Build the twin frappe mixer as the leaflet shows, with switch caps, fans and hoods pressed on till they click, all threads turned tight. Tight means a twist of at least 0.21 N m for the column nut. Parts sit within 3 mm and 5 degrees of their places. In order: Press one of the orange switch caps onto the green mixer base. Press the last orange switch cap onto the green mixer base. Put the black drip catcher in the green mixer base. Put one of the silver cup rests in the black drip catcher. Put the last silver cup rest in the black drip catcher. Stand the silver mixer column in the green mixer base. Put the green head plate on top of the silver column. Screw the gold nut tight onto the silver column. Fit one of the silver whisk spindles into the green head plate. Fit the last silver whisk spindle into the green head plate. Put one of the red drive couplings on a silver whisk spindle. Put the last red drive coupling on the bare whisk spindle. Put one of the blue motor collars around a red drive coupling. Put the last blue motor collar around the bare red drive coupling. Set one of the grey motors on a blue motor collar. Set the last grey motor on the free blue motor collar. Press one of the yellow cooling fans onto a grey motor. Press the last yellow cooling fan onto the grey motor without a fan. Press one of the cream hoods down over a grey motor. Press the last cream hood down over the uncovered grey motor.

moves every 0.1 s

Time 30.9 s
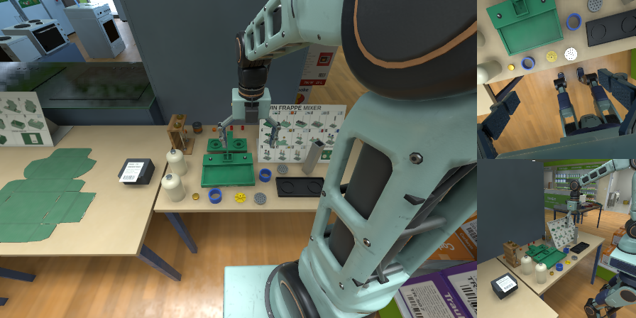C548 R510606357500600500600500502138e529504277

hold
B502502500
B506506500
B513511500
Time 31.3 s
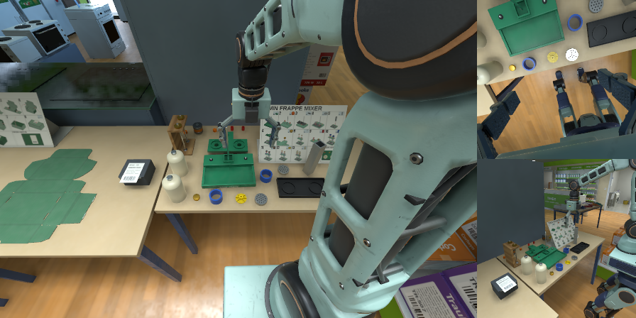C548 R510606357500600500600500502138e529504276

B519517500
B524523500
B529527500
B534530500
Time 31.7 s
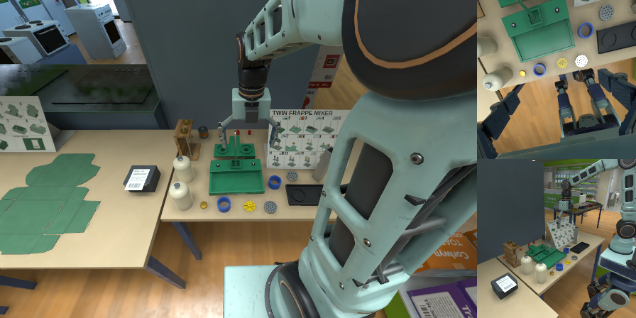C548 R510606357500600500600500502138e531504275

B536533501
B538535501
B539536500
B539535500
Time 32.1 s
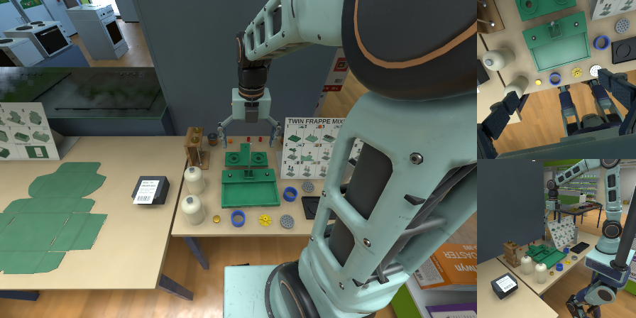C548 R510606356500600500600500502138e531504275

B537534500
B534532500
B531528500
B527524500
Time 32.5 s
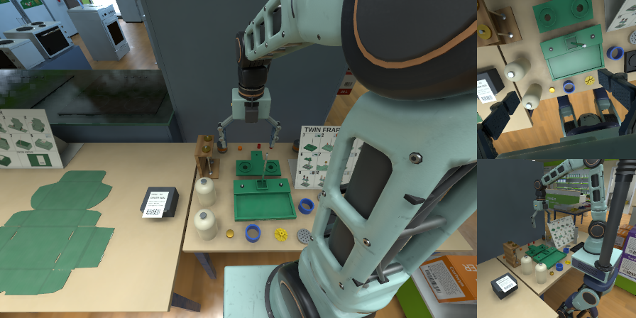C548 R510606356500600500600500502138e530504275

B522520500
B516515501
B510509501
hold
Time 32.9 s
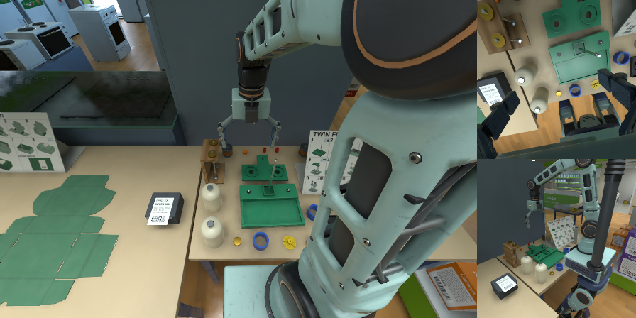C548 R510606356500600500600500502138e529504276

hold
hold
hold
hold
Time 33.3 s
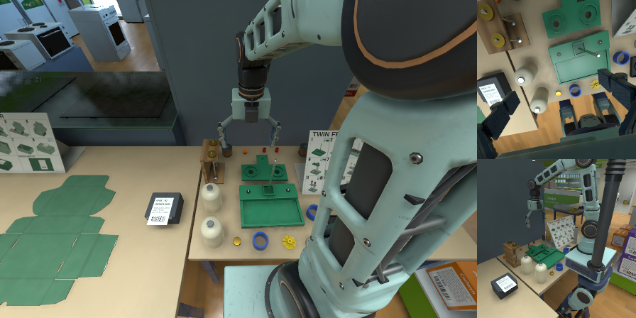C548 R510606356500600500600500502138e529504277

R496503508500499500460
R491507517501496500460
R485512529502491500460
R481515537502487500460
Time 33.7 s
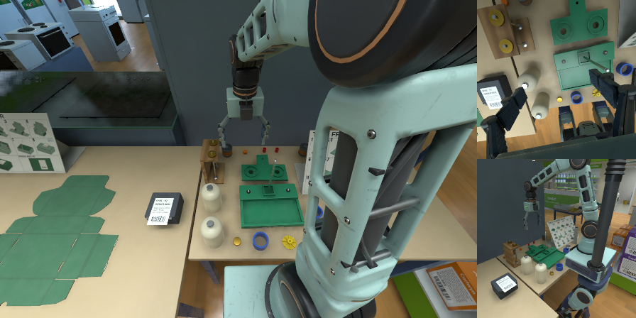C548 R505609366500600502599500512109e526506284

R479517543503484501460
R478517544504483502460
R479516542505482502460
R480516541505481502469
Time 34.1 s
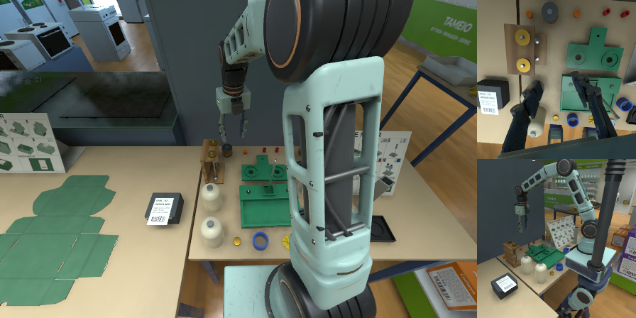C548 R496617384497600506593500537051e521513300

R480516539504481502500
R481515538504482502500
R480515537504482502500
R480516536504481503500
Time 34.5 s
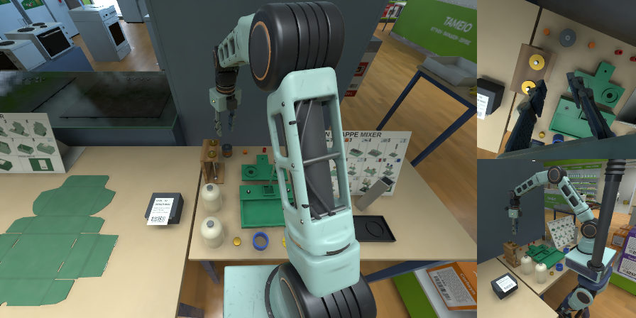C548 R487624401493599509579500561042e518523314

R480517535504481503500
R479517534504481503500
R477518532504481504500
R477521530503482504500
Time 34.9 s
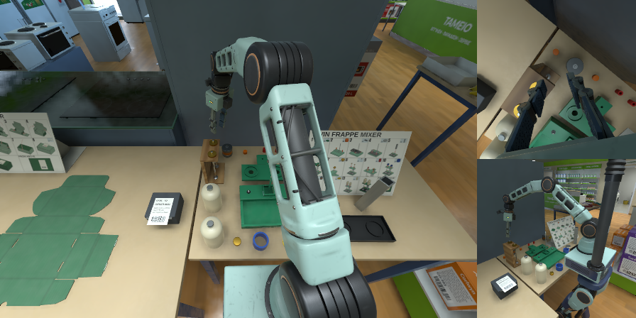C548 R479631413487599510561500579042e517536327

R478527526503482504500
R480533521503482503500
R484538515503482504500
R487543511502481504500
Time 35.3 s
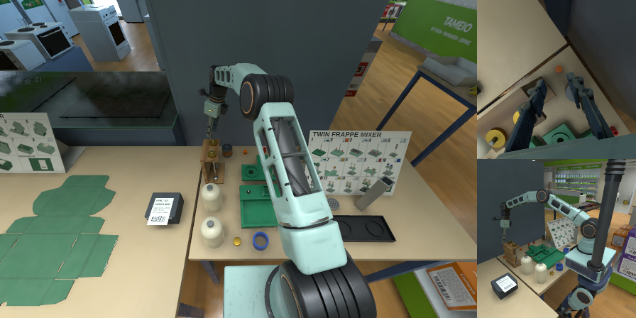C548 R470647423478597507533500594042e516553338

R491548507502481504500
R493551504501482504500
R496550503501484504500
R498547502501486503500
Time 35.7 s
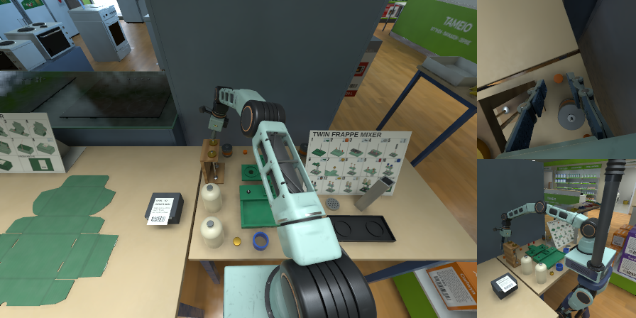C548 R467669425472596501508501600042e516572345

R499536500501491502500
R499525500
R499512500
hold
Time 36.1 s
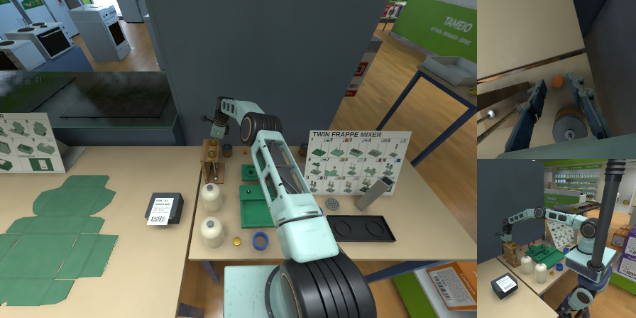C548 R467678425471596500502500600042e516582347

R500500500
hold
R500501500
R501507500
R502513500
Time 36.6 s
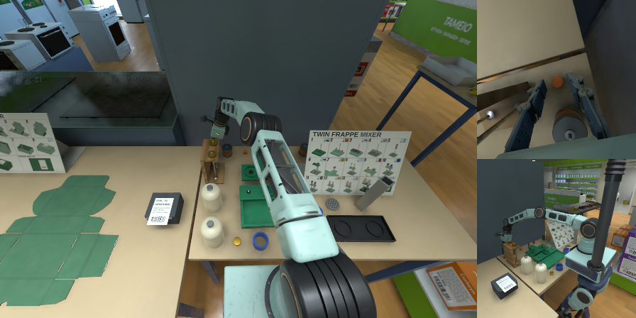C548 R467679425471596500502500600042e516583347

R501514500
R500510501
R500506500
hold
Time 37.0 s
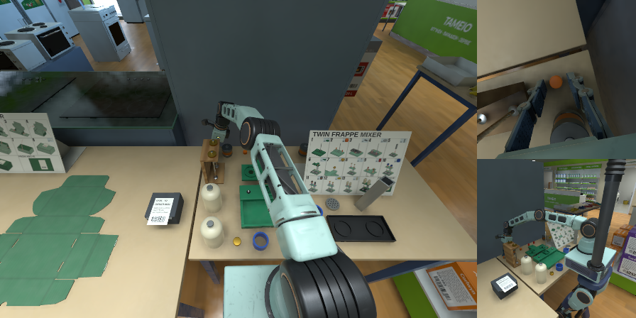C548 R467684425471596500502500600042e516586347

hold
R500500500501500500474
R500500500
hold
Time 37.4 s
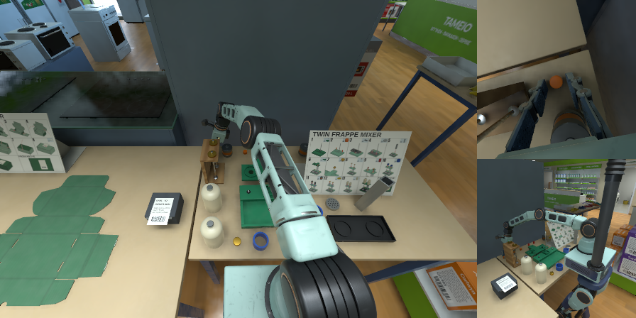C548 R467684425471596501502499600033e516585347

hold
hold
hold
R500500500500500500492
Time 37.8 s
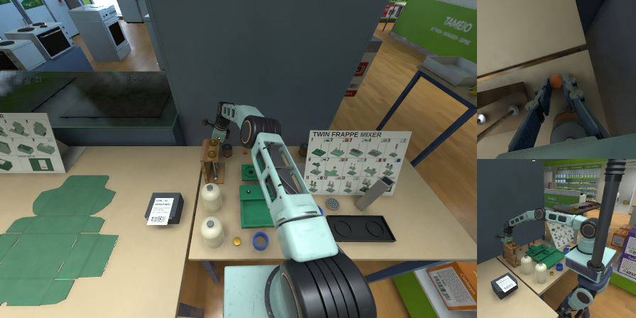C548 R468684425471596501502499600022e516585347

hold
hold
hold
hold
R500492500
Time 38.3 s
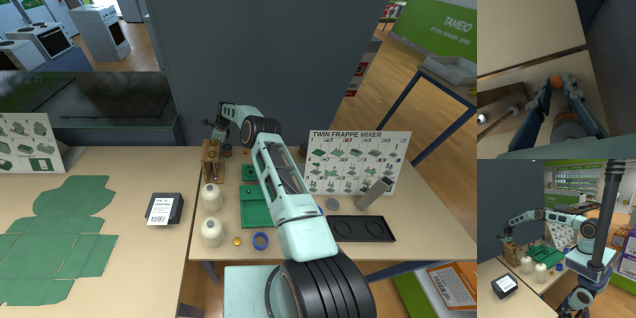C548 R468684425471596501502499600022e516585347

R500482500
R501468500500502500500
R502459500499504500500
R504452500499506500500
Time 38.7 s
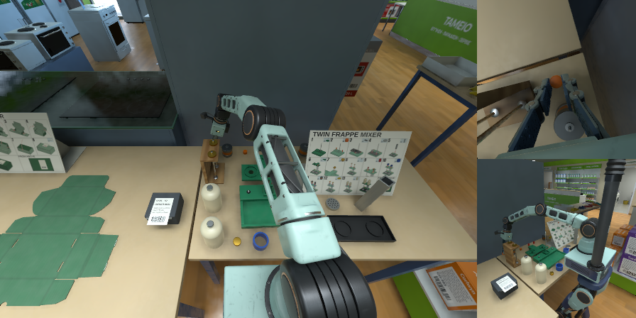C548 R468672425471596502505499600022e518575346

R507450499499507500500
R512450497500508500500
R516452496500509500500
R522454494499509500500
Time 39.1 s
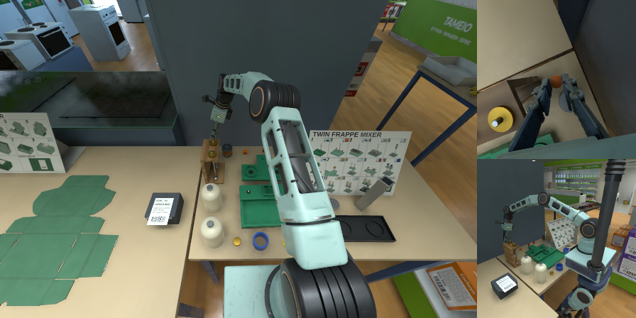C548 R472653424471596506516499599022e522557341

R527459492499509500500
R533468485499509500500
R537478478499510500500
R533491468499510500500
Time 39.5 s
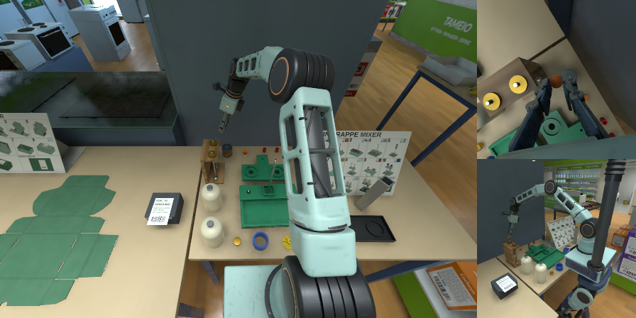C548 R484636419472595509530500595022e531539332

R527502460500510499500
R519511455500510499500
R514516453499510500500
R511520453498510500500
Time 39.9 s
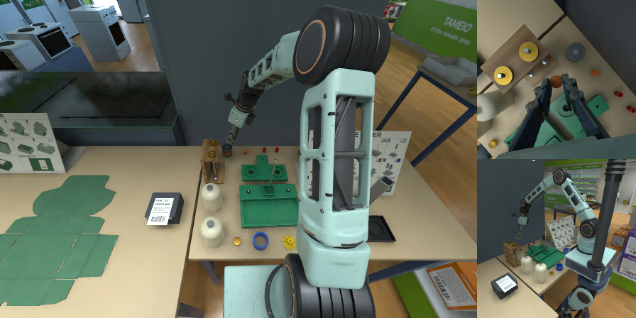C548 R496639399474595515546499589022e535524318

R511522454499509500500
R513523456499509500500
R515524456499509500500
R518524459499509500500
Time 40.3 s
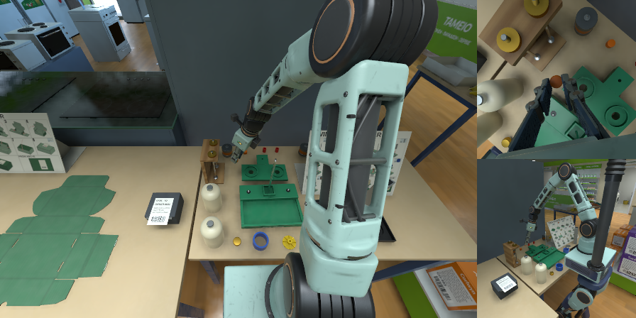C548 R501649380476595518559499581022e537518310

R521525460499508500500
R523525464499508500500
R522526467499507500500
R518525474499505499500
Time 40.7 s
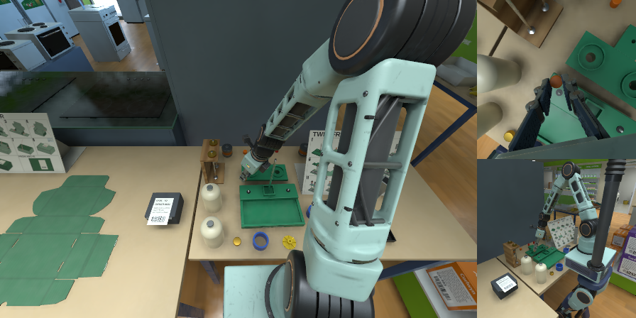C548 R511660363478595521568500573022e543517308

R512522483499504499500
R507521491
R503518496
R501510499500500500500
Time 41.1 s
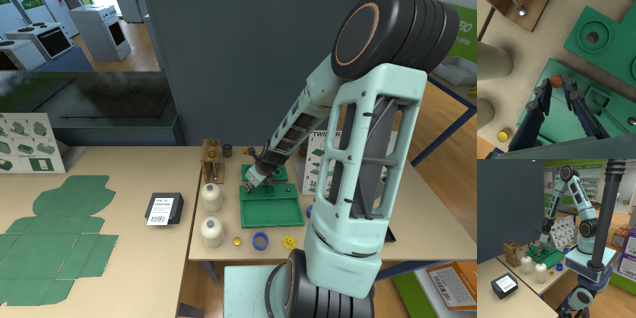C548 R514669358479596521571500571022e546521314

hold
hold
R500500500
R500501499
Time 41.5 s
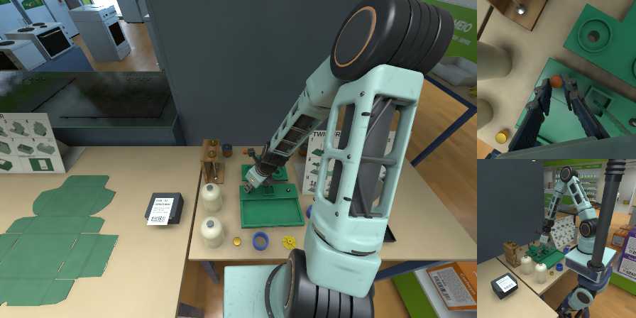C548 R514670358479595521571500571022e546522314

R501503499
R501504499
R500505500
R500505500
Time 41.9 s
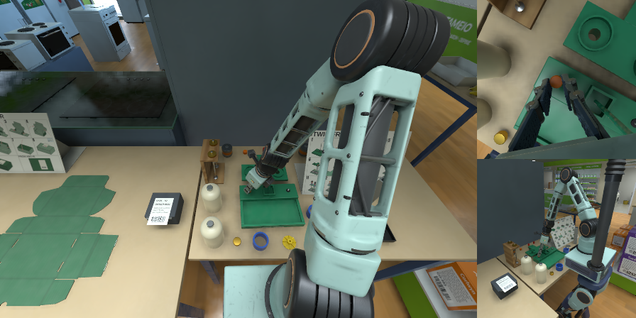C548 R514671358479596521571500571022e547523316

R500505500
R500506500
R500505500
R500503500
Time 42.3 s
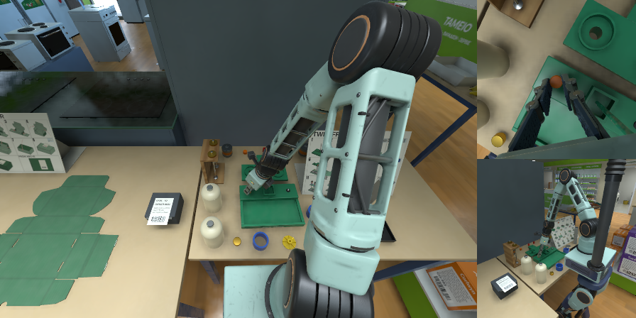C548 R514673358479595521571500571022e547524317

R500500500
hold
hold
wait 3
R500502500
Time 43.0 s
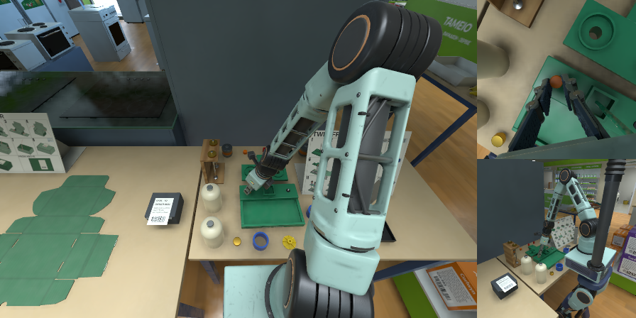C548 R514673358479595521571500571022e547524317

R500504500
R500506500
R500509500
R500511500
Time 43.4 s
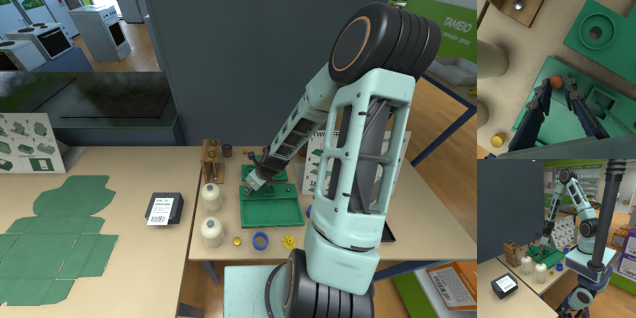C548 R514673358479595522571500571022e548525318

R500512500
R500515500
R500501501500500500500
R500501501499500500500
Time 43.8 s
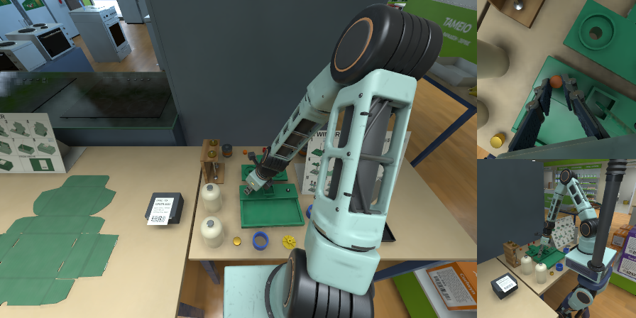C548 R514674359478595522571500571022e549525318

hold
hold
hold
hold
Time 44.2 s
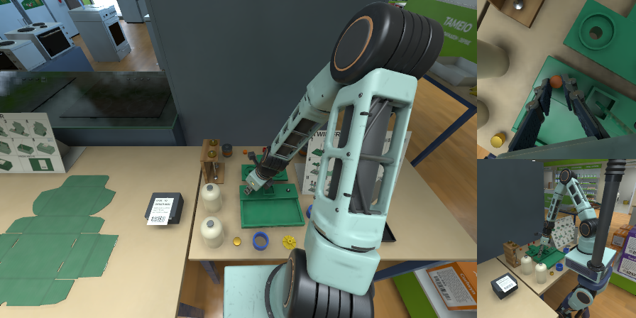C548 R514673358478595522571500571022e548525317

R500501501500500500511
hold
R500501501499500500500
hold
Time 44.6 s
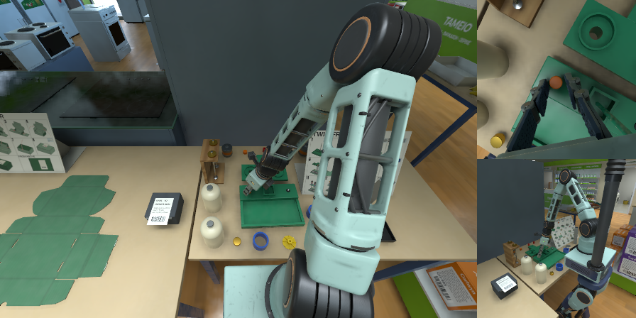C548 R514674358479595521571500571033e548525317

R500499499
R500492499
R499483501
R495477508500503499500
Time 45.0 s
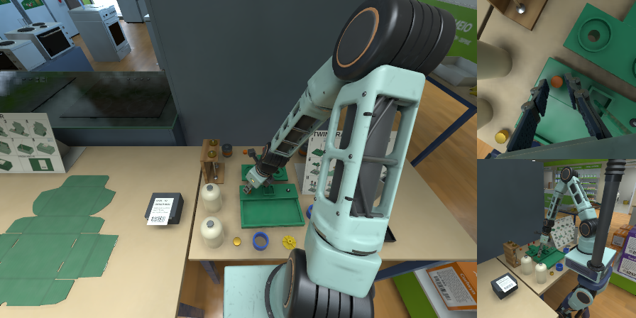C548 R514670358479595521571500571033e547522314

R491477518499505498500
R489483533498508498500
R490491545497511498509
R494497551496513498500
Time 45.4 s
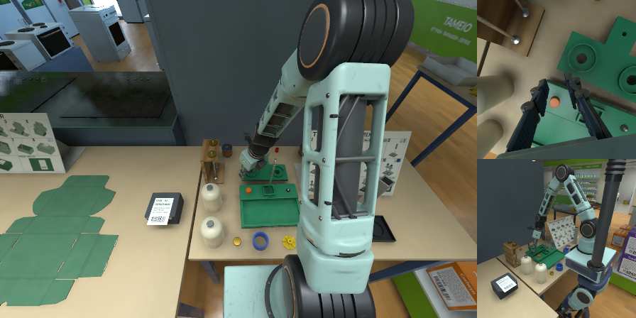C548 R510662374484597520580501560037e533520313

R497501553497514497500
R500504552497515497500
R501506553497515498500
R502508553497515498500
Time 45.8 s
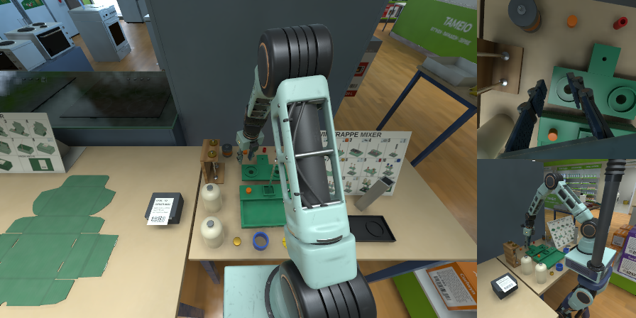C548 R510664397492598516591501540042e521530323

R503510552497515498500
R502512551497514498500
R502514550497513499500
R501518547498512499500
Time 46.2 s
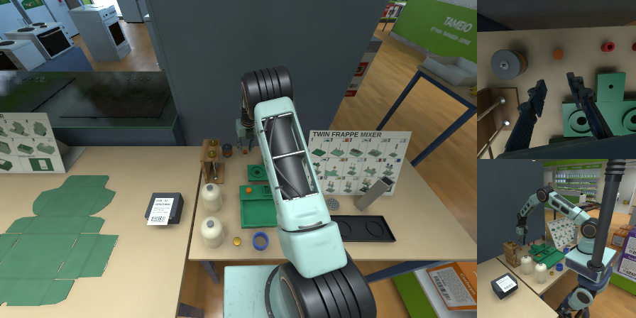C548 R511669416497599511597500523042e515549336

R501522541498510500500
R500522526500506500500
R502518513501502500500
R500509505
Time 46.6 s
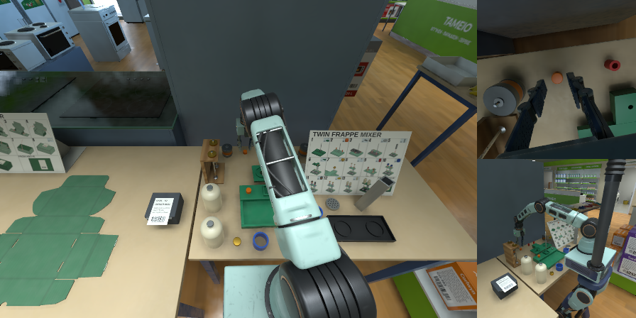C548 R512678428499600509599500513042e515568344

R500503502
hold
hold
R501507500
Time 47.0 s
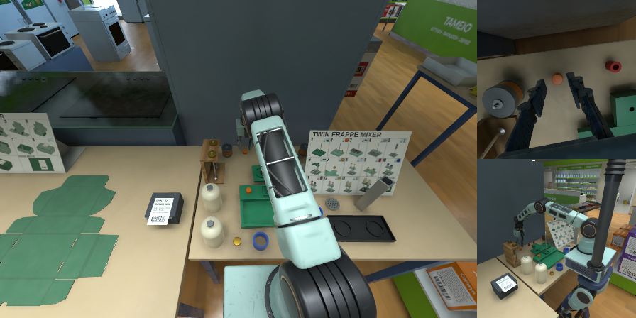C548 R511679429499600510599500513042e515568344

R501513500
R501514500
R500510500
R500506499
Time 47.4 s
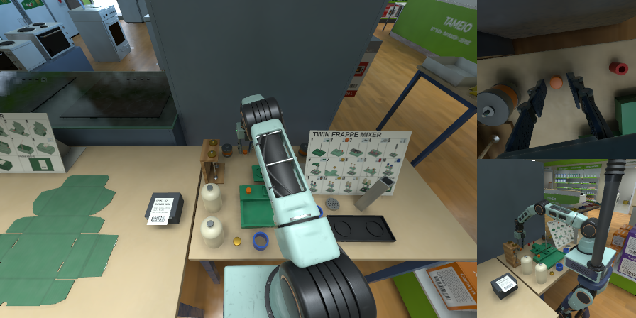C548 R512684428499600510599500513042e516571345

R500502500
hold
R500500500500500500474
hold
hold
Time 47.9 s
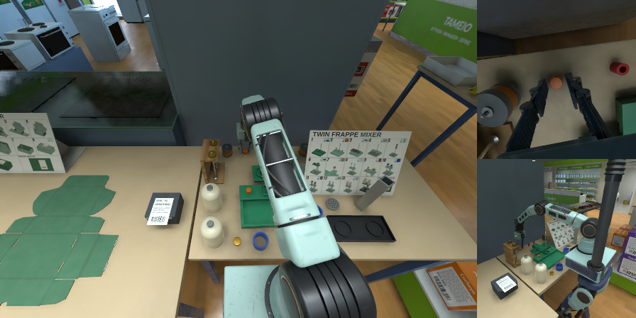C548 R512685428499600510599500513031e516572345

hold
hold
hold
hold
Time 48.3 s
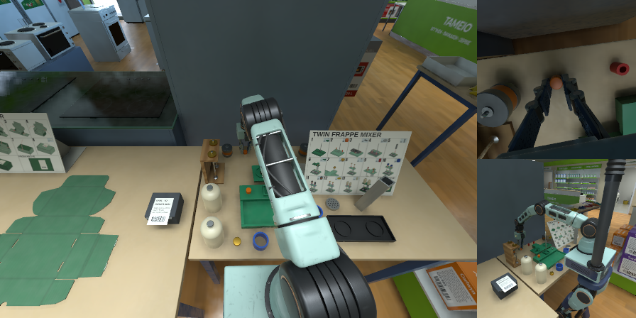C548 R512685428499600510599500513022e516572345

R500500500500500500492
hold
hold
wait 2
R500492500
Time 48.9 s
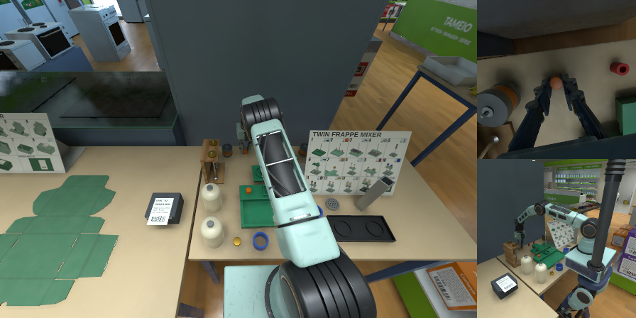C548 R512685428499600510599500513022e516572345

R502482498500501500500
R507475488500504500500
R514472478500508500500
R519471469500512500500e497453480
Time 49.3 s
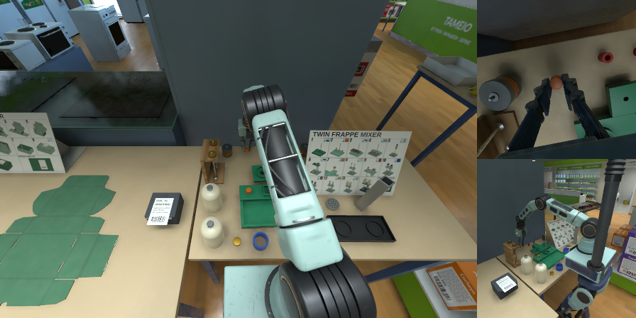C548 R515675423499599511600500507022e516559341

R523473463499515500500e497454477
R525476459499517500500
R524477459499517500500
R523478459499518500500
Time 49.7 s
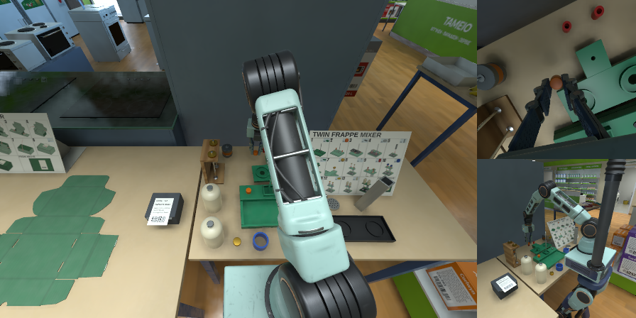C548 R525664406501599511599501483022e516540330

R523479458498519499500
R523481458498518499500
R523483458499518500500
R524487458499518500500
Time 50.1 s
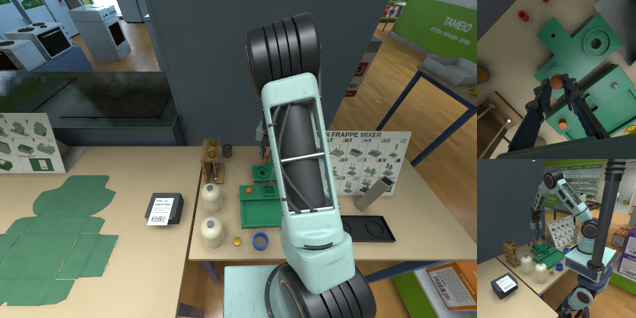C548 R534656390504599510592500460022e517526318

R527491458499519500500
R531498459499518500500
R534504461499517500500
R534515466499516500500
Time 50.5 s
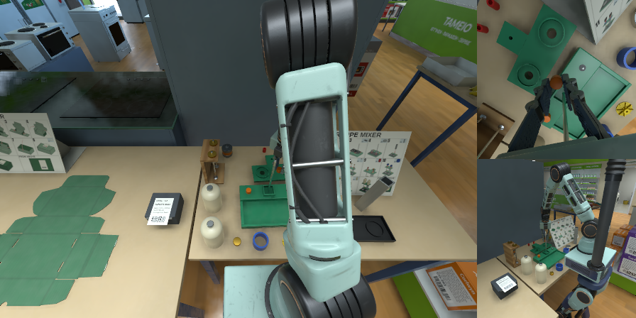C548 R546654372506599509577501437022e521519310

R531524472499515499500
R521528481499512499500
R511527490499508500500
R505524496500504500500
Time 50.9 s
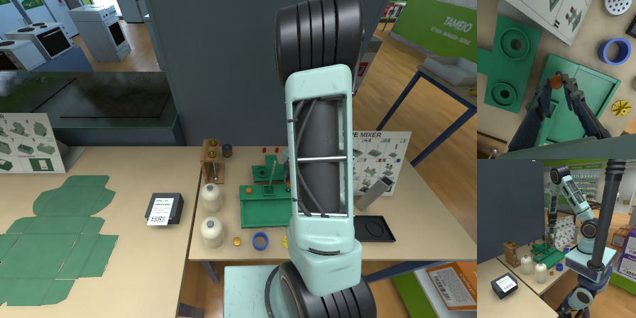C548 R557665361507600506562500421022e525522316

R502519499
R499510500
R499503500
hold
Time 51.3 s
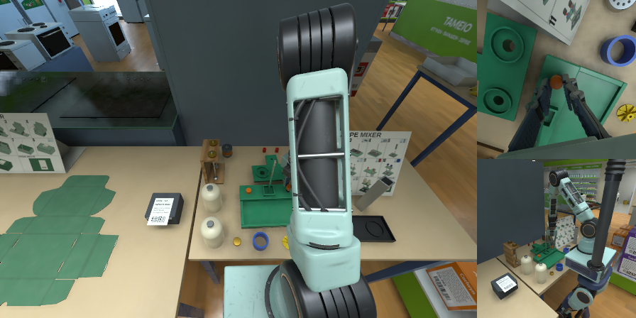C548 R558670361508600506561500421022e527525319

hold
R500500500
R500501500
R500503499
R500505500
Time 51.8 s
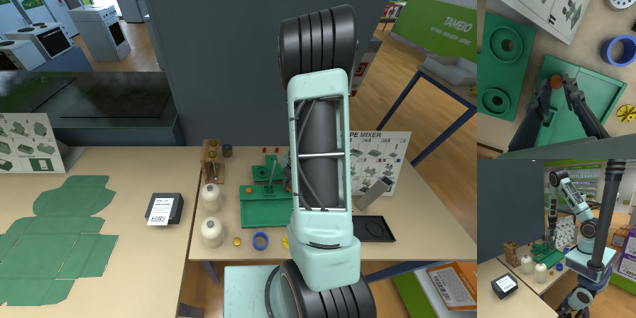C548 R558671360508600506561500421022e527525319

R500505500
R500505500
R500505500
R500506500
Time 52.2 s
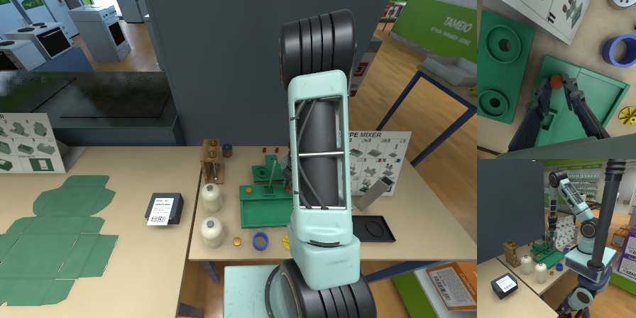C548 R558674360508600506561500421022e528527321

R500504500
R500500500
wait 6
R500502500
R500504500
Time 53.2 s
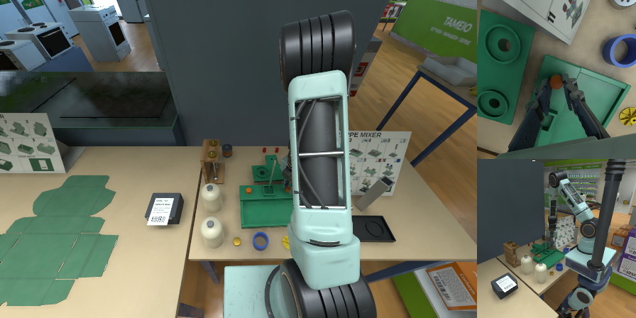C548 R558674361508600506561500421022e528527321

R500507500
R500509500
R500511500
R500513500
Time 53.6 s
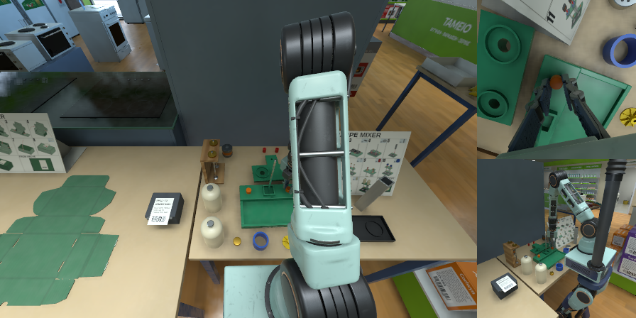C548 R558674361508599507561501421022e529527322

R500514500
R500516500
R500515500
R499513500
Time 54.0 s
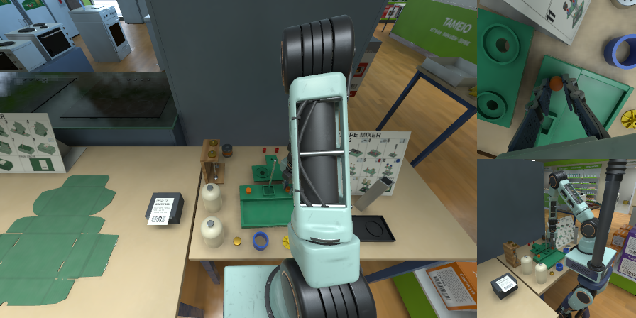C548 R558676361508599507561501421023e529529323

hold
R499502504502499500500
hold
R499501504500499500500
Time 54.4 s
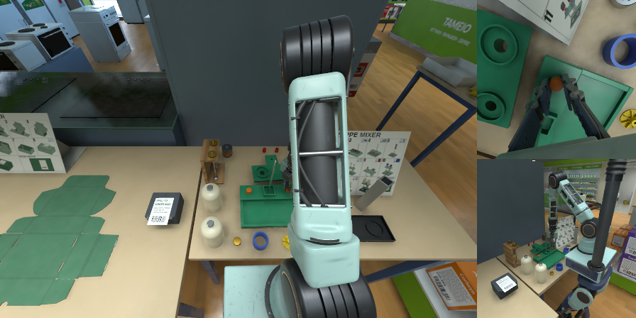C548 R558676361508599506561500421022e529529324

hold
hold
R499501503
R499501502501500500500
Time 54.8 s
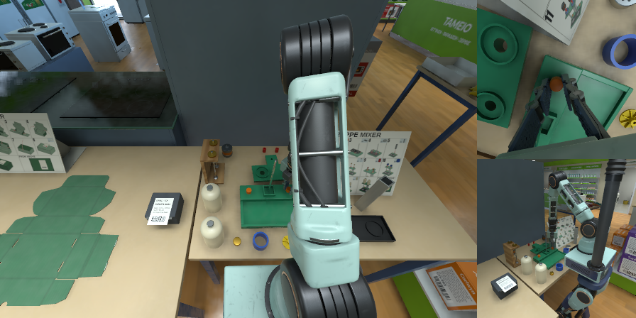C548 R558676360508600506561500421022e529528323

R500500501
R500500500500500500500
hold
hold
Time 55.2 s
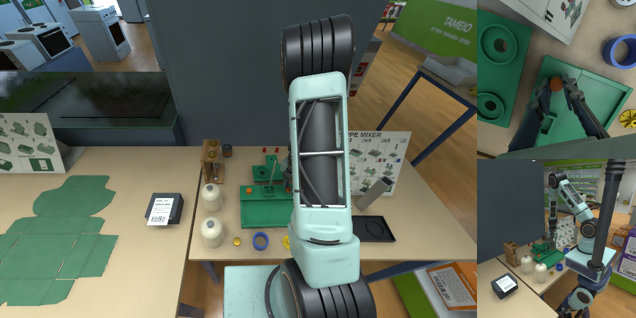C548 R558676360508600506561500421022e529528322

hold
R500500501500500500510
R500500501500500500509
hold
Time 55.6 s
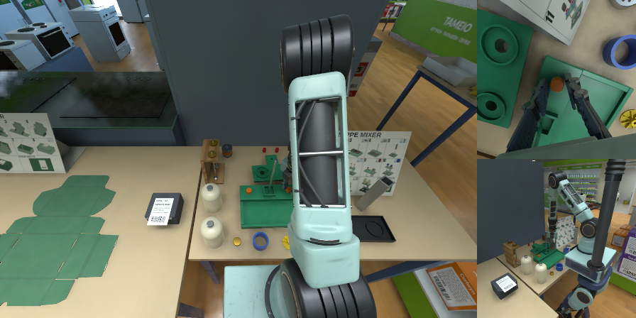C548 R558676360508599506561500421031e529528323

hold
hold
R500492499
R499481500501500500482
R499482500
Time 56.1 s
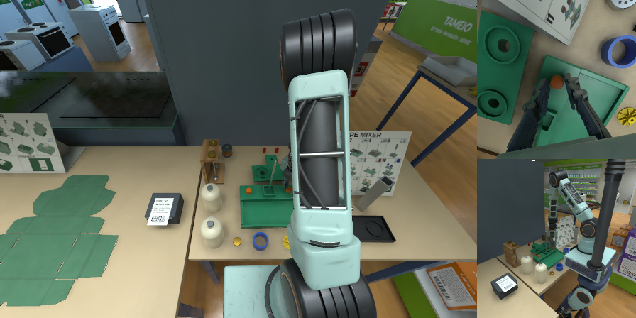C548 R558672360508599507561500421026e528526320

R500493500
hold
hold
R500501501
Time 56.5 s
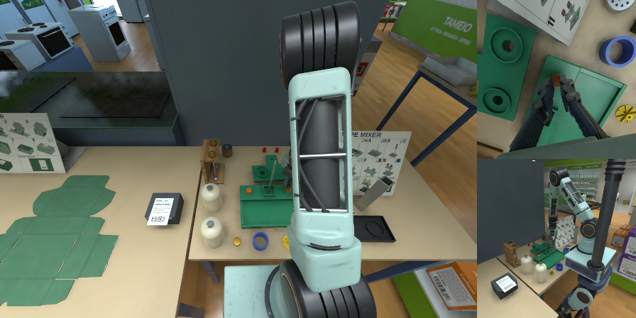C548 R558670360508599507561500421013e527525318

R499504502
R498504502
R499502501
hold
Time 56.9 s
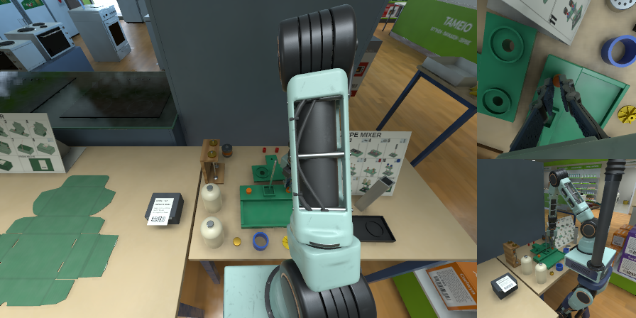C548 R558671361508599507561500421013e527526319

hold
hold
hold
R500503500
R500505500
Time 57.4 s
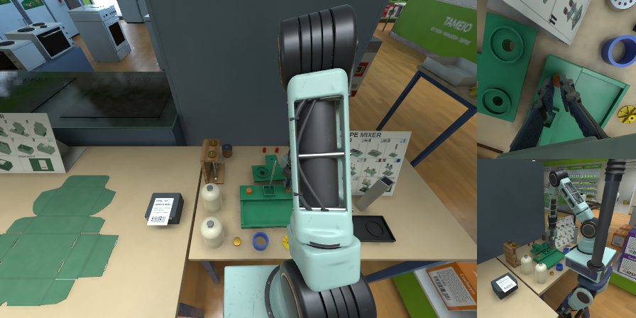C548 R558671361508599507561500421013e527526320

R500507500
R500509501
R500510501
R500512501
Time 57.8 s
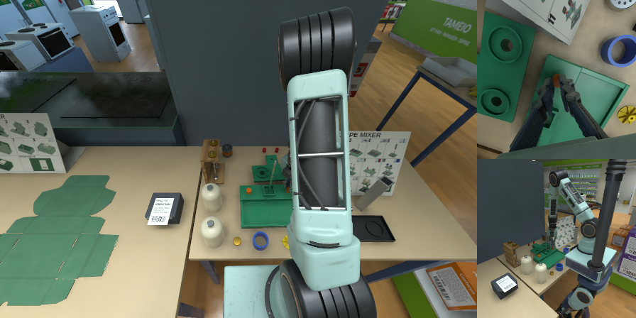C548 R558672361508599507561500421013e527526321

R500515502
R500517502
R500502502
R500501502500500500497
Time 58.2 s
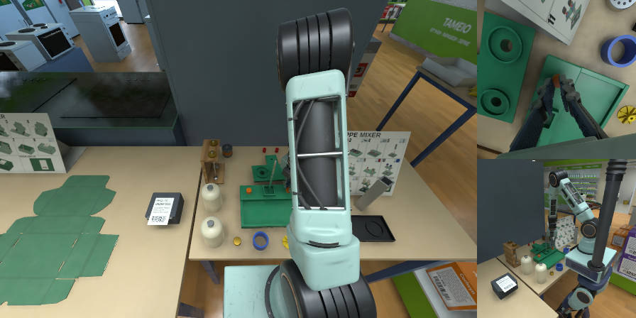C548 R558672361508599506561500421013e527526321

R500502501501500500493
R501503500501500500493
R500502502501500500505
R500501501500500500500
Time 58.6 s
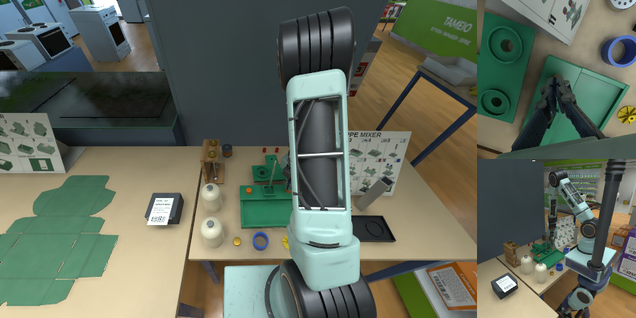C548 R558672361508599506561500421002e527526320

R500502501500500500510
R501502499
R502497499501499500500
R504489497
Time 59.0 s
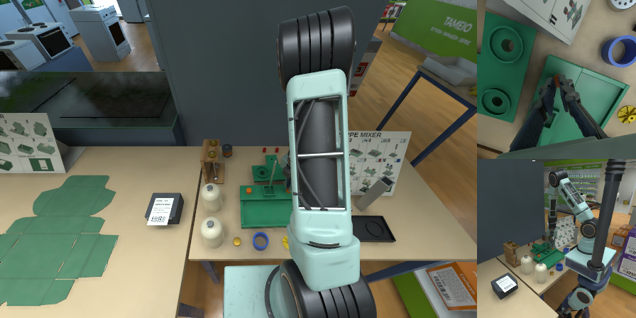C548 R558671361508599506562500421013e527526319

R515482491500496501500
R528482484499491501500
R539487478499486501500
R544493474499484501540
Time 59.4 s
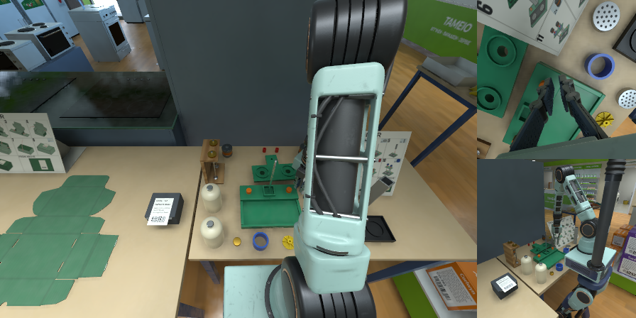C548 R569664354506600507571501430013e536520313

R546498473498483501540
R545501473498482501540
R543503475498481501540
R543505474498481501540
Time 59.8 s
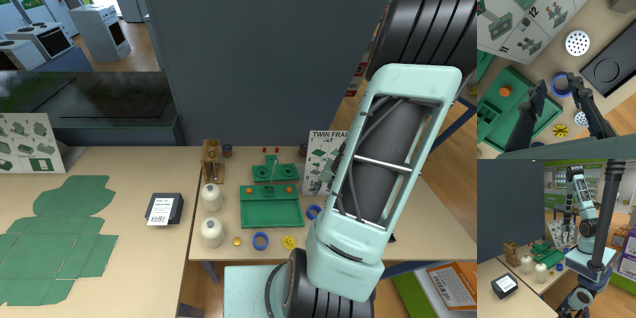C548 R588664343502600506587501451048e554519307

R543508474498481500540
R543509475498482500530
R544511474498482500500
R545512474498482500500
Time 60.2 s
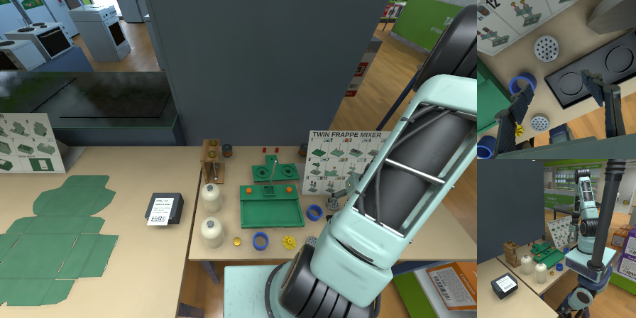C548 R607668331500600503597501478092e571522303

R543515475498484500500
R539519478499486500500
R528521484499491499500
R514519492499496499500
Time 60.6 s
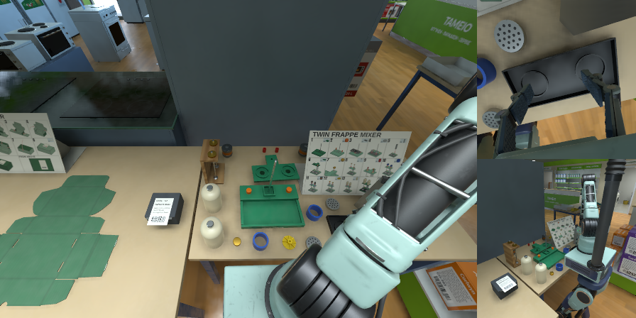C548 R623676322499600501600501498092e585530300

R504513498
R501505500500500499500
hold
R500500500
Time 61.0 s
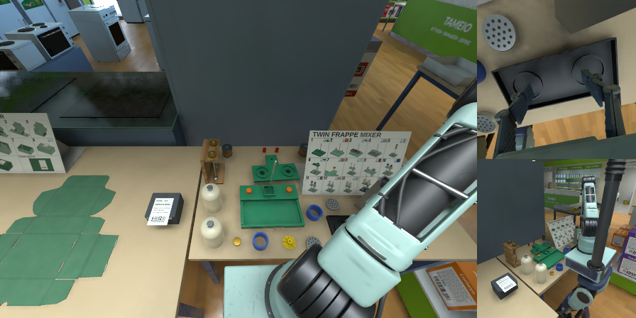C548 R625679321500600500600500499092e587532301

hold
R500505499
R500512498
R500514498
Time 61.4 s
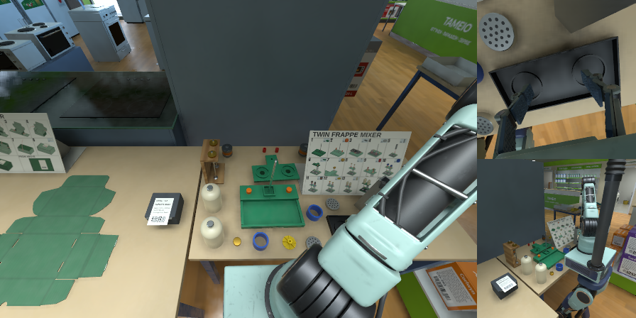C548 R625682321500600500600500499092e589534302

R500512499
R500508500
hold
hold
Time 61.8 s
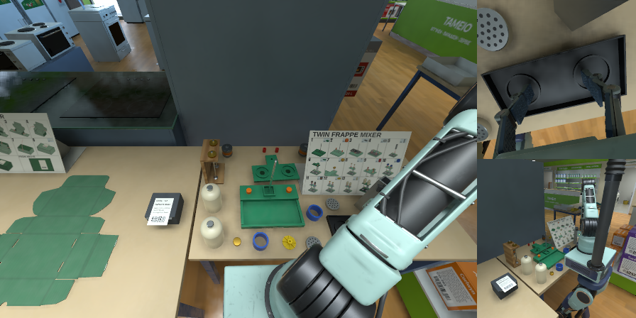C548 R625685320500600500600500499092e591536303

R500499501500500499477
hold
R500500500500500500500
hold
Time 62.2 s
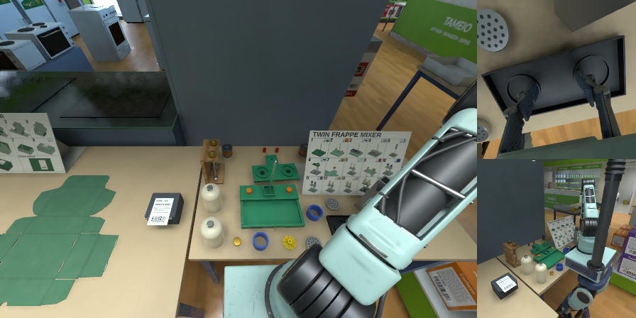C548 R625685320500600500600500499074e590536303

hold
hold
R499500500500500500495
hold
hold
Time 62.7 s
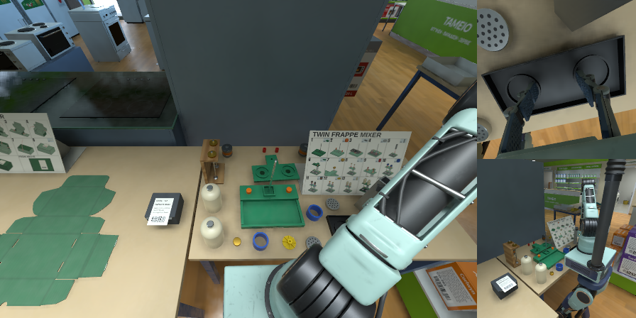C548 R625685320500600500600500499073e590536303

hold
hold
R500492500
R499482500
R492471498
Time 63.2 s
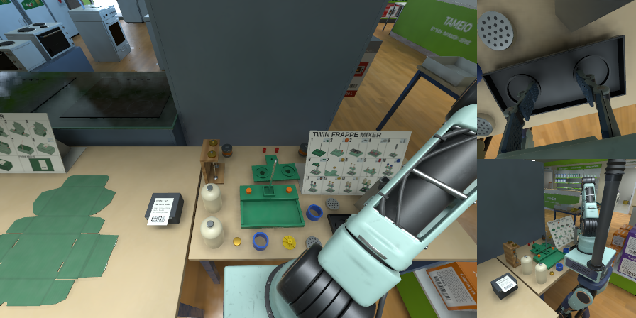C548 R624680320501600500600499499073e588533302

R482465497
R468470496500499500500
R456480496
R450487500
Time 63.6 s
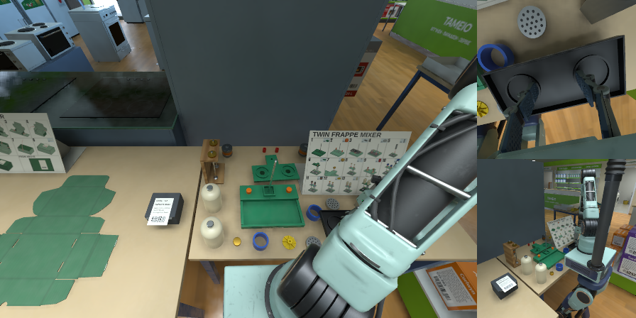C548 R612669319501600501600499500073e576521297

R448490504499499501500
R448492509
R449492513500499501500
R450492516
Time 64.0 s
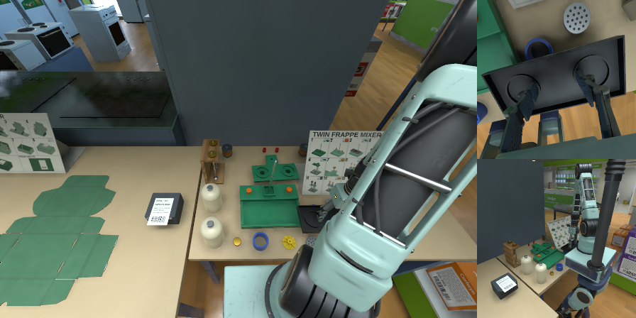C548 R586665324501600500600499501073e561515298

R450493518500499501500e467492505
R450495518500499501500e468495506
R449497517500499501500
R449500516
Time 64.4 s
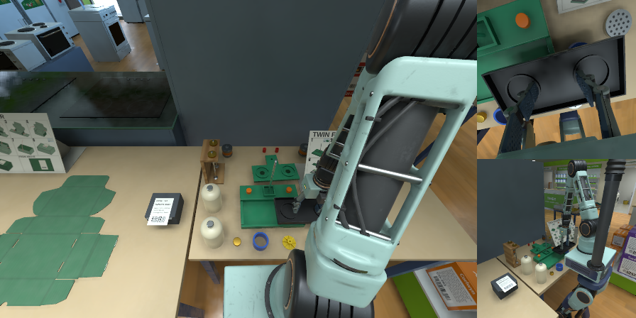C548 R564663331501600500600499502073e547513301

R449503514501499501500
R450507512
R452510510500499501500
R460512509
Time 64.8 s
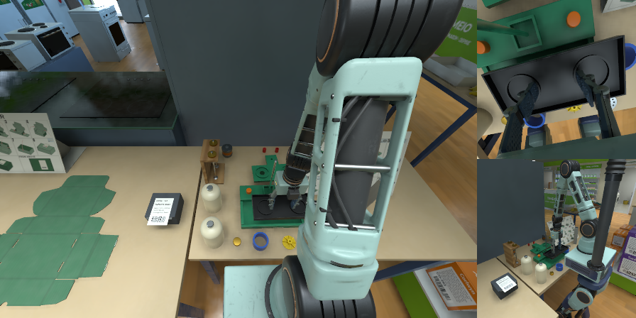C548 R543667336501600500600499504073e535514305

R472514506
R484516503
R493515501
R498509501
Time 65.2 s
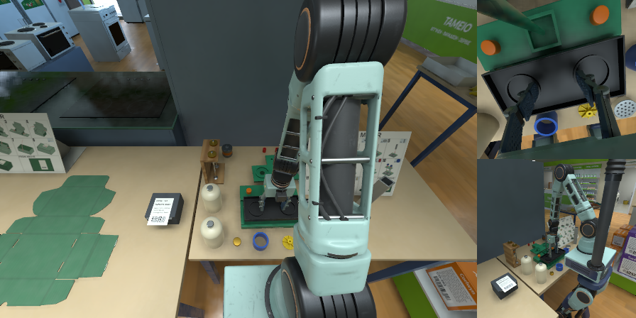C548 R537674337500600500600500503073e531519312

hold
hold
hold
R501500500
R501501499500499500500
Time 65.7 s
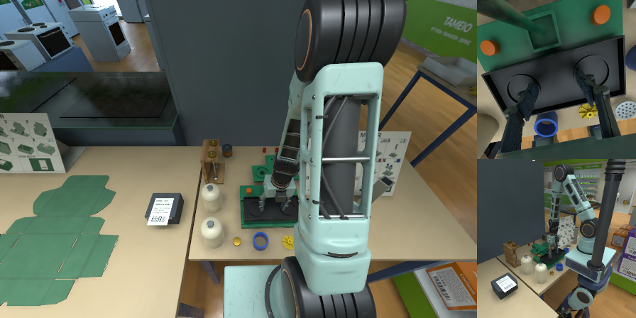C548 R537674338500600500600500504073e531520313

R501502498
hold
R501502499
R500503500
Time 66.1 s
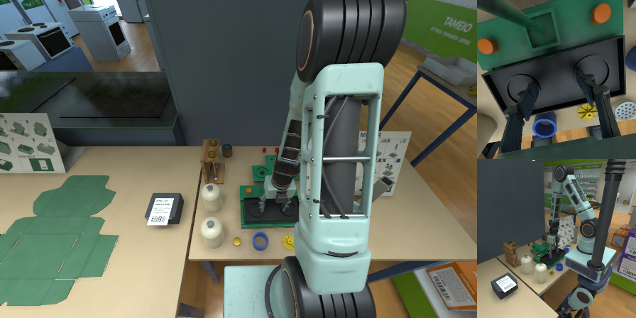C548 R537675337500600500600500504073e532520313

R500505500
R499505500
R500499500
R500497500499500500500
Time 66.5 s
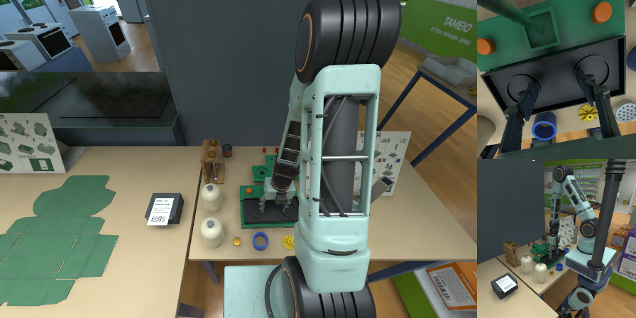C548 R537676337500600501600500504074e532521314

hold
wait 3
R500500500
hold
R500501500
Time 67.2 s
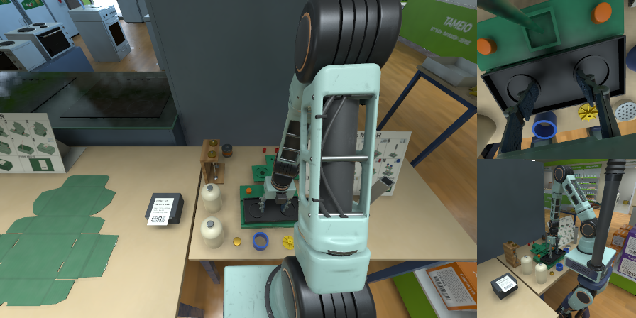C548 R537675337500600501600500504073e532521314

hold
R499500500
R499500500
hold
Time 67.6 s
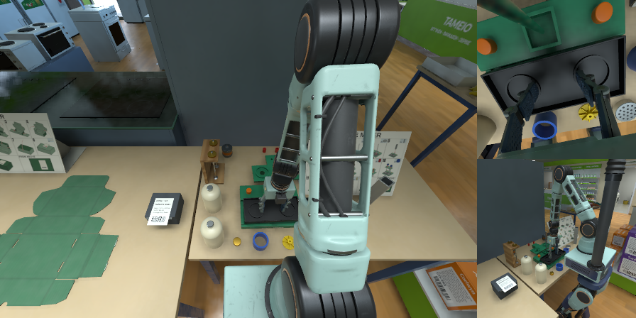C548 R537676337500600501600500504073e532521314

hold
R500501500
R500503500
R500505500
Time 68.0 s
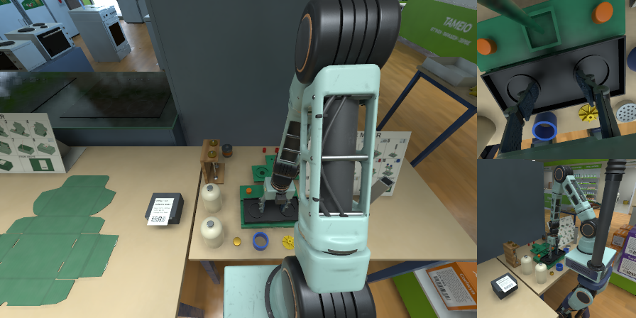C548 R537676337500600502600500504074e532521315

R500507500
R500508500
R501507501
R500507501
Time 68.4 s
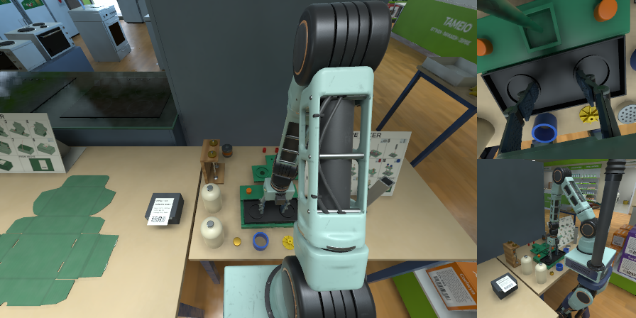C548 R537679337500600500600500504074e533523317

R500508500
R501498500
hold
hold
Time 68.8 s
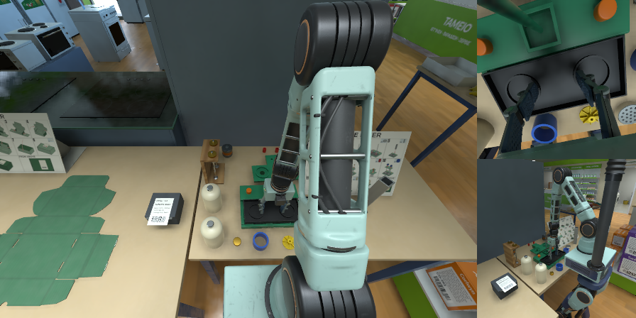C548 R537678337500600501600500504073e533523317

hold
hold
hold
R500500501501499500500
R501502500502499500500
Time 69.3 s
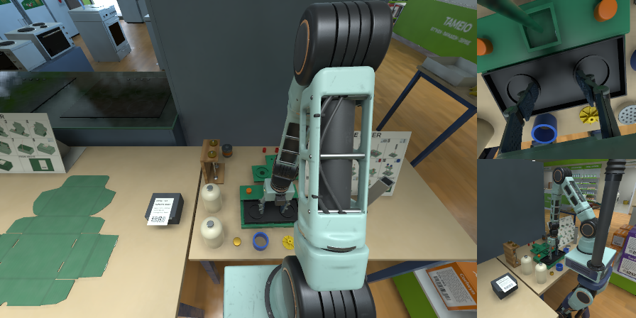C548 R537679337500600501600500504073e533523317

R501503500503499500500
R501505500
R501506500
R501505500
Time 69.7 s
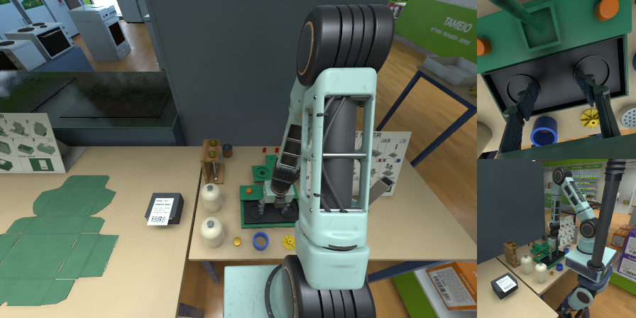C548 R537680337500600504600499504073e534524318

R501503501
hold
R500500500500500500500
hold
hold
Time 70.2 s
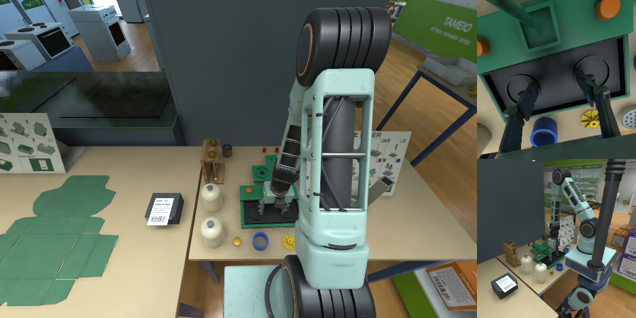C548 R537681337500600504600499504073e534524319

hold
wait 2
R501500500500499500510
hold
R501500501
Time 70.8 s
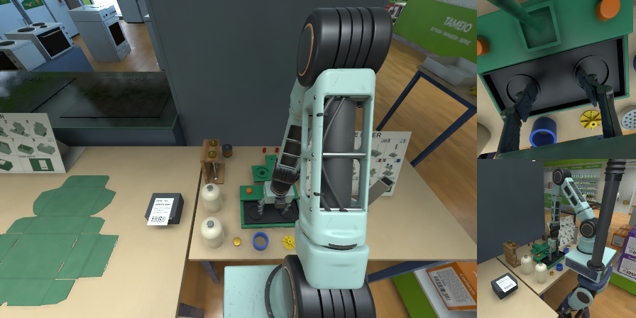C548 R537681337500600504600499504084e535524319

hold
R500498500
R500490499
R501482500500500500490
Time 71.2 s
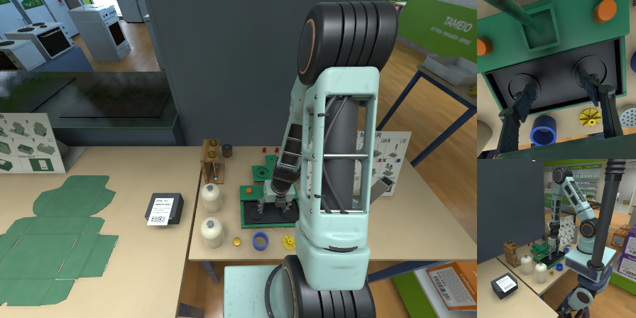C548 R537678337500600504600499505083e534523317

R507477501500501500500
R516476503499503500500
R532481505499505500500
R544486507499507500500
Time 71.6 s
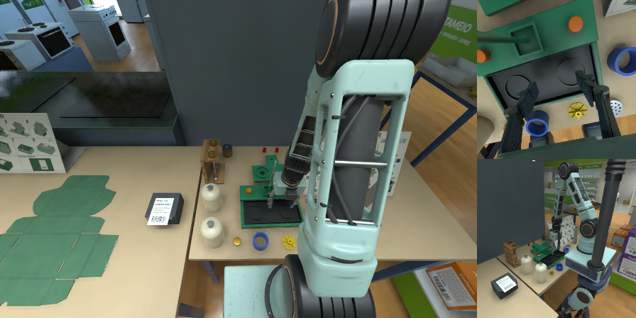C548 R547669339500600503600500499074e536516308

R551492507499509500500
R552496508499510500500
R553499508499510500500
R552501509500510500500
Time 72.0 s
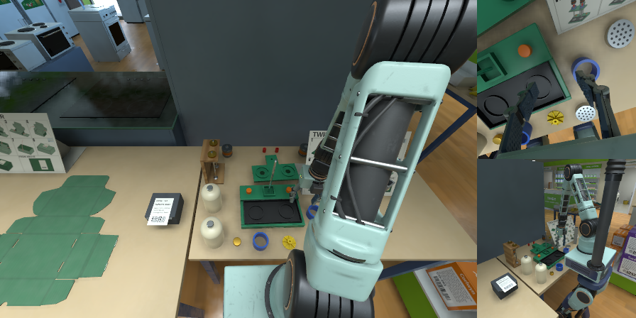C548 R570667342500600502599500484074e548518308

R552503509500510500500
R552505508499510499500
R552507508499510499500
R550510508500509500500
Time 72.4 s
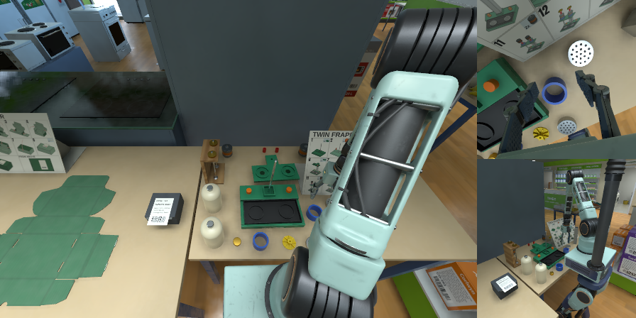C548 R593670346500600500595500470074e559523312

R547515507500508500500
R539518506500507499500
R523519505500504499500
R510517502
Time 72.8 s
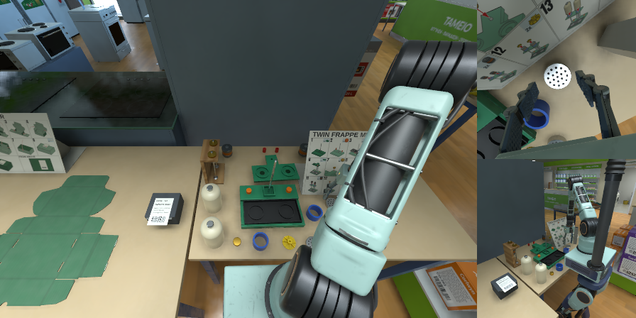C548 R607678348499600500592500462074e570533317

R502510501
R500503500
hold
hold
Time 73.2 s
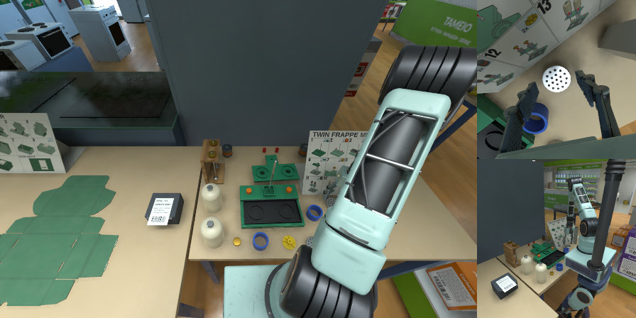C548 R607679348500600500593500462074e571535318

R500506500
R500511499
R500512499
R500509500
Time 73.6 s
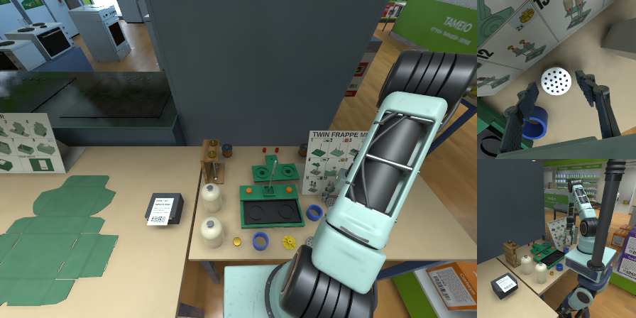C548 R607683347500600500593500462074e572537319

R500505500
hold
hold
R499500500500500500477
hold
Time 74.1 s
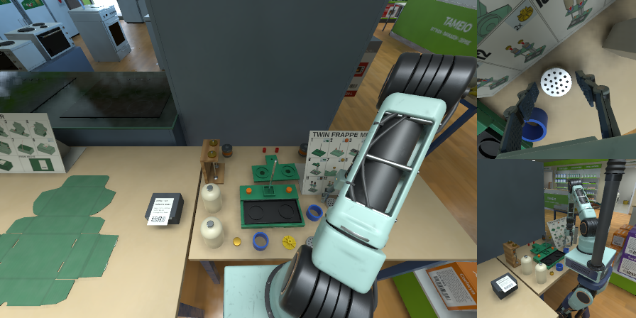C548 R607684347500600500593500462074e573538320

R500500500
hold
hold
hold
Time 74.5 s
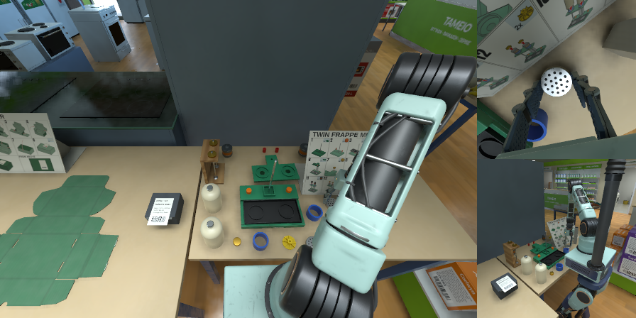C548 R607684347500600500593500462055e573538320

R500500500500500500495
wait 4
R500492500
R497482500
R487473499500501500500
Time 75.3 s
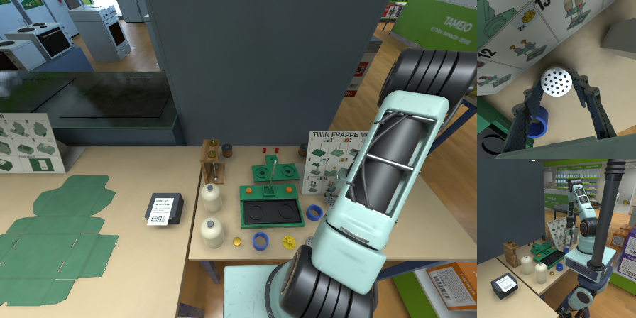C548 R606680348500600500593500462055e571535318

R476468498500502500500
R465469496500503500500
R457474494499503500500
R452482492499503500500
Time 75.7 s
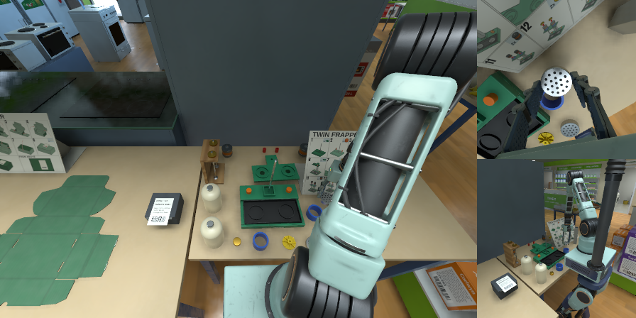C548 R595669346500600501591500459055e558523312

R451489491499504501500
R450496490500504501500
R450501489500503501500
R451506489500503500500
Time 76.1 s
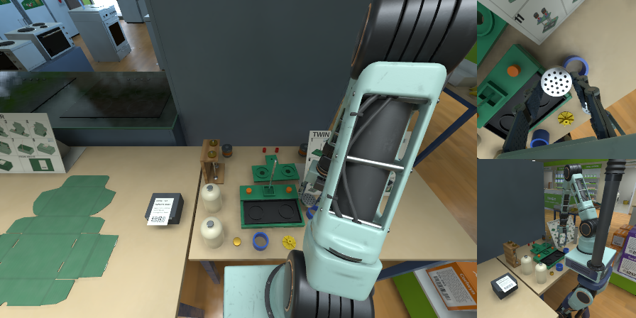C548 R571665342501600501589500454055e546517308

R454510490500503500500
R463514492500503501500
R475515495
R487516498
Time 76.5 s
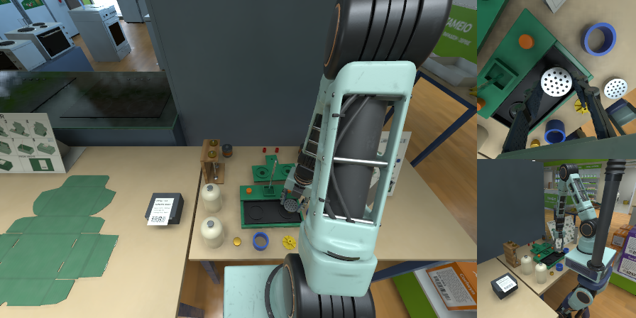C548 R554671338501600501587500450055e539518311

R494516499
R499510500
R500503500
hold
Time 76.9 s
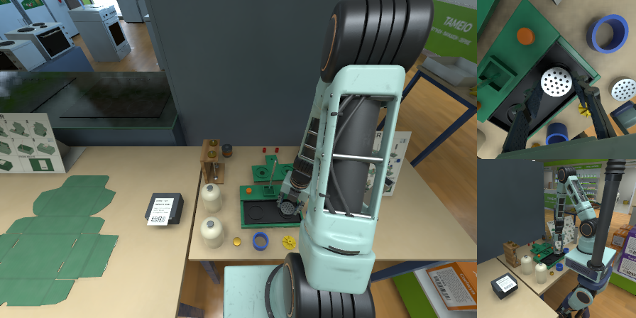C548 R553675338500600501587500450055e541521314

R500500500
hold
R501501499
R501502499
R500504499
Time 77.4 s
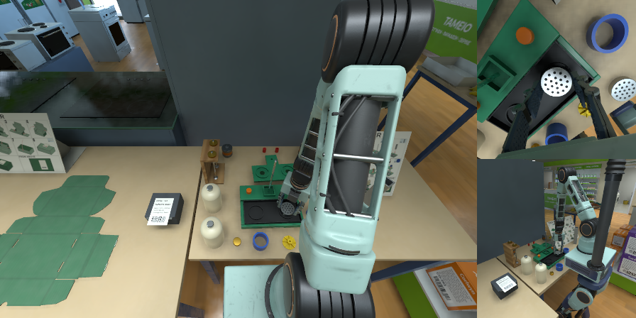C548 R553676338500600501587500450055e541521315

R500505499
R500505500
R500505500
R500505500
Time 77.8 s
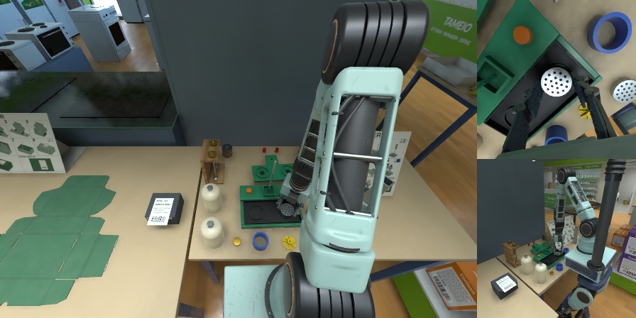C548 R553678337500600501587500450055e542523316

R500504500
R500502500
R500500500
hold
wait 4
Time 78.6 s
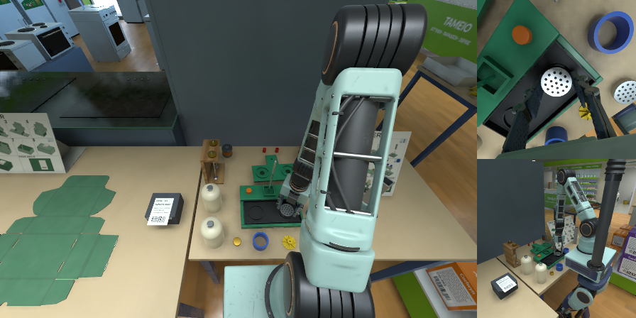C548 R553679338500600501587500450055e543523317

R500500500500500500510
R500500500500500500509
hold
hold
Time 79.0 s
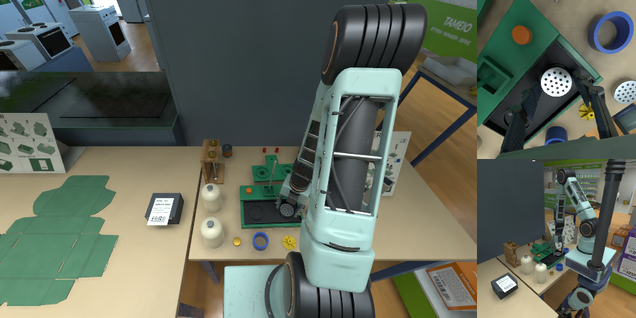C548 R553679338500600501587500450064e543523317

R500497500
R500489500
R500478500
R499466500
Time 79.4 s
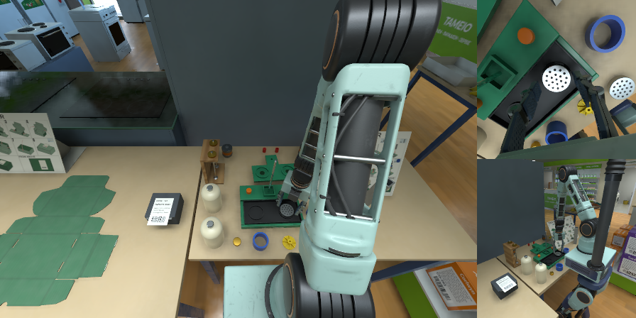C548 R553672338500600501587500450064e540520313

R499458500
R500452500
R500450500
R500448500
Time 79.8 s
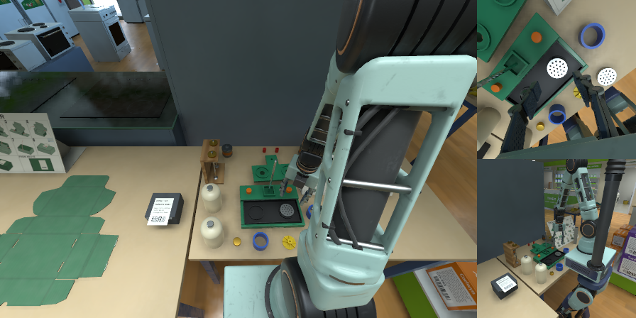C548 R553650338500600501587501450064e534509294

R500450500
R501452501
R501458501
R500469500
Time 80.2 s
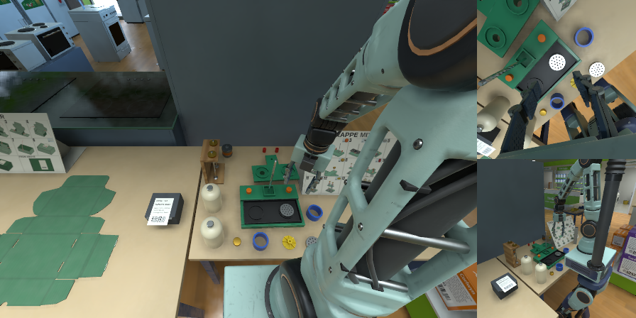C548 R553631338500600501587501450064e535503275

R500481500
R500491501
R500498501499500500500
hold
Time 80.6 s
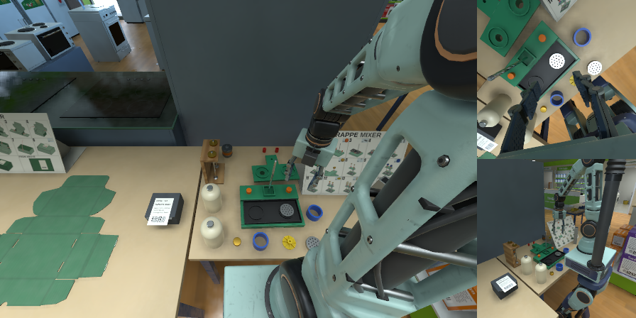C548 R553627338500600500587500450064e536503271

hold
hold
B500498500
B500495500
B500491500
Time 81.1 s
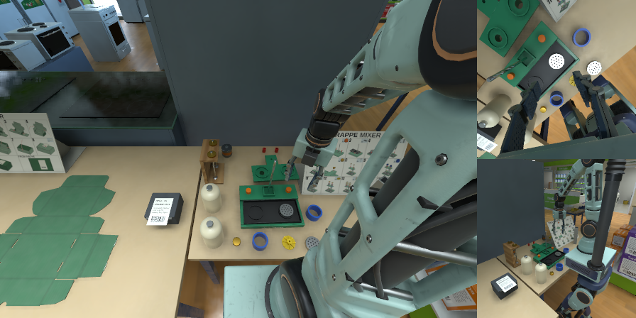C548 R553627338500600500587500450064e536503271

B500488500
B500485500
B499483500
B499480500
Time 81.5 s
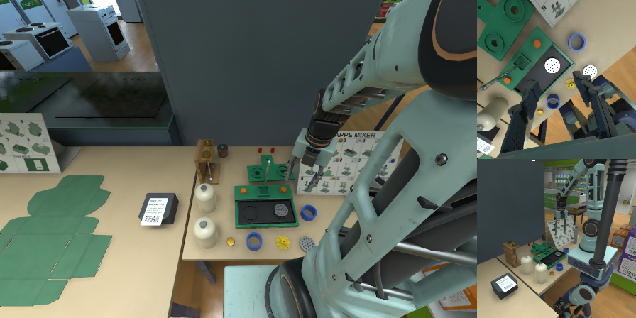C548 R553628338500600500587500450064e536503271

B499477500
B500475500
B500473500
B500471500
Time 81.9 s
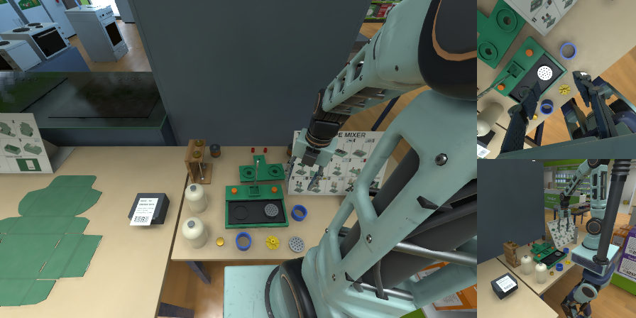C548 R553628338500600500587500450064e536503271

B499468500
B499467500
B499465500
B499464500
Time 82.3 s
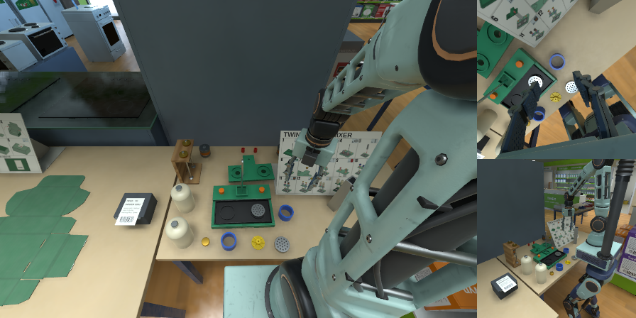C548 R553627338500600500587500450064e536503271

B499463501
B499462501
B499461500
B499461500
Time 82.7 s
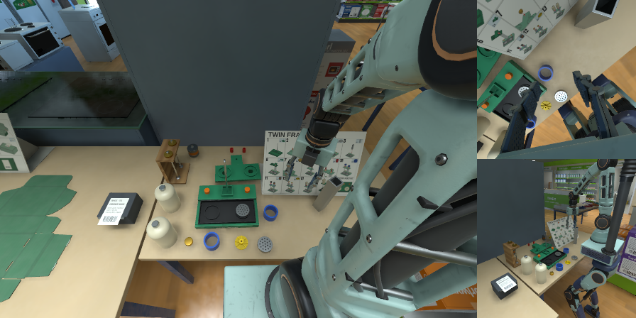C548 R553628338500600500587500450064e536503271

B500461500
B500461500
B499461500
B499462500
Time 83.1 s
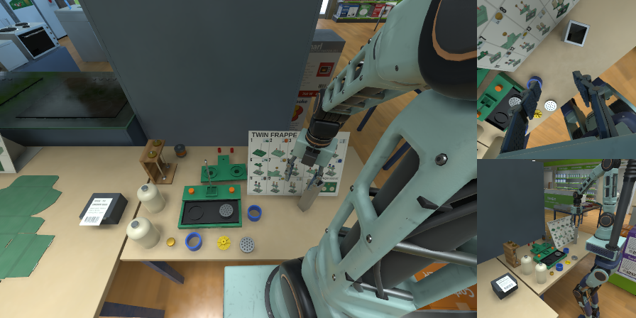C548 R553628338500600500587500450064e535503271

B499462500
B499464500
B499466500
B499467500
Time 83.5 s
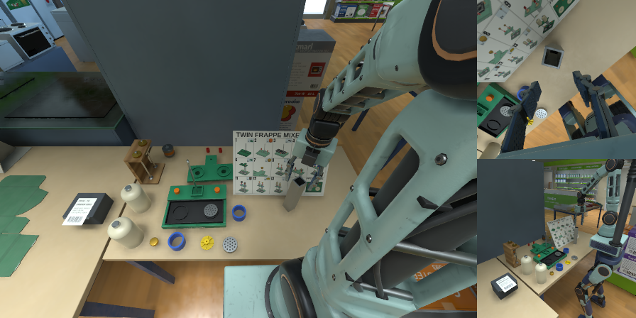C548 R553628338500600500587500450064e536503271

B499469500
B500471500
B500473500
B500475500
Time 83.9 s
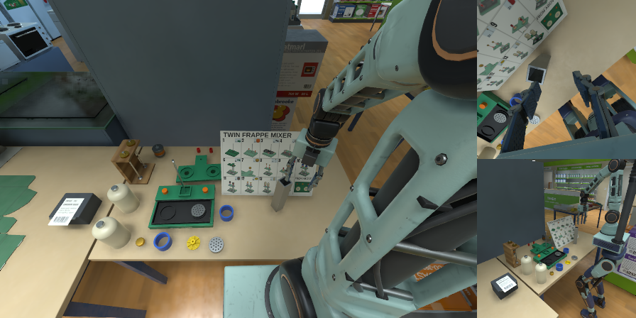C548 R553628338500600500587500450064e536503271

B499477500
B499480500
B499482500
B500485500
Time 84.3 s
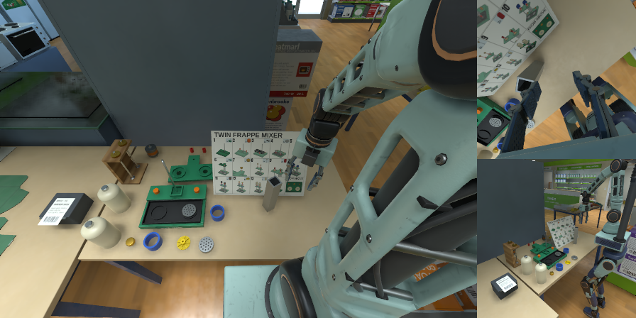C548 R553627338500600500587500450064e536503271

B500489500
B500492500
B500495500
hold
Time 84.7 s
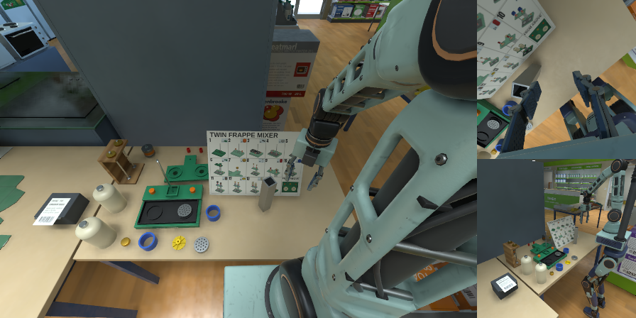C548 R553628338500600500587500450064e536503271

hold
hold
hold
hold
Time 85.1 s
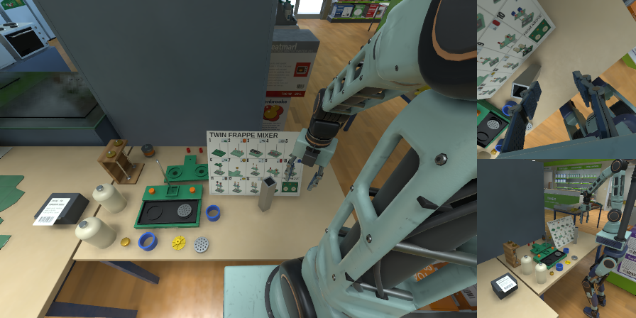C548 R553628338500600500587500450064e536503271

R492501497
R483502493500499500500
R471503488500497500500
R462506485500495500500
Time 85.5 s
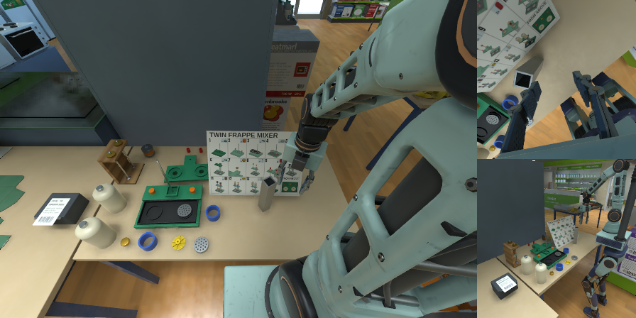C548 R543629334500600500588500453064e536502268

R456510484500494500500
R453513484500493500500
R453517485500492501500
R455521486500492501500
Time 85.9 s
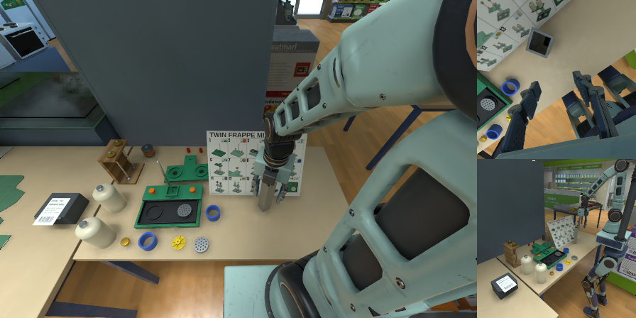C548 R523635328501600501593500463064e534502266

R456525486499492501500
R456526486499491501510
R457526486500491501500e475505520
R458527485500491501500
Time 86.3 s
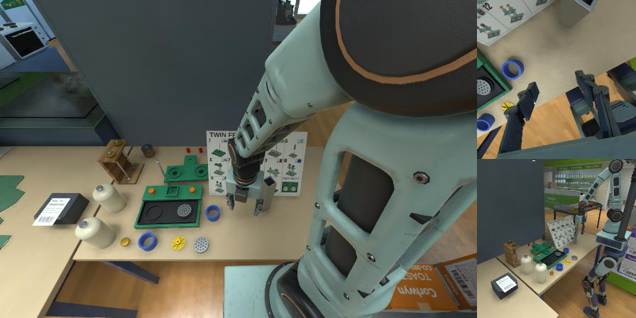C548 R507645322501600500596499474073e525504275

R458527484500492501500
R459528484500492501500
R459528483500492501500
R459529483500492502500
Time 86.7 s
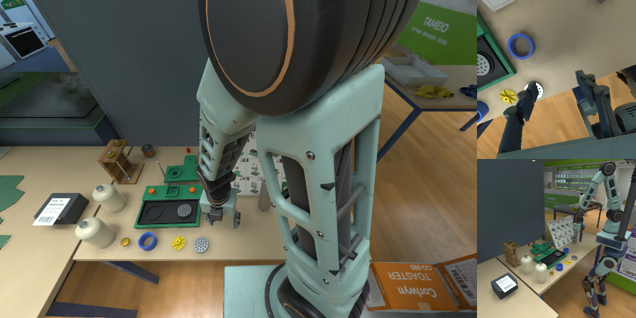C548 R489658315501600500599499486074e510509283

R460529483500492502500
R461530483500493501500
R463531484500494501500
R469530487500494501500
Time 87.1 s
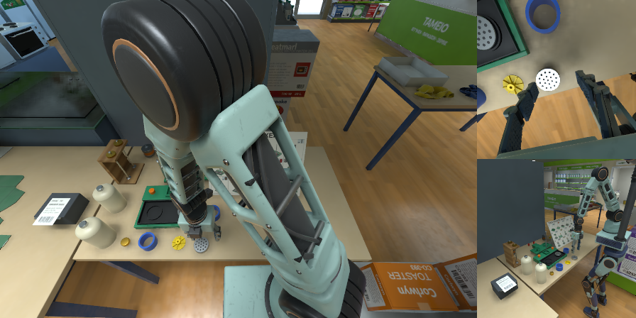C548 R470673307501600500600499498074e493518288

R480524492
R490519495
R497510498
hold
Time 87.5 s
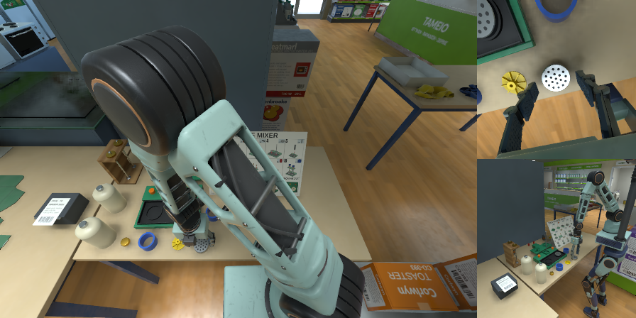C548 R466679305500600500600500500074e484524290

hold
hold
hold
R499506501
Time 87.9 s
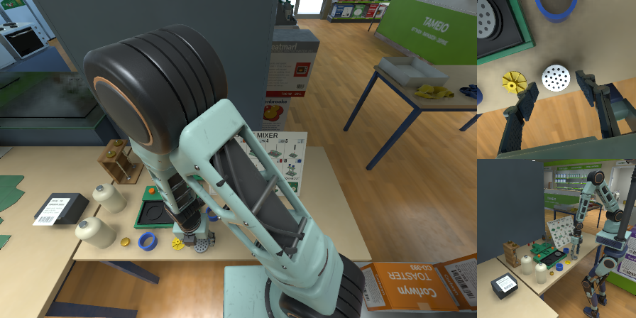C548 R466679305500600500600500500074e484524290

R499512501499500500500
R500513501
R500509501
R500504500
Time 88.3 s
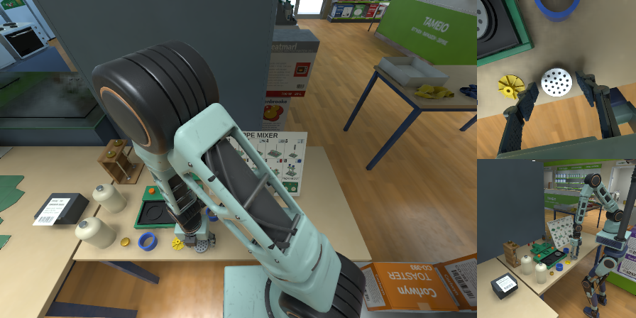C548 R466684305500600499600500500074e481528294

hold
hold
R500500500500500500477
hold
hold
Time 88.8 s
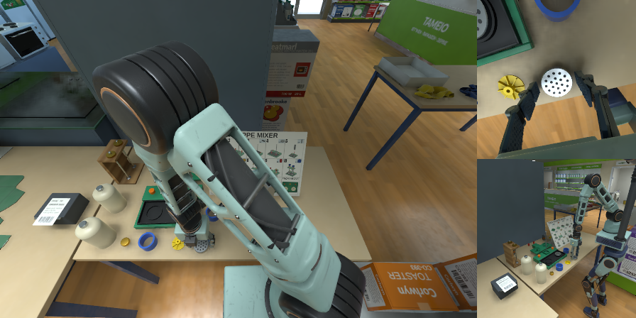C548 R466684306500600499600500500065e481528294

hold
hold
hold
R500500500500500500495
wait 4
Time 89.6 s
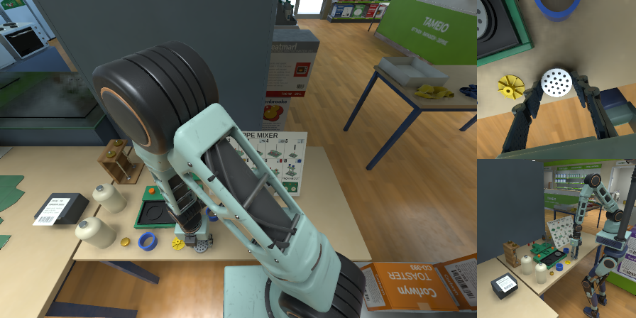C548 R466684306500600499600500500055e481528294

R500492500
R498484501500499500500
R489477506500495500500
R478474512500491500500
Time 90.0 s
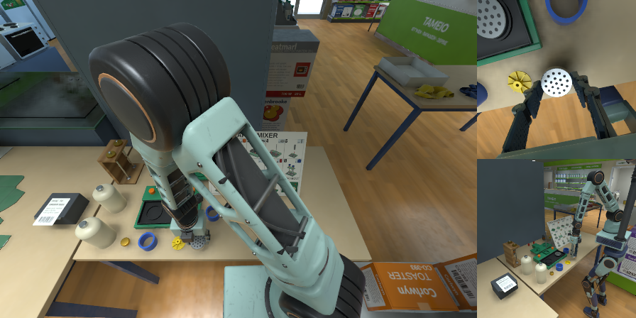C548 R463676307500600500600500505055e485524291

R468476518500487500500
R462481521500484500500
R459485523500483500500
R461488523500483500500
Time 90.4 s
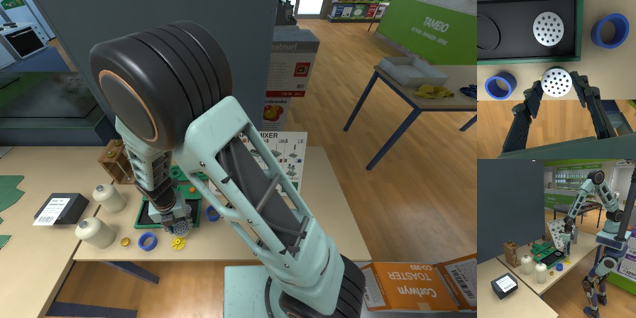C548 R446668317501600499596500528055e485523291

R462491523501483500500
R461494523501482501500
R461497523500482501500
R460500524500483501500
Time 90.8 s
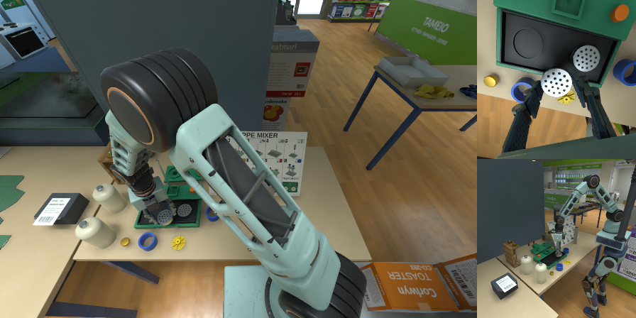C548 R429666327501600499585500553055e481530296

R460504524500484501500
R462508523500485501500
R469511519501488501500
R478514513501492501500
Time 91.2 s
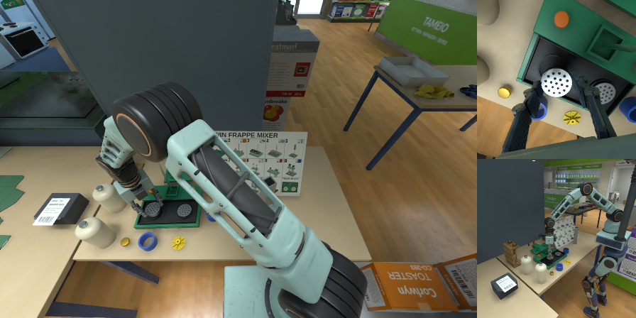C548 R415670336501600499572500569055e474542303

R487516507501496501500
R495516503
R499509501
R500503500
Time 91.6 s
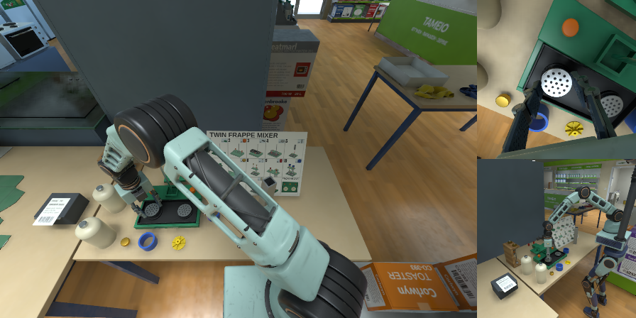C548 R412675337500600500571500571055e471548305

hold
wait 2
R501500499
R501502499
R501504499
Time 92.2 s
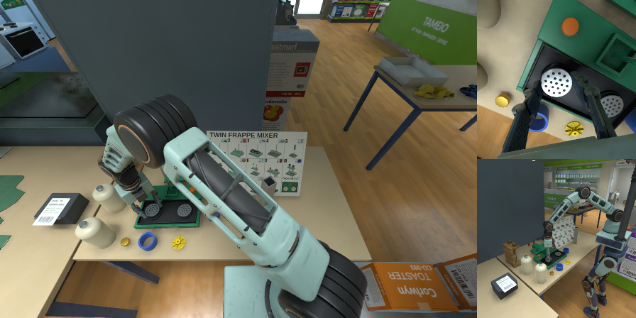C548 R412676337500600500571500571055e471548305

R500505500
R500505500
R500505500
R500505500
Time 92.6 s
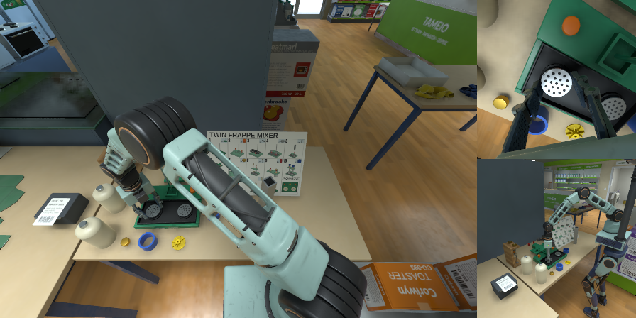C548 R412678337500600500571500571055e470550306

R500504500
R500503500
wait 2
R500500500
hold
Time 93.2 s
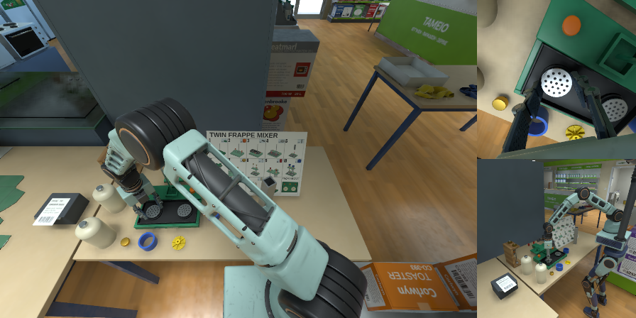C548 R412679337500600500571500571055e470550306

hold
hold
R500501500500500500510
R500502500500500500509
hold
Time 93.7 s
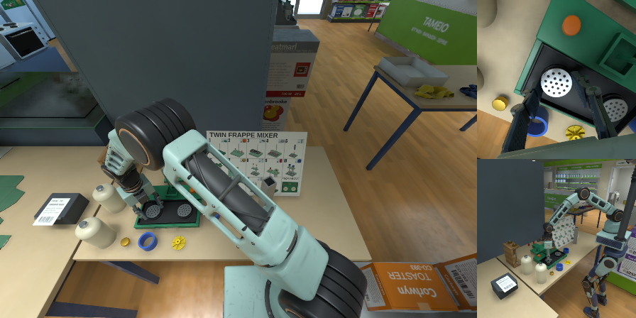C548 R412679337500600500571500571058e470550306

R500501500
R501497500
R501490500
R506484500500499500500
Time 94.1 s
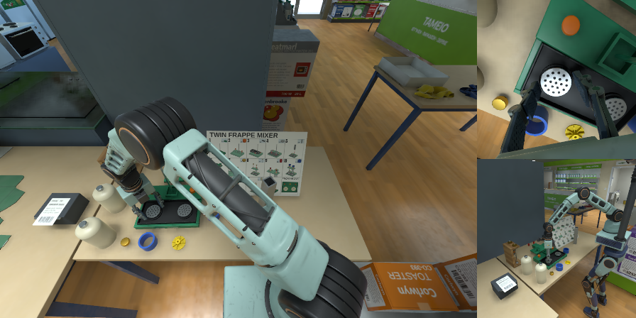C548 R413677337500600500571500571064e470549305

R518481501499496500500
R529479503500493500500
R538477504500490500500
R543477503500488500500
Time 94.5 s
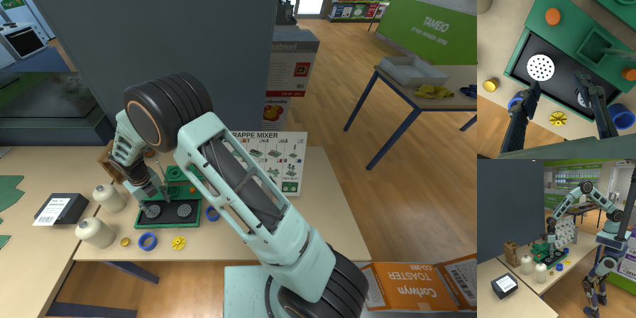C548 R424669338500600500563500577064e480538306

R546478504499486499500
R546479504499485499500
R547479504500485499500
R547479503500484499500
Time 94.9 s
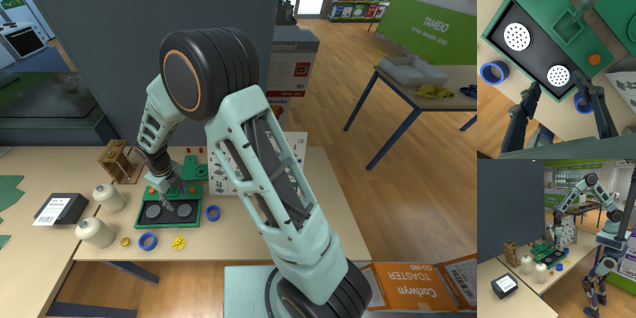C548 R442660339500600500547500588064e495525305

R546480504500484499500
R546481504499483499500
R546481504499483499500
R547480504500483499500
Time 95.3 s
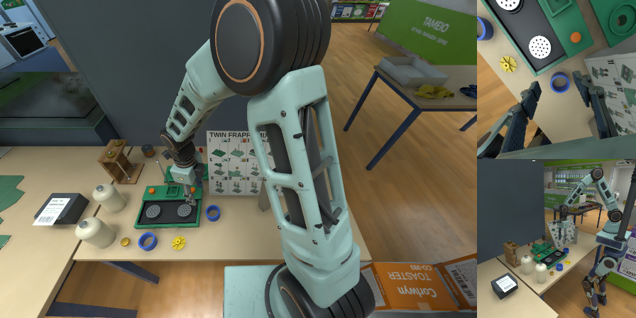C548 R465650341500600500521500598064e511516302

R547480504500483500500
R547481504499483500500
R547481504499483499500
R547481504500483499500
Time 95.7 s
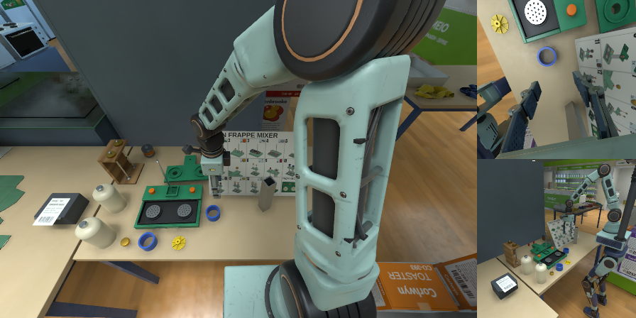C548 R485641343500600500495500600064e525509294

R547481503500483499500
R547481504500484499500
R546480504499484499500
R546481504499485499500
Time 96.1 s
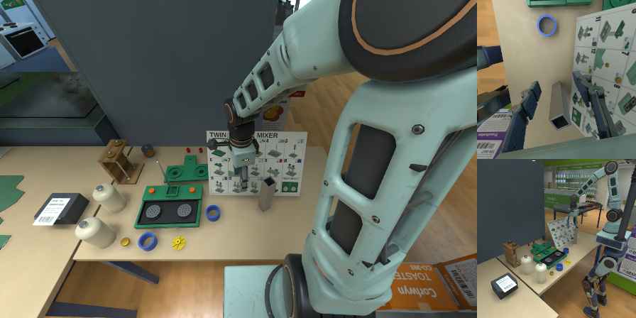C548 R506633344500600500471500596064e533505283

R547482504500486499500
R546487504500487500500
R542498504500489500500
R534509503500491499500
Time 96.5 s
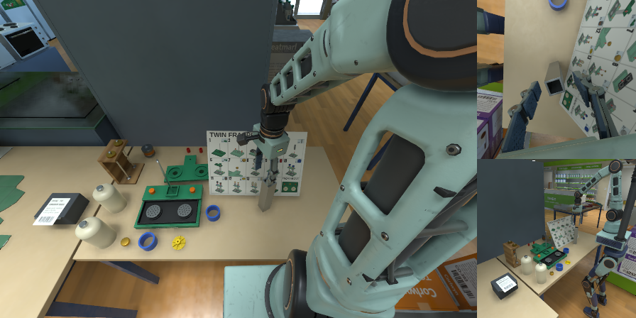C548 R526628346499600500453500588064e536504277

R519516502
R507514501500498499500
R501508500
hold
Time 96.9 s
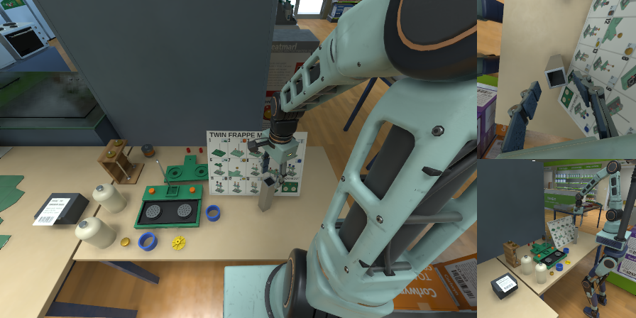C548 R531633346500600500449500586064e538505281

hold
hold
R499514499
R499527499500499500500
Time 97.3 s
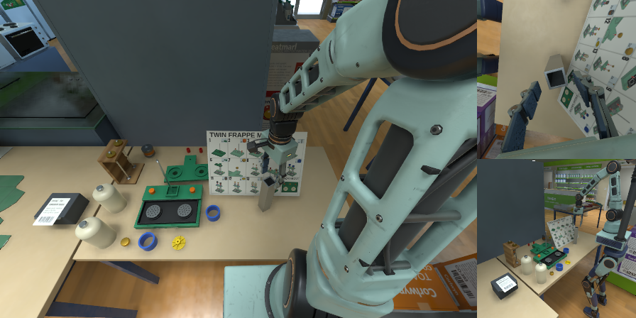C548 R531635346500600500449500586064e538505283

R499530500
R500522500
R500512499
hold
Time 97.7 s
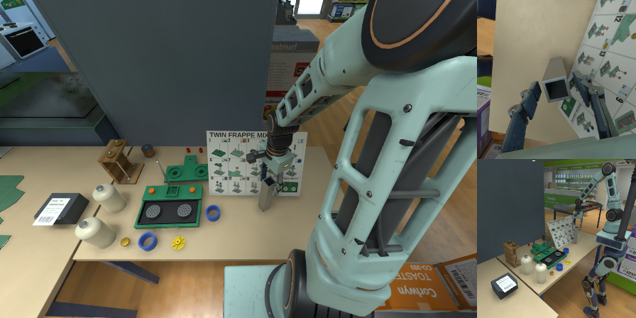C548 R530645346500600500448500585064e540508290

hold
R500500500500500500468
hold
hold
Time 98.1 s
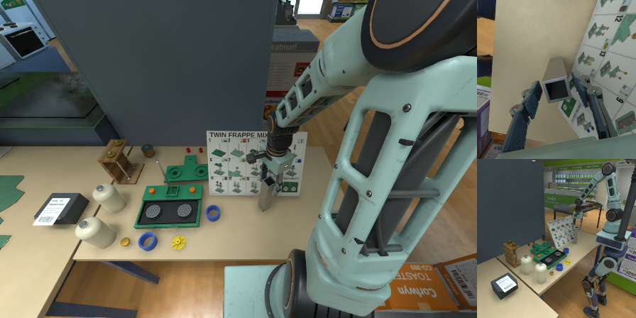C548 R530645346500600500448500585055e540508290

hold
hold
hold
hold
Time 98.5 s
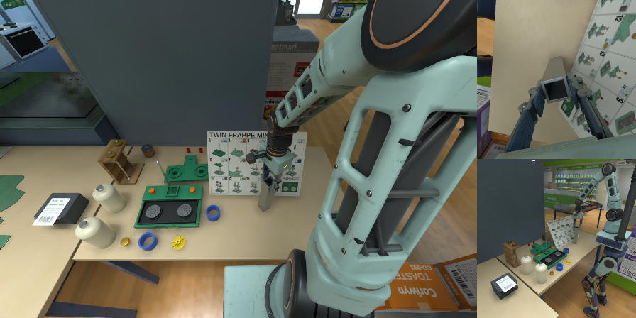C548 R530645346500600500448500585039e540508290

hold
R500500500500500500490
hold
hold
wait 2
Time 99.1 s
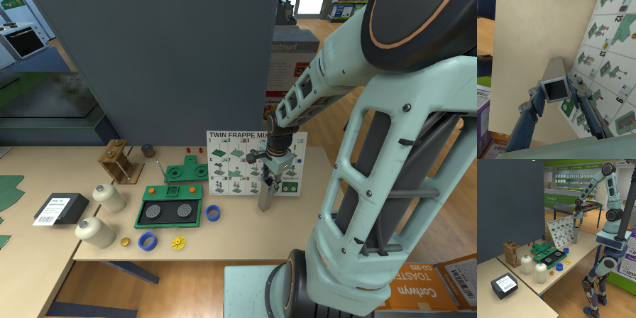C548 R530645346500600500448500585039e540508290

R499491500
R496483501
R486475502500497500500
R474469503500493500500
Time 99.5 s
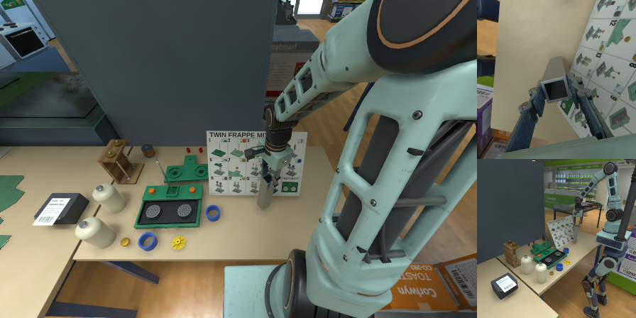C548 R528639346500600499447501585039e538506286

R465466503501491500500
R460466504501489500500
R457466504500488500500
R456467504500487500500
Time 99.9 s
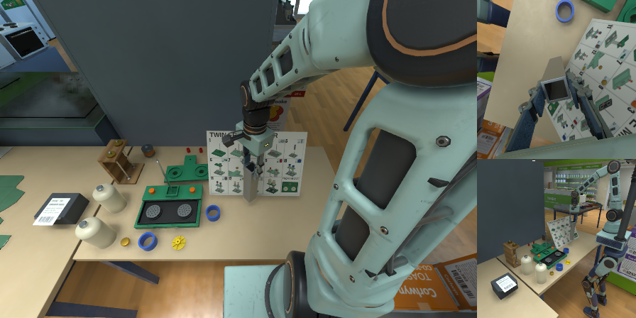C548 R511624348501600499434501575039e534504280

R456467505500486501500
R456467505500486501500
R456468505500485501500
R456468504501485501500
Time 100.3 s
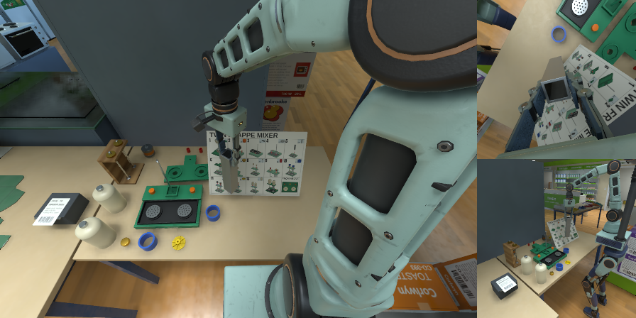C548 R492610350501600499419501559039e531505281

R457468504501485501500
R457468505500485501500
R456468506500485501500
R456469506500485501500
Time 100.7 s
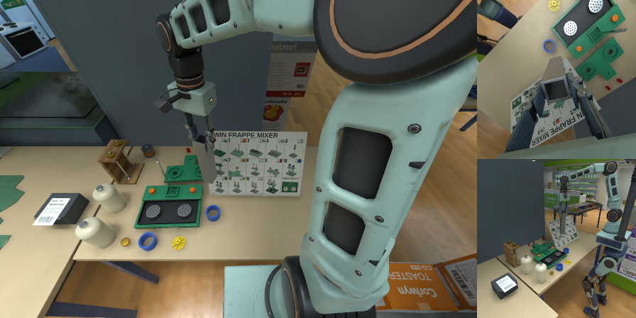C548 R473596352501600499408501539039e528507287

R456468505500485501500
R456468506500486501500
R456467507501486501500
R456468508501487501500
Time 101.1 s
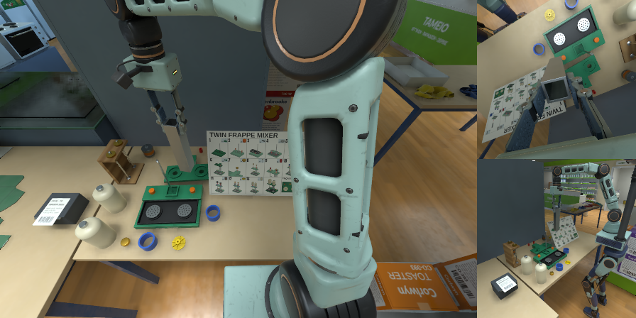C548 R453582355501600499402502518039e519512298

R454471510500488501500
R454478512500488501500
R456491511500490502500
R462504508501492502500
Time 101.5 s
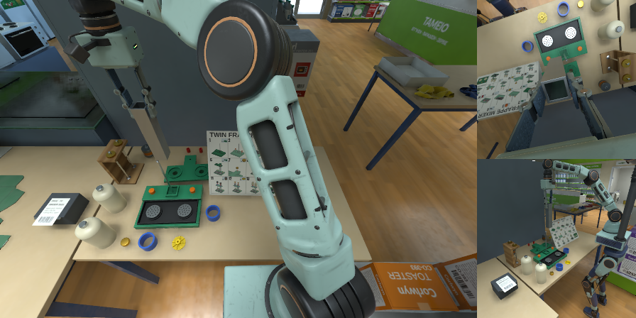C548 R436574359502600499400502502039e502525309

R477519504
R492532501
R500542501
R501549501
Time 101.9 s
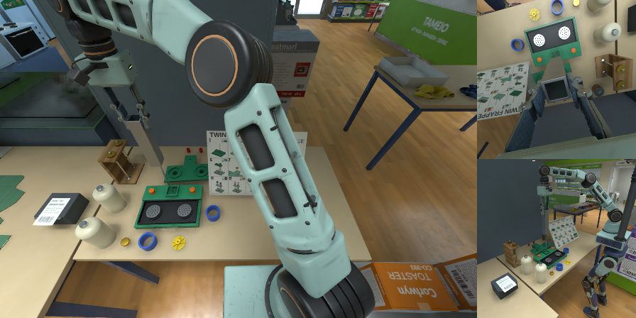C548 R427585360500600500400500496039e500528312

R501553500
R501552500
R501551500
R501549500
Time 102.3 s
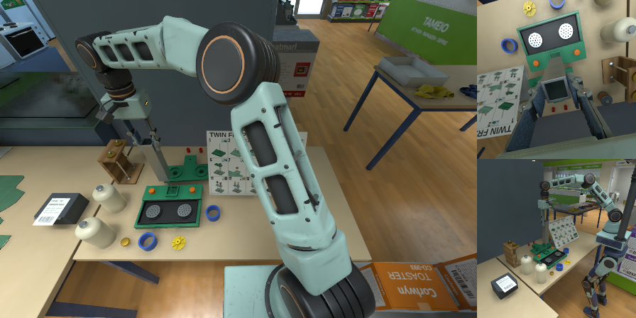C548 R428611360500600500400500496039e502529315

R501541499
R501533499
R500525500
R500518500
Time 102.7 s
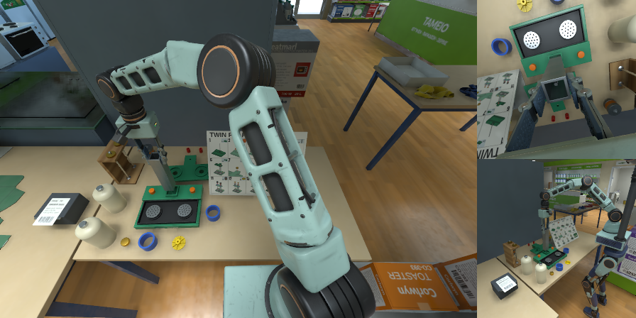C548 R428627360500600500400500496039e501533318

R500509499
hold
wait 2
R500499500
hold
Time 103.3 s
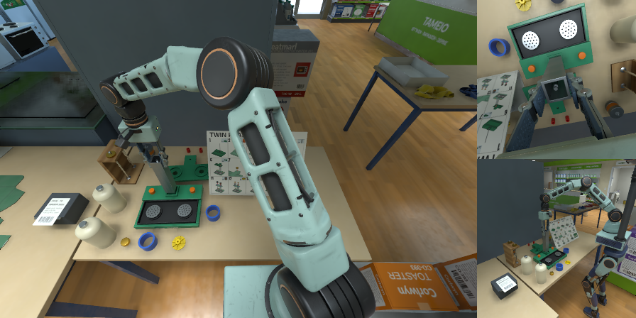C548 R428630360500600500400500496039e501534319

R501499500500499500500
R502501499
R502502499500499500500
R501503500
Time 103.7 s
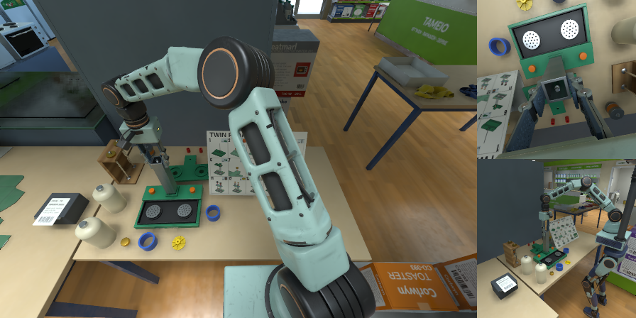C548 R428631360500600500400500495039e501534319

R500503500
R500504500
R500503499
R500505500
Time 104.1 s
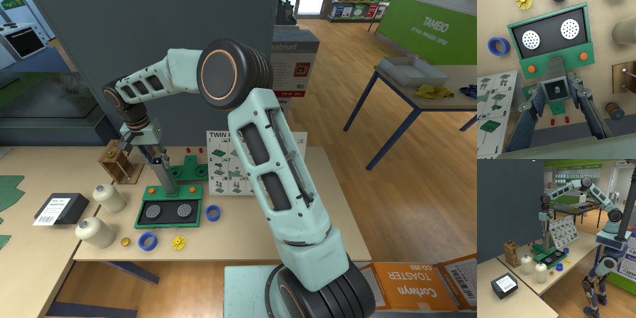C548 R428632360500600500400500495039e500534319

R500499500
hold
hold
hold
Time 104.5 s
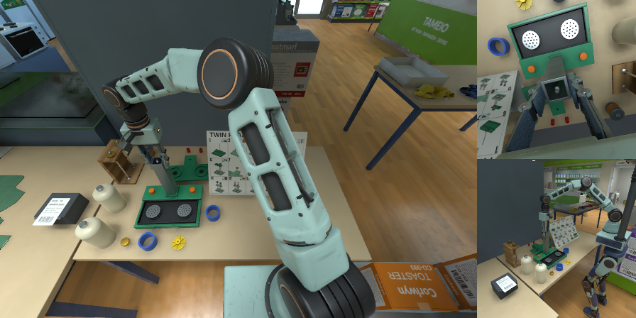C548 R428632360500600500400500495039e501534319

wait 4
R500500500
R500501499
hold
R499501499
R499501499
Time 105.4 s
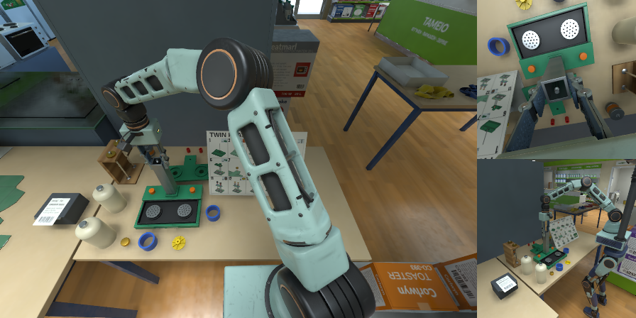C548 R428632360501600501400501495039e500534319

hold
R501502500
R501503501
R501505501
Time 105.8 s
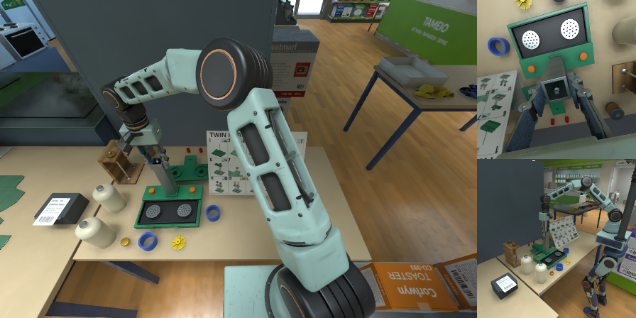C548 R428632360501600501400501495039e500534319

R500508501
R500499500500500500500
hold
hold
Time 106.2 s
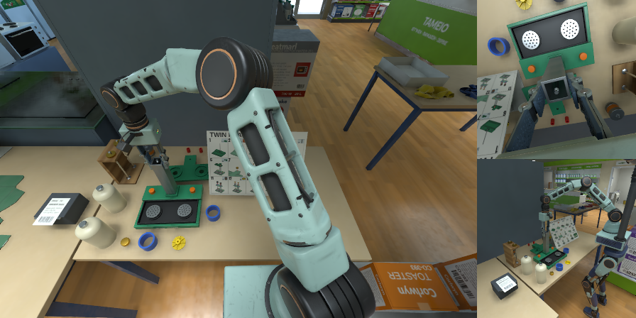C548 R428632360501600501400501495039e501534319

hold
hold
hold
R500500501499500500500
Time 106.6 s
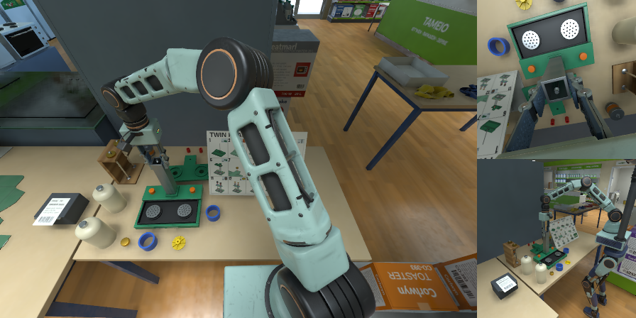C548 R428632360501600500400501495039e501534319

hold
R500501499
hold
R500501498
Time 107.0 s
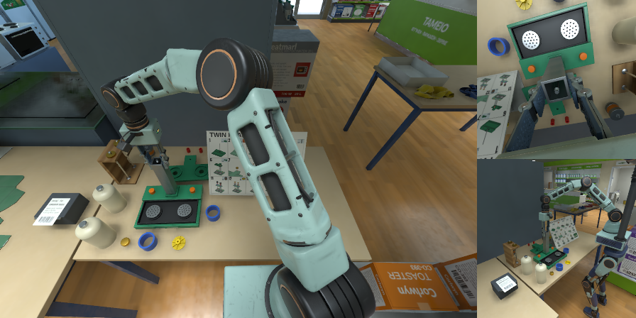C548 R428632360501600501400501495039e500534319

R500501498
hold
R500502500
R500503501
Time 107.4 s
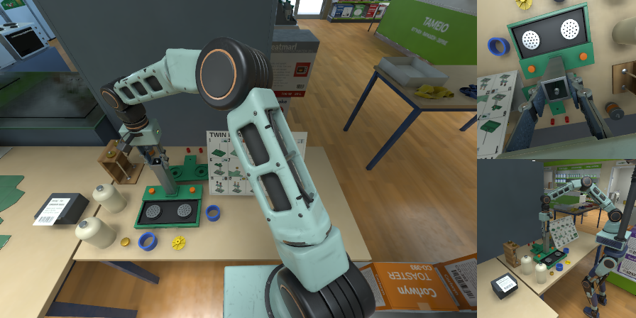C548 R428632360501600501400501495039e500534319

R500505501
R500507500
R500499500500500500500
R500499501499500500500
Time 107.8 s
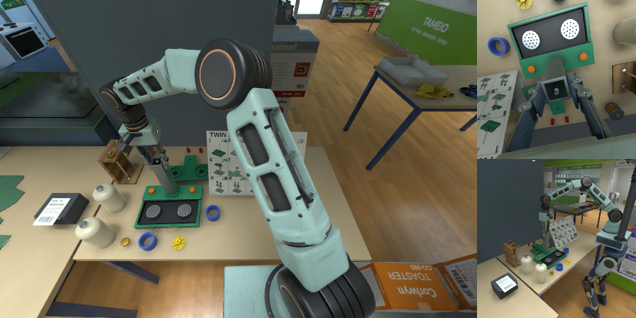C548 R428632359501600501400501495039e500534319

hold
hold
hold
hold
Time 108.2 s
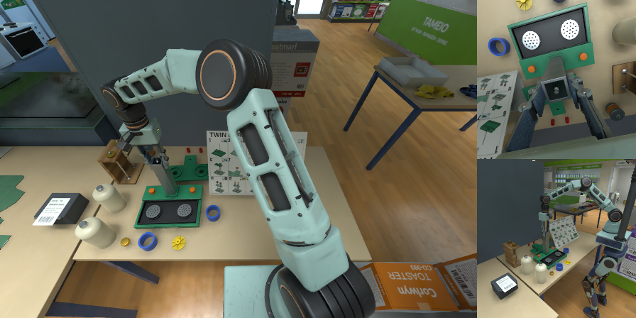C548 R428632360501600500400501495039e500534319

hold
R500500500
R500501500
hold
R499501501
hold
R499501501500500501500
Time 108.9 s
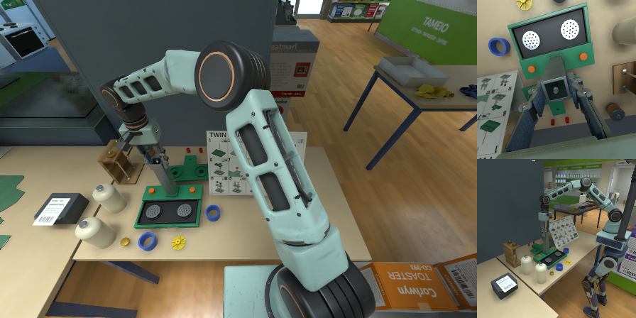C548 R428632360501600500400501495039e500535319

R500502500
R500503500
R500505500
R500507500
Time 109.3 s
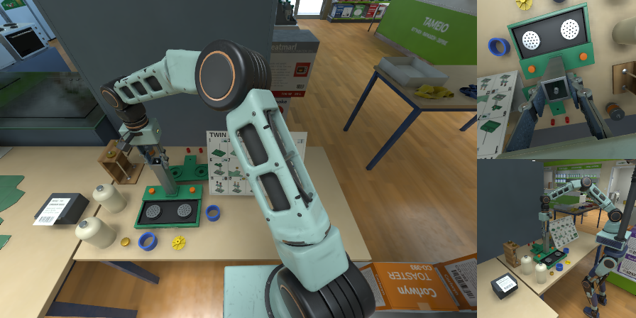C548 R427632360501600500400501495039e500535320

R500499501500500500500
R500499501
hold
hold
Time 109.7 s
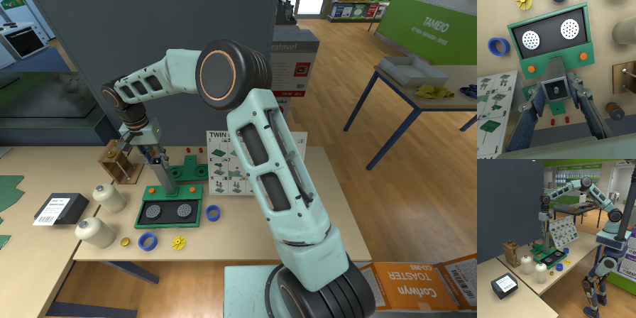C548 R428632360501600500400501495039e500534319

hold
hold
hold
R500500499499500501500
R500501499
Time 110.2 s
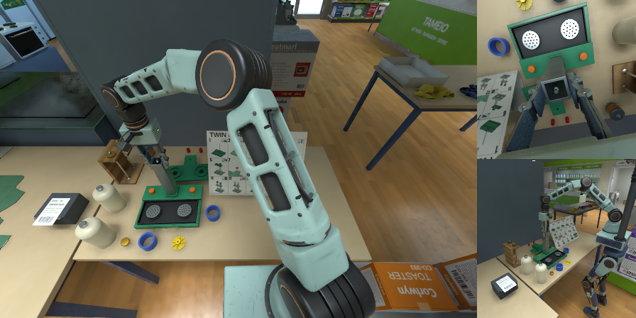C548 R428632360501600500400501495039e500534319

hold
R498501498
hold
hold
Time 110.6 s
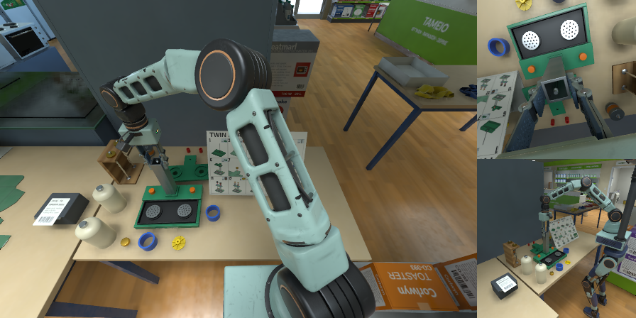C548 R427632360501600500400501495039e500534319

R500502500
R501503500
R501505500500500500500
R500507500
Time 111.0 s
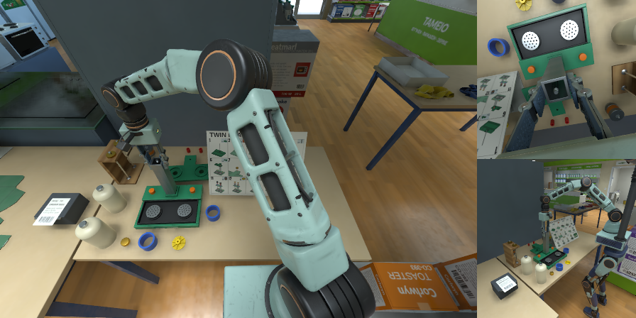C548 R427632360500600500400500495039e500534319

R500499500
hold
hold
hold
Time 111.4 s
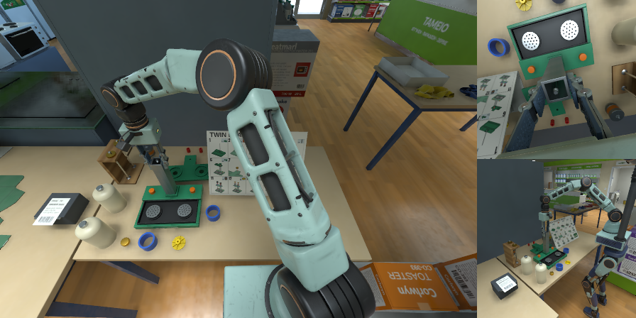C548 R428632360501600500400501495039e500534319

hold
hold
R500498501
R501498501
hold
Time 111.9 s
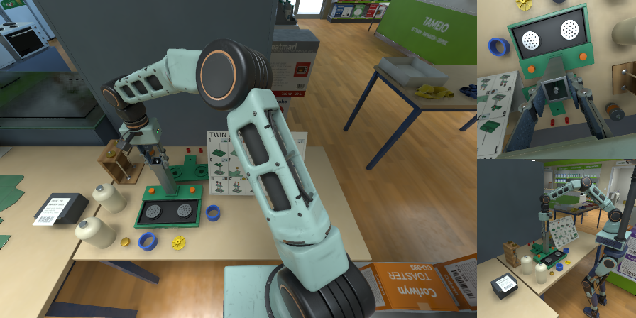C548 R428632360501600500400501495039e500534319

R501498500
hold
R500498500
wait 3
R500500500
R500502500
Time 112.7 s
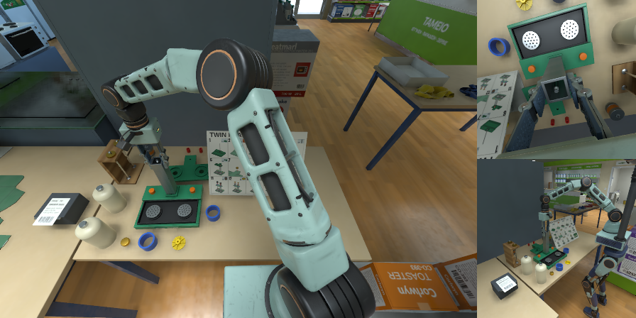C548 R428632360501600500400501495039e500534319

R500504500
R500505500
R500499500
hold
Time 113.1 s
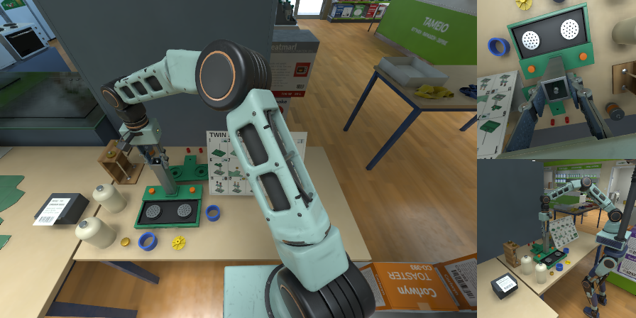C548 R428632360501600500400501495039e500534319

hold
hold
hold
hold
hold
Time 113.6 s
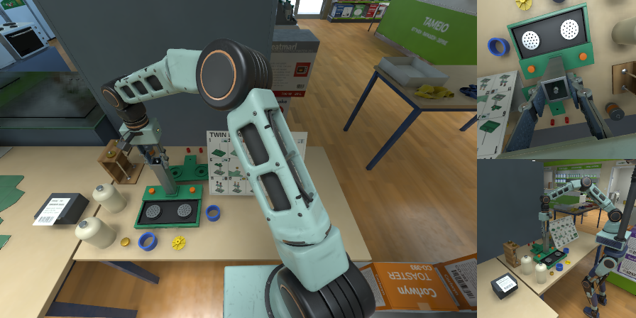C548 R428632360501600500400501495039e500534319

R499498501499500499500
R497498502498500497500
R495498503497500496500
R495498503497500497500
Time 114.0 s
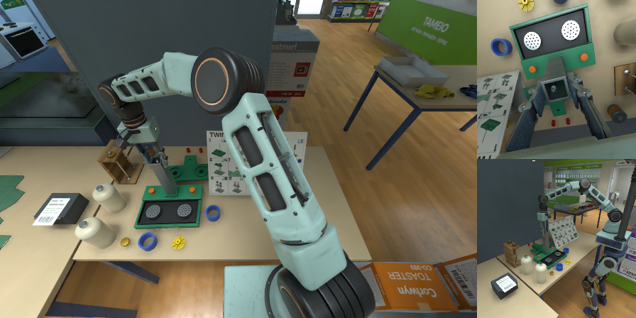C548 R427632361505600497400504495039e497538321

R498499502
R500501501500500500500
R499500501
R498499502
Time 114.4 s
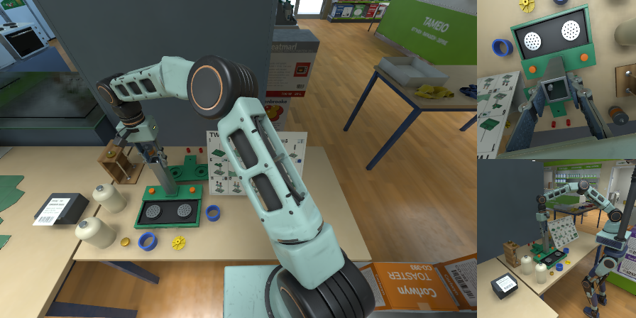C548 R426632362506600495400505495039e495540322

R497499502
R498499502
R499500500501500501500
R501502498502500502500
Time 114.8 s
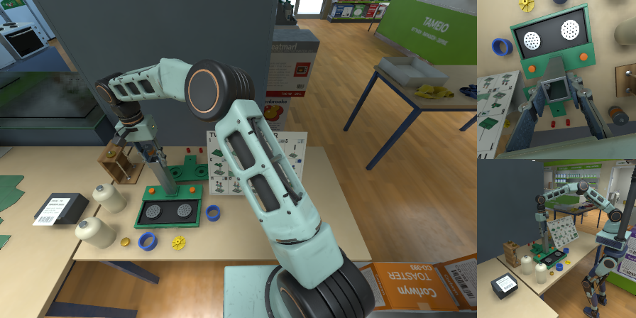C548 R425632362507600495400506495039e494541322

R503502497502500503500
R503501498502500503500
R503501498
R503502497501500502500
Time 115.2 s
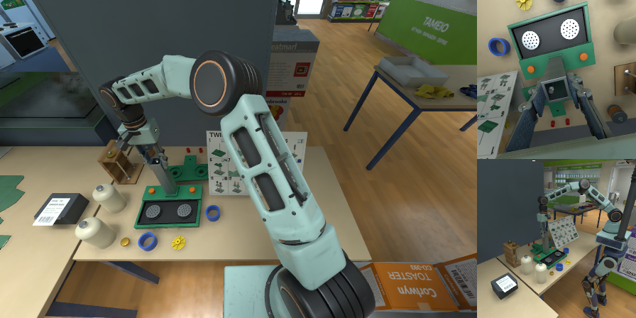C548 R426634361503600498400503495039e497538321

R503503497501500502500
R503502496501500502500
R502503497
R501502498500499500500
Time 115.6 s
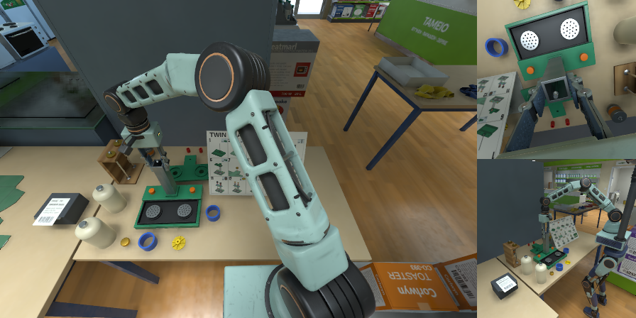C548 R428635360501600500400501495039e500535320

R501501499
hold
hold
R500499500500500500500
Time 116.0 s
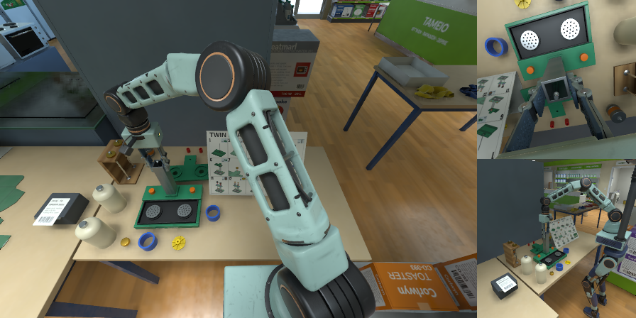C548 R428635360500600501400501495039e500535320

hold
hold
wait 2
R500501500500500500510
R500502500
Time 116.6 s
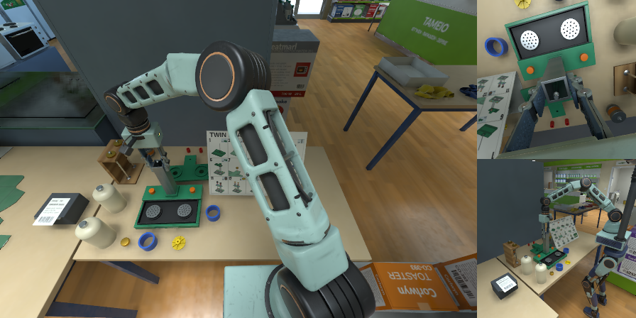C548 R428635360501600501400501495040e500535320

hold
R501501500
R501497499
R500489500
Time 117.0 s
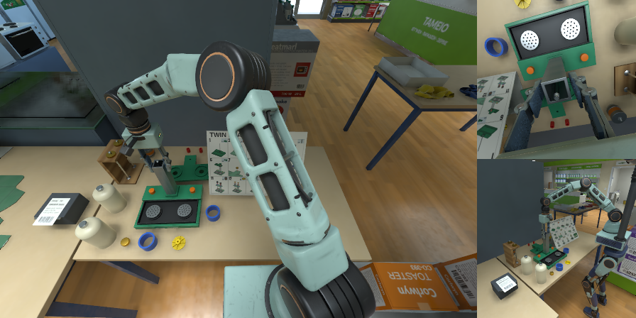C548 R428635360501600501400501495049e500535320

R500478500
R500468500
R501464502
R502469507
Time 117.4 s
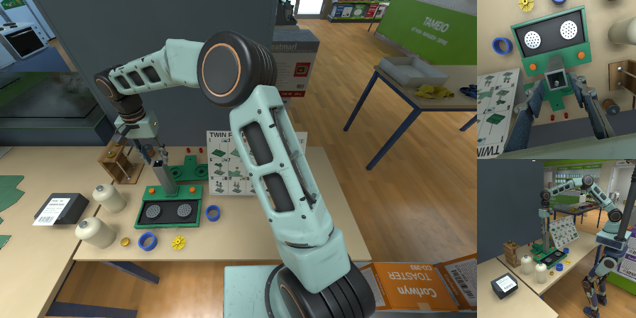C548 R428623360500600501400500495049e502531317

R506482517
R510498529
R512515535499500500540
R511531532500500500540
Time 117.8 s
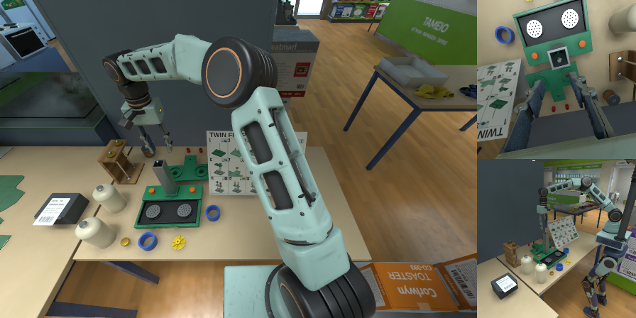C548 R432621371500600500400500495049e502535321

R510540526500499500540
R509544522
R510546521
R509547519
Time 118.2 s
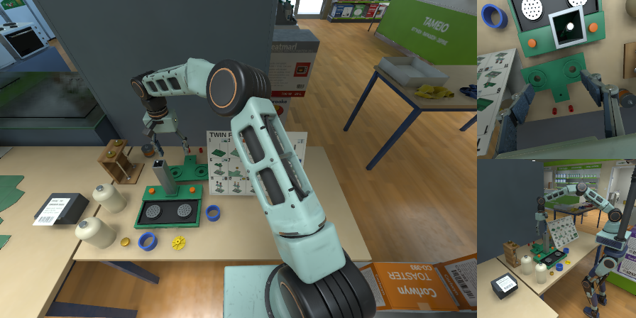C548 R436637380501600499400501494089e502545329

R508546517501499500500
R506547515
R505547512
R503546509
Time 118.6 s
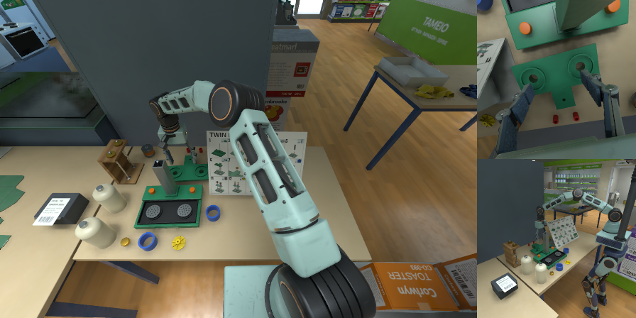C548 R439661388501600500400501493089e500557335

R502538506
R501528502
R500517500501500501500
R500507500
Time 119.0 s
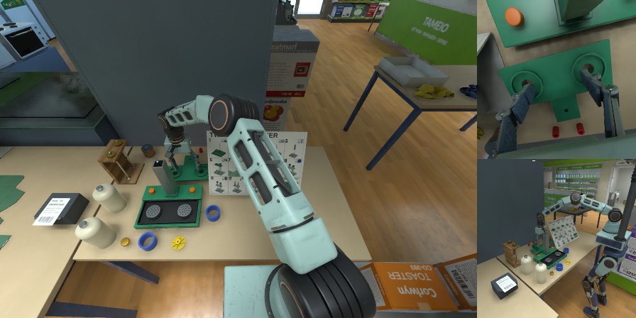C548 R440674389500600500400500493089e499565337

hold
hold
hold
R500506500
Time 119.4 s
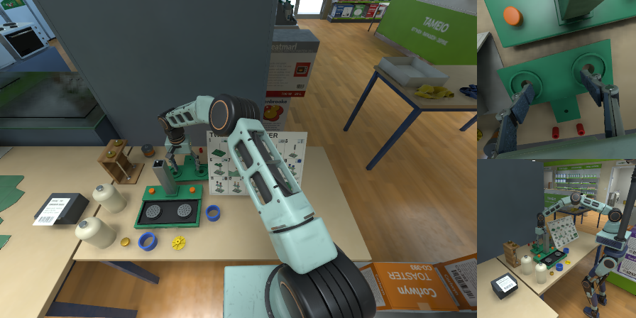C548 R440674389500600501400500493089e499565337

R500511500
R500512500
R500508500
R500504500
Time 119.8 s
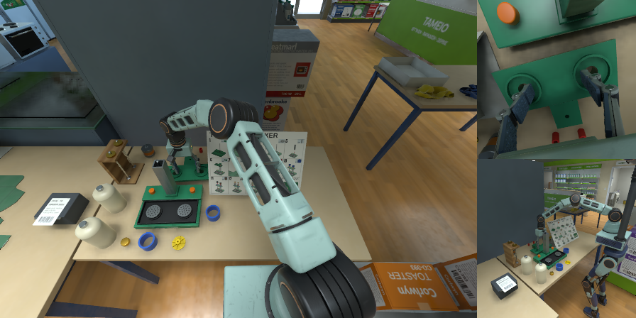C548 R440678389500600501400500493089e498567338

hold
R500500500
R500500500500500500474
hold
hold
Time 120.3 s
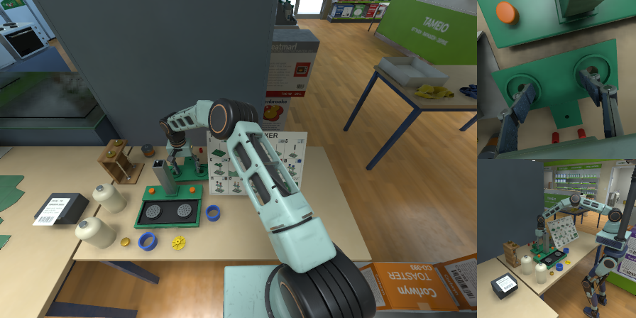C548 R440679389500600501400500493082e498567338

hold
hold
hold
hold
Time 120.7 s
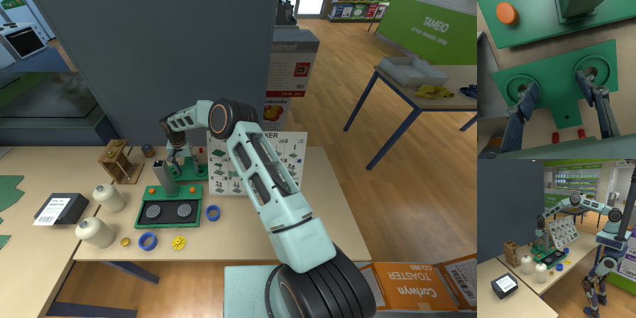C548 R440679389500600500400500493072e498567338

hold
R501492500
R500482500
R499467500
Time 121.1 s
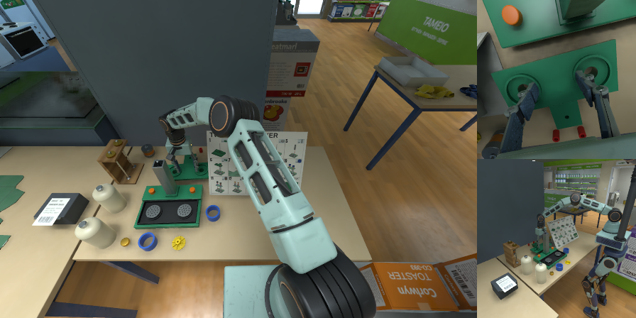C548 R440676389500600500400500493072e499565337

R499455500501500500500
R499449498
R497447497501500500500
R497447496
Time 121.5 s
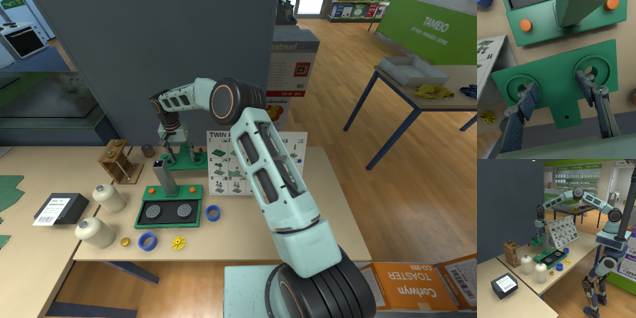C548 R439653388501600501400501493072e501554334

R497448495502501500500
R496448494
R495448491
R495449489501500501500
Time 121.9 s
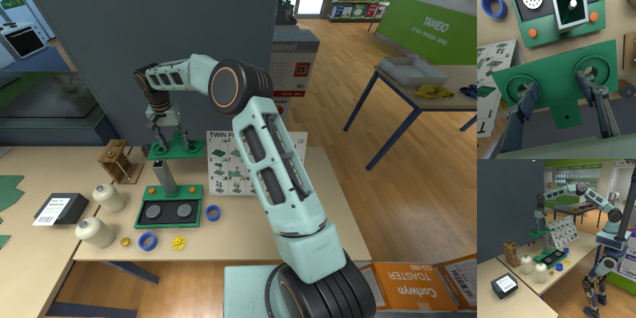C548 R438631385500600503400500494072e503544328

R495451486
R495452482501501502500
R495454477502501502500
R497460469
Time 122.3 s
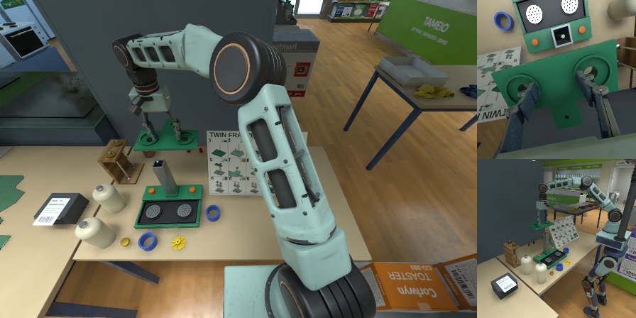C548 R435611376498600505400498495072e505533320

R498467462501500501500
R498479456501500502500
R498489452
R495497450500501501500
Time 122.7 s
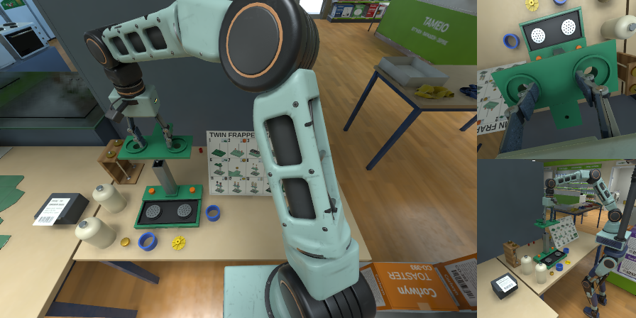C548 R434604357496600506400496495072e510521308

R492503451500501501500
R491510455500500502500
R491514462
R494519476500500501500
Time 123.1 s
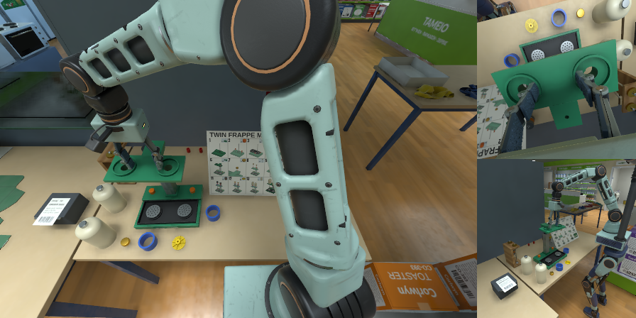C548 R431608340493600506400494496072e512515300

R497521490
R499519498
R500515500
R500508500
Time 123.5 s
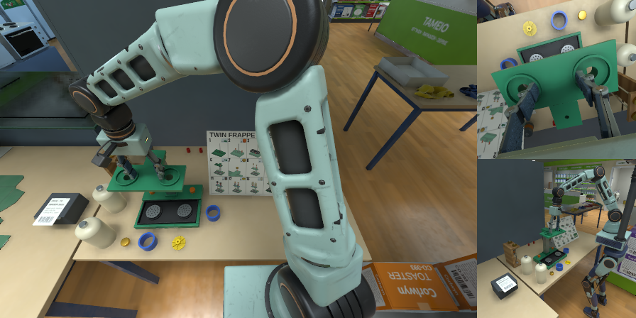C548 R430618337493600506400493496072e510516301

R501501500501500500500
hold
hold
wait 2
R500499499
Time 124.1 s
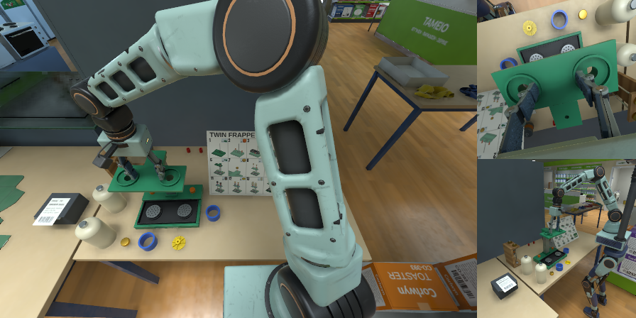C548 R430618337493600506400493496072e510516301

R501500499
R501501499
R501501499
R500500500
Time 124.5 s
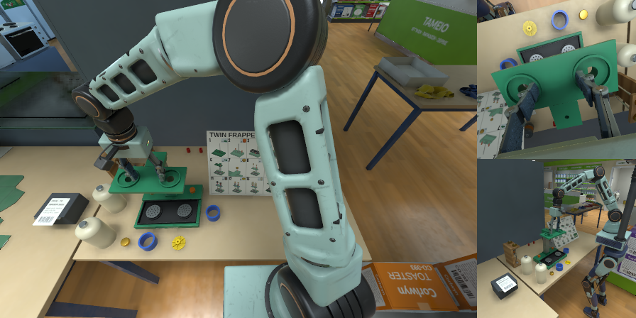C548 R430620337493600506400493496072e510516301

R499499502
R498498502500500499500
R497498502498500496500
R497498501498500496500
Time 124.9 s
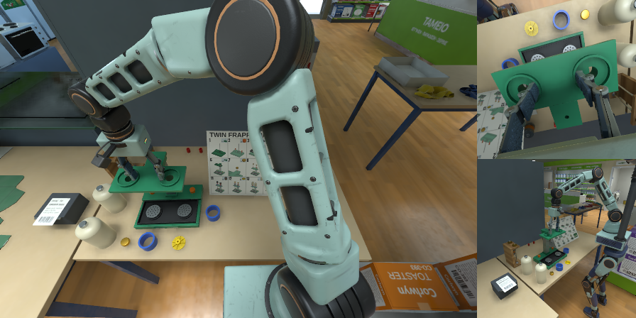C548 R429620338497600504400497496072e508518303

R499500500499500497500
R501501500
R500502500
R500503500500500499500
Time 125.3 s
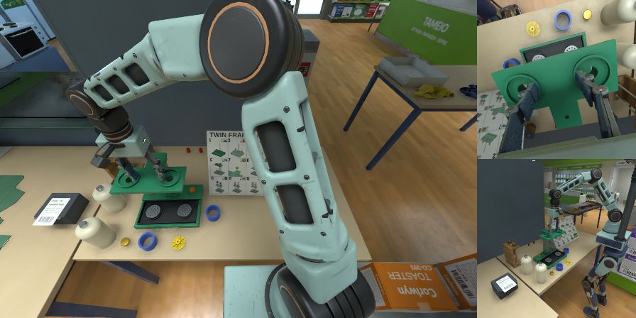C548 R429621338499600503400499496072e506520305

R500503500
R500504500
R500504500
R501504500
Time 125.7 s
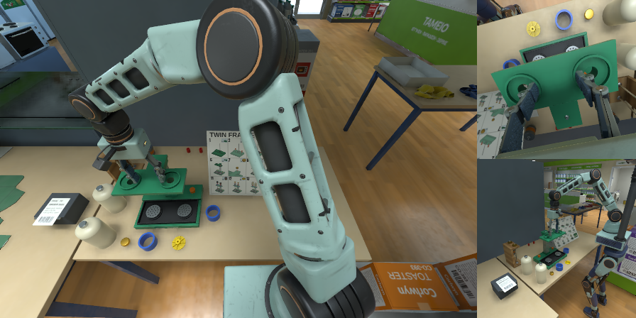C548 R429624338500600503400500496072e505521306

R500502500
R500498500
hold
hold
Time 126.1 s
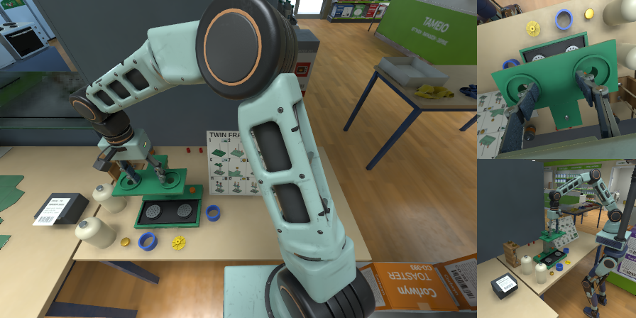C548 R429624338500600503400500496072e505521306

hold
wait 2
R501498500501500500510
R501500500500500500500
hold
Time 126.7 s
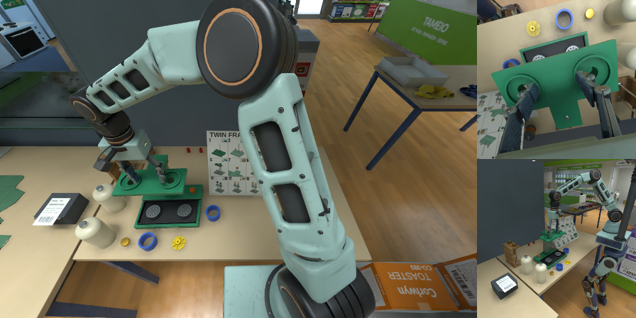C548 R429624338500600503400500496079e505521306

hold
hold
R500495499
R500486499500500500468
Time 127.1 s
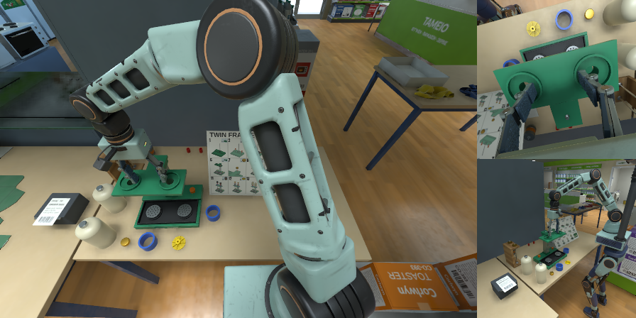C548 R429624338500600503400500496082e505521306

R496480490500502500500
R491479477500506500500
R484485464500511500500
R479496457500514499500
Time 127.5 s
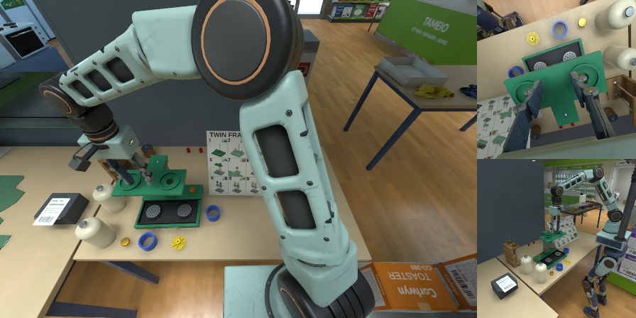C548 R426615331500600503400500503052e504518300

R476509456499515499500
R475521459499516500500
R475531466499517501500
R475539473499518501500
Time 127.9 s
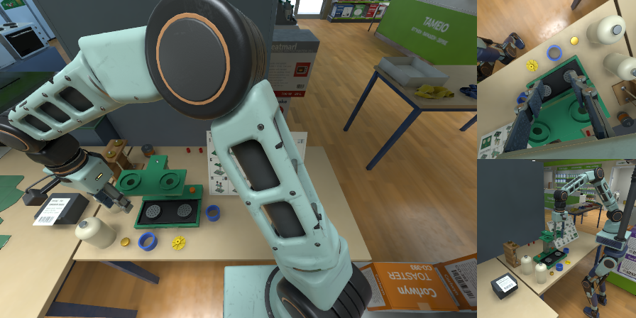C548 R414623311501600502404500529050e494521296

R475544482499519500500
R476547489500519500500
R477548494500518501500
R478548498500518502500
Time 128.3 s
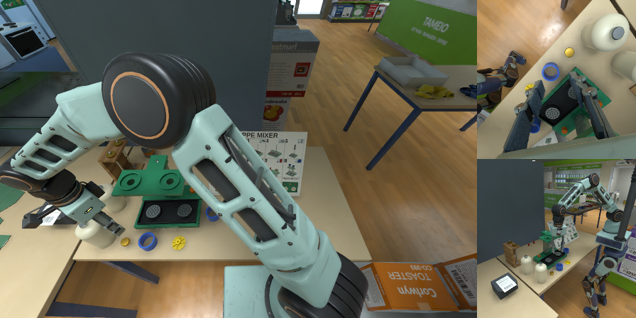C548 R405640306502600502414501552050e480532297

R480550502500518502500
R481551504500516501500
R483549505499514501500
R485547504500513501500
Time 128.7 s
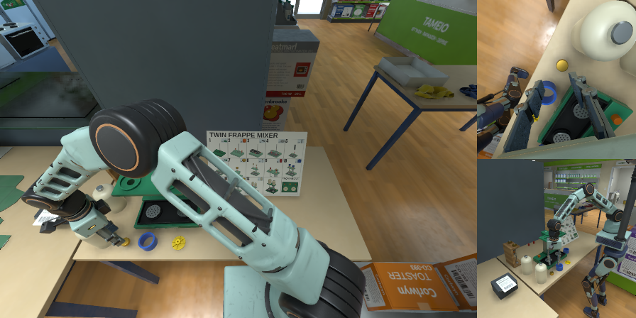C548 R395665307502600500432501574050e467547299

R489538504500509502500
R495528502500505501500
R499516502
R500507500
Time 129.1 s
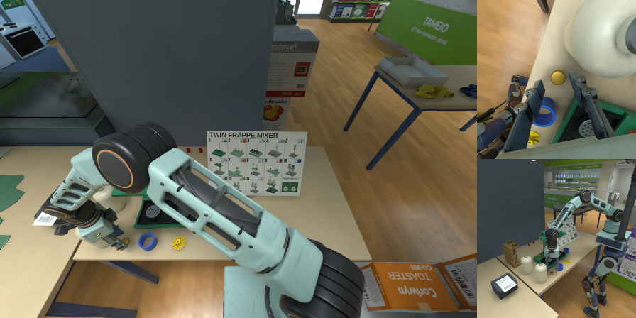C548 R392678307501600500440501580050e462556299

hold
R500499500
hold
hold
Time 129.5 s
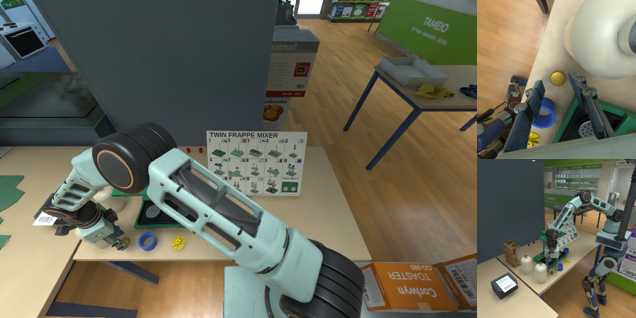C548 R392678308501600500439500580050e462556299

R499507501
R499514502
R500516502
R500512501
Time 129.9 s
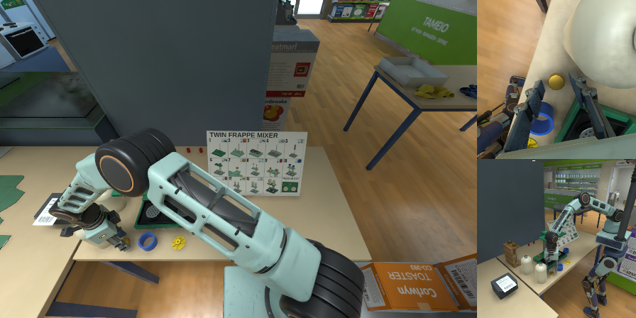C548 R392684308501600500439501579050e461559299

R500507500
hold
hold
R500499500500500501475
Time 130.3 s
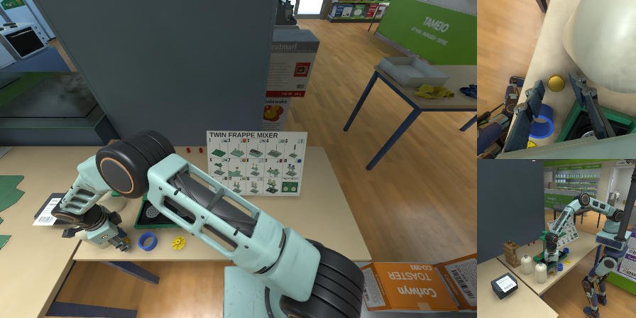C548 R392685308501600500439500579050e460560300

hold
R500500500500500500500
hold
hold
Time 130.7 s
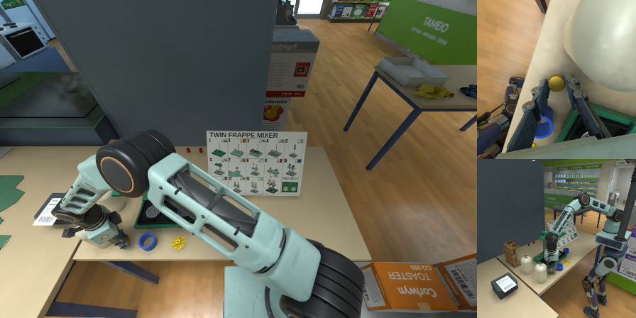C548 R392685308500600500439500579030e460560300

hold
R500500499500500500493
R500500499500500500504
hold
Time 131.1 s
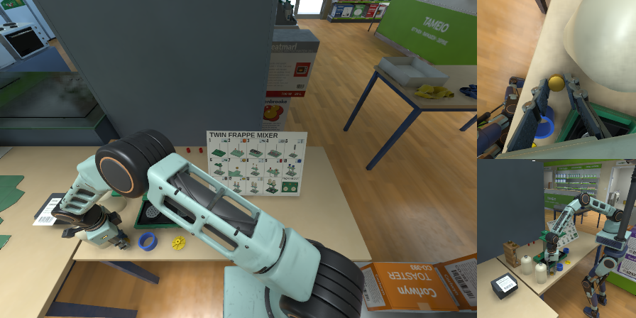C548 R392685308500600500439500579030e460560299

hold
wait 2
R500492500
R500481500
R501467500
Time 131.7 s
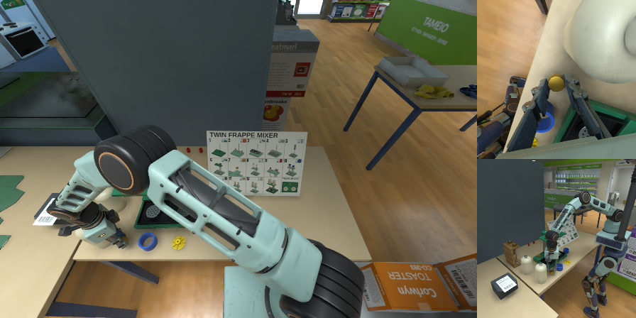C548 R392679308500600500439500579030e462557299

R501457500500499500500
R502451501500498499500
R503448501
R505448500500499499500
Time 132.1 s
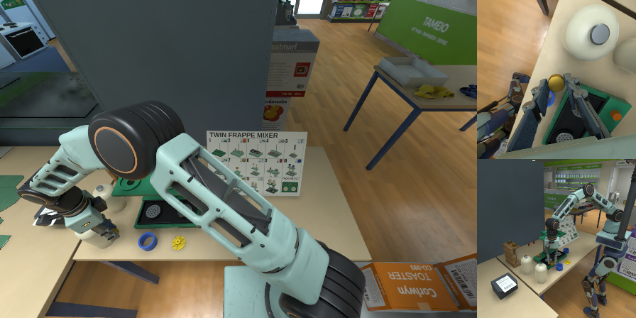C548 R393658308500600501438500578030e468545298

R507448500500498500500
R510448501
R513450503499498499500
R515451504499498499500
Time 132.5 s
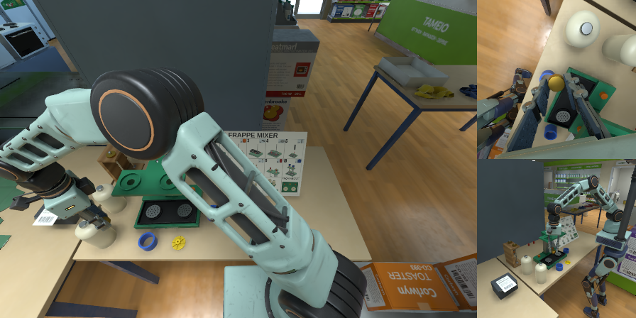C548 R397638309500600500436500577030e477533296

R518453507500498500500
R523456512500498500500
R526460519500498499500
R524467530
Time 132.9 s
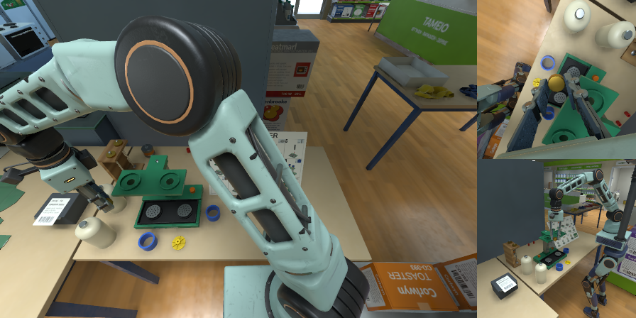C548 R408616316500600501433500575030e489523295

R521473538500498499500
R518481544
R516487547500498500500
R516494549
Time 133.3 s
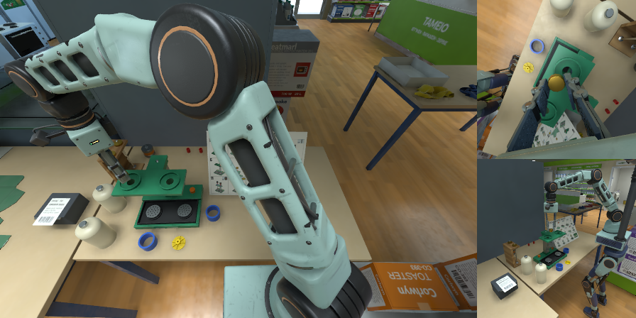C548 R416609335500600500431500573030e495522300

R517498549500499500500
R519504547501498500500
R521509544
R518512534
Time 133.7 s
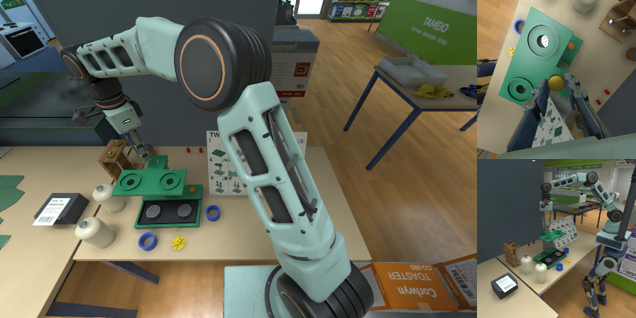C548 R425611355500600500430500571030e497526308

R513514524500499500500
R507516513
R503516505
R501510501
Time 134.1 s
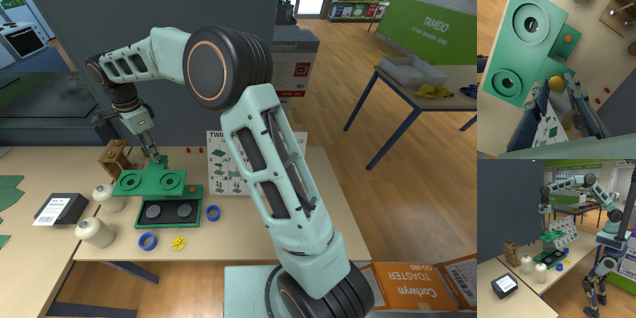C548 R428617360501600500429501571030e498528311

hold
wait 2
R500501499
R501502499
R501504500
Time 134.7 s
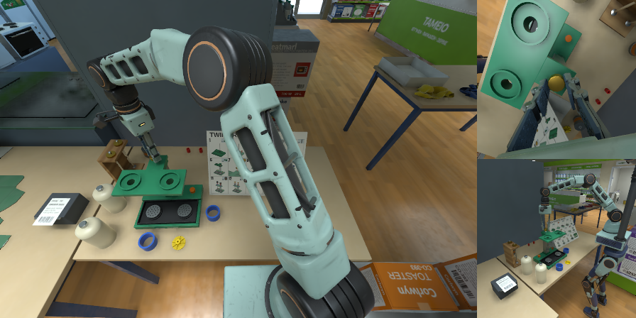C548 R428619360500600500429500571030e498528312

R501504500
R500504500
R500504500
R500504500
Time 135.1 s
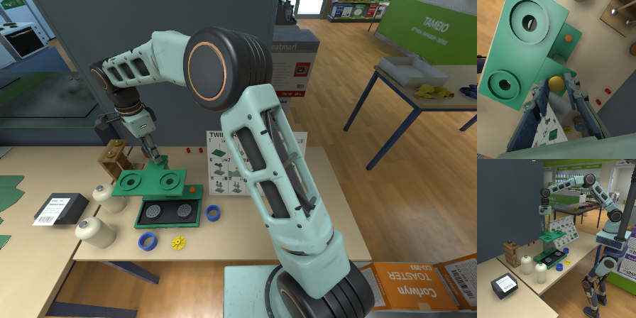C548 R428620360500600500429500571030e498529312

R500500500
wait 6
R500500499
R499501499
hold
hold
hold
R499502499
hold
hold
R499503499
hold
hold
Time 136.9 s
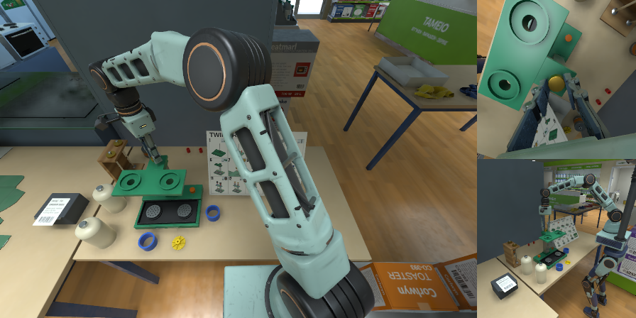C548 R428620360500600500429500571030e498529312

R499503499500509500500
R499503499500527500500
R499502499500541500500
R499502499500546500500
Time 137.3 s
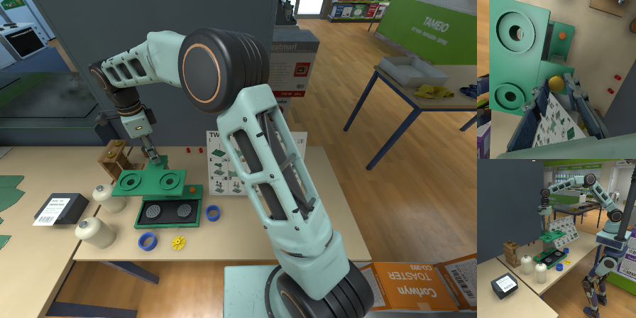C548 R428620360500600500450500587030e497528310

R499501499500547500500
R499501499500547500500
R499502499500547500500
R499501499500547500500
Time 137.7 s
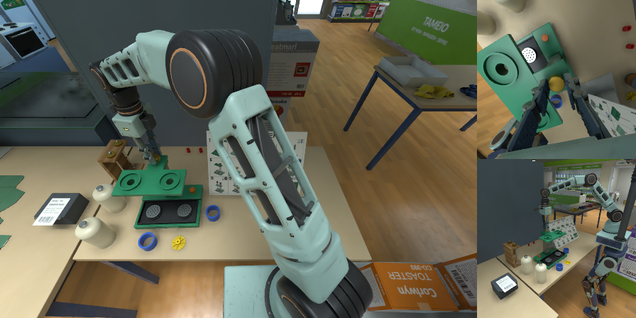C548 R428620360500600500526500596030e494527307

R499501499500547500500
R499502498500547500500
R499502498500547500500
R499502498500547500500
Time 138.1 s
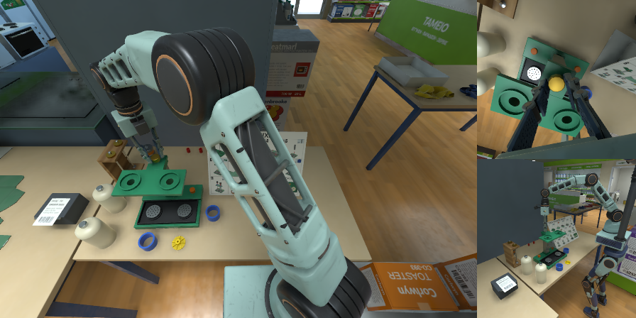C548 R428620360500600500577500563030e491527304

R499501498500546500500
R499501498500546500500
R499502498500546500500
R499502498500546500500
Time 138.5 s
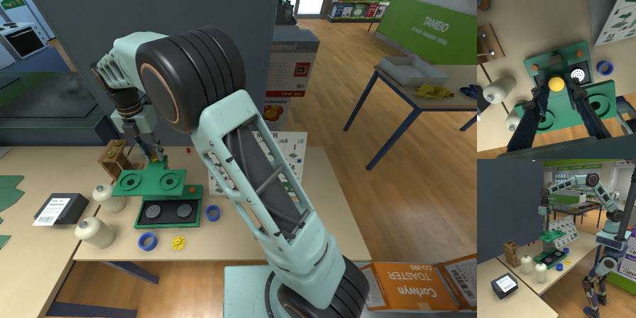C548 R428620360500600500600500491030e488526300

R499501498500547500500
R499501498500547500500
R499501498500547500500
R498502498500547500500
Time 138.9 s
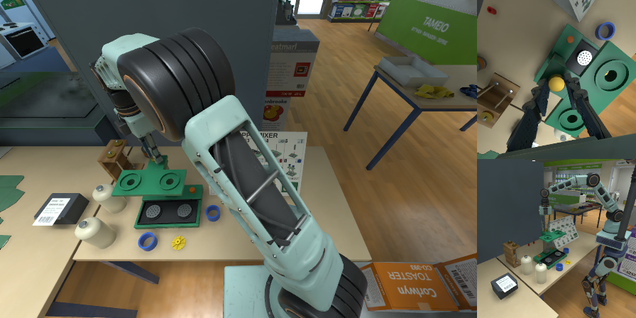C548 R428620360500600501570500428030e485527297

R498501498500546500500
R498502499500546500500
R498502499500546500500
R498501499500547500500
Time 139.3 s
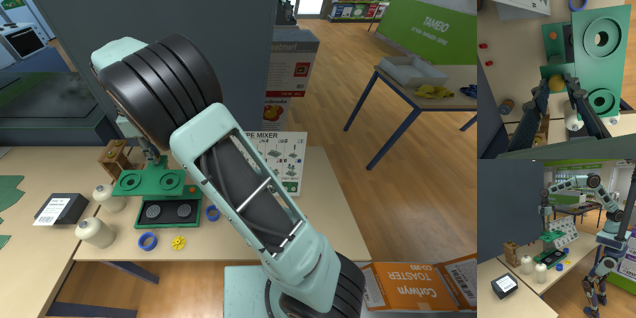C548 R428620360501600500507500400030e482528295

R498502499500547501500
R498502499500542501500
R498502499500525500500
hold
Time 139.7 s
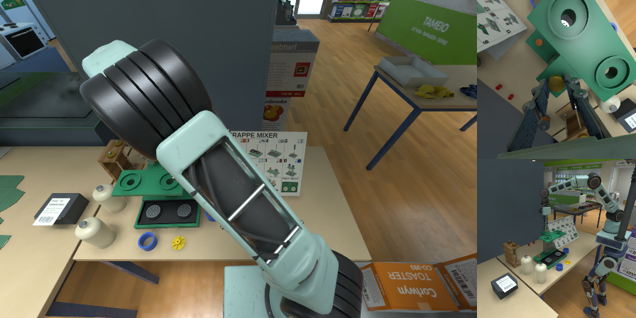C548 R428620360500600500454500411030e479528292

R498502499500501500500
hold
R499500500500500500500
hold
hold
hold
R500500500500500500500
hold
hold
hold
R500500500500500500510
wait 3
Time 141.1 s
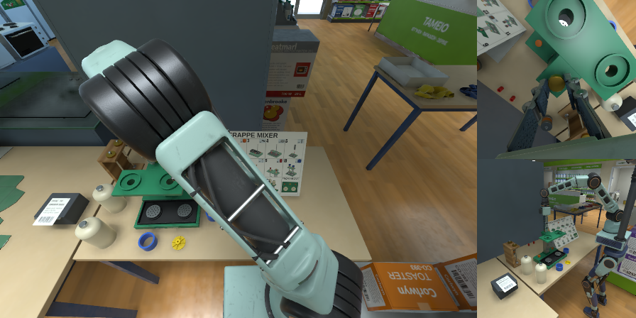C548 R428620360500600500451500413030e480528292

hold
hold
hold
hold
R500500500500499500500
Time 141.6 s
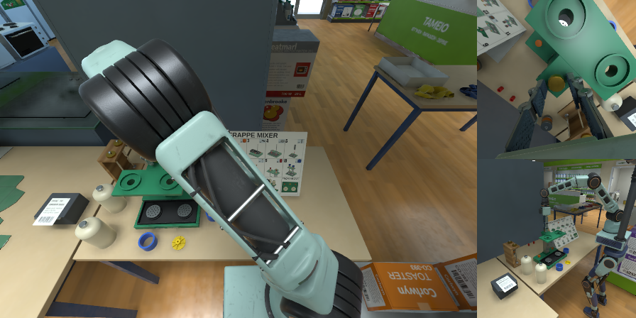C548 R428620360500600500451500413040e480528292

R499501500500484500500
R499501499500463500500
R499501499500450500500
R500500500500447500500
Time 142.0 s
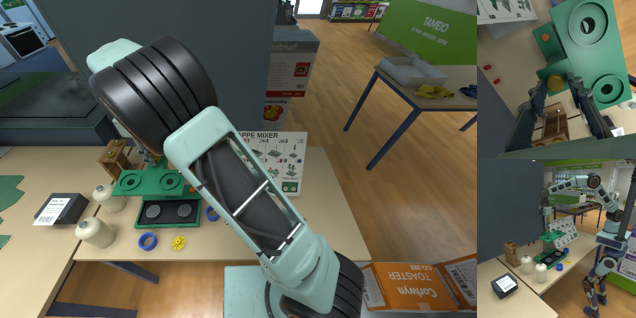C548 R428621359501600500496500400040e482528294

R500500500500448500500
R500500500500448500500
R500500500500447500500
R500500500500447500500
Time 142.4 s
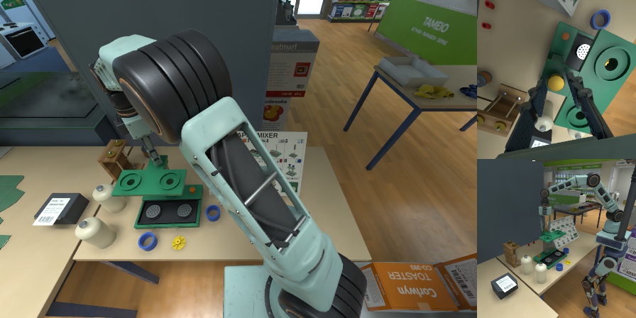C548 R428621360500600501569500427040e486527297

R500500500500448500500
R500500500500448500500
R500500500499448500500
R500500500499447499500
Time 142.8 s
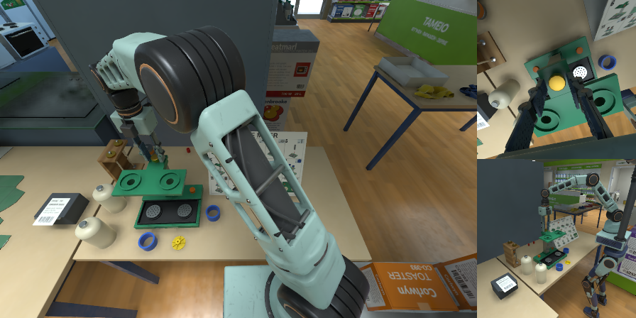C548 R428621359500600500600500498040e489527301

R500500500500447500500
R500500500500447500500
R501500500500448500500
R500500500500447500500
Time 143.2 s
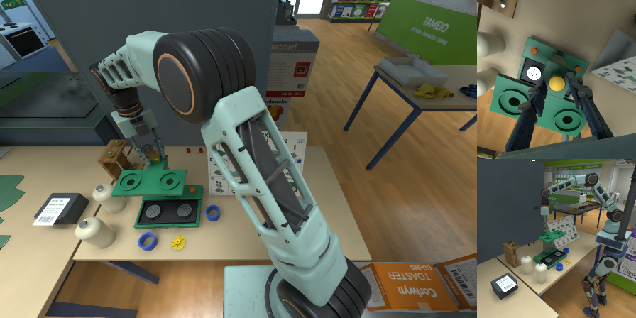C548 R428621359500600500571499570040e492527305

R500500500500448500500
R500500500500448500500
R500501500500447500500
R500501500500447500500
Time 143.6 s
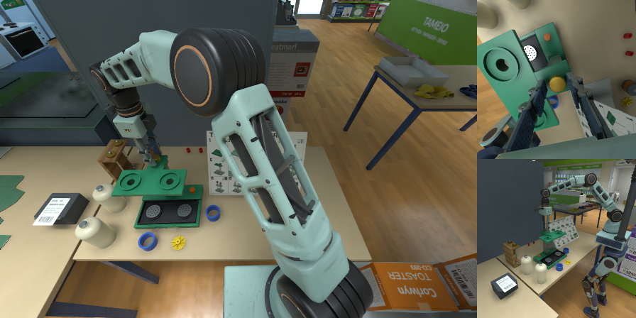C548 R428621359500600501499499600040e496527309

R500500500500448499500
R500499500500447499500
R500500500500447500500
R500500500499448500500
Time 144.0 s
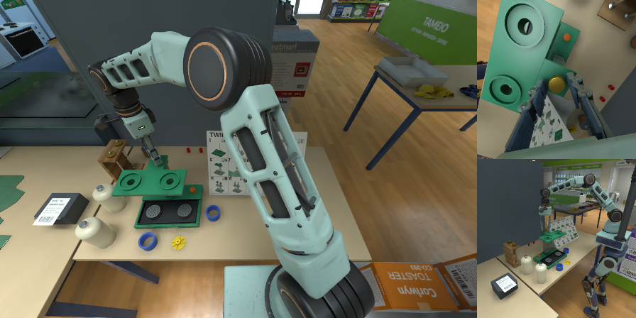C548 R428621359501600501428500569040e499529313

R500500500500447500500
R500500501500447500500
R500500500500448500500
R500500500500448500500
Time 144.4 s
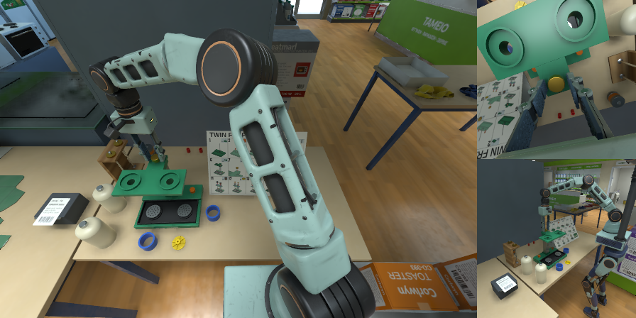C548 R428621360501600501400500507040e502531317

R500500500500463500500
R500500500500485500500
R500501500500497500500
R500500500500500500485
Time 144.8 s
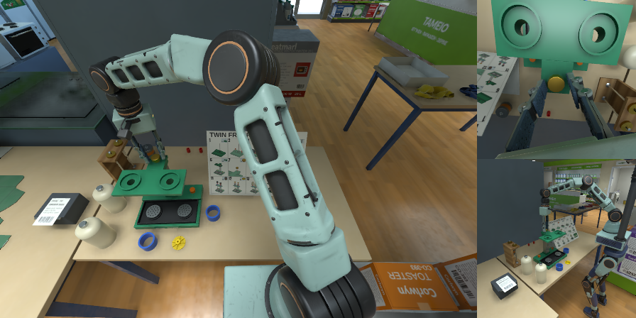C548 R428621360500600501407501464040e503532319

R500500500
hold
hold
hold
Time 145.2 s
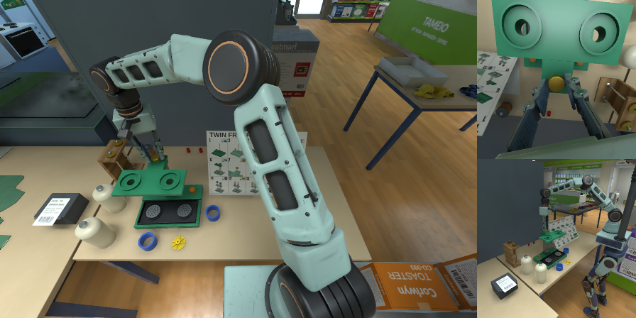C548 R428621360500600501407501465031e503532319

R499500499500500500493
hold
hold
R499500499500522500500
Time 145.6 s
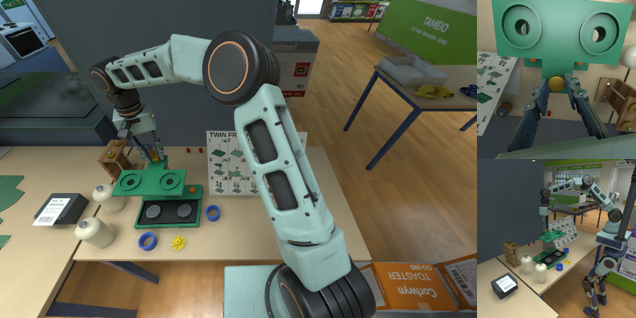C548 R428621360500600501406501465030e503532318

R499500499500544500500
R499500499500552500500
R499500499500553500500
R499500499500554501500
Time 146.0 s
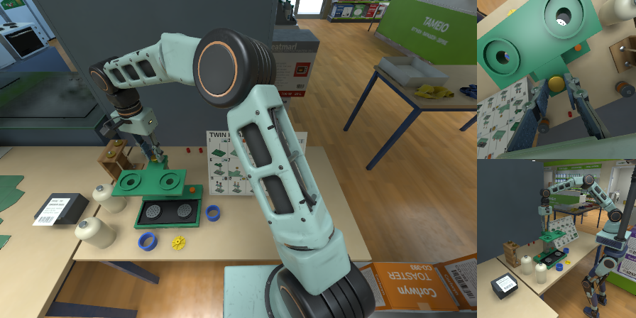C548 R428621360501600500406501534030e500530315

R499500499500554501500
R499500499500553500500
R499500499500553500500
R499500499500553501500
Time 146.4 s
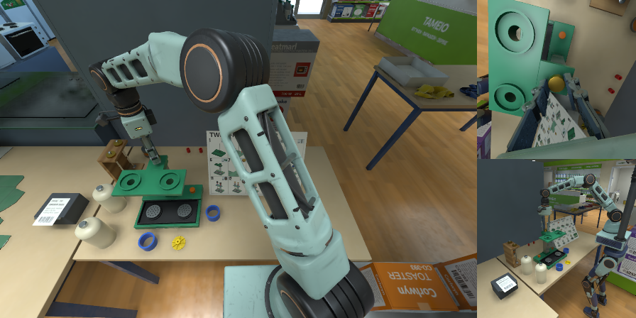C548 R428621360501600500460500591030e497529311

R499500499500553500500
R499500499500552500500
R499500499501553500500
R499500499501553500500
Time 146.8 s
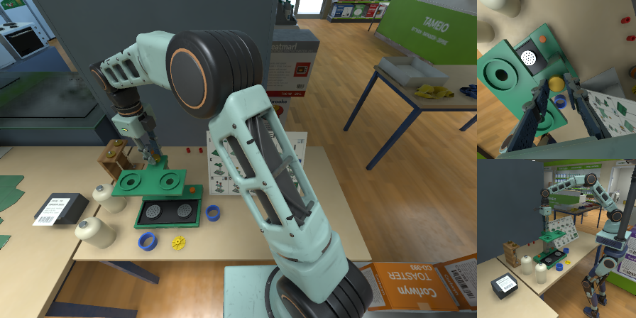C548 R428621360500600500528500596030e494527307

R499500499500553500500
R499500499500553500500
R499500499501553500500
R499500499501553500500
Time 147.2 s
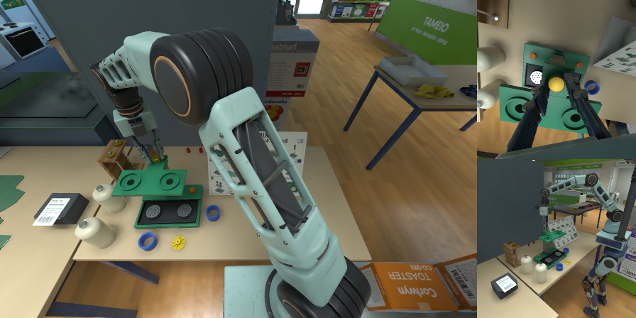C548 R428621360500600500592500538030e491527303

R499501499500553500500
R499501499500554500500
R499501499500552500500
R499501499500553500500
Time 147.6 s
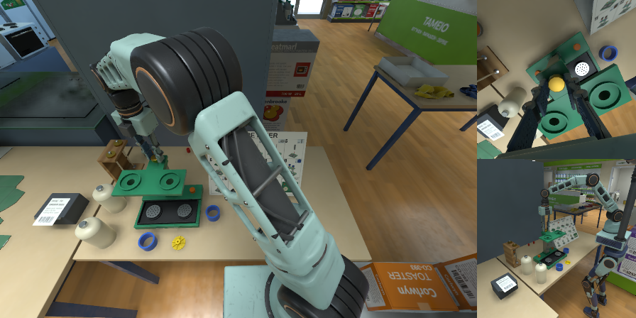C548 R428621360500600500592500461030e487527300

R499501499500553500500
R499501499500553500500
R499501499500553500500
R499501499500553500500
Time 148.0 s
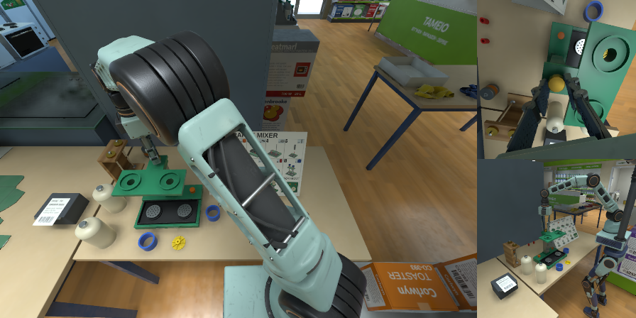C548 R428621360501600500536500407030e484527296

R499501499500553500500
R499501499500553500500
R499501499500549500500
R499501499500530500500
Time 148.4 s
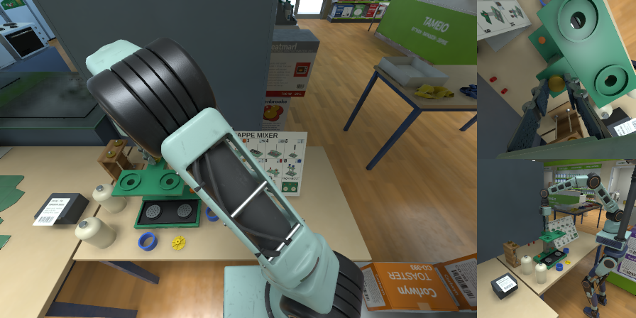C548 R428621360501600500460500408030e480528293

R499501499500511500500
hold
hold
R499501499500499500510
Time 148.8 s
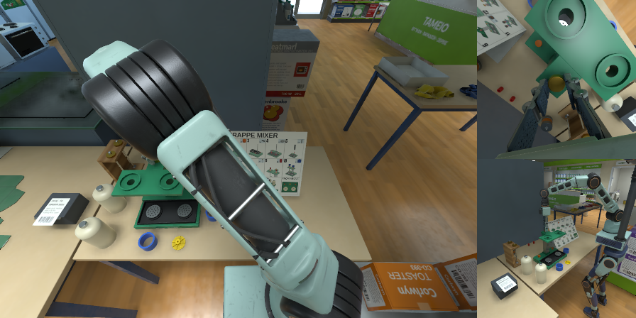C548 R428621360501600500451500413030e480529293

hold
hold
hold
R500500501500496500500
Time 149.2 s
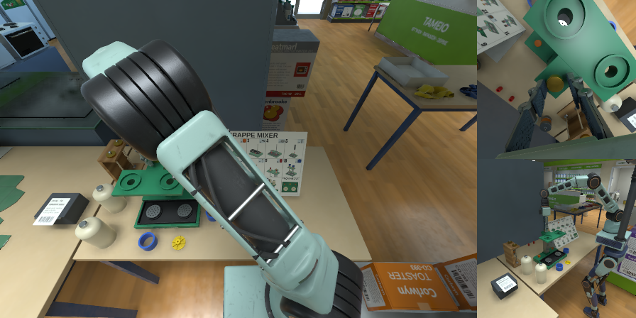C548 R428621359501600500452500412040e480529292

R500500500500478500500
R500500500500458500500
R501499500500449500500
R500499500500447500500
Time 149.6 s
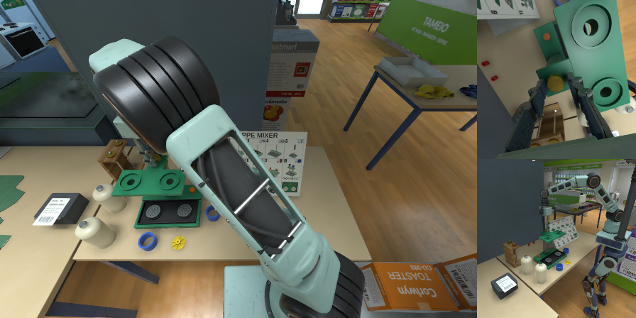C548 R427621359501600500492500400040e482528295

R500500500500447500500
R500500500500447500500
R500500500500447500500
R500500500500447500500
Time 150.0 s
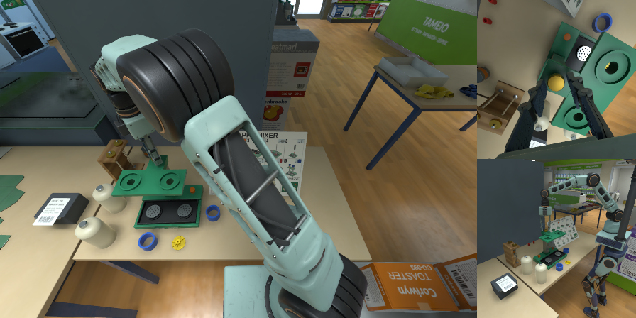C548 R428621359501600501573500432040e486527298

R500500500499448500500
R500500500499448500500
R500500501500447500500
R500500500500447500500
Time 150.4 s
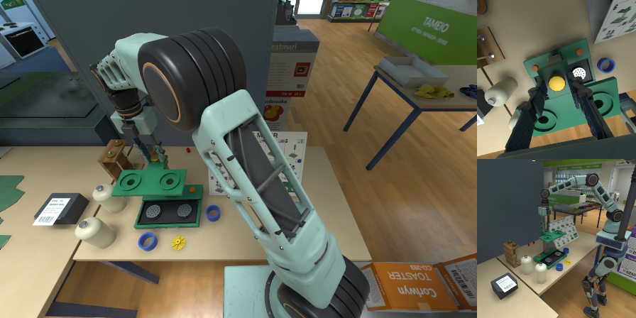C548 R428621360500600500600500504040e489527302

R500500500500447500500
R500500500500447500500
R500500500500448500500
R500500500500447500500
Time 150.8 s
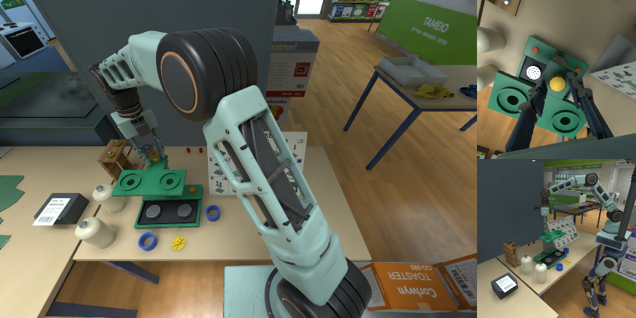C548 R427621360500600501567499574040e493527306

R500500500500447499500
R500500500500447499500
R500500500500448500500
R501500500499448500500
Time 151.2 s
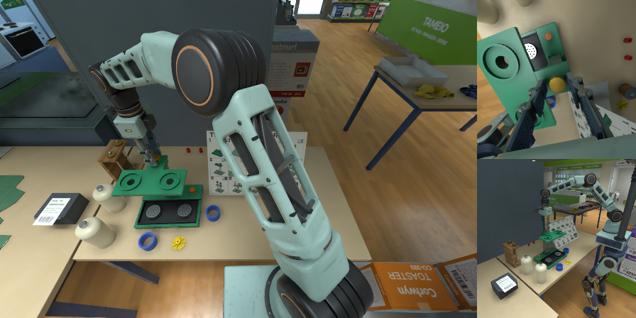C548 R428621360500600501493499600040e496528309

R500500500499447500500
R500500500500447500500
R500500500500447500500
R500500500500448500500
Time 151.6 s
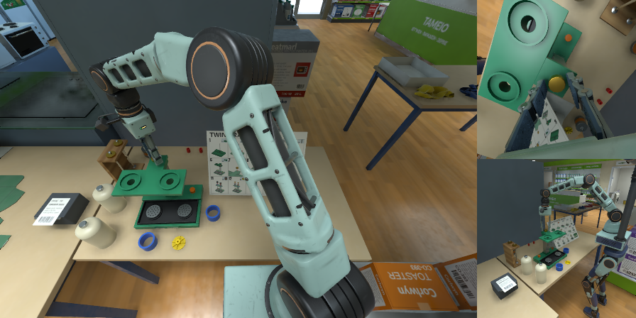C548 R428621359500600500424500565040e499530314

R500500501500448500500
R500500500500447500500
R500500500500448500500
R500500500500451500500
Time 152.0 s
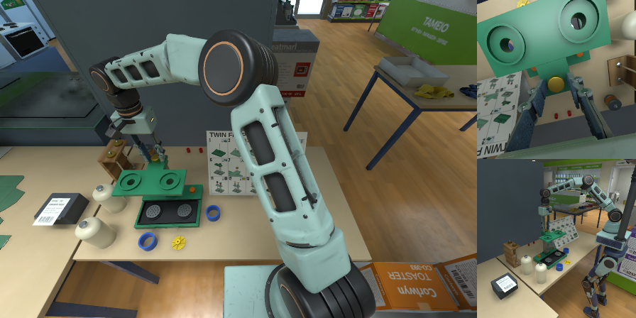C548 R428621360500600500400500492040e502532318

R500501500500469500500
R500501500500489500500
hold
R500500500500501500484
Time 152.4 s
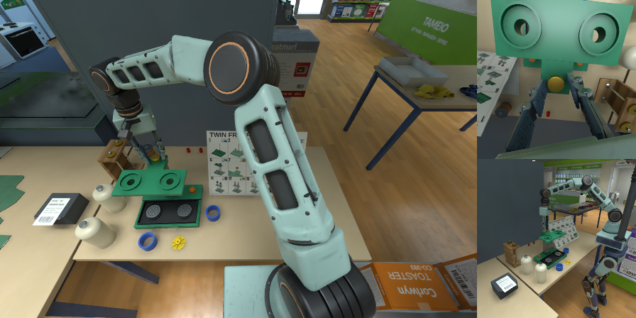C548 R427621360500600500407501464040e503533319

hold
R500500500500500500500
hold
hold
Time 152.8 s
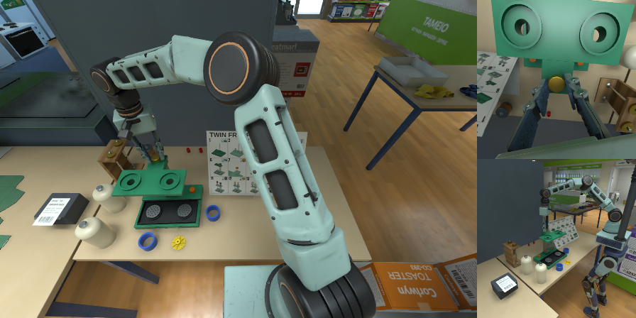C548 R428621360501600500407501464030e503533319

R499499499500500500493
R499499499500500500504
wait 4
R499499499500522500500
R499499499500544500500
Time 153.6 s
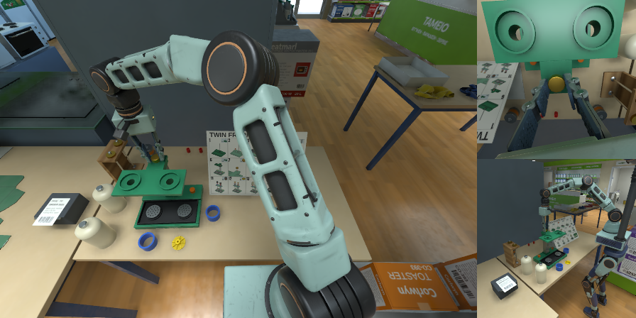C548 R428621360501600500401501486030e503532318

R499500499500552500500
R499500499500553500500
R499500499500553500500
R499499499500553500500
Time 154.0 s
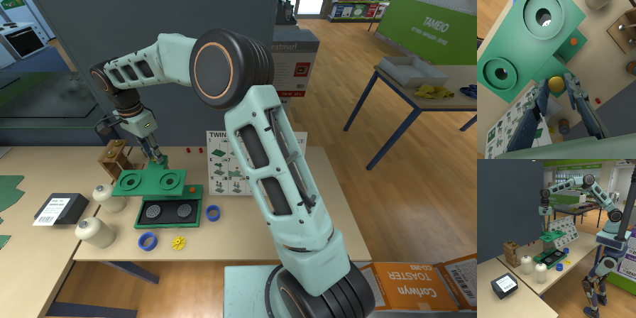C548 R428621360501600500421501561030e499530314

R499500499501553500500
R499500499501552500500
R499500499500553501500
R499500499500553501500
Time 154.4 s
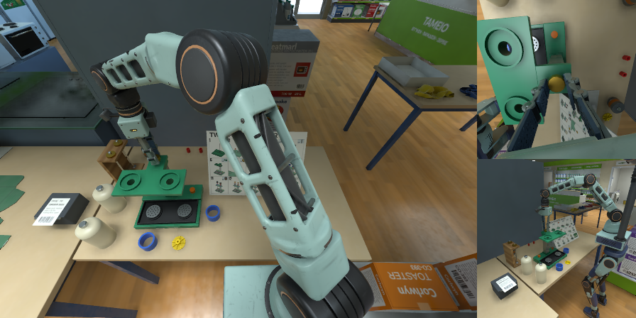C548 R428621360500600500489500599030e496528310

R499500499501552500500
R499500499500553500500
R499500499500553500500
R499500499501552500500
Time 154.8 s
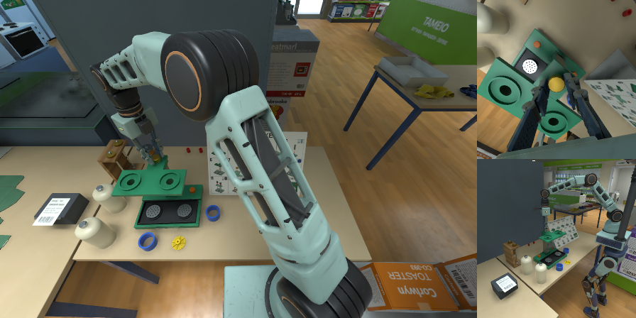C548 R428621360501600500563500577030e493527306

R499500499500552500500
R499500499500552500500
R499500499500553500500
R499500499500553500500
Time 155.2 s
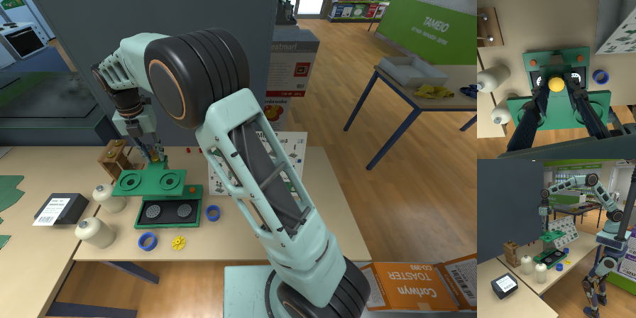C548 R428621360500600500600500509030e490527303

R499500499500553500500
R499500499501553500500
R499500499500553500500
R499500499500553500500
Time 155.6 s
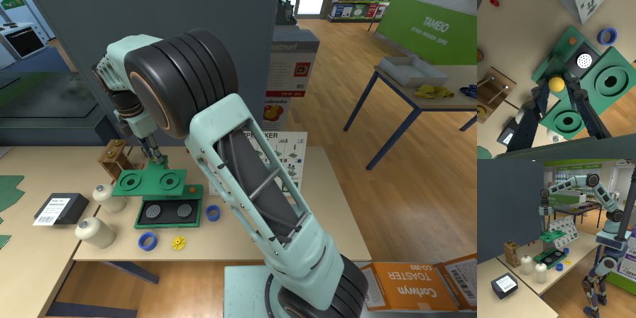C548 R428621360500600500576500435030e487527299

R499500499500552500500
R499500499500552500500
R499500499500553500500
R499500499500553500500
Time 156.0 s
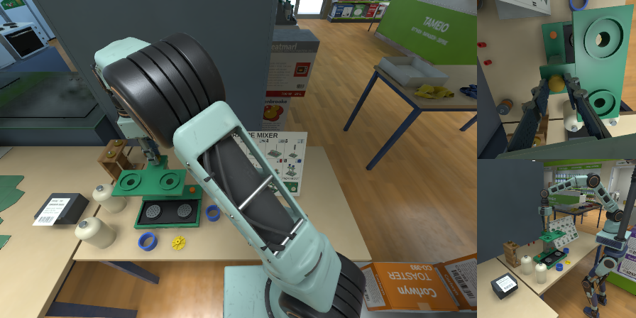C548 R428621360501600500507500400030e483528296

R499500499500553500500
R499500499500549500500
R499500499500531500500
hold
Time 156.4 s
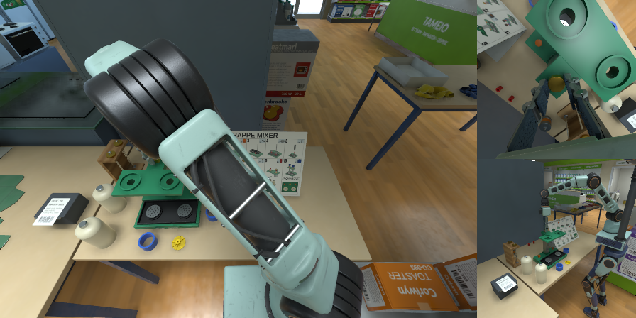C548 R428621360500600500452500412030e480528293

hold
hold
R499500499500500500510
R499500499500500500509
R499500499
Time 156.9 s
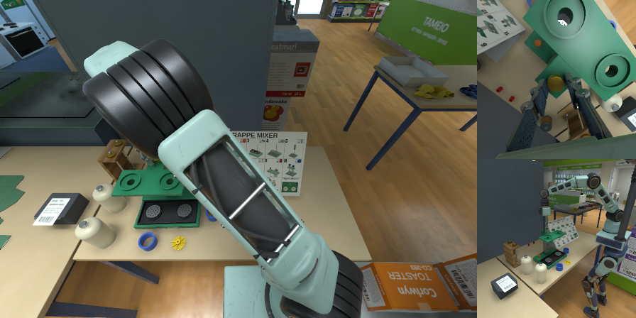C548 R428621360500600500451500413035e480528293

hold
R501500500500488500500
R501500500500467500500
R500500500500452500500
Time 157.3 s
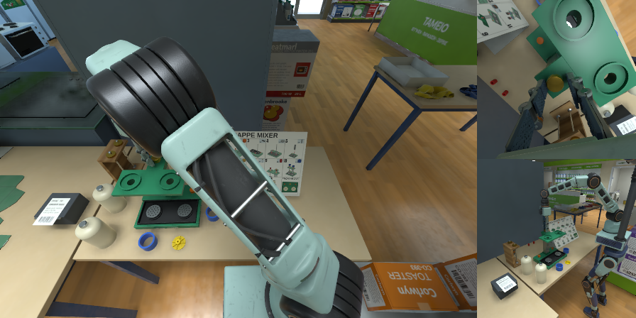C548 R428621359500600500473500404040e481528294

R500500501500448500500
R500500501500447500500
R500500500500447500500
R500500500500447500500
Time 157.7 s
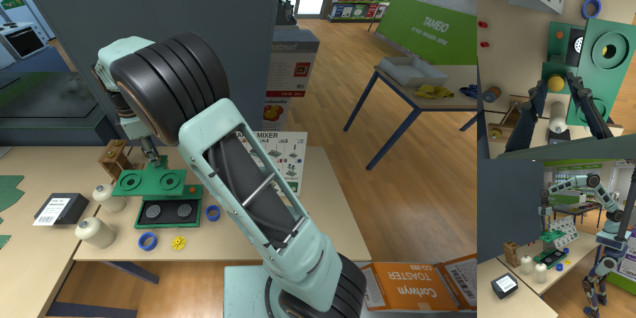C548 R428621360501600500549500413040e485527297

R500500500500447500500
R500500500500448500500
R500500500500448500500e505500506
R500500500500448500500
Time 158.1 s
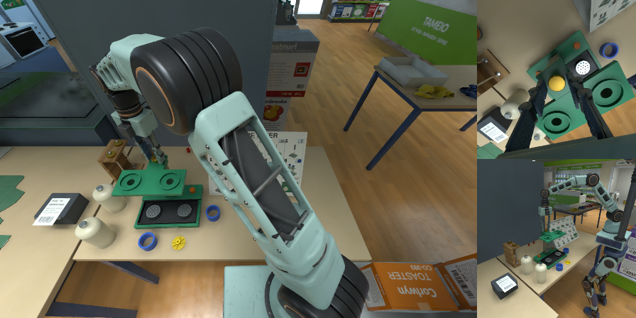C548 R427621360500600501597500475040e488527300

R500500500499447500500
R501500500499447500500
R500500500500447500500
R500500500500448500500
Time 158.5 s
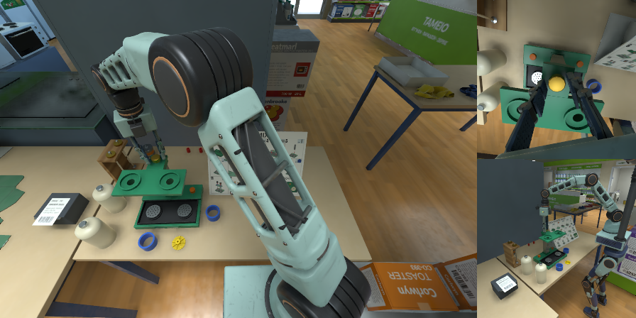C548 R428621359500600500586500552040e491527304

R500500500500448500500
R500500500500448500500
R500500500500447500500
R500500500500447500500
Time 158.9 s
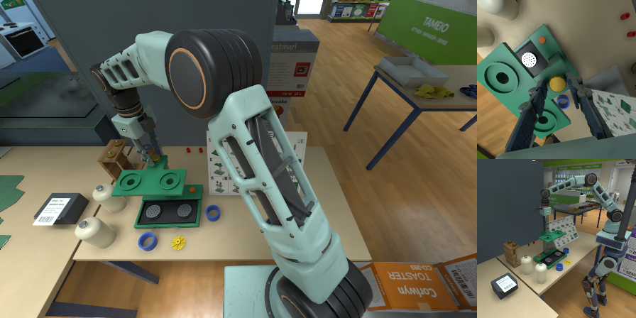C548 R428621360500600500523500597040e495527308

R500500500500448500500
R500500500500448500500
R500500500500448500500
R500500500500448500500
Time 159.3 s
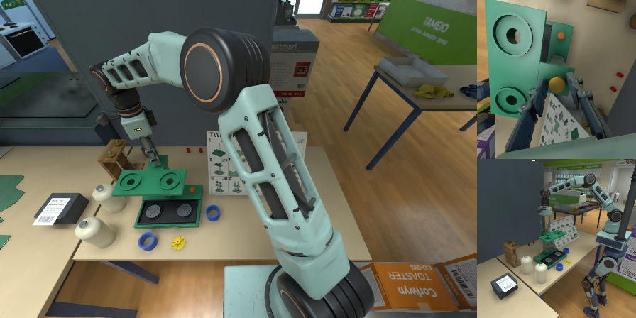C548 R428621360500600500446500584040e498529312

R500500500500447500500
R500500500500447500500
R500500500500448500500
R500500500500448500500
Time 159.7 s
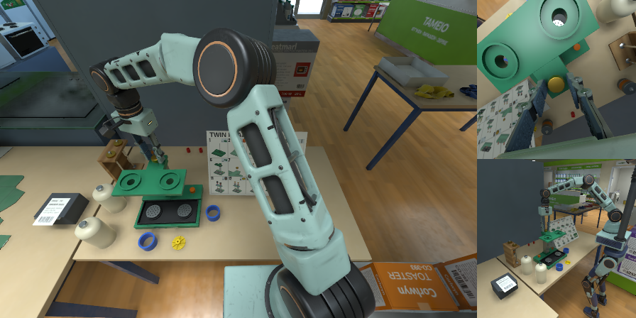C548 R427621359500600500402500521040e501530316

R500500500500447500500
R500500501500459500500
R500500500500481500500
R500501500500496500500
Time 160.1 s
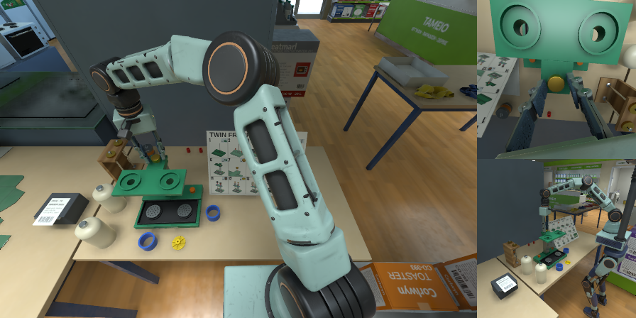C548 R428621360500600500406500465040e503532319

hold
R500500500500500500485
hold
hold
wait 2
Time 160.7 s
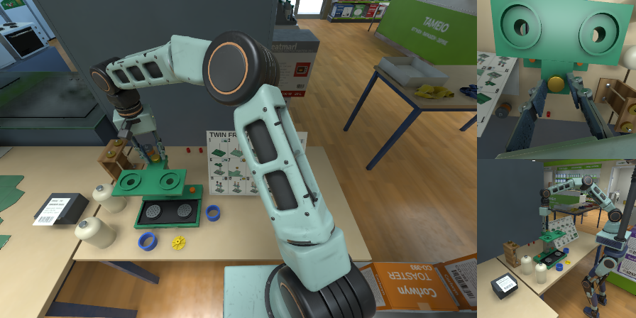C548 R428621360500600500407500464039e503532319

hold
hold
hold
hold
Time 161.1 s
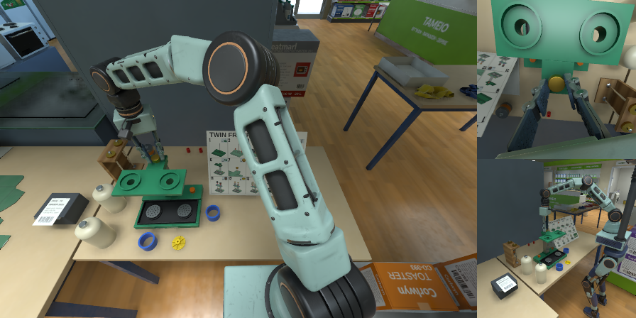C548 R428621360500600500407501464030e503532319

R499500499500500500493
R499500499500500500504
hold
hold
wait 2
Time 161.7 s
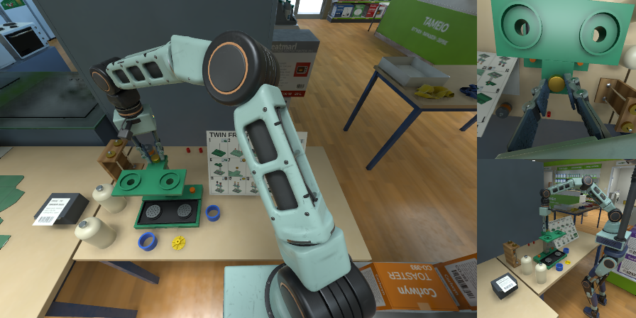C548 R428621360500600500407501464030e503532319

R499500499500522500500
R499500499500544500500
R499500499500552500500
R499500499500553500500
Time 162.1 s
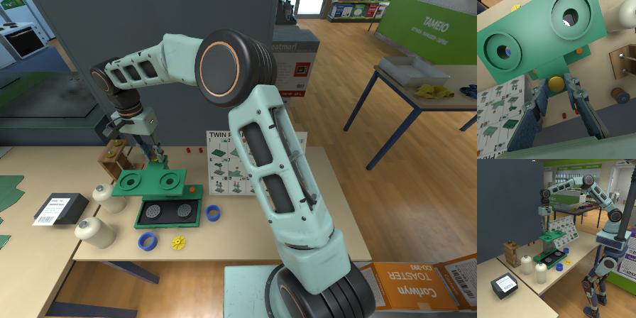C548 R428621360501600500403500525030e501531316

R499500499500554500500
R499500499500553500500
R499500499500553500500
R499500499501554500500
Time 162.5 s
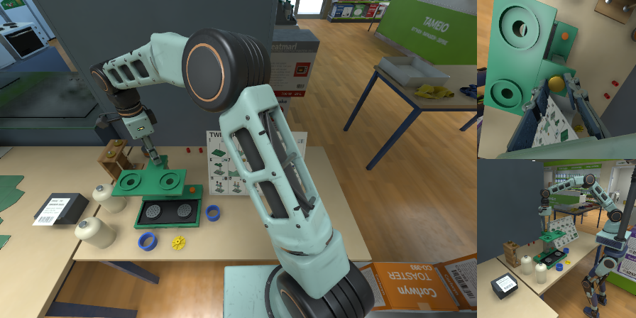C548 R428621360501600500451500587030e498529312

R499500499501553500500
R499500499500553500500
R499500499500554501500
R499500499500553501500
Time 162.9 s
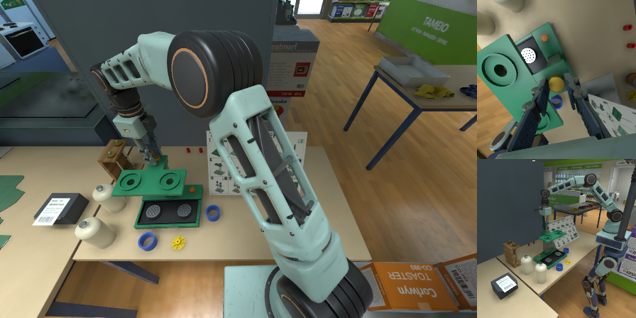C548 R428621360500600500528500596030e494528308

R499500499500552500500
R499500499500553500500
R499500499500553500500
R499500499500553500500
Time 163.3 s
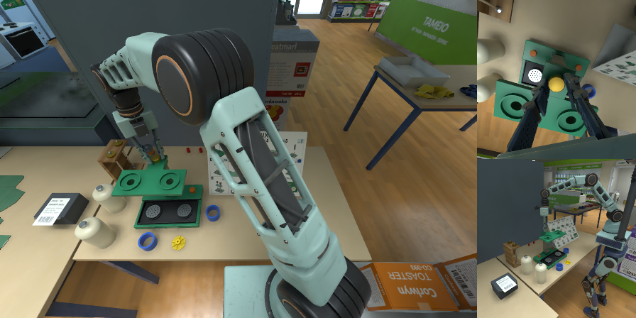C548 R428621360500600500588500548030e491527304

R499500499500554500500
R499500498500553500500
R499500498500553500500
R499500498500553500500
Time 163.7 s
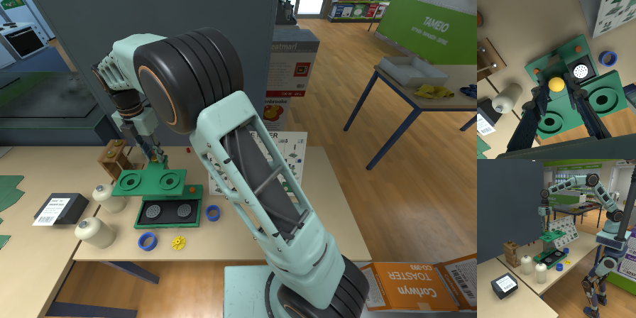C548 R428621360500600500598500480030e488527301

R499500499500553500500
R499500499500553500500
R499500499500553500500
R499500499500553500500
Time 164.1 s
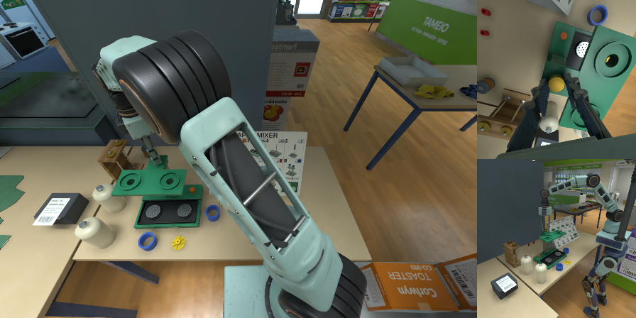C548 R428621360500600500545500411030e485527297

R499500499500553500500
R498500499500554500500
R498500499500553500500
R498500499500549500500
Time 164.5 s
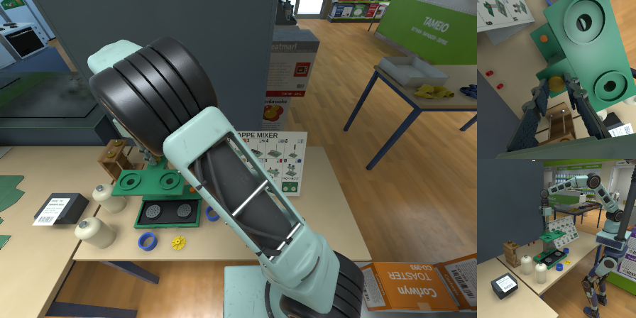C548 R428621360500600500468500405030e481528294

R499500499500531500500
R499500499500511500500
hold
hold
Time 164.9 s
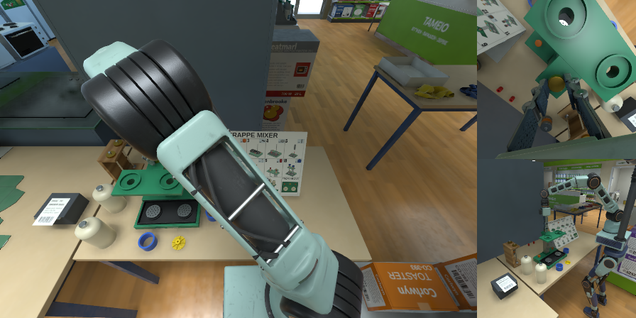C548 R428621360501600500451500413030e480529292

R498500499500500500510
hold
hold
hold
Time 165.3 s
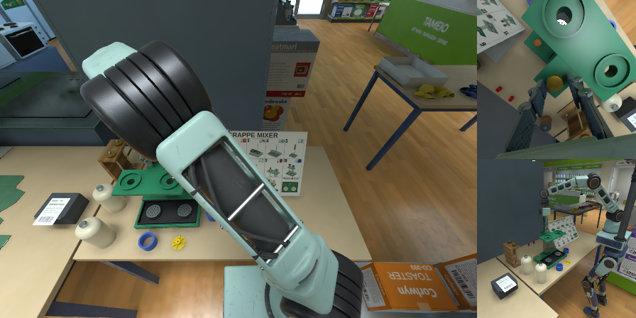C548 R427621359500600500451500413040e480529292

R501501500500496500500
R501501500500478500500
R501500500500458500500
R501499501500449500500
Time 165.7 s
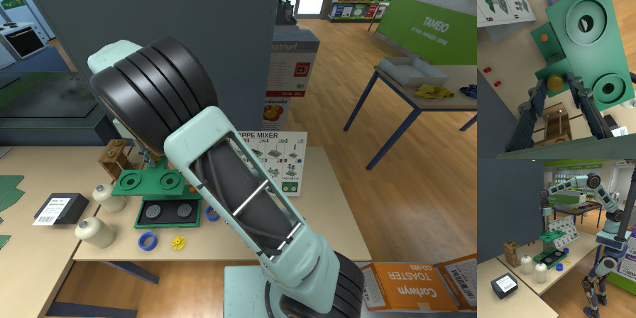C548 R428621359501600500492500400040e481528294

R500499501500448500500
R499500500500447500500
R500500500500447500500
R500500500500447500500
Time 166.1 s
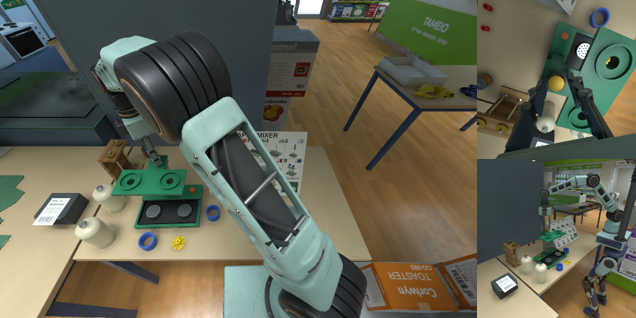C548 R428621360501600501558500419040e485527297

R500500500500448500500
R500500500500448500500
R500500500499448500500
R500500500499447500500
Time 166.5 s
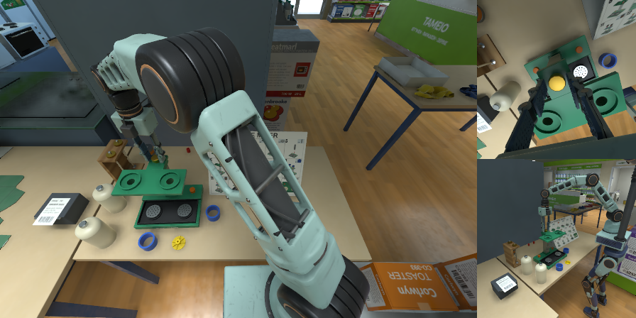C548 R427621360500600500600500494040e489527301

R500500500500447500500
R500500500500448500500
R501500500500448500500
R500500500500448500500
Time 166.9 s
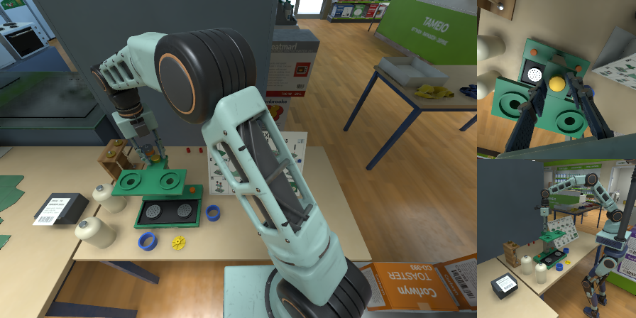C548 R428621360500600500574500567040e492527305

R500500500500448500500
R500500500500447500500
R500500500500447500500
R500500500500448499500
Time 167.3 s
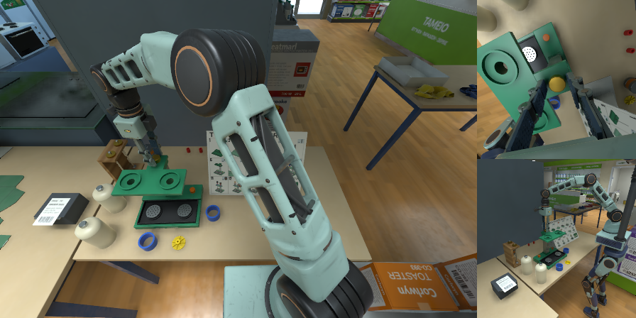C548 R428621360500600500503500600040e495528309

R500500500500448499500
R500500500500447500500
R500500500500447500500
R500500500500448500500
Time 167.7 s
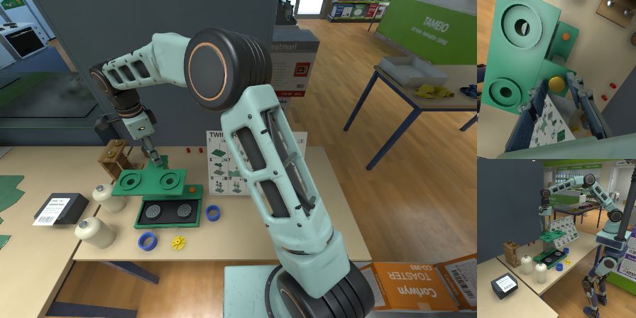C548 R427621360501600501431500572040e498529313

R500500500500448500500
R500500500500448500500
R500500500500447500500
R500501500500447500500
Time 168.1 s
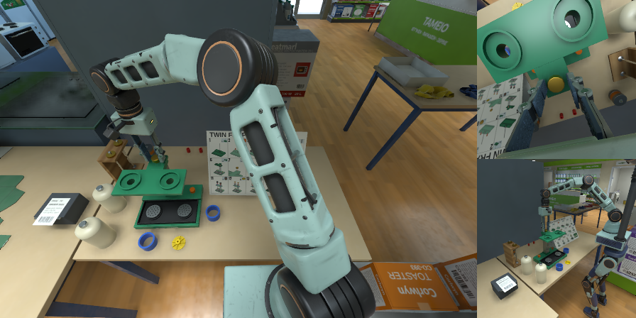C548 R427621360500600501400500500040e502531317

R501500500500451499500
R500500500500470500500
R499500500500489500500
R500500500
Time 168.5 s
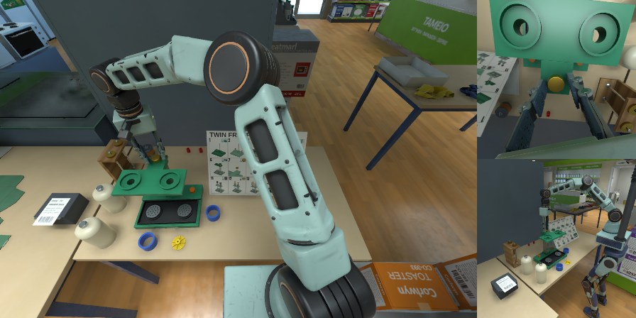C548 R427621359500600501407501464040e503532319

R500500500500501500484
hold
hold
hold
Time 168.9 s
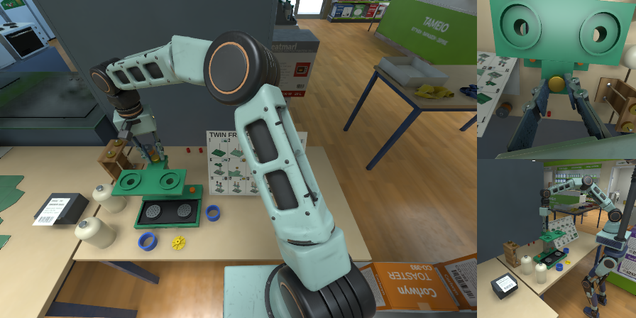C548 R428621360501600501406501465031e503532319

hold
hold
R499500500500500500493
R499500500500500500504
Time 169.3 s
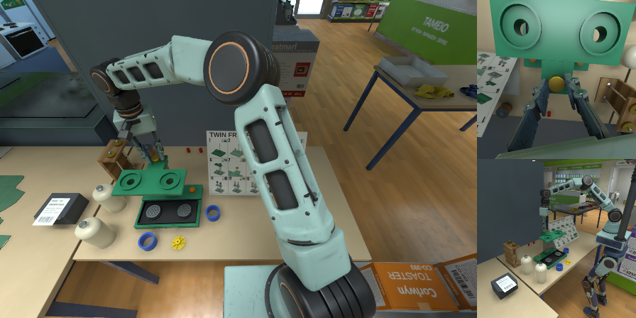C548 R428621360501600501406501465030e503532319

hold
hold
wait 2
R499500499500522500500
R499500499500544500500
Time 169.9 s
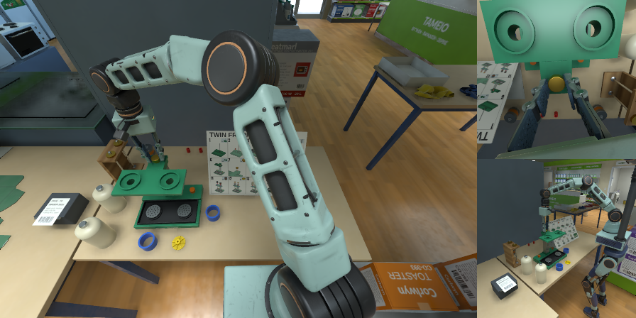C548 R428621360501600501401501486030e503532318

R499500499500552501500
R499500499500553501500
R499500499500553501500
R499500499500553500500
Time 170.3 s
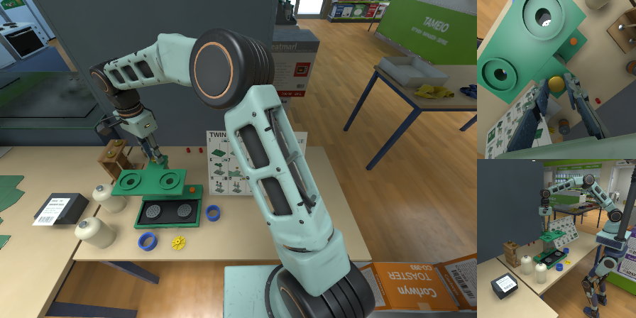C548 R428621360501600500421500561030e500530314

R499500499500553500500
R499500499500553501500
R499500499500553501500
R499500499501553500500
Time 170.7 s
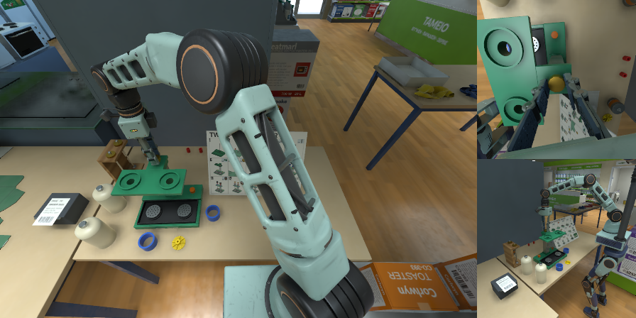C548 R428621360500600500479500598030e496528310

R499500499501553500500
R499500499500552500500
R499500499500552500500
R499500499500553500500
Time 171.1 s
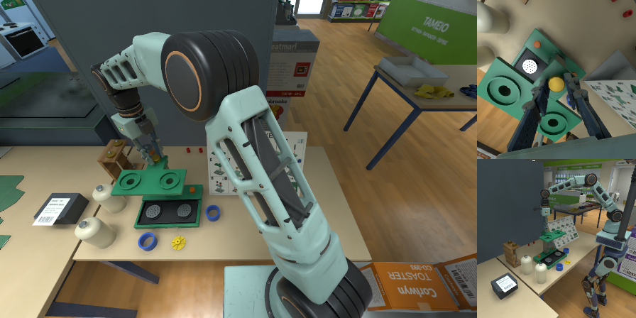C548 R428621360500600500555500584030e493528306

R499500499501553500500
R499500499501553500500
R499500499500553500500
R499501499500553500500
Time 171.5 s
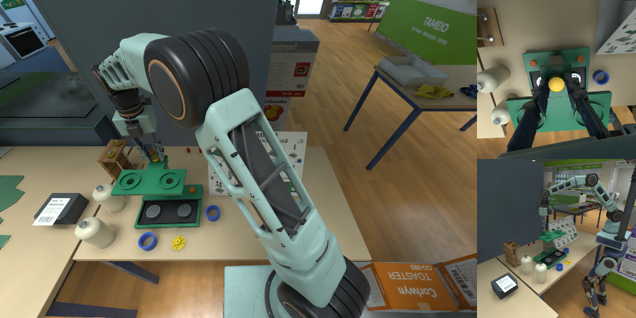C548 R428621360500600500600500510030e490527303

R499501498500553500500
R499501498500553500500
R499501498500553500500
R499501499500553500500
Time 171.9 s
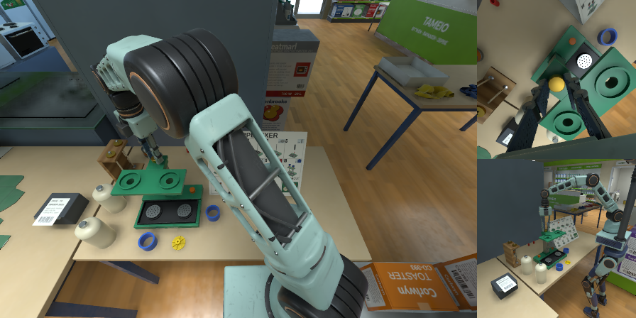C548 R428621360501600500576500436030e486527299

R499501499500553500500
R499501499500554500500
R499501499500553500500
R498501499500552500500
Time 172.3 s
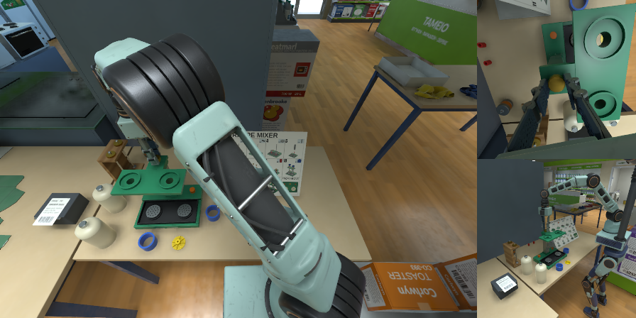C548 R428621360501600500507500400030e483528296

R498501499500553500500
R498501499500549500500
R498501499500531500500
R499501499
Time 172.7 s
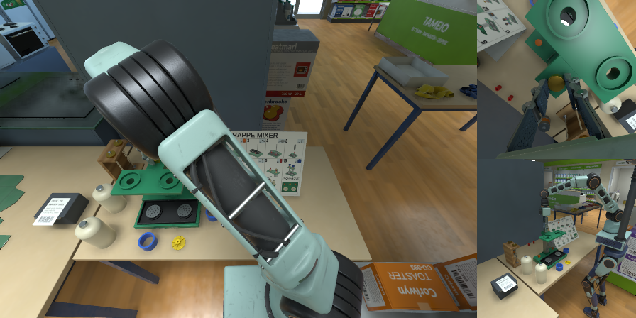C548 R428621360501600500453500412031e480529293

R500501499500503500500
hold
R500501499500501500510
R500501499500501500509
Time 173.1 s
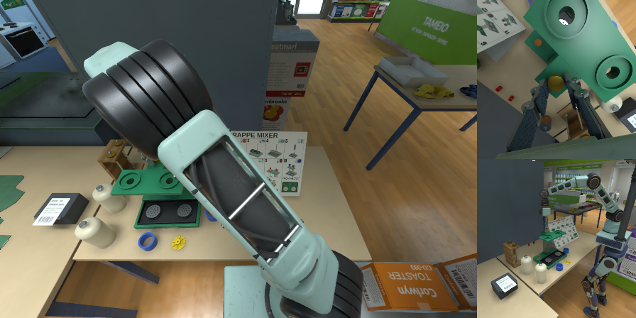C548 R428622360500600500452500412032e480529293

R500499500
R501492501
R501485501500500501500
R501481501
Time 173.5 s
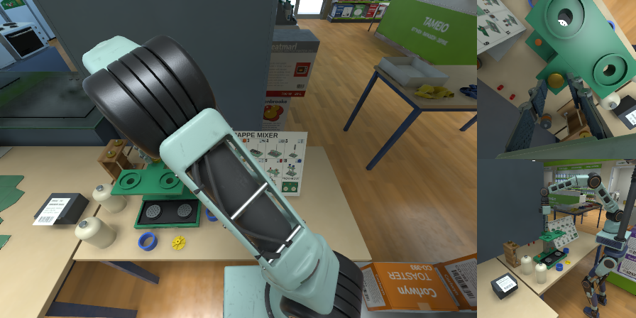C548 R428618360500600500452500412040e481528292

R500481501500500500500
R500489500
hold
hold
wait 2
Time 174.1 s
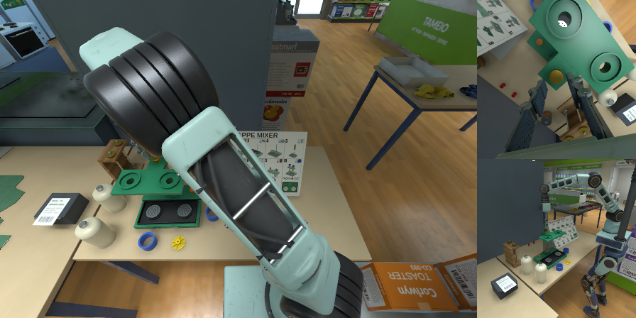C548 R428613360500600500452500412040e482527292

B500503500
B500506500
B500509500
B500512500
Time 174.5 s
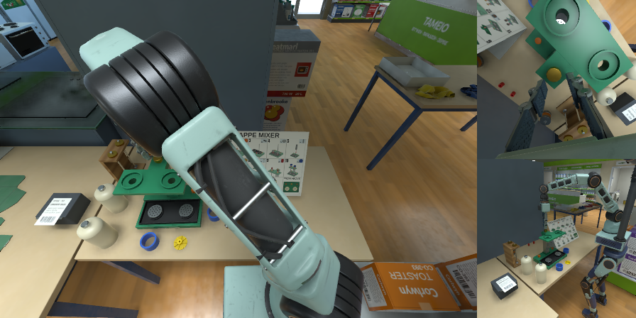C548 R428613360500600500452500412040e482527292

B501515500
B501518500
B500521500
B500523500
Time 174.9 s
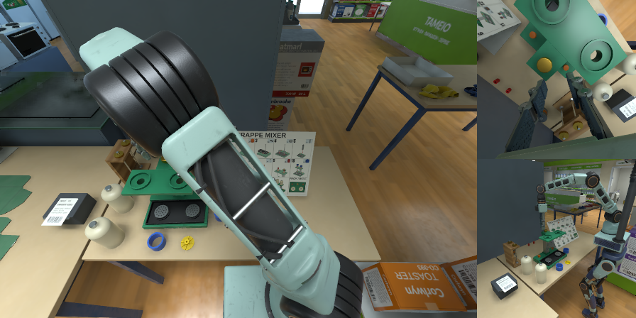C548 R428613360500600500452500412040e480527292

B501525501
B501528501
B501530500
B501532500
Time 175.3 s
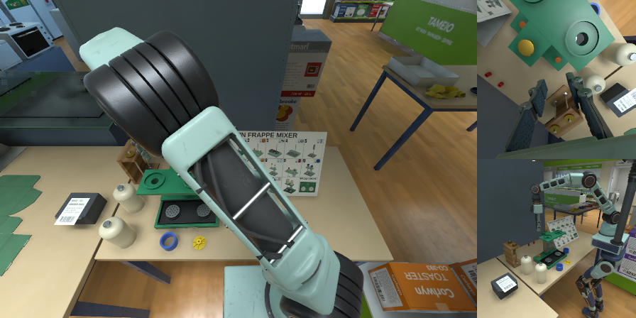C548 R428613360500600500452500412040e482527292

B501533500
B501535500
B501537500
B501538500
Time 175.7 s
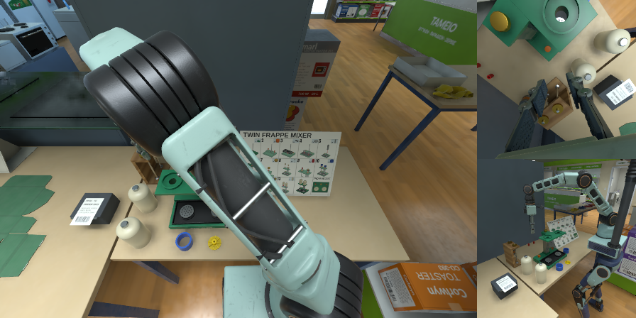C548 R428613360500600500452500412040e482527292

B500537500
B500538500
B501539501
B501540501
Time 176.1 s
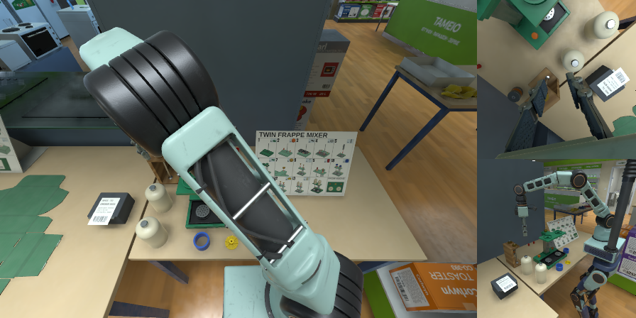C548 R428613360500600500452500412040e482527292

B501539500
B501539500
B501538500
B501537500
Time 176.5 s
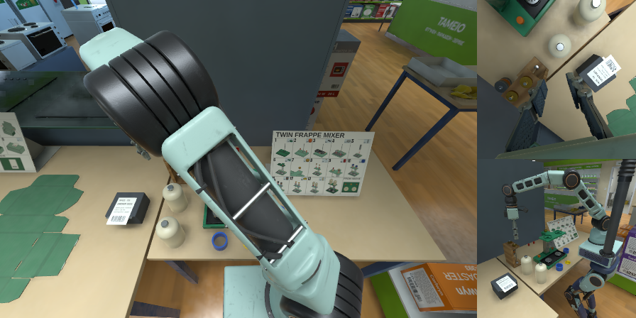C548 R428613360500600500452500412040e482527292

B501536500
B501535501
B501533501
B501531500
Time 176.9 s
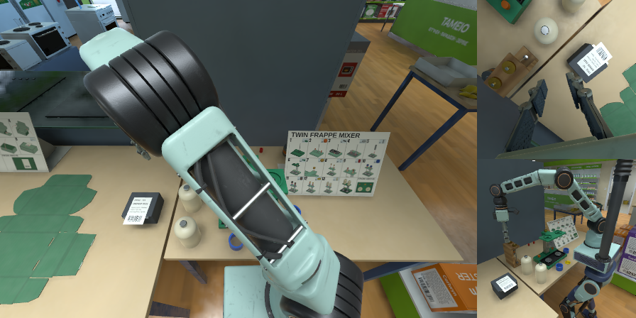C548 R428613360500600500452500412040e482527292

B501529500
B501528500
B500525500
B500523500
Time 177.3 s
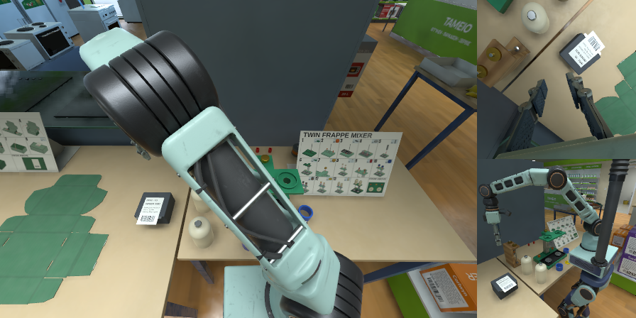C548 R428613360500600500452500412040e482527292

B500520500
B501517500
B501515500
B500512500
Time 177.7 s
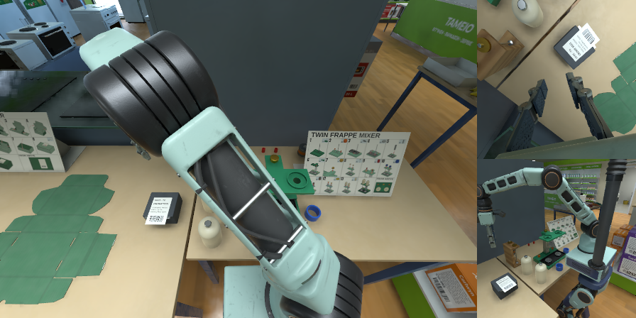C548 R428613360500600500452500412040e482527292

B500509500
B500505500
hold
hold
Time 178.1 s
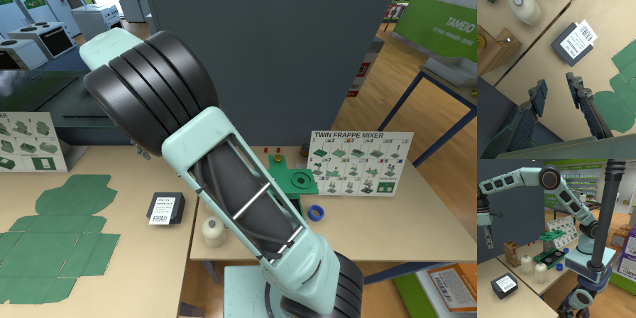C548 R428613360500600500452500412040e482527292

R505501504500498500500
R511503510500496500488
R516504514500491500500
R518504516500486500500
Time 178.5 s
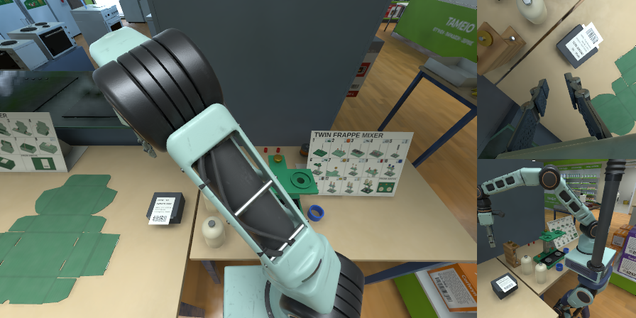C548 R432614363500600500458500409028e483527294

R519504517500483500500
R519505517500482500500
R519504517500482500500
R518504516500482500500
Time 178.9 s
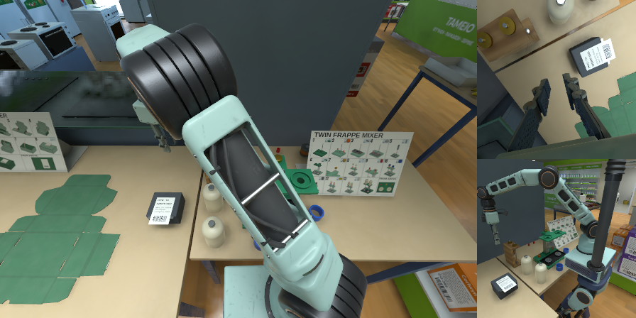C548 R440616371500600500484500401028e487527299

R517504515500482500500
R516504514500482500500
R516503514501482500500
R516503514501482500500
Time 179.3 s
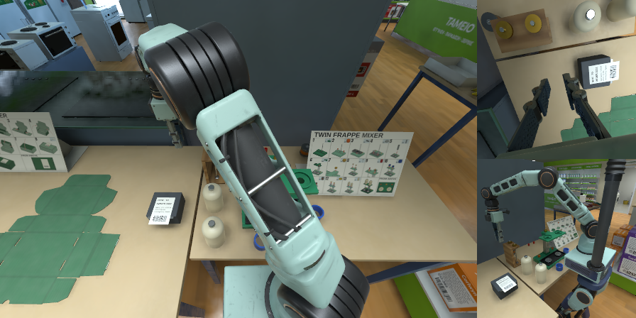C548 R447618377500600500511500401028e491527303

R516503514500482500500
R516503514500482500500
R516504514500482500500
R515504514500482500500
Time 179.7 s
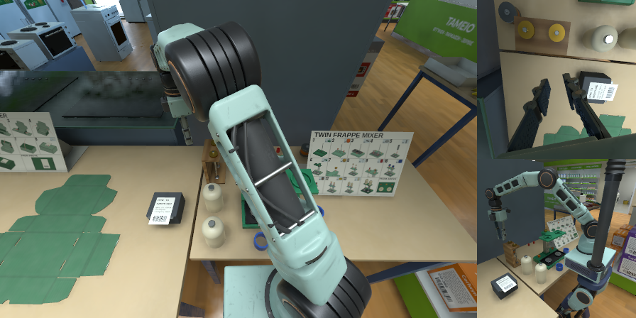C548 R454619382500600500535500406028e494528307

R515504514500482500500
R515504514500482500500
R516504514500482500500
R517506514500482500500
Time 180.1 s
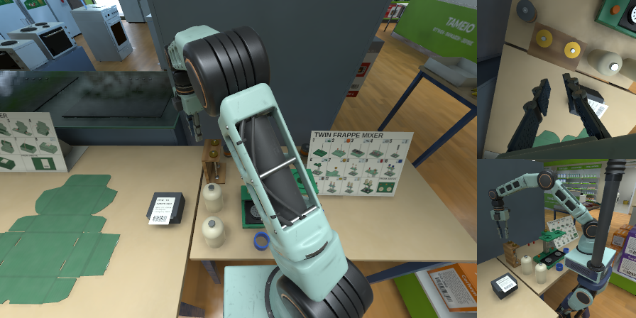C548 R461621389500600500562500422028e498529313

R517507515500482500500
R516507515500482500500
R517508515501482500500
R518511515501482500500
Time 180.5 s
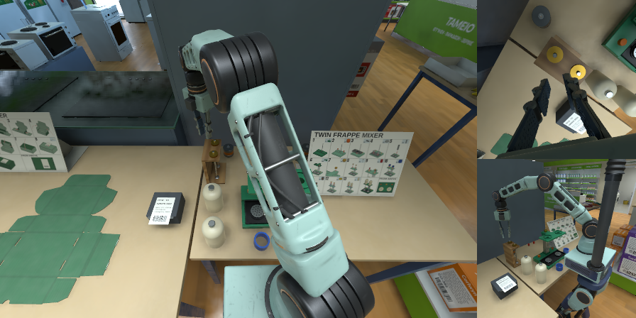C548 R469624396500600500581500442028e502532317

R517513515500483500500
R515515514500485500500
R510518509500490500500
R505517505
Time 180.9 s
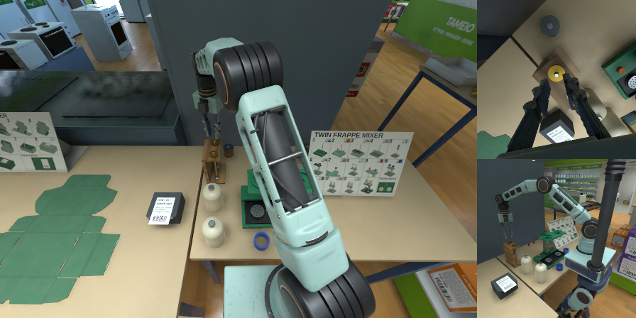C548 R475631401500600500592500460028e505536323

R502510501
R501503500
hold
hold
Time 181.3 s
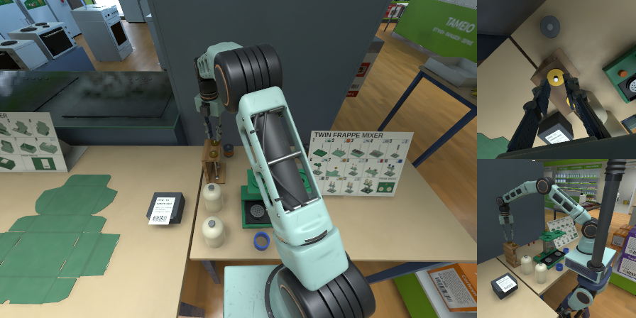C548 R476634402500600500592500461028e505537324

R499507500
R499513500
R499514500
R499510500
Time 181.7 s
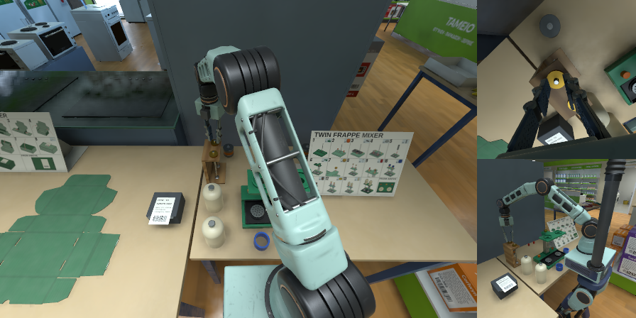C548 R475637402500600500592500461028e504538324

R500506500
hold
hold
R500500500500500500472
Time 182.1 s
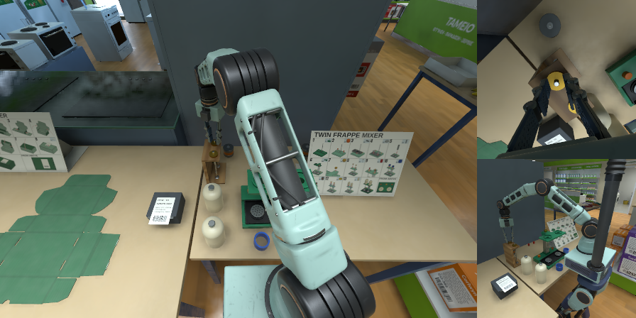C548 R475639402500600500592500461028e504538325

hold
hold
hold
hold
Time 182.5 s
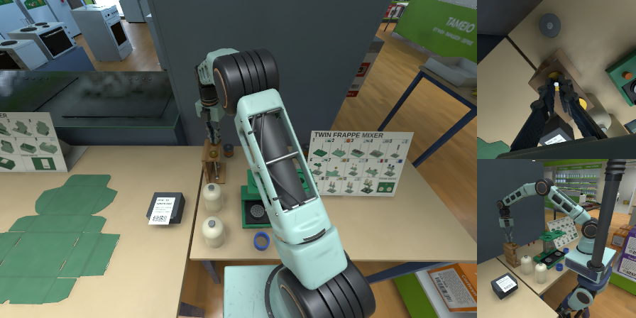C548 R475639402500600500592500461009e504538325

hold
hold
hold
R500493500
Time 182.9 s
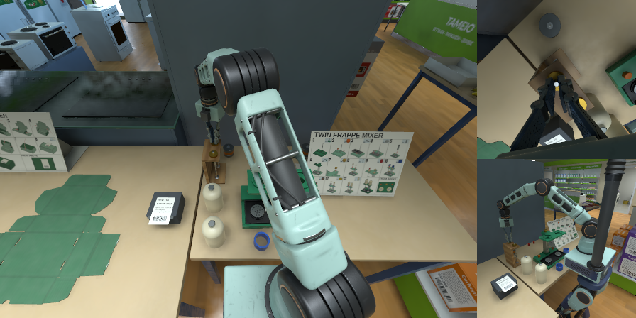C548 R475639402500600500592500461009e504538325

R500485500
R500474500
R500465500
R500458500
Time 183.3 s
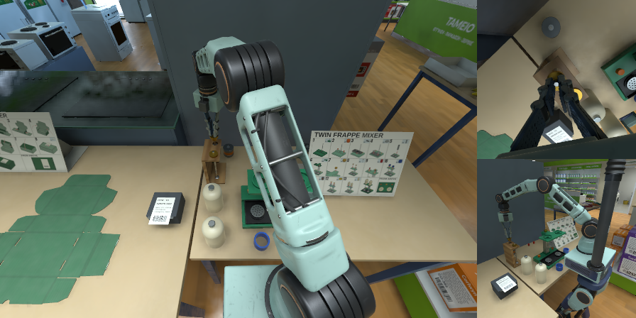C548 R475627402500600500592500461009e505535322

R501456500
R501458500
R500463500
R500473500
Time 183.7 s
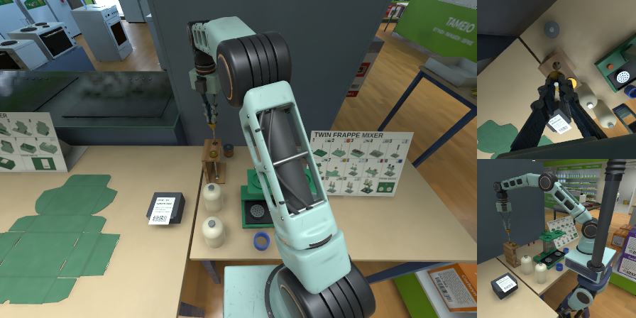C548 R475610402500600500592500461009e506532320

R500482500
R500491500
hold
hold
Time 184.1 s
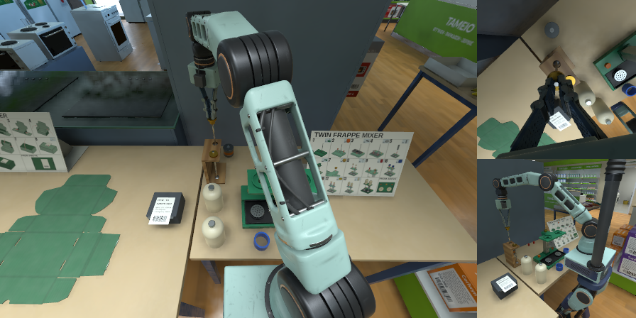C548 R475606402500600500592500461009e507532320

hold
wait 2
R500496500
R500492500
R500491500
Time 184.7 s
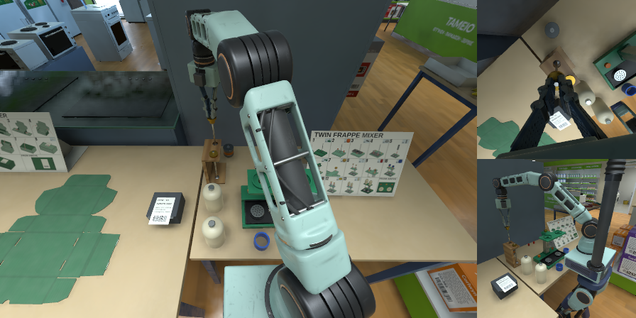C548 R475605402500600500592500461009e507532320

R500491500
R500489500
R500487500
R500486500
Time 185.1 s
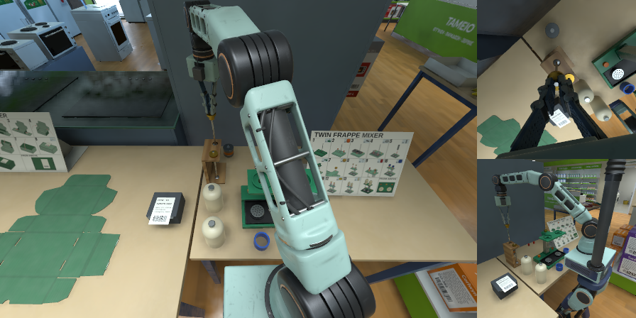C548 R475600402500600500592500461009e507531320

R500485500
R500486499
R500488499
R500493500
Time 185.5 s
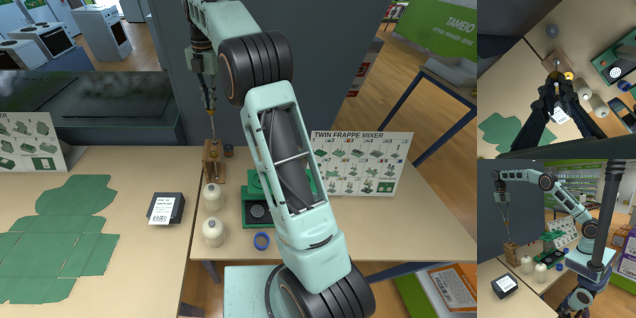C548 R475594402500600500592500461009e507532320

hold
hold
hold
hold
Re495500497
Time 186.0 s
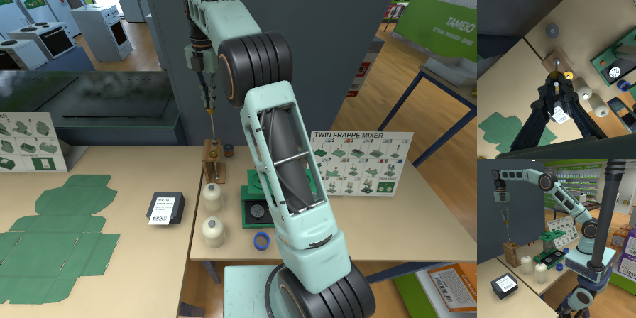C548 R475594402500600500592500461009e507532320

Re490500496
Re489501496
Re489502496
Re488503496
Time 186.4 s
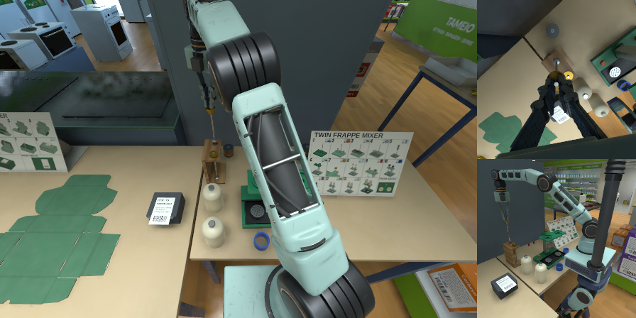C548 R475594402500600500592500461009e502532319

Re488504496
R502498497500499500500
R507496491500498499500
R514491483501495500500
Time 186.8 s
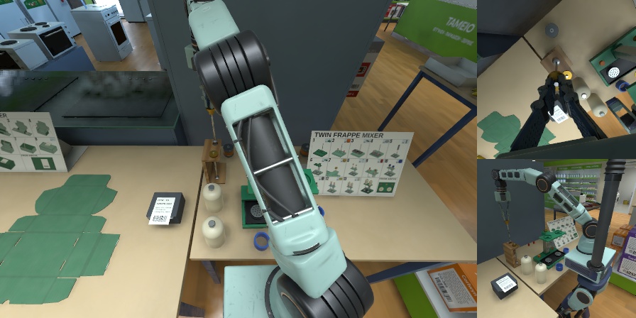C548 R477593400500600500592500462009e500531315

R520486474500489500500e510471470
R524483468500485500500e513470466
R525483467500483500500e517471466
R525483467499482499500
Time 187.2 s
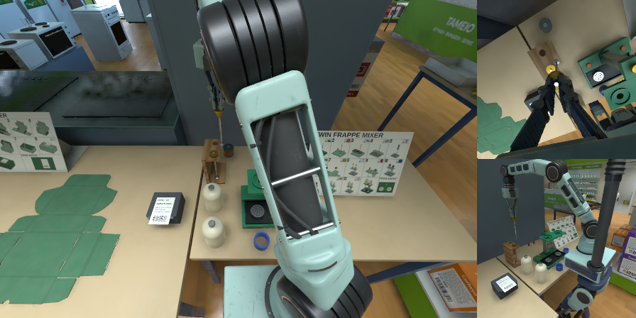C548 R486587387499600501598501482009e506517301

R524483470499482499500
R522484471499482499500
R521484471499482499500
R521484471499482500500
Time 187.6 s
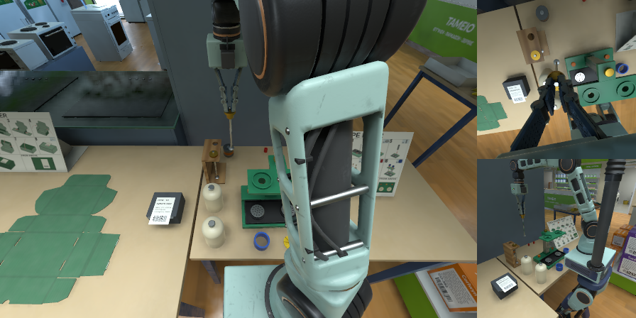C548 R496580374500600500600500509009e515509288

R521485472499482500500
R522485472499482500500
R521486470500482499500
R521488469500482499500
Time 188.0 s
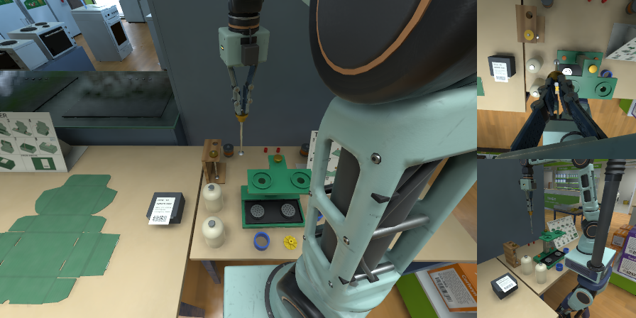C548 R504574363500600500594500533009e526504275

R522490468499482500500
R524494466499482500500
R525498464499482500500
R523503466499484500500
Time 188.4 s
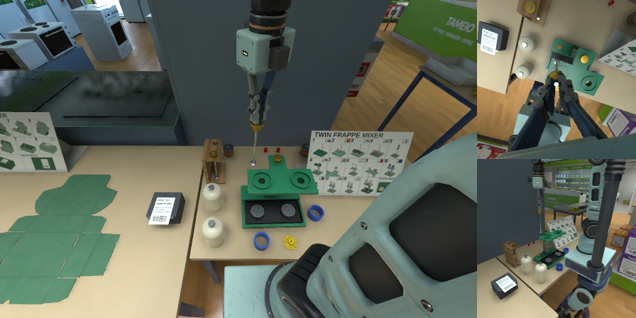C548 R514571349500600500582500558009e537502261

R518509473499488499500
R512514481499492499500
R506516490
R502513497
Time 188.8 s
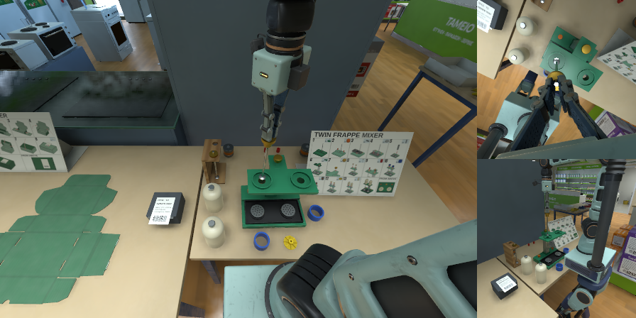C548 R522576338500600500571500570009e544502253

R500507500500500500500
hold
hold
R500502500
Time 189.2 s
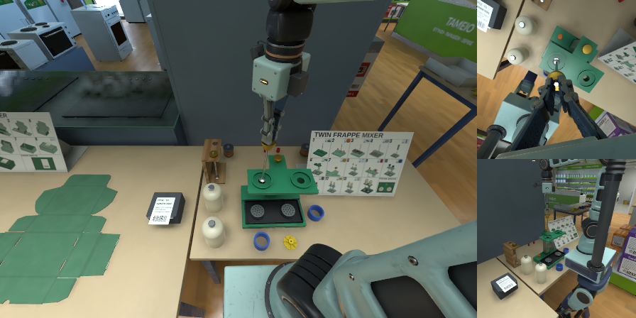C548 R522578338500600500571500570009e544502253

R499505500
R499507500
R499508500
R500511500
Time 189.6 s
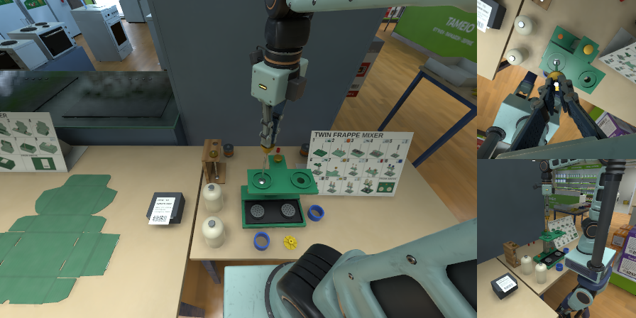C548 R521581338500600500571500570009e544502253

R500514500
R500518500
R500522500
R501528500
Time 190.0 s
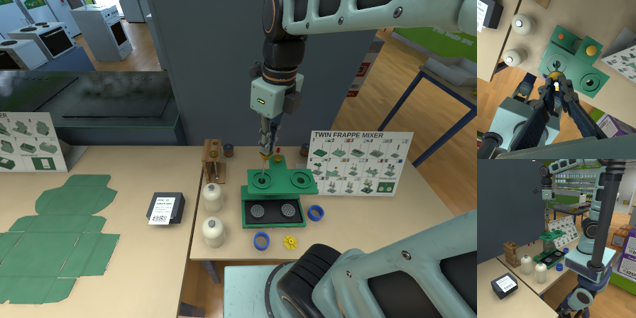C548 R521589338500600500571500570009e543502254

R501533500
R500535500
R500535500
R500532499
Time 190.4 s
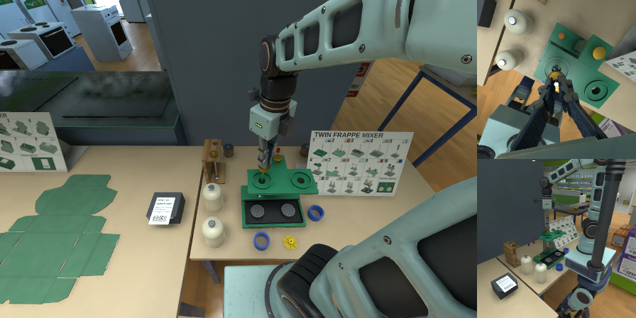C548 R521605338500600499571500570009e539502258

R500527499
R500520499
R500514500
R500507500
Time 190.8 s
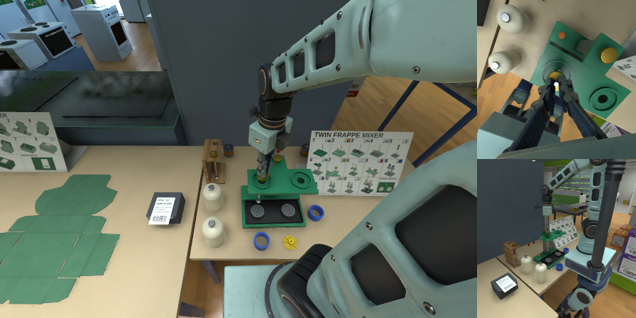C548 R521614338500600500571500570009e537502262

hold
hold
hold
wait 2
R500501500
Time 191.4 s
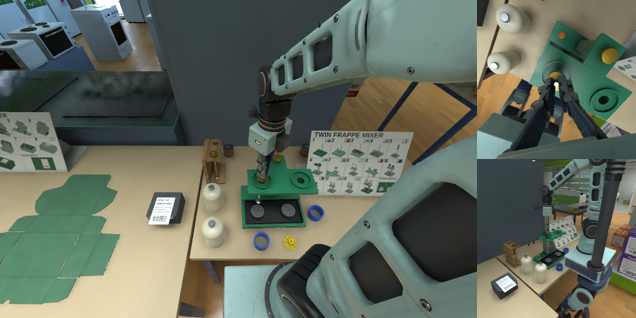C548 R521615338500600500571500570009e537502262

R501503500
R501504500
R500505500
R500505500
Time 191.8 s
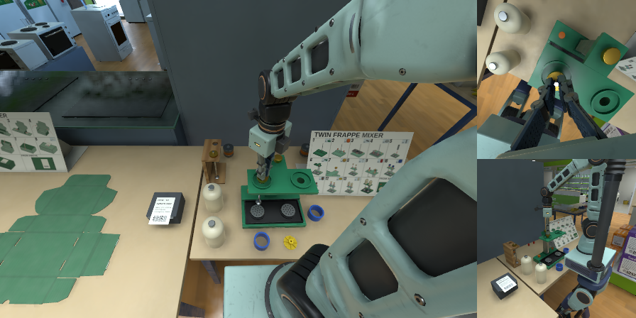C548 R522617337500600500571500570009e536502263

R500505500
R500505500
R500505500
R500505500
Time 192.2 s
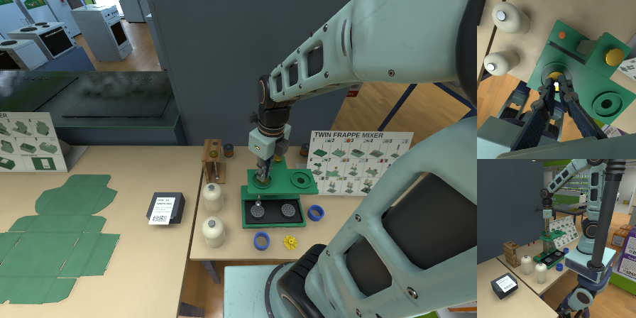C548 R522619338500600500571500570009e535502264

R500505500
R500505500
R500505500
R500504500
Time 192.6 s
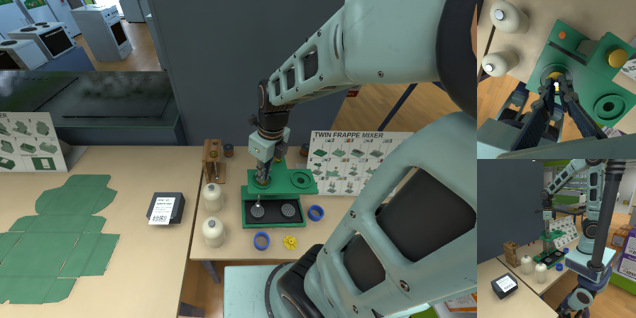C548 R522621338500600500571500570009e534502266

hold
R500500500
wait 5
R500500500500500500510
hold
hold
hold
hold
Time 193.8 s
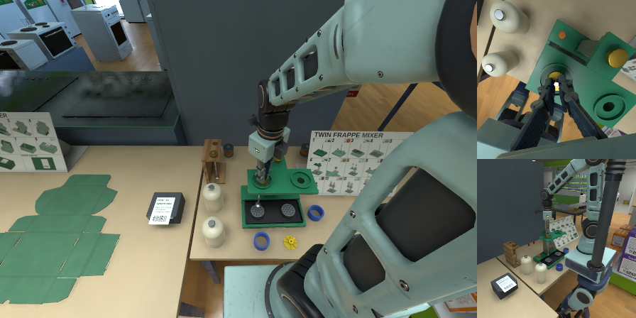C548 R522621338500600500571500570013e534502266

hold
hold
hold
R500496500
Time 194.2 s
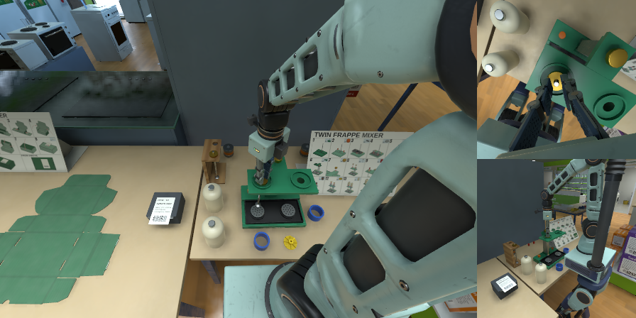C548 R522621337500600500571500570019e534502266

R500489500
R498483504
R496481512500502500500
R490484523500504500500
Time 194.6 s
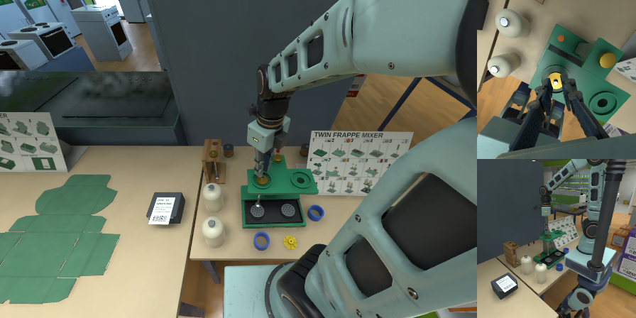C548 R520614341500600500572500569019e535502265

R482491534500506500500
R474499539500507500509
R468505537500508500500
R464508534500508500500
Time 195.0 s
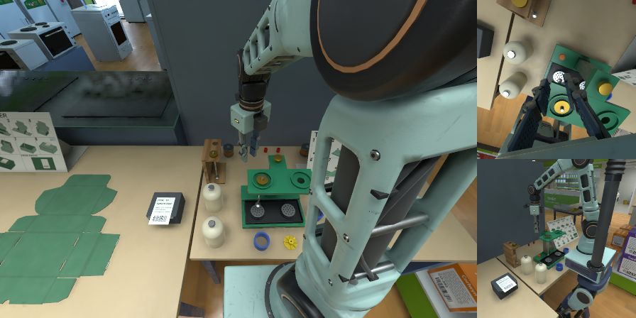C548 R510613355501600499579500562028e525504278

R462510531501509500500
R461513530501509501500
R461514530501509501500
R462516530501509501500
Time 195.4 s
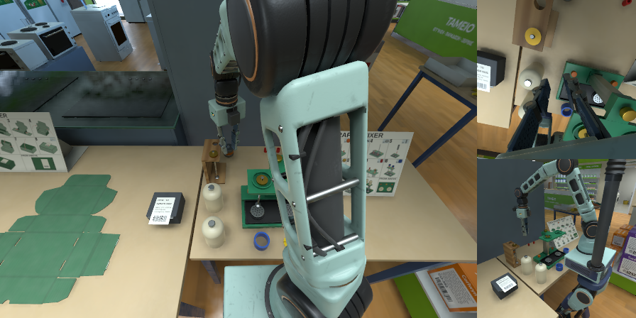C548 R492619371501600499587500549028e512511292

R463518530501509500500
R465520528501508500500
R469522525501506501500e475524523
R477522520501505501500
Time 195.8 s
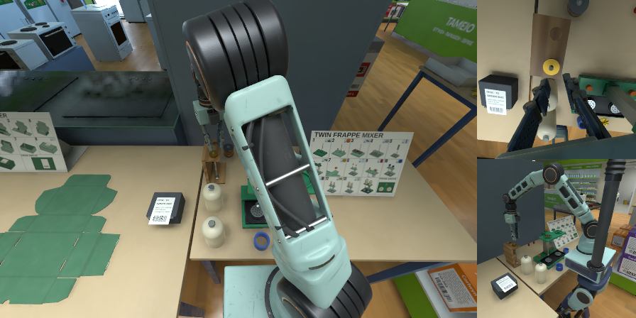C548 R479627381501600499592500540028e501522304

R487520512
R495515505
hold
hold
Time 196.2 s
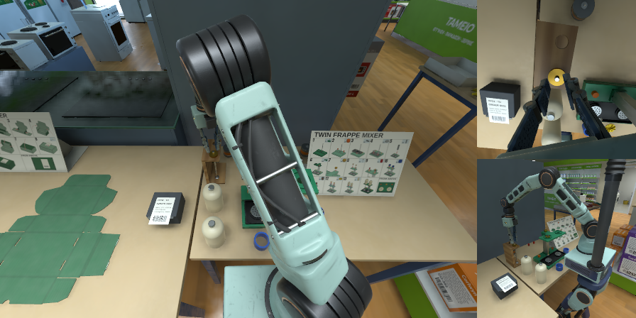C548 R475634384500600500593500538028e497526308

hold
hold
R500507500
R501514500
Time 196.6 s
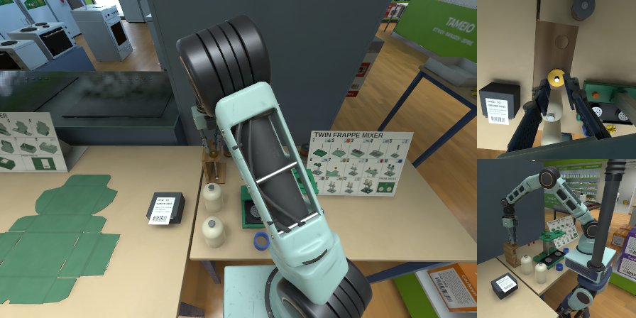C548 R475636384500600500593500538028e497526308

R501515500
R500511500
hold
hold
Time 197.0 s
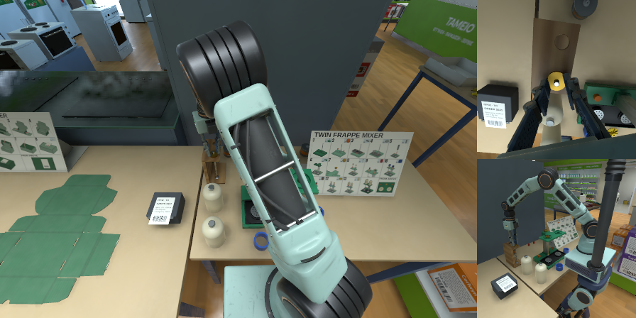C548 R475639384500600500593500538028e496528310

R500500500500500500490
R500500500500500500472
hold
hold
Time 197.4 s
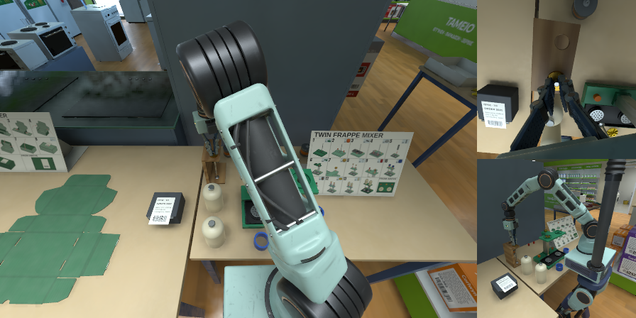C548 R475639384500600500593500538009e496528310

hold
R500500500
hold
hold
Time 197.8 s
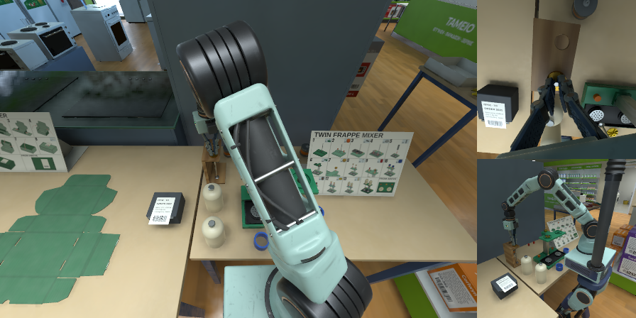C548 R475639384500600500593500538009e496528310

R500493500
R500485500
R500474500
R500466500
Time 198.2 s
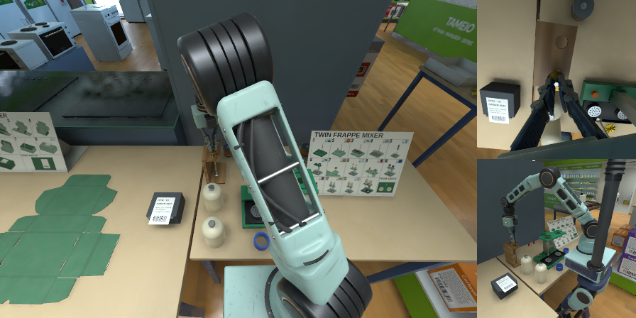C548 R475631384500600500593500538009e498526308

R500459500
R500457500
R500458500
R500463500
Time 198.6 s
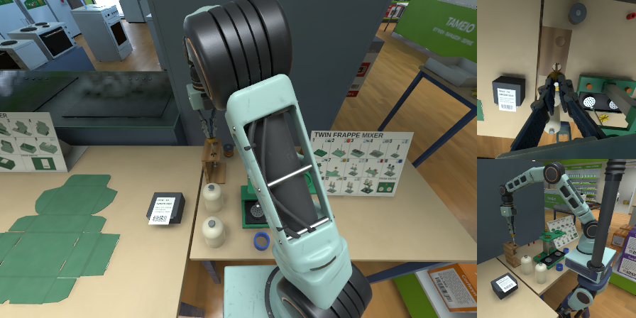C548 R475613384500600500593500538009e501521303

R500472500
R500481500
R500491500
hold
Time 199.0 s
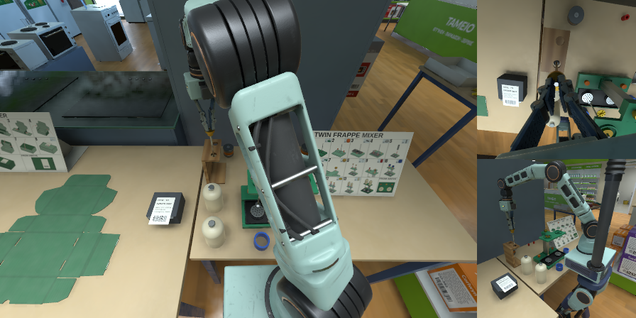C548 R475606384500600500593500538009e503520302

hold
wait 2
R501497501
R501494501
R500491500
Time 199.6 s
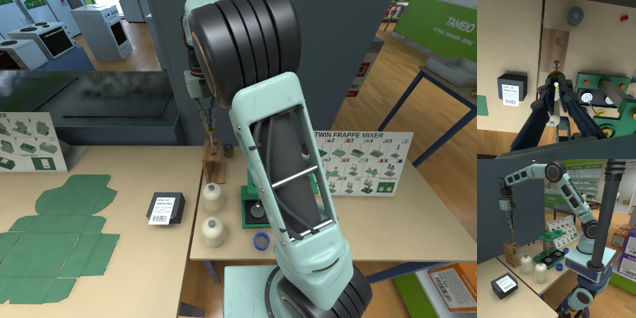C548 R475605384500600500593500538009e503520302

R500490500
R500489500
R500488500
R500486500
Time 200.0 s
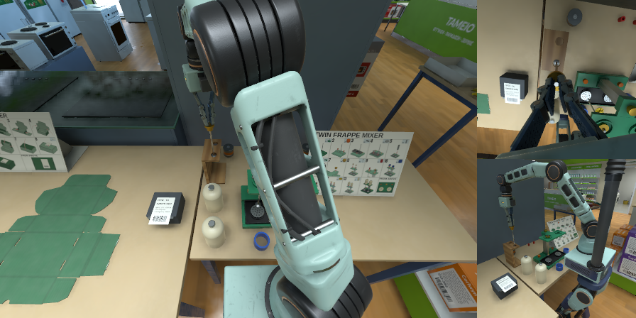C548 R475600384500600500593500538009e503519302

R500485500
R500486500
R500488499
hold
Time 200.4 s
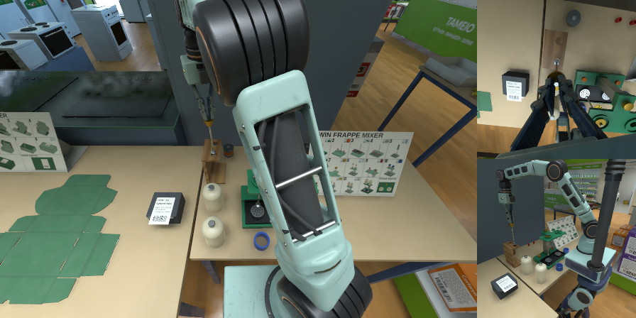C548 R475594384500600500593500538009e504519301

R500497500
hold
hold
R506497496500501500500
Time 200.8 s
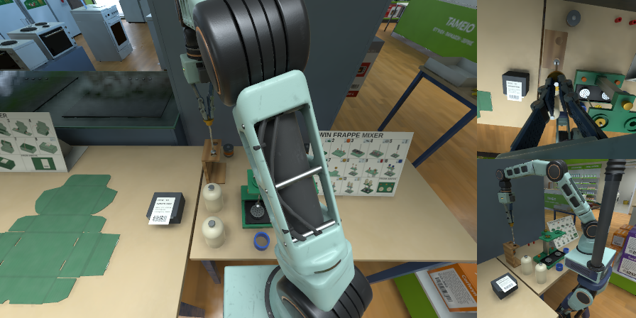C548 R476594384500600500593500538009e504519301

R514494492500502500500
R524488486500505500500e511487482
R532484482500509500500e515484477
R537482478500512500500
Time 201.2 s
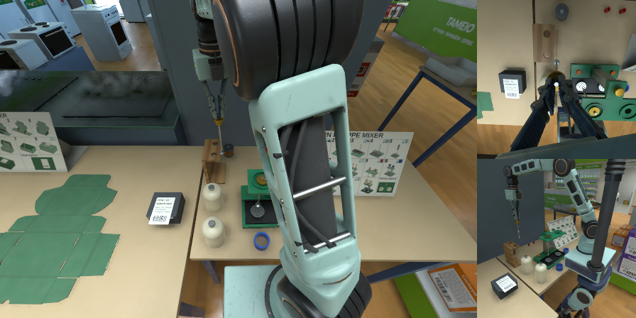C548 R485589379500600500595500530009e509513294

R540481477500513500500
R540480477499514500500
R540480477499515499500
R540481476499515499500
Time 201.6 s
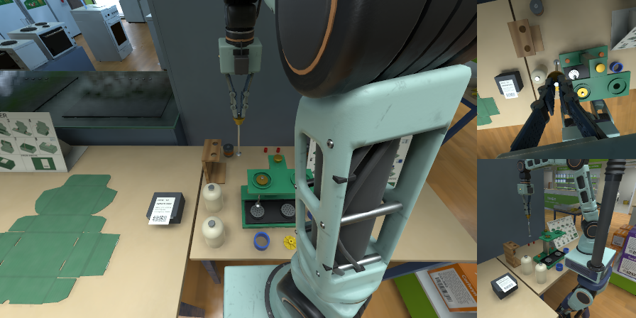C548 R505580367500600500600500507009e520506282

R540481475499516500500
R541481475499516500500
R541483475499516499500
R540485475500516499500
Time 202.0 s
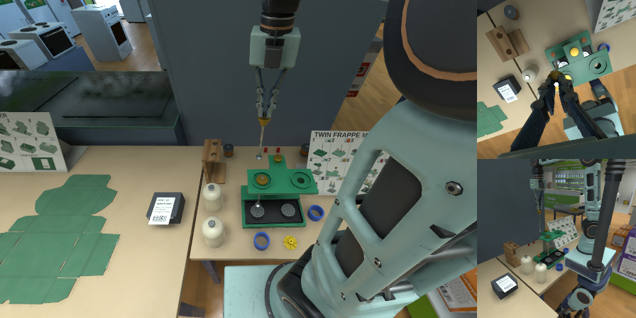C548 R520573358500600500599500485009e531503270

R541488475500516500500
R543492475499515500500
R544497476499514500500
R541502477499513499500
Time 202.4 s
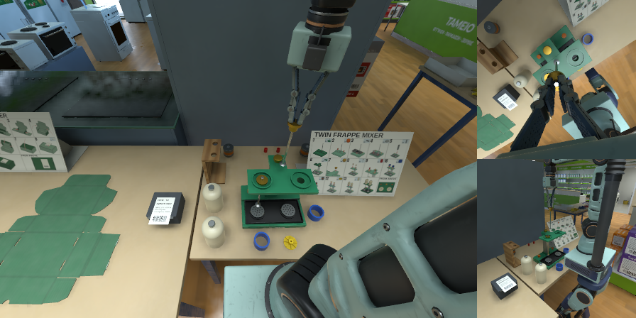C548 R541570345499600500592501461009e541502259

R539506478500512499500
R531510482500509499500
R522513487500506500500e510502489
R512515494e507501495
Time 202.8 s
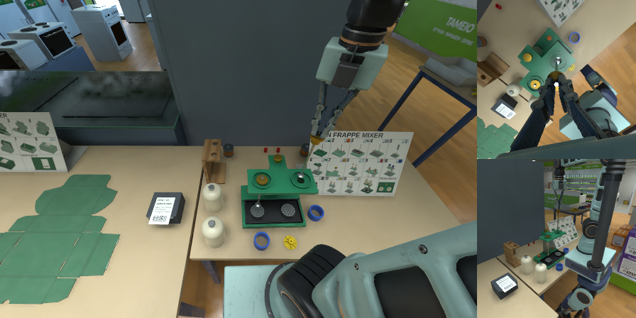C548 R553575338499600500586501450009e546503251

R505514498
R501508500
R500503500
hold
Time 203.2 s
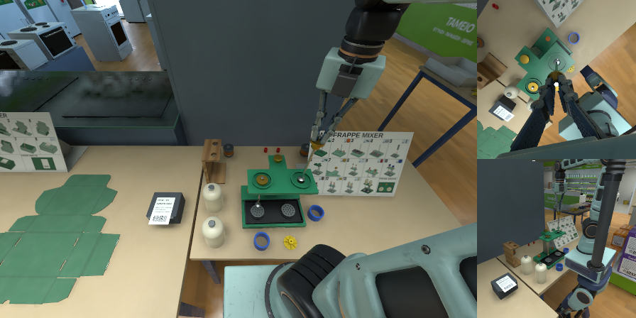C548 R554578338500600500587500450009e547503250

hold
R500502499
R499505499
R500507499
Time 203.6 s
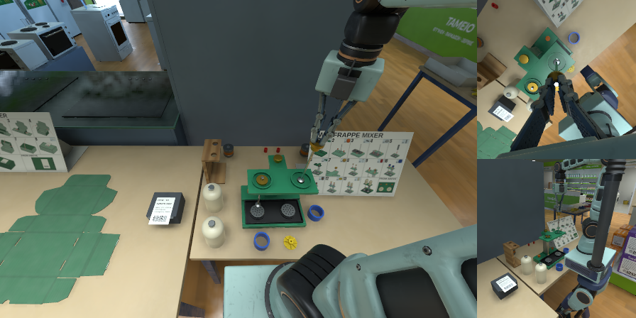C548 R554580338500600500587500450009e547503250

R500509499
R500511500
R500514500
R500518500
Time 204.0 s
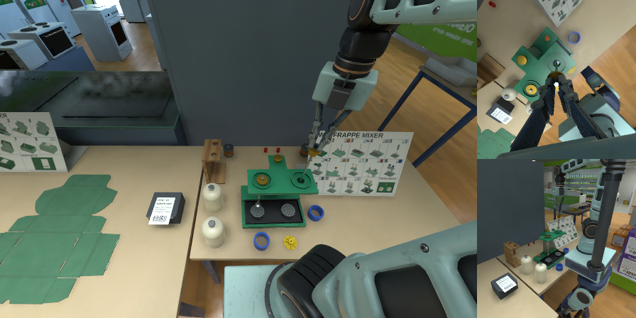C548 R554585338500600500587500450009e546503251

R500522500
R500528500500501500500
R500533500
R500536500
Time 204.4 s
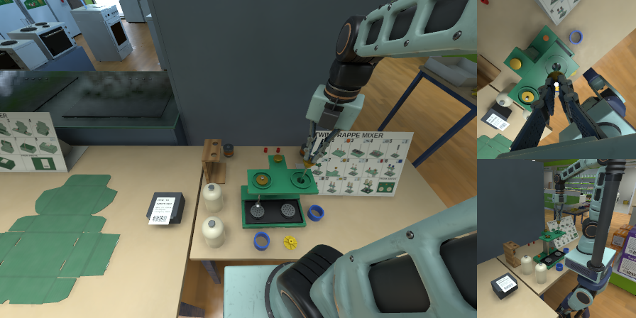C548 R554597338500600500586500449009e544502254

R500536500
R500532500
R500527500
R500520500
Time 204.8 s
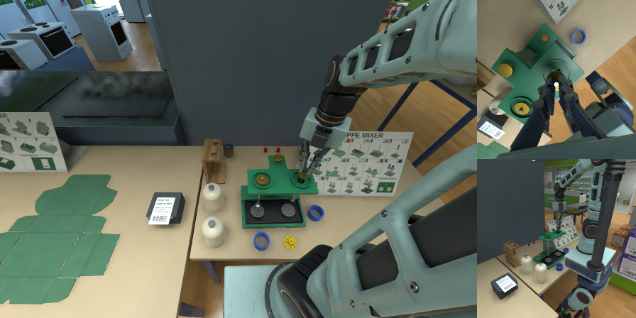C548 R554612338500600500586500449009e541502260

R500513500
R500506500
hold
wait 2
R500502500
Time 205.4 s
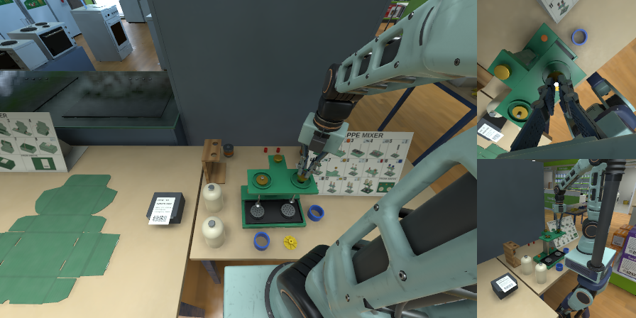C548 R554615338500600500586500449009e539502262

R500504500
R500505500
R500505500
R500505500
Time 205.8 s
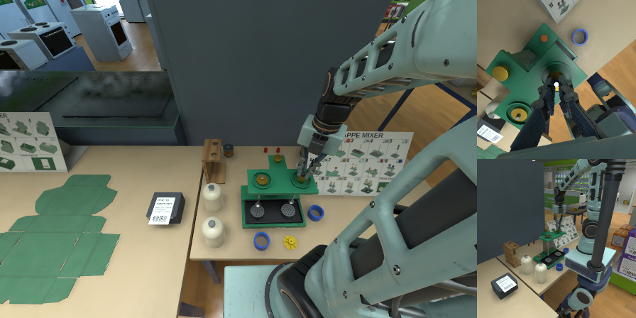C548 R554617338500600500586500449009e538502264

R500505500
R500506500
R500505500
R500505500
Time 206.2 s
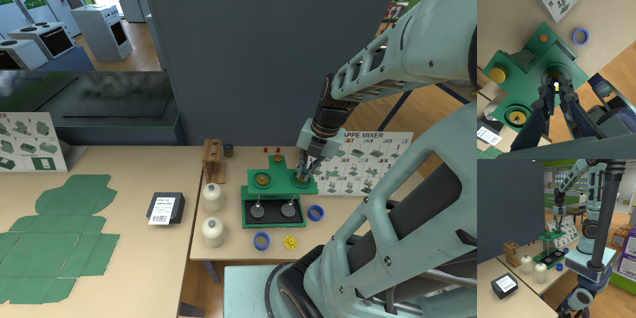C548 R554619338500600500586500449009e537502265

R500505500
R500505500
R500504500
R500503500
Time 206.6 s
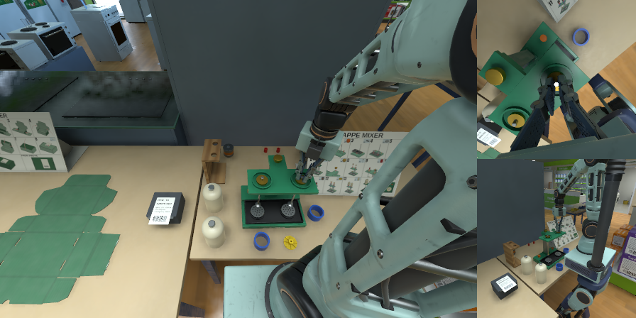C548 R554621338500600500586500449009e537502267

hold
R500500500
hold
hold
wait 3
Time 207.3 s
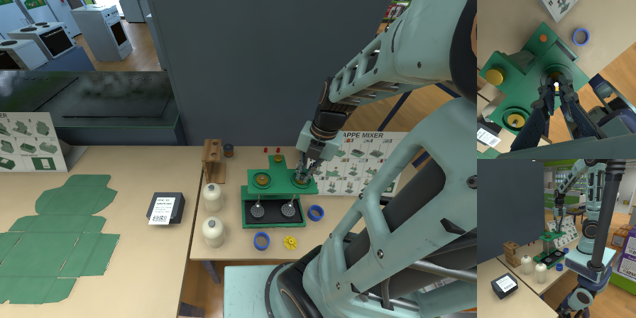C548 R554621338500600500586500449009e537502267

R500500500500500500510
hold
hold
hold
R499499500
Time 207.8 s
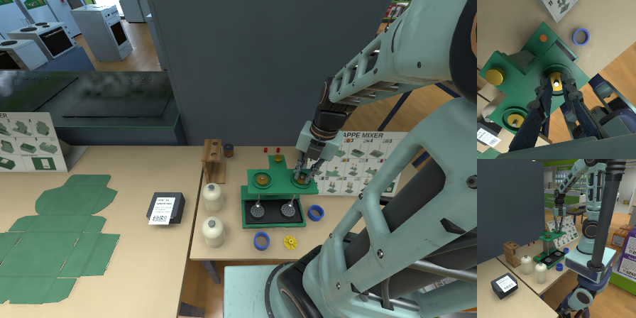C548 R554621338500600500586500449019e537502267

R500492500
R500484501
R502481511500499500500
R505483523
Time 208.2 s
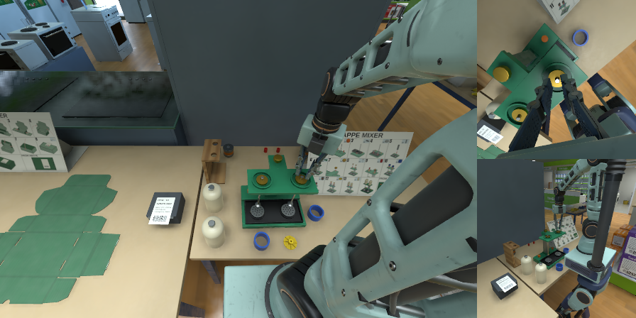C548 R554616340500600501586500450019e538502265

R507493538500498499500
R508503548501497499500
R506514550501497499500
R504523549502496499500
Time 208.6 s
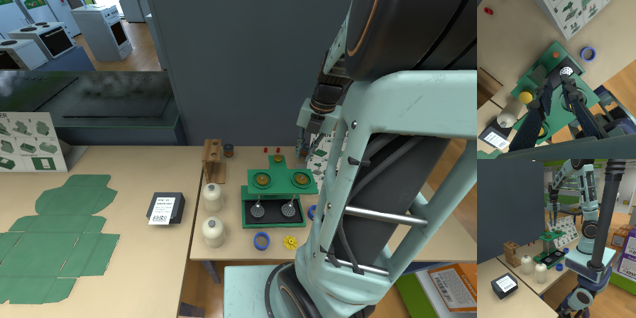C548 R557616358501600500588499453019e528506285

R503530547502496499500
R502533545503496500519
R500534543503496500500
R500534541503496499500
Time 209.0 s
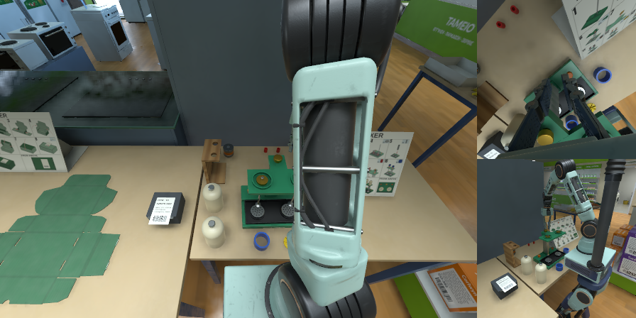C548 R558628376501600502591500458023e524516307

R500535542503496499500
R500534543503496499500
R500534543503496499500
R500534543503496499500e502536534
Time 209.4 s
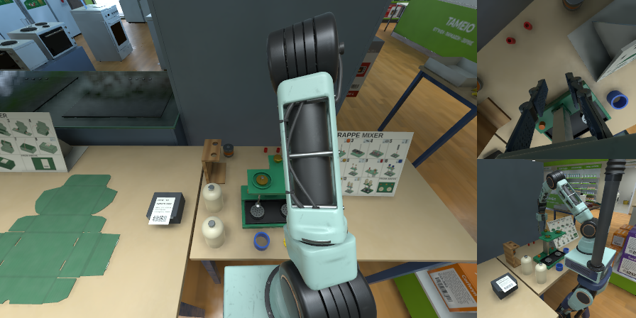C548 R558643394502600505593499464038e525530324

R500534544502496500500e503540533
R500534544502496500500
R501534542503497499500
R501535543503497499500
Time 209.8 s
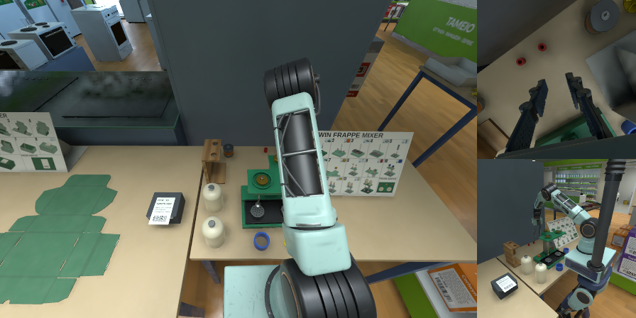C548 R558660415503600507595499470038e527549338

R500534540503497500500
R501534536503497500500
R501528525
R500522514
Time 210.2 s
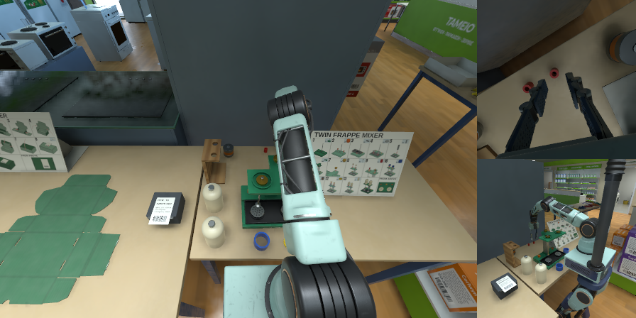C548 R559674430503600508596499474038e532570346

R500512506
hold
hold
hold
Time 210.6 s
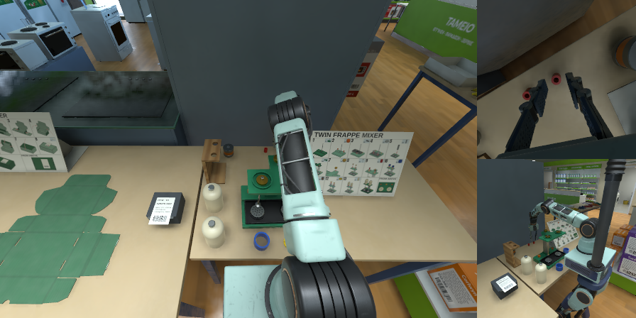C548 R559677431503599510596500473038e533573347

hold
R499509500
R499517500
R500519500
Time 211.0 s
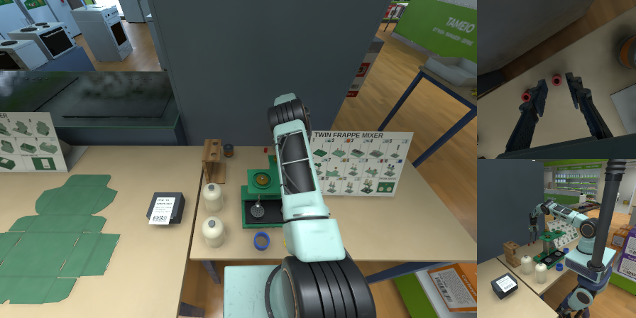C548 R558681431503600510596500474038e533575348

R500514500
R500508500
hold
hold
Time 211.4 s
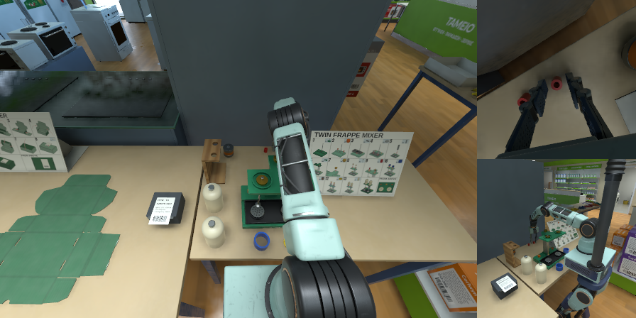C548 R558685431503599510596500473038e534578348

R500500500500500500477
R500500500
hold
hold
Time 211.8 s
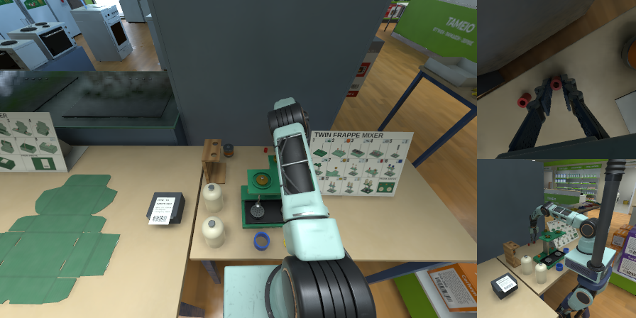C548 R558685431503599510596500473019e534578348

hold
hold
R500500500500500500495
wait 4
R500492499
R500483497
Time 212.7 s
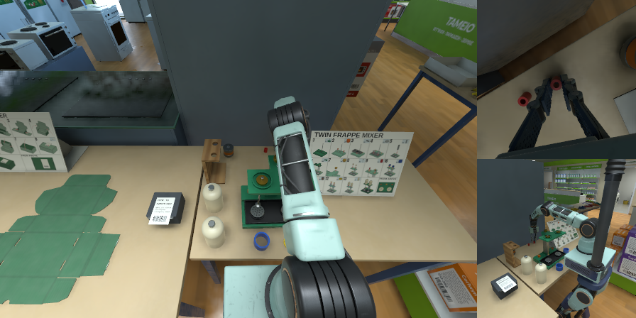C548 R559684431503599510596500473019e534576348

R500474488
R500471476
R499466468
R499464463e487450479
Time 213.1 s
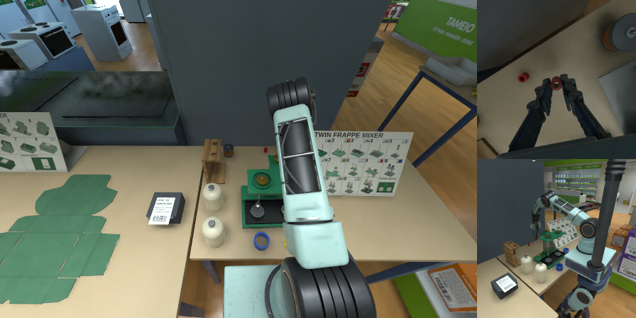C548 R558669420503599511596500474019e530558343

R499464460
R500465459
R500466459
R500466459
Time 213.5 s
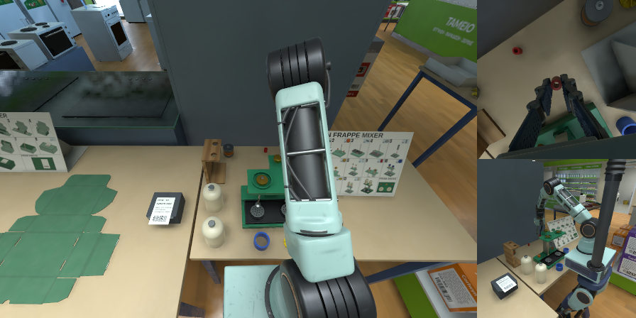C548 R558656405503599511596500474019e526537330

R500465459
R500465459
R501465460
R501465461
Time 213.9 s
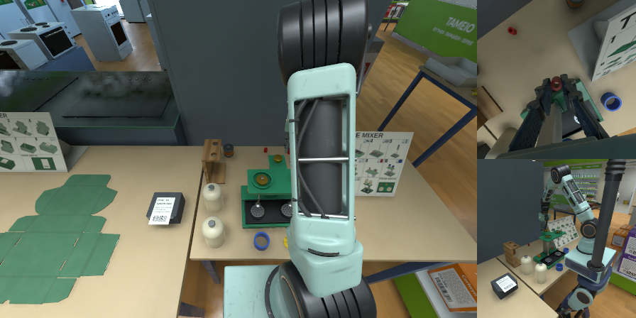C548 R558639385503599511596500474019e526521313

R500464460
R500464460
R501465460
R501465460
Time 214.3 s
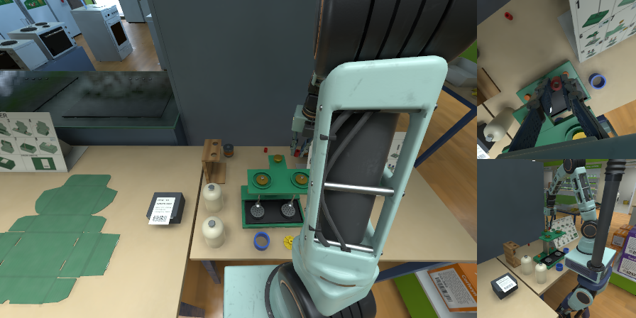C548 R558623367503599511596500474019e528509293

R499466459
R498468458
R496474456
R495481456
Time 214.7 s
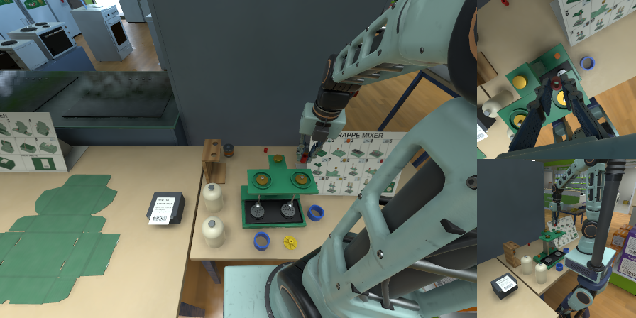C548 R556611348503599511596500474019e536502267

R494493462
R495504472
R497512485
R499515494
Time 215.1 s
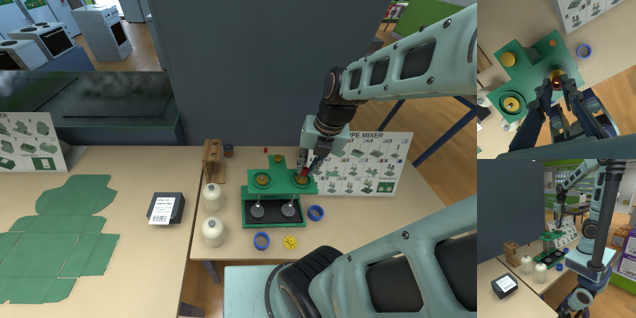C548 R554613338503599510596500474019e543502254

R500510499
hold
hold
hold
hold
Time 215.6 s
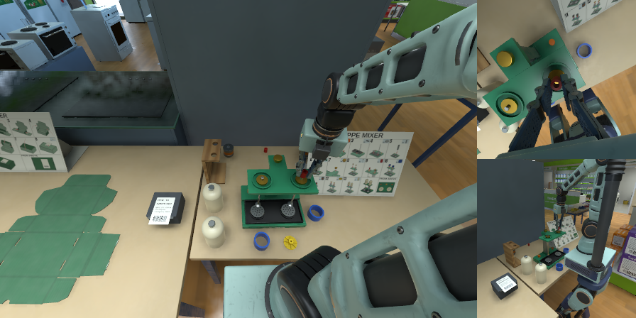C548 R554615338503599510596500473019e542502255

hold
hold
R500500501
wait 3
R500501500
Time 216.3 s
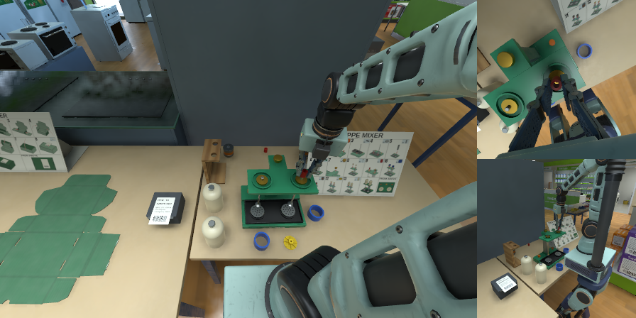C548 R554615338503599510596500473019e542502255

R500503500
R500504500
R500505500
R500505499
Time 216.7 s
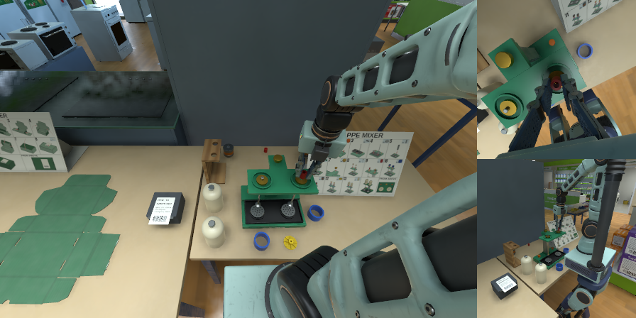C548 R554617338503599510596500473019e542502256

R500505500
R500505500
R500504500
R500504500
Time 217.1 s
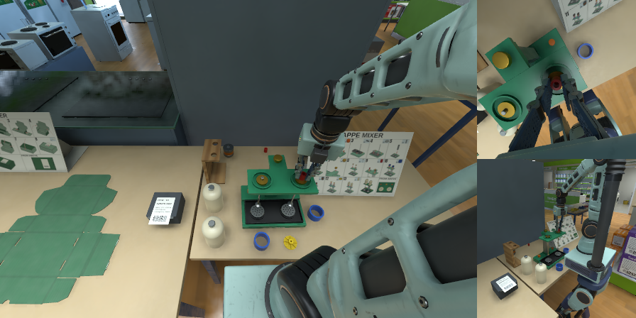C548 R554619338503599510596500473019e541502257

R500505500
R500504500
R500500500
hold
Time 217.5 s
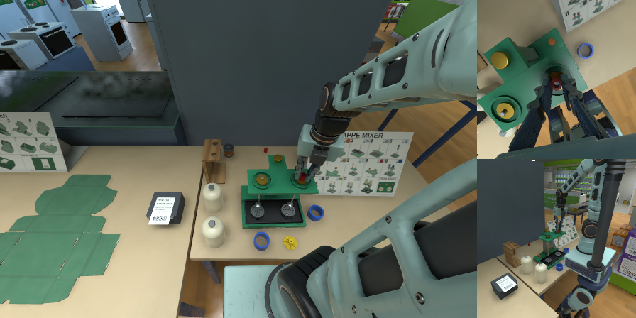C548 R554620338503599510596500473019e541502258

hold
hold
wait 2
R500500500500500500510
hold
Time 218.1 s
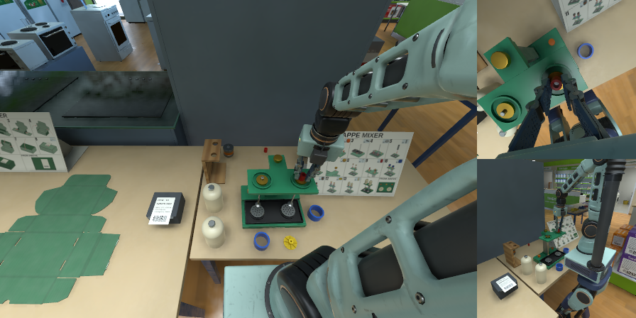C548 R554620338503599510596500473026e541502258

hold
hold
hold
R500494500
R500485500
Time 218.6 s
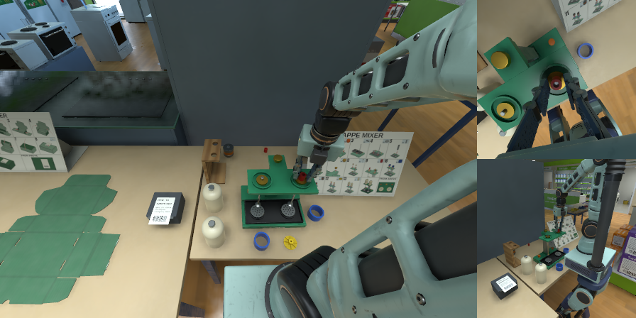C548 R554619338503599510596500473029e541502257

R501480504
R503479511500499500500
R505484525
R506492539500498500500
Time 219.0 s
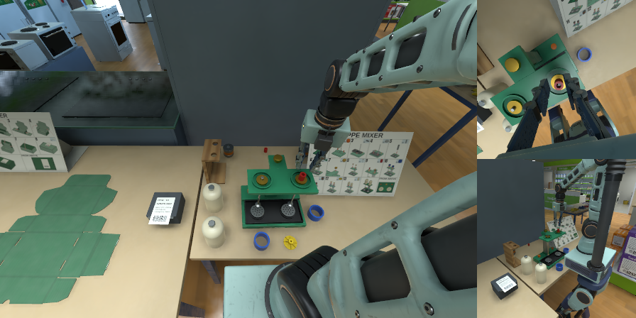C548 R555610343503599510597500474029e540502259

R504503548500497500500
R502512551500497500500
R500519549500497500500
R496525547501496500500
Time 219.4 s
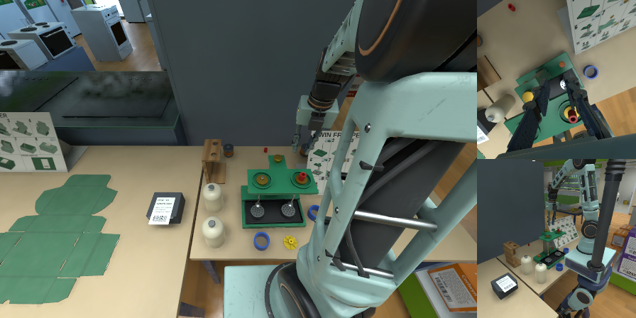C548 R556613362502600509598500478029e530505283

R493529544502496500500
R492532542501497500509
R491533541501497500500
R490534540501496500500
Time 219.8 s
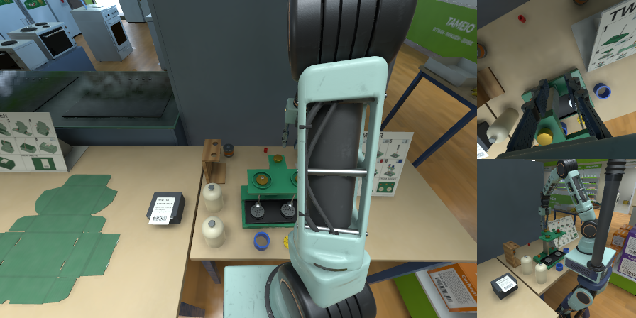C548 R553628383501600509599500484037e525515305

R490534539501496500500
R490535539501496500500
R490535539502496500500
R490535539502496500500
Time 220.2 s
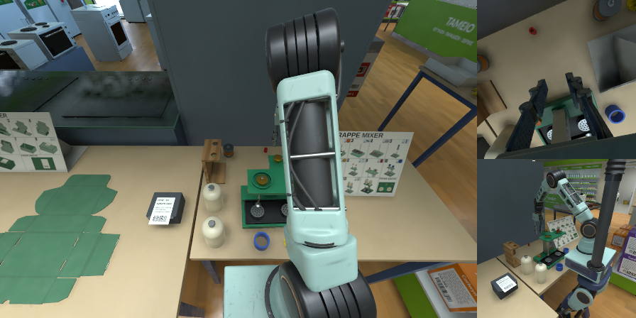C548 R549641398501600509599500490038e523529322

R490535539501497500500
R490536539501497500500
R491535538501497500500e499543528
R491535538501497500500
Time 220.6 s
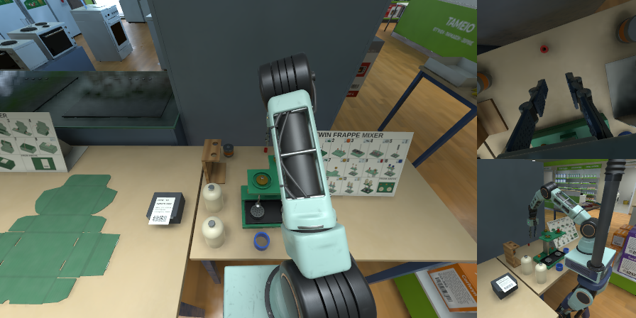C548 R544658417501600509600500495038e523547336

R492536536502497500500
R493536533502497500500
R495530523
R497524513
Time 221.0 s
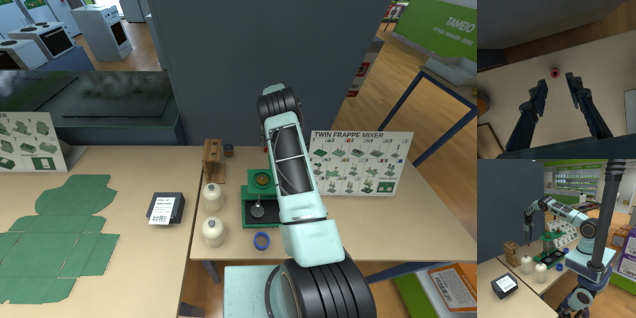C548 R541673430500600509600500499038e525567345

R499513505
R500504502
hold
hold
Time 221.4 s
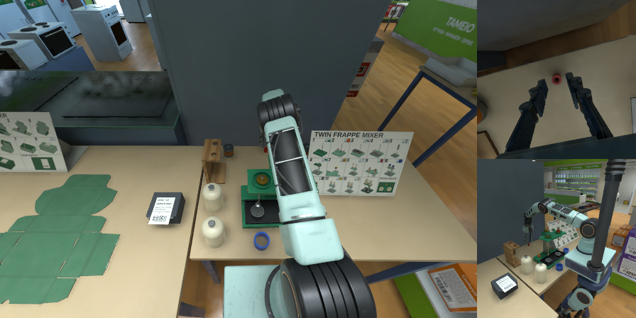C548 R541677432500600510600500499038e526570346

R500509500
R500518500
R500520500
R500514500
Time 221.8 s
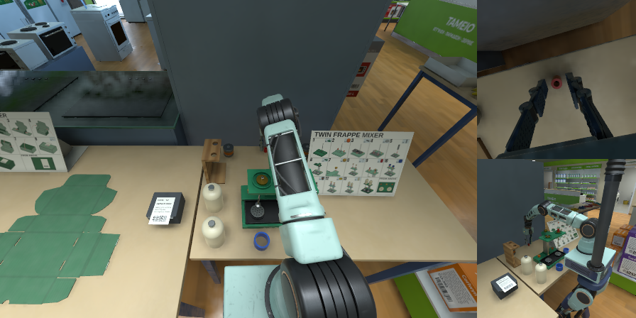C548 R541683431500600510600500499038e526574347

R500507500
hold
R500500500
R500500500500500500477
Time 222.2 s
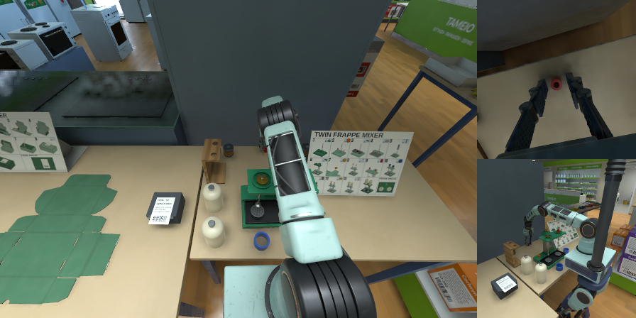C548 R541685432500599510600500499038e526575347

R500500500
hold
hold
hold
hold
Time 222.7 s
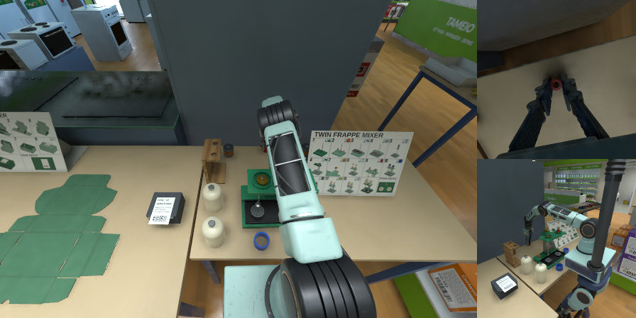C548 R541685431500599510600500499019e526575347

R500500500500500500495
hold
hold
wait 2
R500491499
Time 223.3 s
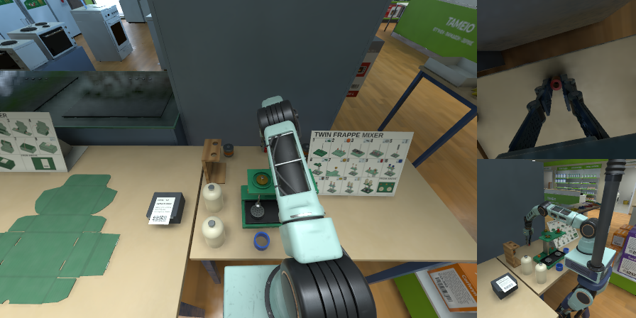C548 R541684431500600510600500499019e526575347

R499482497500499500500
R495472489500496500500
R492468478499493500500
R489463470499491500500
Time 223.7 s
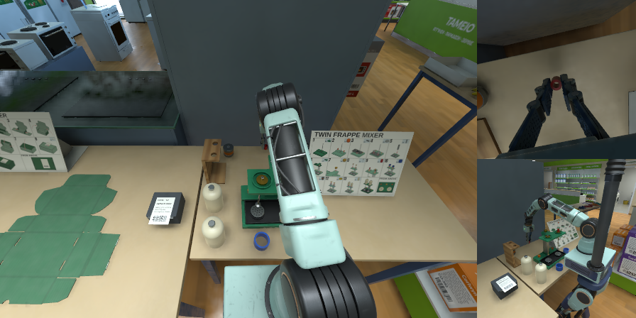C548 R539672425500599511600500507019e524562343

R487461466499489500500e488449476
R486460464499488500500
R487462463499487500500
R487463463499486500500
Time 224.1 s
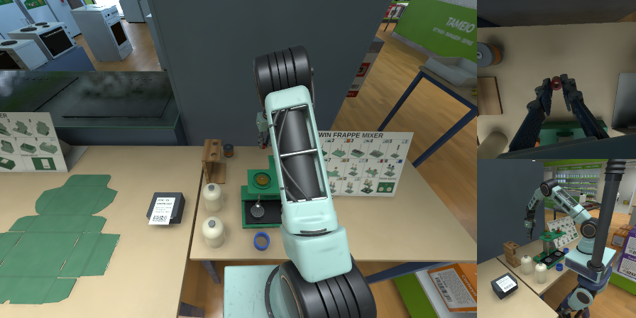C548 R533655409498599511597500525019e521540331

R488462462499486500500
R488462462498485500500
R488463462498485500500
R489464462499485500500
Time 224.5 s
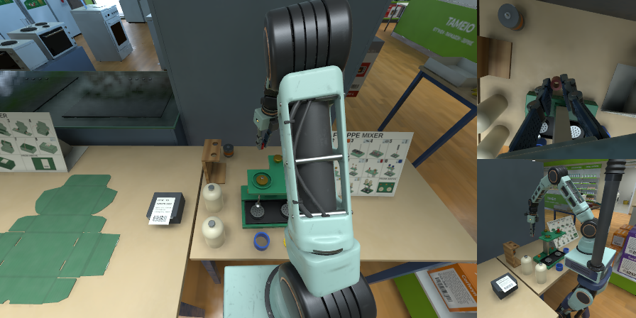C548 R527639393495599510589500546019e521523315

R490464461499484499500
R491464459499484499500
R492464459499485500500
R494466458499486500500
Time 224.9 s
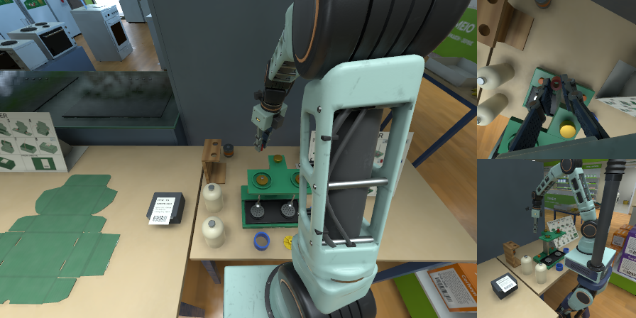C548 R524623375494599509576499565019e525510295

R495468457498486500500
R496470455498486500500
R497473453499486500500
R499480450499487500500
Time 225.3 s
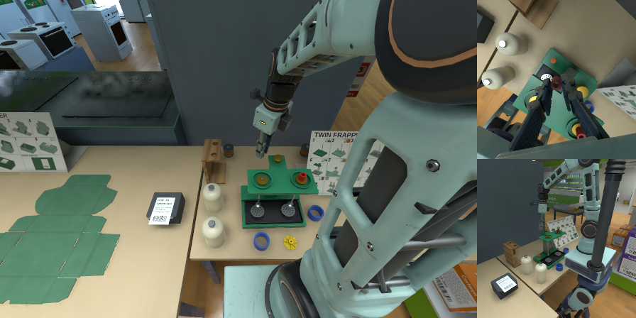C548 R522612357492599508563499578019e532503273

R500488451499489500500
R500499458498491500500
R500508469498494500500
R500514483499497500500
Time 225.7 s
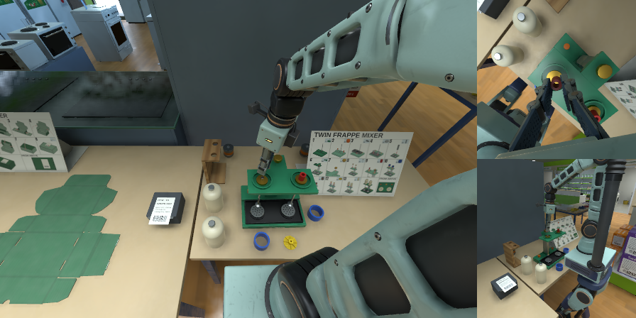C548 R522611339491599506552500586019e537502257

R500516493
R500510498
R500503500
hold
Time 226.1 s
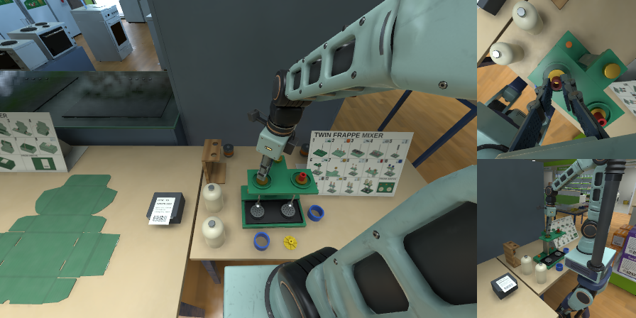C548 R522615337491599505551500586019e537502258

R500500500
hold
R500502500
R500504500
R501505500
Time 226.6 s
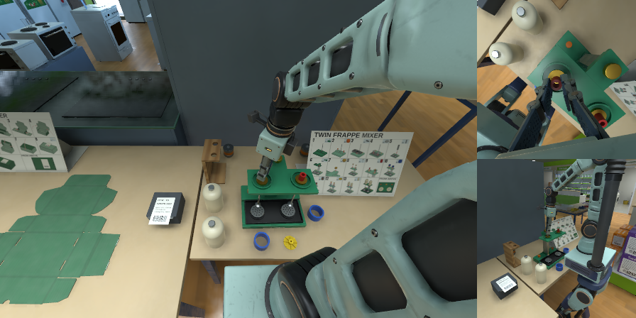C548 R522616337491599505551500586019e537502258

R501505500
R500504500
R500504500
R500505500
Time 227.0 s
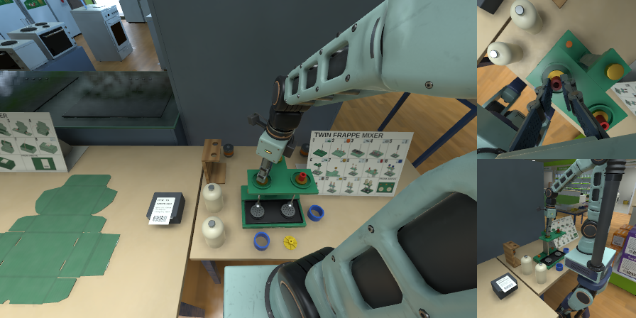C548 R522618337491599505551500586019e537502259

R500505500
R500504500
R500504500
R500503500
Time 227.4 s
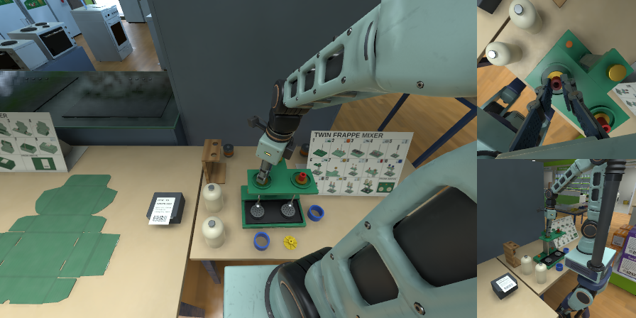C548 R522620337491599505551500586019e536502261

hold
hold
R500500500
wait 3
R500500500500500500510
R500501500
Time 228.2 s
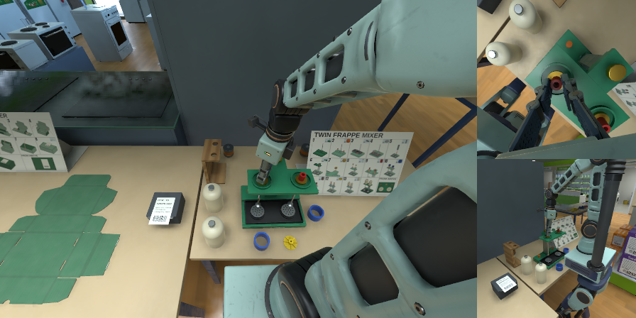C548 R522620337491599505551500586020e536502261

R500502500
hold
R500498500
R500490500
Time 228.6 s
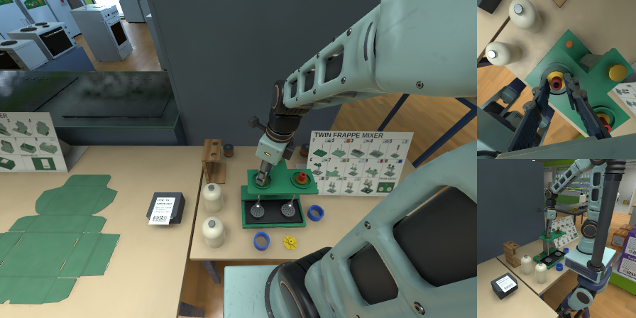C548 R522620337491599505551500586029e536502261

R500484500
R500482499
R500485500
R500493500
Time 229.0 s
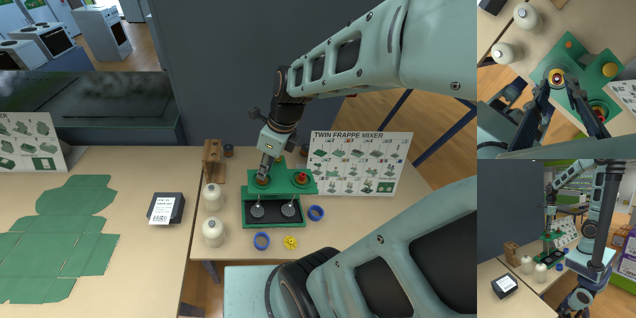C548 R522613337491599505551500586029e538502257

hold
hold
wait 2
Re504500502
hold
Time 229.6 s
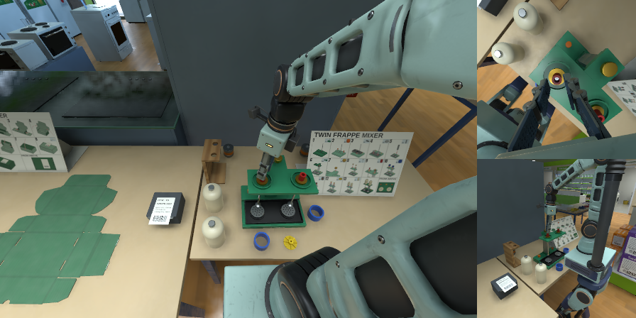C548 R522613337491599505551500586029e538502257

R500500500500499500500e506500501
R500500500e505501501
hold
hold
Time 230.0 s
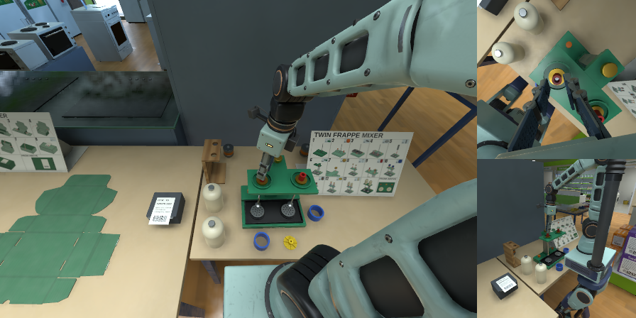C548 R522613337491599505550500586029e540502257

hold
B497498500
B491491500
B483483500
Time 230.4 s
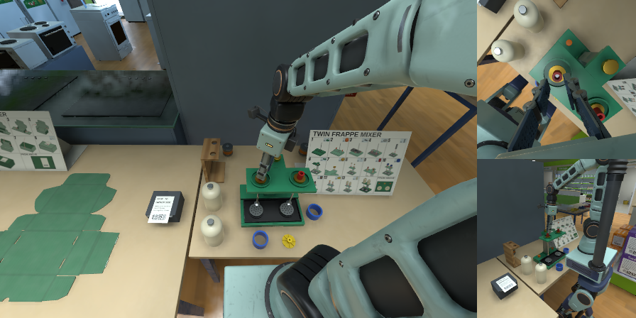C548 R522613337492600505550500586029e541502256

B475476500
B470471499
B470470499
B472473500
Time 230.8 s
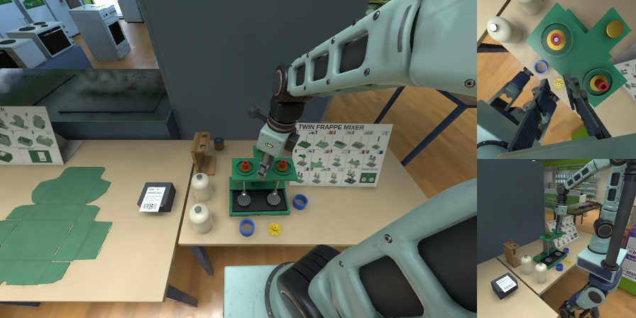C548 R522613337491600505550500586029e540502257

B478478500
B485485500
B493494500
hold
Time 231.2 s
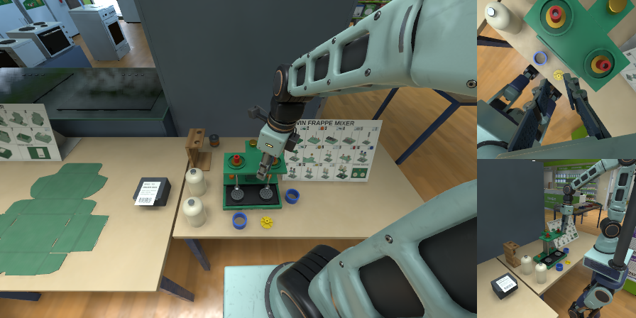C548 R522613337491599505550500586029e540502257

hold
hold
hold
hold
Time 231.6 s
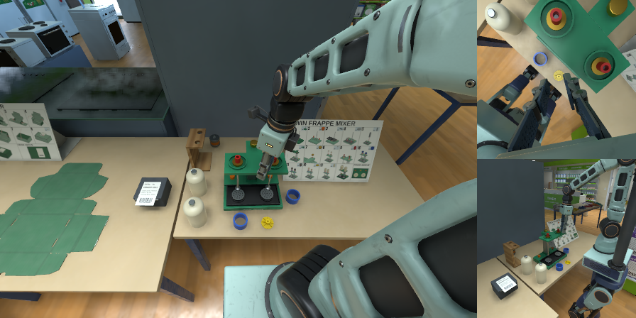C548 R522613337491599505550500586029e540502257

R500506496
R501513491500501500500
R502523486500504499500
R502533484499506499540
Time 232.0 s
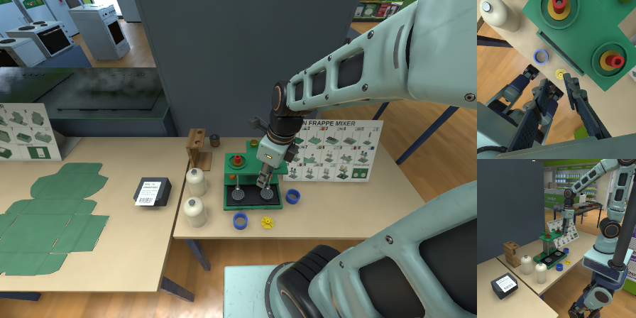C548 R522618334492600505553500585029e540502257

R499541487499507498540
R496544492499509498540
R490546495498510498540
R485545497498510498532
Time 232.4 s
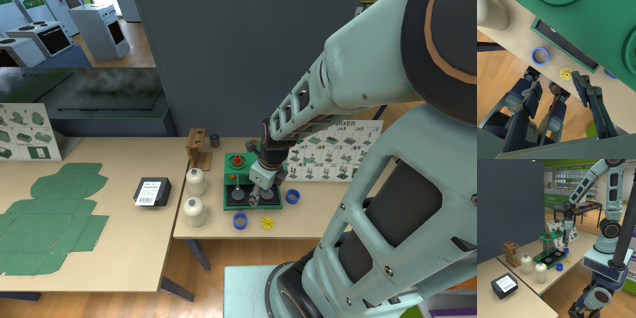C548 R519640329496600503565500576067e532502269

R481543497498509498500
R479542497499509499500
R477541497499509499500
R476540498499509499500
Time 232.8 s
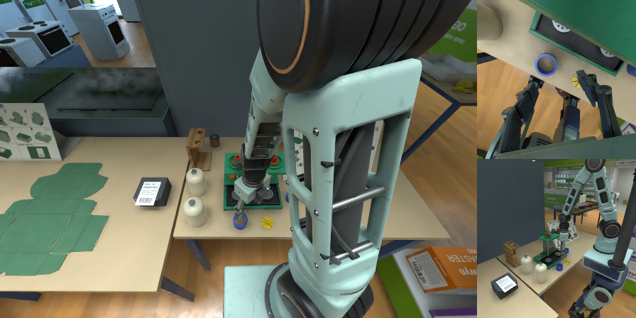C548 R510659328499600501575500567078e518508288

R478539498499508499500
R483535498499506499500
R489527499
R495519500500501501500
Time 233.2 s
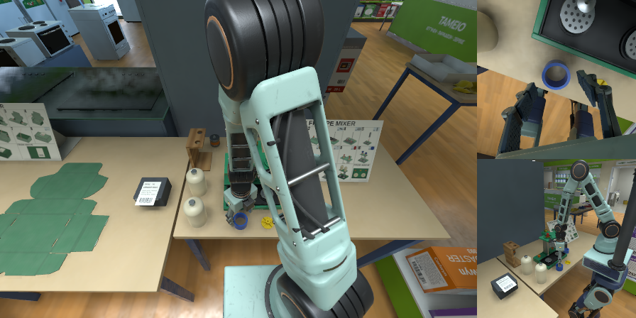C548 R504673327501600500579499561078e507518302

R499509500
R500502500
hold
hold
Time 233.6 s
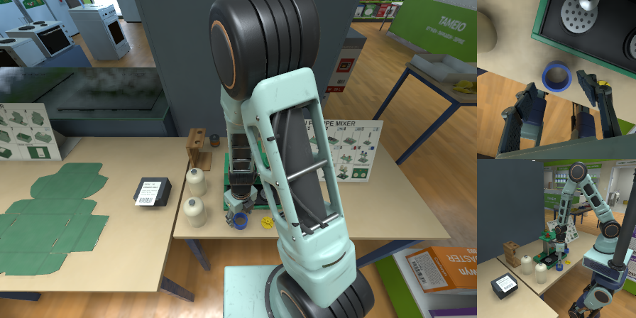C548 R504674328500600500579500561078e507519305

R500510500
R500520500
R501521501
R500515501
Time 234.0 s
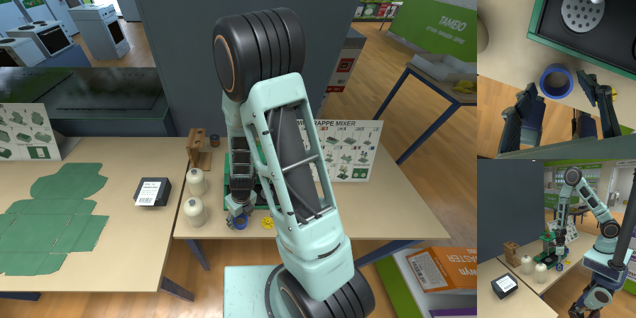C548 R504682328500600500579500561078e507524311

R500508500
hold
hold
R500500500500500500474
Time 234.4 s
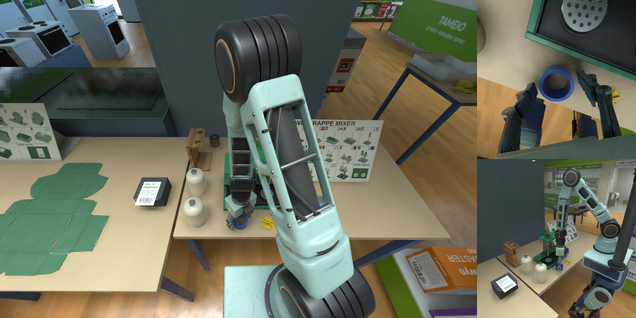C548 R504683328500600500579500561078e507526314

hold
hold
hold
hold
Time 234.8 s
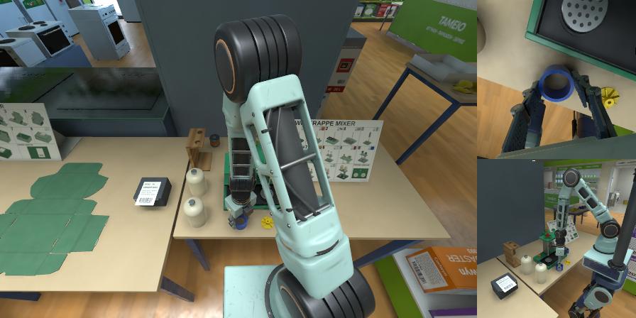C548 R504683328500600500579500561058e507526314

hold
R500500500500500500492
hold
hold
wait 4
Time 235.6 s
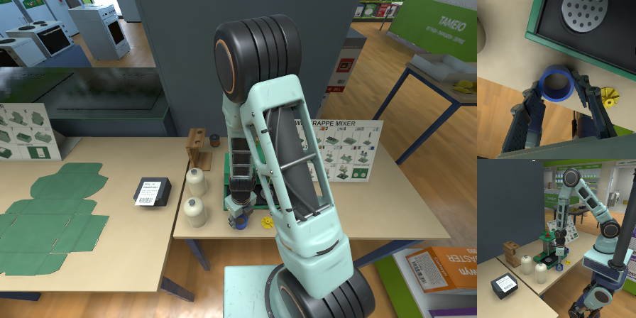C548 R504683328500600500579500561058e507526314

Re505499502
hold
hold
Re506500502
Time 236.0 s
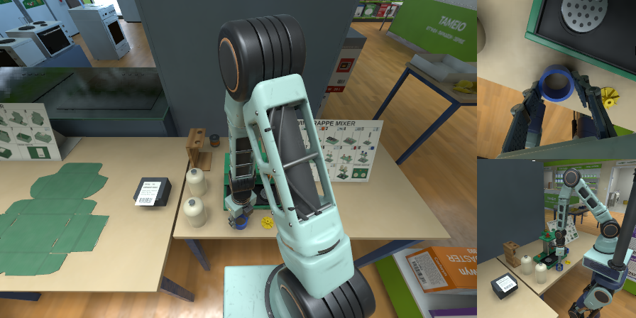C548 R504683328500600500579500561058e508526314

hold
Re505500502
hold
Re505500503
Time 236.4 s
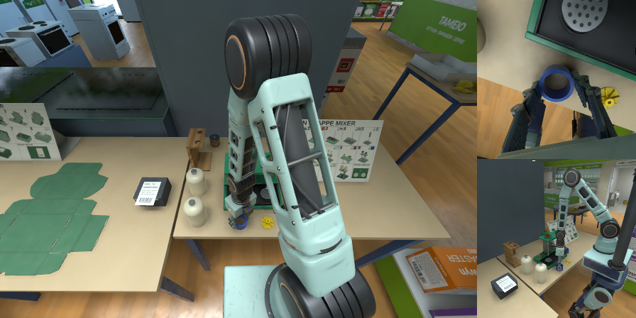C548 R504683328500600500579500561058e510526315

Re507500503
Re507500503
Re507500503
Re507500503
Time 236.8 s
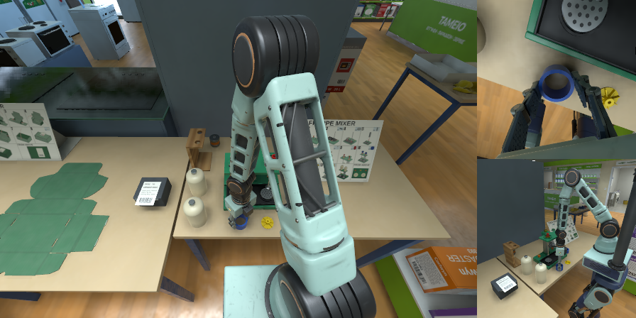C548 R504683328500600500579500561058e513526317

Re509500504
Re511500505
Re515501506
R501500500e519502507
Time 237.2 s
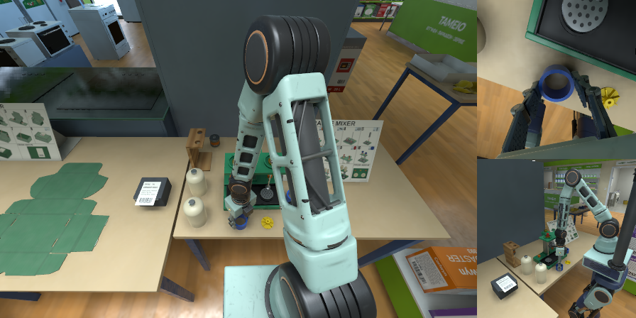C548 R504683328500600500579500561058e518527319

R501495500e524499505
R500487500e527493498
R500475500500499500500e533486488
R500463500500498500500e539479478
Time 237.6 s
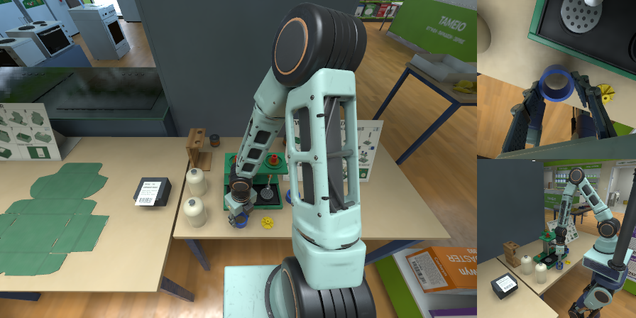C548 R504677328500600500579500561058e529523317

R500455501500496500500e540475468
R500450500500494500500e535475461
R500448500499494500500e529477456
R501448501498493501500
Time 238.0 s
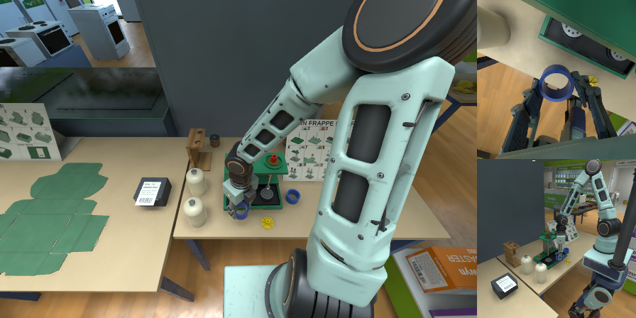C548 R504655328501600501574499567058e544512300

R500449502497493501500
R500448503497493501500
R499450503498493501500e498486456
R499454505498493502500
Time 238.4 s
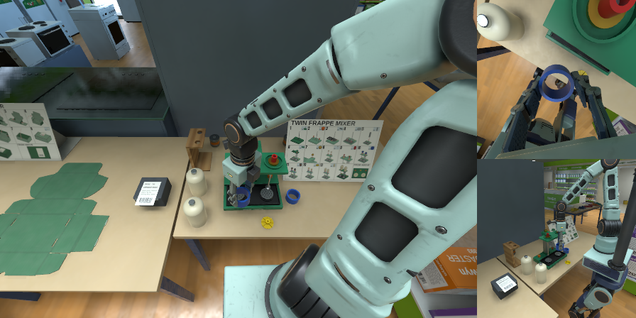C548 R504633329500600498567501574058e546505279

R500457507498493502500e505496477
R499456515498493501500e514501492
R498456523498493501500e514503504
R496463533498493502500e509505518
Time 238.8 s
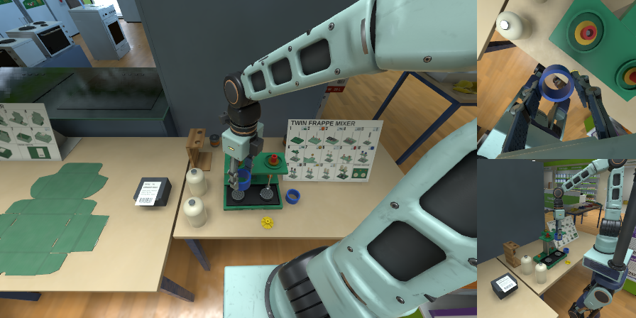C548 R504614335498600496559504581058e550504274

R495472541499494502500e509509532
R495485545499495501500e514515545
R495497545499495501500
R496511533
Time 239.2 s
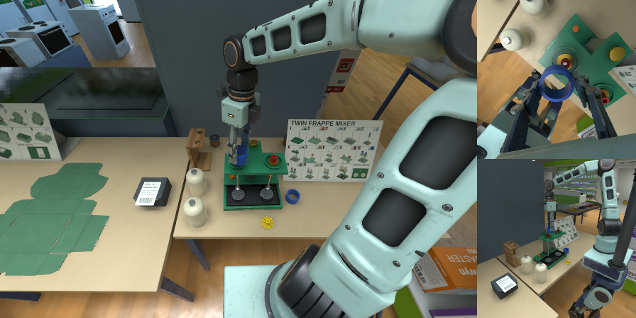C548 R502607353497600492552508585058e555511292

R497519518501498500500
R499521506
R500519502
R500511500
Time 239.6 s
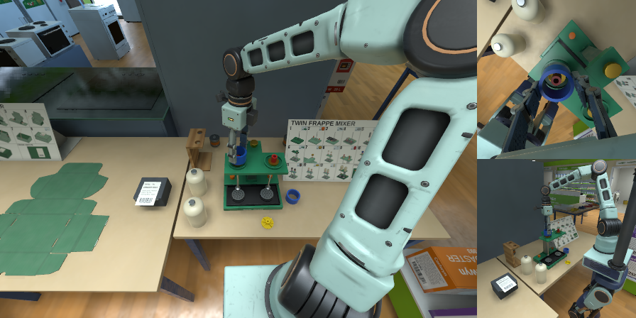C548 R502616358497600493550508586058e556515300

hold
hold
hold
R500500500
R500502499
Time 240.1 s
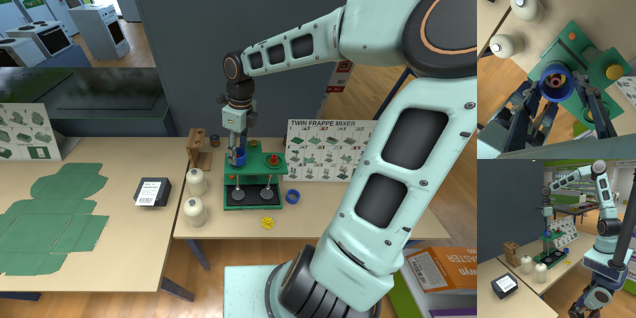C548 R501616358497600493550507586058e556515300

R499503499
R499503499
R500503500
R500502501
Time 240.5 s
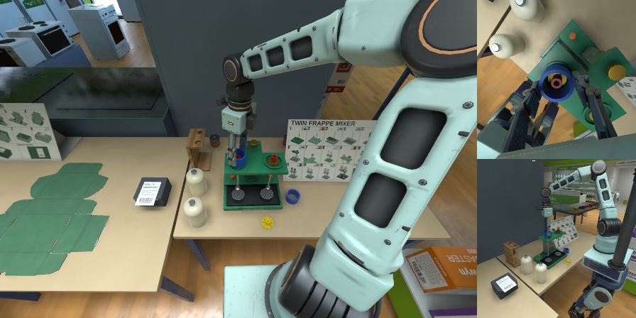C548 R501618358497600493550507586058e556515301

R501501502
R501501501502500500500
R500502499504500499500
R499502498505500498500
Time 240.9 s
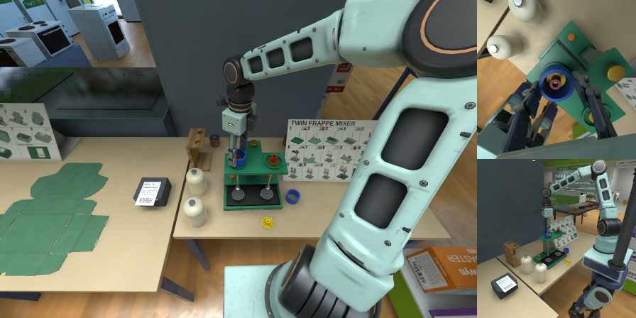C548 R501619358497600496550505586058e556514299

R499503498504500498500
R499504499
R500505500
hold
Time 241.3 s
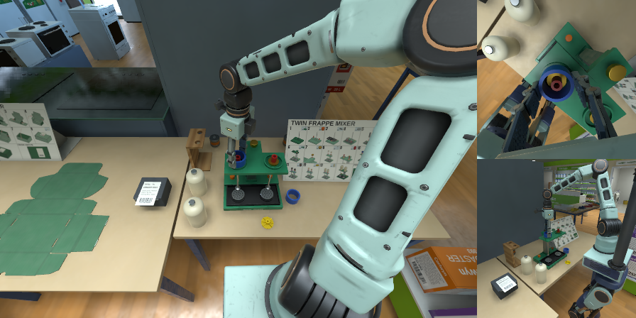C548 R501620358499600500550501586058e554513298

hold
R500500500
hold
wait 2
R500500500500500500511
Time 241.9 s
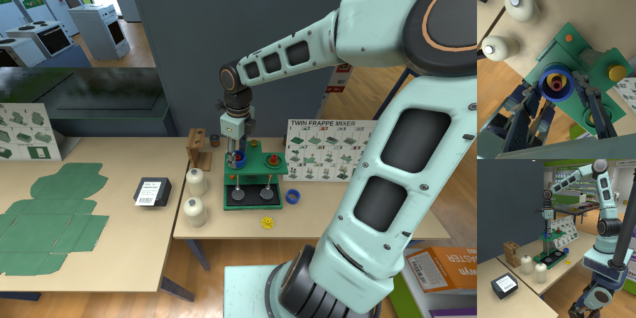C548 R501620358499600500550501586058e554513298

R500501500
hold
R500501501
R500498501
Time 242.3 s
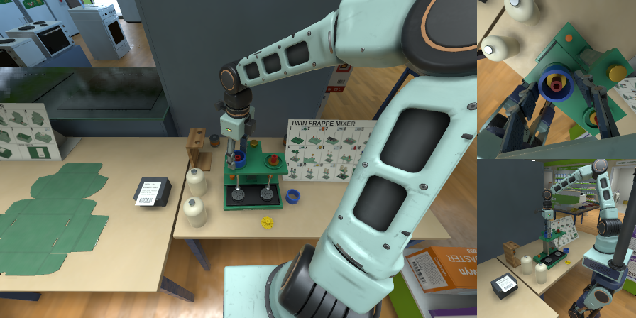C548 R501620358499600500550501586069e554513298

R500490500
R501482499
R505475499500501499500
R513475500
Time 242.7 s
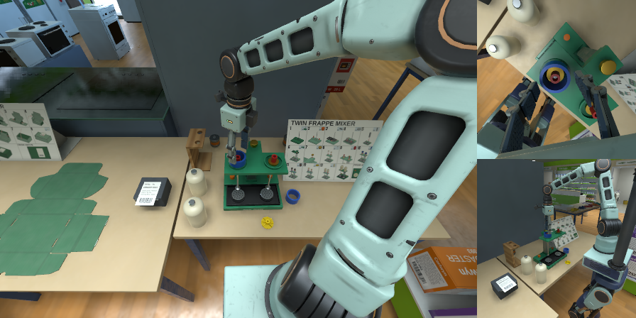C548 R503612358500600500551500586069e553511294

R527481500
R541489499500501500500e510494477
R549497499500502500500
R551502499
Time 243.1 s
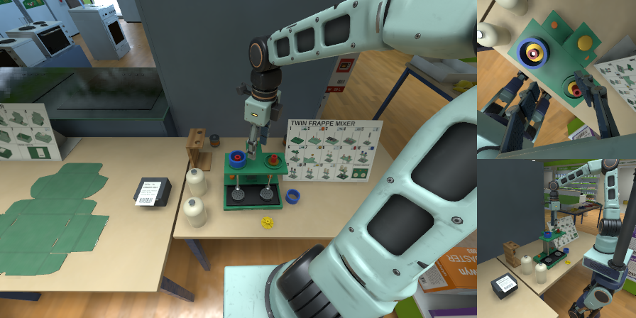C548 R521608357500600500552500585069e556508284

R551505499500501500500
R551506499500502499500
R551508499500502499500
R550511499499502499509e519505495
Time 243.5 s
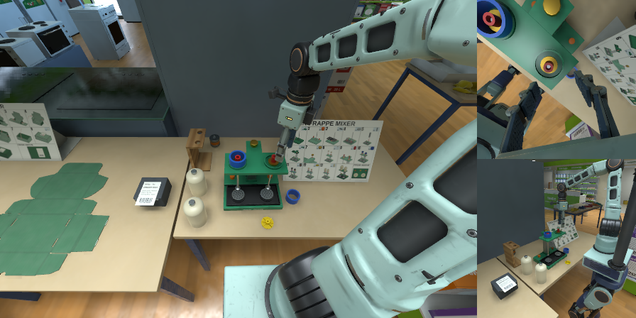C548 R543611357500600500554500584069e561508278

R549516499499502499500e522507498
R544522499500502499500e521509501
R532532499500502499500
R522542500500502499500
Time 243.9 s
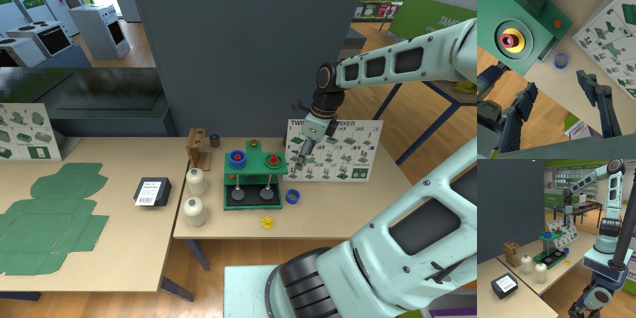C548 R559620356500600499557501582078e571512279

R514548500501502499500
R508550500501502500500
R504551500500502500500
R503551500500502499500e516520527
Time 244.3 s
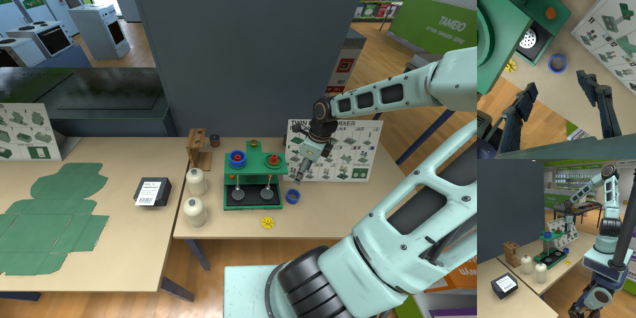C548 R564645356500600499559501580078e579520289

R502551500
R501549500501501500500
R500548500501502500500
R500542500
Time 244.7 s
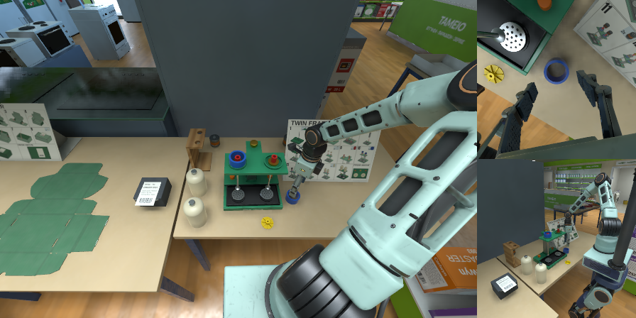C548 R564667356500600499561501579078e584530301

R500531500
R500520500
R500509500e502506505
hold
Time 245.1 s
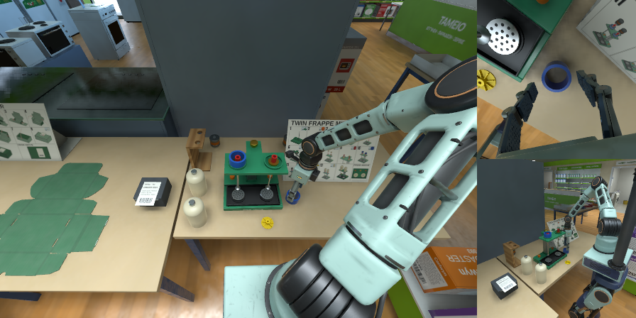C548 R564675356500600500561500579078e585535307

hold
hold
R500510500
R500520500
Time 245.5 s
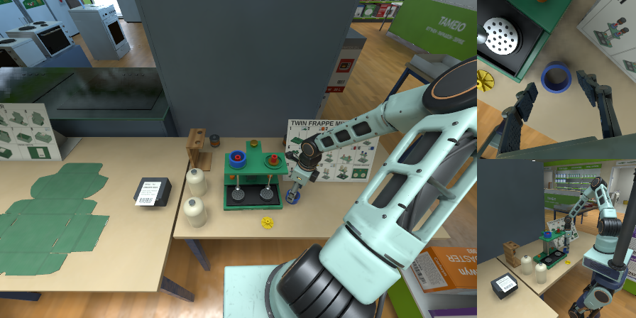C548 R564677356500600500561500579078e585536308

R500521500
R500516500
R500508500
hold
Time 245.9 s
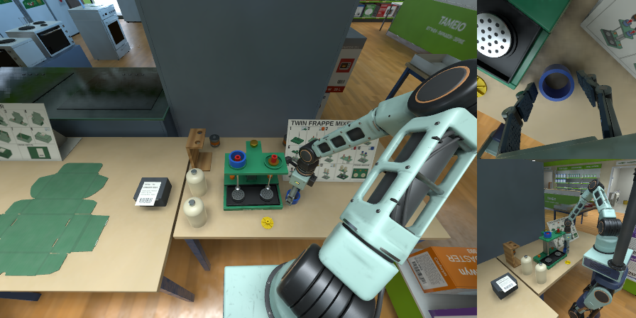C548 R564683356500600500561500579078e585540312

hold
R500500500500500500474
hold
hold
hold
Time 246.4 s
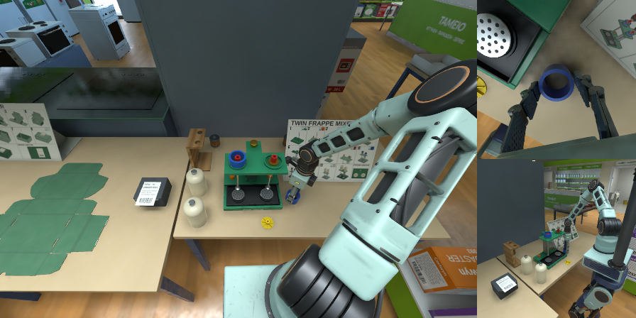C548 R564683356500600500561500579059e585540312

hold
hold
R500500500500500500492
hold
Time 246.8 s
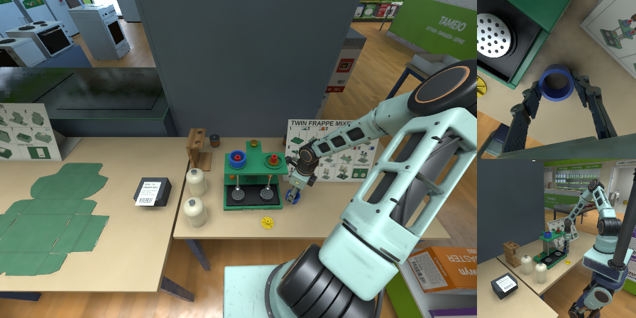C548 R564683356500600500561500579058e585540312

hold
hold
hold
R500491500
R500480500500501500500
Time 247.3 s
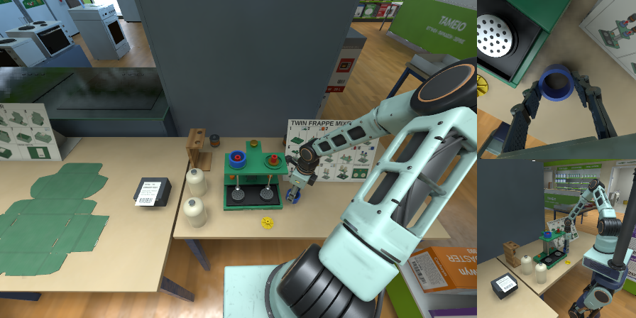C548 R564680356500600500561500579058e585539311

R500468500500504500500
R500459499500508500500e496476475
R499452499500512500500e493474471
R499448500499514500500
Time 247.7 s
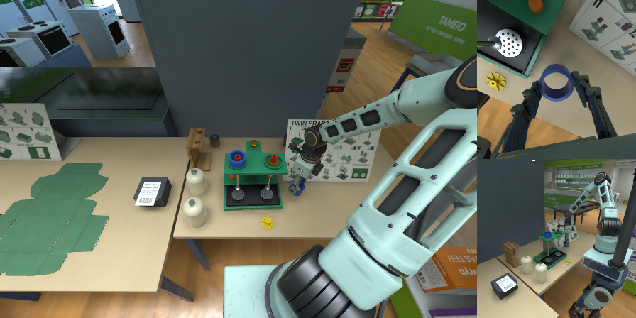C548 R564662356501600500572499570058e583528301

R499447501499515501500
R500447501499516502500
R499448500500517502500
R498448500500517502500e482480473
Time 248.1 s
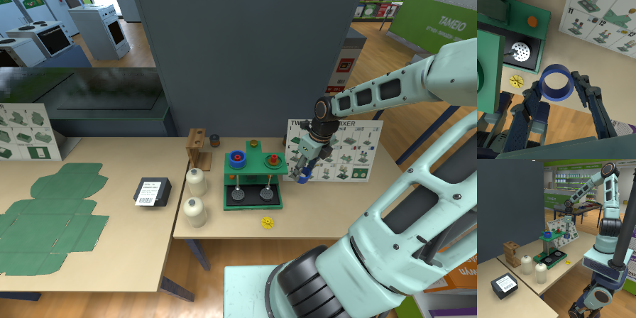C548 R563638356499600501587501550058e575517288

R496447501499517502500
R494449501499518503500
R485451502499518503500
R476456503499516502500
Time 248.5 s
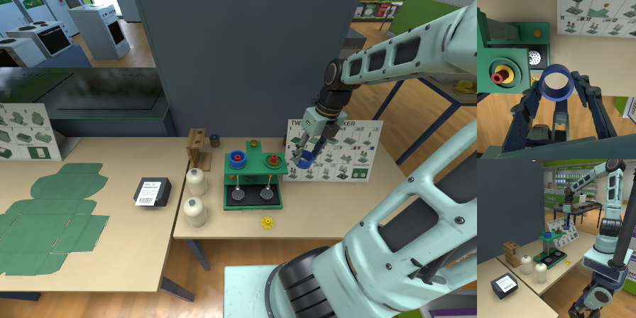C548 R558617357495600501596504526058e564509278

R466464504499515502500
R459472503498515502500
R455485502498514502500
R457498502499512503500e492499504
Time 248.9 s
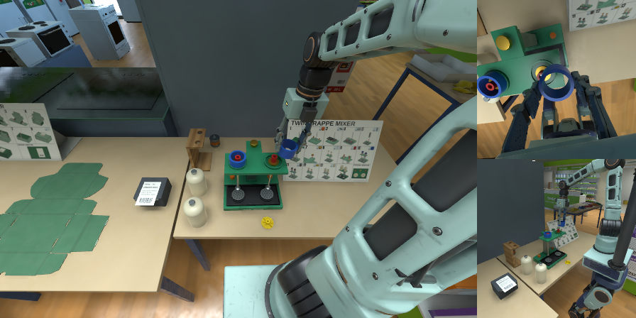C548 R543607358494600500600506507058e553505276

R470511501500507502500e502502507
R484520500500503501500
R494522500
R499518501
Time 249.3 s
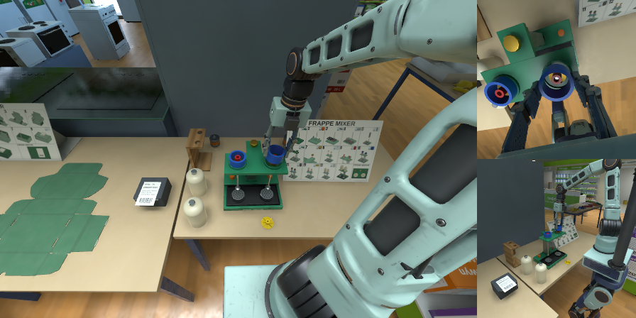C548 R534615358492600500600508500058e554507280

R500510500
R500503500
R500500499500501500500
R501500500
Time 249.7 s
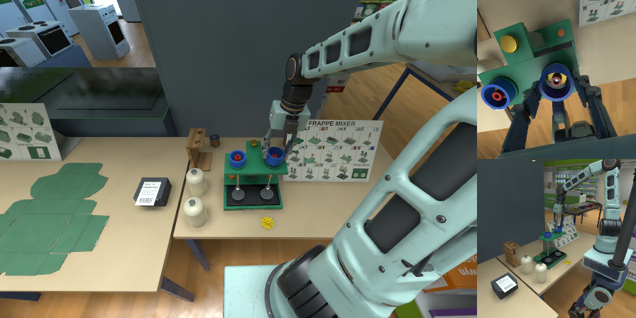C548 R534616358492600500600508499058e555507281

R501500500500500500500
R500500500
R499501499
R499503499
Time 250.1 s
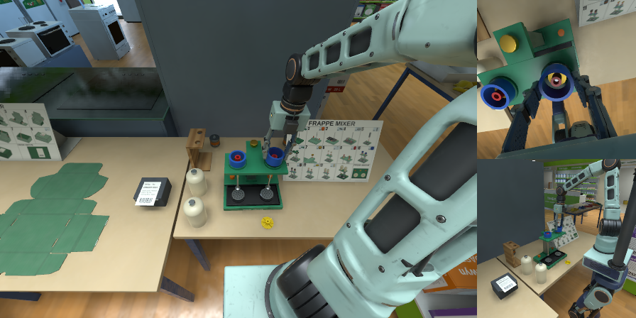C548 R534617358492600500600508499058e555507281

R500503500
R500503500
R501502500
R502501500
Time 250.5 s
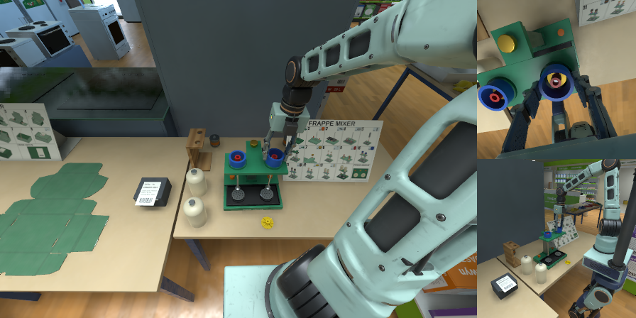C548 R534618358492600500600508499058e556507282

R501501500500500497500
R499502500500500495500
R498503500500500494500
R498504500500500496500
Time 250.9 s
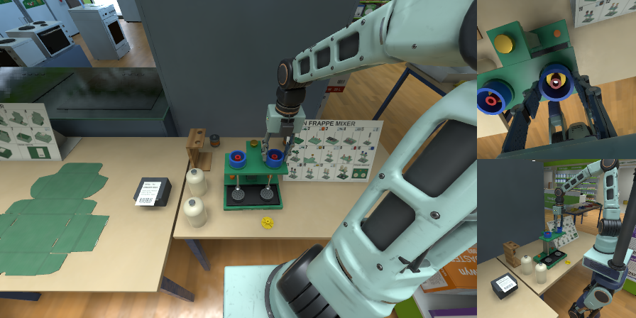C548 R534619358499600500600501499058e554507283

R499504500
R500504501
hold
R500501500
hold
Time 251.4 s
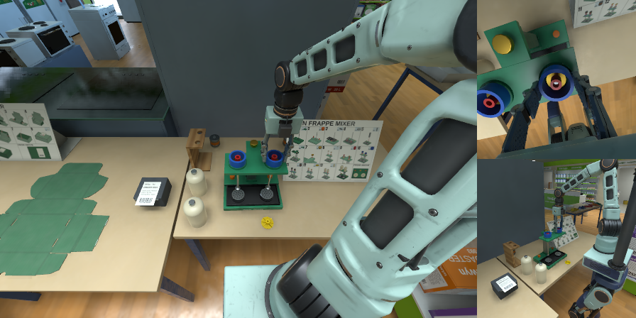C548 R534620358500600500600500499058e554508284

hold
R500501500500500500511
hold
R500495500
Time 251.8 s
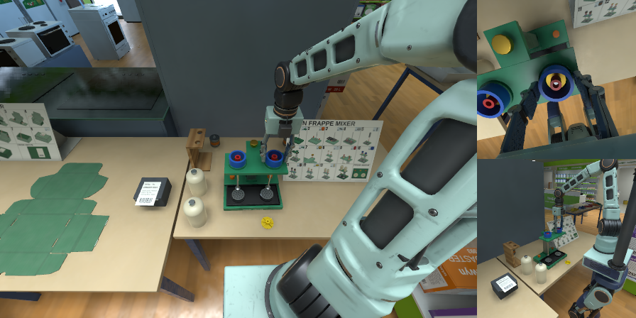C548 R534620358500600500600500499069e554508284

R499487500
R499479500
R500475500
R500478500
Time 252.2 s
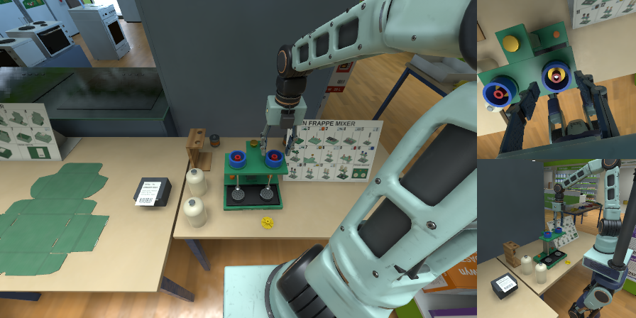C548 R534611358500600500600500499069e550506280

R500484500500499500500
R500492500
hold
hold
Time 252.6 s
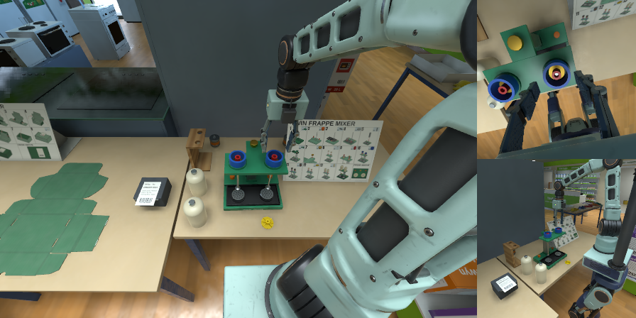C548 R533608358500600500600500500069e548505278

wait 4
R500500499
hold
hold
hold
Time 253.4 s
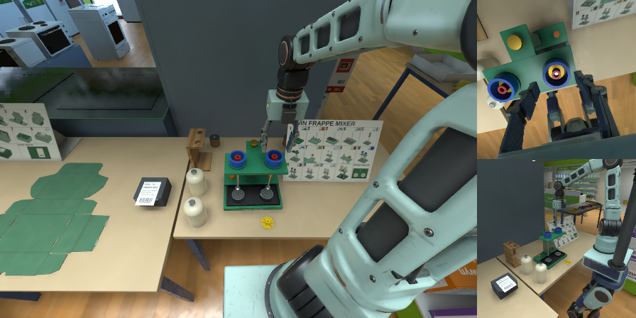C548 R534608358500600500600500500069e548505277

B502502500
B509508500
B518516500
R499501502 B526524500
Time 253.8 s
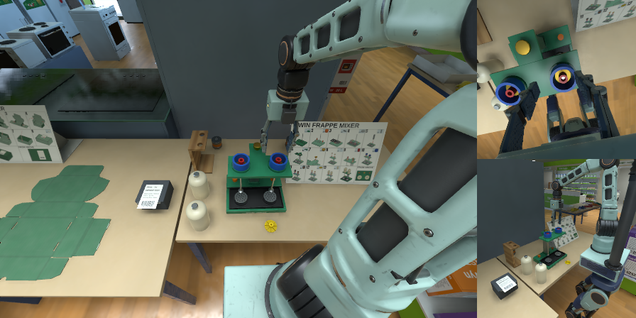C548 R533608358500600500600500500069e549505276

B530529500
B531529500
B529527499
B524522499
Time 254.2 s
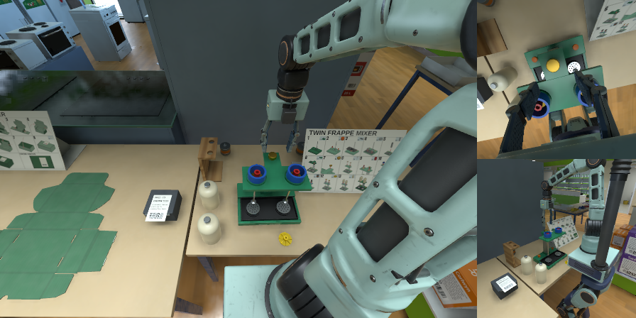C548 R534608358500600500600500500069e550505276

B516514500
hold
hold
hold
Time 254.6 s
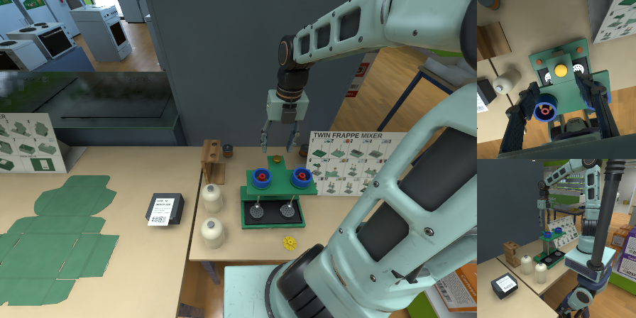C548 R534608358500600500600500500069e548505278

hold
hold
hold
R497504506500498500500
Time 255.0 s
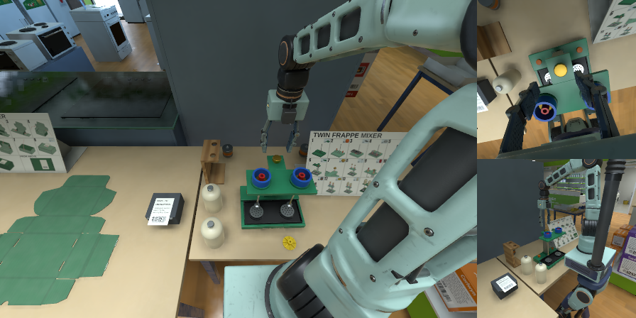C548 R534608358500600500600500501069e548505278

R492509514500496500500
R488514523500491500500
R486517528501486500500
R485520530502483500500
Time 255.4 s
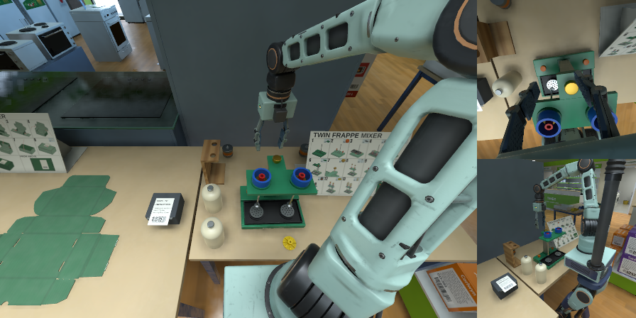C548 R528615368500600500599500517069e556510290

R484519529502482500500
R485518528502482501500
R486517527502482501500
R488517526502482501500
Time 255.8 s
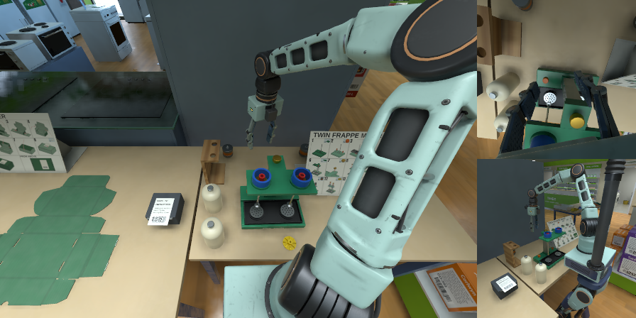C548 R522623381499600502590500543069e560519305

R487516525502482500500e506522529
R487516525502482500500e504523527
R487516524501482501507
R487516523501482501500
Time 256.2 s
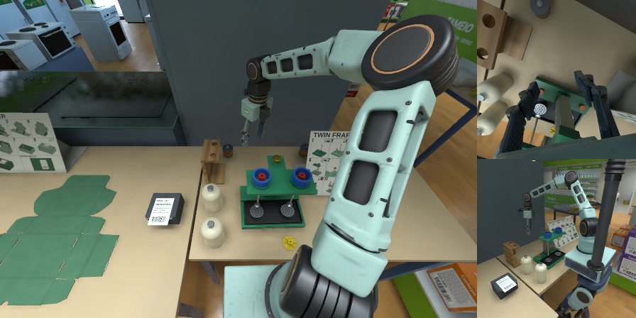C548 R516630391497600502575500566073e561529318

R486516523502482501500
R486516523502482501500
R486516523501482501500
R485517522501482501500
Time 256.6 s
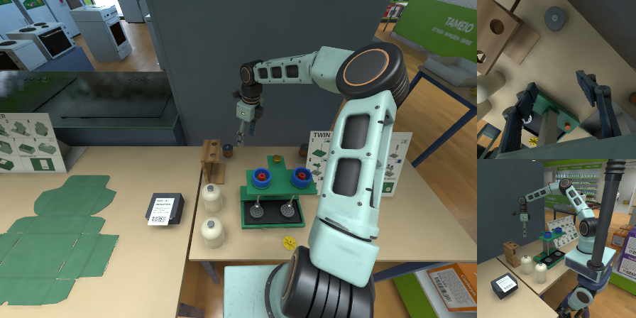C548 R510637401495600502554501584076e559540328

R484517522501482501500
R483517522501482501500
R483518522502482501500
R482519521502482501500
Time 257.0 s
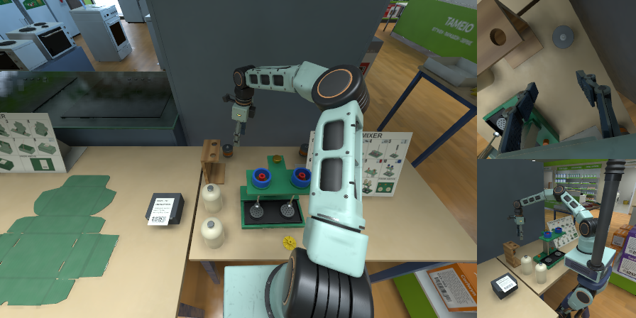C548 R503645411493600502528500596076e554551337

R480519522501482501500
R479520522501482501500
R478523522501482501500
R478525520501483501500
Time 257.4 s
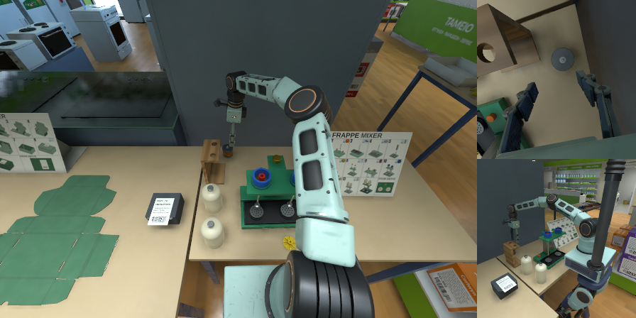C548 R493654420491600499501501600076e543566345

R479527518501484501500
R486524512501490501500
R493519506501496500500
R498510503
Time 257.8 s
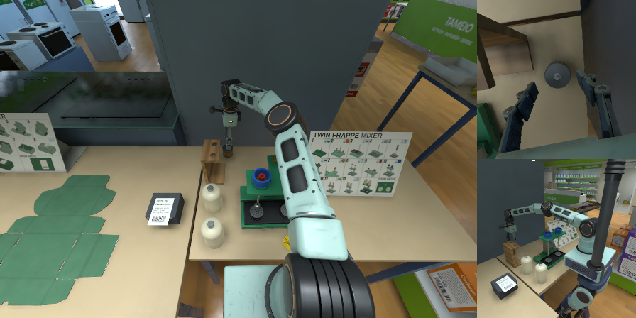C548 R488664425491600498488500599076e533578348

R499504501
hold
hold
hold
hold
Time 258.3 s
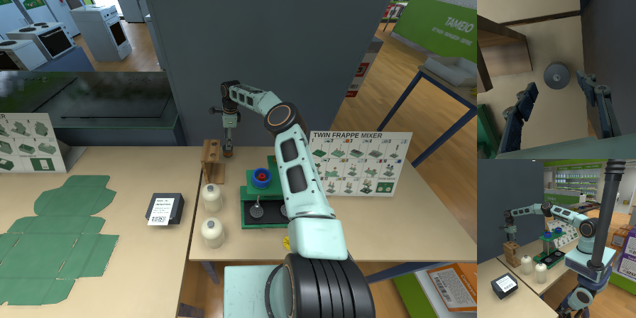C548 R488664425491600499488500599076e533579348

R500514500
R500528500500500501500
R499532500e500522503
R500528501
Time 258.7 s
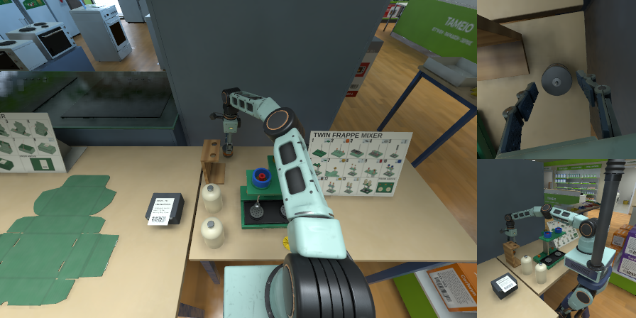C548 R488673425490600499488500599076e533584349

R500524500
R500518500
R500510500
hold
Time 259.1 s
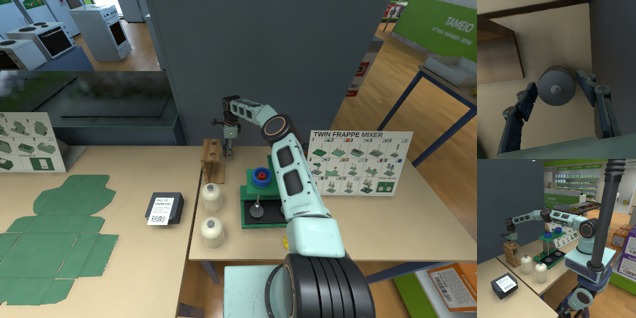C548 R488680425490600499488500599076e532589349

hold
R500500500500500500474
hold
hold
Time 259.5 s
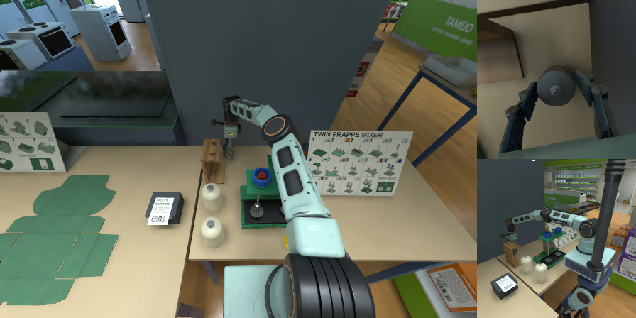C548 R488681425490600499488500599070e532589349

hold
hold
hold
R500500500500500500493
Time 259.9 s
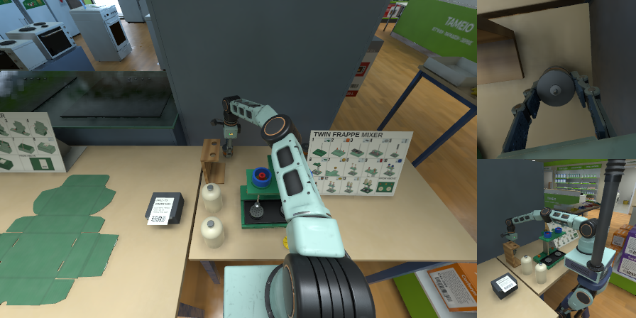C548 R488681425490600499488500599055e532589349

R500500500500500500504
hold
hold
hold
hold
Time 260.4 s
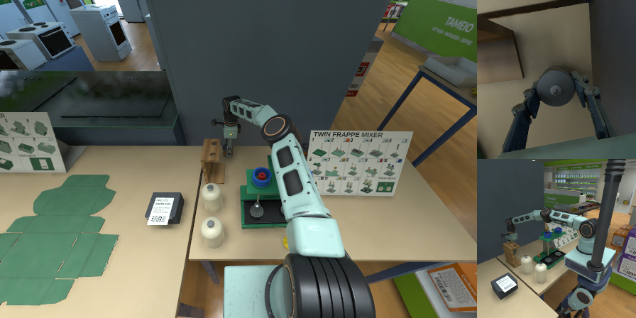C548 R488681425490600499488500599055e532589349

R500491500
R501482499
R508470494500502500500
R515463487500504500500
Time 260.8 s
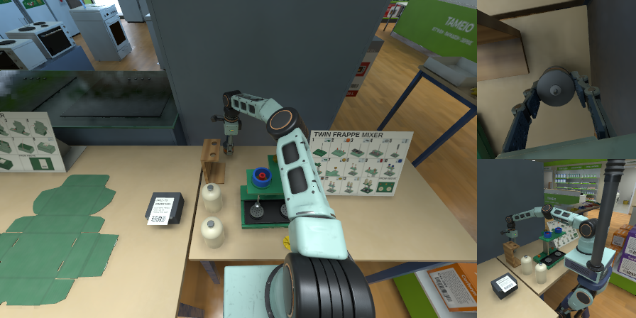C548 R490672423491600499490500599055e535583348

R521458481500506501500
R522459475499506501500
R521461471499507500500e536459483
R519462469499507500500
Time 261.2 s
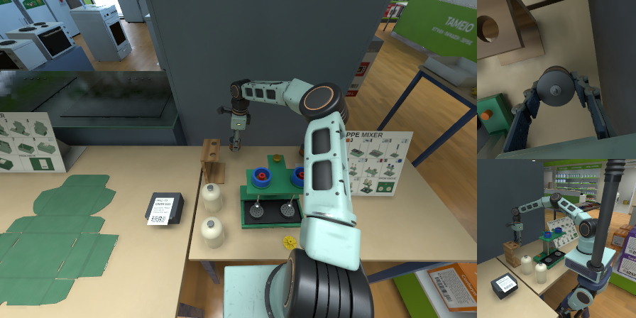C548 R499656412490600501500499600055e551563343

R518462468499507500500
R516462467499508500500
R513462467499509500500
R512462466499509500500
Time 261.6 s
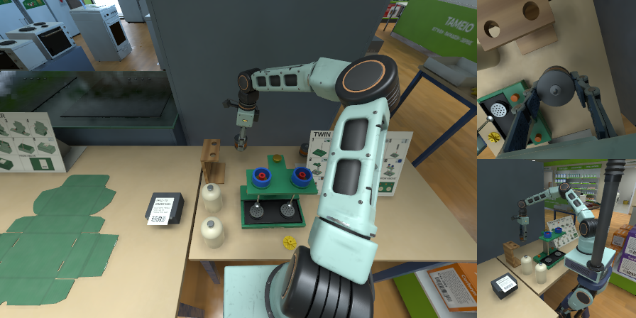C548 R506640398490600502513499599055e562545331

R511463464499508500500
R510463464499508501500e512468466
R509463464499509501500e511469463
R510464463499509500500
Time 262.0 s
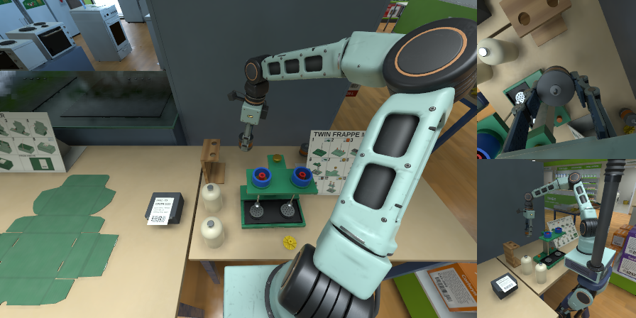C548 R511624382490599503525499597055e567530315

R509465462499508500500
R508465462499508500500
R508466462499508500500
R508468460499508500500e495475450
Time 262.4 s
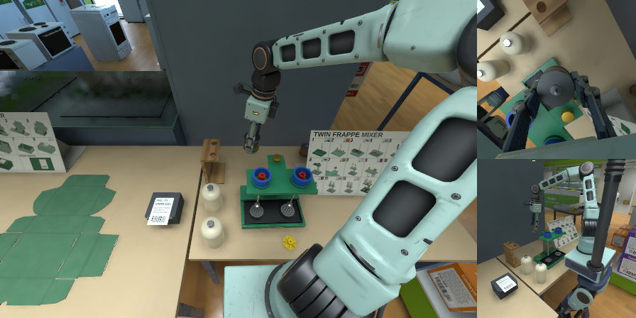C548 R515610365491599505537499593055e567516294

R508470458499508500500e496479448
R509474456499507500500e507489453
R510481455499506501500e517497457
R511488457499506501500e522503460
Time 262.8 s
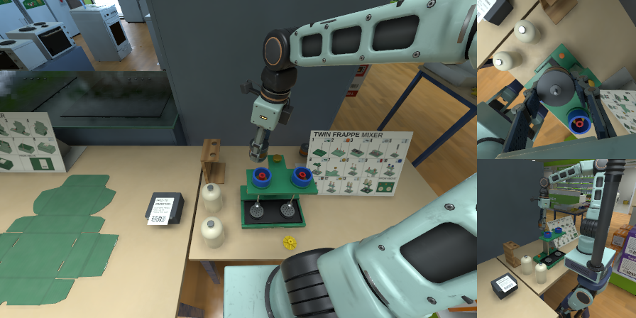C548 R519601346491599506547499588055e569510273

R509498464499505501500e519505471
R506507475499503501500
R503513487
R501514495
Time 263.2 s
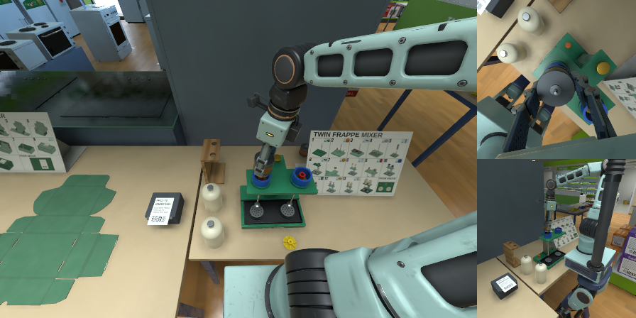C548 R521606337491599505550500586055e575512264

R500508499
hold
R500498500
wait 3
R500500500
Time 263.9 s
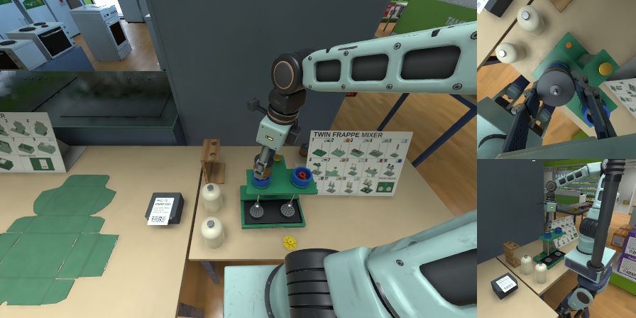C548 R521607337491599505550500587055e575512264

R500502500
R501503499
R500503499
R500503500
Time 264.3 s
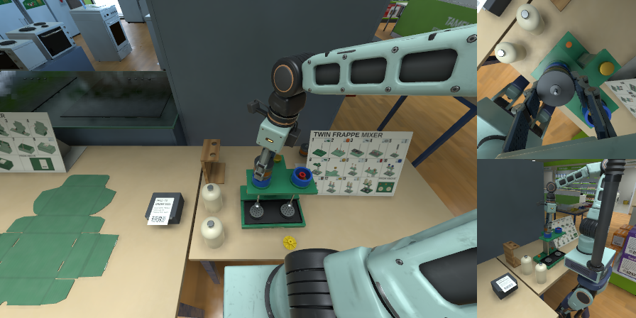C548 R521609337491599505550500587055e575512265

R500503501
R500499500
hold
hold
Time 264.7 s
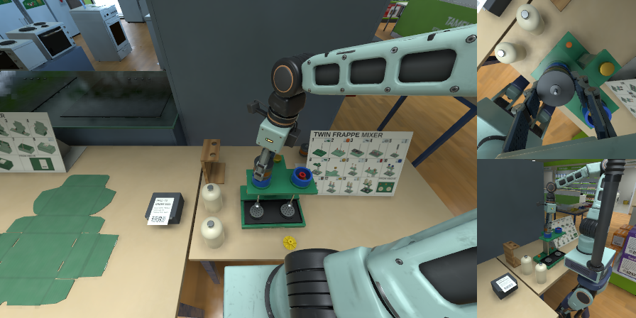C548 R521609337491599505550500587055e575512265

hold
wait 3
R500499500
R501500500
hold
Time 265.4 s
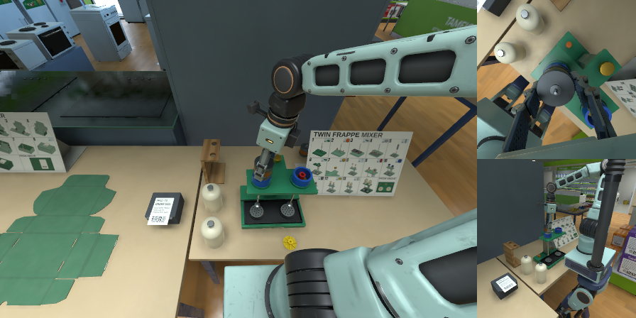C548 R521609337491599505550500587055e575512265

R500499501
R500499501
hold
hold
R500500499
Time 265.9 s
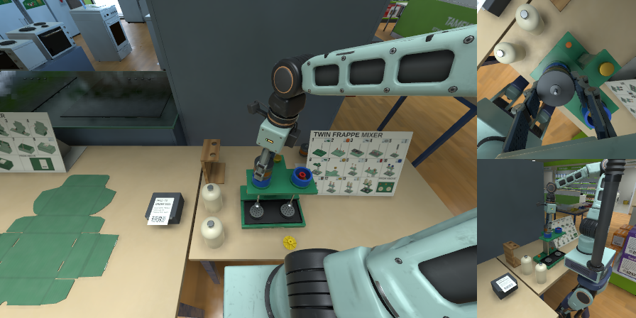C548 R521609337491599505550500587055e575512265

R500501499
R500503500
R500503500
R500503500
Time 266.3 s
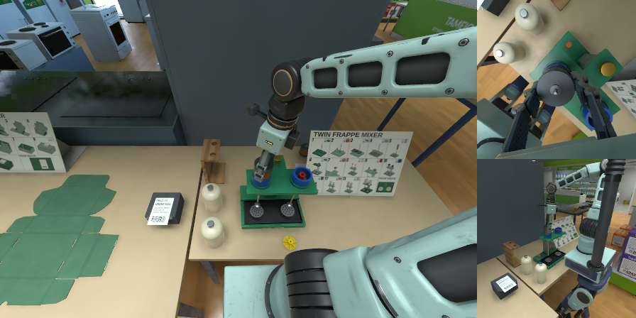C548 R521611337491599505550501587055e575511265

R500503500
R500503500
hold
hold
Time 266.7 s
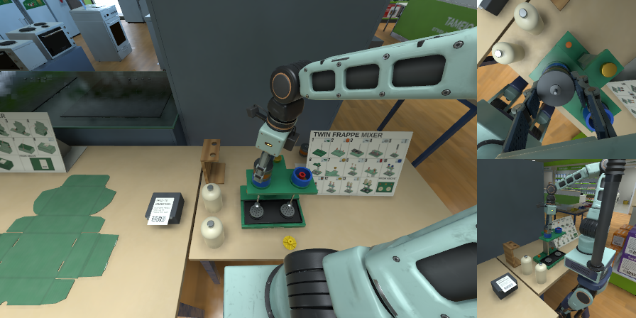C548 R521612337491599505550500587055e574511266

R500499500500500500500
hold
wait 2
R500500500500500500511
R500501500
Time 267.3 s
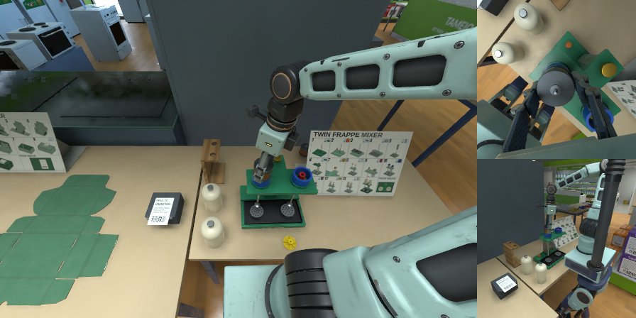C548 R521612337491599505550500587057e574511266

R501502500
hold
R500499499
R500492499
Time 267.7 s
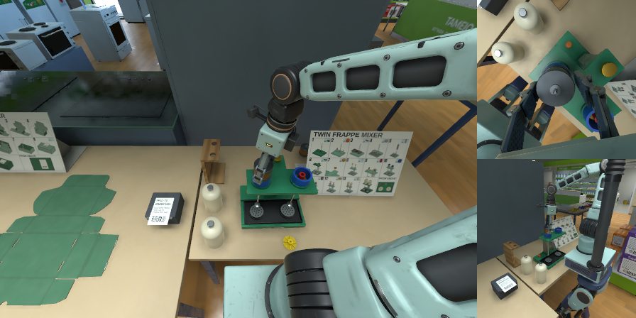C548 R521612337491599505550500587067e574511265

R500484500
R500474500
R500469500499500500500
R500473500
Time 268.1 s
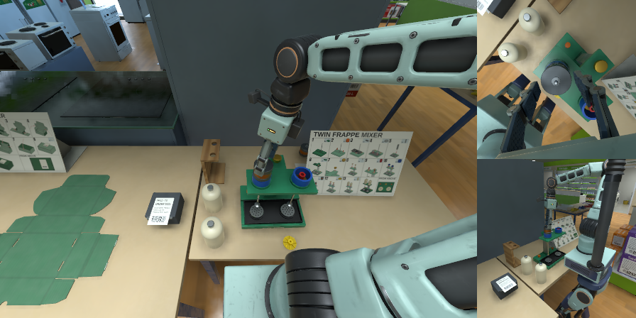C548 R521600337491599505550500586067e577513263

R500482500
R500491500
hold
hold
hold
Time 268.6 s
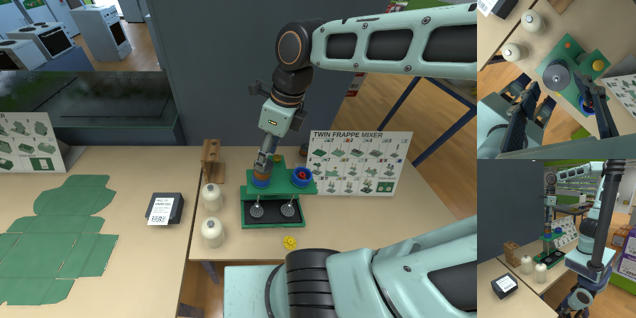C548 R521597337491599505550500586067e578513263

B500499500
B500496500
B500492500
B500487500
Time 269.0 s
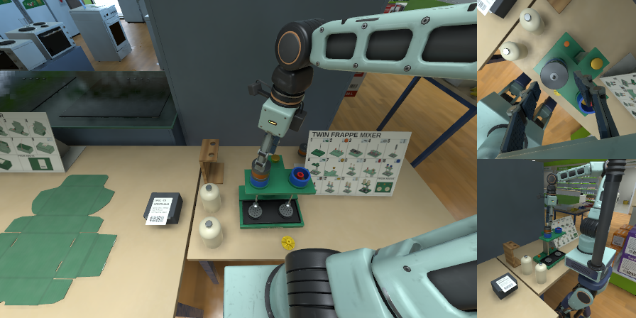C548 R521597337491599505550500586067e577513263

B499483500
B499480500
B499477500
B499473500
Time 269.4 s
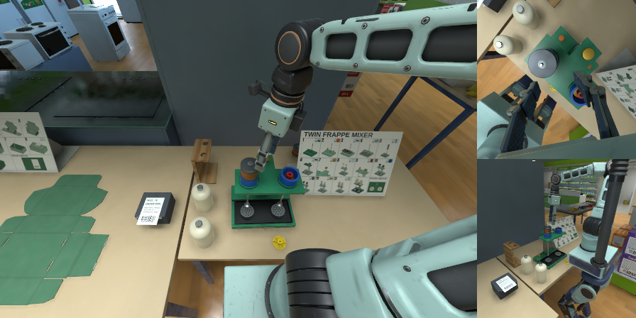C548 R522597337491599505550500586067e576513263

B499471500
B499468499
B499466499
B499464500
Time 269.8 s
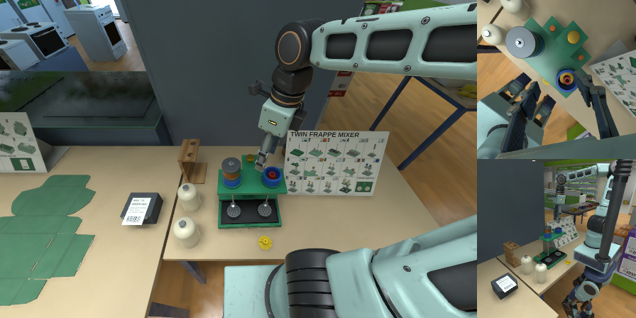C548 R521597337491599505550500586067e578513263

B499463500
B499463500
B499463500
B499462500
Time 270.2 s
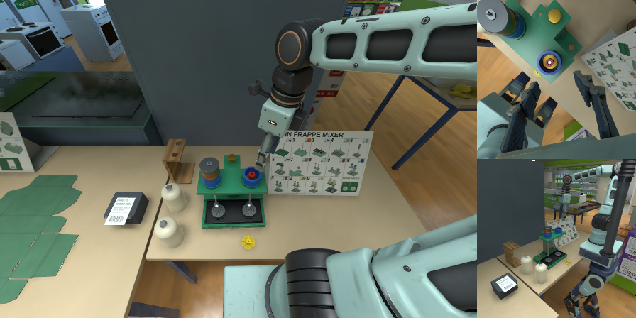C548 R521597337491599505550500586067e576513263

B499463500
B499464500
B499466499
B499467499
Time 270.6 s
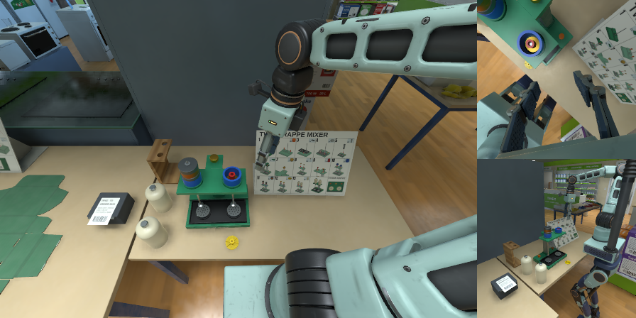C548 R521597337491599505550500586067e576513263

B499469500
B499472500
B500475500
B500478500
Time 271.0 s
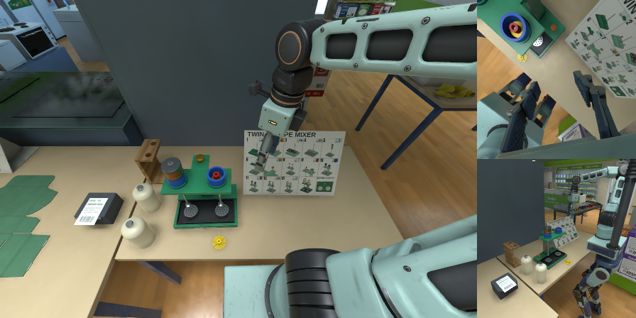C548 R521597337491599505550500586067e578513263

B500482500
B499486500
B499490500
B500494500
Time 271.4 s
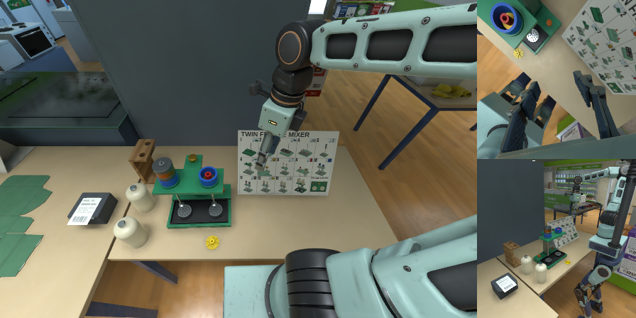C548 R521597337491599505550501586067e577513263

hold
hold
hold
hold
R500500500
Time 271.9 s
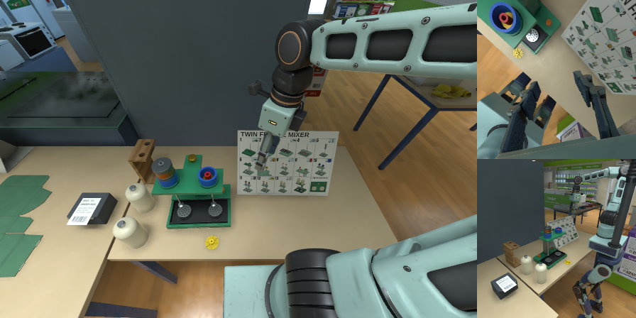C548 R521597337491599505550500586067e578513263

hold
hold
R500501508
R500503519
R499506532500501499500
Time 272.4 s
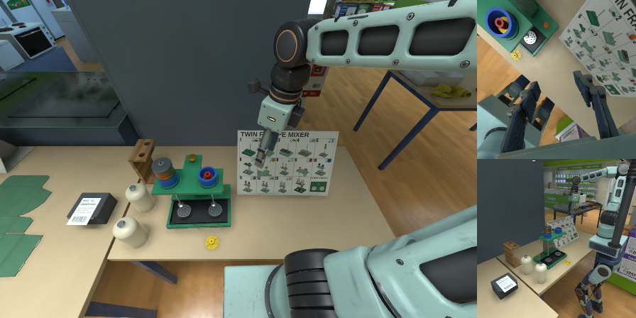C548 R521598342491599504550501586067e575512266

R498507541
R497507546500501499500
R498506549500501499500
R498505552501502499500e497513548
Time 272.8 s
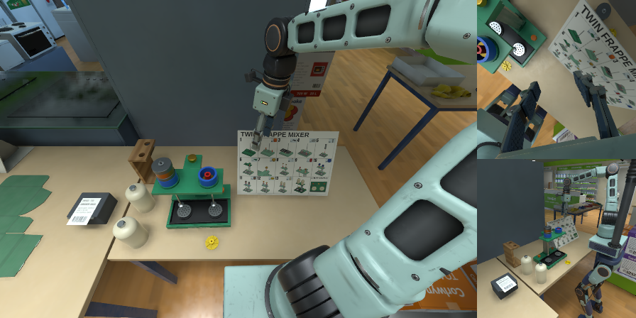C548 R521601363493600503552501586067e566511282

R499506552501502499500
R499508552501502499500
R498509552500502499509
R498510552500502499500
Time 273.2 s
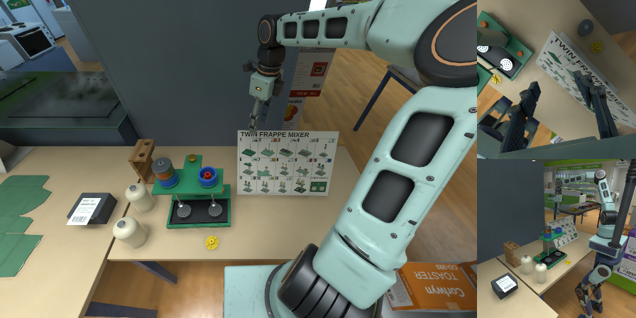C548 R520604385494600502554501584070e566520304

R498512552500502499500e491531546
R498514551501502498500e488533544
R497517550501502498500
R497523547500502499500
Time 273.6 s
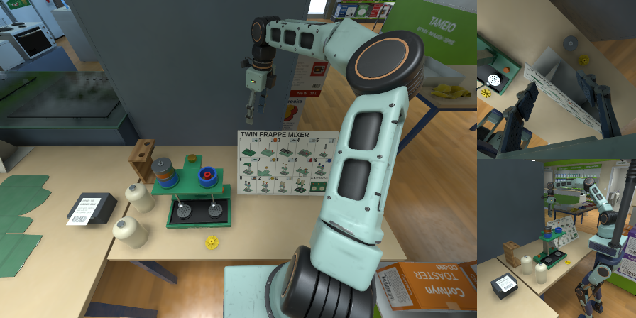C548 R519610407496600502556501583076e560535324

R497529544500502499500
R498537537
R497543529501502499500
R498548521500502498500
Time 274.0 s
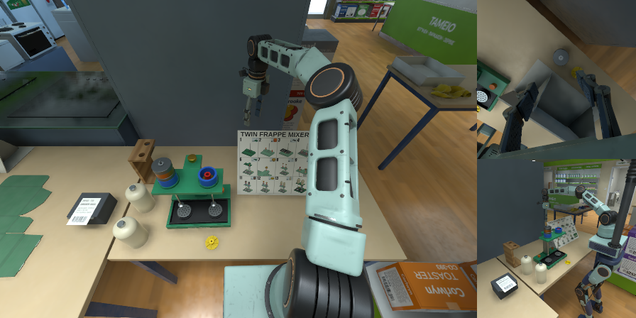C548 R518627422498600501558501581076e550551338

R499551515
R499553510500502499500e499529512
R500552507
R499549505
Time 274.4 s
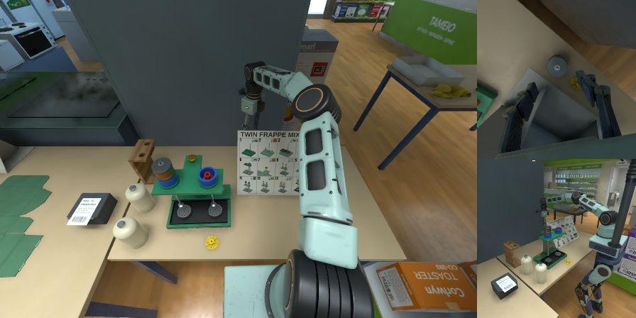C548 R518650426500600500560500580076e548565344

R499545502500501499500
R500535500
R501524500
R501512500
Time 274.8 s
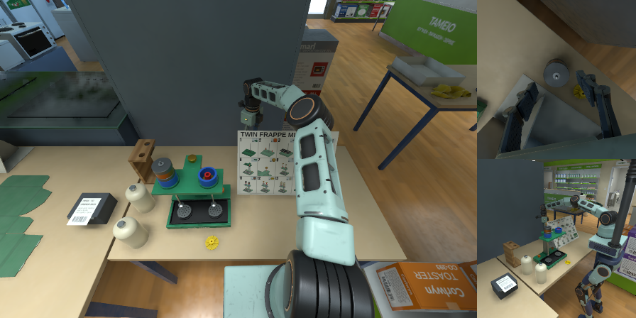C548 R517663426500600499561500580076e547572346

R500504500
hold
hold
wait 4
R500514501
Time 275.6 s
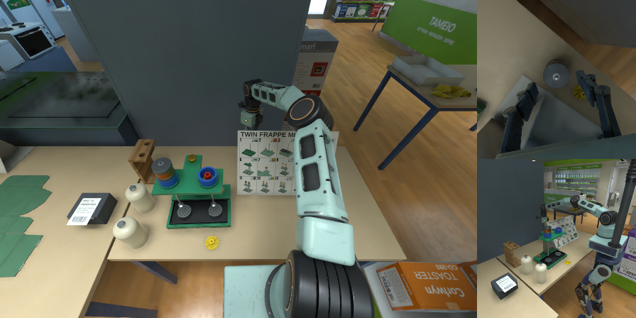C548 R517664426500600500561500580076e547572346

R499528501
R499533500
R500528500e502517501
R500524500
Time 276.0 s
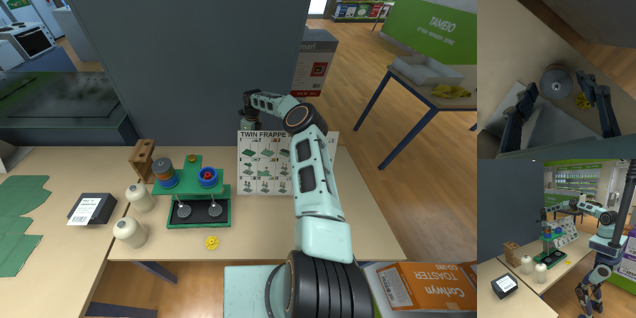C548 R517676426500600500561500580076e546580348

R500519500
R499510500
hold
R501500500
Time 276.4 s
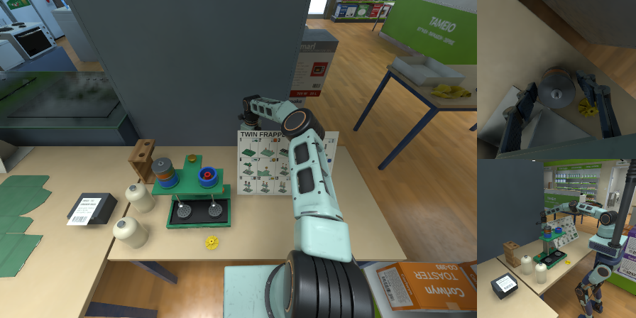C548 R517681426500600500561500580076e545583348

R501500500500500500474
R500500500
hold
hold
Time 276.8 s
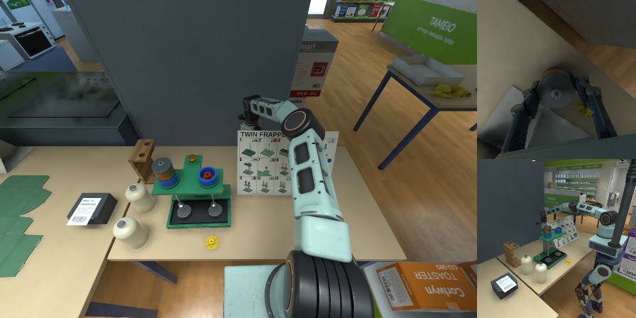C548 R517681426500600500561500580056e545583348

hold
hold
R500500500500500500493
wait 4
R500491500
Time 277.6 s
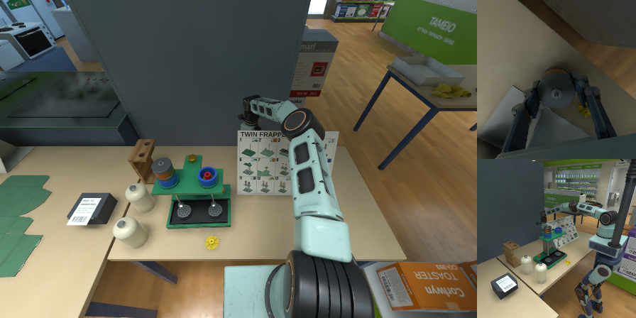C548 R517681426500600500561500580056e545583348

R500481500500501500500
R499465500501504500500
R496454499501507500500
R493448497500509500500
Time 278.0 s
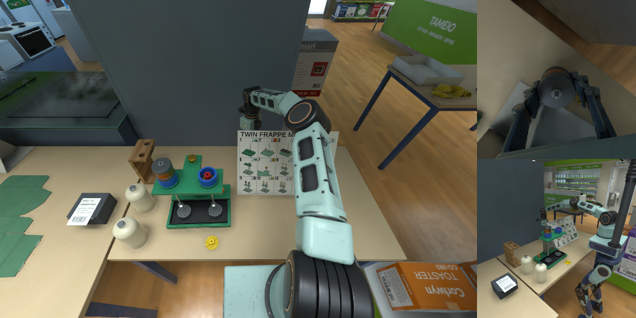C548 R517671426501600501564499577055e546574346

R489448495499510500500
R483450493499511500500e493476494
R477452491500512500500
R472456488500512500500
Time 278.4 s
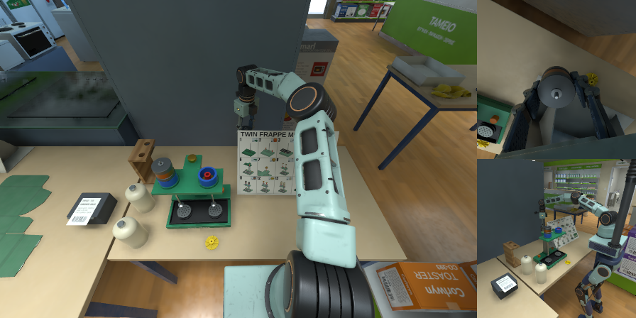C548 R509647423501600500577499564055e544562343

R469459484500513500500
R467464479500513501500
R467468475500513501500
R468471470499514500500
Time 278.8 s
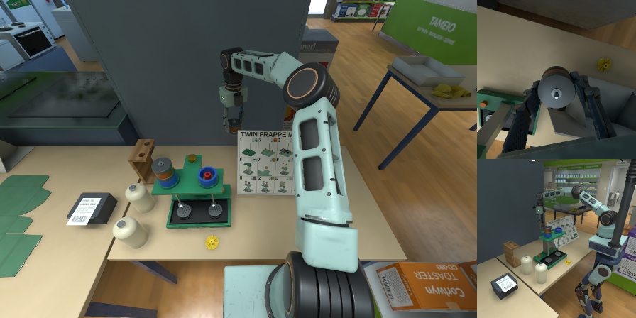C548 R495631415500600501588500547055e539550338

R469472466499514500500e494474485
R473473463500514500500
R479473460500515501500
R483474457499515501500
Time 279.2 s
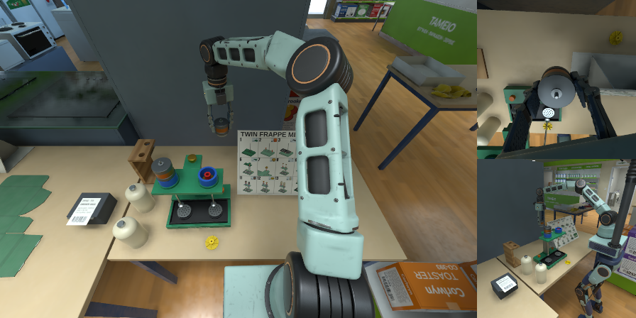C548 R483619399500600501596500527055e537536330

R487474454499514500500
R489475453499514500500e503469470
R492476453499513500500e504471468
R494478452499513500500e502472465
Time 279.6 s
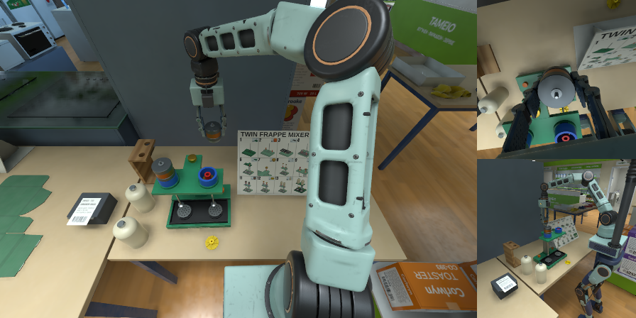C548 R478609378500600501600500506055e538522316

R495479451499513500500
R497480451499512500500
R498482451499511500500
R500487450499511500500
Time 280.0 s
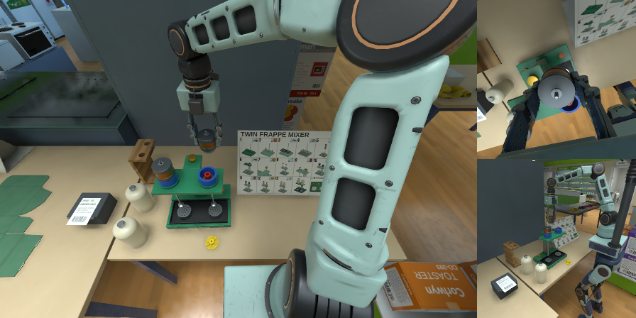C548 R477601357500600500599500487055e538510297

R500493451499510500500
R501502461499508500500
R501511474500506500500
R501516487
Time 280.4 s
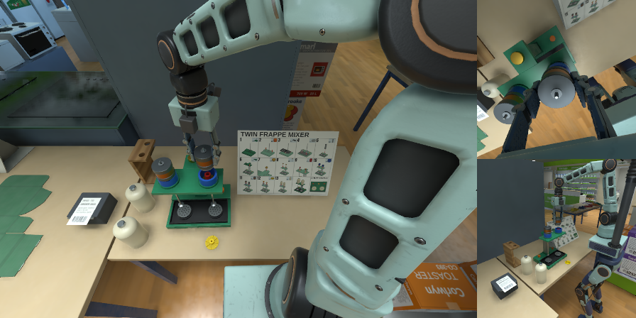C548 R477602340500600501597500474055e534504279

R500515495e504502507
R500509500e505502509
Re502501504
hold
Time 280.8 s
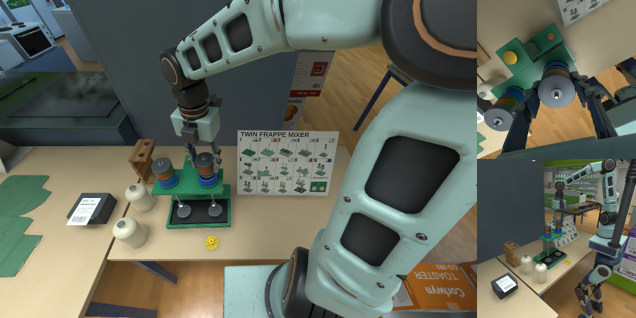C548 R477607339500600500597500474055e535505281

hold
hold
R500499499
R500501498
R500502498
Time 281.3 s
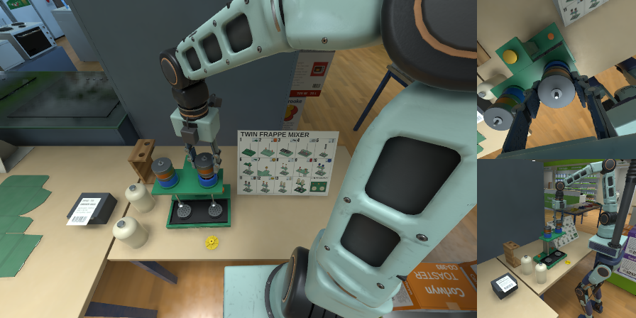C548 R477607339500600500597500474055e535504281

R500503499
R500504500
R500504500
R500504500
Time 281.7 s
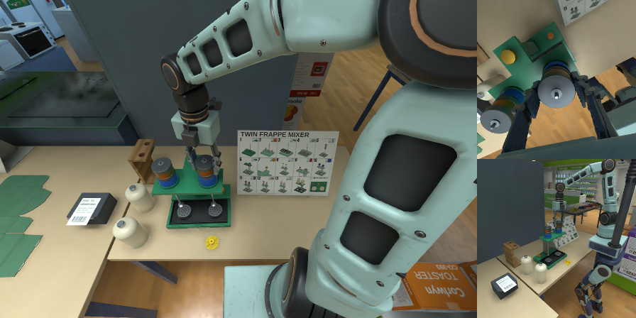C548 R477609338500600500597500474055e535505282

R500504500
R500504500
R500504500
hold
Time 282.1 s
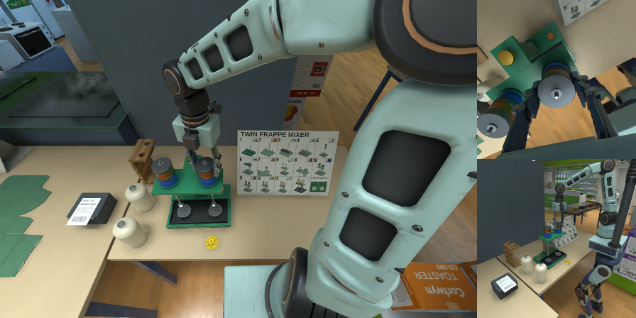C548 R477612338500600500597500474056e536505283

R500499500
hold
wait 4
R500498500
hold
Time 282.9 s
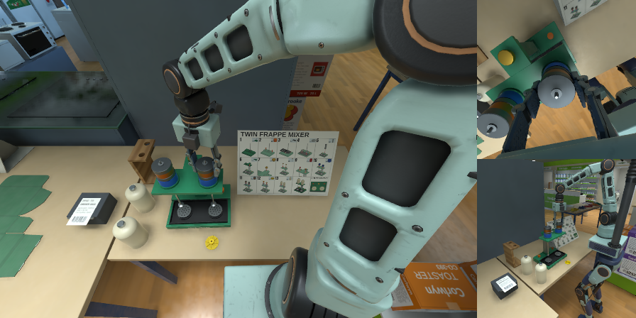C548 R477611338500600500597500474055e536505283

R500498501
hold
R501499501
R501500501
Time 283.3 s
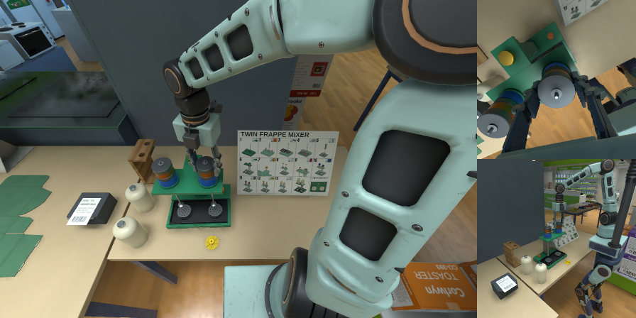C548 R477611339500600500597500474055e536505283

hold
hold
hold
R500500500500500500511
hold
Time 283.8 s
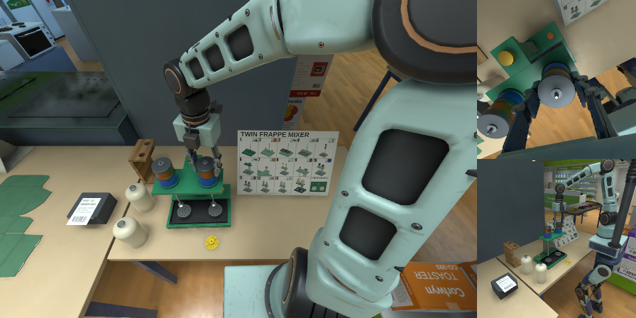C548 R477612339500600500597500474057e536505284

hold
hold
R500496500
R500487500
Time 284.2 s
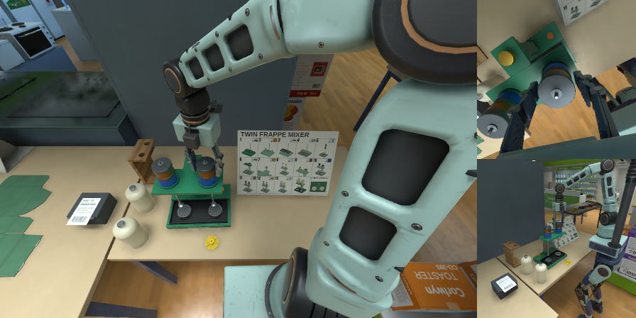C548 R477611339500600500597500474067e536505283

R500475500
R500464499
R500468499e498497484
R500484500e505500499
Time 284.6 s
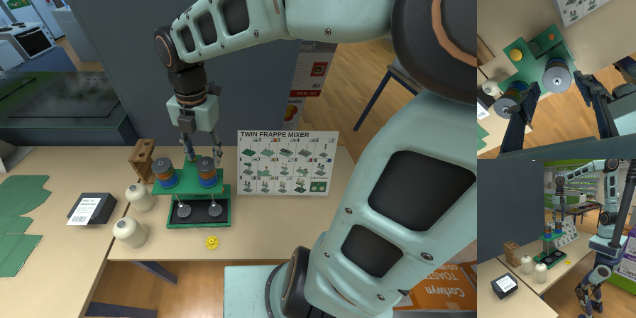C548 R477598339500600500597501474067e534503276

Re512502510
Re516503515
Re518505518
Re520506520
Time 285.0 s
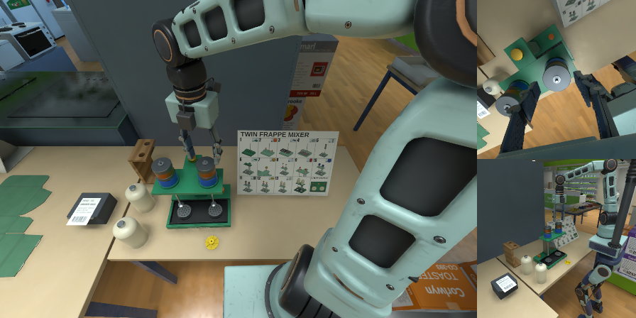C548 R477597339500600500597500474067e540505281

Re521508522
R501500500500500500462e521510523
R499494495e515507513
R497484488e506500496
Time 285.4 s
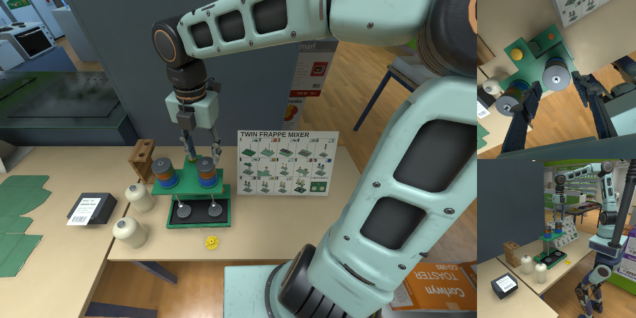C548 R477596338500600500597500474054e548508289

R493489477e500495486
R490507465e497494484
R490525463e495496487
R492537467e493497493
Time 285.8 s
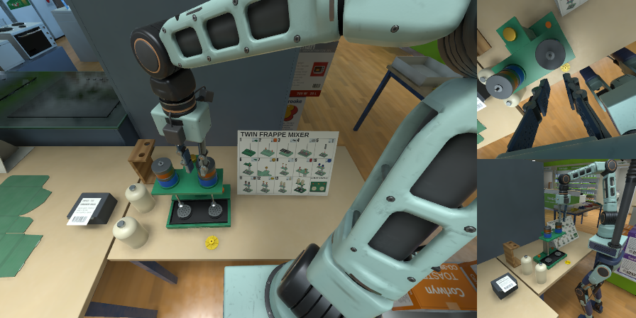C548 R474596327500600501597500474029e547506283

R495545475e490498497
R499549480e486498500
R501549484e485500504
R503550486e485502512
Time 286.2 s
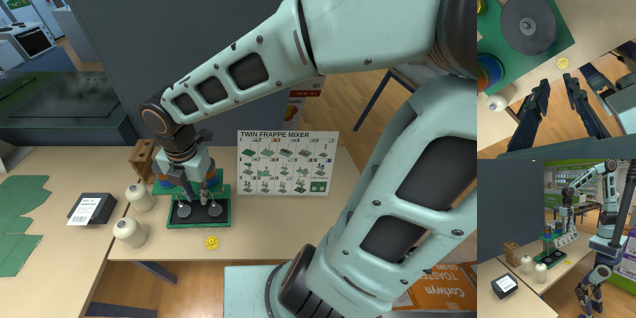C548 R472619316500600500597500474029e541505283

R504552488e486506522
R504551490e486510530
R503551491e483513533
R503551492e478515533
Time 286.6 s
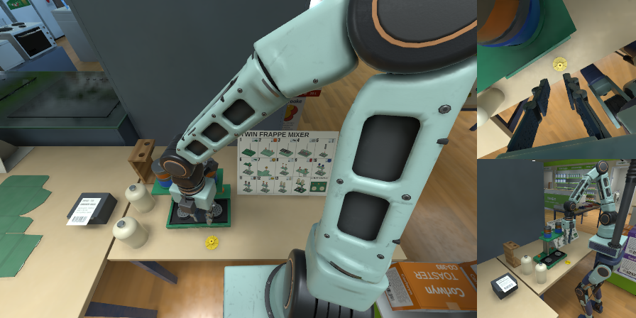C548 R474639311500600500597500474029e534510295

R503551494e472518532
R503552495e467520530
R503550496e463522526
R502547497e459522521
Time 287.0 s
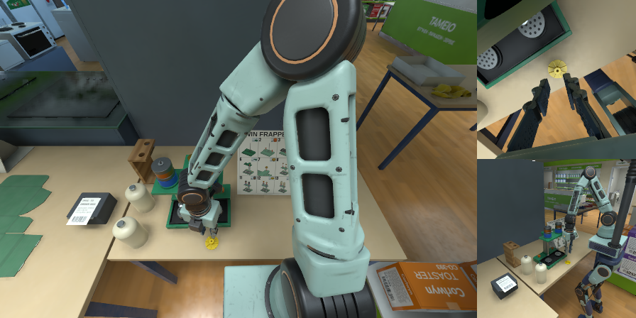C548 R476665308500600499597500474029e520519309

R501539498e462519513
R501528500e471515506
R500515501e483508502
Re493503500
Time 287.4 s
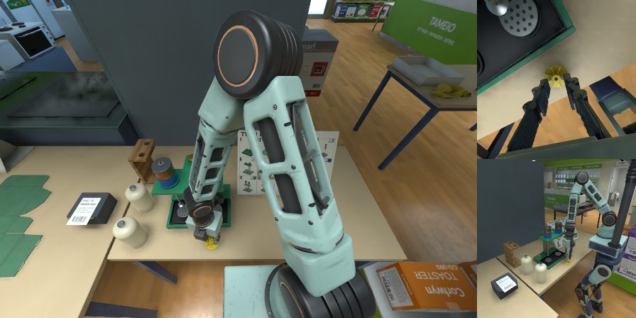C548 R476678308500600499597500474029e507526314

hold
hold
R500501500
R500506500
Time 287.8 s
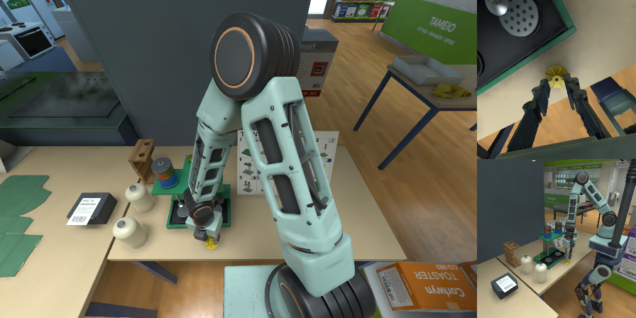C548 R476678308500600500597500474029e507526314

R500510500
R500511500
R500509500
R500505500
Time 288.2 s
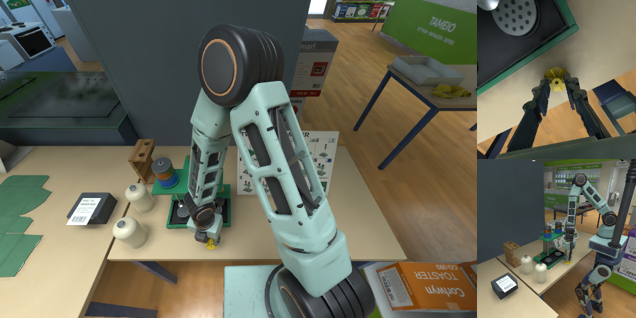C548 R476682308500600500597500474029e502529314

hold
hold
R500500500500500500481
hold
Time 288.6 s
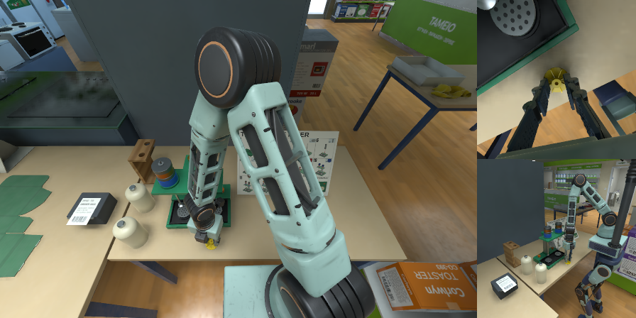C548 R476683308500600500597500474029e501529314

hold
hold
hold
hold
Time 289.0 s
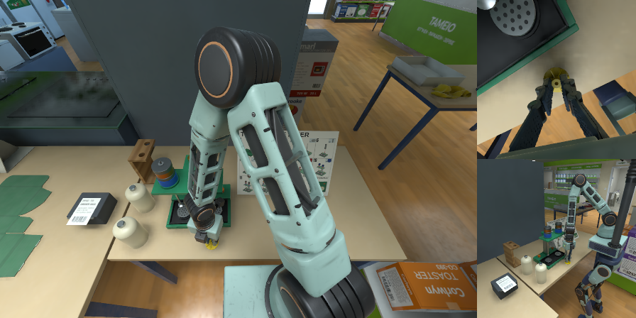C548 R476683308500600500597500474017e501529314

R500500500500500500492
hold
hold
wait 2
R500491500
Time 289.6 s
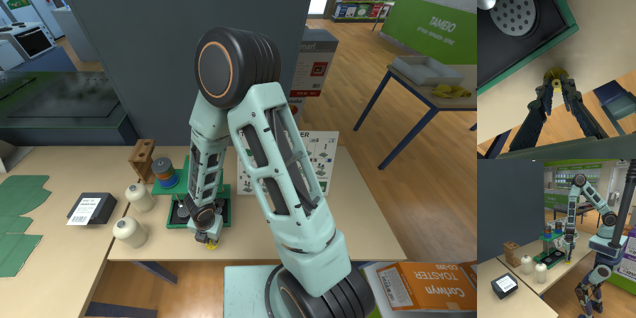C548 R476683308500600500597500474016e501529314

R500481500
R501469500
R500460500500500500500
R499453501e545476483
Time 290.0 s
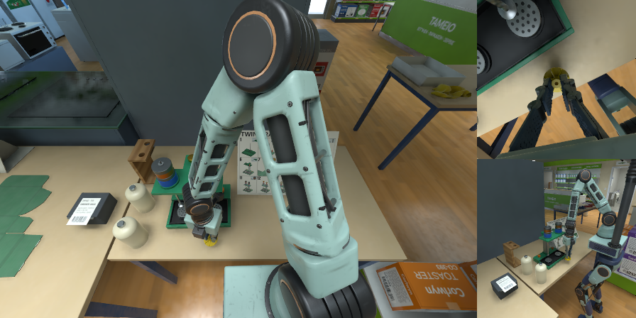C548 R476670308499600501597501474016e513521310

R500450501e545476478
R500449502e540477472
R499449503e534479466
R498449503e527482462
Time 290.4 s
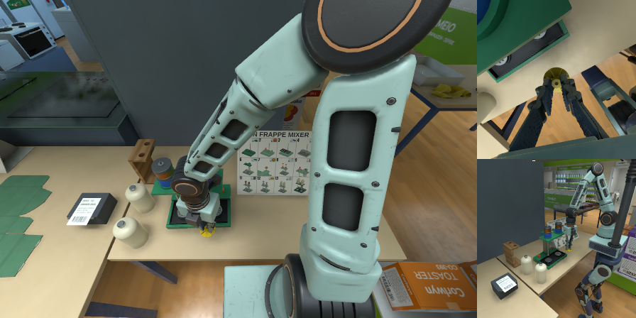C548 R475648309499600501597501474016e531510297

R498450504e521484459
R498454505e514487461
R498458505e507490464
R497458507e513496480
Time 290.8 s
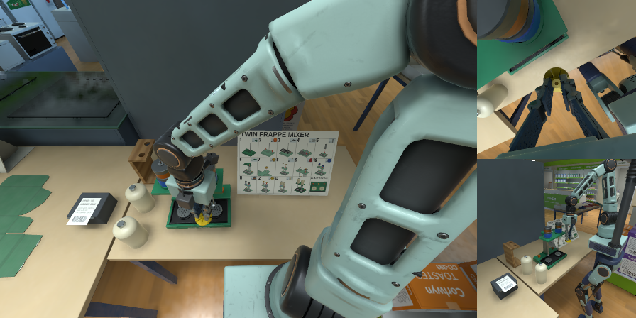C548 R475628311499600501597501474016e537504279

R497454509e523501497
R497451513499500500500e525504506
R497450515
R498451518
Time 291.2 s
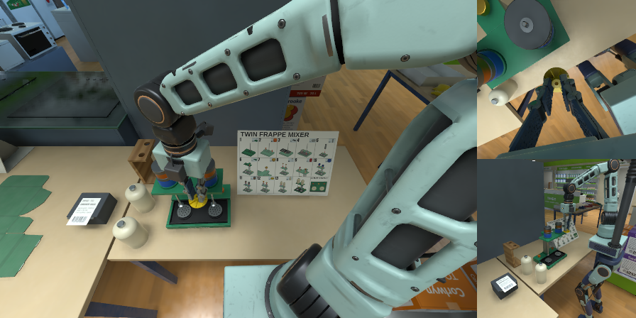C548 R473610315499600500597501474016e547505280

R501453523
R504459529
R506470538
R507483540
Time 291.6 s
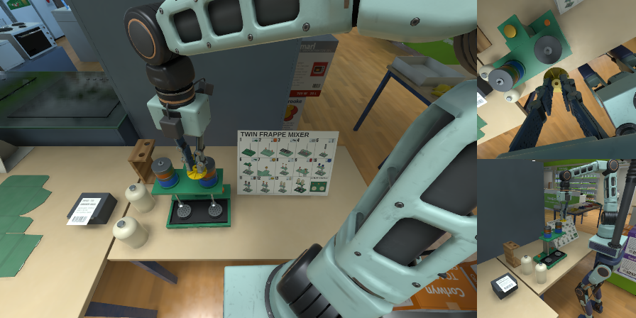C548 R475590327499600499597500474016e548506282

R507497535
R505507525
R502513514
R501513505
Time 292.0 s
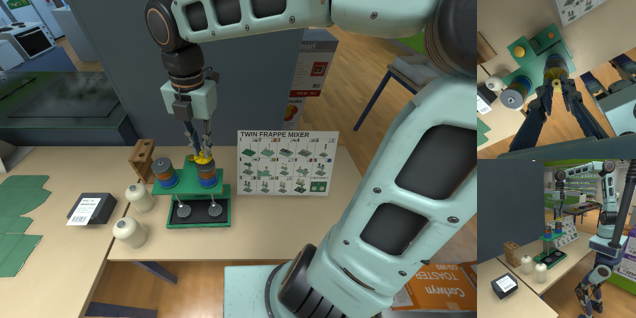C548 R477592338500600499597500474016e546507287

R501507501
hold
hold
R500501500
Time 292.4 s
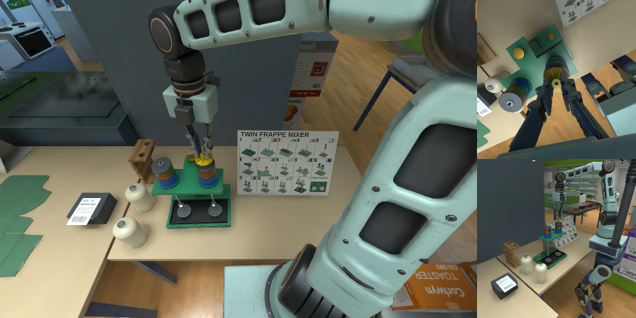C548 R477593339500600500597500474016e546507287

R500503500
R500504501
R500504501
R500504500
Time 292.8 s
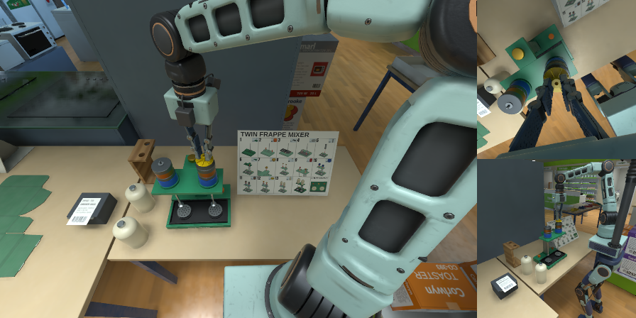C548 R477595339500600500597500474016e546507287

R500505499e502501503
R500504499e503501503
R501504500
R501504500
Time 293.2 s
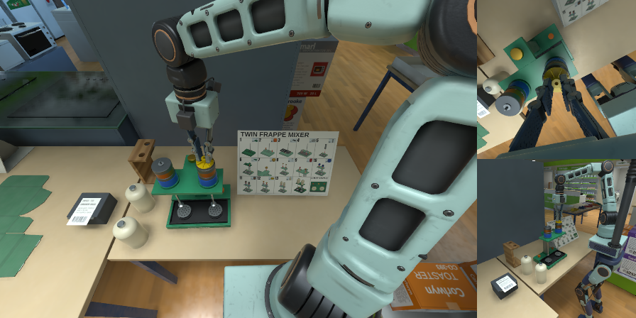C548 R477597339500600500597500474016e547508288

R500505500
R500504499
R500500500
hold
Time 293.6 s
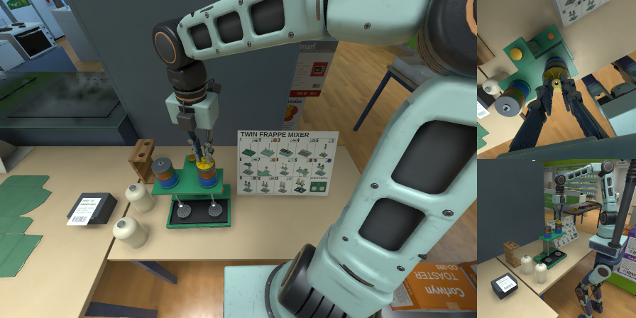C548 R477598339500600500597500474016e547508288

hold
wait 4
R500503500
R500505500
R500507500
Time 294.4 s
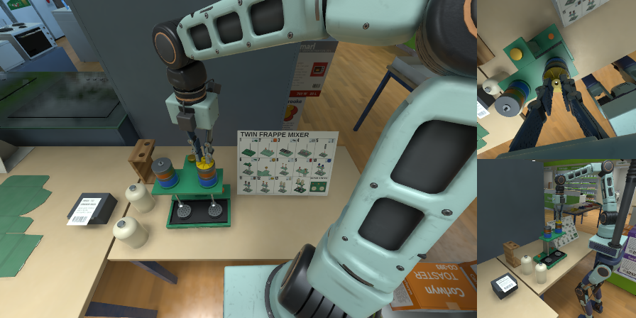C548 R477598339500600500597500474016e546508289

R500510500
R501512500
R501514500
R501515499
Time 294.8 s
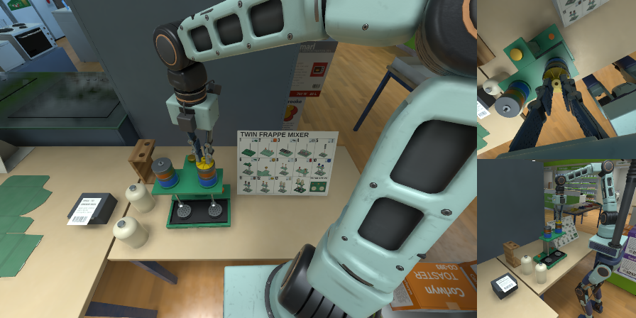C548 R477598339499600501597501474016e546508289

R501517499
R500501501
hold
R500501500
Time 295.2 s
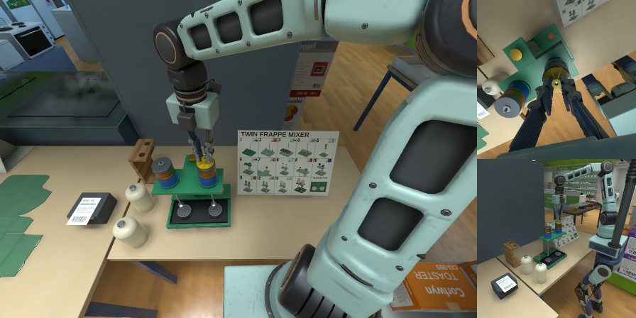C548 R477598339500600500597500474016e547508288

hold
hold
hold
R500500500
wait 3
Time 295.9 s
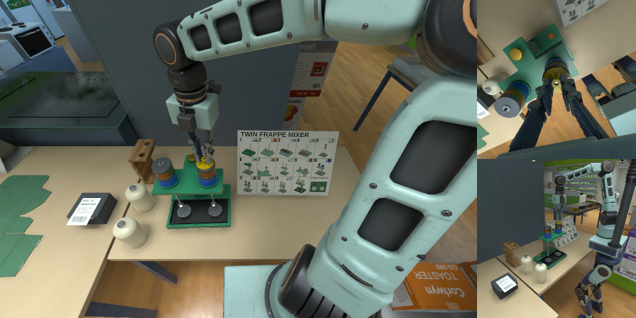C548 R477598339500600500597500474016e546508288

R500500500500500500510
hold
R501501499
hold
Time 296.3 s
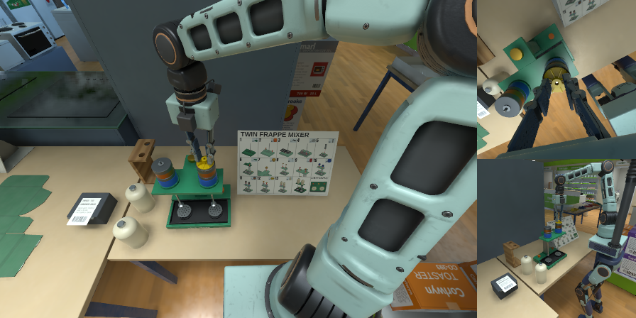C548 R477598339499600500597501474026e546507288

R501498499
R501491500
R503484505500499500500
R510483515500496500500
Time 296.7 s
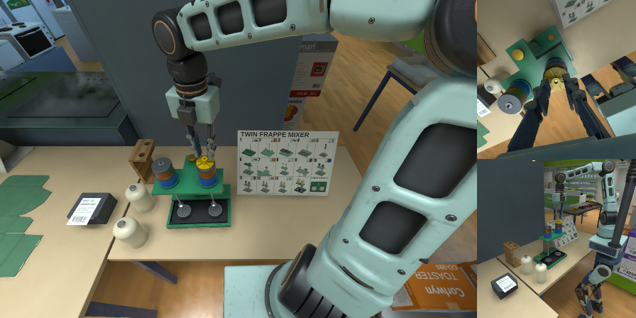C548 R478593340500600500597501475027e547507287

R517486527500494500500
R523493538500492500500e515513525
R525499544500490500500e516517532
R524505547500489500500e514519534
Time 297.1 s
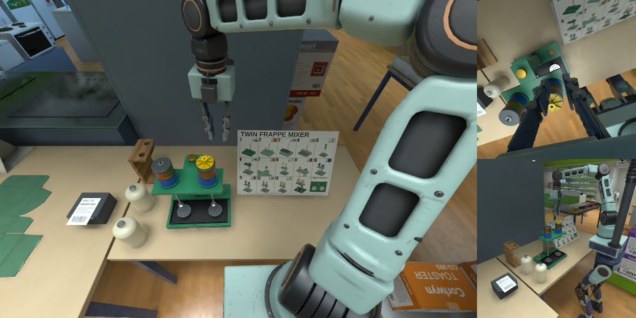C548 R488591357499600500599501489026e552512296

R522508547500488499500e511520534
R521511546501487499500e509522533
R521513546501487500500
R523515546501487500500
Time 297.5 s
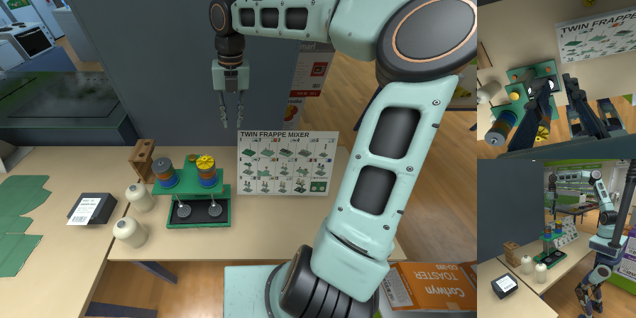C548 R498596377500600499600501508026e557522311

R523517545501487500500
R524519542501486500500e506526526
R525520540501486500500e507527524
R527522539501486499500e506527522
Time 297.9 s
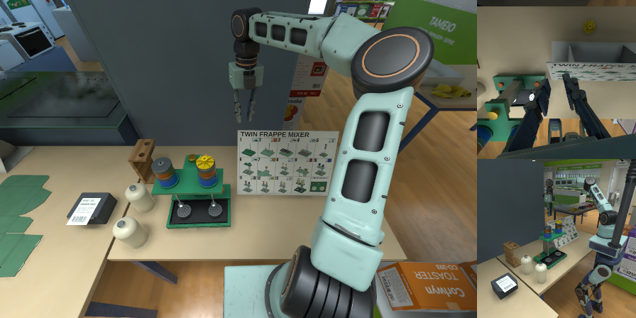C548 R509604395500600499596501529026e559534323

R528524536501486499500
R530526534501485500500
R532528531501485500500
R532531528501486500500
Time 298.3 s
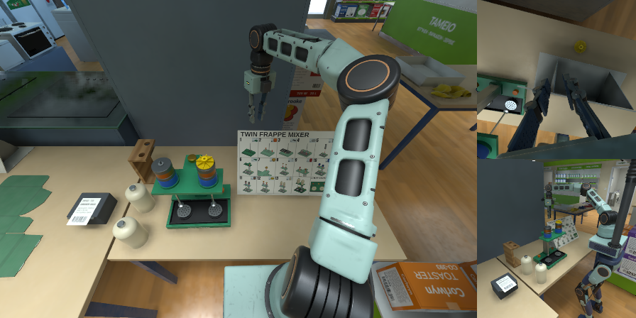C548 R520615408500600499588501547026e561545331

R530534525501486500500
R528537522501486500500
R526541519501486499500e509528510
R523544516501487499500e509529509
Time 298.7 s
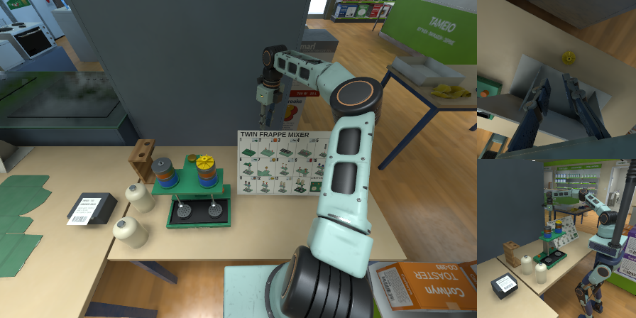C548 R534634419500600499575500567026e565558337

R520546513501487500500e508527507
R517547510501488500500e507527507
R513549508501488500500e506528507
R510551507501488500500e504528506
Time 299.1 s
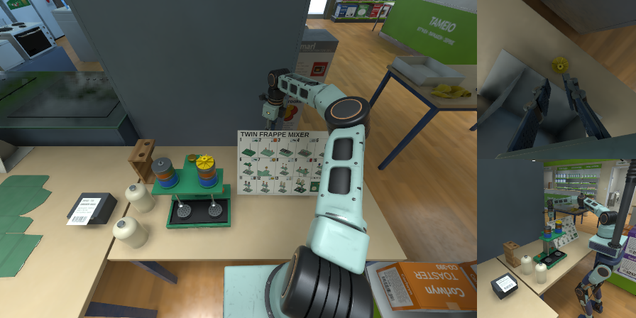C548 R541652422500600499563501578026e567570340

R507551504501490499500e502527506
R504549502501491499500e501526505
R503542502501492500500
R501531501
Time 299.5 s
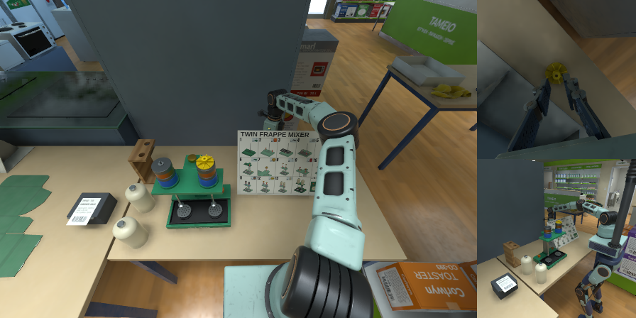C548 R543675424500600500550500587026e567582342

R500520500500499500500
hold
R500502500
hold
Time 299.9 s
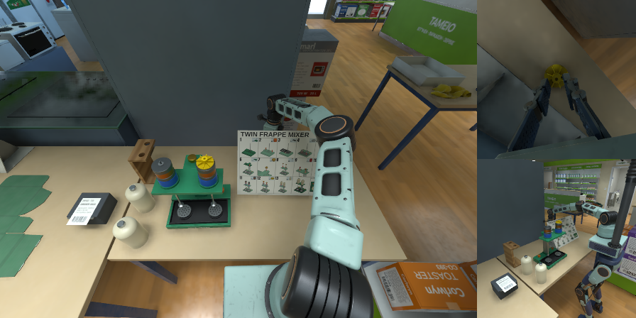C548 R543678424500600500550500587027e567585343

hold
R500505500
R500510500
R500511500
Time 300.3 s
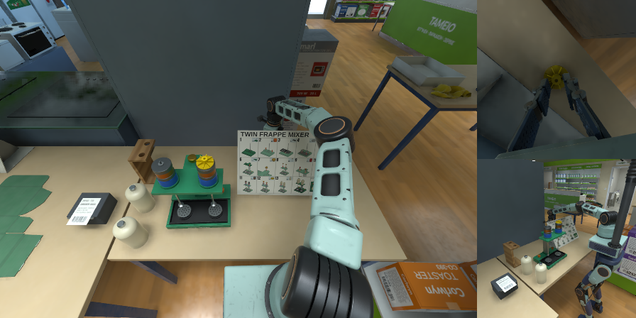C548 R543681424500600500550500587026e567586343

R500509500
hold
hold
R500500500500500500483
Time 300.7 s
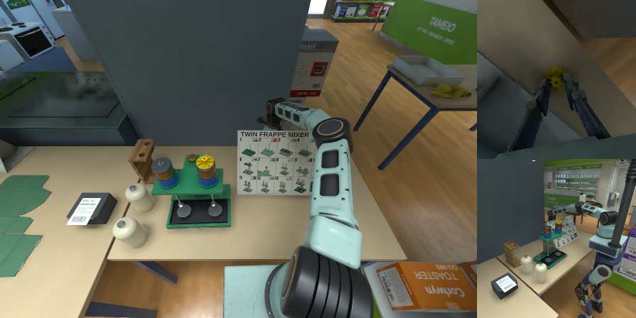C548 R543683424500600500550500587026e566587343

hold
hold
hold
hold
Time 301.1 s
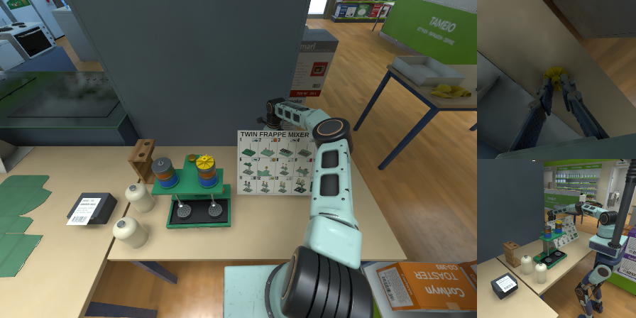C548 R543683424500600500550500587017e566587343

hold
R500500500500500500492
hold
hold
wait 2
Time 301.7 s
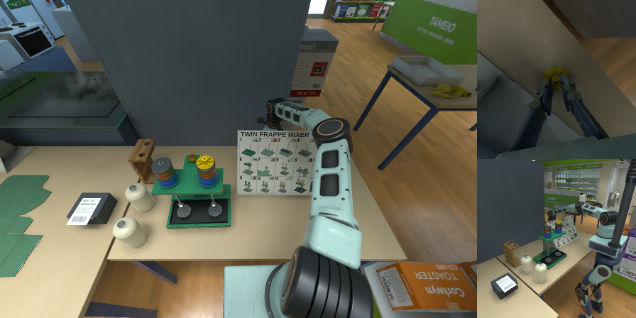C548 R543683424500600500550500587016e566587343

hold
hold
R500491500
R499481500
R496468499e503483497
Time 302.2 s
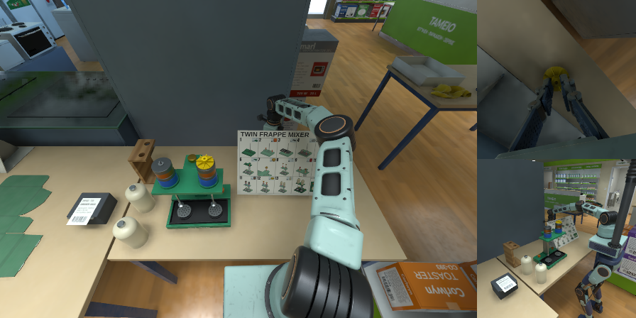C548 R543677424500600500550500587016e567585343

R492459499e501479497
R486454499e496477498
R480452499
R474453497
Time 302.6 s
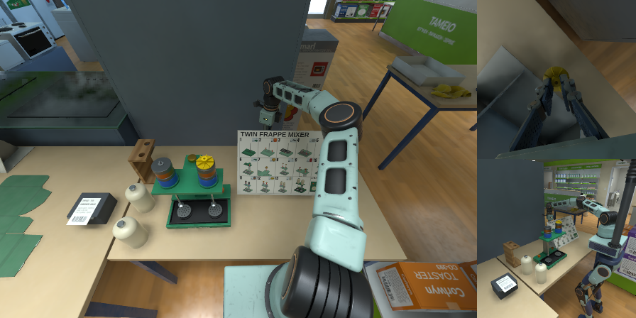C548 R536657423500600500550500587016e566574342

R471456496
R470458496500500500500
R468459495e484482500
R466461493
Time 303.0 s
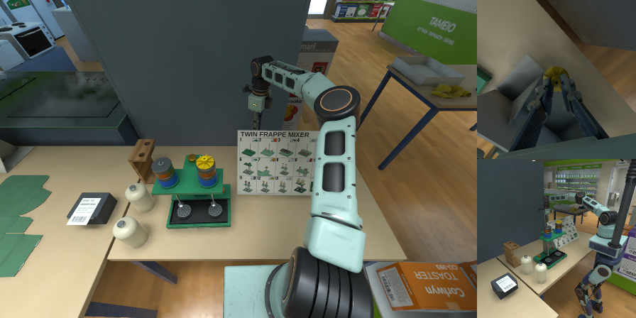C548 R522639421501600500550499587016e559564341

R465462492
R465463489
R464464486
R464466483
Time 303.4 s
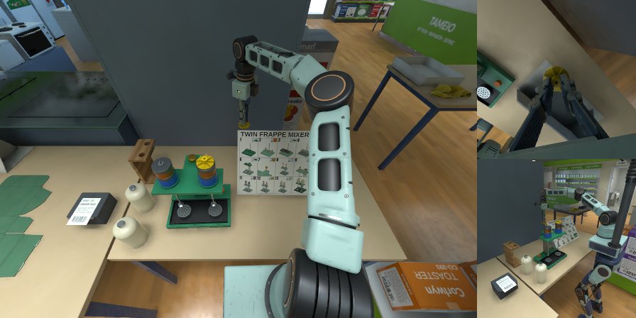C548 R507623416501600500550499587016e551556340

R465467480e487484495
R466468476e490484493
R468471472e492482491
R469473468
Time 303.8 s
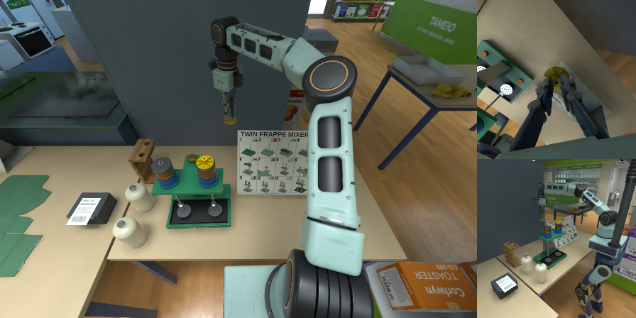C548 R492609405501600501550499587016e546548337

R471475465
R472478462
R472480460
R472482459e497484488
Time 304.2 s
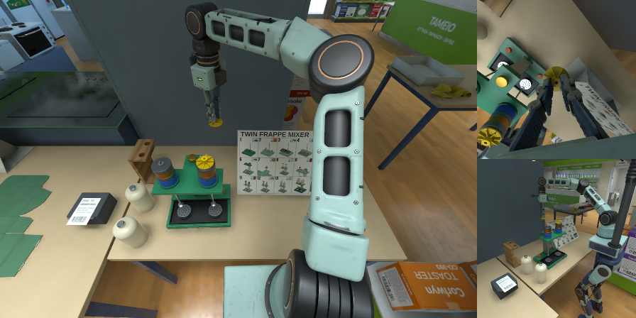C548 R479599388501600501550499587016e544538330

R472484459e496486489
R472484458e494485488
R471485457e492485488
R472486458e490486489
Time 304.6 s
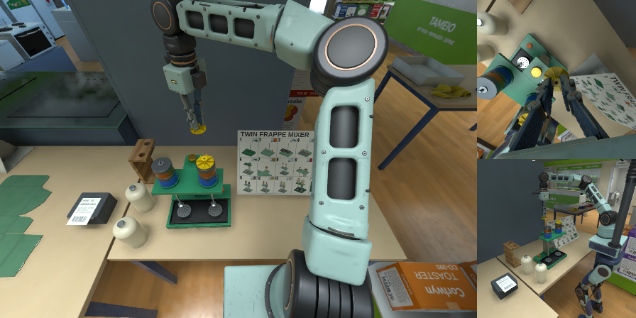C548 R467593370501600501550499587016e542531325

R471487459e488487489
R471489458e486489489
R471491458e485490490
R471493458e485491491
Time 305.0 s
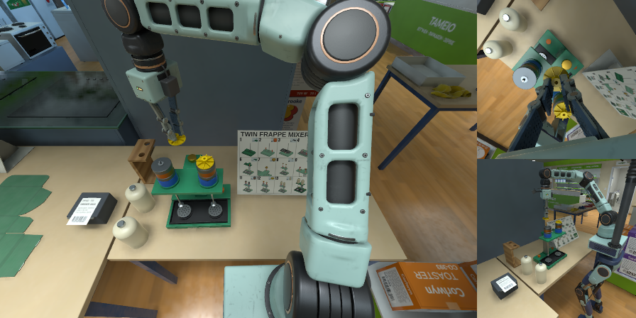C548 R454588351501600501550499587016e536526320

R472496460
R477502467
R483508476
R491513487
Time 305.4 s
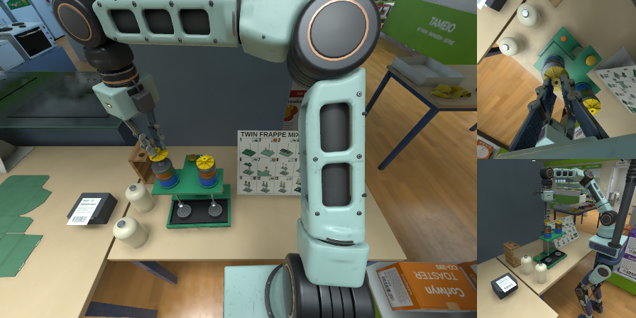C548 R445589339501600501550499587016e530523317

R496515495
R499510499
hold
hold
hold
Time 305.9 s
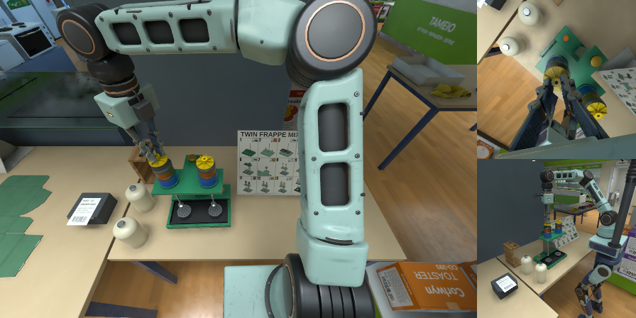C548 R444594337500600500550500587016e529523317

R501501501
R502502500
R502503500
R501504500
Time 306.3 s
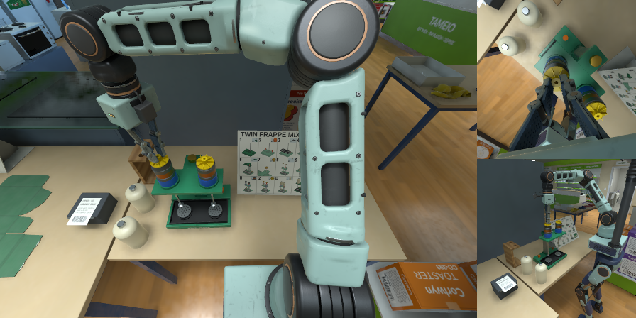C548 R445594338500600500550500587016e530523317

R500505500
R500505500
R500504499e502503503
R501504499
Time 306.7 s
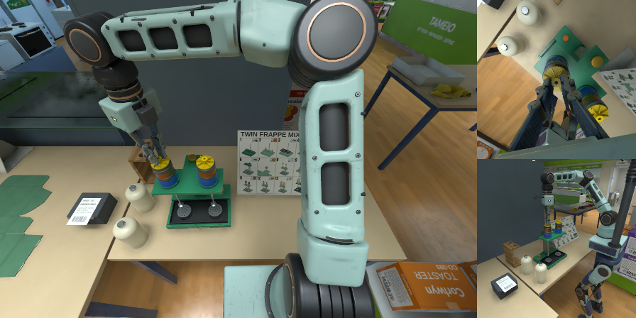C548 R445596337500600500550500587016e530524318

R501505499
R501505500
R501504500
hold
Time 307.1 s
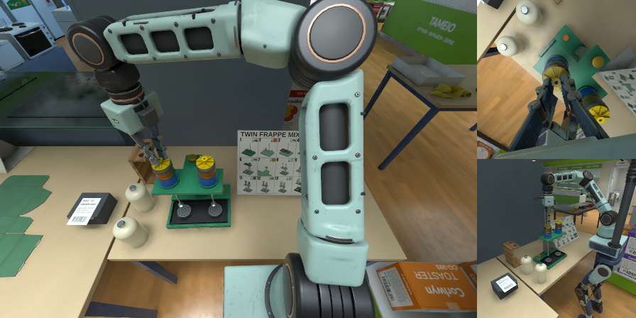C548 R445597337500600500550500587016e531524319

R500500500
hold
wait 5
R501502500
R501505500
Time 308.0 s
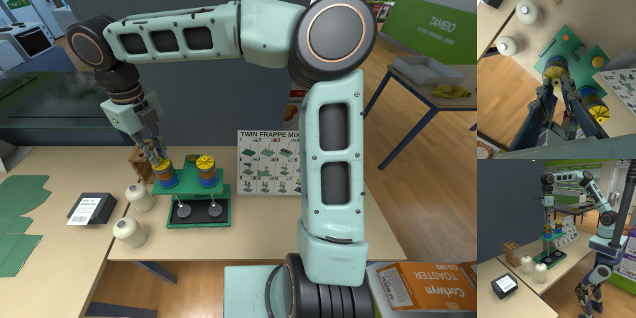C548 R445597337500600500550500587016e530524318

R501507500
R500509500
R500511500
R501514500
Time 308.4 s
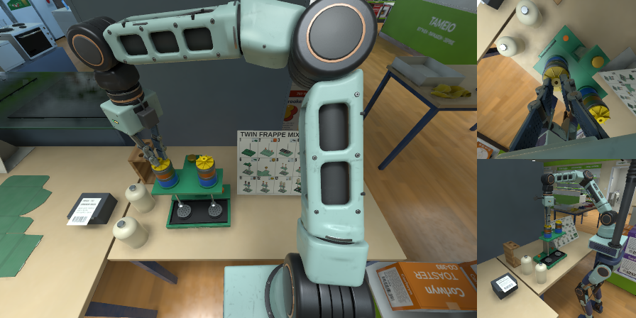C548 R444598338500600501550499587016e530524319

R501516500
R499501501500500500500
R500500500499500499500
R500500500
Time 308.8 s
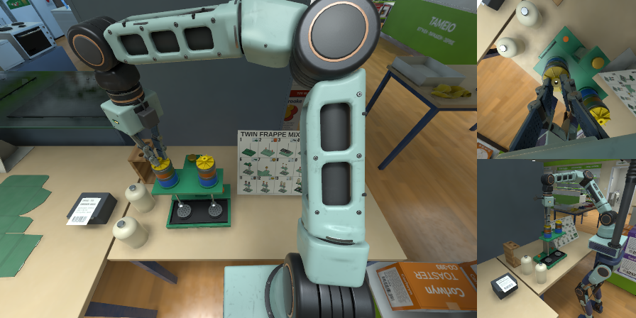C548 R445598337500600501550499586017e531524318

hold
hold
hold
R500500500500500500510
R501500499
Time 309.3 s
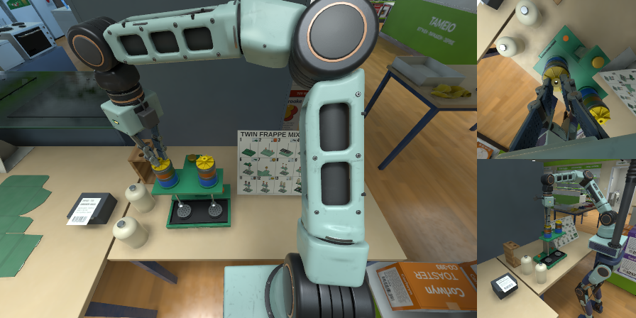C548 R445598337500600501550499587017e530524318

hold
R500500500499500500500
hold
R500494501
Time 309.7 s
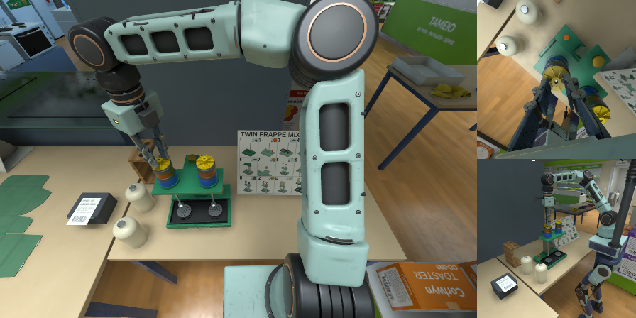C548 R445598337500600500550500587027e531524318

R499486500
R491484503
R480487508
R469500513e469515512
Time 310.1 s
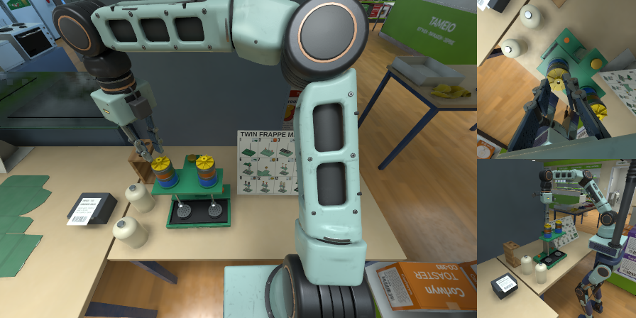C548 R441592339500600500550500587027e526524318

R462515514500500500515e463522516
R462529513e463525515
R466536509e468524512
R468540507e471524510
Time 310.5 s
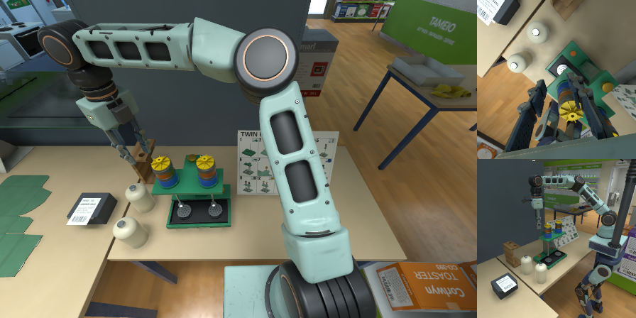C548 R425602344501600499550500587042e510535324

R469542506e472524509
R470542505e473526507
R470542504e473527505
R471542504e472528503
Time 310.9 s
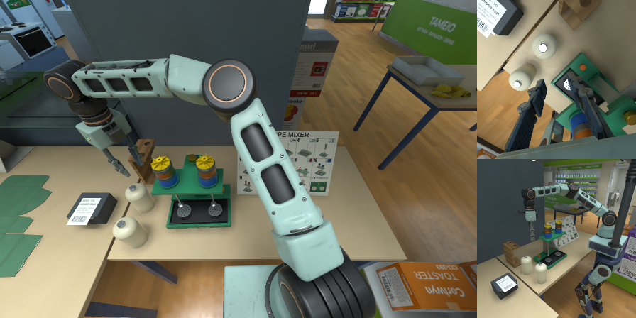C548 R412620346501600499550500587042e497547327

R471543504e472529501
R473542504e474529500
R476539503e476528499
R483533502
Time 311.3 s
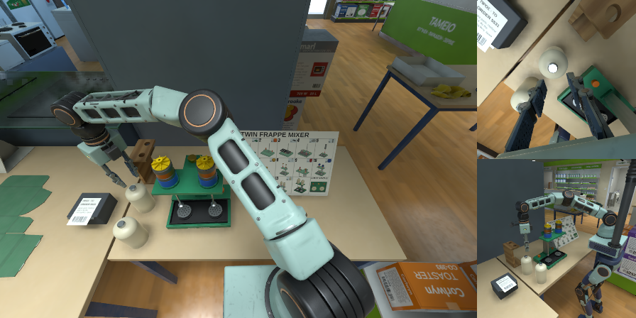C548 R401639348501600499550500587042e485560327

R491525501
R497514500
hold
hold
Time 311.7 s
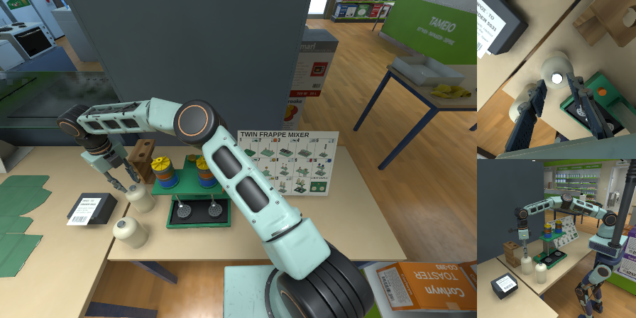C548 R398646348500600500550500587042e482564327

hold
R500507501
R500514501
R500516500
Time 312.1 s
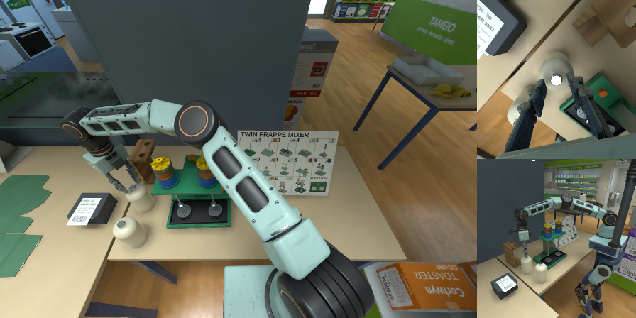C548 R398649348500600500550500587042e482565327

R500512500
R500506500
hold
hold
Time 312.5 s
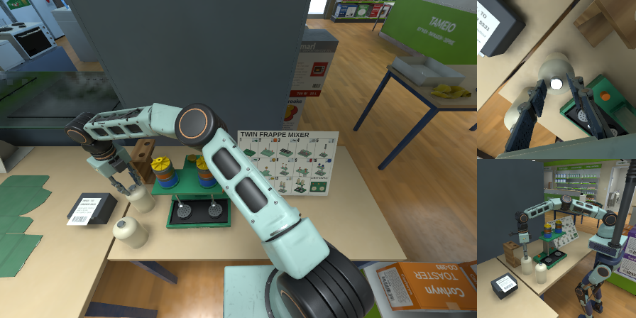C548 R398652348500600500550500587042e482566328

R500500500500500500474
hold
hold
hold
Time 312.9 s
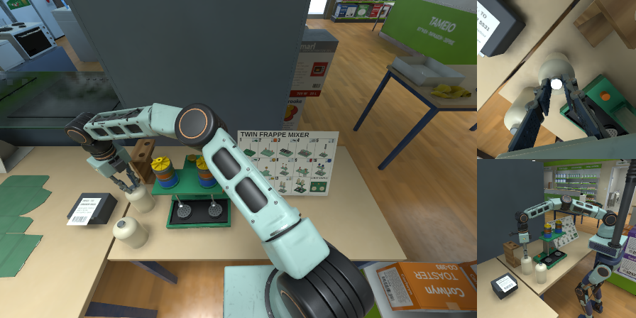C548 R398652348500600500550500587023e482566328

hold
hold
hold
R500500500500500500490
hold
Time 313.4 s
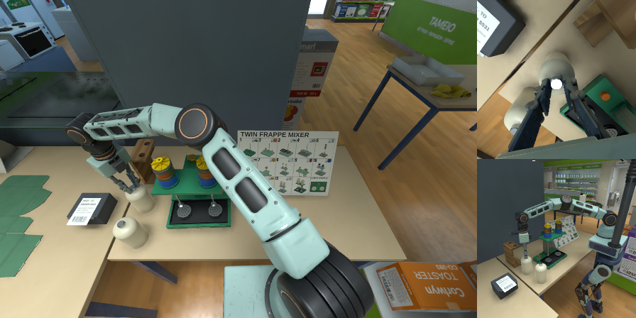C548 R398652348500600500550500587023e482566328

hold
hold
hold
R500491500
R501480500
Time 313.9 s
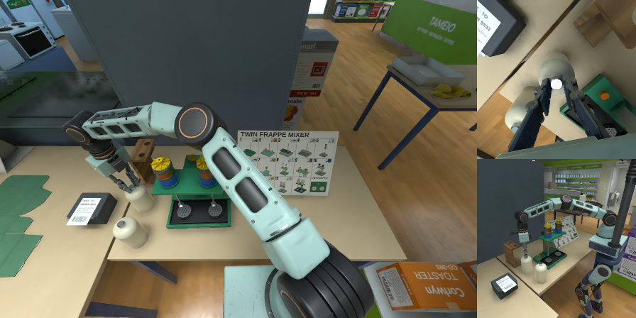C548 R398649348500600500550500587023e482566327

R502465499e504485497
R503454498e506481496
R506448496e507477494
R508447494e508475493
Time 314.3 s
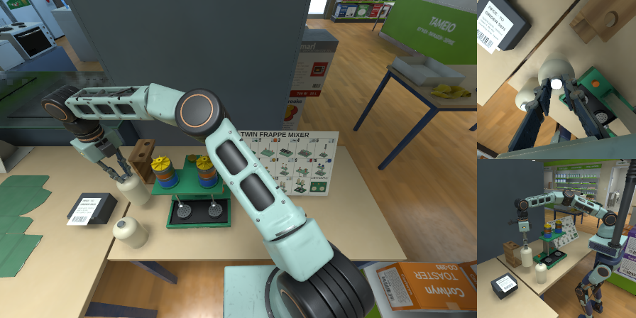C548 R400630347500600500550500587023e485557326

R510447493e509475492
R511447492e510475492
R513447491e511475491
R514447490e511476490
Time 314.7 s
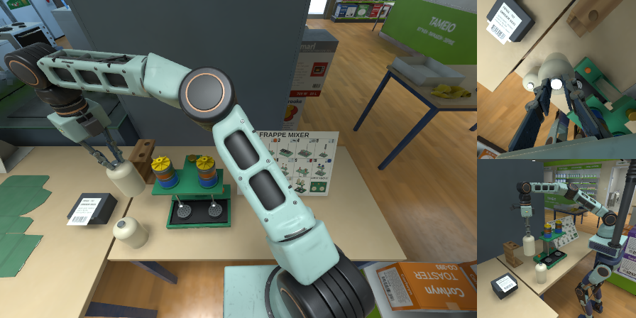C548 R405609344500600500550500587023e490546322

R515449490
R516449490
R518449490
R518450490
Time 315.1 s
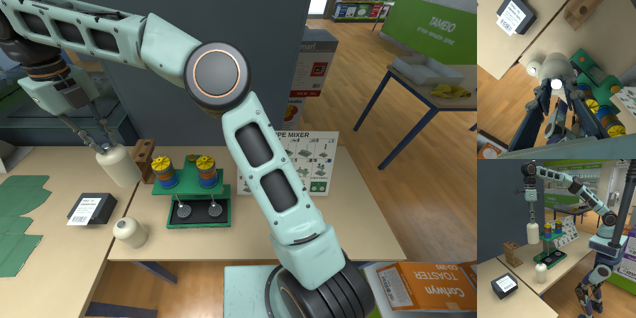C548 R413584339500600500550500587023e495536317

R518450490e508484488
R519451490e507485488
R522451493e507485487
R525453495e508485487
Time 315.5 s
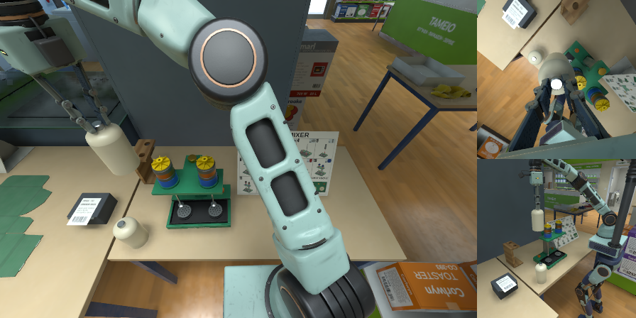C548 R422563335500600500550500587023e498529312

R532463499e519481487
R539475504
R544491507
R542507507
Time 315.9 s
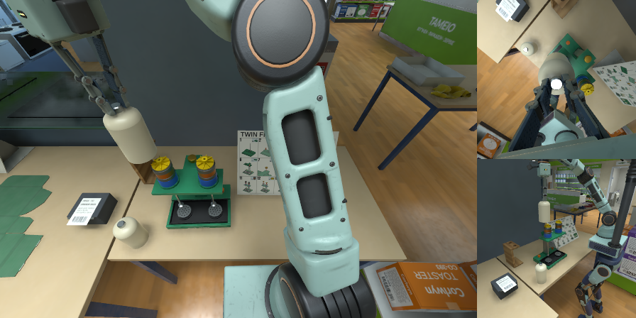C548 R438555337500600500550500586023e511520308

R529520504
R513528501
R503538500e516500504
R500545501e513503507
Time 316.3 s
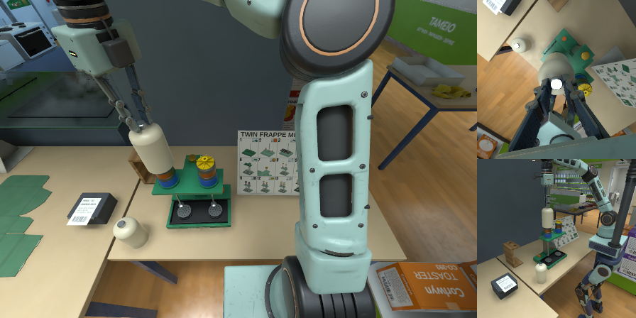C548 R444566338500600500550500587023e524517307

R500542501e510503506
R500534500e507503505
R500526500
R500519500
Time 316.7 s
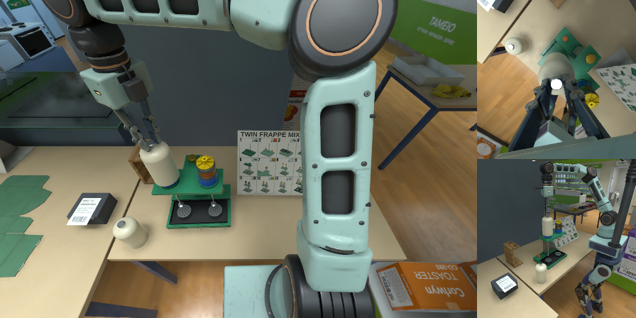C548 R444583338500600500550500587023e527518310

R500510500
hold
hold
hold
R501501500
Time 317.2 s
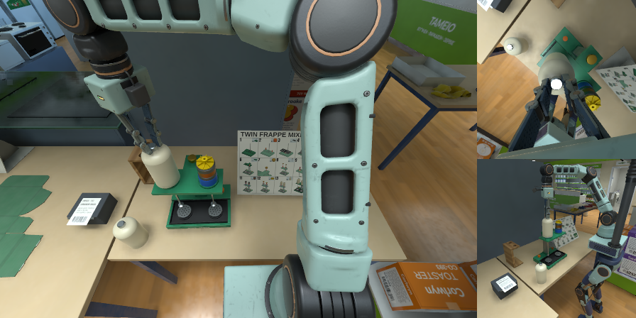C548 R444585338500600500550500587023e528518310

R501503500
R501504500
R500505500
R500504500
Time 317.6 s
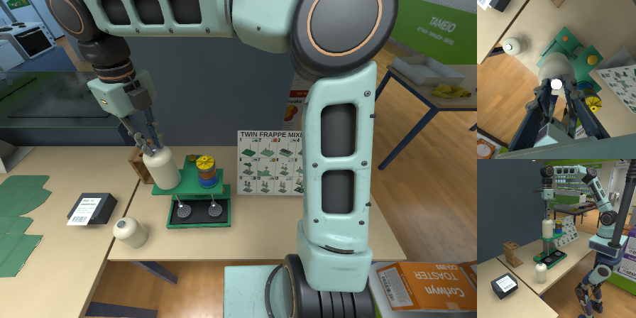C548 R444587338500600500550500587023e528518310

R500504499
R501504499
R500504500
R500502500
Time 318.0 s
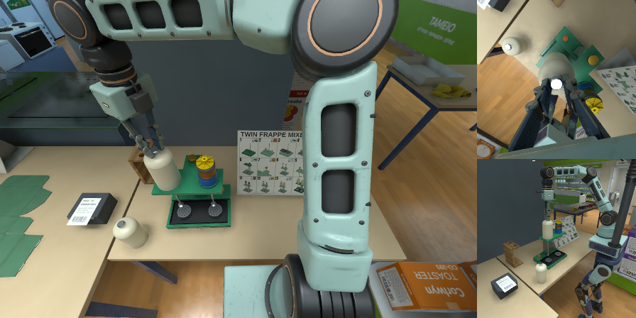C548 R444589338500600500550500587023e528518310

hold
R500502500
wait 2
R500504500
R500506500
R500508500
R500510501
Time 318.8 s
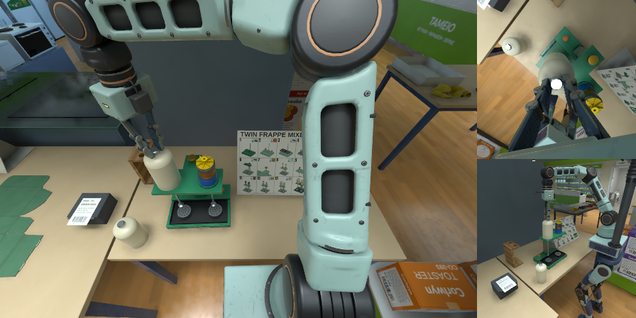C548 R444589338500600500550500587023e528518311

R500512501
R501514500
R501516500
R501518500
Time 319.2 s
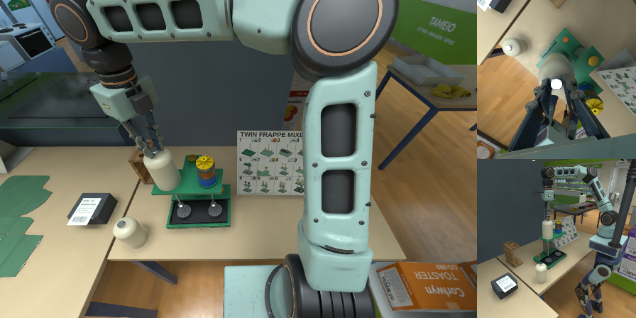C548 R444589338499600501550500587023e527518311

R499501501499500499500
hold
hold
hold
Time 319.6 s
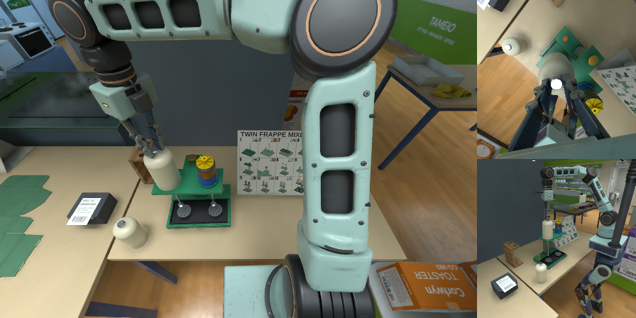C548 R444589338500600500550500587023e527518310

hold
hold
R500500500500500500500
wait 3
R500500500500500500510
R500501500
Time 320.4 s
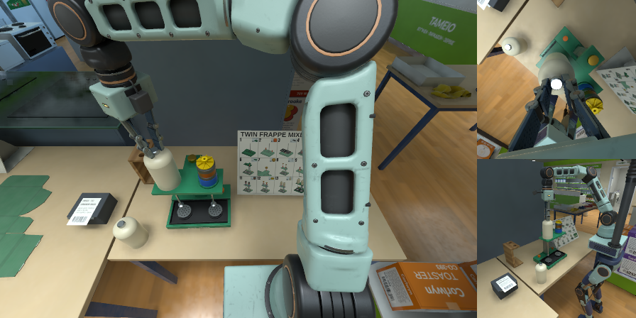C548 R444589338500600500550500587023e528518310

hold
hold
R500499500
R500492500
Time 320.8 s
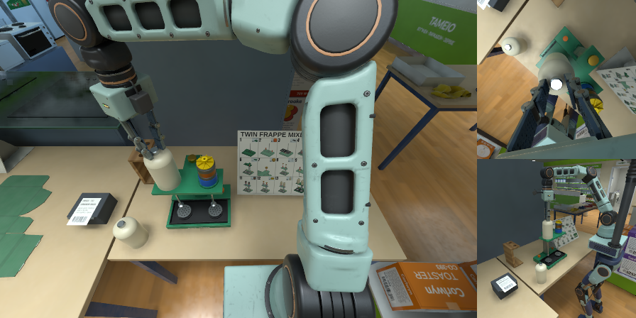C548 R444589338500600500550500587033e528518310

R499485499
R493481496500502500500
R484481492500505500500
R470489486500510500500
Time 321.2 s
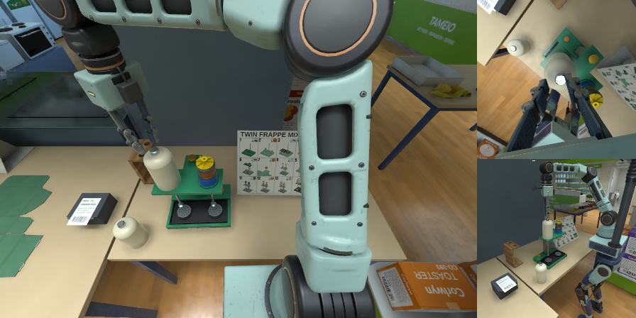C548 R442582337500600500552500585033e524517309

R461500481500513500500
R460514480500516500500e467511503
R464526483500517500500e472512504
R471533486500517501500e477510503
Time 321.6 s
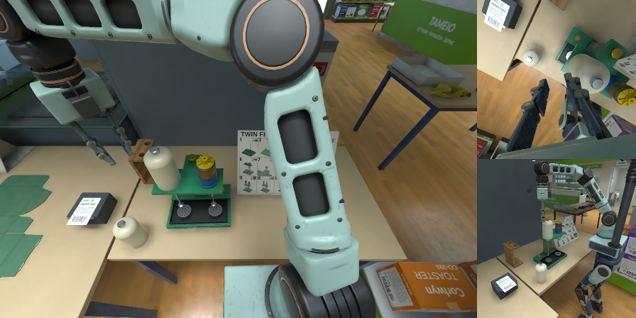C548 R425586328500600500571500570033e510522310

R477536488501517501509e482508503
R481539489501518501500
R482539489500518501500
R483539488499517501500
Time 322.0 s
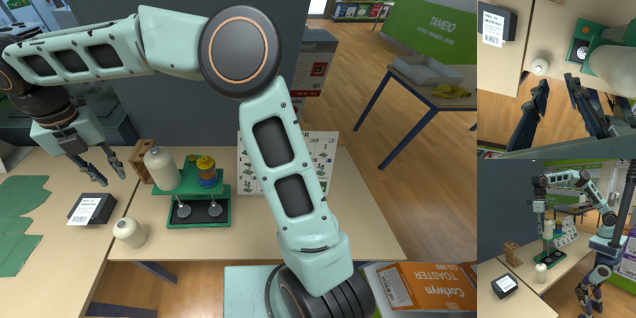C548 R415603323500600500587500549033e502526310

R484539489500517501500
R485541488500517500500
R484542488500517501500e481514503
R484544487500517501500e481516503
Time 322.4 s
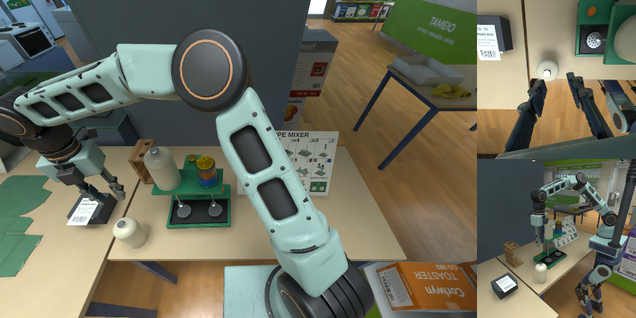C548 R408621318500600500597500525042e493531311

R486544488500517501500e480516501
R487543489500515501500
R490540491500512501500
R494532495500507500500
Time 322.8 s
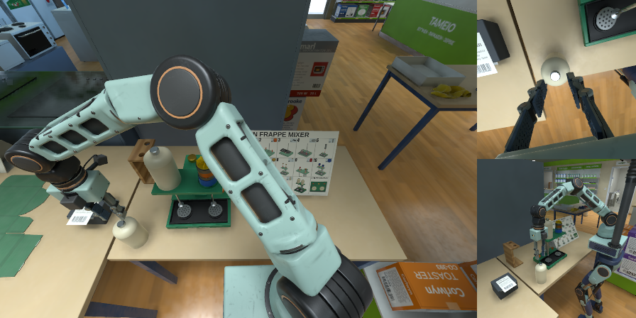C548 R403638313500600500600500504042e485538311

R497522498
R499510500
R501503500500500501500
hold
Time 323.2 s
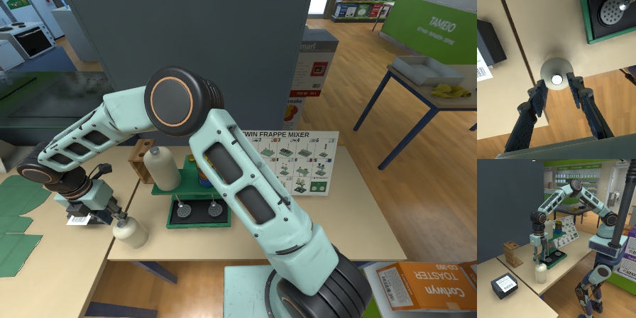C548 R402646312500600500600500500042e483540311

hold
R500506500
R500513499
R500515499
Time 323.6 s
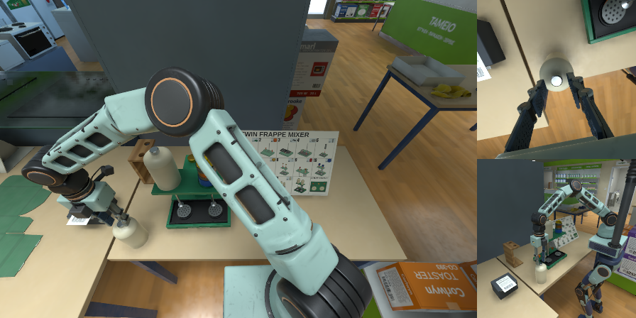C548 R402648312499600500600501500042e482541312

R500512500
hold
hold
R500500500500500500474
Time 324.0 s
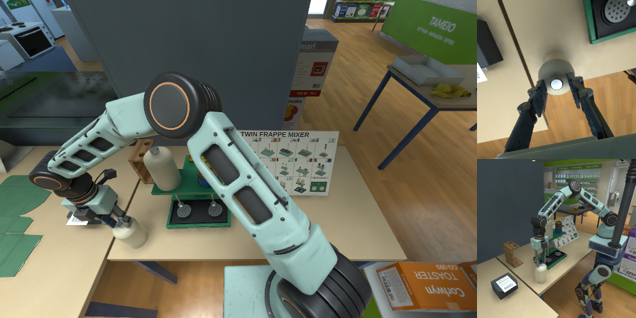C548 R402652312500600500600500500042e481542312

hold
hold
hold
hold
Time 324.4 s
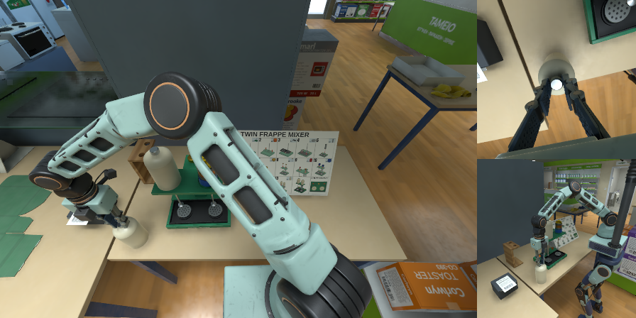C548 R402652312500600500600500500023e481542312

hold
hold
R500500500500500500490
hold
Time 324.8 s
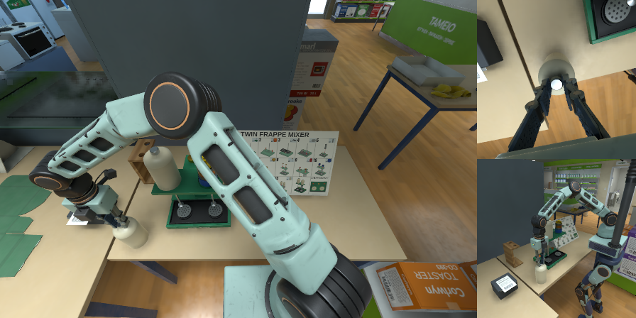C548 R402652312500600500600500500023e481542312

hold
hold
hold
Re502504506
Re504510513
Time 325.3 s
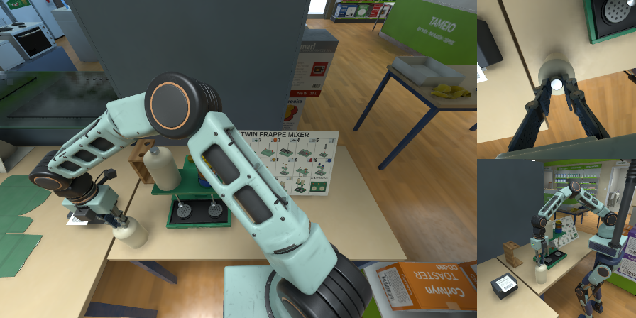C548 R402652312500600500600500500023e481543313

Re505513516
R500500500e505515517
R500498500e505514515
R500490500e505505508
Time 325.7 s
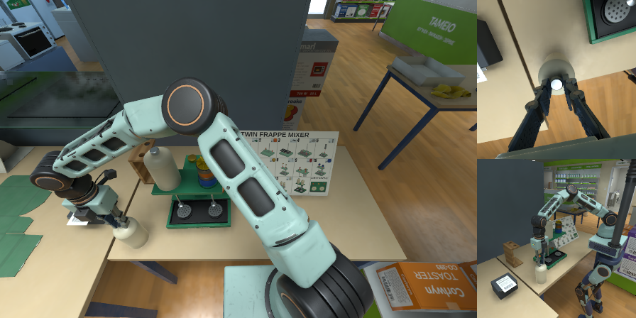C548 R402652312500600500600500500023e484549320

R502480500500501500500e506493500
R507468499500505500500e512482496
R513459497500508500500e518474493
R519453496500511500500e523469491
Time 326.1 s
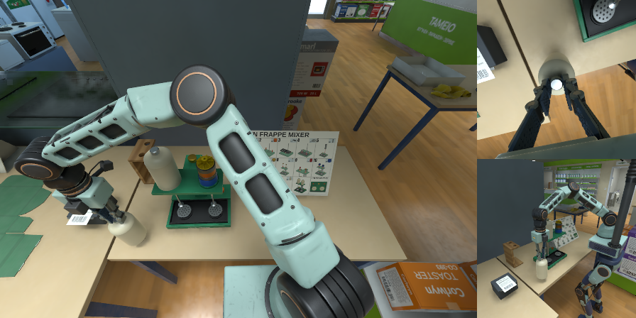C548 R405639312499600500600501493023e489542319

R523453495500512500500e526468490
R526455496500513499500e529468488
R529455496500514499500e530469485
R529456496499515499500
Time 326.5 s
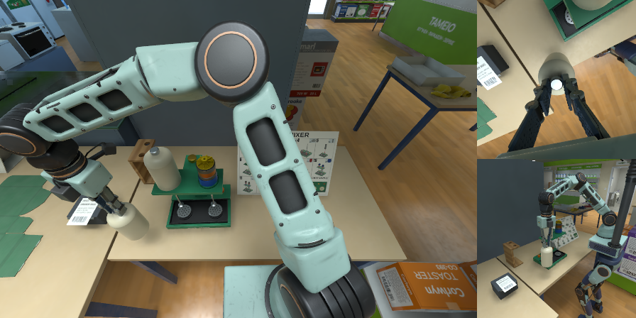C548 R416619310499600501597501474023e502528313

R530457496499516499500
R530457497500516500500
R531457497500516500500e532474473
R532457498500517499500e530477471
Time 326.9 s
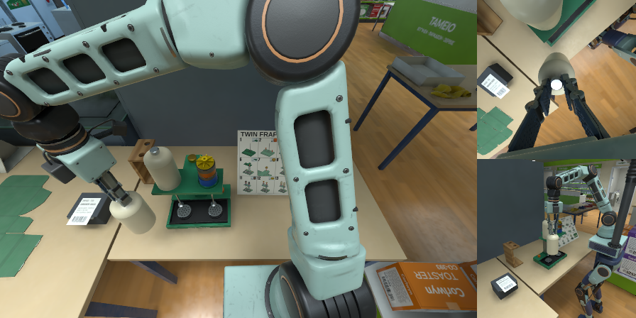C548 R429600308498600500587502452023e517515302

R532458500499517499500e528478467
R532457501499517499500e526480462
R532458503500517499500e522483458
R530460506500516499500e518487461
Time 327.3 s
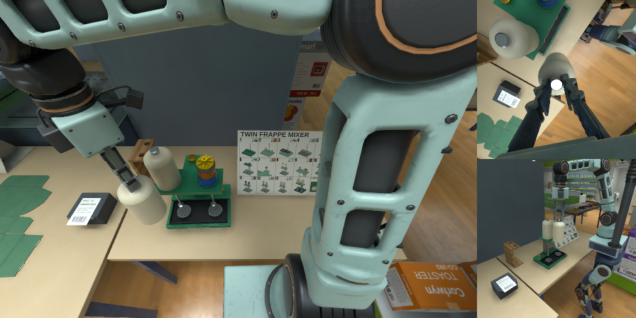C548 R442584308499600500574501433023e529506285

R528462507500515499500e513490465
R528464512500514499500e512494476
R529464516500514500500e515498490
R531466523499515500500
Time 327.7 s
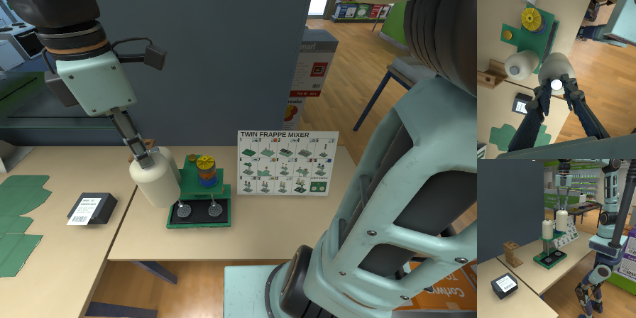C548 R456566313499600501555501417023e535503275

R532469530499515500500
R531476535500514500500
R532483539501513499500
R529493538500512499500
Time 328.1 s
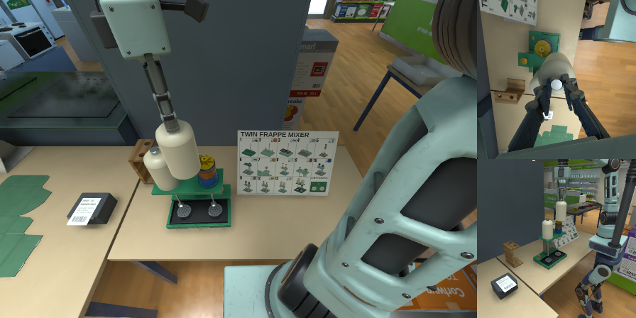C548 R470555328499600500536501407023e539504277

R524504535500510500500e507503512
R516516525501506500500e509503509
R509526512501503500500e506501502
R502535503e504500498
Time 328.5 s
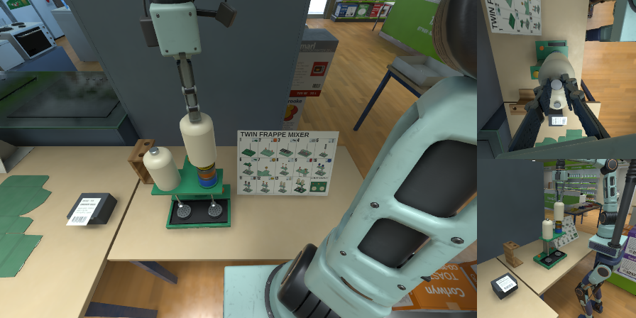C548 R477561338499600500526500403023e542505280

R500543500e504500499
R500542500e504500501
R500535500e503501503
R500526500
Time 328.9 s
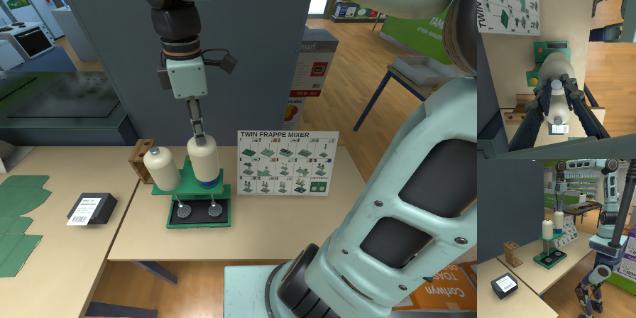C548 R477579339499600501526501403023e544505280

R500520500
R500512500
R500504500
hold
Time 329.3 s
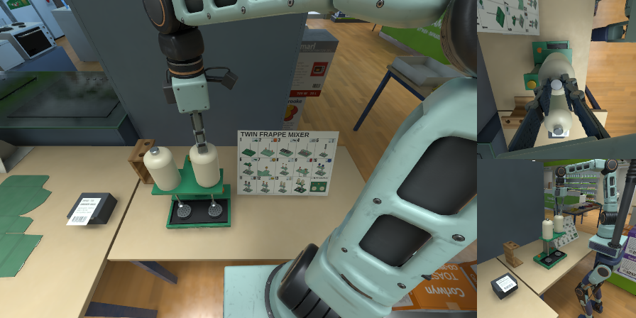C548 R477585339499600501526501403023e544505281

hold
R500500500
R500501499
R500503499
R500504499
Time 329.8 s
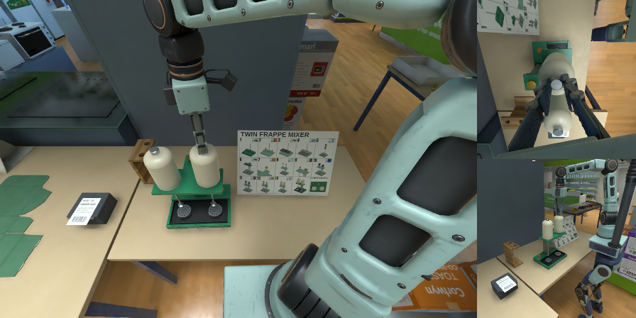C548 R477586339499600501526501403023e544505281

R500504499
R500504500
R500504500
R500505500
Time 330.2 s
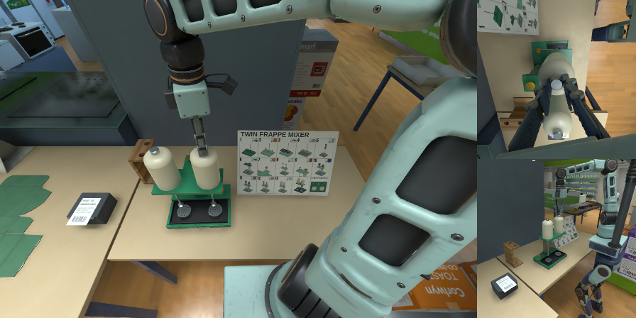C548 R477588338499600501526501403023e544505281

R500504500
hold
R500500500
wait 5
R500501500
R500503500
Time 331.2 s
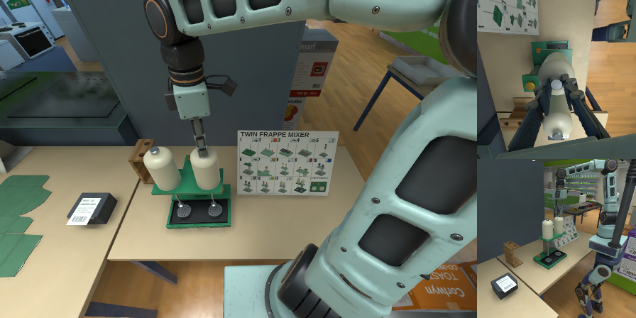C548 R477588338499600501526501403023e543505281

R500506500
R500508501
R500510501
R500512501
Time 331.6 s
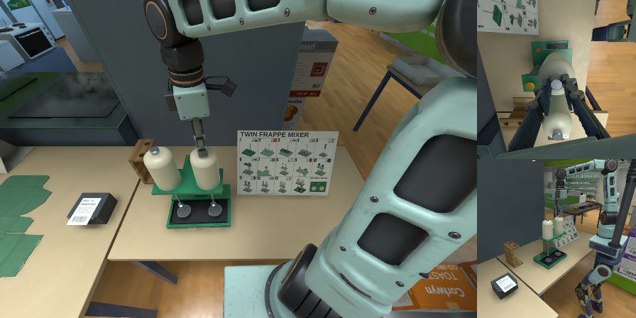C548 R477589339499600501526501403023e543505282

R501514501
R501516501
R500501501
hold
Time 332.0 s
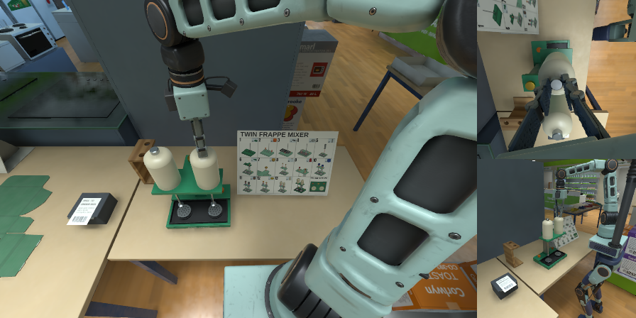C548 R477589339499600501526501403023e543505281

hold
hold
hold
hold
R500500500
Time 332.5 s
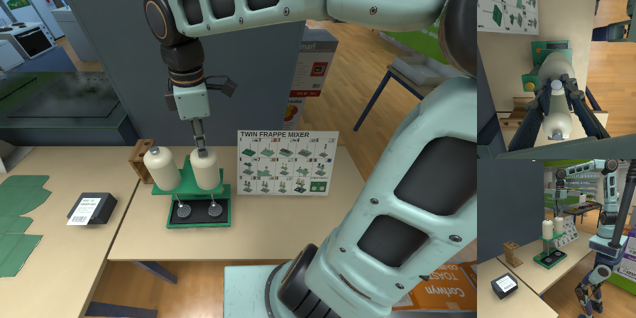C548 R477589338499600501526501403023e543505281

hold
hold
hold
R500500501500500500510
hold
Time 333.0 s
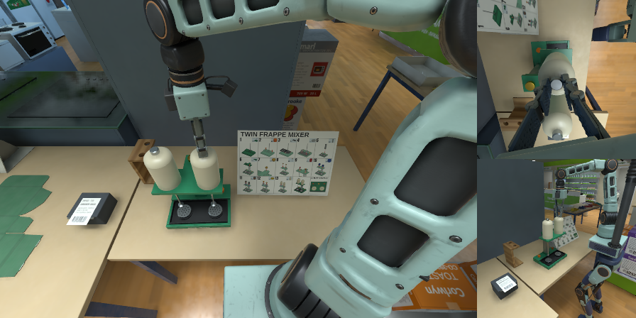C548 R477589338499600501526501403025e543505281

R501501501
hold
R500499499
R500492499
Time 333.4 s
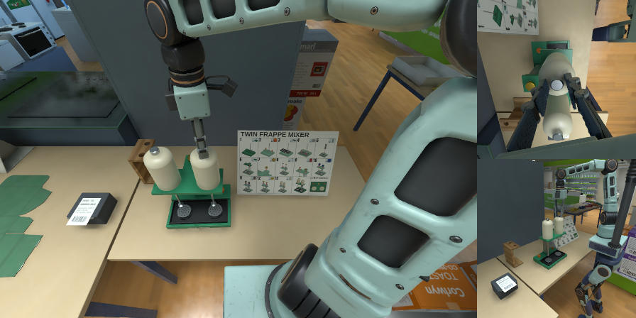C548 R477588338499600501526501403033e543505280

R501485500500500500527
R507477501
R514472501e507499493
R525471501e519502496
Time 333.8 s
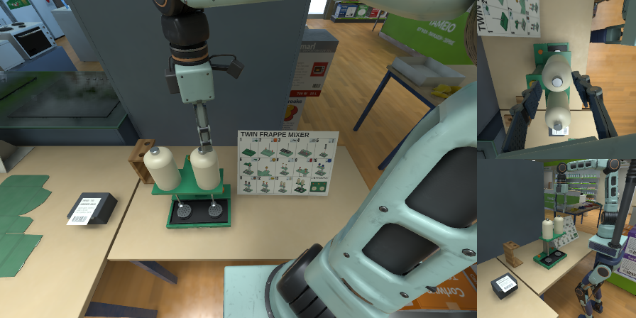C548 R481578339499600501526501403060e544504277

R535473502e529505499
R541477503e534507500
R542483502499500499500e533507500
R540493502
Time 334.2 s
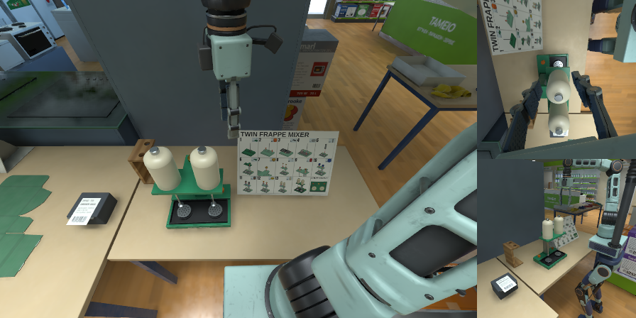C548 R499568340499600501526501403060e559507277

R534503502
R523511501
R511513500
hold
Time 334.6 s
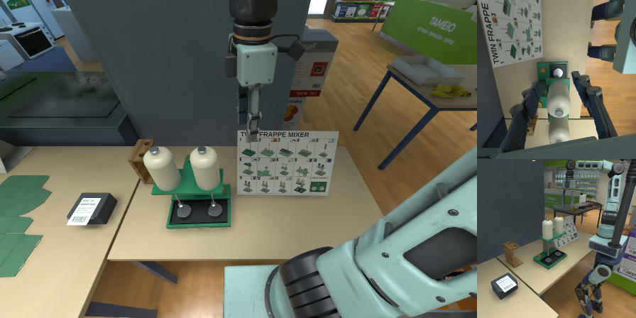C548 R507573340499600500526500403060e567510276

R500502500
hold
hold
hold
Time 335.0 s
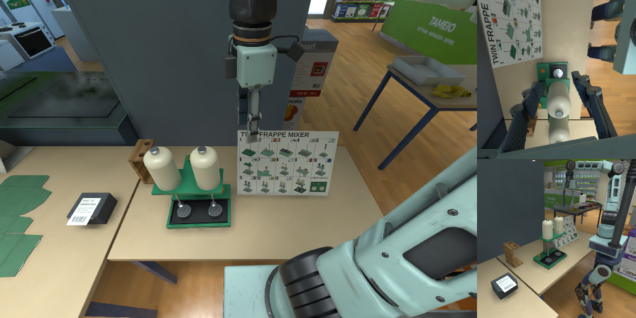C548 R507573340500600500526500403060e567510276

hold
hold
hold
hold
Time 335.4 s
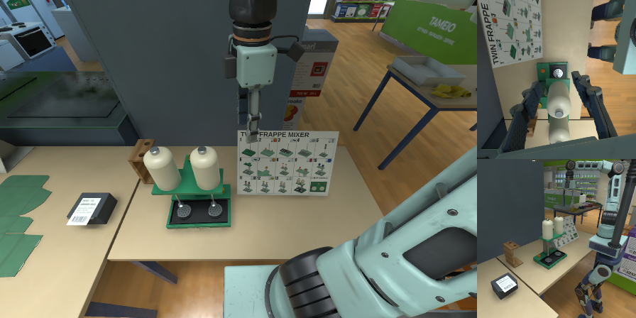C548 R507573340500600500526500403060e567510276

done
